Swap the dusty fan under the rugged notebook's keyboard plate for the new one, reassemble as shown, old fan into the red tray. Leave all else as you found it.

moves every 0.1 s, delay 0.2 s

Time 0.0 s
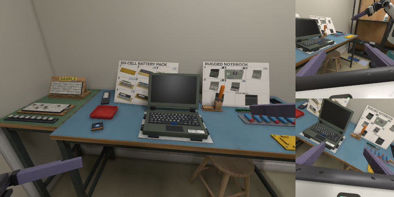C525 R581539326489550586596484521128e632537216 L466565291591507541541477412128e376584198 E483525

hold
R500498500 L500498500
R500494500e500494500 L500494500e500494500
R500488500e500487499 L500488500e500487500
R500482500e500482500 L500482500e500482500
R500477500e501479502 L500477500e499479501
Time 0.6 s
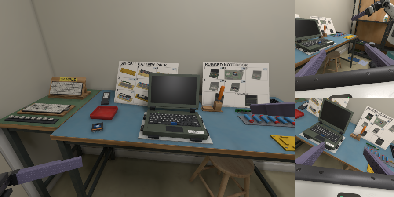C525 R581539326489550586596484521128e632538216 L466565291591507541541476412128e376585198 E483525

R500476500e501478503 L500475500e499478502
R500478500e500479501 L500478500e500479501
R500478500e500479500 L500479500e500479500
R500479500e500479500 L500479500e500479500
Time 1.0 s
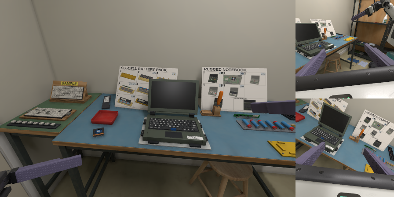C525 R581537326489550586596484521128e632538216 L466563291591507541541477412128e376584199 E483525

R500479500e500480500 L500479500e500479500
R500481500e500480499 L500481500e500480500
R500481500e500480500 L500481500e500481500
R500482500e500481500 L500482500e501482500
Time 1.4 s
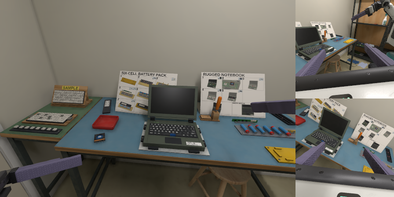C525 R581537326489550586596484521128e632538217 L466563291591507541541477412128e376584199 E483525

R500480500e500480500 L500480500e500480500
R500480500e500480500 L500480500e500480500
R500480500e500480500 L500480500e500480500
R500481500e500480500 L500481500e501481500
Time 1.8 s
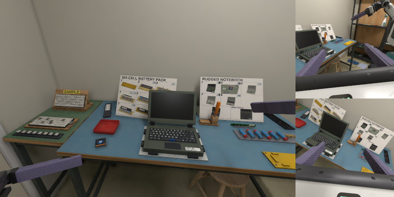C525 R581537326489550586596484521128e632538217 L466563291591507541541477412128e376584199 E483525

R500480500e500480500 L500480500e500480500
R500481500e500481499 L500481500e500481500
R500486500e499482497 L500485500e501483499
R500492500e499487496 L500492500e502488498
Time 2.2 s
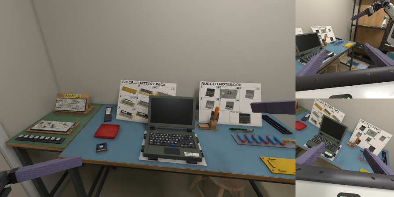C525 R581537326489550586596484521128e632538217 L466564291591507541541477412128e376584199 E483525

hold
hold
hold
hold
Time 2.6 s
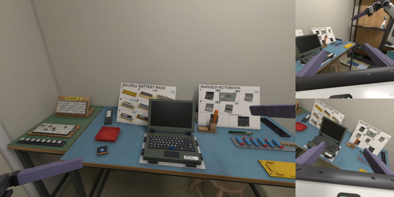C525 R581539326489550586596484521128e632537215 L466566291591507541541477412128e376584198 E483525

hold
E506507
E523529
E545556
E561575
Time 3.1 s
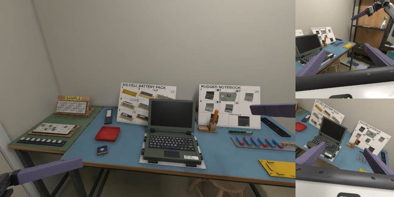C525 R582539326490550586597484521128e632537215 L466565292591507540541476412128e376584199 E484525

E559573
E540550
hold
hold
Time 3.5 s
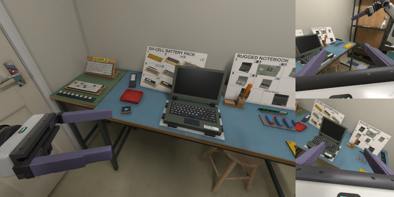C538 R598534311505550586599484503128e627532192 L479560298597507523524476406128e373579223 E494538

hold
hold
hold
hold
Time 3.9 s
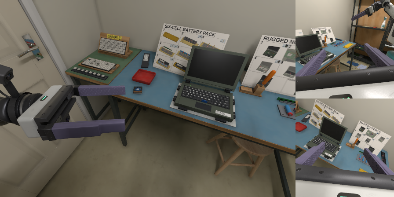C546 R606531301514550585599484493128e623529181 L486557301599507513514477404128e373576237 E500546

B500500499
B500500493
B500500482
B501500469
R501500499 L501500500 B501500456
B501500445
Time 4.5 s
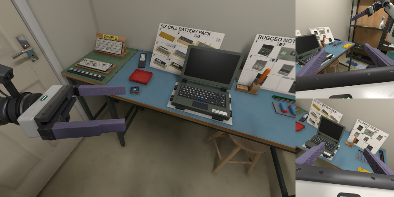C546 R606531301514550585599484493128e623529182 L486557301599507513514476404128e373576236 E500546

B501500437
B501500431
B501500427
R501500499 B501500426
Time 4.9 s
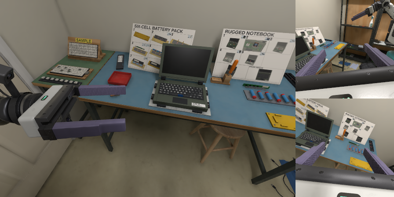C546 R606531301514550586599484493128e624529184 L486557301599507513514477404128e373576234 E500546

B501500427
R500500500 L500500500 B501500430
B501500435
B501500443
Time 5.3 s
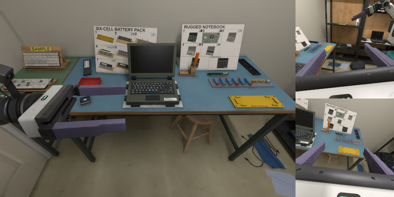C546 R606531301514550586599484493128e623529184 L486557301599507513514477404128e373576234 E500546

B501500453
B501500465
R499500501 B501500477
L499500500
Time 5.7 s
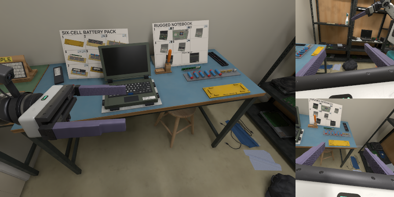C546 R606531301514550586599484493128e623529182 L486557301599507513514476404128e373576236 E500546

R499500501 B505500501
L499500500 B515500509
B527500515
B539500521
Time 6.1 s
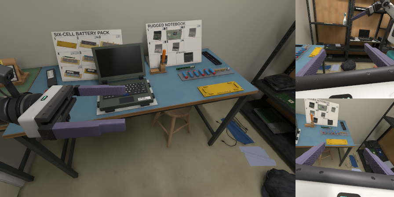C546 R606531302514550586599484493128e623529180 L486557301599507513514477404128e373576238 E500546

B548501526
R499501502 B556502530
R499500502 L499500501 B561502533
B564502535
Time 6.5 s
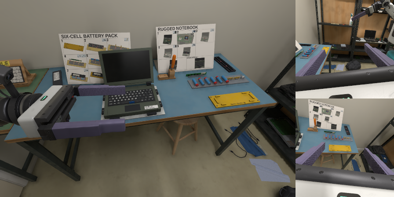C546 R606531302514550586599484493128e622529177 L486557301599507513515477404128e373576236 E500546

B564502535
B562502534
B559502533
B553502530
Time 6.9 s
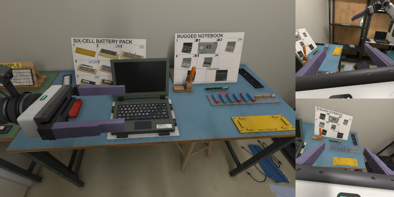C546 R606531302514550585599484493128e623529176 L486557301599507513515476404128e373576235 E500546

B545501525
B535501519
B525500513
R500499497 B513500507
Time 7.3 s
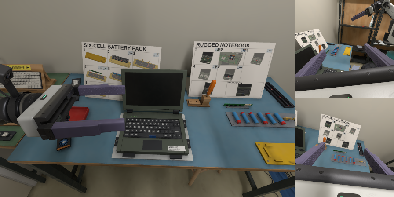C546 R606531302514550585599484493128e623529178 L486557301599507513514476404128e374576236 E500546

hold
hold
R500500499
hold
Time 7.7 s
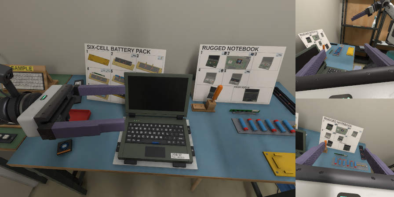C546 R606531301514550585598484493128e623529181 L486557301599507513514476404128e373576237 E500546

hold
hold
hold
L500500504505498501500
L501501508512496503493
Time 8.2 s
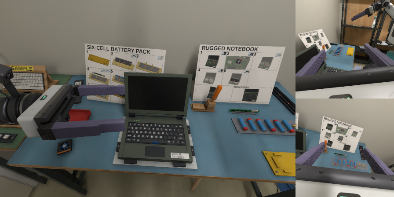C546 R606531302514550585599484493128e623529181 L486557301599507513514477404128e373576237 E500546

L502501514522493506500
L502501521531489509485
L503501526540486512500
L503500528546484513478
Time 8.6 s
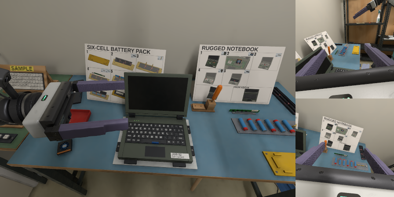C546 R606531302514550585599484493128e623529181 L486558305597509521521495402128e374576237 E500546

L503496527549484513500
L504494524549484514493
L505492521549485514500e522530497
L505490517548486514495e524531497
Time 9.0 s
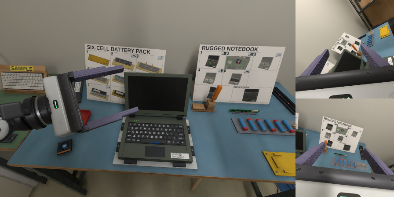C546 R606531302514550585599484493128e623529181 L487557317588504547536560429106e375578237 E500546

L505490512544487514500
L506490507540489513494
L508489503539490513500
L509488500541491513493
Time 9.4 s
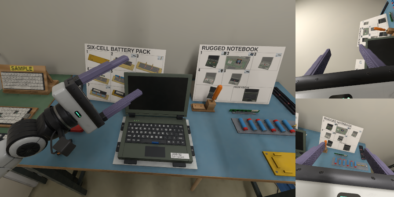C546 R606531302514550585599484493128e623529181 L490553324578482560526596495094e384590237 E500546

L511488496545491513500
L514490492548491514494
L516493487549492513500
L517495484548493513496
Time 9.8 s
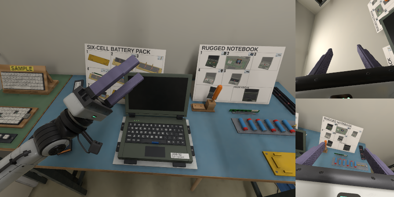C546 R606531302514550585599484493128e623529181 L494548324575460552504582557081e386591242 E500546

L516498484541494511500
R499501500500499500494 L514500485535496509495
R494506500498496500500 L514503484536497508500
R486514501496491501480 L516506482539497509493
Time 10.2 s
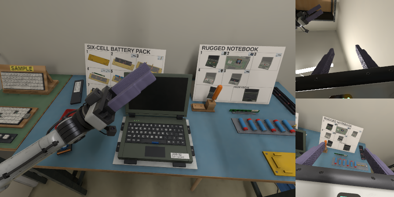C546 R606531302514550585599484493128e623529181 L501546318580446527484525596071e390591251 E500546

R474525503494484501500 L517510480545498510500
R464534503491478501485 L518515478550500511494
R459539501490475501500 L517522479551502510500
R459540500490475500485 L515526481548503510496
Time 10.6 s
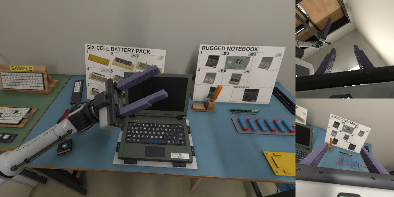C546 R600537302502555584599485507108e624531182 L508548310587450498481463591059e394589260 E500546

R459540500490474499500 L512525484541504508500
R460540499490474498485 L509523488534505507495
R461540499490474496500 L508524491533505507500
R461540499490474495485 L507527491535507508494
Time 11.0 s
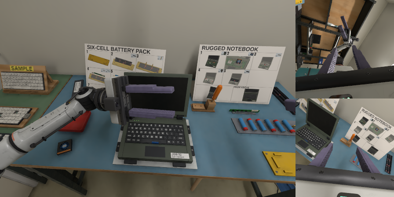C546 R582555302473567569588489546078e628532190 L515558301591476467492410544049e400584272 E500546

R462540498491474495500 L505533494541510510500
R463539498492474494485 L503538497547513512493
R464539498492474492500 L500540503549515514500
R465539499493474492482 L496540509548517516493
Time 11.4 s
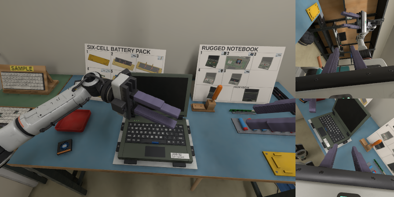C546 R565572302454577544563493578047e636532210 L518571298587510452506401490038e403577280 E500546

R466540499495474491500 L491540515546519517500
R468540499496475491486e487519565 L488540520545520518492
R470541499497477491500 L487540523543520519500
R474542500498479492500 L488540523540519518500
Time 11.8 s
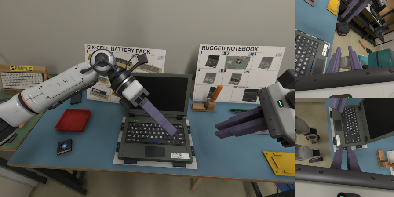C546 R549590301453587516526496596014e636539239 L516588301566562459513436424024e409564290 E500546

R480545499498484494500 L491544519531514514500
R486545500499489496500 L494547514521509509500
R493536500500494498500 L496539507511505505500
R498523500 L499526502
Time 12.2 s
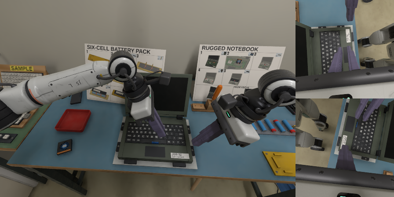C546 R538609301461592498494500600000e627548261 L511607310539592490498490401016e414556295 E500546

R500511500 L500513500501500500500
hold
L500500500
hold
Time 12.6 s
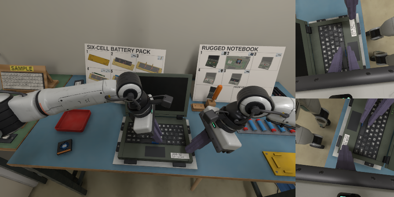C546 R536620301463593496489500599000e625552264 L510619312534594497494500400016e414560294 E500546

hold
L500500500
R499504500 L497503500
R496511500500499500500 L493508501500499500500
R494516501 L491512501
R493518501 L494516501
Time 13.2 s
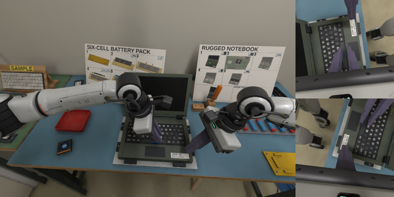C546 R536621301462593496489500599000e625553264 L510620312534594498494500400016e414560294 E500546

R495517500 L497516500
R498512500 L499512500
R500508501 L500508500
R500507500500499500500 L500507500
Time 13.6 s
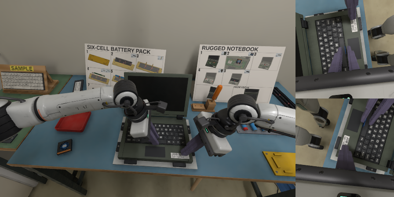C546 R533628301463593495488500599000e623556266 L507626312534594498494500400016e412563292 E500546

R500505500 L500506500
R500505500
hold
L500500501500500500484
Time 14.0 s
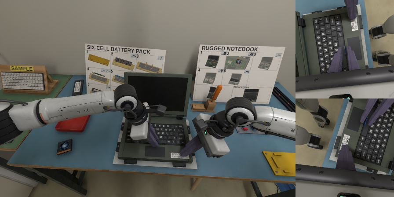C546 R533630301463593495487500599000e622557267 L507629313534594498495500400016e412565292 E500546

hold
hold
hold
hold
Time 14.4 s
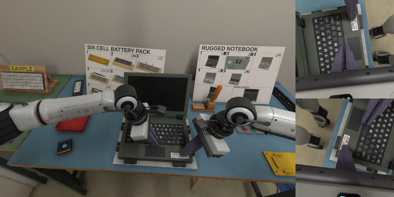C546 R533630301463593495487500599000e622557267 L507629312534594498494500400002e412565292 E500546

hold
L500497501
L500493501
L500490501
L500490500
L500486500
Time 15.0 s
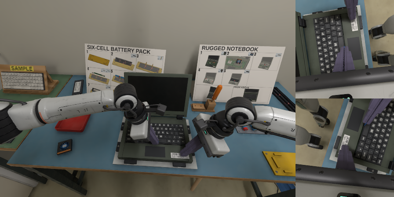C546 R533630301463593495487500599000e622557267 L507627313534594498495500400001e412564292 E500546

L498481500500499500500
L486482496500496500500
R500504500 L472486492500492500500
R500498500500501499500 L460492489500488500500
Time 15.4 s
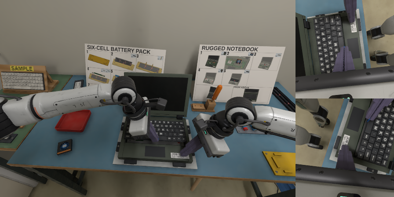C546 R533630301462593495487500599000e622557267 L506621312534594499496500400001e411561293 E500546

R501489501 L452498486500486500500
R504475506501503498500 L449500484500485500500
R509465511500506496500 L448500483500485500500
R515461520500508494500e501479507 L448500485499484500500
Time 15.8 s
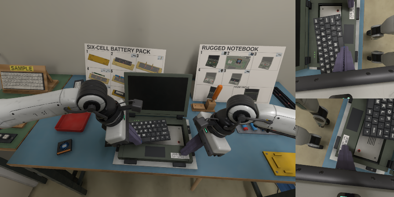C546 R533627301463593496489500599000e622556266 L487618306534594506515500401001e395559284 E500546

R521461528500509494500 L448501487499483501500
R524462532500509494500 L450500493500479501500
R525464533499509494500 L453500499500474500500
R526468535499509493500 L464500509499471500500
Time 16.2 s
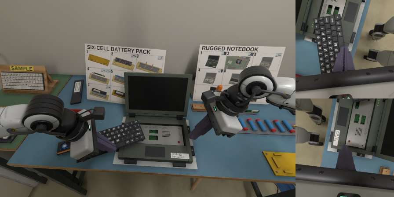C546 R541610311471596501501500600000e623549269 L465618300531594514540500408001e376555265 E500546

R528473538499509493510 L477500519499470500500
R531480541499509493500 L491500529500470501500
R532485542499509493520 L501500535500470501500e517510530
R532491543500509493500 L508500539500470500500e525512538
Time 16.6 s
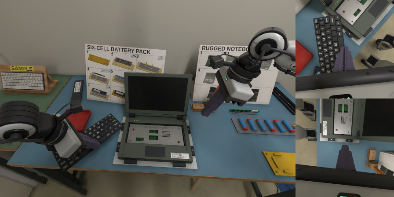C546 R553597327480598502515501599000e620543274 L451618306523594526575499434001e369551253 E500546

R533496544500509494515 L512502540500470500500e530515540
R534500545499509494500 L513509539501471500500e533516537
R534502545499509493509 L511517535501474500500e532518529
R533502544499509493500 L507529522501484500500e522518515
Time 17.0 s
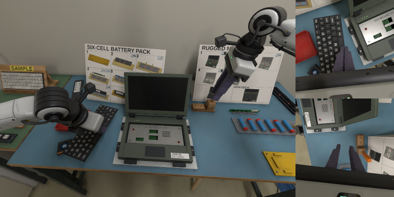C546 R567593346489599502529501596029e614539281 L455619323509594532597500474001e378557268 E500546

R532502542499508494504 L503536508501493500500
R525501533500506495500 L500530501
R516501522501504496500 L499519499
R509501511501502497500 L499512499
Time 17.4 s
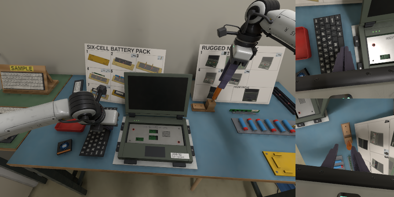C546 R580593364497600499540502591042e601536291 L457631330502594534600500495001e388564276 E500546

L500509499
hold
L500501500
hold
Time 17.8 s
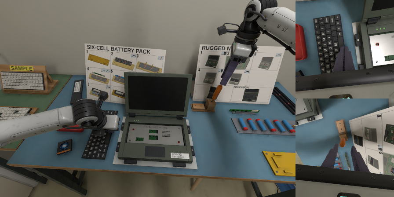C546 R583593368500600500543500590042e594535295 L457636330502594534600500495001e388567275 E500546

hold
L500501500500500500515
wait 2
L500500500
hold
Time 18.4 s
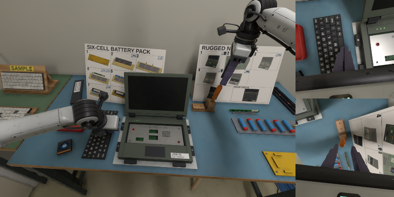C546 R583593368500600500543500590042e595535295 L457637330502594534600500495009e388567275 E500546

hold
R498505499 L500496500
R495513497 L500488500
R495524497 L500480500500503500500
R497535498 L501476500500509500500
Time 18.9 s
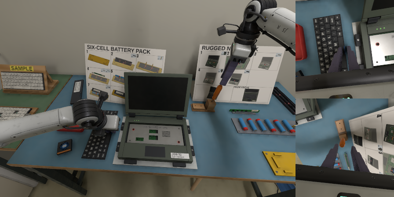C546 R583594368500600500543500590042e595535294 L457636330502594534600500495016e388567275 E500546

R499540499 L497476498500516500500
R500537499 L489476494500525500500
R499529500 L477481487500531500500
R499519500 L465489481500535500500
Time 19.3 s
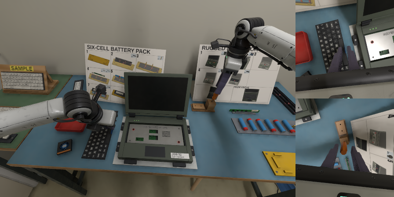C546 R581608367500600500543500590042e596542293 L457626330506594534598500482016e385562274 E500546

R499510500 L459496477499536500500
L458498476499534500500
R501501500 L465499481500528500500
L476499487500520500500
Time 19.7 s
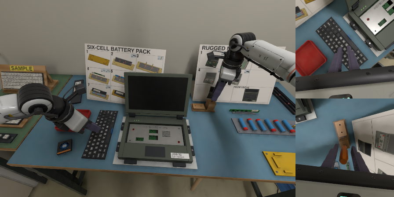C546 R581617367500600500543500590042e596546293 L443621322522594527577500437016e370552257 E500546

R500500500500500500460 L487499493500512500500
R500500500500500500460 L495500497
R500500500500500500460
hold
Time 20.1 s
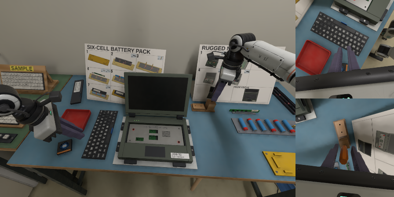C546 R581617367500600500543500590042e596546293 L432620316529594519554500416016e365547246 E500546

R500500500500500500466
hold
hold
hold
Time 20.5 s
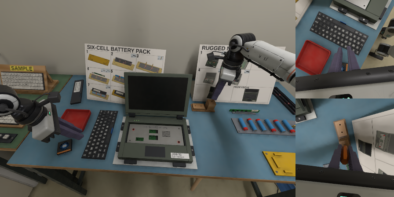C546 R581617367500600500543500590021e596546293 L432620316529594519553500415016e365547245 E500546

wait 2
R500491501
R500481501
R500472501
R500468500501501500500
R499466500501506500500
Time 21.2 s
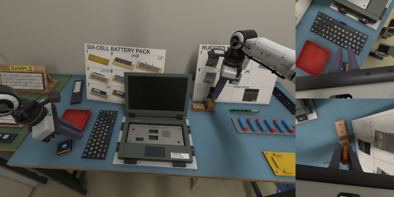C546 R581614367500600500543500590020e596544293 L432620316529594519553500415016e365547245 E500546

R497469498500513500500
R487479487499521500500
R476490475500527500500
R469498466500531500500
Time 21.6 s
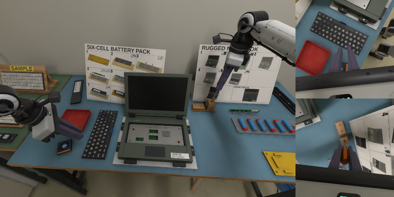C546 R581600367500600500552500586020e597538293 L432620316529594519553500415016e365547246 E500546

R465503462499532501500
R462505461499532501500
R461505461499532501500
R462505460499532501500e504501497
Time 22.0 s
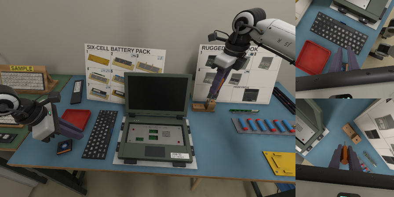C546 R568597354501600501583499555020e605539288 L432620316529594519553500415016e365547246 E500546

R462505460499532501500e501502499
R462505461499533501500
R462505461499532501500
R464505463499530501500
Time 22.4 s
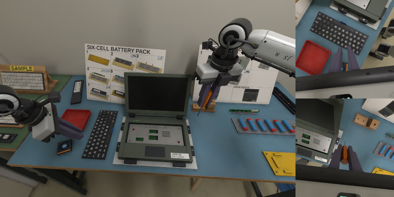C546 R554599339501600501599499516020e608541286 L432620316529594519553500415016e365547246 E500546

R467506467499528500500
R475510474499522500500
R482514482499515501500
R490516490499509501500
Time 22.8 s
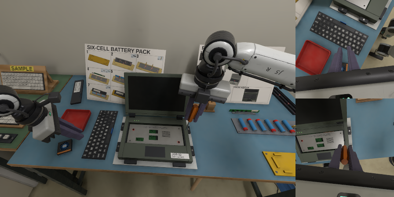C546 R537602321500600501594500465020e604544289 L432621316529594519553500415016e365547246 E500546

R496515495
R498510498500501500500
hold
R500500500
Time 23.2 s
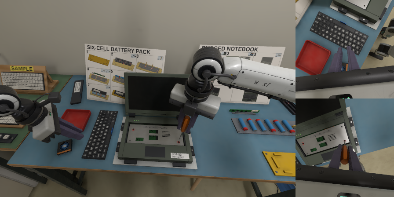C546 R532608315500600500587500451020e602547289 L432621316529594519553500415016e365547246 E500546

hold
R501500500
R501503500
R500506499
R500507499
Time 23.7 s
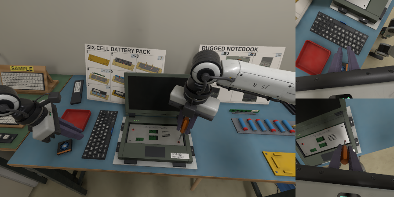C546 R532609315500600500587500451020e602548289 L432621316529594519553500415016e365547246 E500546

R500506500
R500505501
R500504501
R500504501
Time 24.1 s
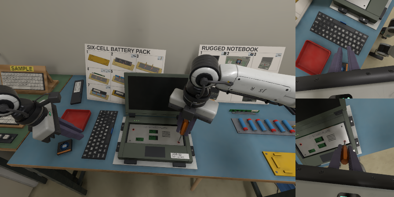C546 R532612315500600500587500451020e602549289 L432621316529594519553500415016e365547246 E500546

hold
hold
R500504500501479500500
R500504500501458500500
R500502501500451501500
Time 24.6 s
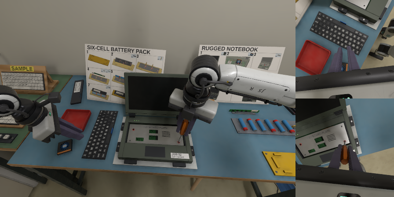C546 R532612315500600500589500454020e602549289 L432621316529594519553500415016e365547246 E500546

R500502501500450501500
R500502501500449500500e502495500
R500502501501449500500
R500502501500450500500
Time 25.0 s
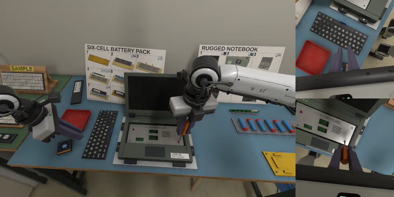C546 R532613315500600500597500526020e602548289 L432621316529594519553500415016e365547246 E500546

R500502501500450500500
R500502501500449501500
R500502501501449501500
R500502501501450500500
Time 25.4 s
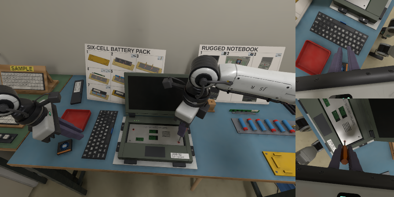C546 R532612315500600500552500585020e602546290 L432621316529594519553500415016e365547246 E500546

R500502501501450500500e499495501
R500502501500449500500
R500502501500449500500
R500502501500450500500
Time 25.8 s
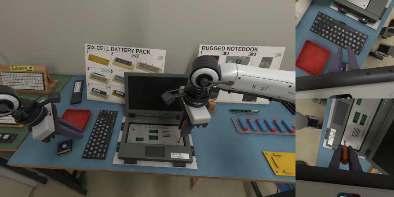C546 R532612315500600500479500598020e602545290 L432620316529594519553500415016e365547246 E500546

R500502501501450500500
R500502501501449500500
R500502501500449500500
R500502501500450500500
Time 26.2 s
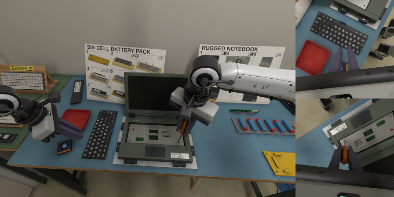C546 R532612315500600500418500557020e602544290 L432620316529594519553500415016e365547246 E500546

R499502501501450500500
R499502500501449500500e499495501
R500502501501453500500
R500502501500470500500
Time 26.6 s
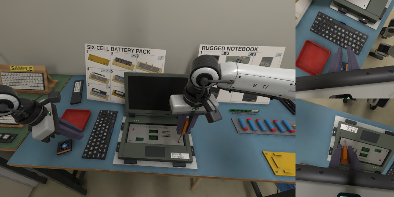C546 R532612315500600500401500484020e602543290 L432620316529594519553500415016e365547246 E500546

hold
hold
R500502500501500500500
hold
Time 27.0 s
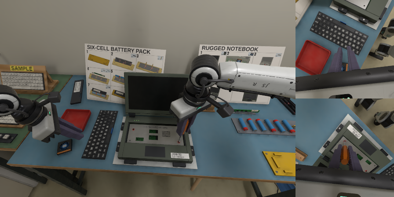C546 R532612315500600499413500451020e602542290 L432620316529594519553500415016e365547246 E500546

hold
R500500501
R500499501
R500497501
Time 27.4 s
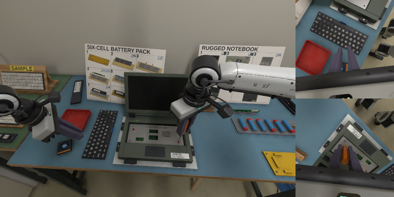C546 R532612315500600500413500450020e602542290 L432620316529594519553500415016e365547246 E500546

R500496501501504500500
R500497501501522500500
R500499500500542500500
R500500499499551500500
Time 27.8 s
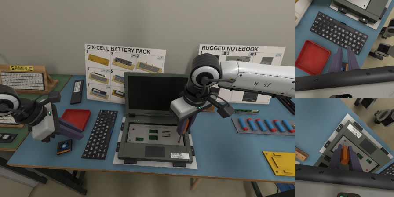C546 R532611315500600501410500456020e602541290 L432620316529594519553500415016e365547246 E500546

R500500500500552501500
R500500500500552501500
R500500499500552500500e500500500
R500500499499553500500
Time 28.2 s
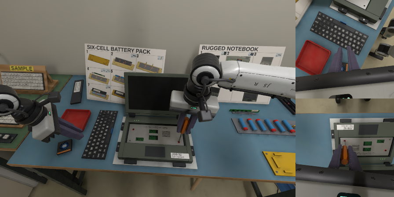C546 R532611315500600501405500530020e603543290 L432620316529594519553500415016e365547245 E500546

R500500500500553500500
R501501500500552500500
R500500500500552500500
R500500500500553500500
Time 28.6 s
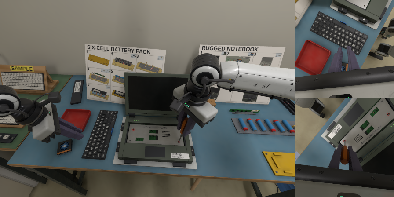C546 R532611315500600500455500589020e602543290 L432621316529594519553500415016e365547245 E500546

R499500500500553500500e500501500
R500500499500553500500
R500500500500553500500
R500500500500552500500
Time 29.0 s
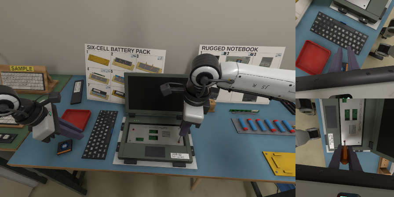C546 R532611315500600500522500597020e602545290 L432621316529594519553500415016e365547246 E500546

R500500500501552500500
R500500500501553500500e500500500
R500500500500553500500
R499499500500553500500
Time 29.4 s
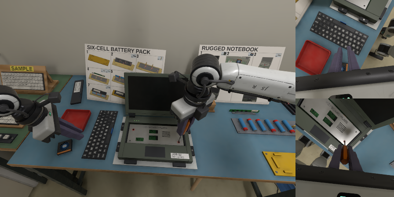C546 R532612315500600500590500544020e602546289 L432621316529594519553500415016e365547246 E500546

R499500499500552500500
R500500499500552500500
R500500500500553500500
R500500501500553500500
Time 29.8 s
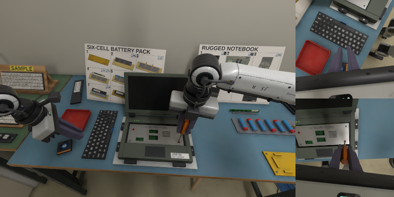C546 R532611315500600500594500466020e602547289 L432620316529594519553500415016e365547245 E500546

R500500500500549500500
R500501500500531500500e500500500
R500503500
R500504501
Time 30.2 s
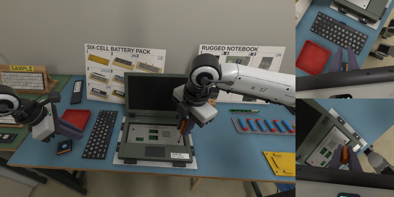C546 R532611315500600500547500412020e602549289 L432620316529594519553500415016e365547245 E500546

R500504500
hold
hold
R500502501500478500500
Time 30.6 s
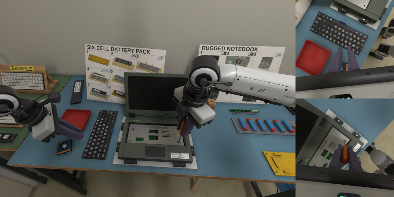C546 R532612315500600500544500410020e602549289 L432620316529594519553500415016e365547246 E500546

R500502501500456500500
R501502500500448501500
R501502500501447501500
R500502500501446500500
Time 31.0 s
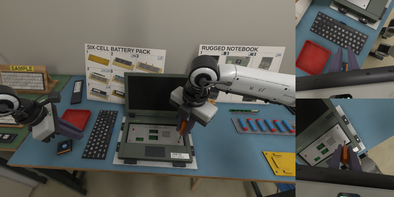C546 R532612315501600499576499435020e602548290 L432620316529594519553500415016e365547246 E500546

R500502501500446500500
R500502501500446500500e502493500
R500502501501447500500
R500502501501447500500
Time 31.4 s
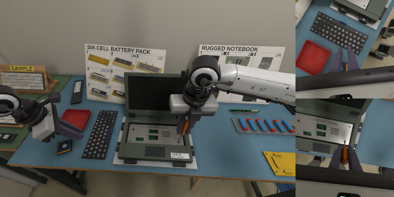C546 R532612315500600500600500499020e602547290 L432620316529594519553500415016e365547246 E500546

R500502501500446500500
R501502501500446501500
R501502501501446501500
R500502501501446500500
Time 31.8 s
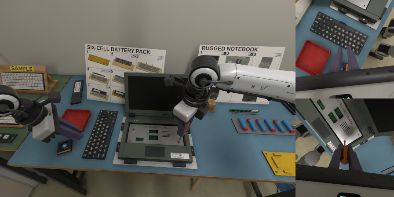C546 R532612315501600499563500578020e602545290 L432621316529594519553500415016e365547246 E500546

R500502501501446500500
R500502501500447500500
R500502501500447500500
R500502501500446500500
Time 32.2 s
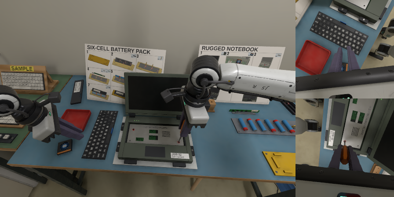C546 R532612315500600500488500599020e603544290 L432621316529594519553500415016e365547246 E500546

R500502501501446500500e501495500
R500502501501446500500
R500502501501447500500
R500502501500447500500
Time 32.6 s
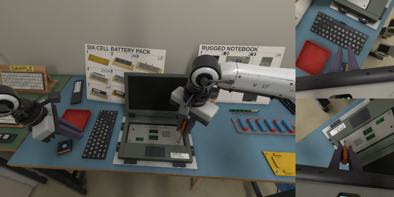C546 R532612315500600500421500561020e602543290 L432620316529594519553500415016e365547246 E500546

R500502501500446500500
R500502500501446500500
R500502500501450500500
R500502501501468500500
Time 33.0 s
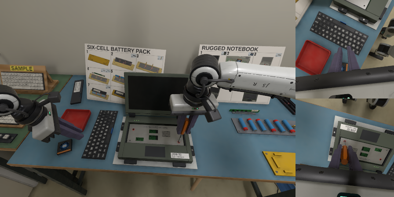C546 R532612315500600499401500486020e602542290 L432620316529594519553500415016e365547246 E500546

R500502501
hold
hold
R500500501
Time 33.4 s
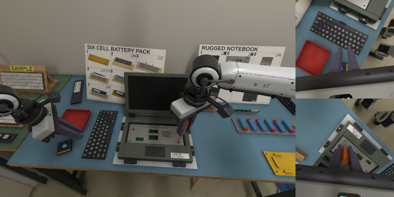C546 R532612315500600500413500451020e602542290 L432620316529594519553500415016e365547246 E500546

R500499501
R500497501
R500496501500503500500
R500497501500522500500
R500500500500542500500e500499500
R500500499500550500500
R500500499500552500500
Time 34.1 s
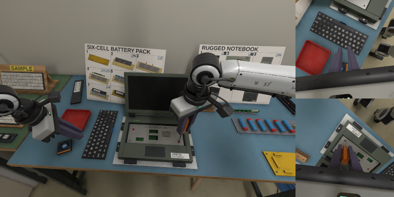C546 R532611315500600500407500463020e602541290 L432620316529594519553500415016e365547246 E500546

R500500500500553500500
R500500500500553500500
R500500500500552501500e501501499
R500500500500552501500
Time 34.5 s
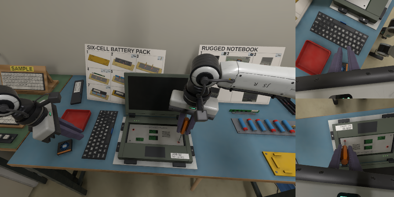C546 R532611315500600500408500539020e602542290 L432621316529594519553500415016e365547246 E500546

R500500500500553500500
R500500499500553500500
R500500499500552500500e500501500
R501500500500552500500
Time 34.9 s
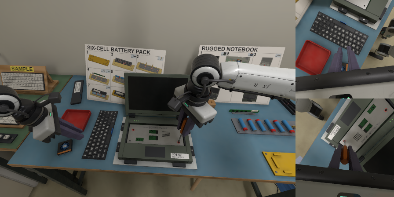C546 R532612315500600500464500593020e602543290 L432621316529594519553500415016e365547246 E500546

R500500500500553500500
R500500500500553500500
R499500500500553500500e501499500
R500500500500553500500
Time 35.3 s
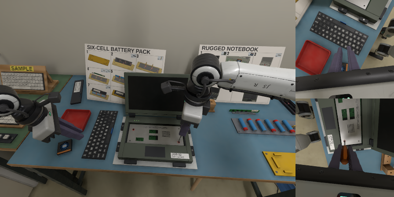C546 R532611315500600500541500591020e603544289 L432621316529594518553500415016e365547246 E500546

R500500500500552500500
R500500500500552500500
R500500499500553500500
R499500499500553500500
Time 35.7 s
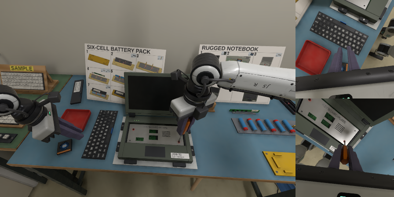C546 R532611315500600500594500534020e602544290 L432620316529594519553500415016e365547245 E500546

R500500500500553500500
R500500501500553500500
R500500501500553500500
R499500500500549500500
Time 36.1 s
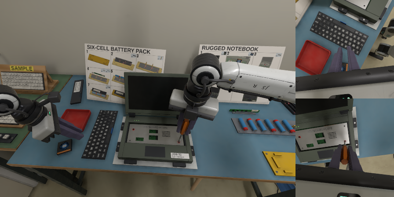C546 R532611315500600500590500457020e602546289 L432620316529594519553500415016e365547245 E500546

R500501500500530500500e500499500
R500503500500510500500
R500504500500502500500
R500504500500497500500
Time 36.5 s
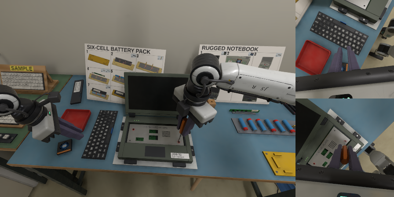C546 R532611315500600500545500411020e602547289 L432620316529594519553500415016e365547245 E500546

R500502501500478500500
R500502500500457500500
R500502500501448500500
R500502500501447500500
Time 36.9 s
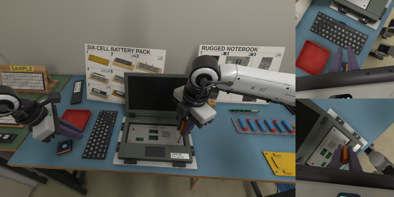C546 R532612315500600499555499417020e602547289 L432621316529594519553500415016e365547246 E500546

R501502501500447500500
R501502501500446500500
R501502501500446501500
R501502501501446501500e502495499
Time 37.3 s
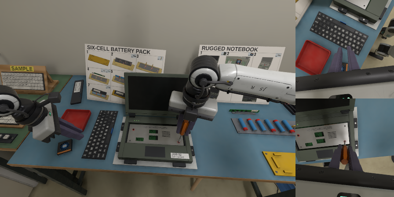C546 R532612315500600500598499479020e602546290 L432621316529594519553500415016e365547246 E500546

R500502501501446500500
R500502501501447500500
R500502501500447500500
R500502501500446500500
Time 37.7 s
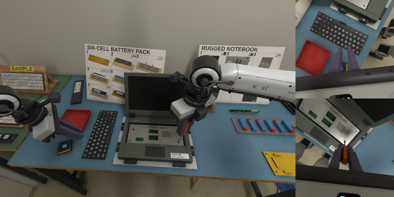C546 R532612315500600500583500556020e602545290 L432621316529594519553500415016e365547246 E500546

R500502501501446500500
R500502501501446501500
R500502501500446501500
R500502501500447500500e501496500
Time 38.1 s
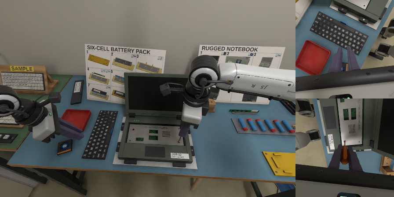C546 R532612315501600500518500598020e602544290 L432621316529594519553500415016e365547246 E500546

R500502501501447500500
R500502501501446500500
R500502501500446500500
R500502501500446500500
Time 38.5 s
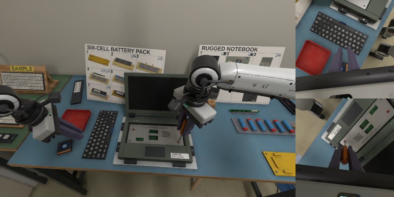C546 R532612315500600500443500582020e602542290 L432621316529594519553500415016e365547246 E500546

R500502501500446500500
R500502500501446500500
R500502500501447500500
R500502501500450500500e501496500
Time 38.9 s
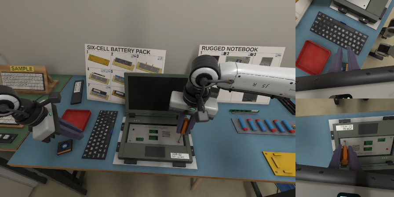C546 R532612315500600500401500516020e602542290 L432621316529594519553500415016e365547246 E500546

R500502501500468500500
hold
hold
hold
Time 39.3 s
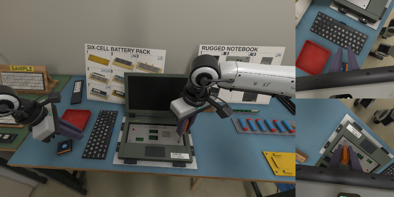C546 R532612315500600499412500452020e602541290 L432621316529594519553500415016e365547246 E500546

R500501501
R500499501
R500497501
R500496500500503500500
R500497500500521500500
R500499500500541500500
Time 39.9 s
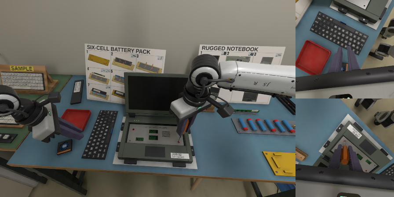C546 R532612315500600500413500451020e602540290 L432620316529594519553500415016e365547245 E500546

R500500500500551500500
R500500500500553500500
R501500500500553500500
R501501500500552500500e502499499
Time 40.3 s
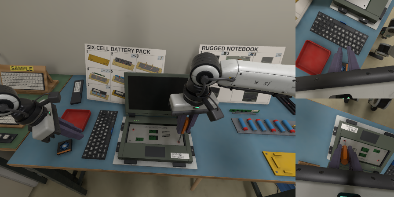C546 R532611315500600500400500500020e602541290 L432620316529594519553500415016e365547245 E500546

R500500500500552500500
R500500500500553500500
R500500499500553500500
R500500500500553500500
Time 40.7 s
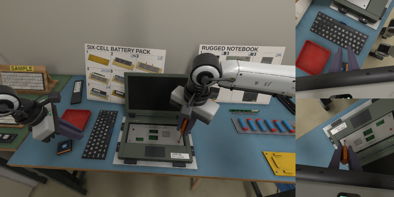C546 R532611315500600500430500572020e602541290 L432620316529594519553500415016e365547245 E500546

R500500500501553500500
R500500500501552500500
R500500499500552500500e500499500
R500500499500553500500
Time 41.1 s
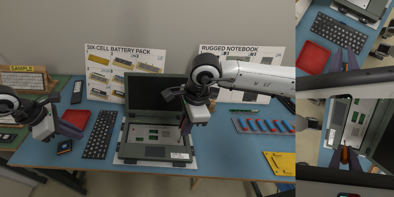C546 R532611315500600500503500600020e602542290 L432620316529594519553500415016e365547245 E500546

R500500500500553500500
R499500500500552501500
R500500500500553500500
R500500500500553500500
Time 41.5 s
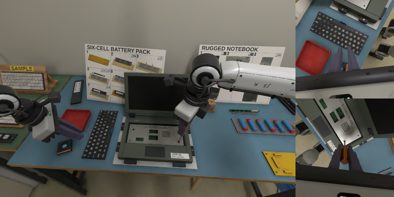C546 R532611315500600500573500568020e602543290 L432621316529594519553500415016e365547246 E500546

R499500500500552500500
R500500500500552500500e500500500
R500500500500553500500
R500499500500553500500
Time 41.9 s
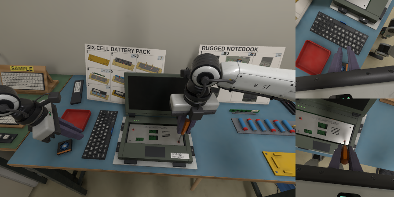C546 R532611315500600500600500495020e603545289 L432621316529594519553500415016e365547246 E500546

R500500500500553500500
R500500500500549500500
R499501500500530500500
R500503500500511500500
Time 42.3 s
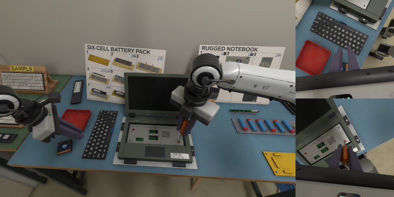C546 R532611315500600500566500425020e602545289 L432621316529594519553500415016e365547246 E500546

R500504500
R500505500500496500500
R500505500500477500500
R501505500499458500500
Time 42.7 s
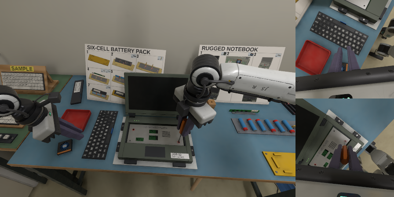C546 R532612315500600501543501410020e602546289 L432621316529594519553500415016e365547246 E500546

R501505500500449500500e501496500
R501505500500447500500e501495500
R501505500500446500500
R501505500500446500500
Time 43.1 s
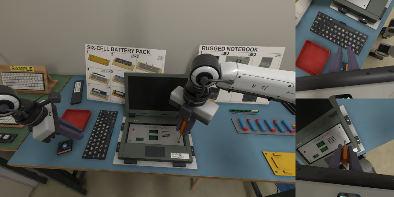C546 R531611315500600500582500443020e602545290 L432621316529594519553500415016e365547246 E500546

R501505500501446500500
R501505501501446500500
R501505501500446500500 L500500501
R501505501501447500500
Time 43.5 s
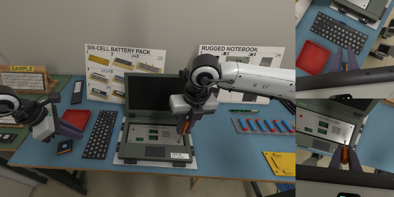C546 R532612315500600500598500519020e602544290 L432621316529594519553500415016e365547246 E500546

R501505501501447500500
R501505502501446500500e501495500
R501505502501446500500
R501505502501446500500
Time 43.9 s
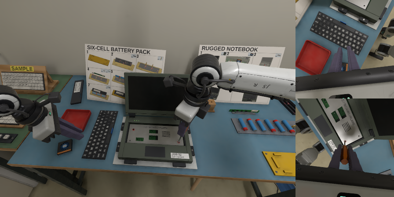C546 R532611315500600500555500583020e602543290 L432621316529594519553500415016e365547246 E500546

R500505502501446500500
R500505502501446500500
R500505502501447501500
R500505502501447501500
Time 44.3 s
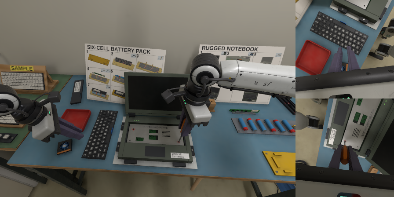C546 R532611315500600499479501598020e602541290 L432620316529594519553500415016e365547246 E500546

R499505502501446501500
R500502501500446500500
R500502501500447500500e498497501
R500502501500447500500
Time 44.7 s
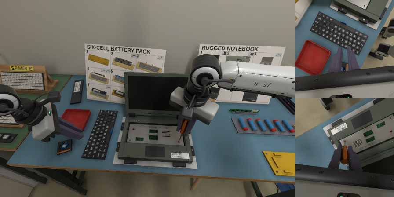C546 R532612315500600500415500553020e602541290 L432620316529594519553500415016e365547246 E500546

R500502500501447500500
R500502500501450500500
R500502501500469500500
R500502501500489500500
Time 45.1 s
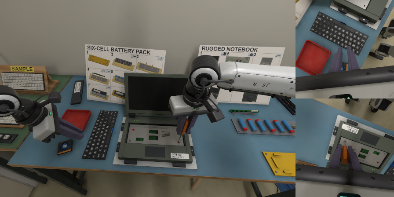C546 R532612315500600500403500476020e602541290 L432621316529594519553500415016e365547246 E500546

hold
hold
R500500501
R500499501
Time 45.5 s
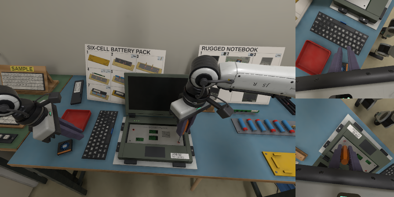C546 R532612315500600500413500450020e602541290 L432621316529594519553500415016e365547246 E500546

R500497501
R500496501500503500500
R500497500500522500500
R500499500500542500500e500499500
R501500500500551500500
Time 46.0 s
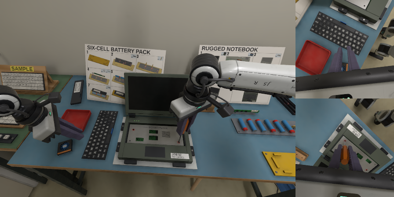C546 R532611315500600500410500456020e602540290 L432621316529594519553500415016e365547246 E500546

R500500500500552500500
R500501500500553500500
R500500500500553500500e501498500
R500500500500552500500 Le500500501
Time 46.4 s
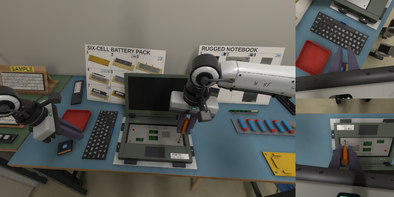C546 R532612315500600500405500530020e602541290 L432621316529594519553500415016e365547246 E500546

R500499499500552500500
R500499500500553500500
R501501500500553500500
R500500500500553500500
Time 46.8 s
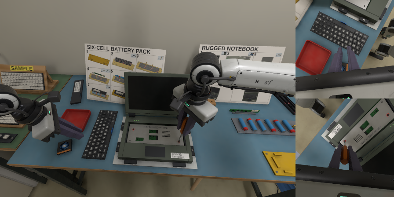C546 R532611315500600500454500589020e602539290 L432620316529594519553500415016e365546246 E500546

R500500499501553500500
R500500499501552500500
R500500500500552500500
R500500500500553500500
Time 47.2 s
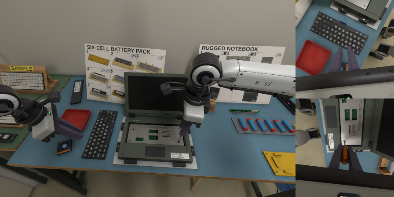C546 R532611315500600500532500595020e602541290 L432620316529594519553500415016e365546246 E500546

R499500500500553500500
R499500500500552500500
R500500500500552500500e500500500
R500500500500553500500
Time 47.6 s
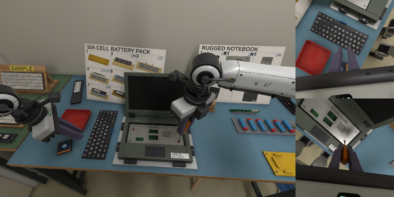C546 R532611315500600500590500543020e602542290 L432620316529594519553500415016e365546246 E500546

R500500500500553500500
R500500500500553500500
R500500500500553500500
R500500500500552500500
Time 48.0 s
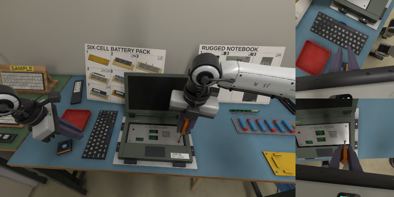C546 R532611315500600500594500466020e602543290 L432620316529594519553500415016e365546246 E500546

R500500500500549500500e500500500
R500502500500531500500
R500503500
R500504500
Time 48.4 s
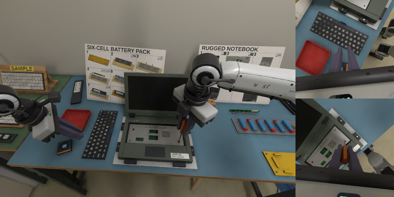C546 R532611315500600500547500412020e602544290 L432621316529594519553500415016e365546246 E500546

R499504501500497500500
R500503500500478500500
R500502500501458500500
R500502500501449500500
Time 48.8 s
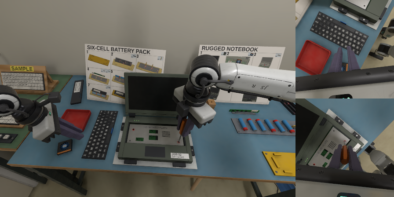C546 R532612315500600499549499413020e602545290 L432621316529594519553500415016e365546246 E500546

R500502501500446500500
R500502501500446500500
R501502500500447500500e503496499
R501502500501446501500
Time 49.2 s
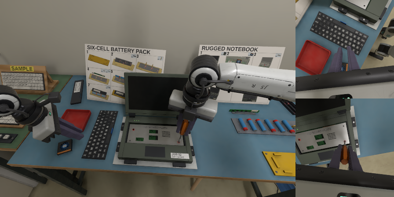C546 R532612315500600499595499470020e602544290 L432621316529594519553500415016e365546246 E500546

R501502501500446501500
R500502501500446500500
R500502501501446500500
R500502501501446500500e501495500
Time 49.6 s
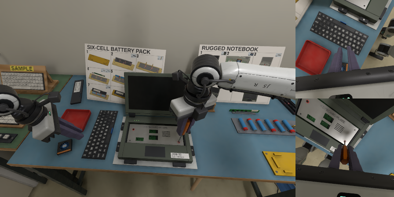C546 R532612315500600499588501547020e603543290 L432620316529594519553500415016e365546246 E500546

R500502501500447500500
R500502501500447500500
R500502501501446500500
R500502501501446501500
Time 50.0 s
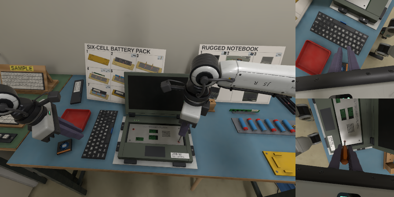C546 R532611315500600499528500596020e602541290 L432620316529594519553500415016e365546246 E500546

R500502501500446501500
R500502501500447500500
R500502501501447500500e500496500
R500502501501446500500
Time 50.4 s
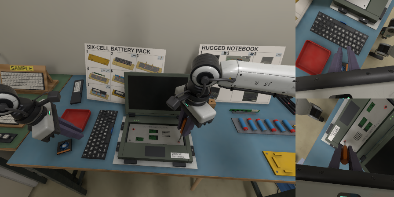C546 R532611315500600500451500587020e602541290 L432620316529594519553500415016e365546246 E500546

R500502501500446500500
R500502501500446500500
R500502501500447500500
R500502500501447500500
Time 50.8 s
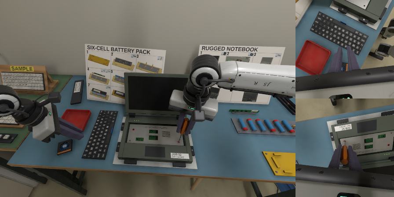C546 R532612315500600500406500535020e602540290 L432621316529594519553500415016e365546246 E500546

R500502500501450500500
R500502501500468500500
R500502501500488500500
hold
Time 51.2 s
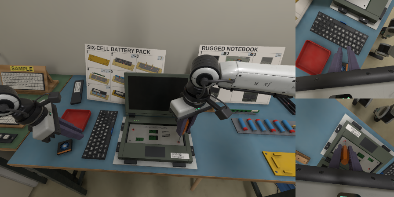C546 R532612315500600500411500454020e602540290 L432621316529594519553500415016e365546246 E500546

hold
R500500501
R500499501
R500497501
R500496500501504500500
R500497500501522500500e500497500
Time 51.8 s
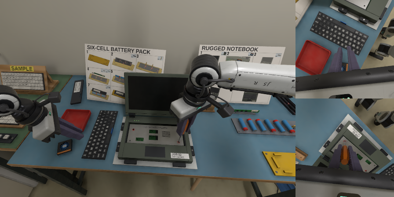C546 R532612315500600500413500450020e602540290 L432621316529594519553500415016e365546246 E500546

R500499500500542500500
R500500500499551500500
R500500500500552500500
R500500500500552500500e500499500
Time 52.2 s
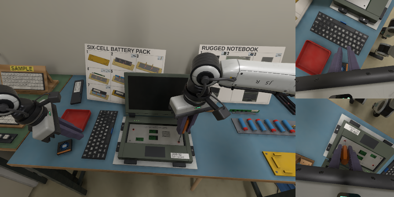C546 R532611315500600500402500481020e602539290 L432620316529594519553500415016e365546246 E500546

R500500500500552501500
R500500500500553501500
R501501499500553500500
R501500499500552500500
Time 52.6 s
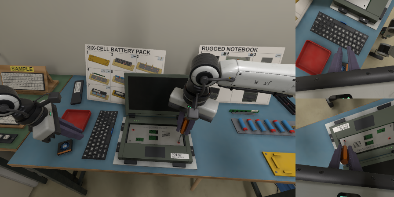C546 R532611315500600500417500556020e602540290 L432621316529594519553500415016e365546246 E500546

R500500500500552500500e501498500
R500500500500553500500
R499499500500553500500
R500499500500553500500
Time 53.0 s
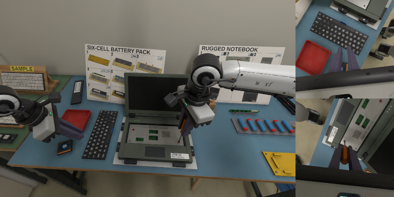C546 R532611315500600500482500598020e603540290 L432620316529594519553500415016e365546246 E500546

R500501499500553500500
R500500500500553500500
R500500500500552500500
R500500500500552500500
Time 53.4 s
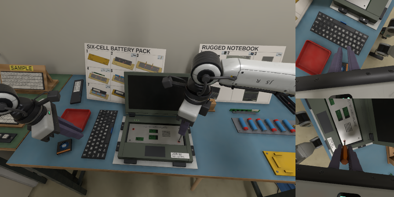C546 R532610315500600500559500581020e603540290 L432620316529594519553500415016e365546246 E500546

R500500500500553500500
R500500500500553500500e500498500
R499500500500553500500
R499500500500552500500
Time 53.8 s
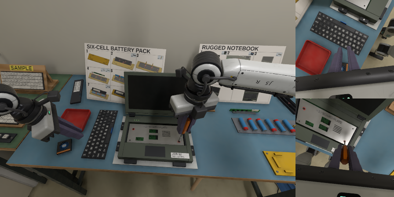C546 R532610315500600500599500515020e603541290 L432620316529594519553500415016e365546246 E500546

R500500500500552500500
R500499500500553500500
R500500500500549500500
R500502500500531500500
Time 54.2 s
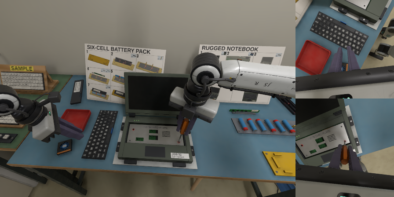C546 R532611315500600500580500440020e603542290 L432620316529594518553500415016e365546246 E500546

R500504500
R500504500
R500504500500496500500
R500502500500478500500
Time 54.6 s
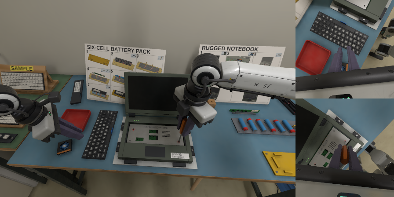C546 R532611315500600500543500410020e603543290 L432620316529594519553500415016e365546246 E500546

R500502500500458500500
R500502500500448500500e501495500
R500502500501447500500
R500502500501447500500
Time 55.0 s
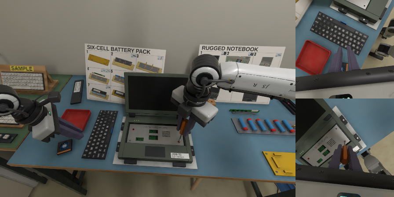C546 R532612315500600500562500422020e602543290 L432620316529594519553500415016e365546246 E500546

R501502501500446500500
R501502501500446500500
R501502501500446500500
R500502501500446500500 L500500500
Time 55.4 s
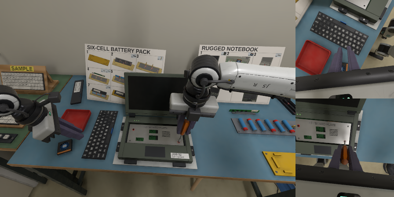C546 R532612315500600500600500499020e602542290 L432621316529594519553500415016e365546246 E500546

R500502501500447500500
R500502501501447500500e500496500
R501502501501446501500
R501502501500446501500
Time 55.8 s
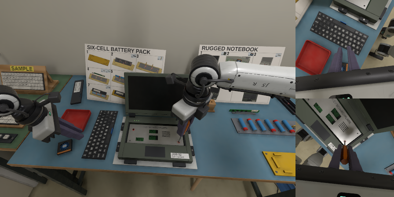C546 R532612315501600499571500571020e602542290 L432621316529594519553500415016e365546246 E500546

R500502501500446500500
R500502501500446500500
R500502501500447500500
R500502500500447500500
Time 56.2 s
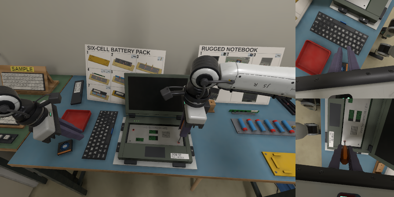C546 R532613315500600500498500600020e602541290 L432621316529594519553500415016e365546246 E500546

R500502500500446500500
R500502500500446500500e501496500
R500502500500446500500
R500502500500446500500
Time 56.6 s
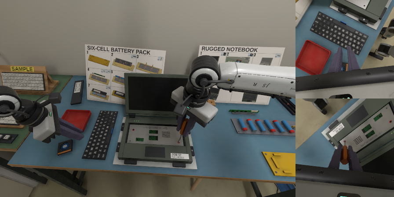C546 R532613315500600500435500576020e602541290 L432621316529594519553500415016e365546246 E500546

R500502500500447500500
R500502500500447500500
R500502500500450500500
R500502500500468500500
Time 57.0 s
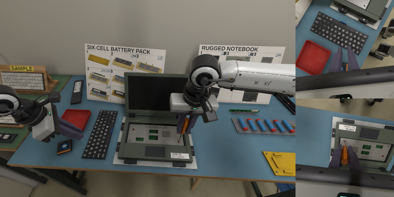C546 R532612315500600500400500506020e602539290 L432620316529594519553500415016e365546246 E500546

R500502500500488500500
hold
hold
R500498501
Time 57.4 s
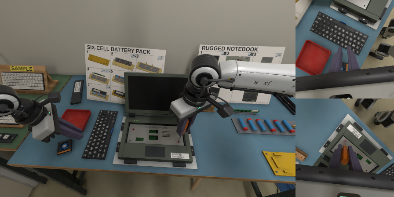C546 R532612315500600500413500451020e602539290 L432620316529594519553500415016e365546246 E500546

R500494500
R500491500500501500500
R500490500500504500500
R500489500500512500500e501492500
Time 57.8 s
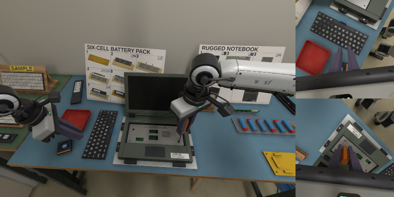C546 R532611315500600500413500450020e602538290 L432621316529594518553500415016e365546246 E500546

R500489500500520500500e501491499
R499488501500528500500
R496487501500535500500
R489490503500541500500
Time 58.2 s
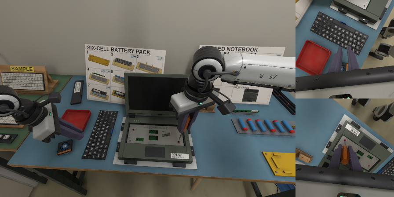C546 R532606315500600500406500466020e602536290 L432621316529594519553500415016e365546246 E500546

R483496505500545500500
R478499507500549500500
R476500508500551501500
R476500507500552501500e479496510
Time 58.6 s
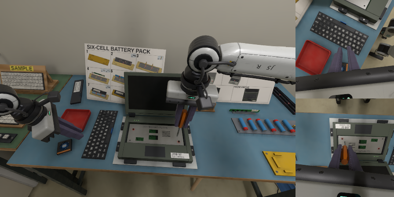C546 R527602316500600500403500525020e598533293 L432620316529594519553500415016e365546246 E500546

R476500507501553500500
R476500508501553500500
R476500508500553501500
R476500507500553501500
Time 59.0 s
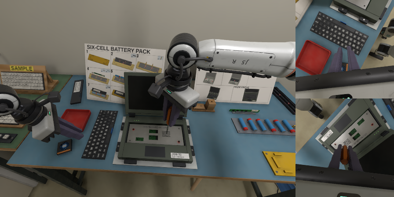C546 R517602320500600500450500586020e588532297 L432620316529594519553500415016e365546246 E500546

R476500507501553500500
R476500507501553500500
R476499508501553500500
R476499507500553501500
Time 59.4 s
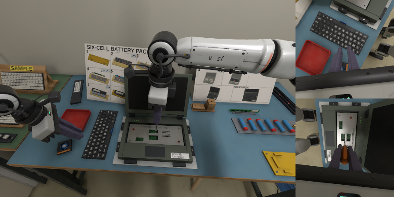C546 R506602323500600500527500596020e578532301 L432620316529594519553500415016e365546246 E500546

R476500507500553501500
R475500507501552500500
R476500507501552500500
R477499507501550500500
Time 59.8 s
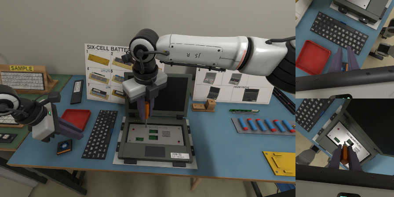C546 R496602326500600499588501547020e567532302 L432620316529594519553500415016e365546246 E500546

R480500507500546500500
R484506505500536500500
R488512504501526501500
R494515502501514501500
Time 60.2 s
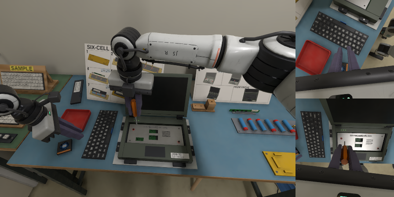C546 R486602329500600500597500475020e556532303 L432620316529594519553500415016e365546246 E500546

R498515501500506500500
R499510500
R499504500
R500500500
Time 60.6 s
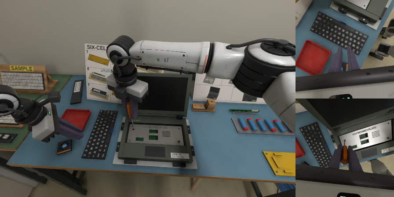C546 R482608330500600500587500451020e552535302 L432620316529594519553500415016e365546246 E500546

hold
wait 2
R500503500
R500506500
R500507500
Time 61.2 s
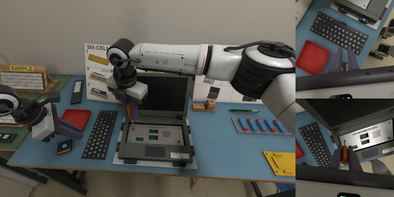C546 R482609330500600500587500451020e552536302 L432620316529594519553500415016e365546246 E500546

R500506500
R500506500
R500505500
hold
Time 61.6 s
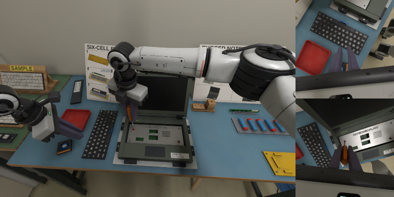C546 R482611330500600500587500451020e552537302 L432620316529594519553500415016e365546246 E500546

hold
R500502501501479500500
R500502501501458500500
R501502501500451500500
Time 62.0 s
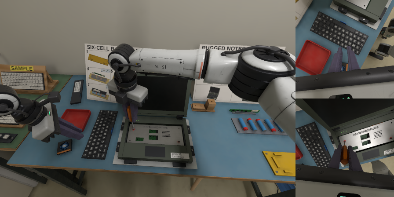C546 R482612330500600500587500451020e552537303 L432620316529594519553500415016e365546246 E500546

R501502501500450500500
R501502501500450500500
R500502501501450500500
R500502501501450500500
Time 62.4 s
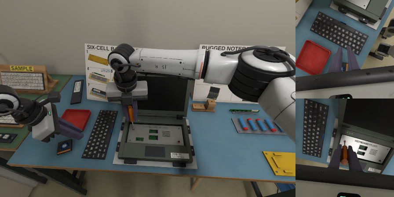C546 R482612330500600500599500517020e552538303 L432620316529594519553500415016e365546246 E500546

R500502501500450501500
R501502501500450501500
R500502501501450500500
R500502501501449500500
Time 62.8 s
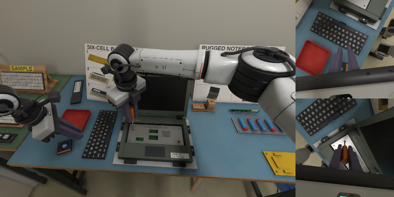C546 R482612330500600500561500579020e552538303 L432620316529594519553500415016e365546246 E500546

R500502501500449500500
R500502501500450500500
R500502501500450500500
R500502501500450500500
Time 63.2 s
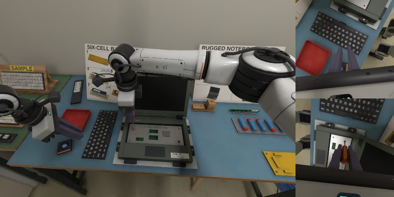C546 R483612330500600500490500599020e552538303 L432620316529594519553500415016e365546246 E500546

R500502501500450500500
R500502501501450500500
R500502501501450500500
R500502501500449500500
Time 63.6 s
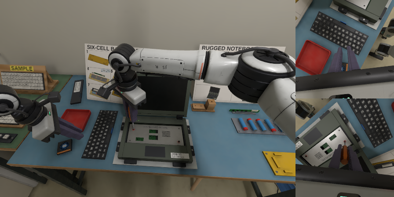C546 R482612330500600500425500566020e552538303 L432620316529594519553500415016e365546246 E500546

R500502501500449500500
R499502501500450500500
R500502500500454500500
R500502500501471500500
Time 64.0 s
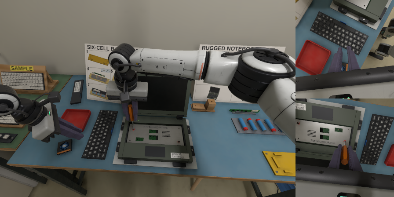C546 R482612330500600500400500496020e552538303 L432620316529594519553500415016e365546246 E500546

R500502500501489500500
hold
R500502501
hold
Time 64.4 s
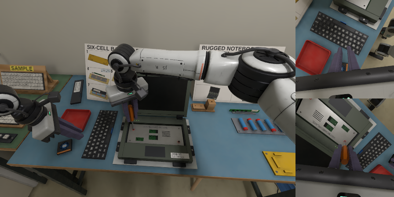C546 R482612330500600500411500454020e552538303 L432620316529594519553500415016e365546246 E500546

R500500501500500500500
R500499501
R500497501
R500496501500504500500
R500497501500522500500
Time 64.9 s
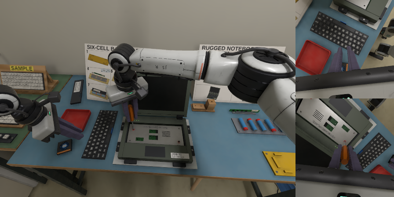C546 R482612330500600500412500453020e552538302 L432620316529594519553500415016e365546246 E500546

R500499500500542500500
R501500500500551500500
R501500500500552500500
R500500500500552500500
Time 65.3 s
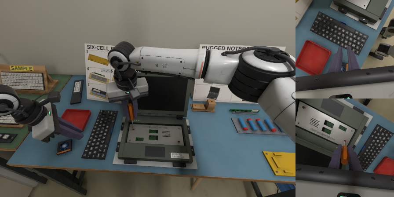C546 R482611330500600500401500484020e552538302 L432620316529594519553500415016e365546246 E500546

R500500499500552500500
R500500499500553500500
R500499500500553501500
R500499500500552501500
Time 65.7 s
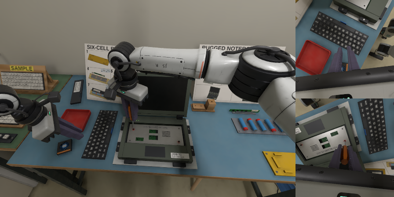C546 R483611330500600500419500559020e552538302 L432620316529594519553500415016e365546246 E500546

R500500500500552500500e500495501
R500500500500553500500
R500500499500553500500
R500500499500553500500
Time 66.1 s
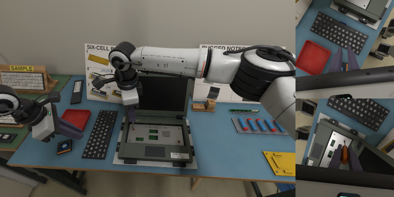C546 R483611330500600500485500599020e552537302 L432620316529594519553500415016e365546246 E500546

R500500500500553500500
R500500500500552500500
R500500500500552500500
R500500500500553500500
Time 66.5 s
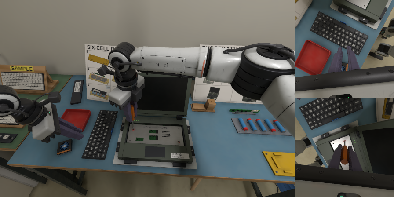C546 R483611330500600500561500579020e552536302 L432621316529594519553500415016e365546246 E500546

R499500500500553500500
R499500500500553500500
R500500500500553500500
R500500500500552500500
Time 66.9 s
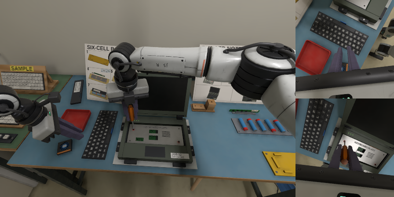C546 R482611330500600500599500512020e552536302 L432621316529594519553500415016e365546246 E500546

R500500500500552500500
R500499500500553500500
R500500500500549500500
R500502500499531500500
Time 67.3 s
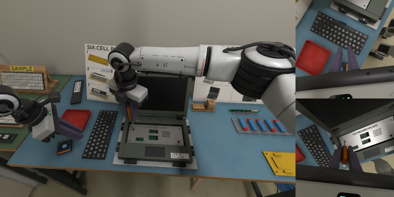C546 R482611330500600500578500437020e552535302 L432621316529594519553500415016e365546246 E500546

R500503500
R500504500
R500503500501496500500
R500502500501478500500
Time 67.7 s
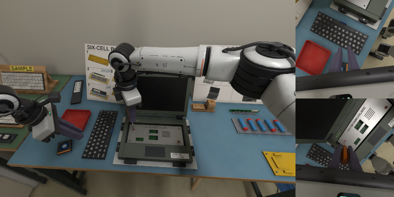C546 R482612330500600499541500409020e552536302 L432621316529594519553500415016e365546246 E500546

R500502501500458500500
R500502501500449500500
R500502500501447500500
R501502500501446500500
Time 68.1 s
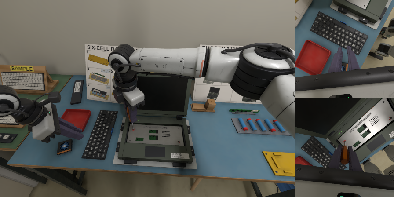C546 R482612330500600499567500426020e551536303 L432621316529594519553500415016e365546246 E500546

R501502501500446500500
R501502501500447500500
R501502501501447500500
R501502501501446500500
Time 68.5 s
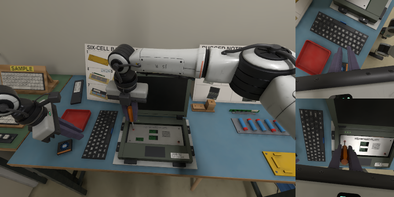C546 R482612330500600500599500486020e552537303 L432621316529594519553500415016e365546246 E500546

R501502501500446500500
R500502501500447500500
R500502501501447500500
R500502501501446500500
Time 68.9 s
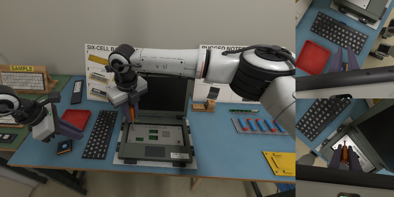C546 R483612330500600500573500569020e552537303 L432621316529594519553500415016e365546246 E500546

R500502501500446500500
R500502501500446500500
R500502501500446500500
R500502501501447500500
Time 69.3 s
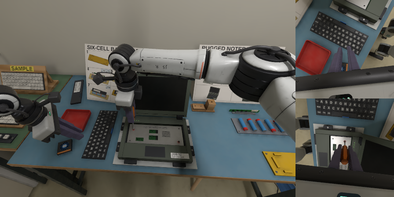C546 R482612330500600500512500599020e552538303 L432621316529594519553500415016e365546246 E500546

R500502501501447500500
R500502501500446500500
R500502501500446500500
R500502501500447500500
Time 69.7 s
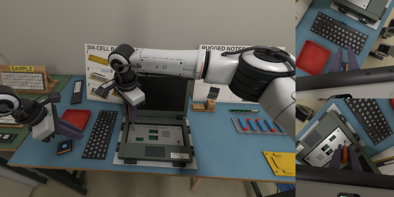C546 R482612330500600500430500571020e552538303 L432621316529594519553500415016e365546246 E500546

R500502501500447500500
R500502501501446500500
R500502501501450500500
R500502501500469500500
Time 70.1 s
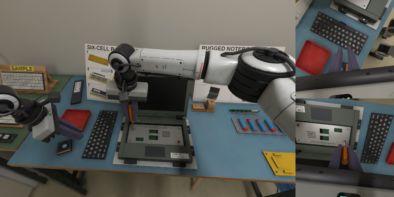C546 R482612330500600499400500500020e552538303 L432621316529594519553500415016e365546246 E500546

R500502501500488500500
hold
hold
R500500501
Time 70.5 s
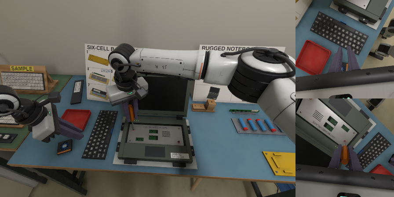C546 R482612330500600499411500454020e552538303 L432621316529594519553500415016e365546246 E500546

R500499501
R500497501
R500496500501504500500
R500497500501522500500
R500499500500541500500
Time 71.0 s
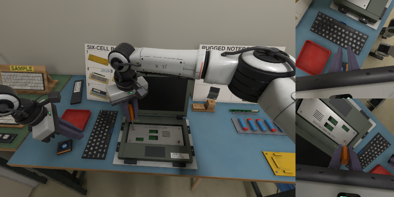C546 R482612330500600500411500454020e552538302 L432621316529594519553500415016e365546246 E500546

R501500500500551500500
R500500500500552500500
R500500500500552501500
R500500500500553501500
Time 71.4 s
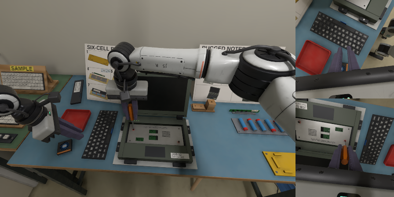C546 R483611330500600500401500514020e552537302 L432621316529594519553500415016e365546246 E500546

R500500500500553500500
R500500499500552500500
R500500499500552500500
R501500500500553501500
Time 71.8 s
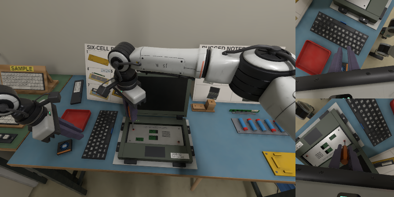C546 R482611330500600500440500580020e552537302 L432621316529594519553500415016e365546246 E500546

R500500500500553501500
R500500500500553500500
R500500499500553500500e498495500 Le500500500
R500500499500552500500
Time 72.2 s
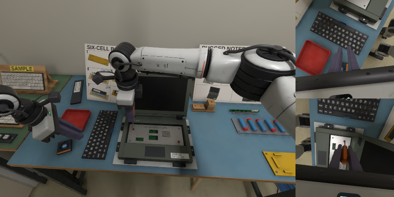C546 R482611330500600500516500599020e553537302 L432621316529594519553500415016e365546246 E500546

R500500500500552500500
R500499500500553500500
R500499500500553500500
R500500500500553500500
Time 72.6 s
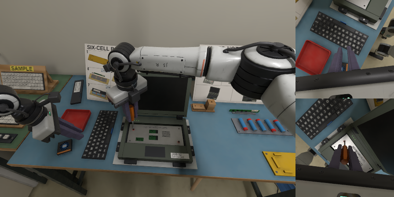C546 R483611330500600500581500558020e552536302 L432621316529594519553500415016e365546246 E500546

R499500500500553500500
R499500500500552500500
R500500500500552500500
R500500500500553500500
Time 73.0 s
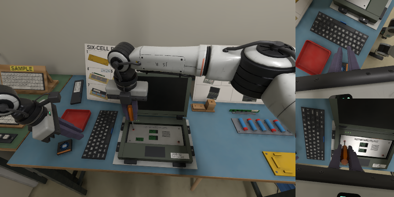C546 R482611330500600500598500482020e552535302 L432621316529594519553500415016e365546246 E500546

R500500500500553500500
R500500500500549500500
R500502500500530500500
R500503500500511500500
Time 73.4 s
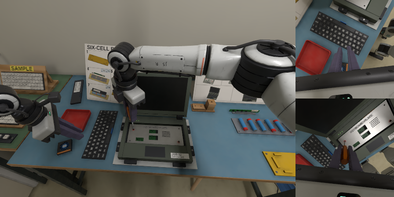C546 R482611330500600500556500417020e552535302 L432621316529594519553500415016e365546246 E500546

R500504500
R500504500500496500500
R500503501500478500500
R500502500500458500500
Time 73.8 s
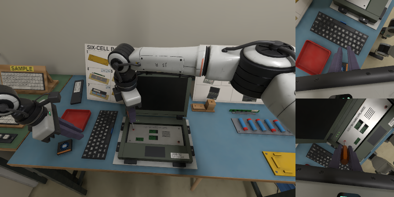C546 R482612330500600500541500409020e551535302 L432621316529594519553500415016e365546246 E500546

R500502500501448500500
R501502500501447500500
R501502501500447500500
R501502501500446500500
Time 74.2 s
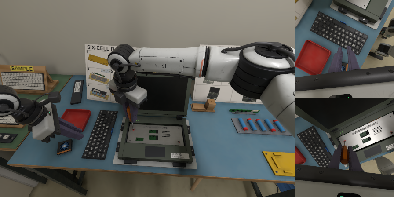C546 R482612330500600500586500449020e551536303 L432621316529594519553500415016e365546246 E500546

R501502501500446500500
R501502501500446500500
R501502501501447500500
R501502501501447500500
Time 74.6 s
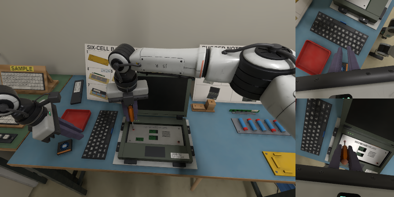C546 R482612330500600500597500526020e552536303 L432621316529594519553500415016e365546246 E500546

R500502501500446500500
R500502501500446500500
R500502501501446500500
R500502501501447500500
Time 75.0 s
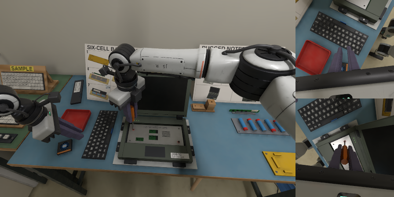C546 R482612330500600499549501587020e552537303 L432621316529594519553500415016e365546246 E500546

R500502501500447500500
R500502501500446500500
R500502501500446500500
R500502501500446500500
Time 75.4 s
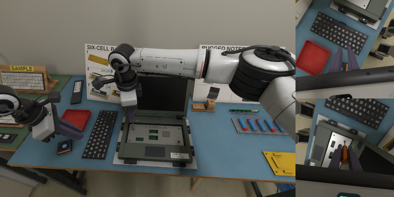C546 R482612330500600500472500596020e552537303 L432620316529594519553500415016e365546246 E500546

R500502501500446500500
R500502501501447500500
R500502501501447500500
R500502501500446500500
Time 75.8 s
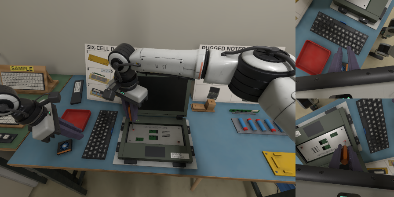C546 R482612330500600500412500547020e552538303 L432620316529594519553500415016e365546246 E500546

R500502501500446500500
R500502501500450500500
R500502501501469500500
R500502500501489500500
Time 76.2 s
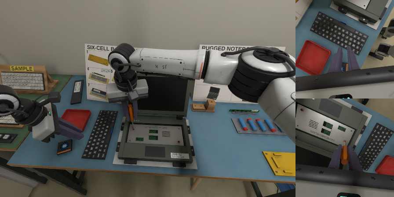C546 R482612330500600500405500470020e552538303 L432620316529594519553500415016e365546246 E500546

hold
R500502501500499500500
hold
hold
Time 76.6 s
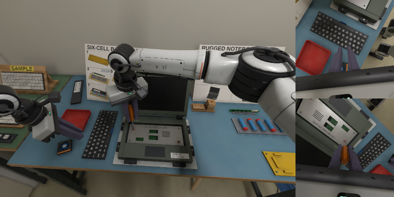C546 R482612330500600500411500454020e552538303 L432620316529594519553500415016e365546246 E500546

R500500501
R500499501
R500497501
R500496501500503500500
R500497500501522500500
R500499500500542500500
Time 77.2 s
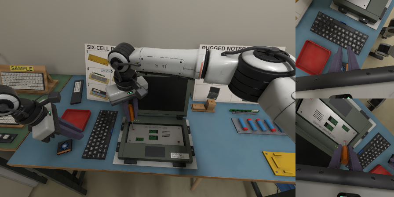C546 R482611330500600500411500454020e552538302 L432620316529594519553500415016e365546246 E500546

R501500500500551500500
R500500499500552501500
R500500500500552501500
R500500500500553500500
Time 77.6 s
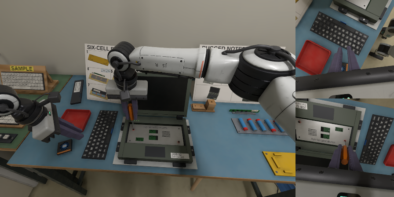C546 R482611330500600500401500513020e552537302 L432620316529594519553500415016e365546246 E500546

R500500500500553500500
R500500499500553500500
R501500499500553500500
R501500500500552500500
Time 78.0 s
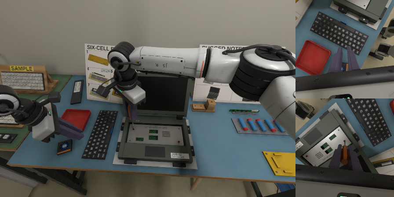C546 R482611330500600500440500580020e552537302 L432621316529594519553500415016e365546246 E500546

R500500500500552501500e500495500 Le500500500
R500500500500553501500
R500500500500553500500
R500500500500553500500
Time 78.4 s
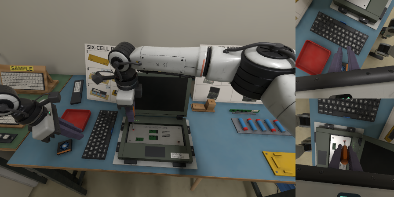C546 R483611330500600500516500599020e552536302 L432620316529594519553500415016e365546246 E500546

R500500500500552500500
R500499499500552500500
R500499500500553500500
R499500500500553500500
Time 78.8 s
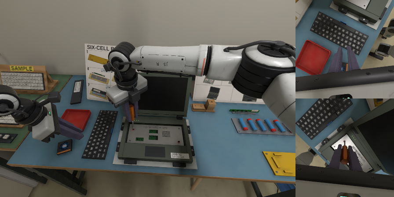C546 R483611330500600500581500558020e552535302 L432620316529594519553500415016e365546246 E500546

R499500500500553500500
R500500500500553500500
R500500500500552500500
R500500500500552500500
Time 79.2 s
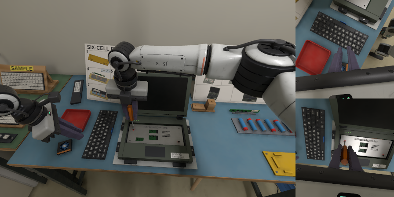C546 R482611330500600500598500482020e552534302 L432620316529594519553500415016e365546246 E500546

R499500500500553500500
R500500500500549500500
R500501500500530500500
R500503500500511500500
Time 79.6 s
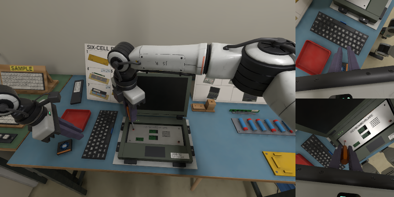C546 R482611330500600500556500417020e552534302 L432620316529594519553500415016e365546246 E500546

R500504500
R500504501500496500500
R500502501500478500500
R500502500500458500500
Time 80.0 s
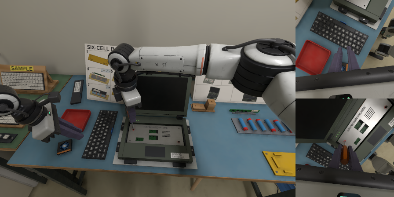C546 R482612330500600500541500409020e551534302 L432620316529594519553500415016e365546246 E500546

R500502500501449500500
R501502500501447500500
R501502501500446500500
R501502501500446500500
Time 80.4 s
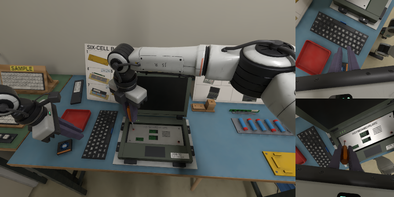C546 R482612330500600500586500449020e551535302 L432620316529594519553500415016e365546246 E500546

R501502501500447500500
R501502501501447500500
R501502501501446500500
R500502501501446500500
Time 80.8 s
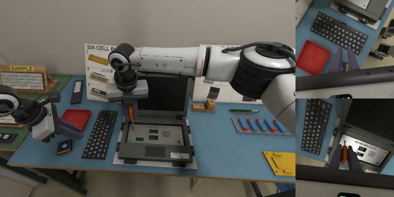C546 R482612330500600499597500526020e552536303 L432620316529594519553500415016e365546246 E500546

R500502501500447500500
R500502501500447500500
R500502501501446500500
R500502501501446500500
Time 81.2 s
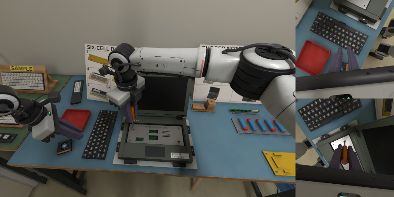C546 R482612330500600499549500587020e552536303 L432620316529594519553500415016e365546246 E500546

R500502501500447500500
R500502501500447500500
R500502501500446500500
R500502501500446500500
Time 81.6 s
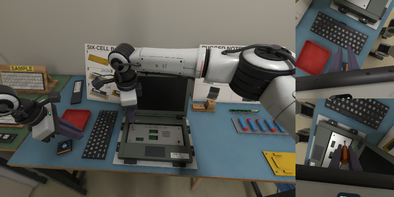C546 R482612330500600500472500596020e552537303 L432620316529594519553500415016e365546246 E500546

R500502501501446500500
R500502501501447500500
R500502501500447500500
R500502501500446500500
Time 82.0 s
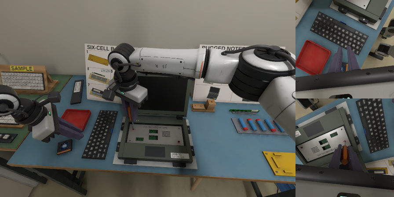C546 R482612330500600500412500547020e552537303 L432620316529594519553500415016e365546246 E500546

R500502500501446500500
R500502500501450500500
R500502501500469500500
R500502501500489500500
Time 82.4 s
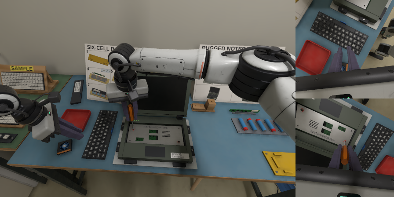C546 R482612330500600500405500470020e552538303 L432620316529594519553500415016e365546246 E500546

hold
hold
R500500501
R500499501
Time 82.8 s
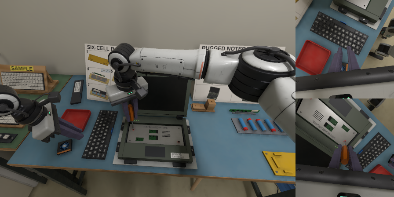C546 R482612330500600500411500454020e552538303 L432620316529594519553500415016e365546246 E500546

R500497501
R500496501500503500500
R500497500501521500500
R500499499500542500500
R500500500500551500500
R500500500500552500500
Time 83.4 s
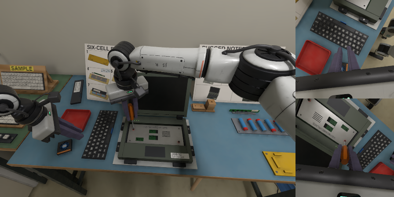C546 R482611330500600500406500466020e552537302 L432620316529594519553500415016e365546246 E500546

R500500500500552500500
R501500499500553501500
R501500499500553501500
R500500500500552500500
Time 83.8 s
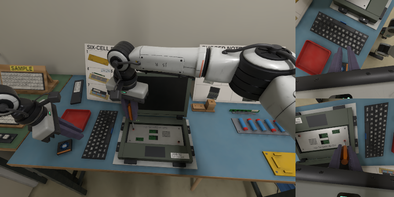C546 R482611330500600500409500542020e552537302 L432620316529594519553500415016e365546246 E500546

R500500500500552500500
R500500500500553500500e499496500
R500500500500553500500
R500500500500553500500
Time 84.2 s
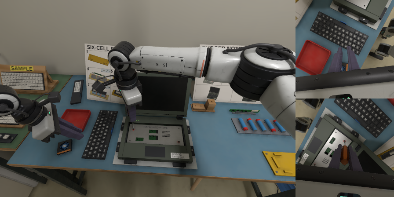C546 R483611330500600500466500594020e552536302 L432620316529594519553500415016e365546246 E500546

R500500499500553500500
R500499500500552501500
R500500500500552500500
R500500500500553500500
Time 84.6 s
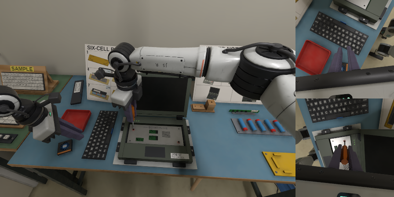C546 R483612330500600500535500594020e552536302 L432621316529594518553500415016e365546246 E500546

R499500500500553500500
R500500500500553500500
R500500500500553500500
R500500500500552500500
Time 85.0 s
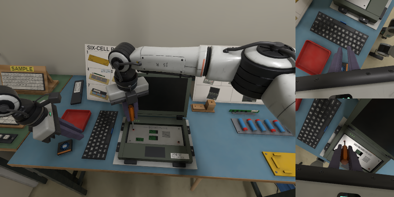C546 R483611330500600500595500531020e552536302 L432621316529594519553500415016e365546246 E500546

R500500500500552500500
R500500500500553500500e497493500
R499500500500553500500
R499499500500549500500
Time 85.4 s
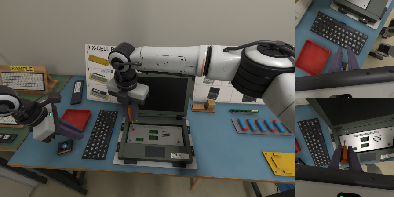C546 R482611330500600500589500454020e552535302 L432621316529594519553500415016e365546246 E500546

R500501500500530500500
R500503500499511500500
R500504499
R500505499500496500500
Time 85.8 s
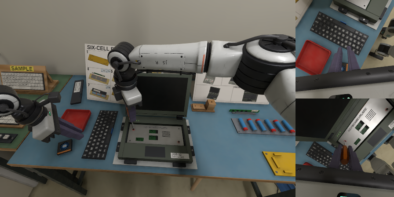C546 R482611330500600501544501410020e551532302 L432621316529594519553500415016e365546246 E500546

R500505499500477500500
R500505499499458500500
R501505499499449500500
R501505499500446500500
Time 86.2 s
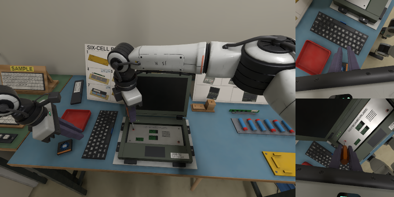C546 R482611330500600501553501415020e551533303 L432621316529594519553500415016e365546246 E500546

R501505499500446500500
R501505500500446499500
R501505500500446499500
R502505501500446499500
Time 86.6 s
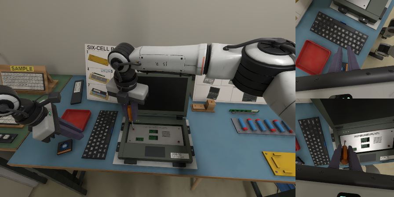C546 R482611330499600501597501476020e552534303 L432621316529594519553500415016e365546246 E500546

R502505501500446500500
R502505501500446500500
R502505501501446499500
R501505501501446499500
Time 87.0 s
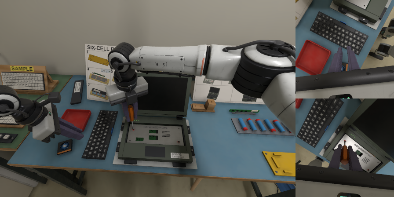C546 R482611330499600500585501553020e552535303 L432621316529594519553500415016e365546246 E500546

R501505502501447499500
R501505502500447500500
R501505502500446500500
R501505502501446500500
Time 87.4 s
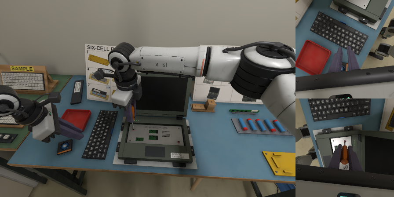C546 R482611330500600500531500595020e552536303 L432621316529594519553500415016e365546246 E500546

R500505502501446500500
R500505502501446500500
R500505502501446500500
R500505502501446501500
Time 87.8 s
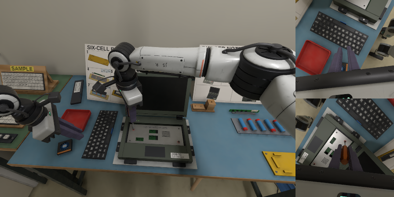C546 R482611330500600499445501584020e552536303 L432621316529594519553500415016e365546246 E500546

R499505502501446501500
R499505502501446501500
R499505501501446500500
R499505501500450501500
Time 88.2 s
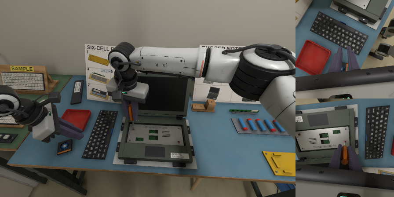C546 R483611330500600499402500519020e552537303 L432621316529594519553500415016e365546246 E500546

R499505501500469501500
R499505501500488501500
hold
hold
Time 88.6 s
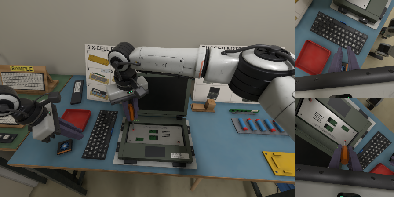C546 R483611330500600500411500455020e551537303 L432621316529594519553500415016e365546246 E500546

R499500500
R499496500501501501500
R500495501501507500500
R500496500500514500500
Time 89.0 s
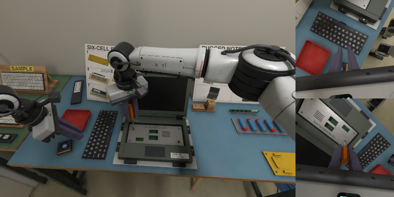C546 R482611330500600500412500453020e552537302 L432621316529594519553500415016e365546246 E500546

R500498500499524500500
R500499500500535500500
R500500500500544500500
R500500500500549500500
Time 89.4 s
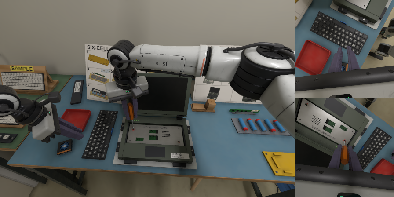C546 R482610330500600500404500473020e552536302 L432621316529594519553500415016e365546246 E500546

R500499500500552500500
R500499500500553500500
R500500500500553500500
R500500500500553500500
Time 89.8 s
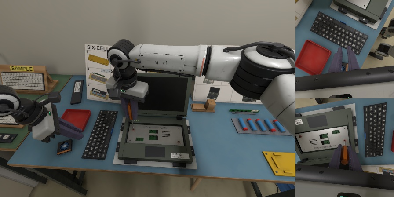C546 R482609330500600500410500543020e552536302 L432621316529594519553500415016e365546246 E500546

R500499500500553501500
R500499500501553501500
R500500500500553500500
R500500500500554500500e498495500
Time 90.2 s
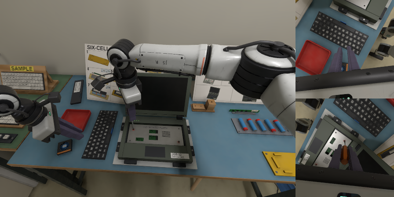C546 R482609330500600500469500595020e552535302 L432621316529594519553500415016e365546246 E500546

R500500499500554500500
R500499499500553500500
R500499500500553500500
R500499500500553500500
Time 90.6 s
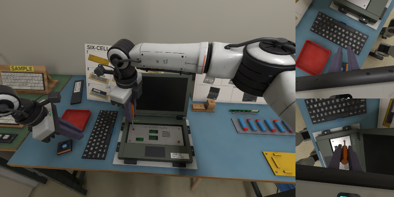C546 R482609330500600500547500588020e552534302 L432621316529594519553500415016e365546246 E500546

R499500500500553500500
R500500500500553500500
R500499500500553500500
R500499500500553500500
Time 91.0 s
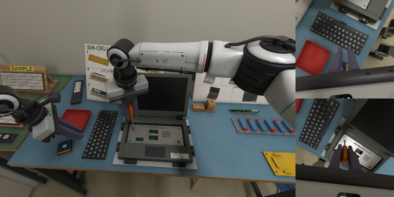C546 R482609330500600500596500527020e552533302 L432621316529594519553500415016e365546246 E500546

R500500500500553500500
R500500500500552500500
R500499499500545500500
R500499499500537500500
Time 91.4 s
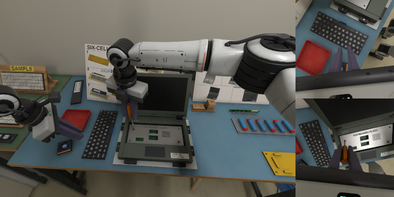C546 R482609330500600500591500459020e551532302 L432621316529594519553500415016e365546246 E500546

R500500500500527500500
R500500501500517500500
R500500500500508500500
hold
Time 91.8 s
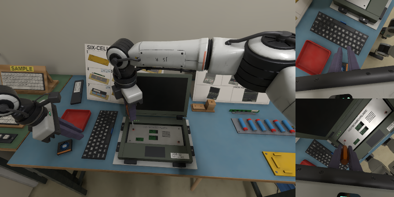C546 R482609330500600500549500413020e551531302 L432621316529594519553500415016e365546246 E500546

R500500500
R500499501500500500500
hold
R500500500
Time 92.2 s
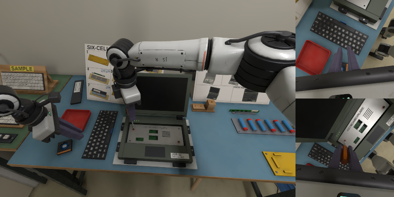C546 R482609330500600500539500408020e551531302 L432621316529594519553500415016e365546246 E500546

R500503500
R500506500
R500507500
R500507500
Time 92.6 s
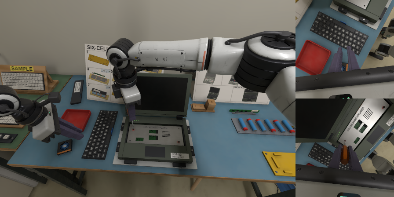C546 R482609330500600500539500408020e551531302 L432621316529594519553500415016e365546246 E500546

R500506500
R500505499500497500500
R500505499500478500500
R500505499499458500500
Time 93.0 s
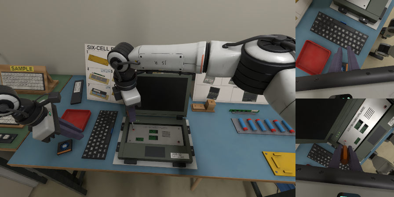C546 R482611330500600500539500408020e551532302 L432621316529594519553500415016e365546246 E500546

R501505500499449500500
R501505500500447500500
R501505500500446500500
R501505500500446500500
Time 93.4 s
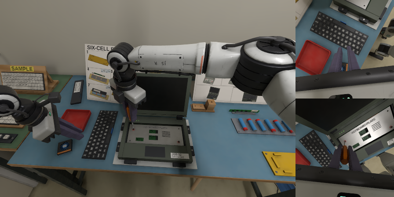C546 R482611330500600500579500439020e551533302 L432621316529594519553500415016e365546246 E500546

R501505500500447500500
R502505500500447500500
R501505501500446499500
R501505501500446499500
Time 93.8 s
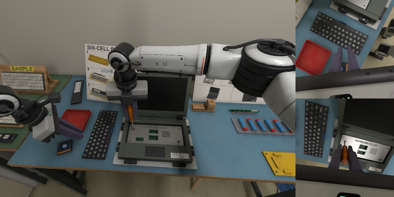C546 R482611330500600500599500515020e552534303 L432621316529594519553500415016e365546246 E500546

R501505501501447500500
R502505501501447500500
R501505502501446500500
R501505502500446500500
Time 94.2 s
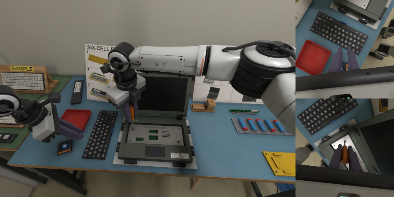C546 R482611330500600500558500581020e552535303 L432621316529594519553500415016e365546246 E500546

R501505502501447500500
R500503501501447500500
R500502501500447500500
R500502501500447500500
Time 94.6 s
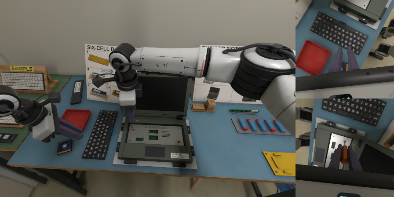C546 R483612330500600500482500598020e552536303 L432621316529594519553500415016e365546246 E500546

R500502501501447500500
R500502500501447500500
R500502501500447500500
R500502501500447500500
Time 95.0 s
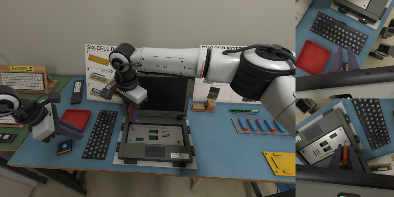C546 R483612330500600500417500556020e552537303 L432621316529594519553500415016e365546246 E500546

R499502500500447500500
R499502500501450500500
R500502500501469500500
R500502501500489500500
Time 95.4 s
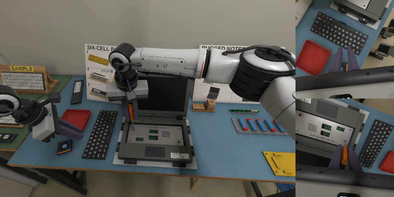C546 R482612330500600500402500480020e552537303 L432621316529594519553500415016e365546246 E500546

R500502501500498500500
hold
hold
R500501501
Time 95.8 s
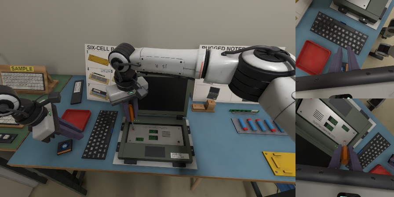C546 R482612330500600500412500453020e552538303 L432621316529594519553500415016e365546246 E500546

R500499501
R500497501
R500496500500504500500
R500497500501522500500
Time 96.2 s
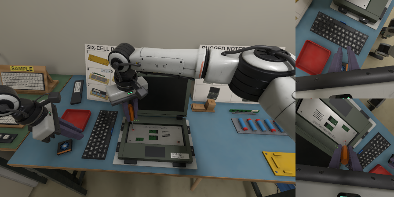C546 R482612330500600500412500453020e552537302 L432621316529594519553500415016e365546246 E500546

R500499500501542500500
R501500500500551500500
R501500500499552500500
R500500500499552501500e499495500
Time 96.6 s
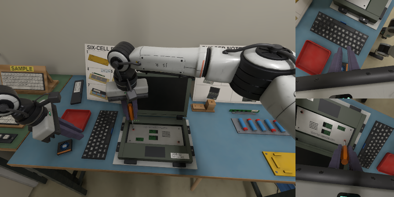C546 R482611330500600501400500494020e552537302 L432621316529594519553500415016e365546246 E500546

R500500500500553501500
R500500499500553500500
R500500499500552500500
R500500500500552500500
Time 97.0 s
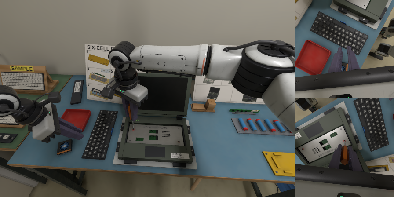C546 R483611330500600500426500567020e552535302 L432621316529594519553500415016e365546246 E500546

R500500500500553500500
R500500500500553500500
R500500499500553500500
R500500499500553500500
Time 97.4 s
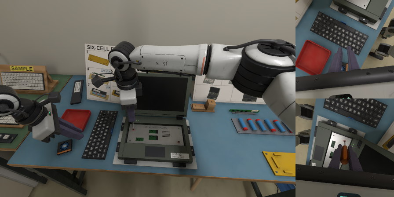C546 R483611330500600500496500600020e552534302 L432621316529594519553500415016e365546246 E500546

R500500500500552500500
R500500500500552500500
R500500500500553500500
R500499500500553500500
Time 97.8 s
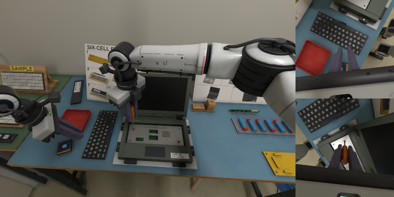C546 R483611330500600500568500573020e552534302 L432621316529594519553500415016e365546246 E500546

R499499500500552500500
R499500500500552500500
R499500500500553500500
R500500500500553500500
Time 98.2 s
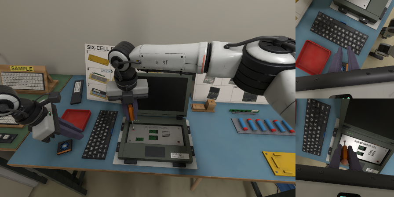C546 R482611330500600500600500502020e552533302 L432621316529594519553500415016e365546246 E500546

R500500500500553500500
R500500500500553500500
R500500500500549500500
R500502500500530500500
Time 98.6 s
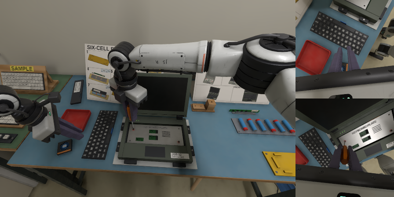C546 R482611330500600500571500430020e551532302 L432621316529594519553500415016e365546246 E500546

R500503500500511500500
R500503500
R500503500500496500500
R500502500500478500500
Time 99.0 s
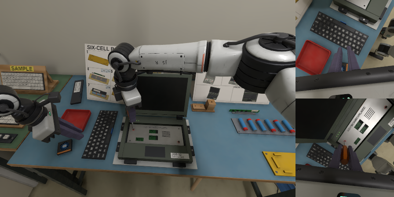C546 R482612330500600500541500409020e551532302 L432621316529594519553500415016e365546246 E500546

R500502500500458500500
R500502500500448500500
R500502500500447500500
R501502500500447500500
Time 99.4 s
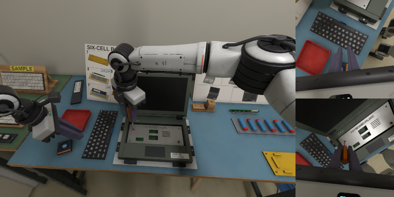C546 R482612330500600500574500433020e551532302 L432621316529594519553500415016e365546246 E500546

R501502500500446500500
R501502500500446500500
R501502500500447500500
R501502500500447500500
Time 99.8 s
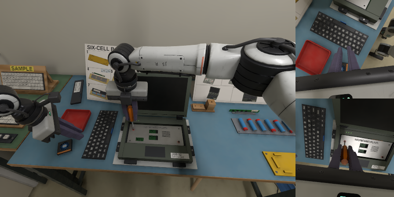C546 R482612330500600500600500506020e551534302 L432621316529594519553500415016e365546246 E500546

R501502501500446500500
R501502501500446500500
R501502501501447500500
R501502501501447500500
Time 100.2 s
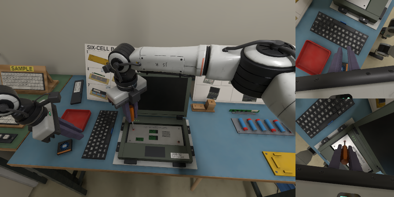C546 R482612330500600500565500576020e552535303 L432621316529594519553500415016e365546246 E500546

R500502501500446500500
R500502501500446500500
R500502501501446500500
R500502501501447500500
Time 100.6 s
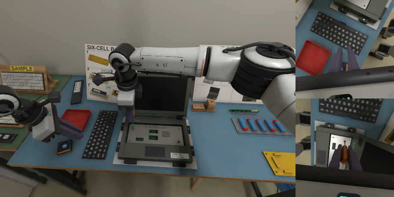C546 R482612330500600500492500600020e552536303 L432621316529594519553500415016e365546246 E500546

R500502501500447500500
R500502501500446500500
R500502501500446500500
R500502501501447500500
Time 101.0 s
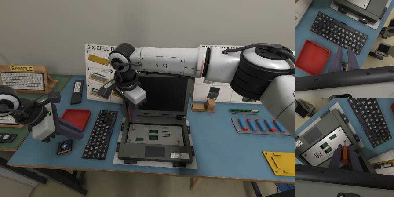C546 R482612330500600500423500564020e552536303 L432621316529594519553500415016e365546246 E500546

R500502500501447500500
R500502501501446500500
R500502501500450500500
R500502501500469500500
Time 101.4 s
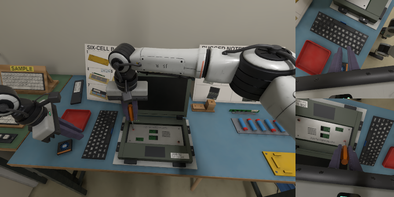C546 R482612330500600500401500489020e552537303 L432621316529594519553500415016e365546246 E500546

R500502500501488500500
hold
hold
R500500501500500500500
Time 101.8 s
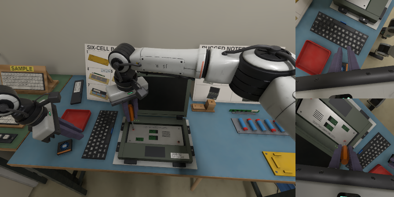C546 R482612330500600500412500453020e552537303 L432621316529594519553500415016e365546246 E500546

R500498501
R500497501
R500496500500504500500
R500498500500523500500
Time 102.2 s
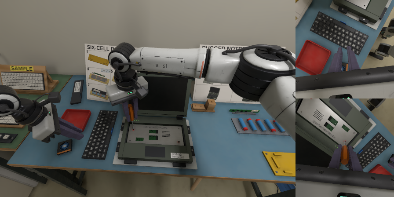C546 R482611330500600500412500453020e552537302 L432621316529594519553500415016e365546246 E500546

R500499500500543500500
R501500500500552500500
R501500500500554500500
R500500500500554500500e500495500 Le500501500
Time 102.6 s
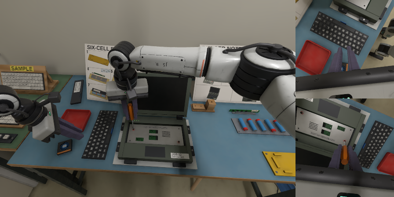C546 R482611330500600500400500495020e552536302 L432621316529594519553500415016e365546246 E500546

R500500500500554500500
R500500500500554500500
R500500500500550501500
R500501500500531501500
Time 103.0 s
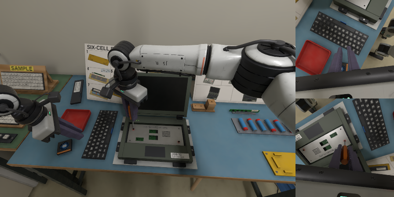C546 R483611330500600500428500570020e552535302 L432620316529594519553500415016e365546246 E500546

R500503500500511500500
R500504500
R500504500500496500500
R500503500500477500500
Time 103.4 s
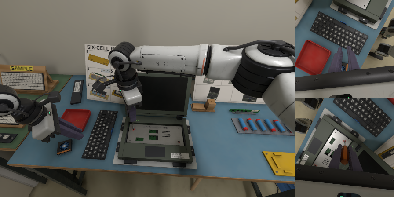C546 R483611330500600500459500591020e552535302 L432620316529594519553500415016e365546246 E500546

R500502501500457500500
R500502501500447500500
R500502500501445500500
R500502500501445500500
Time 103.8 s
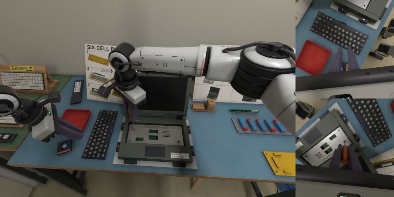C546 R483612330500600500425500566020e552536303 L432620316529594519553500415016e365546246 E500546

R500502501500445500500
R500502501500445500500
R499502500501449500500
R500502500501468500500
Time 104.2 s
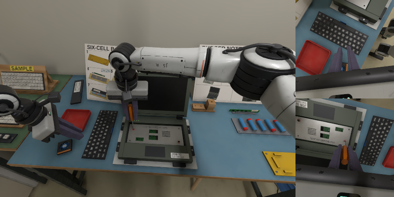C546 R482612330500600500400499490020e552536303 L432620316529594519553500415016e365546246 E500546

R500502501500488500500
hold
hold
R500498500
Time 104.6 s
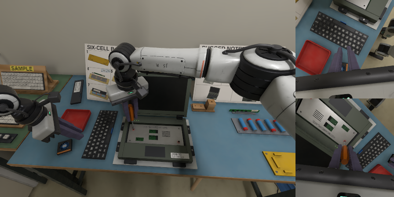C546 R482612330499600500411499453020e552537303 L432620316529594519553500415016e365546246 E500546

R500494500
R500489500500501500500
R501487500500503500500
R504483501500510500500
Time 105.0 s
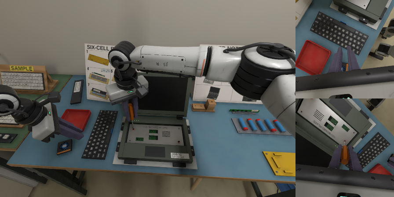C546 R482610330499600500412499453020e552536302 L432620316529594518553500415016e365546246 E500546

R510480501500517500500
R527485503500524499500
R543492504500530500500
R551497505499532500500
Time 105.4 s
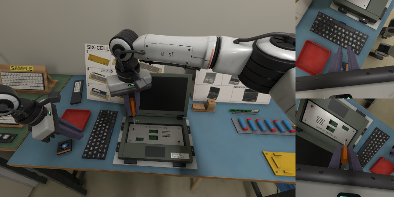C546 R486603331500600501404500471020e555532303 L432620316529594519553500415016e365546246 E500546

R552497505499532500500
R552498505499532500500
R552498505499532500500e543494488
R552498506499532499500
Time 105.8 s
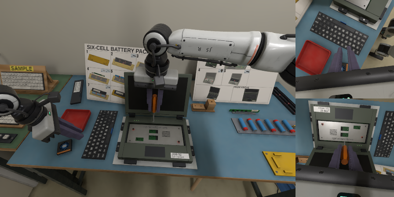C546 R508601333499600501402499519020e574530301 L432620316529594519553500415016e365546246 E500546

R552497507500532499500
R551497508500532499500
R551498511499533500500
R550498515499533500500
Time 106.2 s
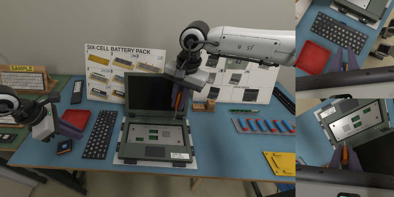C546 R531600336500600501422499563020e592528295 L432620316529594519553500415016e365546246 E500546

R549497518500533499500
R547497522500533499500
R545497525500533500500
R543497529501533500500
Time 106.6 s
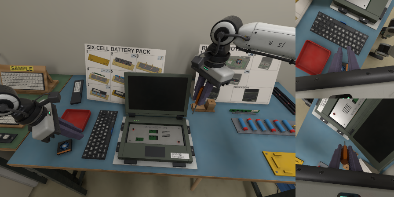C546 R552599343500600500463500593020e603529289 L432620316529594519553500415016e365546246 E500546

R540496533501532499500
R537497534500530499500
R533499532500528499500
R527504525501523499500
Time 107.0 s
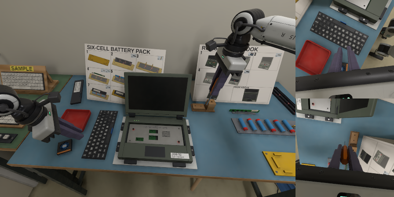C546 R571597356499600499512501599020e604529288 L432620316529594519553500415016e365546246 E500546

R519509518501516499500
R510513511501508499500
R503515505501503499500
R501510502
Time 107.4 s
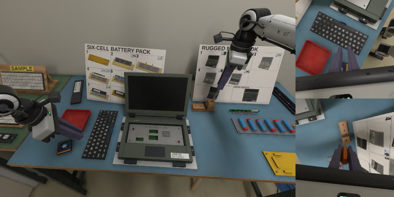C546 R581600366499600499542501591020e598531293 L432620316529594519553500415016e365546246 E500546

hold
hold
hold
R499502500
R499505500
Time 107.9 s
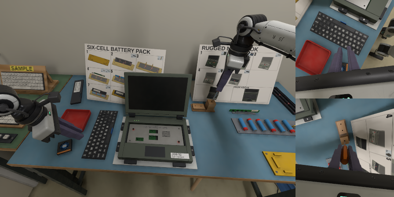C546 R582603367500600500543500590020e597533293 L432620316529594519553500415016e365546246 E500546

R499508500
R500508500
hold
R500501500
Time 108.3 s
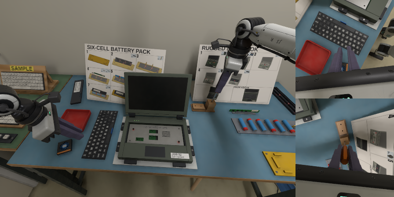C546 R581606367500600500543500590020e597534293 L432620316529594519553500415016e365546246 E500546

hold
hold
R500507500
R500515500
R500521500
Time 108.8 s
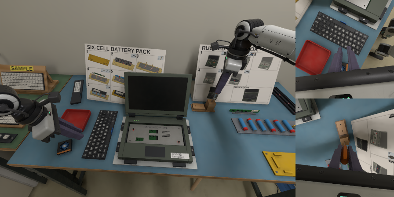C546 R581607367500600500543500590020e597535293 L432620316529594519553500415016e365546246 E500546

R500521501
R500516500
R500510500
R501505500
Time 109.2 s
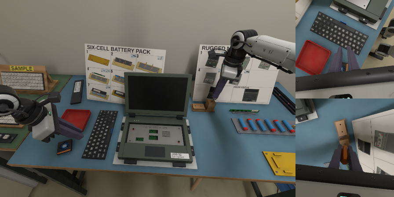C546 R581615367500600500543500590020e596538294 L432620316529594519553500415016e365546246 E500546

hold
hold
R500500500500500500516
hold
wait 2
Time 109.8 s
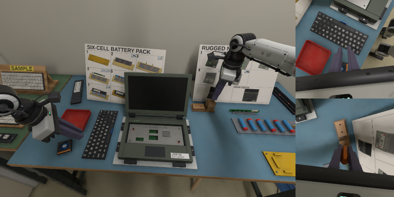C546 R581617367500600500543500590020e596540294 L432620316529594519553500415016e365546246 E500546

hold
R500500500
R500498500
R500490500
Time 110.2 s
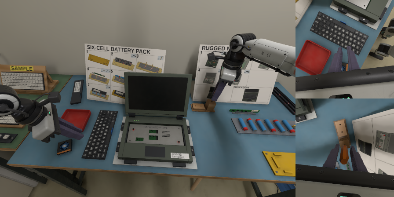C546 R581617367500600500543500590036e596540294 L432620316529594519553500415016e365546246 E500546

R500480500e502487500
R500468500
R500459500500501500500
R500457499500504500500
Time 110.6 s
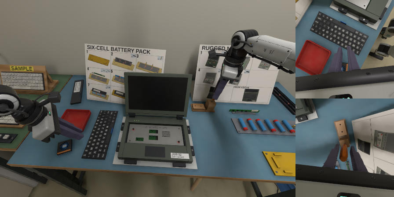C546 R581613367500600500543500591036e597537293 L432621316529594519553500415016e365546246 E500546

R498462497500508500497
R490478489499513500500
R480495479499517500500
R472510469500519500500
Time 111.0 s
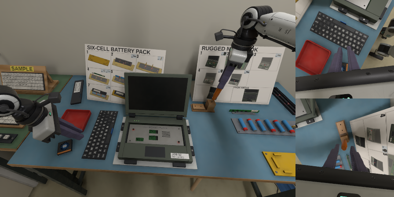C546 R581596366500600501548500588036e598529293 L432621316529594519553500415016e365546246 E500546

R467517464500521500493
R464520461499522501500
R464520461499523501496e509501493
R464520461499523501500
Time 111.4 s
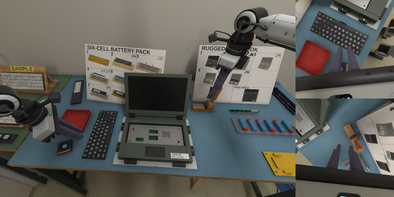C546 R572597356501600501568499574026e605529287 L432621316529594518553500415016e365546246 E500546

R464520461499522501496
R464521461499522501500
R464521462500522500496
R464520462500522500500
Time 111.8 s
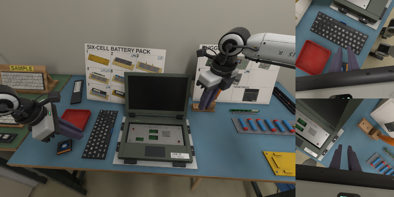C546 R554606337500600501590500543018e608529285 L432620316529594519553500415016e365546246 E500546

R466520463499522501500
R473519471499518501500
R480519480500513501500
R485521489500509500500
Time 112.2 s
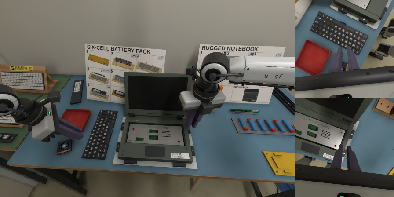C546 R539615320500600501599499512014e605532288 L432620316529594519553500415016e365546246 E500546

R490524494499506500497
R495522500499504501500e494508504
R498518503
R500510503
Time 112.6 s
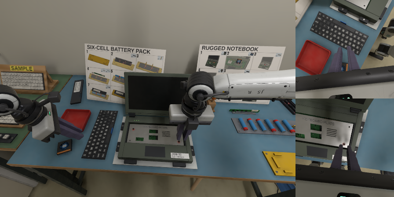C546 R532624314501600500600499496014e600537291 L432620316529594519553500415016e365546246 E500546

hold
hold
hold
hold
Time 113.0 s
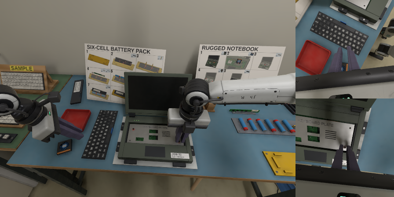C546 R532629315500600500600500495011e599538292 L432620316529594519553500415016e365546246 E500546

hold
R500504500
R500507500
R500508500
R500506500
R499504500
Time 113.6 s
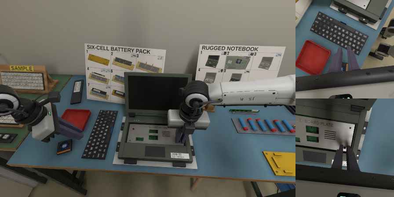C546 R532631315500600500600500495011e599539292 L432620316529594519553500415016e365546246 E500546

hold
R500500500
R500500500500500500489
hold
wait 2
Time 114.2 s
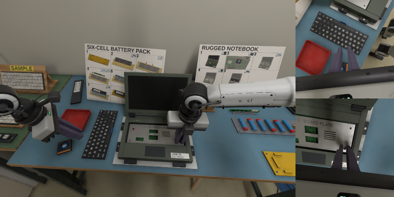C546 R532633315500600500600500495011e599540292 L432620316529594519553500415016e365546246 E500546

hold
hold
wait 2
R500495500
R500491500
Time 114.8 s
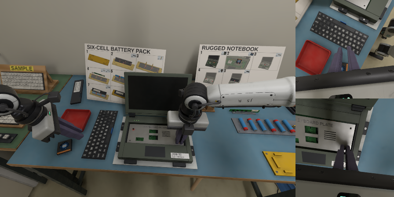C546 R532633315500600500600500495006e599540292 L432620316529594519553500415016e365546246 E500546

R500488499500501500500
R501487499500503499500
R505482498500509499500
R512479498500514500500
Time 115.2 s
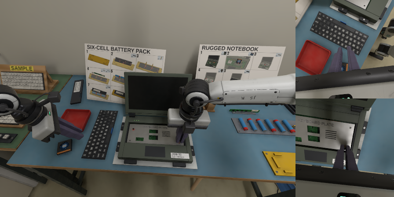C546 R532629315500600500600500494006e599539292 L432620316529594519553500415016e365546246 E500546

R528484504500519500500
R543494511500522500500
R551499516500524500500
R551501519500524500500e526498476
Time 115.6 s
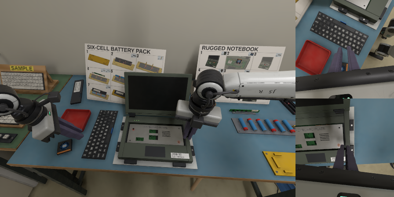C546 R540621316500600500596500471006e605535288 L432620316529594519553500415016e365546246 E500546

R548501524500526499500e517499483
R543502532500528499500e508501492
R532503541500529500500e496503504
R521503548500529500500e485501515
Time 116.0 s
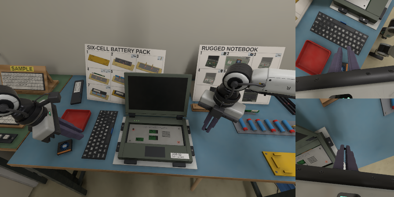C546 R562622326500600500577500437006e616535278 L432621316529594519553500415016e365546246 E500546

R509503552500528499500
R500502554501527499500
R492504553501527499500
R486506550501526499500
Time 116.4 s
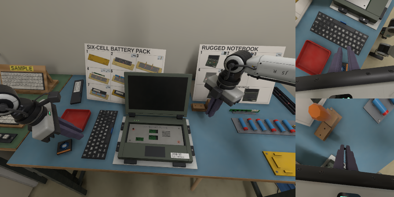C546 R569623347499600499543499410006e610536284 L432620316529594519553500415016e365546246 E500546

R484510539502520499500
R487513526502514499500
R493515514501507500500
R496515506501503500500
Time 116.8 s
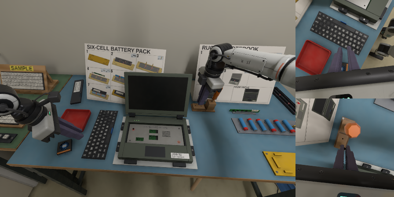C546 R565626365500600499510499401006e591541296 L432620316529594519553500415016e365546246 E500546

R498510502
hold
hold
hold
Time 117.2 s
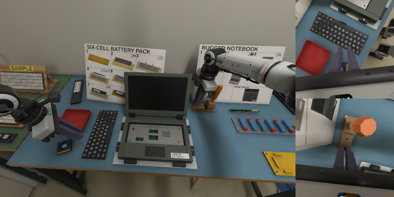C546 R563631368500600500505500400006e585545298 L432620316529594519553500415016e365546246 E500546

R500502500
R500505500
R499506500
R499504501
R500503501
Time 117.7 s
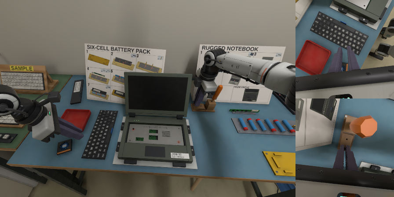C546 R563632368500600500505500400006e585546298 L432620316529594519553500415016e365546246 E500546

R500504500
R500504500
R500506500
hold
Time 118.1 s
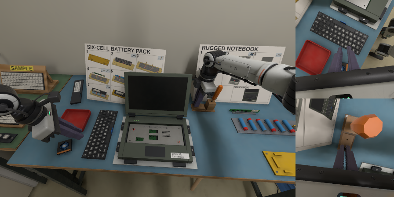C546 R563633368500600500505500400006e584546299 L432620316529594519553500415016e365546246 E500546

hold
R500503499
R500501499
R500500499
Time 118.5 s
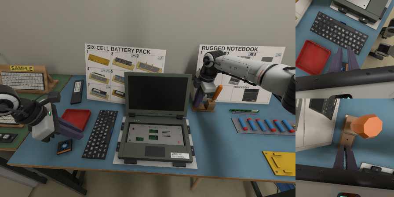C546 R563634368500600500505500400006e584547299 L432620316529594519553500415016e365546246 E500546

hold
R500501499
R500502500
R500503500
R500503500
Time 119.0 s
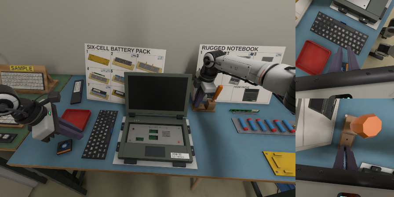C546 R563634368500600500505500400006e584546298 L432620316529594519553500415016e365546246 E500546

R500502500
R500501500
R500501500
hold
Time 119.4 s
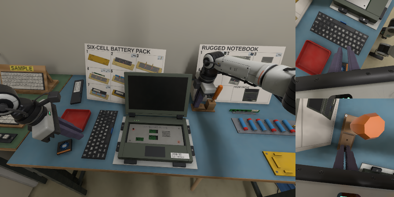C546 R563635368500600500505500400006e584547298 L432620316529594519553500415016e365546246 E500546

hold
R500500500500500500510
R500500500500500500506
hold
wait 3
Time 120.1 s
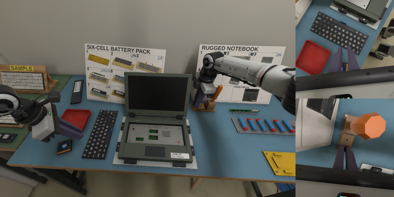C546 R563635368500600500505500400016e584547298 L432620316529594519553500415016e365546246 E500546

hold
R500496500
R501490499500499500500
R502483498500495500500
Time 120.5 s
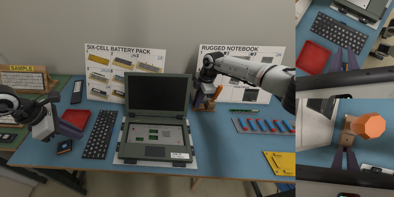C546 R563635368500600500505500400012e584547298 L432620316529594519553500415016e365546246 E500546

R504480494500491500500
R509481479500486500500
R516484464500482500500
R515489454499479500500
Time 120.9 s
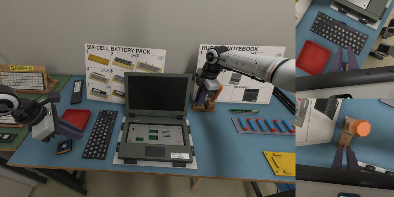C546 R564627365500600500515500401012e588543297 L432620316529594519553500415016e365546246 E500546

R509493449499476500500
R502495447499475500500
R495496448499474500500e527492475
R480497455499474500500e514492486
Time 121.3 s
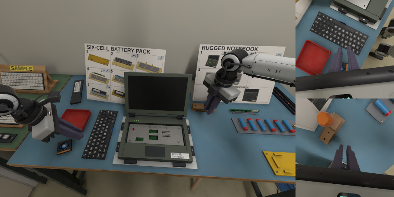C546 R569623345500600501546501411012e608537286 L432620316529594519553500415016e365546246 E500546

R466498463498475500500
R456498476498478500500
R450498487499482500500
R447499495499485501500
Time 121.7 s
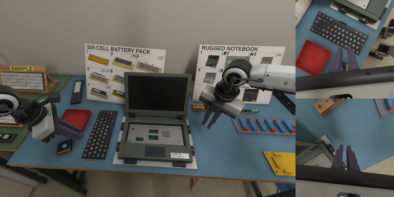C546 R559621327500600501576500435012e615534280 L432620316529594518553500415016e365546246 E500546

R447499499499487501500
R447498501500488500500
R447498501500488500500
R447498501500488501500e459500520
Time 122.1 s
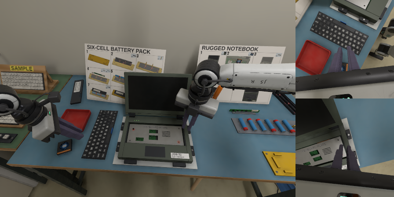C546 R536621325500600500589500454012e603535290 L432620316529594519553500415016e365546246 E500546

R447498501500488501500e458499517
R447498501500488500500e454501515
R448499501500488500500e453504512
R448498501501488501500e454504509
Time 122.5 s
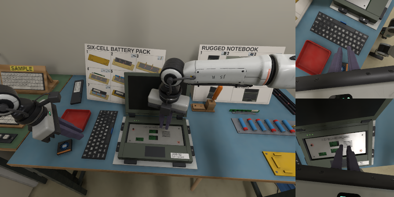C546 R513620326500600500596500471012e584535299 L432620316529594519553500415016e365546246 E500546

R450499501501489501500e455503505
R459503502501491501500
R470508504500493501500
R479513506500495501500
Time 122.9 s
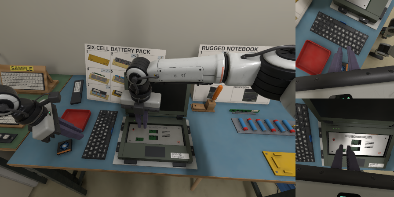C546 R491620326501600500599499488012e563537303 L432620316529594519553500415016e365546246 E500546

R485517506501496500500
R492519506
R497517505
R500510503
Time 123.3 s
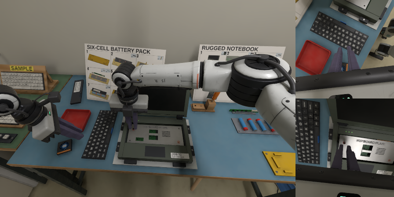C546 R482626328501600500600499495012e551541302 L432620316529594519553500415016e365546246 E500546

hold
hold
R500503500
R500507501
R500508500
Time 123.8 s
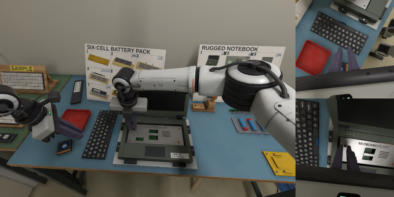C546 R482629329500600500600500495012e550544302 L432620316529594519553500415016e365546246 E500546

R500506500
R500504499
hold
R500500500
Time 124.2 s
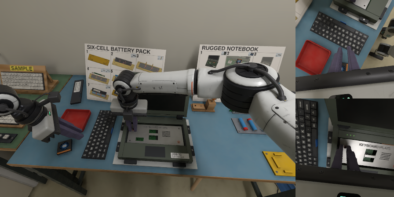C546 R482632329500600500600500495012e549545302 L432620316529594519553500415016e365546246 E500546

R501500500500500500488
hold
R500500500
hold
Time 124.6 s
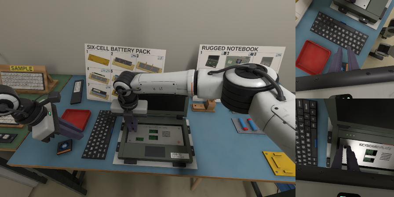C546 R482633329500600500600500495012e549545302 L432620316529594519553500415016e365546246 E500546

hold
hold
R500496501
R500491500
R500488500
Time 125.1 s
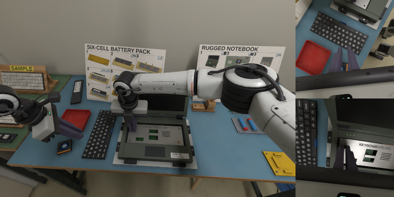C546 R482633329500600500600500495006e549545302 L432620316529594519553500415016e365546246 E500546

R501487498500501500500 L501500500
R504482496500504500500 L508500501500502500500
R510479495500507500500 L519499502500505501500
R526484495499509500500 L533498503500508501500
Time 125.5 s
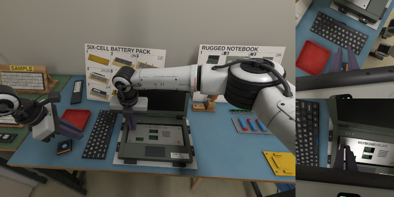C546 R482628329500600500600500494006e550543302 L432620316529594519553500415016e365546246 E500546

R543493497499511500500 L545498504500510500500
R551498498499511500500 L551498505500511500500
R553500498499511500500 L552498505500512500500
R554501498499511500500 L552498505500512500500
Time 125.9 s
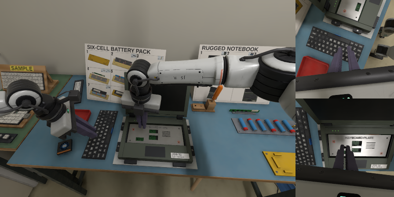C546 R496621327500600501598500479006e563538303 L448620317531594514542500409016e369550256 E500546

R554501498499511499500 L552498505500512500503
R553501498499512499500 L552498505500512500500
R553500498500511500500e541493482 L551498505500512500500
R553500498500511500500e541494479 L551498505500511499500e539502531
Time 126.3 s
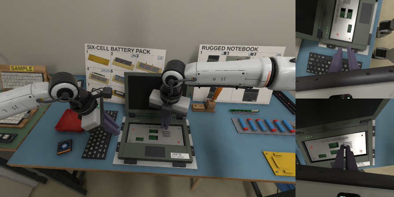C546 R519622326500600500593500463006e585537299 L471619320533594508524500403016e382556274 E500546

R553501498499511499500 L551498504500511499500
R553501499499512499500 L548498505501511500500
R553501502500513499500 L542501504501510500500
R552501507500515500500 L534503503501508499500
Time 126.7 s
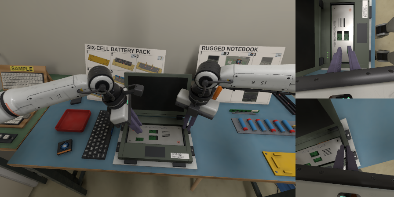C546 R540622326499600500586501449006e603535290 L490618322534594502509499400019e400558288 E500546

R549501515500518500500 L525507502500506499500
R538502529500522499500 L515512502
R527503541500525499500 L507514501501501500500
R513503549500526499500e478503521 L502510501
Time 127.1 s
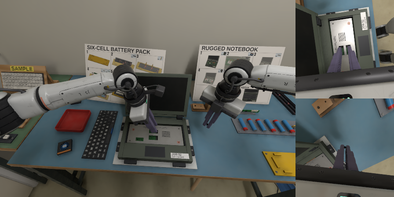C546 R564622331499600500569501428006e615536279 L506621323534594498496499400019e414559294 E500546

R504503552501527499500e468502528
R500504553501527499500
R499505551501527500500
R498510539501522500500
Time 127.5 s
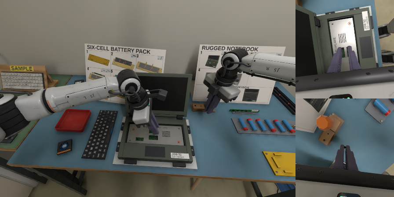C546 R570624352500600499535499406006e607537287 L508624324534594499495500400019e416561294 E500546

R497513527502515499500
R498515515502508499500
R498515506501503500500
R499510502
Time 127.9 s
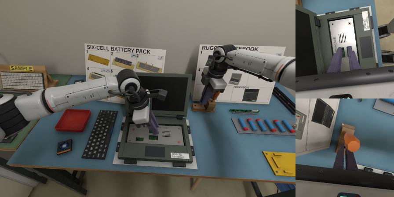C546 R570627366500600499508499400006e591542296 L508624324534594499495500400019e416561294 E500546

hold
hold
hold
R500502500
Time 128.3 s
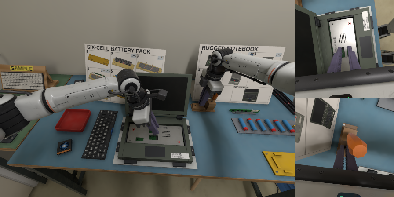C546 R569632367500600500506500400006e588545297 L508624324534594499495501400019e416561294 E500546

R500504500
R500505500
R500504500
R500504500
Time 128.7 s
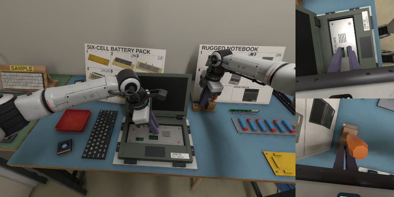C546 R569633367500600500506500400006e588545297 L508624324534594499495500400019e416561294 E500546

R500504500
R500504500
R500503500
hold
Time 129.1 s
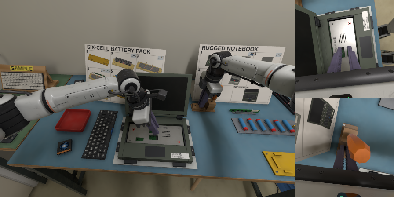C546 R569634367500600500506500400006e587546297 L508624324534594499495500400019e416561294 E500546

hold
hold
L500506500
L500513500
L501517500
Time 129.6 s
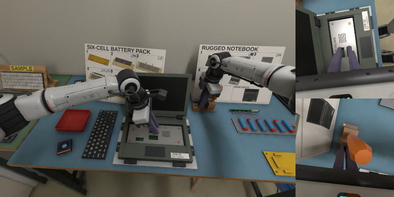C546 R569635367500600500506500400006e587547297 L508624324534594499495500400019e416561294 E500546

L501516500
L500513500
L500509500
hold
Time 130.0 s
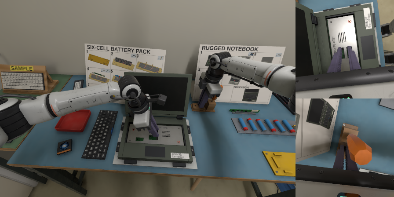C546 R569635367500600500506500400006e587547297 L508630324534594499495500400019e417564294 E500546

L500501500
L500500500500500500481
hold
hold
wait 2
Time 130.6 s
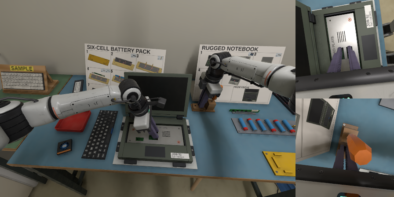C546 R569635367500600500506500400006e587547297 L508632324534594499495500400019e417565293 E500546

hold
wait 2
L500495500
L500490500
L500483500
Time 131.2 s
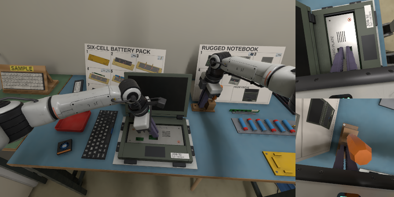C546 R569635367500600500506500400006e587547297 L508632324534594499495500400010e417565293 E500546

L498479500499499499500
L487480496499493500500
L474485490500486500500
L462491486500480500500
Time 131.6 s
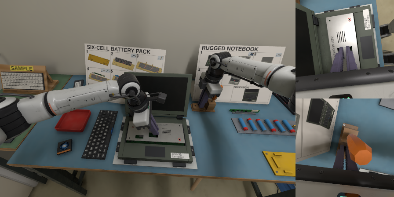C546 R569635367500600500506500400006e587547297 L507626323534594499496500400010e416562294 E500546

L454497482499476500500
L451500481499474500500
L450501481500473500500
R500500500 L449501482500473500500
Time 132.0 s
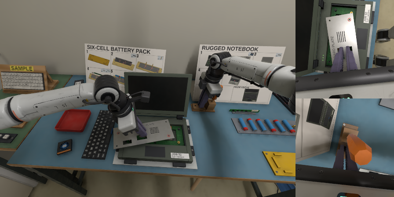C546 R569635367500600500506500400006e587547297 L492622318533594509524500403010e399560287 E500546

L449500483499472500500
L450500487499471500500
L451501493499471501500
L455501502499470501500e482490475
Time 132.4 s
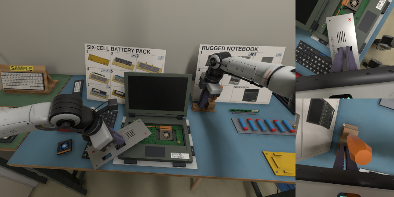C546 R569635367500600500506500400006e587547297 L470622310528594522562500421010e381559270 E500546

L461500513499470500500e489490485
L471500529500471500500
L480501542500473501500
L488506546500477501500
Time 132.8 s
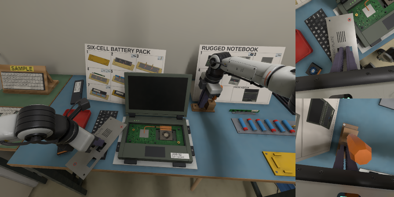C546 R569635367500600500506500400006e587547297 L451622310516594531590499456010e372555259 E500546

L493513542500481500500
L496523526501488500500
L499528510
L500523501
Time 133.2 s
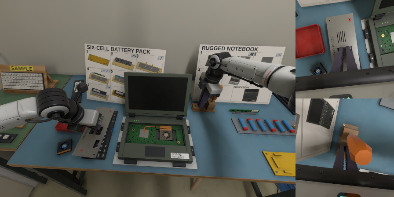C546 R569635367500600500506500400006e587547297 L444625329503594533600500491010e378559267 E500546

L500515499
L500510499500500500500
L501508500
L501505500
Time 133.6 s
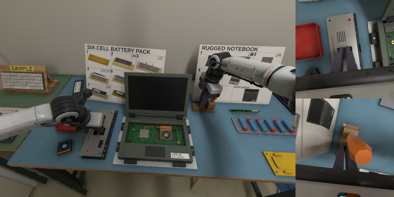C546 R569635367500600500506500400006e587547297 L443635331502594534600500495010e380563267 E500546

hold
hold
L500500499500500500510
hold
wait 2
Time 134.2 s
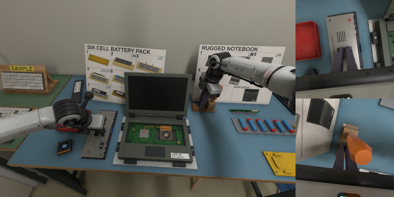C546 R569635367500600500506500400006e587547297 L444637331502594534600500495010e380564267 E500546

hold
hold
L500497500
L500492500
L500483501
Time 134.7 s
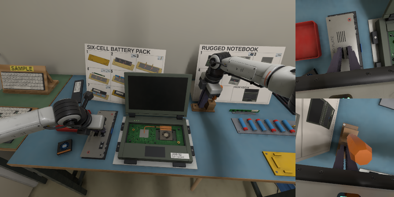C546 R569635367500600500506500400006e587547297 L444637331502594534600500495020e380564267 E500546

L500473501e497488503
L506467500500500500503e500487507
L519468498e508491515
L533476497501500500510
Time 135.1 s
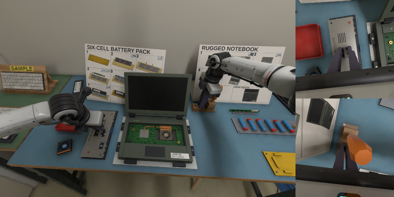C546 R569635367500600500506500400006e587547297 L444630331502594534600500495020e379561267 E500546

L544488497
L551495497500500500507
L553498496
L553499496501500500506
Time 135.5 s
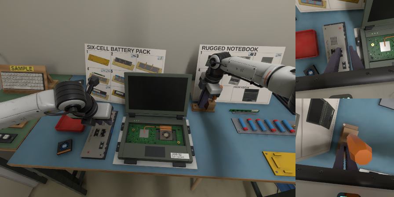C546 R569635367500600500506500400006e587547297 L457620330502594535600500495030e386560276 E500546

L552499496
L552499495501500500506
L552499496
L553499496501500500507
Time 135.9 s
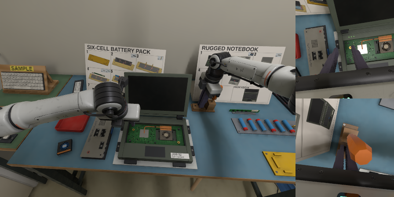C546 R569635367500600500506500400006e587547297 L480619329502593536600500495043e406565289 E500546

L553499496
L548500496501500499506
L541502496
L532508497
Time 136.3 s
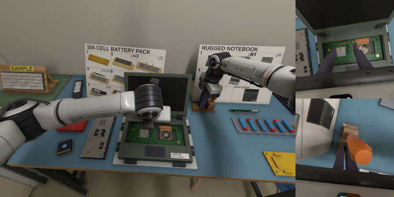C546 R569635367500600500506500400006e587547297 L503618327501593537600501495056e428566295 E500546

L523514498
L513518499
L506518500
L502514500
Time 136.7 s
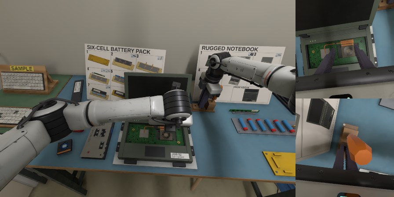C546 R569635367500600500506500400006e587547297 L516621326501593537600500495062e442568296 E500546

hold
L500501500
hold
hold
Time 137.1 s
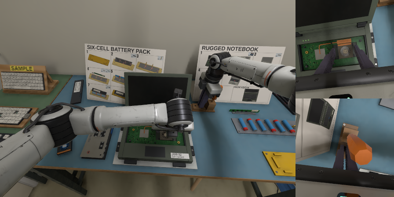C546 R569635367500600500506500400006e587547297 L519627326502593537600500495062e443570294 E500546

L499508499
L499515499
L500515499
L500511500
L500509500
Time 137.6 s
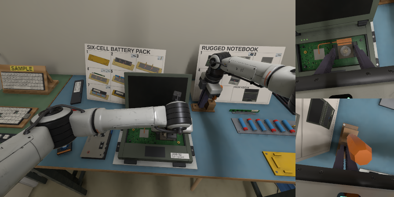C546 R569635367500600500506500400006e587547297 L519631325502593537600500495062e443571294 E500546

L500508500
L500505500
hold
hold
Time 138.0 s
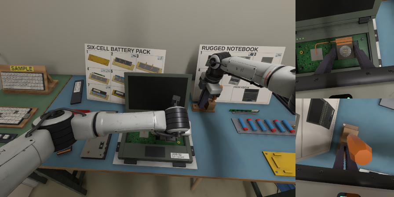C546 R569635367500600500506500400006e587547297 L519635325502593537600500495062e443573293 E500546

L500500500500500500460
L500500500500500500460
L500500500500500500460
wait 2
L499500500500500500490
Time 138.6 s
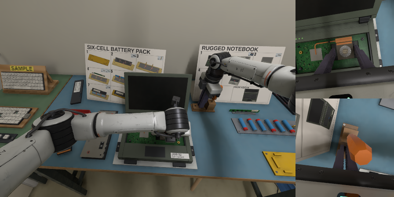C546 R569635367500600500506500400006e587547297 L519635325502593537600500495055e443573293 E500546

L499500500500500500490
L500500500500500500490
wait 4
L499495500
L499490500
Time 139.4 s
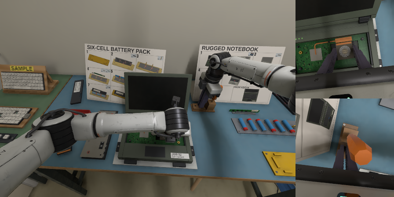C546 R569635367500600500506500400006e587547297 L519635325502593537600500495053e443573293 E500546

L499485499
L499481498
L495474497
L487470496
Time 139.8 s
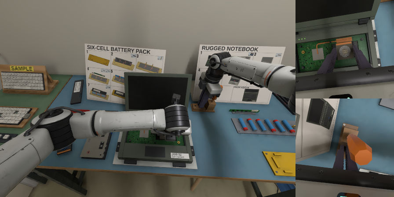C546 R569635367500600500506500400006e587547297 L519632325502593537600500495053e442572293 E500546

L469478498
L453489500
L445497502
L444500503
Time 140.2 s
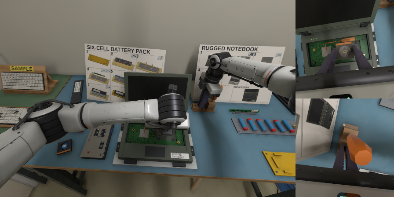C546 R569635367500600500506500400006e587547297 L512621324502593538600499495053e435568295 E500546

L444501503
L445500504e449490483
L445500506500500501500
L445500509
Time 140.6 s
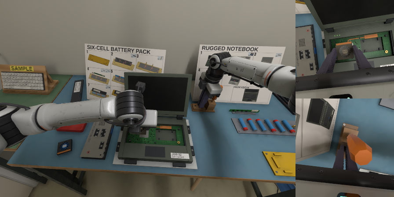C546 R569635367500600500506500400006e587547297 L488620325503593538600499495053e412567290 E500546

L445500511
L446500512
L447500515
L447500517
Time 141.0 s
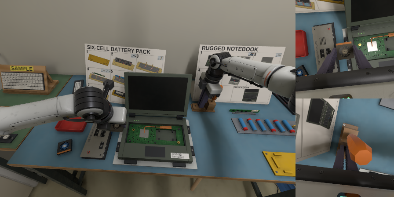C546 R569635367500600500506500400006e587547297 L464620328502593538600500495053e391562280 E500546

L447499519
L448499520
L448500521
L449500520
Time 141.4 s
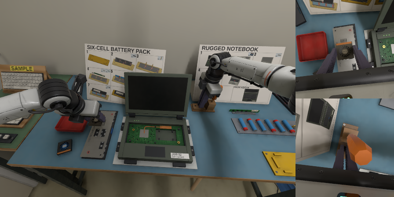C546 R569635367500600500506500400006e587547297 L440620335502593537600500495053e377556267 E500546

L454501519e491490488
L460504517
L470511513
L480517508
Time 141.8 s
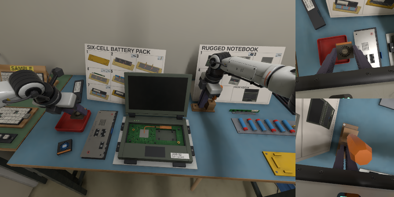C546 R569635367500600500506500400006e587547297 L418620344502593537600500495053e371552259 E500546

L490519504
L497518501
L500511500
hold
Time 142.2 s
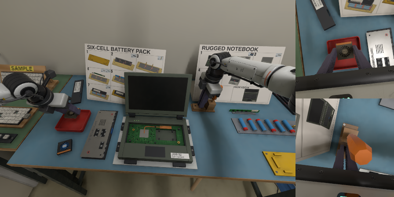C546 R569635367500600500506500400006e587547297 L409626348502593537600500495053e371553258 E500546

hold
hold
L498504496
L496510493
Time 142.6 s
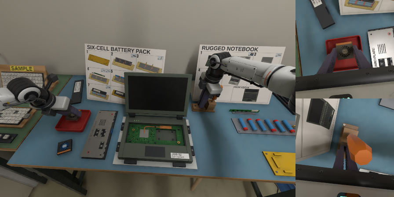C546 R569635367500600500506500400006e587547297 L409629348502593538600500495053e371554258 E500546

L497515494
L499516497
L500513500
L500509500
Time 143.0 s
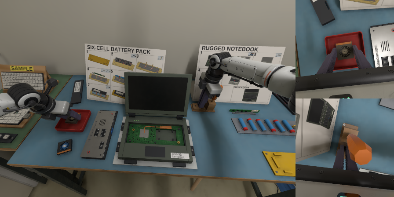C546 R569635367500600500506500400006e587547297 L408634346502593538600500495053e371555256 E500546

hold
L500502500
L500501500
hold
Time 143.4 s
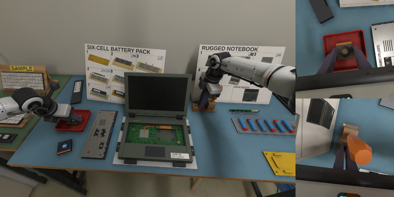C546 R569635367500600500506500400006e587547297 L408637346502593538600500495053e371556257 E500546

L500501500500500500510
hold
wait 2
L500498500
L500493500
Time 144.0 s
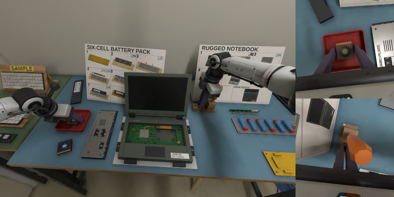C546 R569635367500600500506500400006e587547297 L408637346502593537600500495063e371556256 E500546

L500487500
L501486500500503500500
L501488500500508500500
L501488500500517500500
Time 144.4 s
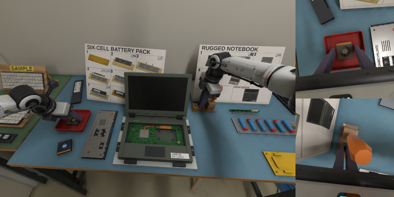C546 R569635367500600500506500400006e587547297 L408634345502593538600500494063e371555256 E500546

L502487500500526500500
L503486499500532500500
L504486498500535500500
L503487496500537500500
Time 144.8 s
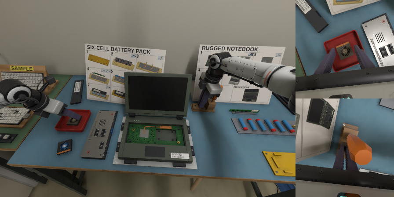C546 R569635367500600500506500400006e587547297 L409628345513593535594500465063e369553254 E500546

L503490492500538500504
L503496485500542500500
L503500478500547500507
L502503474500550500500
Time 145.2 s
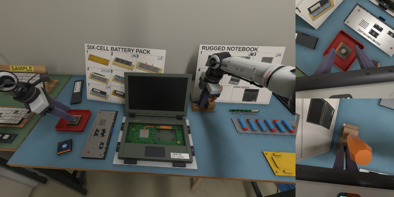C546 R569635367500600500506500400006e587547297 L410623343530593523560500420063e369551255 E500546

L501504473500552501500e508501515
L500504472500552501500
L499503472500552500505
L497503473499551500500
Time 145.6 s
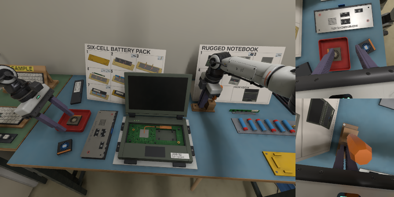C546 R569635367500600500506500400006e587547297 L411624331537593496489501401070e372552259 E500546

L496504474499550501500
L496503478500544501500
L497502483500536500503
L498502488500525500500
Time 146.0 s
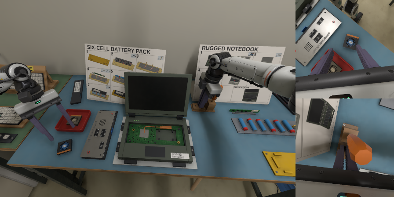C546 R569635367500600500506500400006e587547297 L409626320524593472424500435075e376553266 E500546

L498501493500515500500
L499500497500507500500
hold
hold
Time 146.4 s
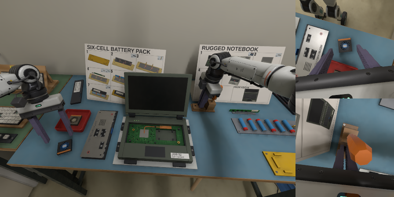C546 R569635367500600500506500400006e587547297 L408626315514593466407500464078e377554267 E500546

hold
L501507497
L502514494
L503519492500501500500
L503519493
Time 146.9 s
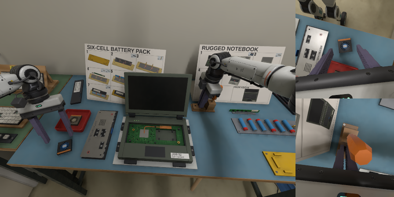C546 R569635367500600500506500400006e587547297 L409627315514593465407500464078e377554267 E500546

L502516494500501500500
L501511496
L502509497
L501507498
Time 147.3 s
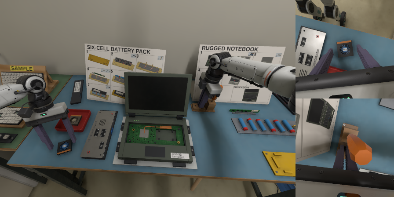C546 R569635367500600500506500400006e587547297 L410635312513593465406500465078e377557266 E500546

hold
L500501499
L500500499500500500460
L500500500500500500460
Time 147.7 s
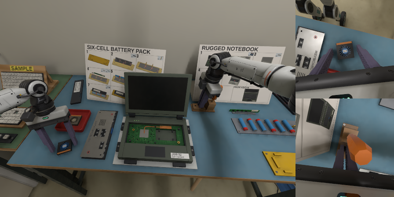C546 R569635367500600500506500400006e587547297 L410638311513593465406500466078e377558266 E500546

L500500500500500500460
hold
hold
L500500500500500500460
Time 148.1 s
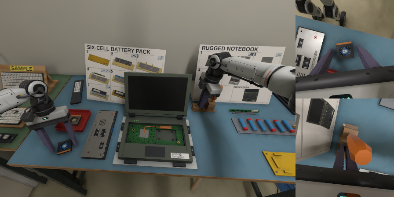C546 R569635367500600500506500400006e587547297 L410638311513593465406500466075e377558265 E500546

L500500500500500500490
L500500500500500500490
L500500500500500500490
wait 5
L500494500
L500487500500499500500
L501479501500493500500
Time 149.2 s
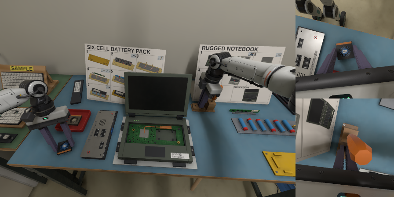C546 R569635367500600500506500400006e587547297 L410638310513593465406500466053e377558265 E500546

L503474501499486500500
L511470502499477500500
L522470503500469500500e490486489
L537479505500465500500
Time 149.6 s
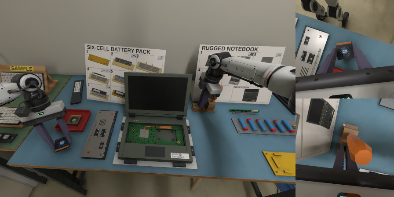C546 R569635367500600500506500400006e587547297 L411630311516593467410500456053e375555264 E500546

L550491506500463499500
L557498507500463499500
L558500508500464499500
L557501508500464499500
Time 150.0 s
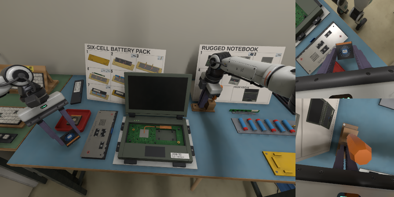C546 R569635367500600500506500400006e587547297 L423621313528593477437500422053e372551261 E500546

L557501508500464499500
L557501508500464499500
L556501508500464499500
L555501508500464500500
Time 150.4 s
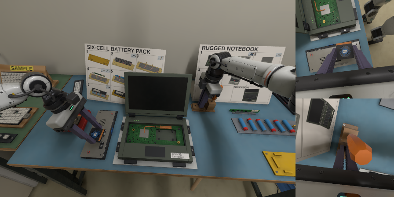C546 R569635367500600500506500400006e587547297 L451621316537593497494500400053e374554264 E500546

L554500508500464500500
L554500508501464500500
L553500508501464499500
L553500507500464499500
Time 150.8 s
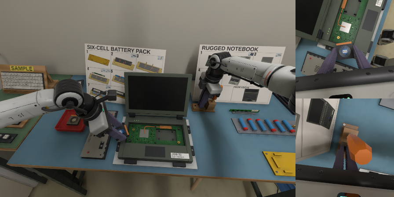C546 R569635367500600500506500400006e587547297 L475621320533593516546500411053e386560276 E500546

L552501507500463500500
L551501506500464500500
L549501505501466500500
L539503504501473500500
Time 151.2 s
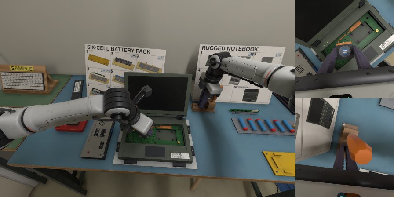C546 R569635367500600500506500400006e587547297 L498622323519593531585500448053e412568290 E500546

L528506502501480499500
L518512501500487499500
L512517501500492500500
L506518501500496500500
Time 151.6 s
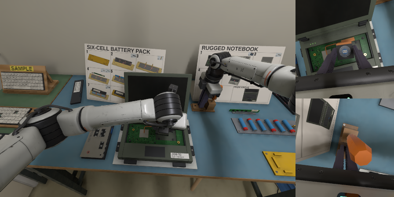C546 R569635367500600500506500400006e587547297 L515623325505593537599500487053e438572294 E500546

L502517500
L501510500
hold
hold
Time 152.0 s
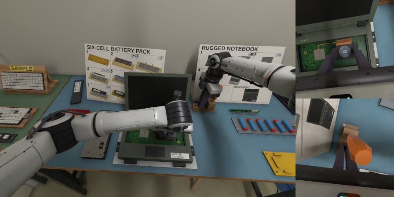C546 R569635367500600500506500400006e587547297 L519630326501593537600500495053e444575292 E500546

hold
L500503500
L500506500
L500507499
L499507500
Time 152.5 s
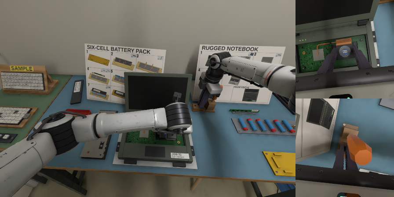C546 R569635367500600500506500400006e587547297 L519632326502593537600500495053e443575292 E500546

L499507500
L500506500
hold
hold
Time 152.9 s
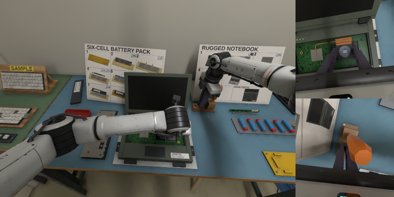C546 R569635367500600500506500400006e587547297 L519635325502593537600500495053e443576291 E500546

hold
L500501500500500500510
hold
hold
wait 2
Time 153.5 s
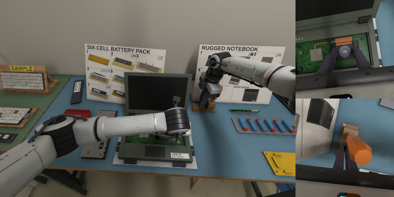C546 R569635367500600500506500400006e587547297 L519635325502593538600500495054e443577291 E500546

L500500500
L500496500
L500489500
L500481501
L500474501
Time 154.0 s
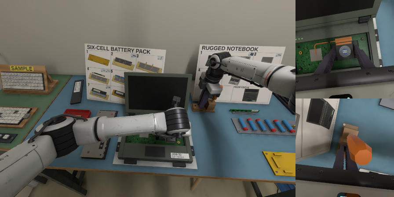C546 R569635367500600500506500400006e587547297 L519635325502593537600500495063e443577291 E500546

L491473500499500500495e491482510
L476477502e475478511
L460486504499500500488e461485506
L451495504
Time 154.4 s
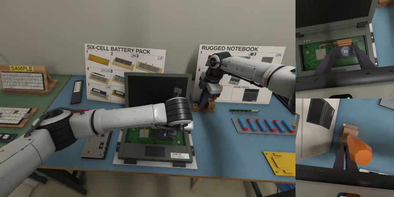C546 R569635367500600500506500400006e587547297 L517625326502593537600500495063e442571294 E500546

L446500504499499500485
R500500500 L444501504
L444501504499500501493
L445501504
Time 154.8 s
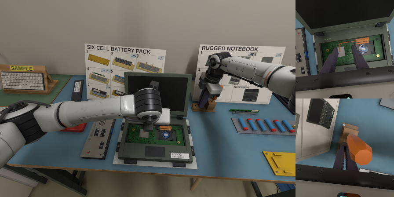C546 R569635367500600500506500400006e587547297 L498621327502593537600499495045e422568293 E500546

L445501505499500501493
L445501505499500500500
L445501504499500500493
L446501504
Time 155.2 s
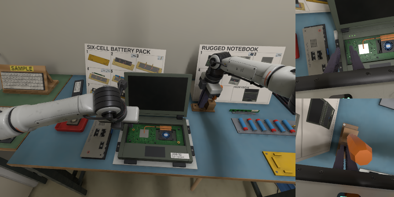C546 R569635367500600500506500400006e587547297 L476622329502593536600500495031e400565285 E500546

L453503504499500501496
L464507503
L477511502
L488515501
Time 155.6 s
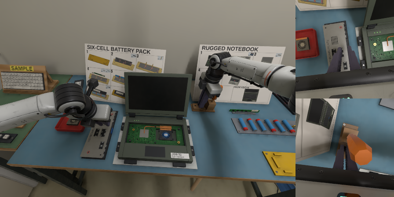C546 R569635367500600500506500400006e587547297 L450622330502594535600500495020e383561272 E500546

L495514501
hold
hold
hold
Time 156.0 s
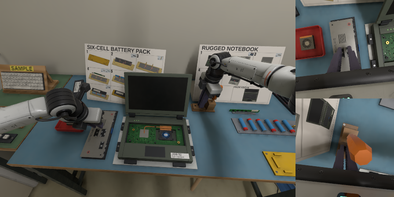C546 R569635367500600500506500400006e587547297 L444628331502594534600500495020e379561267 E500546

L500500500
L500501500e499496501
L500507500
L499514500
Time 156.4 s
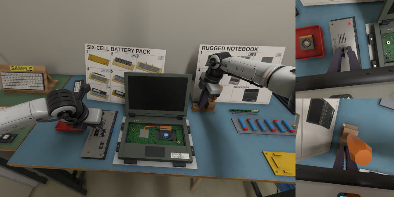C546 R569635367500600500506500400006e587547297 L444628331502594534600500495020e379561267 E500546

L499517499
L500515500500499499500
L500511500
L500509500500500500500
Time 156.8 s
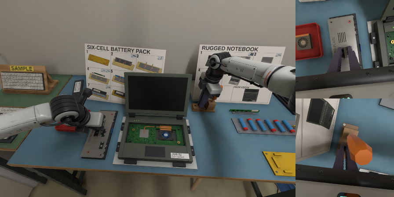C546 R569635367500600500506500400006e587547297 L443634331502594534600500495020e380562267 E500546

hold
hold
L500500500500500500480
hold
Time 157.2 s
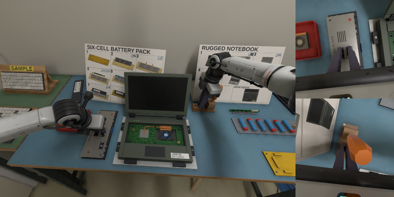C546 R569635367500600500506500400006e587547297 L443637331502594534600500495020e380564267 E500546

hold
hold
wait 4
L500493500
L500486500
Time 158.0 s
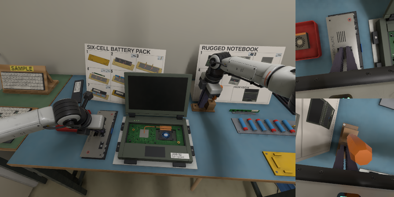C546 R569635367500600500506500400006e587547297 L443637331502594534600500495010e380564267 E500546

L500475500
L501468496500502500500
L504470480500509500500
L507478465500516500500
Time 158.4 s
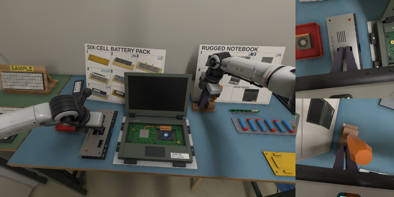C546 R569635367500600500506500400006e587547297 L443631331502594534600500495010e379562267 E500546

L510488455500522500500
L517496453499527500500
L527500465499530500500
L538501480499531500500e507502513
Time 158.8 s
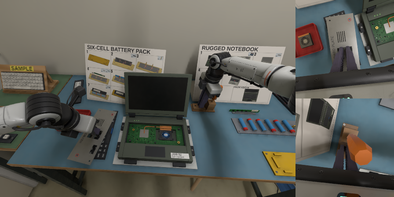C546 R569635367500600500506500400006e587547297 L446621318509594534596500474010e373556261 E500546

L546500495500531500500e518505528
L551500506500531500500
L553500512500531500500
L553499516500530499500
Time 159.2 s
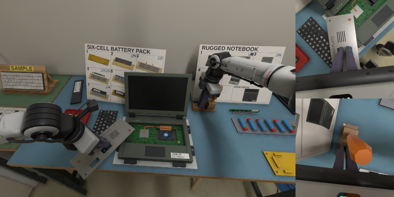C546 R569635367500600500506500400006e587547297 L462621308522594526575500433010e376557265 E500546

L553499519500528499500
L553499520501528499500
L551499520501528499500
L548500519501526500500
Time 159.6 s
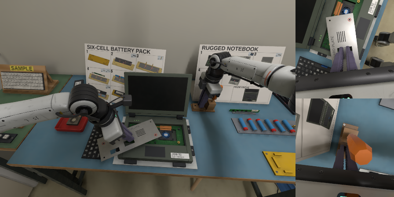C546 R569635367500600500506500400006e587547297 L485621315531594512537499407010e393560282 E500546

L537506514501519500500
L524512509501513499500
L511516505501506499500
L502517502
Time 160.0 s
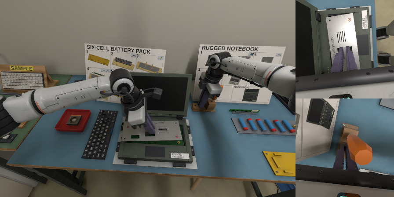C546 R569635367500600500506500400006e587547297 L505622322533594499501499400010e413561293 E500546

L499511500
L499504500500500500500
hold
hold
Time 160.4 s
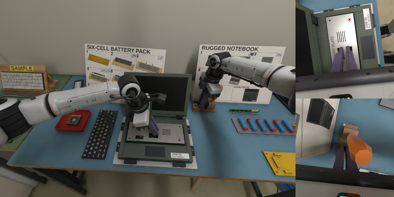C546 R569635367500600500506500400006e587547297 L508629323534594498495500400010e416564294 E500546

L500502500
L500505500
L500506500
L500505500
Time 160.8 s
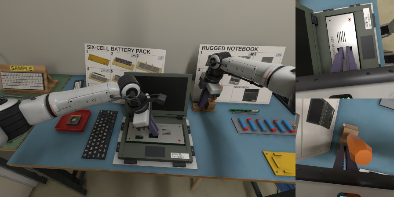C546 R569635367500600500506500400006e587547297 L508629324534594498495500400010e416564294 E500546

L500505499
L500505499
L500503500
hold
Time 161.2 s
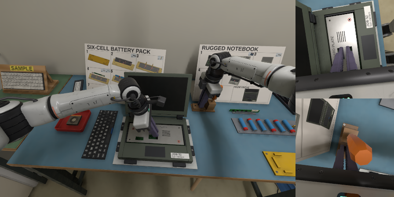C546 R569635367500600500506500400006e587547297 L508632323534594498495500400010e417565293 E500546

hold
L500500500500500500510
L500500500500500500508
hold
hold
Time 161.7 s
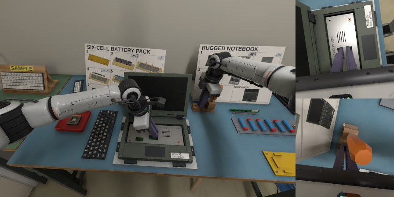C546 R569635367500600500506500400006e587547297 L508632323534594498495500400010e417565293 E500546

R500498500 L500497500
R500494500 L500491500
R500488500500499500500 L499483500500498500500
R500483500500496500500 L497474500500495500500
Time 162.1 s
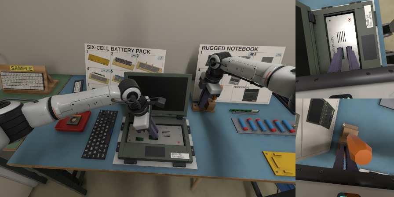C546 R569635367500600500506500400006e587547297 L508632323534594498495500400018e417565293 E500546

R500480491500491500500 L486474499500492500500
R501481475500485500500 L469482498500490500500
R501484460500480500500 L455491496500489500500
R500489450499476500500 L448496494500489500500
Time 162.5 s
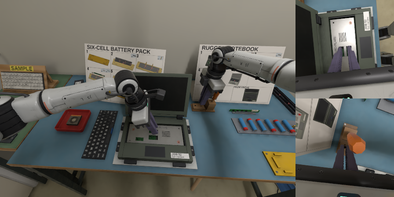C546 R569628366500600500513500401006e591543296 L505623323534594501502500400018e413561293 E500546

R499494445499474500500 L446500494499489500500
R497496443498473500500 L445501495499489500500e456491469
R487497448498472500500 L445501494499489500500
R471497457498472500500e507495493 L445500494500489501500
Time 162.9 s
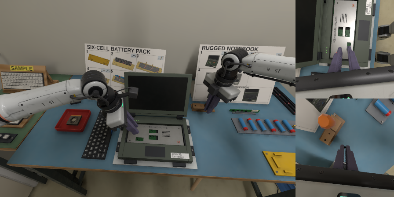C546 R569623346500600502545501411006e610537285 L484620321534594507519500402018e394559283 E500546

R458497469499475500500e493495507 L445501495500489501500
R449498483499480500500e480497519 L444501495499489500500
R445499493499484501500e470499526 L445502495499489500500
R443498499499486501500 L446501495500489500500
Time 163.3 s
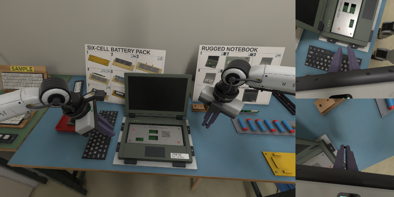C546 R561622329500600501574500433006e614535281 L463621319532594512534501406018e376554267 E500546

R443497502500487500500 L454500495500491500500
R444498501500487500500 L466500496500493501500
R444498502500487501500 L480501498499496501500
R444498502501487501500
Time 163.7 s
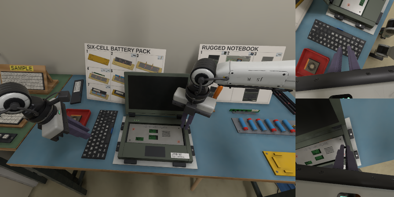C546 R534620326501600500589499455006e598534293 L437620316530594518550500413018e366548249 E500546

R444498502501487501500 L498500500
R444498502501487501500
R446498502500488501500
R450499502500489501500
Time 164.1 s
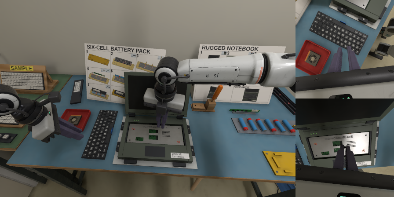C546 R512619326501600500596499471006e578535301 L432620316529594518553500415018e365547246 E500546

R459501502501490500500
R470505503501493500500
R481509504501496501500
R490513506501498501500
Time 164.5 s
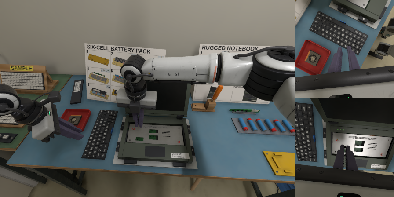C546 R488619327501600499600499490006e557538303 L432620316529594518553500415018e365547246 E500546

R496511505
R499505502
hold
hold
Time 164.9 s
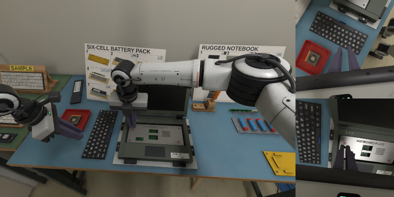C546 R482624329500600500600500494006e551541302 L432620316529594518553500415018e365546246 E500546

hold
R500503500
R500505500
R500506500500499500500
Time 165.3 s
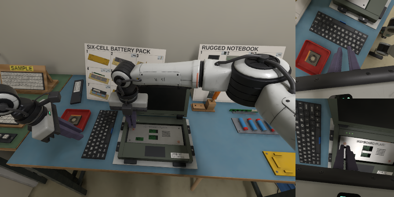C546 R482624329500600500600500494006e551541302 L432620316529594518553500415018e365547246 E500546

R500506501
R500507500
R500507500
R500507500
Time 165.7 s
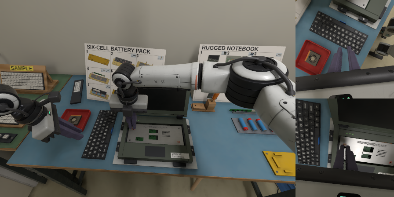C546 R482626329500600500600500495006e551542302 L432620316529594518553500415018e365547246 E500546

R500507501
R500507501
R500506500
R500505500
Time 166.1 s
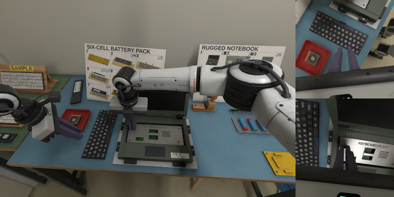C546 R482629329500600500600500495006e550544302 L432620316529594518553500415018e365547246 E500546

R500504500
R500504500
R500504500
hold
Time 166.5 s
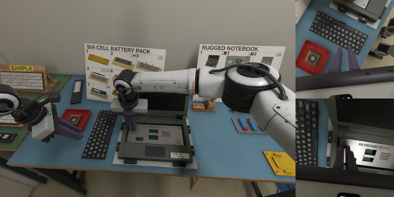C546 R482631329500600500600500495006e550545302 L432620316529594518553500415018e365547246 E500546

hold
R500502500
R500500499
hold
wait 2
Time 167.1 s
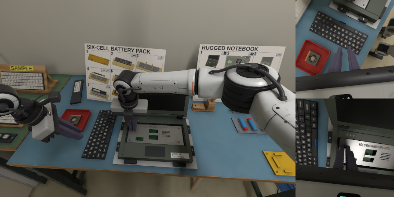C546 R482632329500600500600500495006e550545302 L432620316529594518553500415018e365547246 E500546

R500501500
R500502500
R500502500
hold
hold
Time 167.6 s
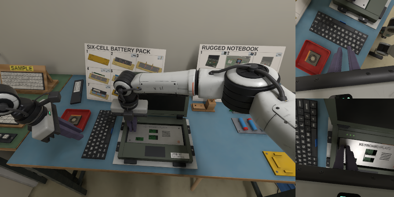C546 R482632329500600500600500495006e550546302 L432620316529594518553500415018e365547246 E500546

R500500500500500500510
R500500500500500500506
hold
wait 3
R500498500
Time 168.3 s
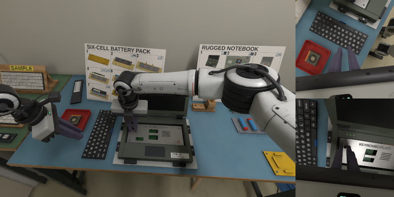C546 R482632329500600500600500495012e550546302 L432620316529594518553500415018e365547246 E500546

R500493500
R500486498500502500500
R500480493500504500500
R508478491500506500500e514482502
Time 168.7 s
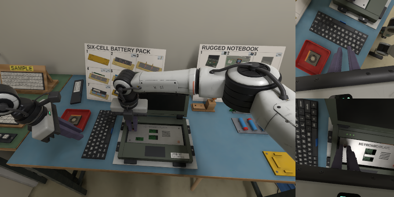C546 R482630329500600500600500495012e550545302 L432620316529594518553500415018e365547246 E500546

R524481492500509500500
R539489495499511500500
R550496497499511500500
R555499499499511500500
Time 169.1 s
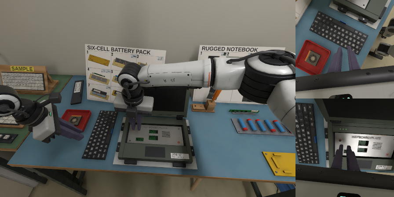C546 R487623326500600501599500486012e557539303 L432621316529594518553500415018e365547246 E500546

R556501499499512500500
R556501499499512499500
R556500499499511499500
R556500500500511499500
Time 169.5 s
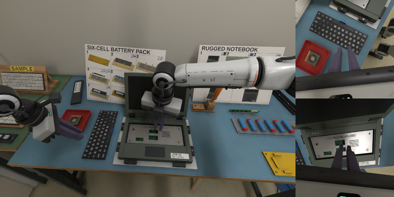C546 R513622325499600500594501466012e579537300 L432621316529594518553500415018e365547246 E500546

R556501500500512499500
R556501499499512500500e540495475
R556500500499512500500
R555500504500513499500
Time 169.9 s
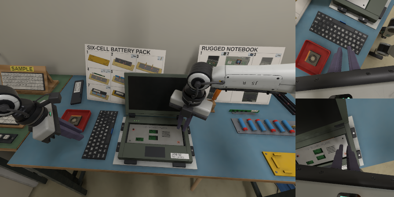C546 R537622325500600501587501450012e599536292 L432621316529594518553500415018e365547246 E500546

R554501510500516499500
R547502521499520500500
R537503535499524500500
R523503546500527499500
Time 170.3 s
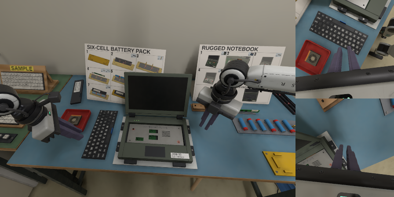C546 R561622328499600500573501432012e614534280 L431620316529594518553500415018e365547246 E500546

R509503553500528499500
R497504554500528499500
R488506554501528499500
R484509547502524499500
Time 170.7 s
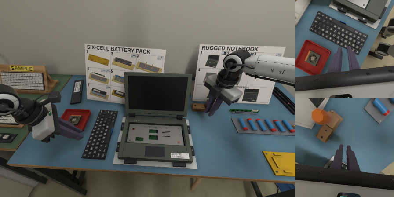C546 R570623349499600499540499409012e609537285 L431620316529594518553500415018e365547246 E500546

R484512534501518499500
R488514521501512500500
R493516511502506500500
R497513505
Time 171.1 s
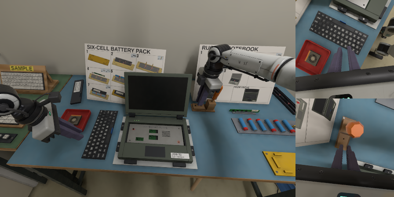C546 R564628366500600499509499400012e589542297 L432620315529594518553500415018e365547246 E500546

hold
hold
R499500500500500500500
R500500500
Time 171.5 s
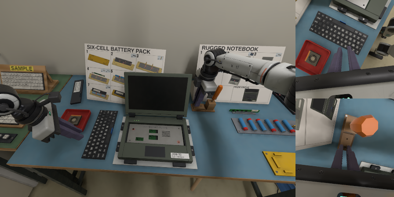C546 R563632368500600500506500400012e585546298 L432620316529594518553500415018e365547246 E500546

hold
R500502500
R500505500
R500507500
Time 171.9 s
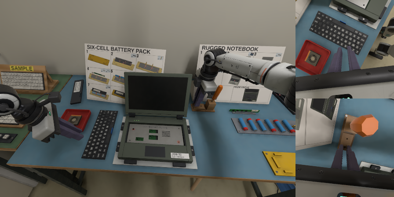C546 R563632368500600500506500400012e585546298 L432620316529594518553500415018e365547246 E500546

R500507500
R500505500
hold
hold
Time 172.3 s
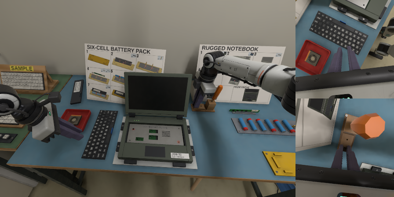C546 R563635368500600500506500400012e584547298 L432620316529594518553500415018e365547246 E500546

R499500500500500500488
hold
hold
hold
hold
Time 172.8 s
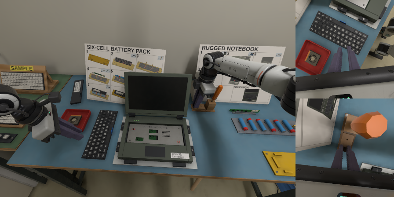C546 R562635368500600500506500400012e584547298 L432620316529594518553500415018e365547246 E500546

hold
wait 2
R500496500
R500491500
R501487500500498500500
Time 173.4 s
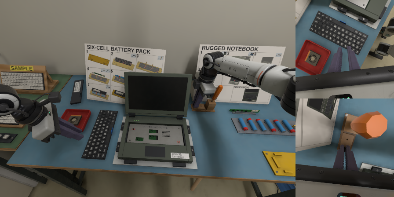C546 R562635368500600500506500400006e583547298 L432620316529594518553500415018e365547246 E500546

R502484498500495500500
R506482489500491500500
R511482477500486500500e534480487
R515486464499482500500e542481480
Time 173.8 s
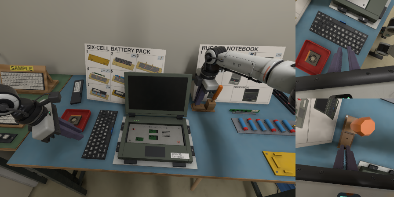C546 R563629367500600500511500401006e586544298 L432620315529594518553500415018e365547246 E500546

R515491454499479500500
R509495449499477500500
R502496447499475501500
R494497448498473500500
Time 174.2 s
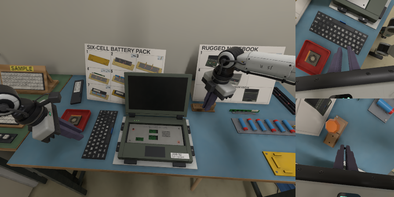C546 R569623350500600501538501408006e604537289 L432621316529594518553500415018e365547246 E500546

R486497450498471500500
R474496457499469500500
R463496464499469500500
R456496472499470500500e485495515
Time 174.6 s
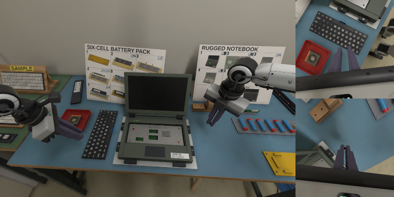C546 R566622331500600501568500427006e616535278 L432621316529594518553500415018e365547246 E500546

R453496478499472500500
R453497482499475500500
R456498485500477501500
R465502490500482501500
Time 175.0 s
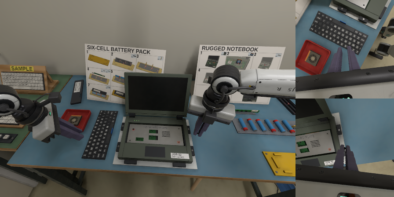C546 R546620317501600500595499469006e612533283 L432621316529594518553500415018e365547246 E500546

R476506495500487501500
R486510500500493501500
R494512503500497500500
R498508502
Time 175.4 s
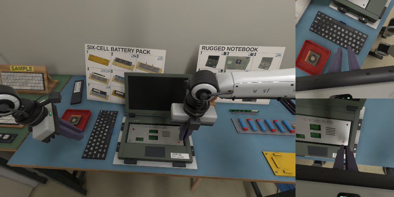C546 R533622313500600500600500493006e602534290 L432621316529594518553500415018e365547246 E500546

hold
R500500500
hold
R500501500
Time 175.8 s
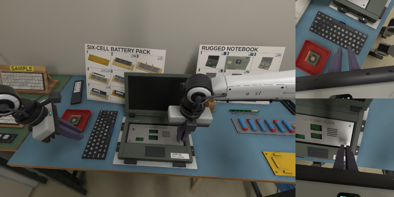C546 R532624314500600500600500495006e600536292 L432621316529594518553500415018e365547246 E500546

R500503501
R500505501
R500506501
R500506501
R500506501
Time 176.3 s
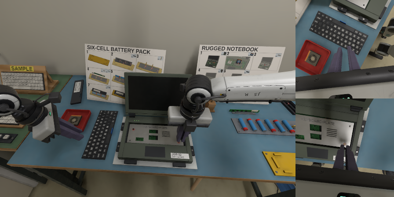C546 R532626314500600500600500494006e600537292 L432621316529594518553500415018e365547246 E500546

R500506501
R500507501
R500507501
R500506501
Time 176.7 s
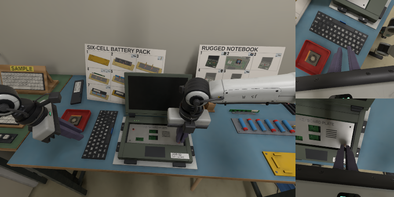C546 R531628314500600500600500494006e599538292 L432621316529594518553500415018e365547246 E500546

R500506501
R500505500
R500504500
R500504500e499497501
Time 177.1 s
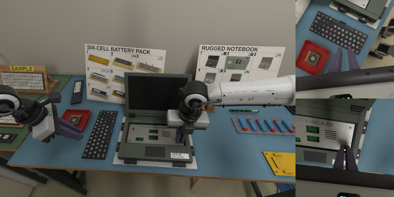C546 R532631315500600500600500494006e599540292 L432621316529594518553500415018e365547246 E500546

R500504500e499497501
Re500501500
hold
hold
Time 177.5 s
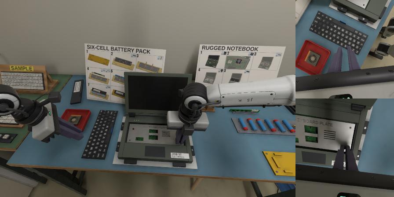C546 R532632315500600500600500494006e598539292 L432620316529594518553500415018e365547246 E500546

hold
R500501501500499501510
R500501501500499501506
hold
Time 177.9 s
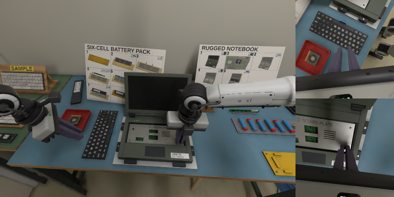C546 R532633315500600500600499494006e598540292 L432621316529594518553500415018e365547246 E500546

hold
hold
hold
R500499499
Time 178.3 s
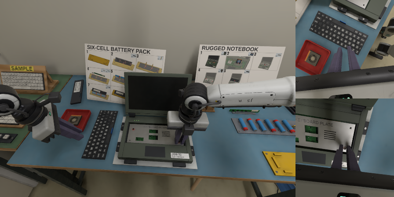C546 R532633315500600500600500495012e599540292 L432621316529594518553500415018e365547246 E500546

R500493499
R501484501500498500500
R505471505500492500500
R510461510500485500500
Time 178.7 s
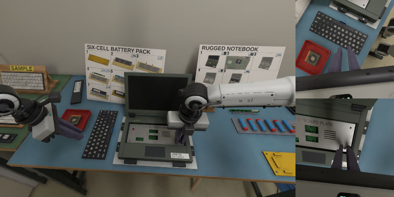C546 R532632315500600500600500495012e599539292 L432621316529594518553500415018e365547246 E500546

R516457517500481500500
R522457523500480499500
R525459527500480499500
R527461529500479500503
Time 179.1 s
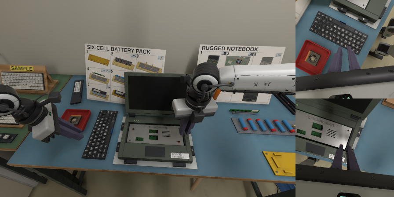C546 R536616319499600500599500515012e603532289 L432621316529594518553500415018e365547246 E500546

R531467531500478500500e506486493
R534474534500477499511
R536481537500477499500
R537487539500478500516
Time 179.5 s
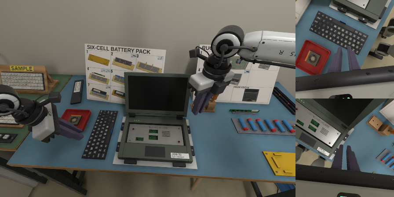C546 R548599332499600500589500545012e607525286 L432621316529594518553500415018e365547246 E500546

R538494539500478500500
R539499540501479499508
R538501540501479499500
R536502538501480499503
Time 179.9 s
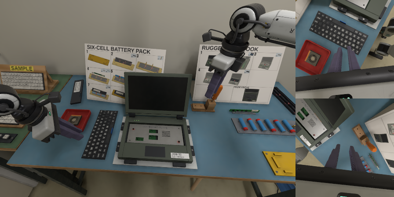C546 R564593348499600499569501572031e606525286 L432620316529594518553500415018e365547246 E500546

R529502530501485499500
R519502520501490499500
R509501511501494499500
R503500504
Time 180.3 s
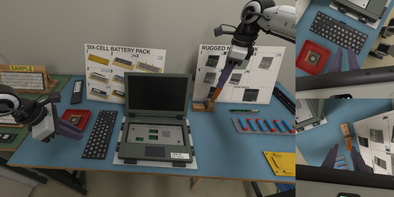C546 R578593363499600499549501587042e599527292 L431620316529594518553500415018e365547246 E500546

hold
hold
R500510501
R500520501
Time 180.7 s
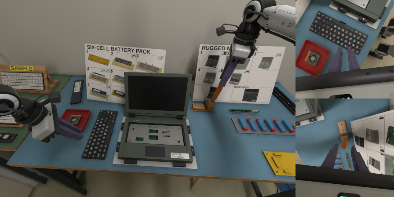C546 R581593367500600500543500591042e596528293 L432620316529594518553500415018e365547246 E500546

R500532500
R500538500
R500538500
R500533500
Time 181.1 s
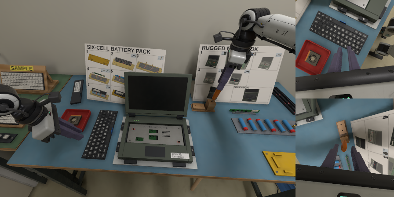C546 R581601367500600500543500591042e597532293 L432620316529594518553500415018e365547246 E500546

R500524500
R500514500
R500506500
hold
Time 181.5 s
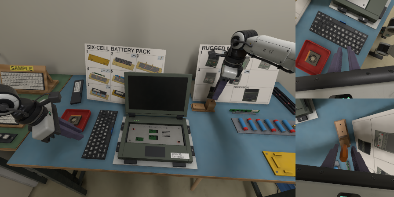C546 R581616367500600500543500590042e596538294 L432620316529594518553500415018e365547246 E500546

hold
R500500500500500500460
R500500500500500500460
R499500500500500500460
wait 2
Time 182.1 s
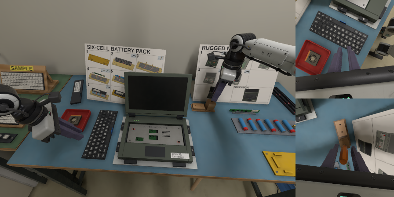C546 R581617367500600500543500590042e596539294 L432620316529594518553500415018e365547246 E500546

R500500500500500500472
hold
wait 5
R500491500
R500481500
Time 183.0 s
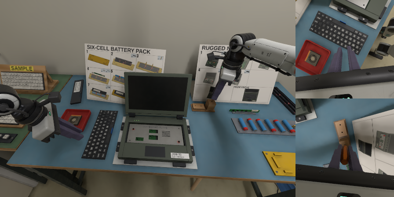C546 R581617367500600500543500590020e596539294 L432620316529594518553500415018e365547246 E500546

R500472501
R500467500
R499465499500496500500
R496468496500492500500
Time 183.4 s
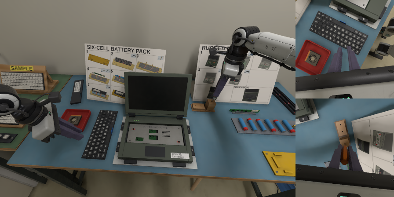C546 R581610367500600500543500590020e597536293 L432620316529594518553500415018e365547246 E500546

R485479486500487500500
R473490475500484500500e516490490
R465498467500483500500e517491488
R461502464499483500500
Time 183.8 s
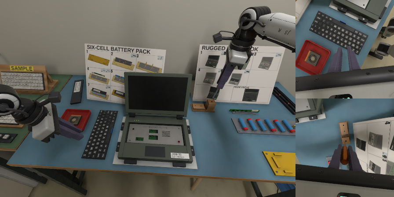C546 R578597364500600501532500595020e599530291 L432620316529594518553500415018e365547246 E500546

R458504465499482500500
R456504468499482501500
R453503472499482501500
R450503476499481501500
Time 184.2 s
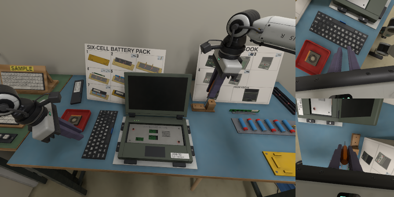C546 R562597349501600501506499600020e605527287 L432621316529594518553500415018e365547246 E500546

R448503480499481500500
R448503484499482500500
R448502488499482500500
R447502491500482501500
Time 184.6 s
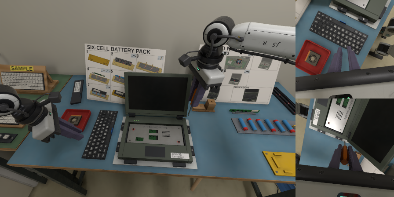C546 R541599339500600501478500598020e599527291 L432621316529594518553500415018e365547246 E500546

R446502493500482501500e461498515
R446502494500482501500
R446502494500483500500
R447502494501483500500
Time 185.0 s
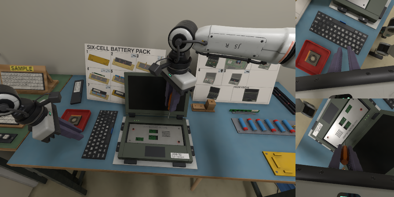C546 R518600334500600500452500588020e583527298 L432621316529594518553500415018e365547246 E500546

R450502495501483501500
R454503495500485501500
R464508496500488501500
R474512498501492501500
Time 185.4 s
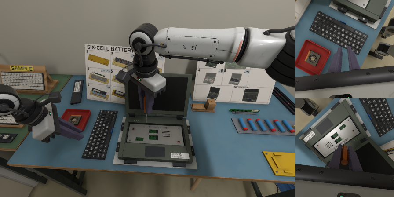C546 R495601331501600500431501572020e564528302 L432621316529594518553500415018e365547246 E500546

R486515499501496501500
R494515499500498500500
R498510500500499500500
hold
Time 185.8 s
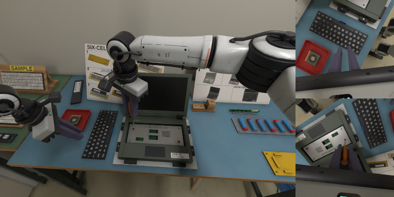C546 R483605330500600500422500562020e552532302 L432621316529594518553500415018e365547246 E500546

hold
hold
hold
R501503501
R501506501
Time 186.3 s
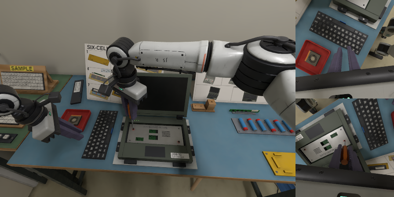C546 R482608330500600500421500562020e552533302 L432621316529594518553500415018e365547246 E500546

R501507501
R500506501
R500506500
R500505500500503500500
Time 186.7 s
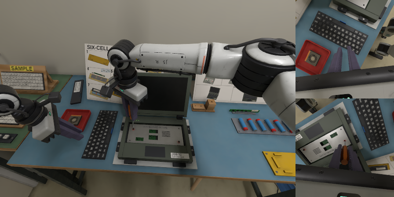C546 R483610330500600500421500562020e552534302 L432621316529594518553500415018e365547246 E500546

R500505500500522500500
R500505500500541500500
R500505499500550500500
R500505499500552501500
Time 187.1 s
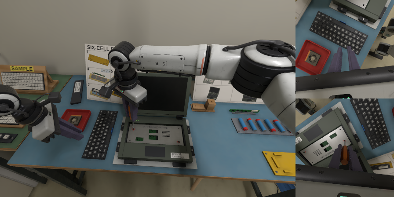C546 R483611331500600500430500572020e551535303 L431621316529594518553500415018e365547246 E500546

R500505500500552501500
R499505500500552501500
R499505500500552500500
R499505500501552500500e499497500
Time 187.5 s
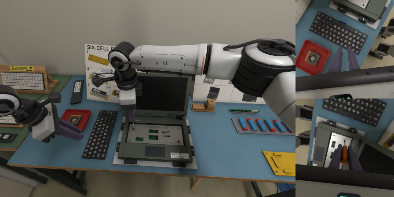C546 R483611330500600500489500599020e552534303 L431621316529594518553500415018e365547246 E500546

R499505500501553501500e501495500
R499505500501553501500e501497500
R499505501500552501500
R499505501501552501500
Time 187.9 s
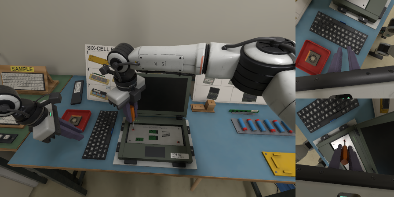C546 R483612330501600500570499572020e551533303 L432621316529594518553500415018e365547246 E500546

R499505501501552501500
R499505501501552501500
R499505502501553501500
R499505502501553500500
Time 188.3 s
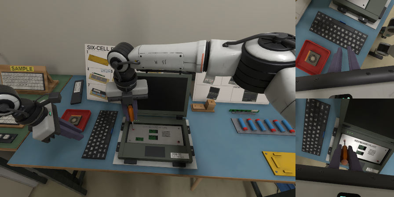C546 R482611330501600500600499502020e551531302 L432621316529594518553500415018e365547246 E500546

R499505502501552500500
R500505502501548500500
R500505502501531501500
hold
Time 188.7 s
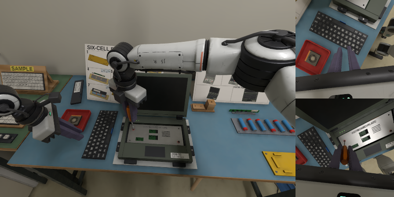C546 R482611330501600499573499431020e550530302 L432621316529594518553500415018e365547246 E500546

hold
hold
R500500502
R500496502501499500500
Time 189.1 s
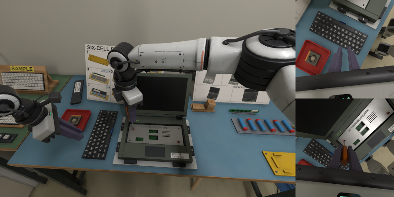C546 R482611330500600500552500414020e550530302 L431621316529594518553500415018e365547246 E500546

R500495501500494500500
R500495499500487500500
R500498499500477500500
R500499500500467500500
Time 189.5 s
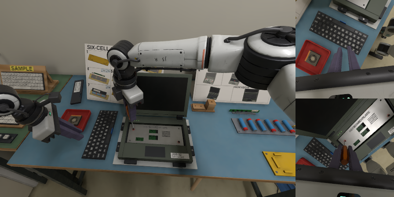C546 R482610330500600500557500418020e551529302 L432621316529594518553500415018e365547246 E500546

R501500501500458500500
R501499501500452500500
R500499500500449500500
R500500500500448500500
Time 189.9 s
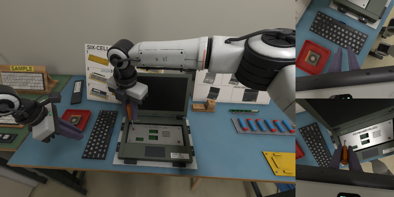C546 R482609330500600500587500451020e551530302 L432621316529594518553500415018e365547246 E500546

R500500500500447500500
R500499500500448500500
R500499500500448500500
R500499500500448500500
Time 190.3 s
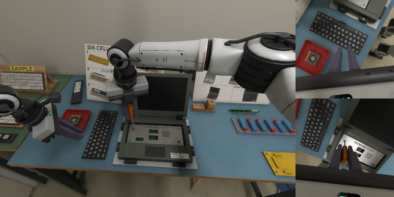C546 R482609330500600500593500536020e551531302 L432621316529594518553500415018e365547246 E500546

R500500500500448500500
R500500500500447500500
R500499500500447500500
R500499500500448500500
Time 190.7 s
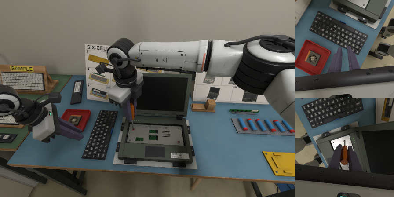C546 R482609330500600500540500592020e551533302 L432621316529594518553500415018e365547246 E500546

R500499500500448500500
R501499500500450500500
R501500500500456500500
R500500501500463500500
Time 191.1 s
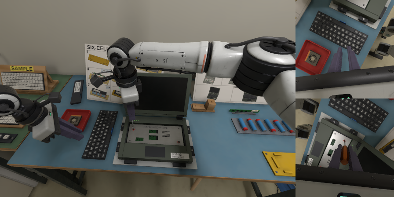C546 R482608330500600500463500593020e552534302 L432621316529594518553500415018e365547246 E500546

R500499501500474500500
R500499500500484500500
R500500500500492500500
hold
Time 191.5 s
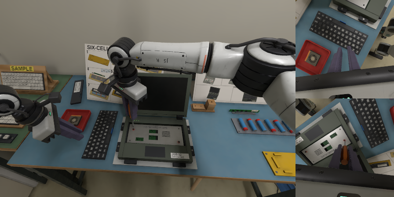C546 R483608330500600500424500565020e552534302 L432621316529594518553500415018e365547246 E500546

hold
hold
R500503499
R500506499
R500507500
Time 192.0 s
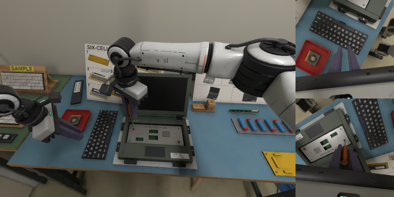C546 R482608330500600500421500562020e552534302 L432621316529594518553500415018e365547246 E500546

R500506500
R500506500
R500505500500503500500
R500504501500522500500
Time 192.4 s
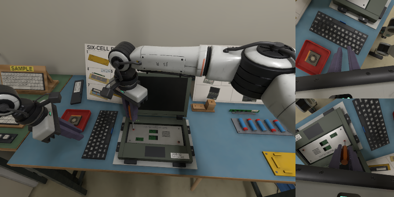C546 R483611330500600500421500562020e552536302 L432621316529594518553500415018e365547246 E500546

R500503501501541500500
R500503501501550500500
R500503501500552500500e499497500
R500503501500552500500
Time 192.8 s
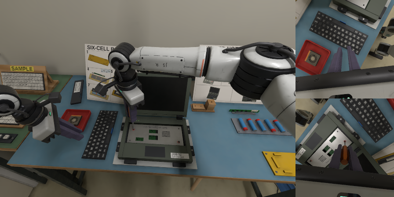C546 R482612330500600500452500588020e552536303 L432621316529594518553500415018e365547246 E500546

R500502500501552500500
R500502500501552500500
R500502500500552500500
R500502500500552500500
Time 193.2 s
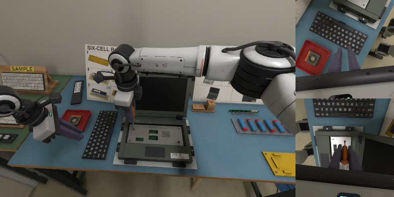C546 R482612330500600500528500596020e552535303 L432621316529594518553500415018e365547246 E500546

R500502500501552500500
R500502500501552500500
R500502500500552500500
R499502500500552500500
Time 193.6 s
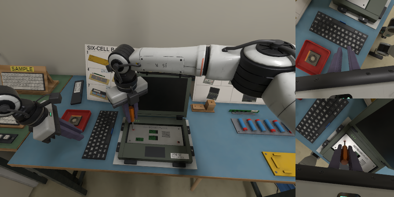C546 R482612330500600500587500549020e551534303 L432621316529594518553500415018e365547246 E500546

R499502500500552500500e499494499
R499502500500552500500
R499502501500552500500
R499502501500552500500
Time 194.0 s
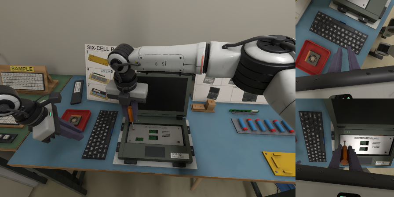C546 R482612330500600500596500473020e551532302 L431621316529594518553500415018e365546246 E500546

R499502501500548501500
R500502500501530501500
R500502500501511500500
R499502501500502500500
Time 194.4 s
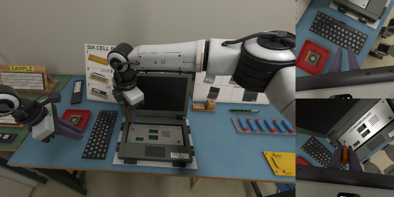C546 R482612330500600500555500416020e550531302 L431621316529594518553500415018e365547246 E500546

hold
hold
R500500500
R500498500
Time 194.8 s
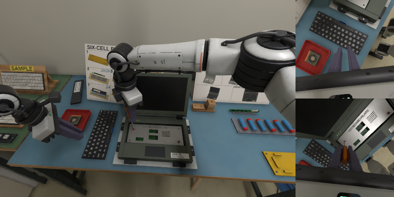C546 R482612330501600500551499414020e550531302 L431621316529594518553500415018e365547246 E500546

R500497501
R500496501500497501500
R500497500500478500500
R501499500500458500500
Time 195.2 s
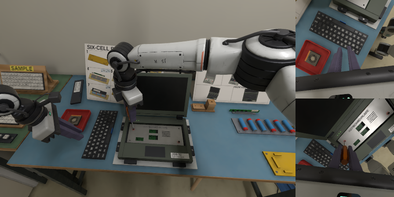C546 R482611330500600500552500414020e550530302 L432621316529594518553500415018e365547246 E500546

R500500499500449500500
R500500500500448500500
R500500500500448500500
R501500500500447500500
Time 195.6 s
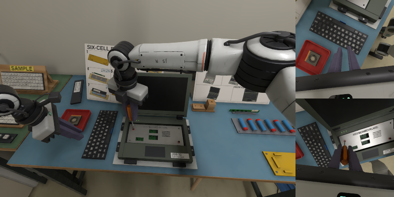C546 R482611330500600500587500451020e551531302 L432621316529594518553500415018e365547246 E500546

R501500500500447500500
R500500500500448500500
R500500500500448500500
R500500500500447500500
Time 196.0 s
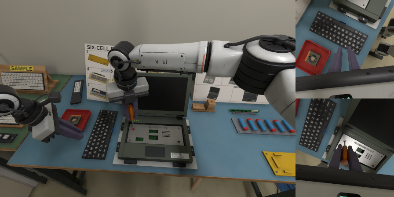C546 R483611330500600500593500538020e551532302 L432621316529594518553500415018e365547246 E500546

R500500500500447500500
R500500500500447500500
R501500500500447500500
R500500501500448500500
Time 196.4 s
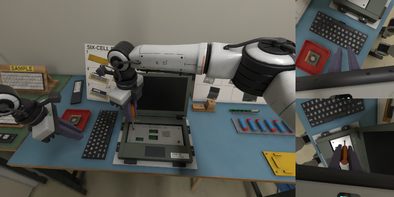C546 R482611330500600500538500593020e552534302 L432621316529594518553500415018e365547246 E500546

R500500501500448500500
R500500500500447500500
R500500500500447500500
R500500500500447500500
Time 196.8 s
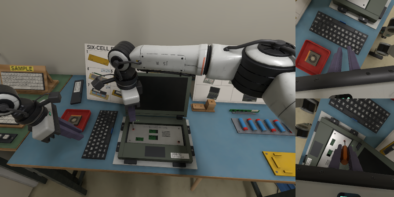C546 R483611330500600500461500592020e552535302 L432621316529594518553500415018e365547246 E500546

R499500500500447500500
R499500500500448499500
R499500501500448499500
R500500500500447500500
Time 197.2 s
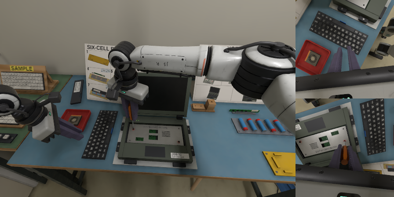C546 R482611330500600500407500536020e552536302 L432621316529594518553500415018e365547246 E500546

R500500500500447500500
R500500500500451500500
R500501500500470500500
R500503500500489500500
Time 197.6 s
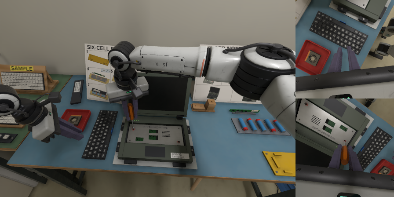C546 R482611330500600500405500467020e552536302 L432621316529594518553500415018e365547246 E500546

R500504500
R500504500
hold
hold
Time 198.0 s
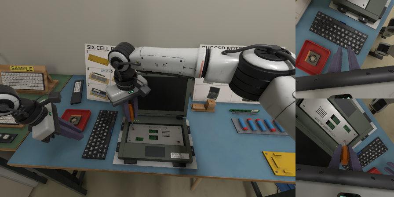C546 R482611330500600499418500443020e552537303 L432621316529594518553500415018e365547246 E500546

R500503501501522500500
R500502501501545500500
R500502501501553500500
R500502501500553500500
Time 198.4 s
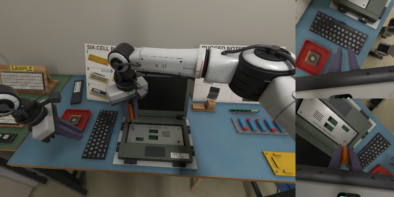C546 R482612330500600500407500462020e552537303 L432621316529594518553500415018e365547246 E500546

R500502501500553501500
R500502500501554501500e502497501
R500502500501554500500
R500502501500554500500
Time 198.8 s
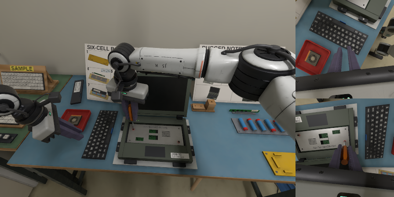C546 R482612330500600500408500539020e551537303 L432621316529594518553500415018e365547246 E500546

R500502501500553500500
R500502500501553500500
R500502500501554500500
R500502500500554501500
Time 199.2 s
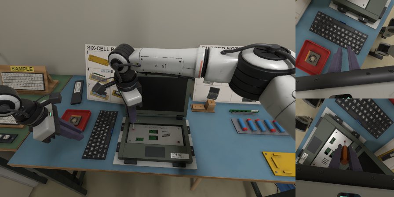C546 R482612330501600500464501593020e551536302 L432621316529594518553500415018e365547246 E500546

R500502501500553501500
R500502500501553500500
R500502500501554500500
R500502500500554500500e499496500
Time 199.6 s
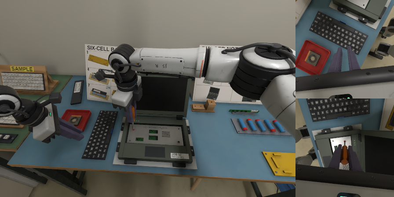C546 R482612330500600500542500591020e552536303 L432621316529594518553500415018e365547246 E500546

R500502501500553500500
R500502500500553500500
R500502500501554500500
R500502500501554500500
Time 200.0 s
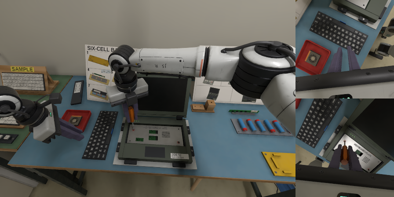C546 R482613330500600500594500534020e551535302 L432622316529594518553500415018e365547246 E500546

R500502501500553500500
R500502501500553500500
R500502501500553500500
R500502501501550500500
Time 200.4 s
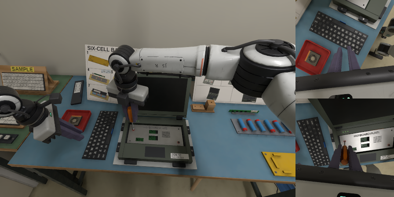C546 R482613330500600500590500456020e551534303 L432622316529594518553500415018e365547246 E500546

R500502501501531500500
R500502501500511500500
hold
hold
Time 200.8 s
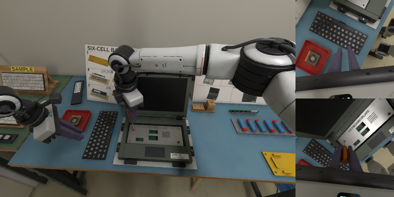C546 R482613330500600500552500415020e551534302 L432622316529594518553500415018e365547246 E500546

R500500500
R500498500
R500497501
R500496500500497500500
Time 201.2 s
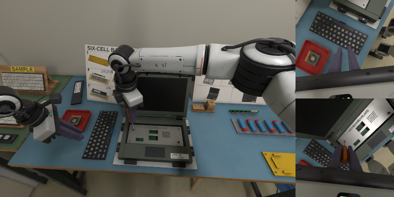C546 R482613330500600500551500414020e551534302 L432622316529594518553500415018e365547246 E500546

R500497500501478500500
R500499500500458500500
R500500500500449500500
R500500500500448500500
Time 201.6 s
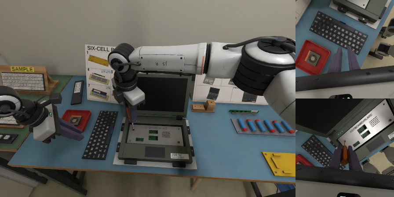C546 R482612330500600500569500428020e551533302 L432622316529594518553500415018e365547246 E500546

R500500500500448500500
R500500500500447500500
R500500500500447500500
R500500500500448500500
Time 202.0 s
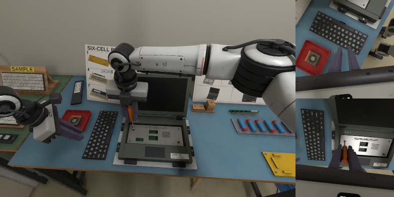C546 R482612330500600500599500488020e552534302 L432622316529594518553500415018e365547246 E500546

R500500500500448500500
R500500500500447500500
R501500500500447500500
R501500500500447500500
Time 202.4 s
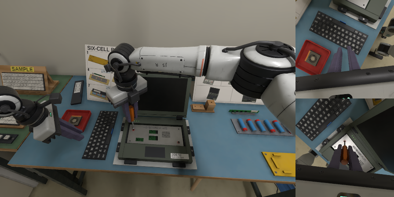C546 R482612330500600500578500563020e552535302 L432622316529594518553500415018e365547246 E500546

R500500500500447500500
R499500500500448500500
R500500500500448500500
R500500500500447500500
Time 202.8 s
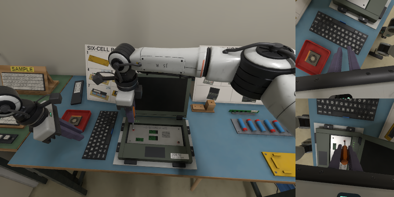C546 R483612330500600500499500600020e552536302 L432622316529594518553500415018e365547246 E500546

R500500501500447500500
R500500501500447500500
R499500500500447500500
R500500500500448499500
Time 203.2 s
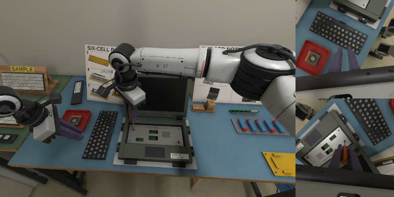C546 R483612330500600500428500569020e552537302 L432622316529594518553500415018e365547246 E500546

R500500500500448499500
R500500500500447500500
R500499500500447500500
R500500500500451500500
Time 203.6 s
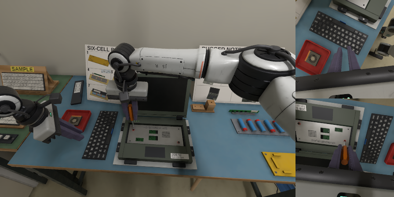C546 R482612330500600500400500497020e552537302 L432622316529594518553500415018e365547246 E500546

R500502499500469500500
R500503500
R500503500
R500503500500504500500
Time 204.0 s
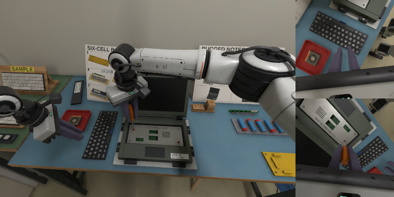C546 R482612330500600500418500443020e552538302 L432622316529594518553500415018e365547246 E500546

R500503501501522500500
R500502501500542500500
R500502501500551500500
R500502501500553500500
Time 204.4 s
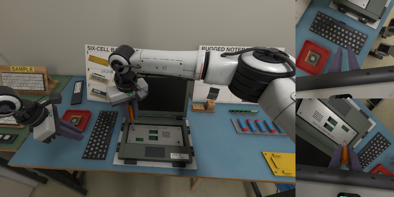C546 R482613330500600500407500463020e552538303 L432622316529594518553500415018e365547246 E500546

R500502500501553500500
R500502500501554500500
R500502501500554500500
R500502501500553501500
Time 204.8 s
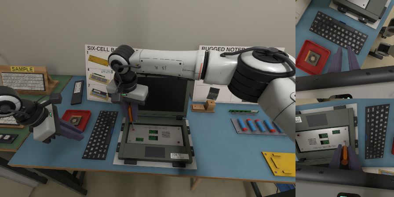C546 R482613330500600500408500540020e551538303 L432622316529594518553500415018e365547246 E500546

R500502500501553501500
R500502500501554500500e501495501
R500502501500554500500
R500502501500553500500
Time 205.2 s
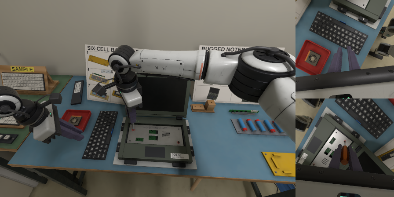C546 R482613330500600500464500593020e552538303 L432622316529594518553500415018e365547246 E500546

R500502500501553500500
R500502500501554500500
R500502500500554501500
R500502501500553501500
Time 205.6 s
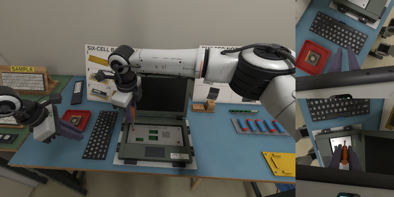C546 R482613330501600500542500591020e551536303 L432622316529594518553500415018e365547246 E500546

R500502500500553500500
R499502500501553500500
R500502500501553500500
R500502501500553500500
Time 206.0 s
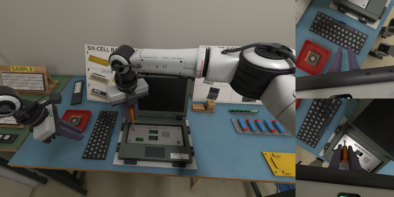C546 R482613330500600500594500533020e552536303 L432622316529594518553500415018e365547246 E500546

R500502501500553500500
R499502501500554500500
R500502501500554500500
R500502501500550500500
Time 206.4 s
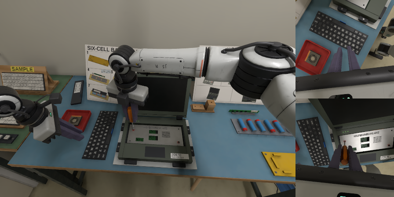C546 R482613330500600500590500456020e551535302 L432622316529594518553500415018e365547246 E500546

R500502500501531500500
R500502500501511500500
hold
hold
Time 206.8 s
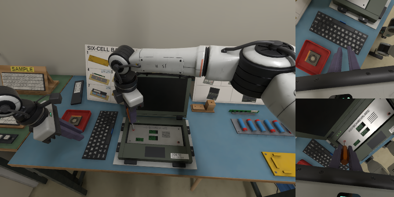C546 R482613330500600500552500414020e551535302 L432622316529594518553500415018e365547246 E500546

R500500501
R500498501
R500497501
R500496500500497500500
R500497500500478500500
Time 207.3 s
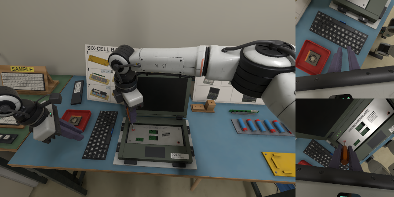C546 R482613330500600500551500414020e551535302 L432622316529594518553500415018e365547246 E500546

R500499500500458500500
R500500500500449500500
R500500500500448500500
R500500500500447500500
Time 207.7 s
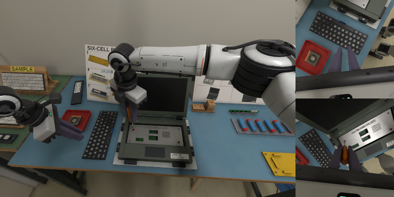C546 R482612330500600500582500443020e552534302 L432622316529594518553500415018e365547246 E500546

R500500500500447500500
R500500500500448500500
R500500500500448500500
R501500500500447500500
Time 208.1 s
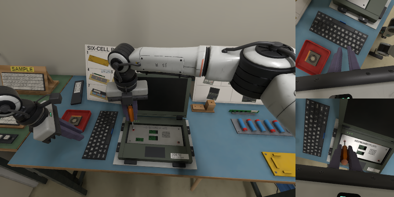C546 R482612330500600500598500519020e552535302 L432622316529594518553500415018e365547246 E500546

R501500500500447500500
R500500500500447500500
R500500500500447500500
R500500500500448500500
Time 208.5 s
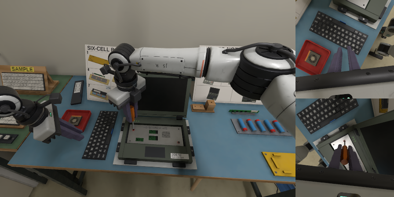C546 R483612330500600500563500577020e552536302 L432622316529594518553500415018e365547246 E500546

R500500501500448500500
R500500501500447500500
R500500500500447500500
R500500500500448500500
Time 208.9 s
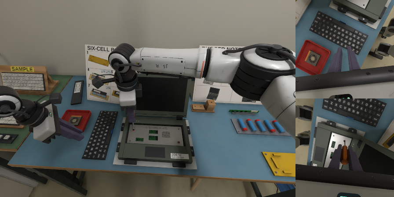C546 R483612330500600500479500598020e552537302 L432622316529594518553500415018e365547246 E500546

R499500500499448500500
R500500500500447499500
R500500499500447499500
R500500500500447500500
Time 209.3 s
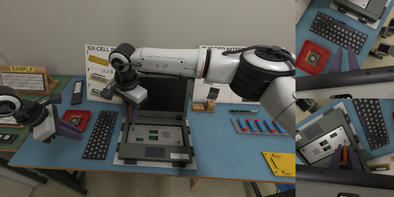C546 R482612330500600500416500554020e552537302 L432622316529594518553500415018e365547246 E500546

R499500500500447500500
R500500500500448500500
R500500500500451500500
R500501500500469500500
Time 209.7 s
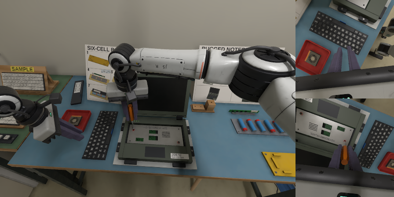C546 R482612330500600500403500477020e552538302 L432622316529594518553500415018e365547246 E500546

R500503500
R500504500
R500503500500503500500
R500502501500522500500
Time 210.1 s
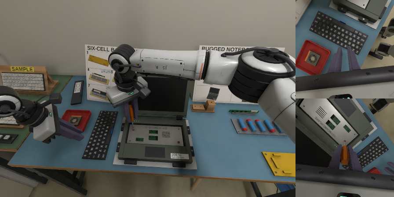C546 R482613330500600500418500443020e552538302 L432622316529594518553500415018e365547246 E500546

R500502501500542500500
R500502500501551500500
R500502500501553500500
R500502501500554500500
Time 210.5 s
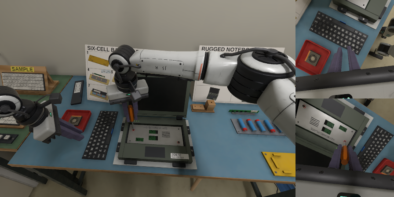C546 R482613330500600500402500481020e552539303 L432622316529594518553500415018e365547246 E500546

R500502501500554500500
R500502500501553500500
R501502500501553501500
R501502501500553501500
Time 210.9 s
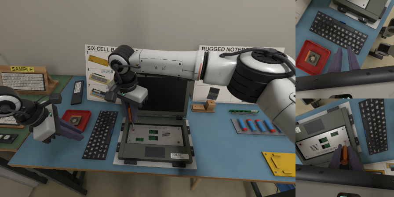C546 R482613330501600500418501557020e551538302 L432622316529594518553500415018e365547246 E500546

R500502501500553500500
R500502500500554500500e501496500
R500502500501554500500
R500502500501553500500
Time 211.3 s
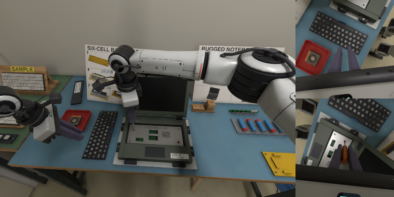C546 R482613330500600500483500599020e552538302 L432622316529594518553500415018e365547246 E500546

R500502500500553500500
R500502501500554500500
R500502500500554500500
R500502500501553500500
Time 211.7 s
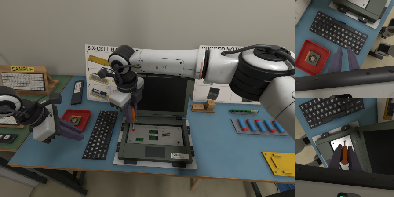C546 R483613330500600500559500581020e552537303 L432622316529594518553500415018e365547246 E500546

R500502500501553500500
R500502501500553500500
R500502501500553500500
R500502500501554500500
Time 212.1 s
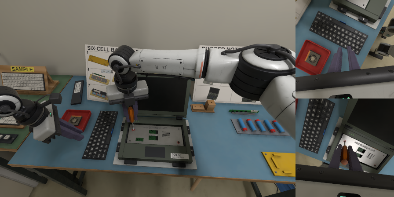C546 R482613330500600500599500514020e552537303 L432622316529594518553500415018e365547246 E500546

R500502500501554500500
R500502501500553500500
R500502501500549500500
R500502501500531500500
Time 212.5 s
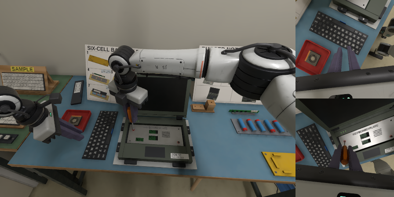C546 R482613330500600500585500447020e552536303 L432622316529594518553500415018e365547246 E500546

R500502501500512500500
hold
hold
R500500500501500500500
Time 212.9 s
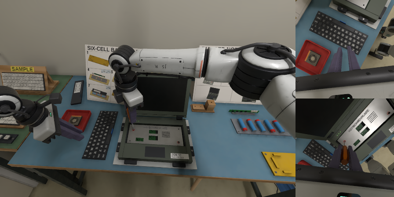C546 R482613330500600499551499414020e551536303 L432622316529594518553500415018e365547246 E500546

R500498500
R500497500
R500496500500496500500
R500497500500478500500
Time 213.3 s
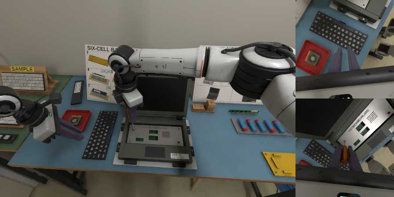C546 R482613330500600500551500414020e552536302 L432622316529594518553500415018e365547246 E500546

R500499500500458500500
R500500500500449500500
R500500500500447500500
R500500500500447500500
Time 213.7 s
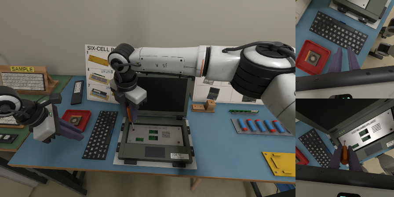C546 R482612330500600500582500443020e552535302 L432622316529594518553500415018e365547246 E500546

R501500500500447500500
R501500500500447500500
R500500500500447500500
R500500500500447500500
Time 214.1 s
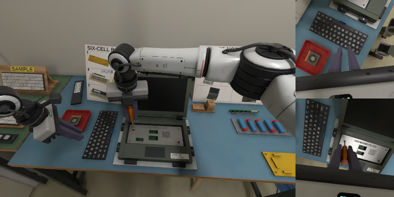C546 R483612330500600500598500519020e552536302 L432622316529594518553500415018e365547246 E500546

R500500500500447500500
R500500500500447500500
R500500501500447500500
R500500501500447500500
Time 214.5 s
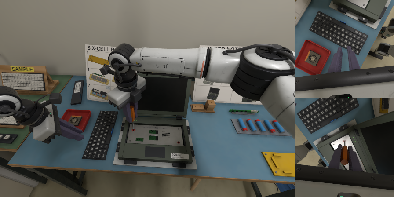C546 R483612330500600500554500584020e552537302 L432622316529594518553500415018e365547246 E500546

R500500500500447500500
R500500500500447500500
R500500500500451500500
R500502500500469500500
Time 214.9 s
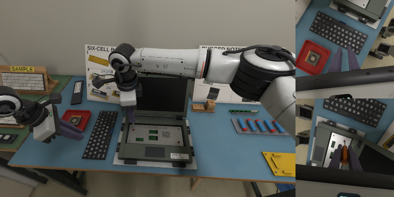C546 R483612330500600500477500597020e552537302 L432622316529594518553500415018e365547246 E500546

R500503500
R500504500
R500504500
hold
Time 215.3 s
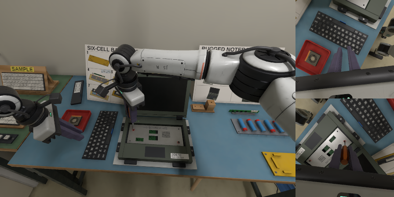C546 R482613330500600500443500582020e552538303 L432622316529594518553500415018e365547246 E500546

R500502501500500500500
hold
hold
R500502500501522500500
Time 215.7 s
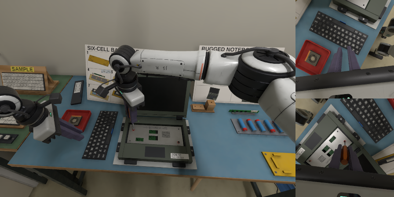C546 R483613330500600500443500582020e552538303 L432622316529594518553500415018e365547246 E500546

R500502500501545500500
R500502500500553500500
R500502501500554500500
R500502500500554500500
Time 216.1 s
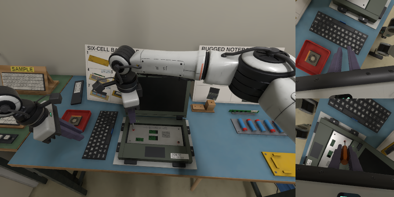C546 R483613330500600500472500596020e552538303 L432622316529594518553500415018e365547246 E500546

R500502500500554500500
R500502500500554500500
R500502500500554500500
R500502500501554500500
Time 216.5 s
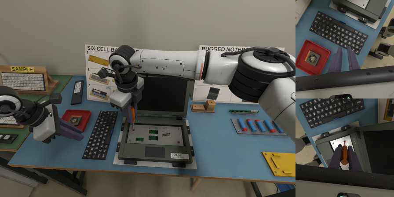C546 R483613330500600500558500582020e552538303 L432622316529594518553500415018e365547246 E500546

R500502500500554500500
R500502501500554500500e500496500
R499502500500554500500
R499502500500554499500
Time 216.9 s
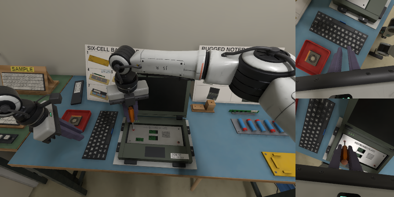C546 R483613330500600500599500515020e552538303 L432622316529594518553500415018e365547246 E500546

R500502500500554500500
R500502500500554500500
R500502500500550500500
R499502500500532500500
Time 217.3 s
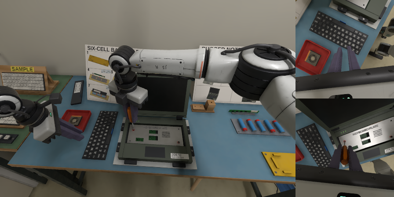C546 R482613330500600500579500439020e552536303 L432622316529594518553500415018e365547246 E500546

hold
hold
hold
R500500500
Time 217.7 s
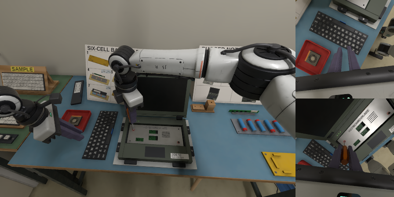C546 R482613330500600500551500414020e551536303 L432622316529594518553500415018e365547246 E500546

R500498500
R500497500
R500496500500497500500
R500497500500478500500
R500499500500457500500
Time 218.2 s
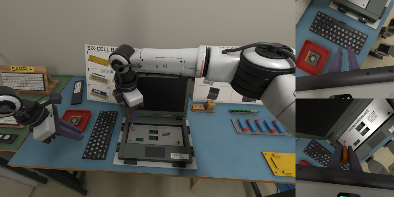C546 R482613330500600500552500414020e552536302 L432622316529594518553500415018e365547246 E500546

R500500500500447500500
R500500500501446500500
R500500500501446500500
R500500500500446500500
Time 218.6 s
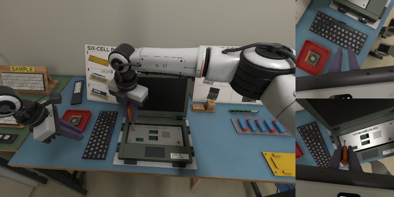C546 R482612330500600500592500462020e552536302 L432622316529594518553500415018e365547246 E500546

R500500500500446500500
R500500500500450500500
R500502500500469500500
R500503501500489500500
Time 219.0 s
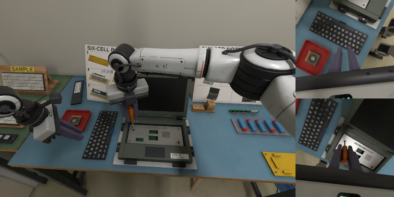C546 R482612330500600500591500541020e552536302 L432622316529594518553500415018e365547246 E500546

R500504500500498500500
R500504500500503500500
R500503500500523500500
R500502500500543500500
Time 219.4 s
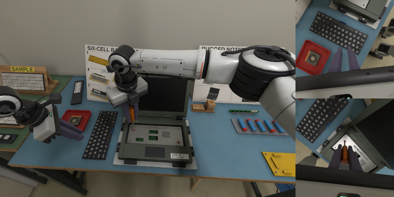C546 R482613330500600500582500557020e552537303 L432622316529594518553500415018e365547246 E500546

R500502500500553500500
R500502500500555500500
R500502500500555500500
R500502500500555500500
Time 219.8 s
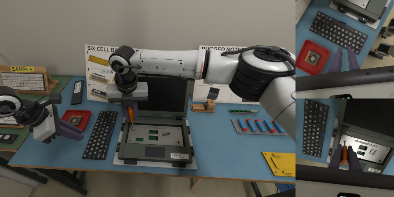C546 R482613330500600500600500497020e552537303 L432622316529594518553500415018e365547246 E500546

R500502501500555500500
R500502501500552500500
R500502500500533500500
hold
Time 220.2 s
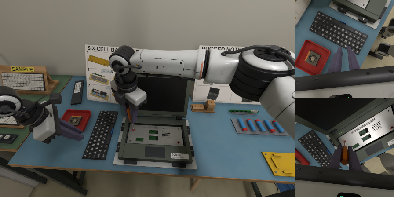C546 R482614330500600500567500426020e552537303 L432622316529594518553500415018e365547246 E500546

hold
hold
hold
R500502500500495500500
R500502500500490500500
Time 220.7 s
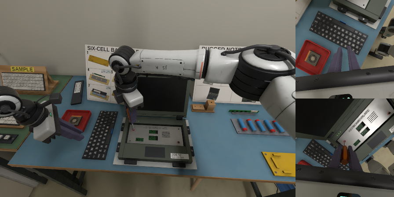C546 R482614330500600500552500414020e552537303 L432622316529594518553500415018e365547246 E500546

R500502500500491500500
R500501500
R500500500500499500500
R500498500
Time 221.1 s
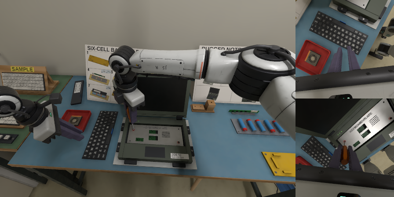C546 R482613330500600500561500420020e552537303 L432622316529594518553500415018e365547246 E500546

R500497500
R500496500500496500500
R500498500500479500500
R500499500500460500500
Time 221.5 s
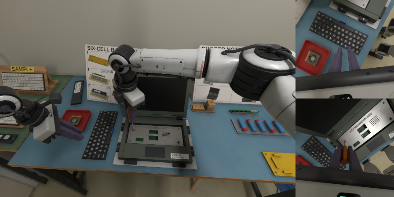C546 R482613330500600500562500421020e552537302 L432622316529594518553500415018e365547246 E500546

R500500500500451500500
R500500500501450500500
R500500500501450500500
R500500500500450500500
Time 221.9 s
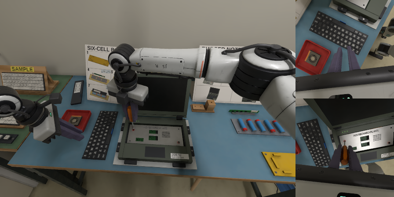C546 R482612330500600500595500469020e552537302 L432622316529594518553500415018e365547246 E500546

R500500500500450500500
R500500500500454500500
R500501500500471500500
R500503500
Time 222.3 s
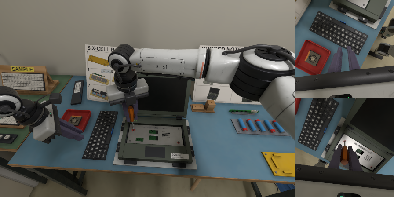C546 R482612330500600501591500542020e552537302 L432622316529594518553500415018e365547246 E500546

R500504500
R500503500500504500500
R500502501500523500500
R500502501500543500500
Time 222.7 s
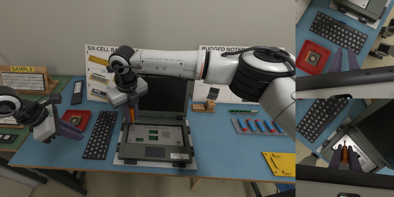C546 R482613330500600500583500556020e552538302 L432622316529594518553500415018e365547246 E500546

R500502500500552500500
R500502500501554500500
R500502500501555500500
R500502501500556500500
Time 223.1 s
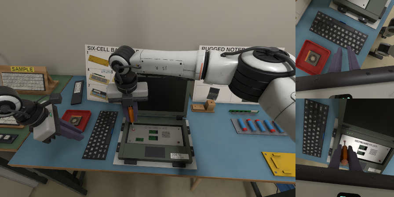C546 R482614330500600500600500497020e552538303 L432622316529594518553500415018e365547246 E500546

R500502501500556500500
R500502501500552500500
R500502501500533500500
R500502500500513500500
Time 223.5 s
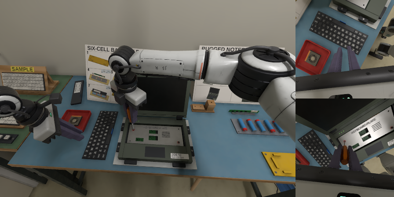C546 R482614330500600500567500426020e552537303 L432622316529594518553500415018e365547246 E500546

hold
hold
R500502500500496500500
R500502500500491500500
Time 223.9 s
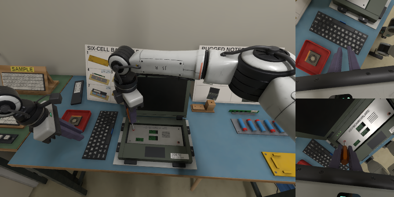C546 R482614330500600500552500415020e552537303 L432622316529594518553500415018e365547246 E500546

R500502500500492500500
R500501500500495500500
R500498500
R500494500
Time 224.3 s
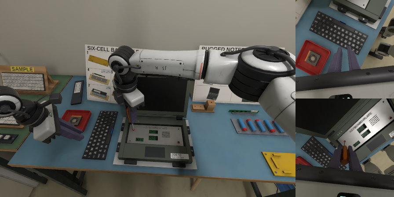C546 R482614330500600500560500420020e552537303 L432622316529594518553500415018e365547246 E500546

R500490500500498500500
R500489500500496500500 L501500500500499500500
R500488500500488500500 L504500503500495500500
R501487500500479500500 L509500506500490500500
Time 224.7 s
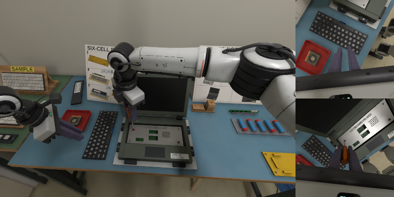C546 R482611330500600500563500422020e552536302 L432622316529594518553500415018e365547246 E500546

R504486499500471500500 L517501510500482500500
R509488498500464500500 L525501514500475500500
R518492495500457500500 L530501516500469500500
R525497493499452500500 L532500518501466500500
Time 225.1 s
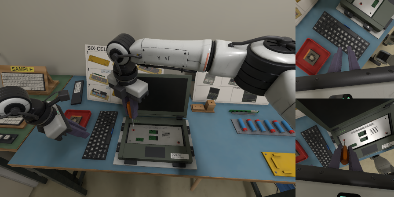C546 R483605330500600500586500449020e553533303 L437622319525594523569500428018e367549250 E500546

R529499492499449500500 L531500518501466500500
R530499491500448500500 L529502516500467500500
R530499490500448500500 L524505513500473500500
R529499491499447499500e529497495 L518508510501480500500
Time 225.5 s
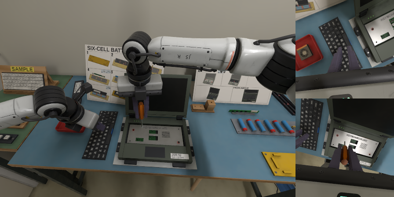C546 R494603327500600500598500520020e564533303 L450622326510594532595500469018e376557265 E500546

R529499491499447499500e528497494 L510512505500488500500
R529499491500447499500 L504514501
R530499491500447500500 L501509500
R530499491499447500500
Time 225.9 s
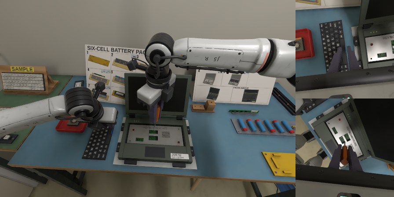C546 R506603323500600500563500578020e578532301 L457626330502594534600500494018e387564276 E500546

R530499491499447499500
R529499491500448499500
R527499491500450500500
R526500492499454499500
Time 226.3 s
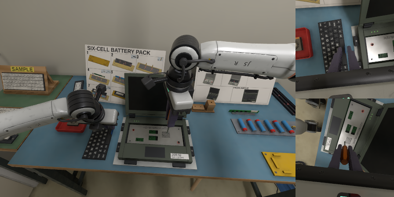C546 R520603319500600500478500597020e591533296 L457628330502594534600500495018e388565276 E500546

R521505494499464499500
R514511496500474500500e513502492
R507516497500485500500
R503516499500494499500
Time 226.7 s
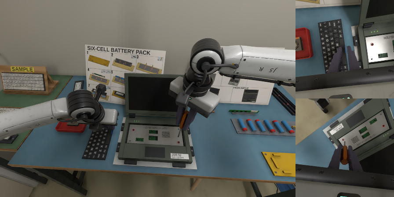C546 R530604316500600500426500567020e601534291 L457628330502594534600500494018e388565276 E500546

R501510500
hold
R500500500
hold
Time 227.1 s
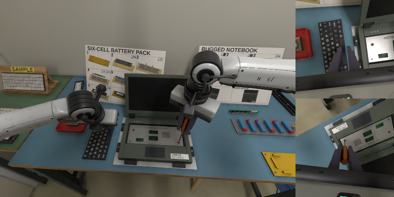C546 R532610315500600500419500559020e602536290 L457628330502594534600500494018e388565275 E500546

hold
R500503500
R499506499
R499507499
R499506499
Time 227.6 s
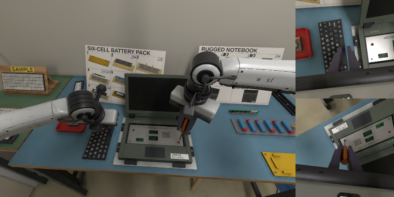C546 R532610315500600500420500559020e602537290 L457628330502594534600500494018e388565275 E500546

R500505500
R500505500500503501500
R500503500500521501500
R500503500500541500500
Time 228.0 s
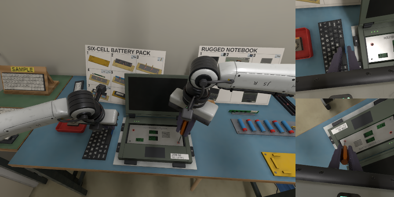C546 R532613315500600500420500560020e602538290 L457628330502594534600500494018e388565276 E500546

R500503500500550500500
R500502500500552500500
R500502500501552501500e501501499
R500502501501552501500
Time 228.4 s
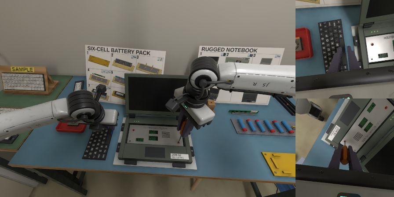C546 R532613315501600500467500595020e602539290 L457628330502594534600500494018e388565275 E500546

R500502501500552501500
R499502501500552500500
R499502501500552500500e501499500
R500502501501552500500
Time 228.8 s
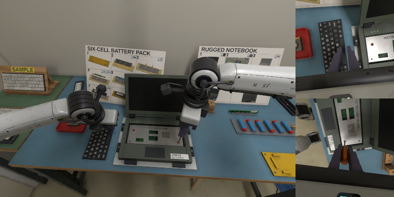C546 R532614315500600500544500590020e602540290 L457629330502594534600500494018e388565276 E500546

R500502501501552501500
R500502501501552501500
R500502501501552500500
R500502501501552500500
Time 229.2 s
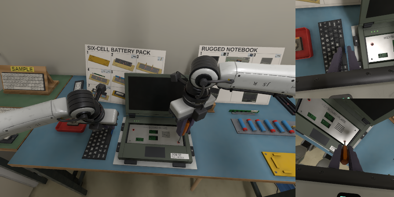C546 R532613315500600500594500533020e602539290 L457628330502594534600500494018e388565276 E500546

R500502501501552500500
R500502501500552500500e500501500
R500502501500551500500
R500502501501548500500
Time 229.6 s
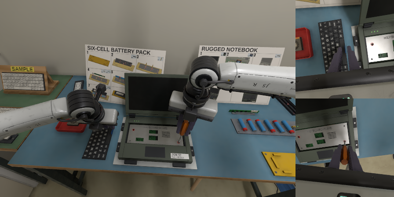C546 R532613315500600500590500457020e602541290 L457628330502594534600500494018e388565276 E500546

R500502501501530500500
R500502501501511500500
hold
hold
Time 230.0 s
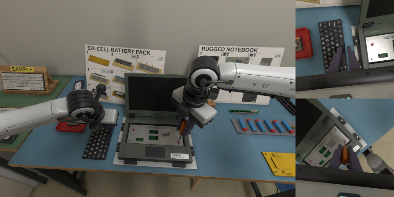C546 R532613315500600500556500417020e602541290 L457628330502594534600500494018e388565276 E500546

R500500501
R500498500
R500497500
R500496500500496501500
R501497500500478500500
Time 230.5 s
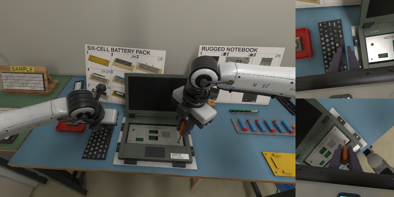C546 R532612315500600500554500416020e602541290 L457628330502594534600500494018e388565275 E500546

R500499500500458500500
R499500500500449500500e499495501
R500500500500448500500 Le499497501
R500500500500448500500
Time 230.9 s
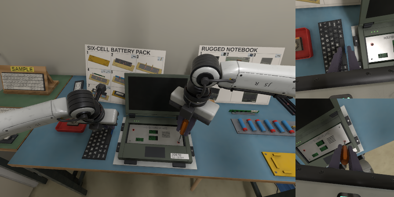C546 R532611315500600500578500438020e602540290 L457628330502594534600500494018e388565276 E500546

R500500500500448500500
R500500500500447500500
R500500500500447500500
R500500500500448500500
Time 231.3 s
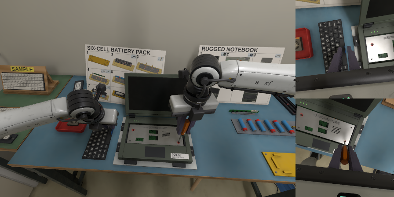C546 R532612315500600500599500512020e602539290 L457628330502594534600500495018e388564276 E500546

R500500500500448500500
R500500500500447500500
R500500500500447500500e500497500
R500500500500447500500
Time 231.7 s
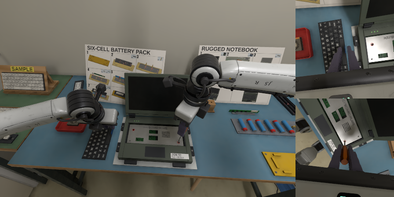C546 R532612315500600500553500585020e602539290 L457628330502594534600500494018e388564276 E500546

R500500500500447500500
R500500500500448500500
R500500500500448500500
R500500500500447500500
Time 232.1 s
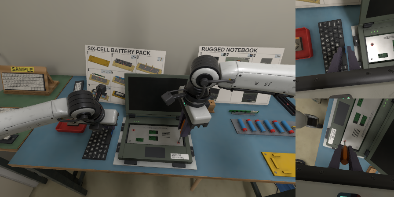C546 R532612315500600500476500597020e602539290 L457628330502594534600500494018e388564276 E500546

R500500500500447500500e501495500
R501500500500448500500
R500499500500447499500
R500499500500447499500
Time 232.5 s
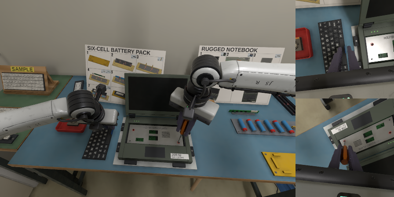C546 R532612315500600500414499551020e602538290 L457628330502594534600500494018e388564276 E500546

R500500500500447500500
R500500500500448500500
R500500500500451500500
R500501500500469500500
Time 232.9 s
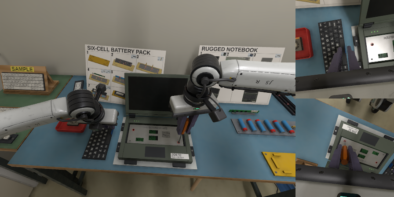C546 R532612315500600500403500474020e602537290 L457628330502594534600500494018e388564276 E500546

R500503500
R500504500
R500504500500500500500
R500502500
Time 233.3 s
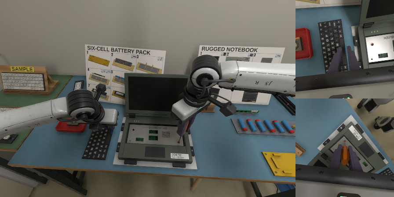C546 R532612315500600500419500441020e602538290 L457628330502594534600500494018e388564276 E500546

hold
hold
R500502500500522500500e500499500
R500502500500544500500
R500502500500552500500
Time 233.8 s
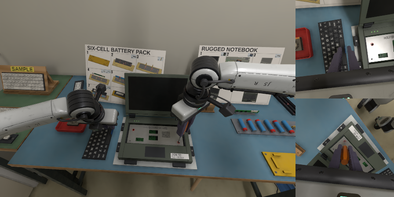C546 R532613315500600500417500444020e602538290 L457628330502594534600500494018e388564276 E500546

R500502500500553500500
R500502500500554500500e501499500
R500502500500554500500
R500502500500553500500
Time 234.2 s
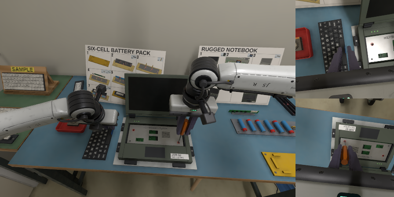C546 R532613315500600500402500517020e602539290 L457628330502594534600500494018e388564276 E500546

R500502500500553501500
R500502500500554501500
R500502500500554500500 L500501500
R500502500500553500500
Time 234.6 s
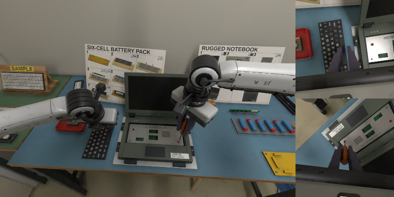C546 R532612315500600500444500583020e602538290 L457627330502594534600500494018e388563276 E500546

R500502500500553500500
R500502500501554501500
R500502500501554501500e503500498
R500502500500554500500
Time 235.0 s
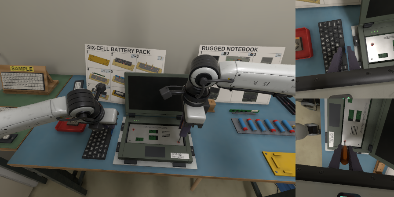C546 R532612315501600500520500598020e602539290 L457627330502594534600500494018e388563276 E500546

R500502500500553500500
R500502500500553500500
R500502500500553501500
R500502500500553500500
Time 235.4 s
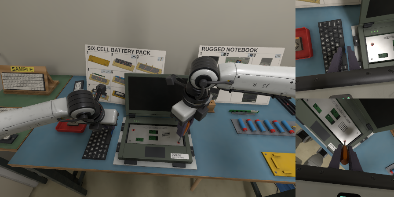C546 R532613315501600500584500554020e602540290 L457628330502594534600500494018e388564276 E500546

R500502500500553500500e500500500
R500502500500553500500
R500502500500553500500
R500502500501553500500
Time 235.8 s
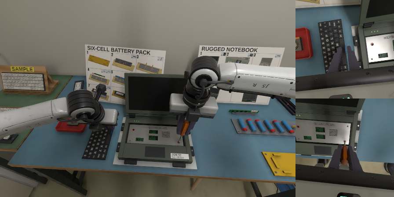C546 R532613315500600500597500478020e602541290 L457628330502594534600500494018e388564276 E500546

R500502500501550500500
R500502501500531500500
R500502501500511500500
hold
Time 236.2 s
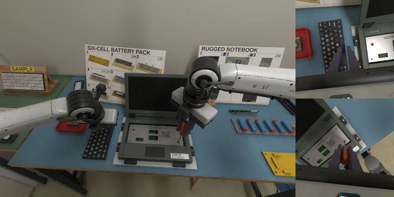C546 R532613315500600500562500421020e602542290 L457628330502594534600500494018e388564276 E500546

hold
R500500500
R500498500
R501497500
R501496500500497500500
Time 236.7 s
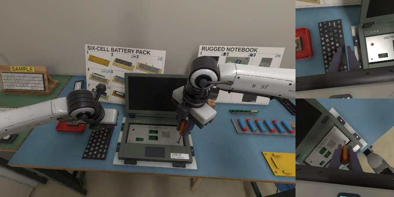C546 R532613315500600500554500416020e602542290 L457628330502594534600500494018e388564276 E500546

R500498500500478500500
R499499500500458500500e501495500
R499500500500449500500
R500499500500448500500
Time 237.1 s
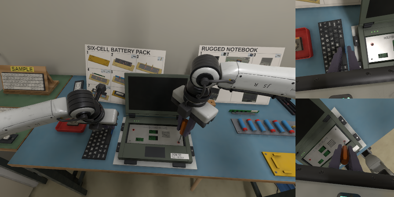C546 R532612315500600500559500419020e602542290 L457628330502594534600500494018e388564276 E500546

R500500500500448500500
R501500500500447500500
R500500500500447500500
R500500500500447500500
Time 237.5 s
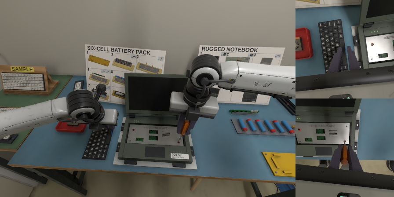C546 R532612315500600500598500482020e602541290 L457628330502594534600500494018e388564276 E500546

R500500500500447500500e500496500
R500500500500448500500
R500500500500448500500
R500500500500447500500
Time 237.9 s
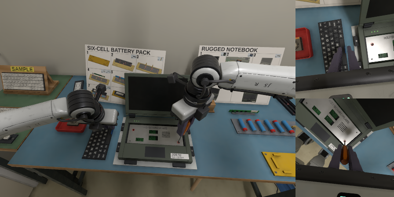C546 R532612315500600500581500558020e603540290 L457628330502594534600500494018e388564276 E500546

R500500500500447500500
R500500500500448500500
R500500500500448500500
R500500500500447500500e499494501
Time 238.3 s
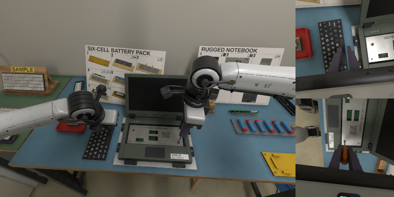C546 R532612315500600500506500600020e603540290 L457629330502594534600500494018e388564276 E500546

R500500500500447499500
R500499500500447499500
R500499501500447500500
R500500501500448500500
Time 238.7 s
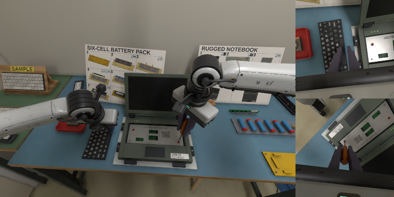C546 R532612315500600500440500580020e602538290 L457628330502594534600500494018e388564276 E500546

R500500500500448500500
R500500500500447500500
R500500500500447500500
R500500500500451499500
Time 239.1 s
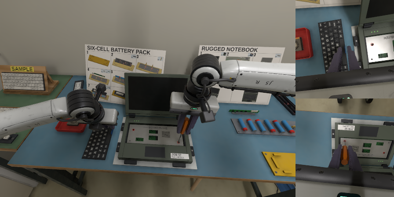C546 R532612315500600500401500514020e602538290 L457628330502594534600500494018e388564276 E500546

R500501500500469499500
R500503500e501497500
R500504500
R500503500500504500500
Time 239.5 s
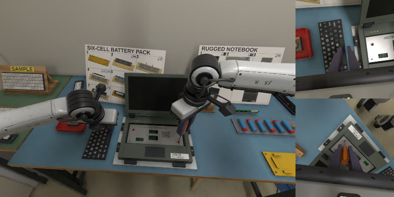C546 R532612315500600500419500442020e602538290 L457628330502594534600500494018e388564276 E500546

R500502500500522500500
R500502500500542500500
R500502500500551500500
R500502500500553500500
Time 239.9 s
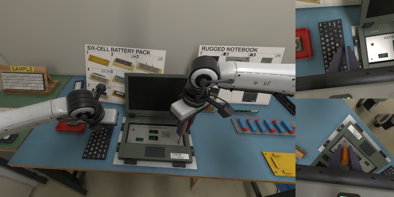C546 R532613315500600500412500452020e602538290 L457628330502594534600500494018e388564276 E500546

R501502500500553501500
R501502500501553501500
R500502500500554500500e502501499
R500502500500554500500
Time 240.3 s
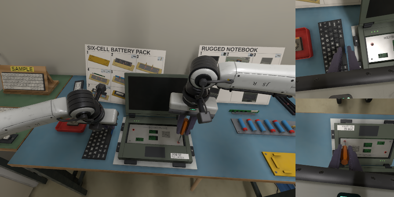C546 R532613315500600500404500527020e602539290 L457628330502594534600500494018e388564276 E500546

R500502500500553500500
R500502500500553500500
R500502500500554500500e500501500
R500502500500554500500
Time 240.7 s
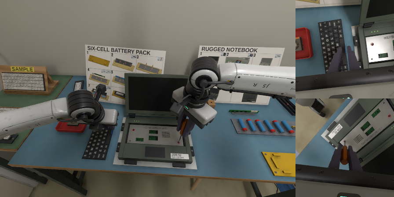C546 R532613315500600500452500588020e602540290 L457628330502594534600500494018e388564276 E500546

R500502500501553500500
R500502500501553500500
R500502500500554501500
R500502500500554501500e501502499
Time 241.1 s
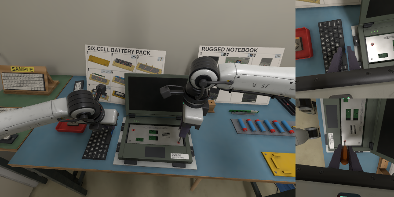C546 R532613315501600500530500596020e602541290 L457628330502594534600500494018e388564276 E500546

R500502500500553500500
R500502500500553500500
R500502500500553500500
R500502500500553500500
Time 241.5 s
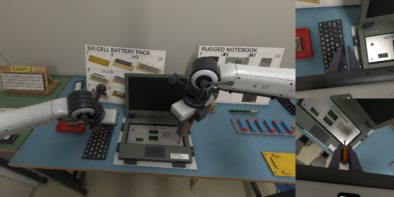C546 R532613315500600500589500546020e602542290 L457628330502594534600500494018e388564276 E500546

R500502500500554500500e500500500
R500502500501554500500
R500502500501553500500
R500502501500550500500
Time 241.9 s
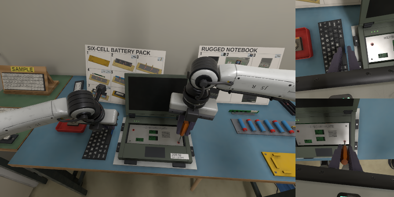C546 R532613315500600500595500468020e602543290 L457628330502594534600500494018e388564276 E500546

R500502501500532500500
hold
hold
hold
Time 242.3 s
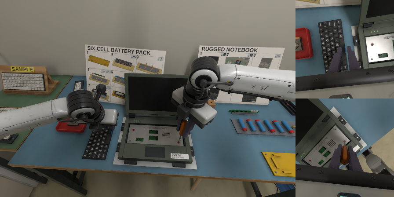C546 R532613315500600500555500417020e602544290 L457628330502594534600500494018e388564276 E500546

R500500500
R500498500
R500497500
R500496501500497500500
R500497500500478500500
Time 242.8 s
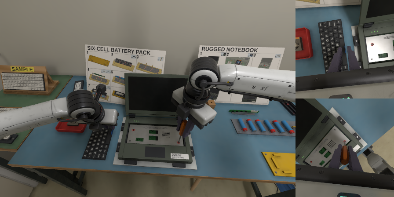C546 R532613315500600500554500416020e602544290 L457628330502594534600500494018e388564276 E500546

R500499500500458500500
R500500500500449500500
R500500500500448500500e501495500
R500500500500448500500
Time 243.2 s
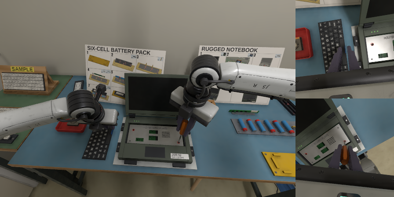C546 R532612315500600500578500438020e602543290 L457628330502594534600500494018e388564276 E500546

R500500500500447500500
R500500500500447500500
R500500500500448500500
R500500500500448500500
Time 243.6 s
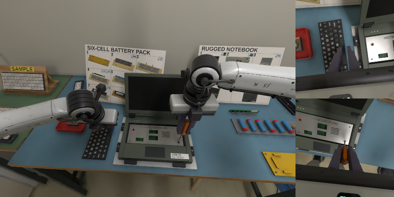C546 R532612315500600500599500512020e602541290 L457628330502594534600500494018e388564276 E500546

R500500500500447500500
R500500500500447500500e501494500
R500500500500447500500
R500499500500447500500
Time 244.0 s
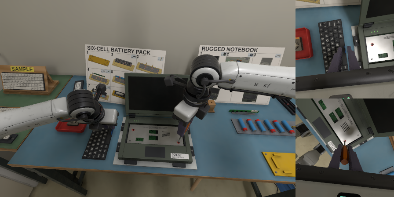C546 R532612315500600500561500579020e602541290 L457628330502594534600500494018e388564276 E500546

R500499500500448500500
R500500500500448500500
R500500500500447500500
R500500500500447499500
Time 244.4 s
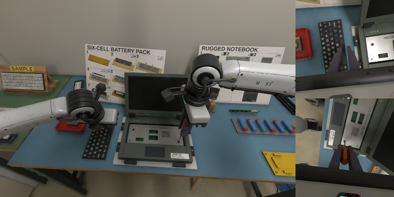C546 R532611315500600500486500599020e603539290 L457627330502594534600500494018e388564276 E500546

R500500500500447499500
R500500500500447500500e498495501
R500500500500448500500
R500500500500448500500
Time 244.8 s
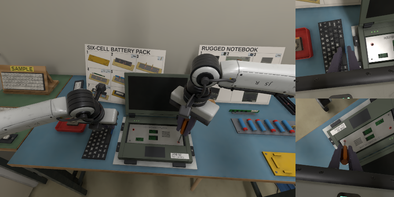C546 R532611315500600500419500559020e602539290 L457627330502594534600500494018e388564276 E500546

R500501500500447500500
R500500500500447500500
R500500500500451499500
R500501500500470499500
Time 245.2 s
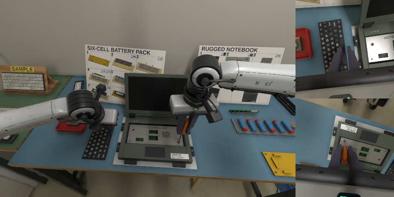C546 R532612315500600500401500484020e603539290 L457628330502594534600500494018e388564276 E500546

R500503500500489500500
R501504500
R501504500500504500500
R500502500500522500500
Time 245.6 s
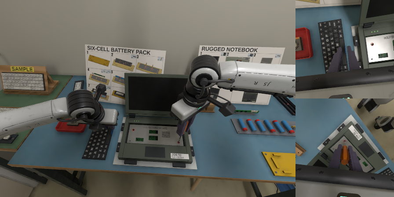C546 R532612315500600500420500440020e602539290 L457628330502594534600500494018e388564276 E500546

R500502500500542500500
R500502500500552500500e500500500
R500502500500553500500
R500502500500553500500
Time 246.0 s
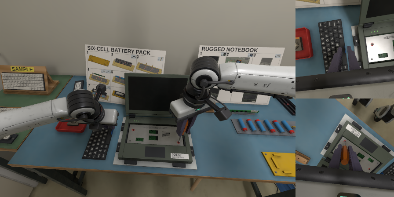C546 R532613315500600500405500469020e602540290 L457628330502594534600500494018e388564276 E500546

R500502500500554500500
R500502500500554500500
R500502500500553500500e500501500
R500502500500553501500
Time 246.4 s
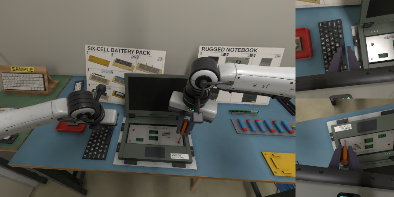C546 R532613315500600500411500546020e602541290 L457628330502594534600500494018e388564276 E500546

R500502500500554501500
R500502500500554500500
R500502500500554500500
R500502500500554500500e500501500
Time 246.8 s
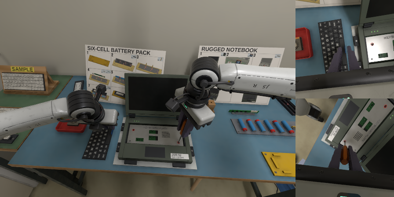C546 R532613315500600500471500596020e602541290 L457628330502594534600500494018e388564276 E500546

R500502500500553500500
R500502500500553500500
R500502500500554500500
R500502500500554500500
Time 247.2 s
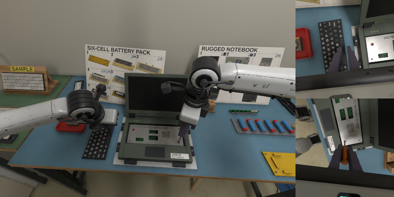C546 R532613315500600500548500588020e602542290 L457628330502594534600500494018e388564276 E500546

R500502500500553500500
R500502500500553500500e499502500
R500502500500554500500
R500502500500554500500
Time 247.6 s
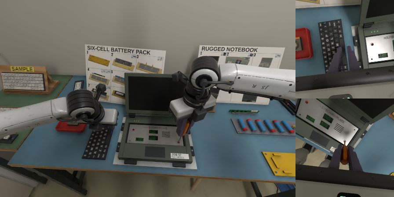C546 R532613315500600500596500527020e602543290 L457628330502594534600500494018e388564276 E500546

R500502500500554500500
R500502500500553500500
R500502500500550500500e500500500
R500502500500532500500
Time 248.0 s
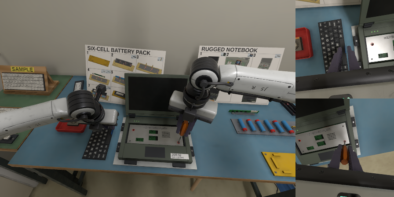C546 R532613315500600500586500450020e602545290 L457628330502594534600500494018e388564276 E500546

hold
hold
hold
R500500500
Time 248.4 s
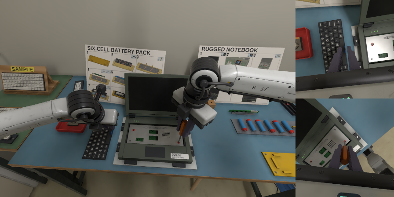C546 R532613315500600500554500416020e603545290 L457628330502594534600500494018e388564276 E500546

R500498500
R500497500
R500496500500497500500
R500497500500478500500
R500499500500458500500
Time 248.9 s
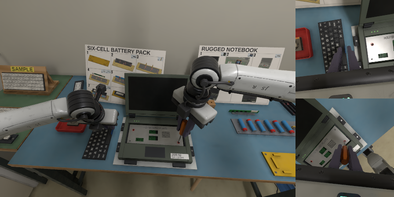C546 R532613315500600500555500416020e603544289 L457628330502594534600500494018e388564276 E500546

R500500500500449500500
R500500500500448500500
R500500500500448500500
R500500500500448500500
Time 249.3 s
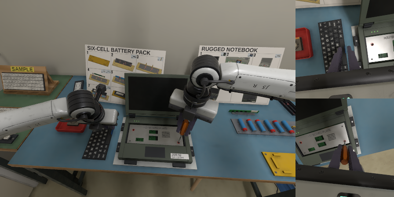C546 R532612315500600500593500463020e602544290 L457628330502594534600500494018e388564276 E500546

R500500500500447500500
R500500500500447500500e501496500
R500500500500447500500
R500499500500448501500
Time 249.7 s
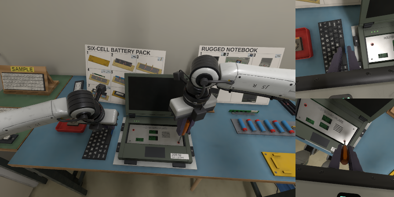C546 R532612315500600500591500541020e602543290 L457628330502594534600500494018e388564276 E500546

R500500500500448501500
R500500501500447500500
R500500500500447499500e500494501
R500500500500447500500
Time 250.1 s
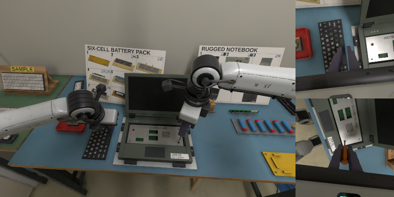C546 R532612315499600500545500590020e603542289 L457628330502594534600500494018e388564276 E500546

R500500500500447500500
R500500500500448500500
R500500500500448500500
R500500500500447500500
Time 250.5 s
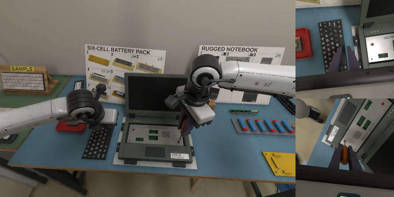C546 R532612315500600500457500590020e603540290 L457628330502594534600500494018e388564276 E500546

R500500500500447500500
R500500500500447500500
R500500500500448500500e498496501
R500500500500448499500
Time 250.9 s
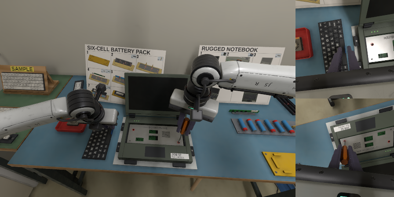C546 R532612315500600500406500533020e603540290 L457628330502594534600500494018e388564276 E500546

R499500500500447500500
R500500500500451500500
R500501500500470500500
R500503500501489500500
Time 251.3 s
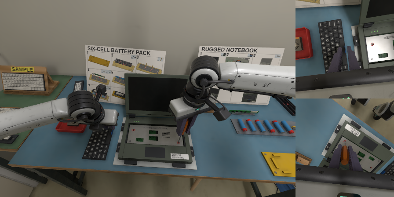C546 R532613315500600500410500456020e602540290 L457629330502594534600500494018e388564276 E500546

R500504500
R500503500500503500500
R500503500500522500500
R500503500500542500500
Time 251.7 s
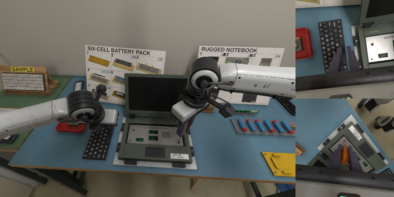C546 R532613315500600500419500441020e602540290 L457628330502594534600500494018e388564276 E500546

R500502500500552500500e500501500
R500502500500553500500
R500502500500553501500
R501502500500554501500
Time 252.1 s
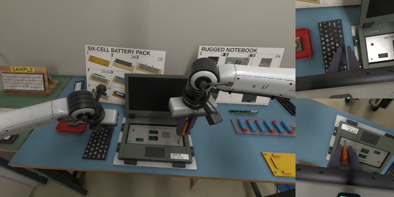C546 R532614315500600500400500498020e602541290 L457628330502594534600500494018e388564276 E500546

R500502500500554501500e502501499
R500502500500553500500
R500502500500553500500
R500502500500554501500
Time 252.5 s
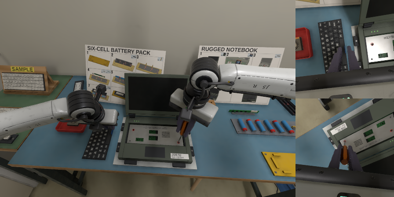C546 R532613315500600500429500570020e602541290 L457628330502594534600500494018e388564276 E500546

R500502500500554501500
R500502500500553500500
R500502500500553500500
R500502500500553500500e502500499
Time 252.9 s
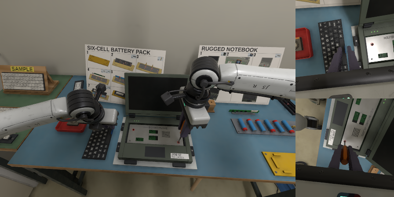C546 R532613315500600500491500600020e602542290 L457628330502594534600500494018e388564276 E500546

R500502500500554501500
R500502500500554501500
R500502500500553500500
R500502500500553500500
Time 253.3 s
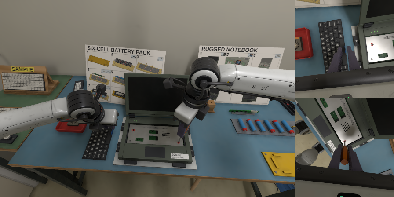C546 R532613315500600500572500569020e602543290 L457628330502594534600500494018e388564276 E500546

R500502500500553500500
R500502500500553500500
R500502500500553500500e500501500
R500502501500554500500
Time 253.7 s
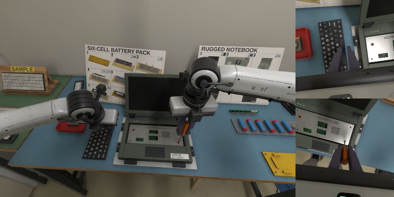C546 R532613315500600500600500498020e602545290 L457628330502594534600500494018e388564276 E500546

R500502501500554500500
R500502500500550500500
R500502500501531500500
hold
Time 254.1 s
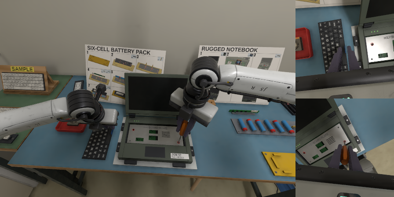C546 R532613315500600500568500427020e602546290 L457628330502594534600500494018e388564276 E500546

R500502501500502500500
hold
hold
R500500500 L499506500
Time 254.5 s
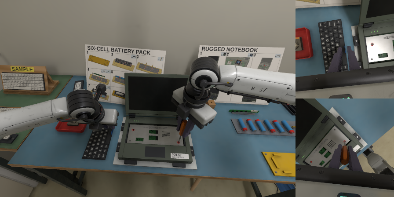C546 R532613315500600500554500416020e602546289 L457628330502594534600500494018e388564276 E500546

R500498500 L499512500
R500497500 L499516501
R500496500500496500500 L500516501
R500497500500478500500 L500513500
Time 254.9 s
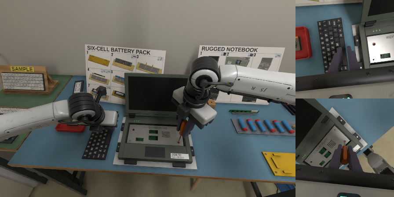C546 R532613315500600500554500416020e602546289 L457630330502594534600500495018e388565275 E500546

R500499500500458500500 L500509500
R500500500500449500500 L500507500
R500500501500448500500e500493501 L500507500500500500482
R500500501500448500500
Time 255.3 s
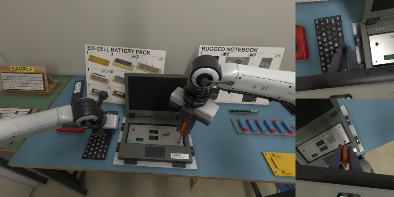C546 R532612315500600500584500446020e602545289 L457636330502594534600500494018e388567275 E500546

R500500500500447500500
R500500499500447500500 L500500500
R500500500500448500500
R500500500500448500500
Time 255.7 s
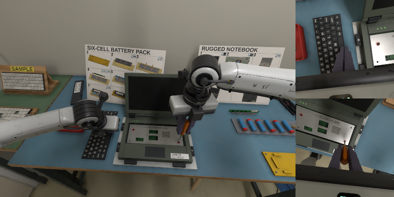C546 R532612315500600500599500512020e602543290 L457638330502594534600500494001e388568274 E500546

R500500500500447500500
R500500500500447500500
R500499500500447500500
R500499500500447500500e501494500
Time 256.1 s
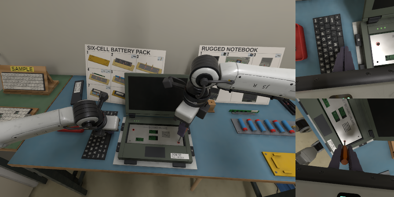C546 R532612315500600500553500585020e602543290 L457638330502594534600500494001e388568274 E500546

R500500500500448500500
R500500500500448500500
R500500500500447500500
R500500500500447500500
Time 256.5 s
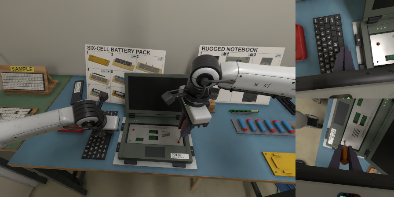C546 R532612315500600500477500597020e603541290 L457638330502594534600500494001e388568274 E500546

R500500500500447500500
R500500500500448499500
R500500500500448499500
R500500500500447500500e498496501
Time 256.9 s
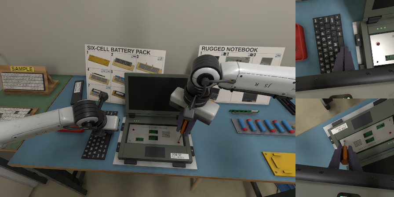C546 R532612315500600500414499551020e603541290 L457638330502594534600500494001e388568274 E500546

R500500500500447500500
R500500500500447500500
R500500500500451500500
R500501500500470500500
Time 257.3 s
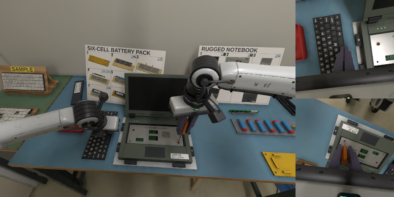C546 R532612315500600500403500474020e602540290 L457638330502594534600500494001e388568274 E500546

R500503500500489500500
R500504500
R500503500500504500500
R500502500500522500500
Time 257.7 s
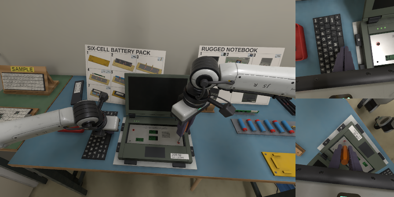C546 R532613315500600500420500440020e602541290 L457638330502594534600500494001e388568274 E500546

R500502500500542500500
R500502500500551500500e500501500
R500502500500553500500
R500502500500553500500
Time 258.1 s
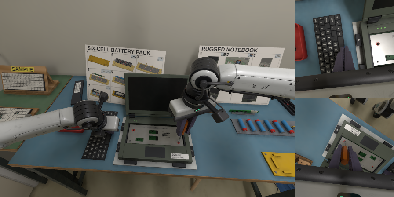C546 R532614315500600500402500478020e602542290 L457638330502594534600500494001e388568274 E500546

R500502500500554500500
R500502500500554501500
R500502500500553501500e501502499
R500502500500553501500
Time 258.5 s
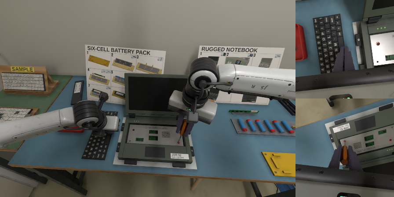C546 R532614315501600500416500555020e602542290 L457638330502594534600500494001e388568274 E500546

R500502500500553500500
R500502500500554500500
R500502500500554501500
R500502500500553501500e501502499
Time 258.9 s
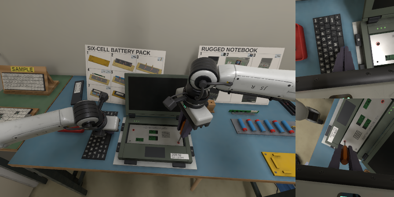C546 R532614315501600500480500598020e602543290 L457638330502594534600500494001e388568274 E500546

R500502500500553500500
R500502500500553500500
R500501500501554500500
R500502500501554500500
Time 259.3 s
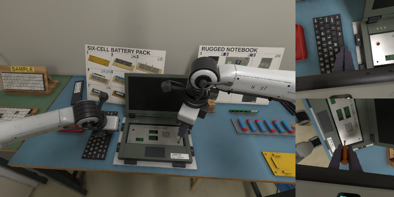C546 R532613315500600500556500583020e602544290 L457638330502594534600500494001e388568274 E500546

R500502500500553501500
R500502501500553501500e501501499
R500502500500554500500
R500502500500554500500
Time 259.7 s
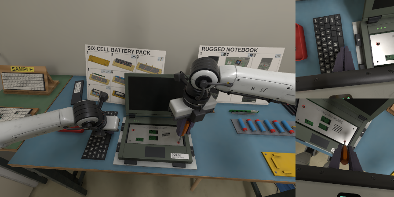C546 R532613315500600500598500518020e602546289 L457638330502594534600500494001e388568274 E500546

R500502500500554500500
R500502501500554500500
R500502500500551500500
R500502500500533500500
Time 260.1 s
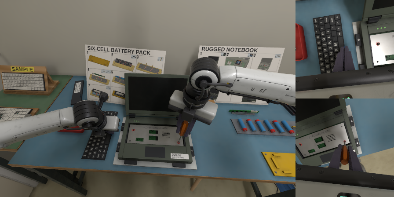C546 R532614315500600500582500442020e602547289 L457638330502594534600500494001e388568274 E500546

hold
R500502500500504500500
hold
hold
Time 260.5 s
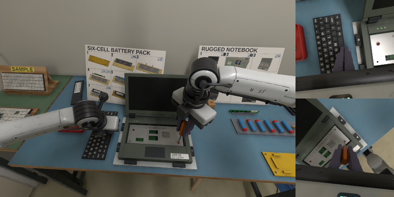C546 R532614315500600500555500417020e602548289 L457638330502594534600500494001e388568274 E500546

R500502500500496500500 L500494500
R500502500500491500500 L500487500
R500502500500491500500 L500476501
R501501500 L499469498500501500500
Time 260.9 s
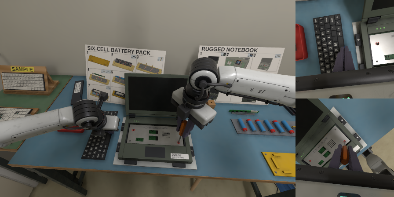C546 R532614315500600500558500419020e602548289 L457636330502594534600500494001e388568274 E500546

R501498500500498500500 L496467488500507500500
R501494500 L493471476500514500500
R500489500500499500500 L489481463500521500500
R500487500500497500500 L488491454500527500500
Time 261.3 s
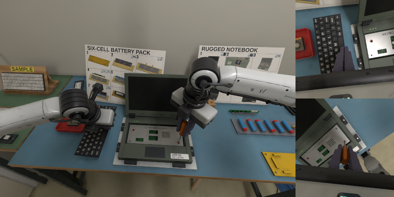C546 R532613315500600500564500423020e602548289 L455624327505594534599500487001e385563274 E500546

R501483502500490500500 L492498454500529500500
R505480506500481500500 L500500459500530501500
R516484517500473500500e508488496 L513501470500530501500
R528490528500467500500e511489493 L526501481499530500500e503498508
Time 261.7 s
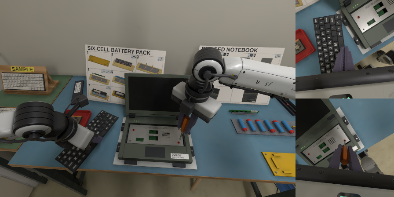C546 R532607316500600500572500430020e603545289 L452620308518594530586500450001e372556259 E500546

R534494534500463500500 L538500493499530500500
R536496537500462500500 L547499502500528500500
R536496538501462500500 L551500507500525500500
R536495537501461500500 L551500511500523500500
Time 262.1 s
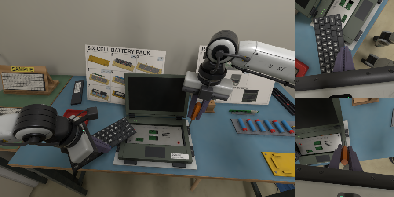C546 R544602328500600499597500474020e606541287 L465620302529594519555500417001e373555261 E500546

R536495537501461500500 L551499514500522500500
R536495537501461499500 L551499515500521500500
R536495538501461499500 L550499515501520500500
R536495537501461500500 L547500513501519500500e544499527
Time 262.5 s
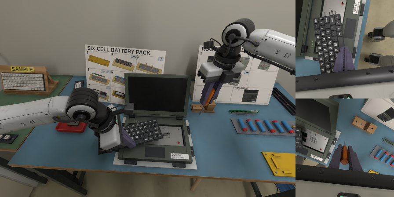C546 R560600344499600499595501531020e607540286 L487620307533594507523499403001e390560280 E500546

R534495535501463500500 L536505510501515499500e534500518
R530497532502467499500 L523511507501510499500
R523503525502474499500 L510515504
R516509518501481499500 L503516501
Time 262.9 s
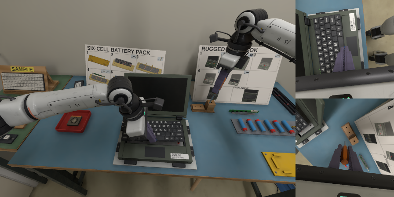C546 R575598360499600499564501577020e603537290 L505621312534594498497499400001e409560292 E500546

R509514511500489499500 L500510500
R503515505501495499500
R501510501
hold
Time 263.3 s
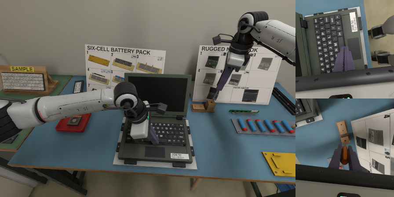C546 R581602367500600499544501590020e597538293 L507627312534594498495500400001e412563292 E500546

hold
hold
R500503500 L500500500
R500506500
R499508500
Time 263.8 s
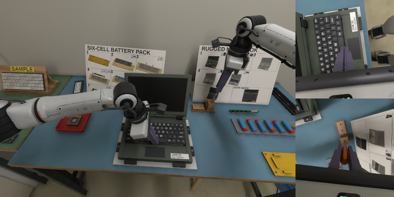C546 R581604367500600500543499590020e597539293 L507627312534594498495500400001e412563292 E500546

R499507500
R500505500
hold
hold
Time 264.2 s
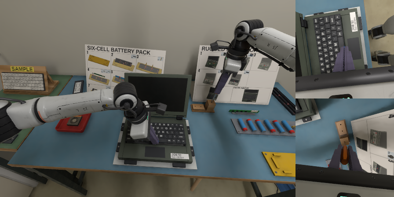C546 R581607367500600500543500590020e597540293 L507627312534594498495500400001e412563292 E500546

hold
R500507500 L500502500
R500515500 L500505500
R500520500 L500506500
R500520500 L500505501
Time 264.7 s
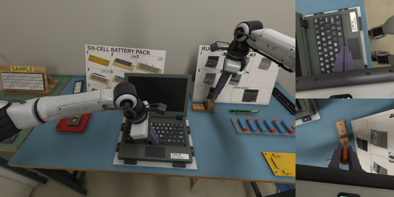C546 R581609367500600500543500590020e597541293 L507627312534594498495500400001e412563292 E500546

R500517500 L500504500
R500511500 L500504500
R500505500
hold
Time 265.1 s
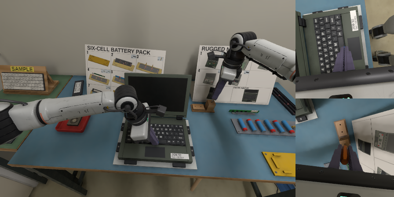C546 R581617367500600500543500590020e596545293 L507629312534594498495500400001e412564292 E500546

hold
R501500500500500500516 L500501500500500500511
hold
hold
hold
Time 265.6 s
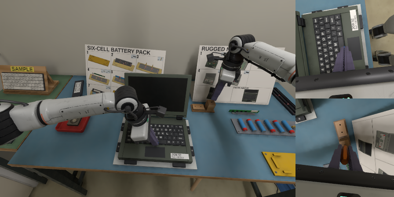C546 R581618367500600500543499590020e596546293 L507630312534594498495500400001e412565292 E500546

L500500500
hold
R499495500 L500496500
R499486500 L500489501
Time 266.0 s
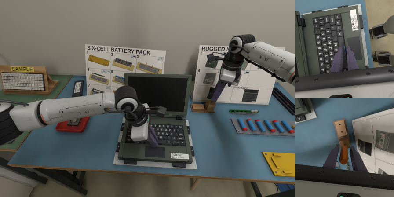C546 R582618367500600500543499590036e597546293 L507630312534594498495500400012e412565292 E500546

R500473500 L500485506500500500496
R500462500 L501488515
R500457501501500500500 L502494522500500500488
R500458501504500500500 L503500525
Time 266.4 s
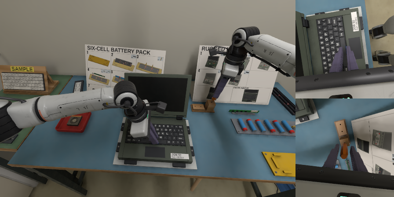C546 R581610367500600501543499590036e597543293 L507626314534594499495500400012e412563292 E500546

R498466495507500499504 L502505521
R494479485510500499500 L501509511
R492488478511500499511 L500511504
R489493472513500499500 L500510502
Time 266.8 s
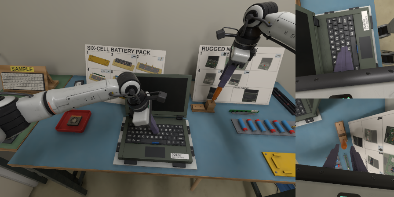C546 R581594365501600509543491590036e602535290 L508626324534594498495500400000e416562294 E500546

R486495466514500499500 L500508501
R486497464513500499500 L500507500
R488498471510500499500 L500507500
R492499481506499500500 L500509500
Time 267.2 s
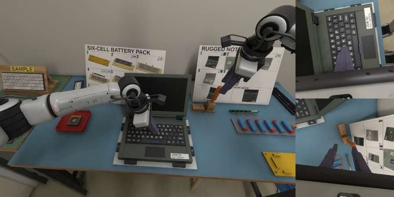C546 R576590352504595530543472586047e618536276 L508630324534594498495500400000e417564294 E500546

R496501492502499500503 L500511500
L500513500
R500502501
hold
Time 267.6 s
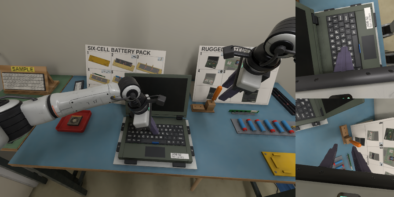C546 R573589346504592538542464583047e624537269 L508631325535594499495501400000e417564294 E500546

hold
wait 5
R501502503e500497501
Re500497501
hold
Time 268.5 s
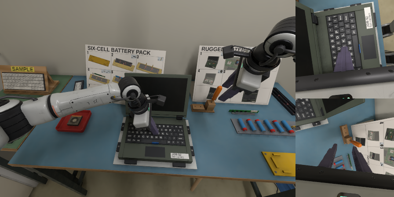C546 R573590345504593537542464584050e624537269 L508631325534594499495500400000e417564294 E500546

R501501502
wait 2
L500507500
L500500500
L500490501
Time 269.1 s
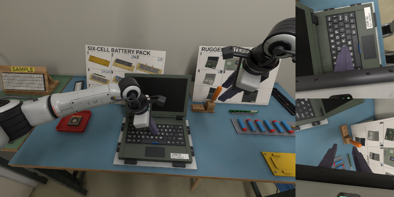C546 R573590346504593537542464584050e624537269 L508631325534594499495500400000e417564294 E500546

L500479501502499500500
L495470500505497502500
L487466499508495504517
L473470495509494505500
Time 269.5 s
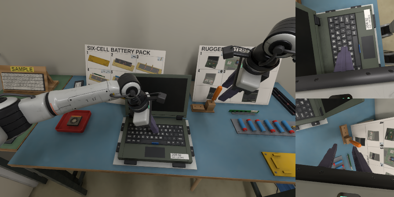C546 R573590346504593537542465584050e624537269 L508626324534594500496501400000e416562294 E500546

L459478490510494506531
L451484488510493506500
L449487487509493506540
L449489487509493506540
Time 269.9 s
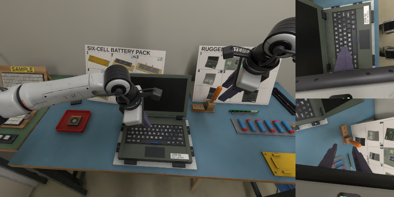C546 R573590346504593537542465584050e624537269 L497614322526595515504515401000e406554292 E500546

L451489488508493506540
L460491490506495506538
L472494493504496504500
L486498496502498503500
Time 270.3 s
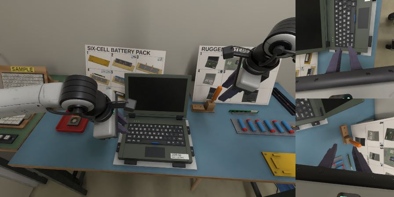C546 R573590346504593537542465584050e624537269 L475608317516594531512530405034e390550283 E500546

L495500499
hold
L500500500
hold
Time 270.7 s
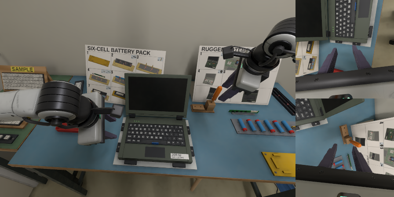C546 R573590346504593537542464584050e624537269 L467606315511593536514534407050e385548279 E500546

hold
hold
hold
hold
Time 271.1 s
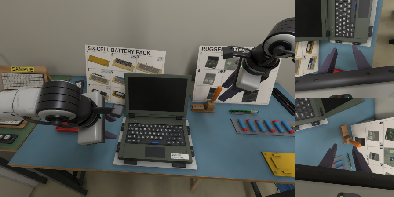C546 R573590346504593537542464584050e624537269 L467606315511593536514534407050e386548279 E500546

hold
hold
hold
hold
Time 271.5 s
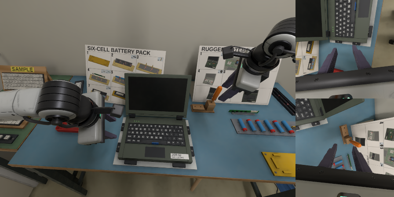C546 R573590346504593537542464584050e624537269 L467606315511593536514534407050e386548279 E500546

done
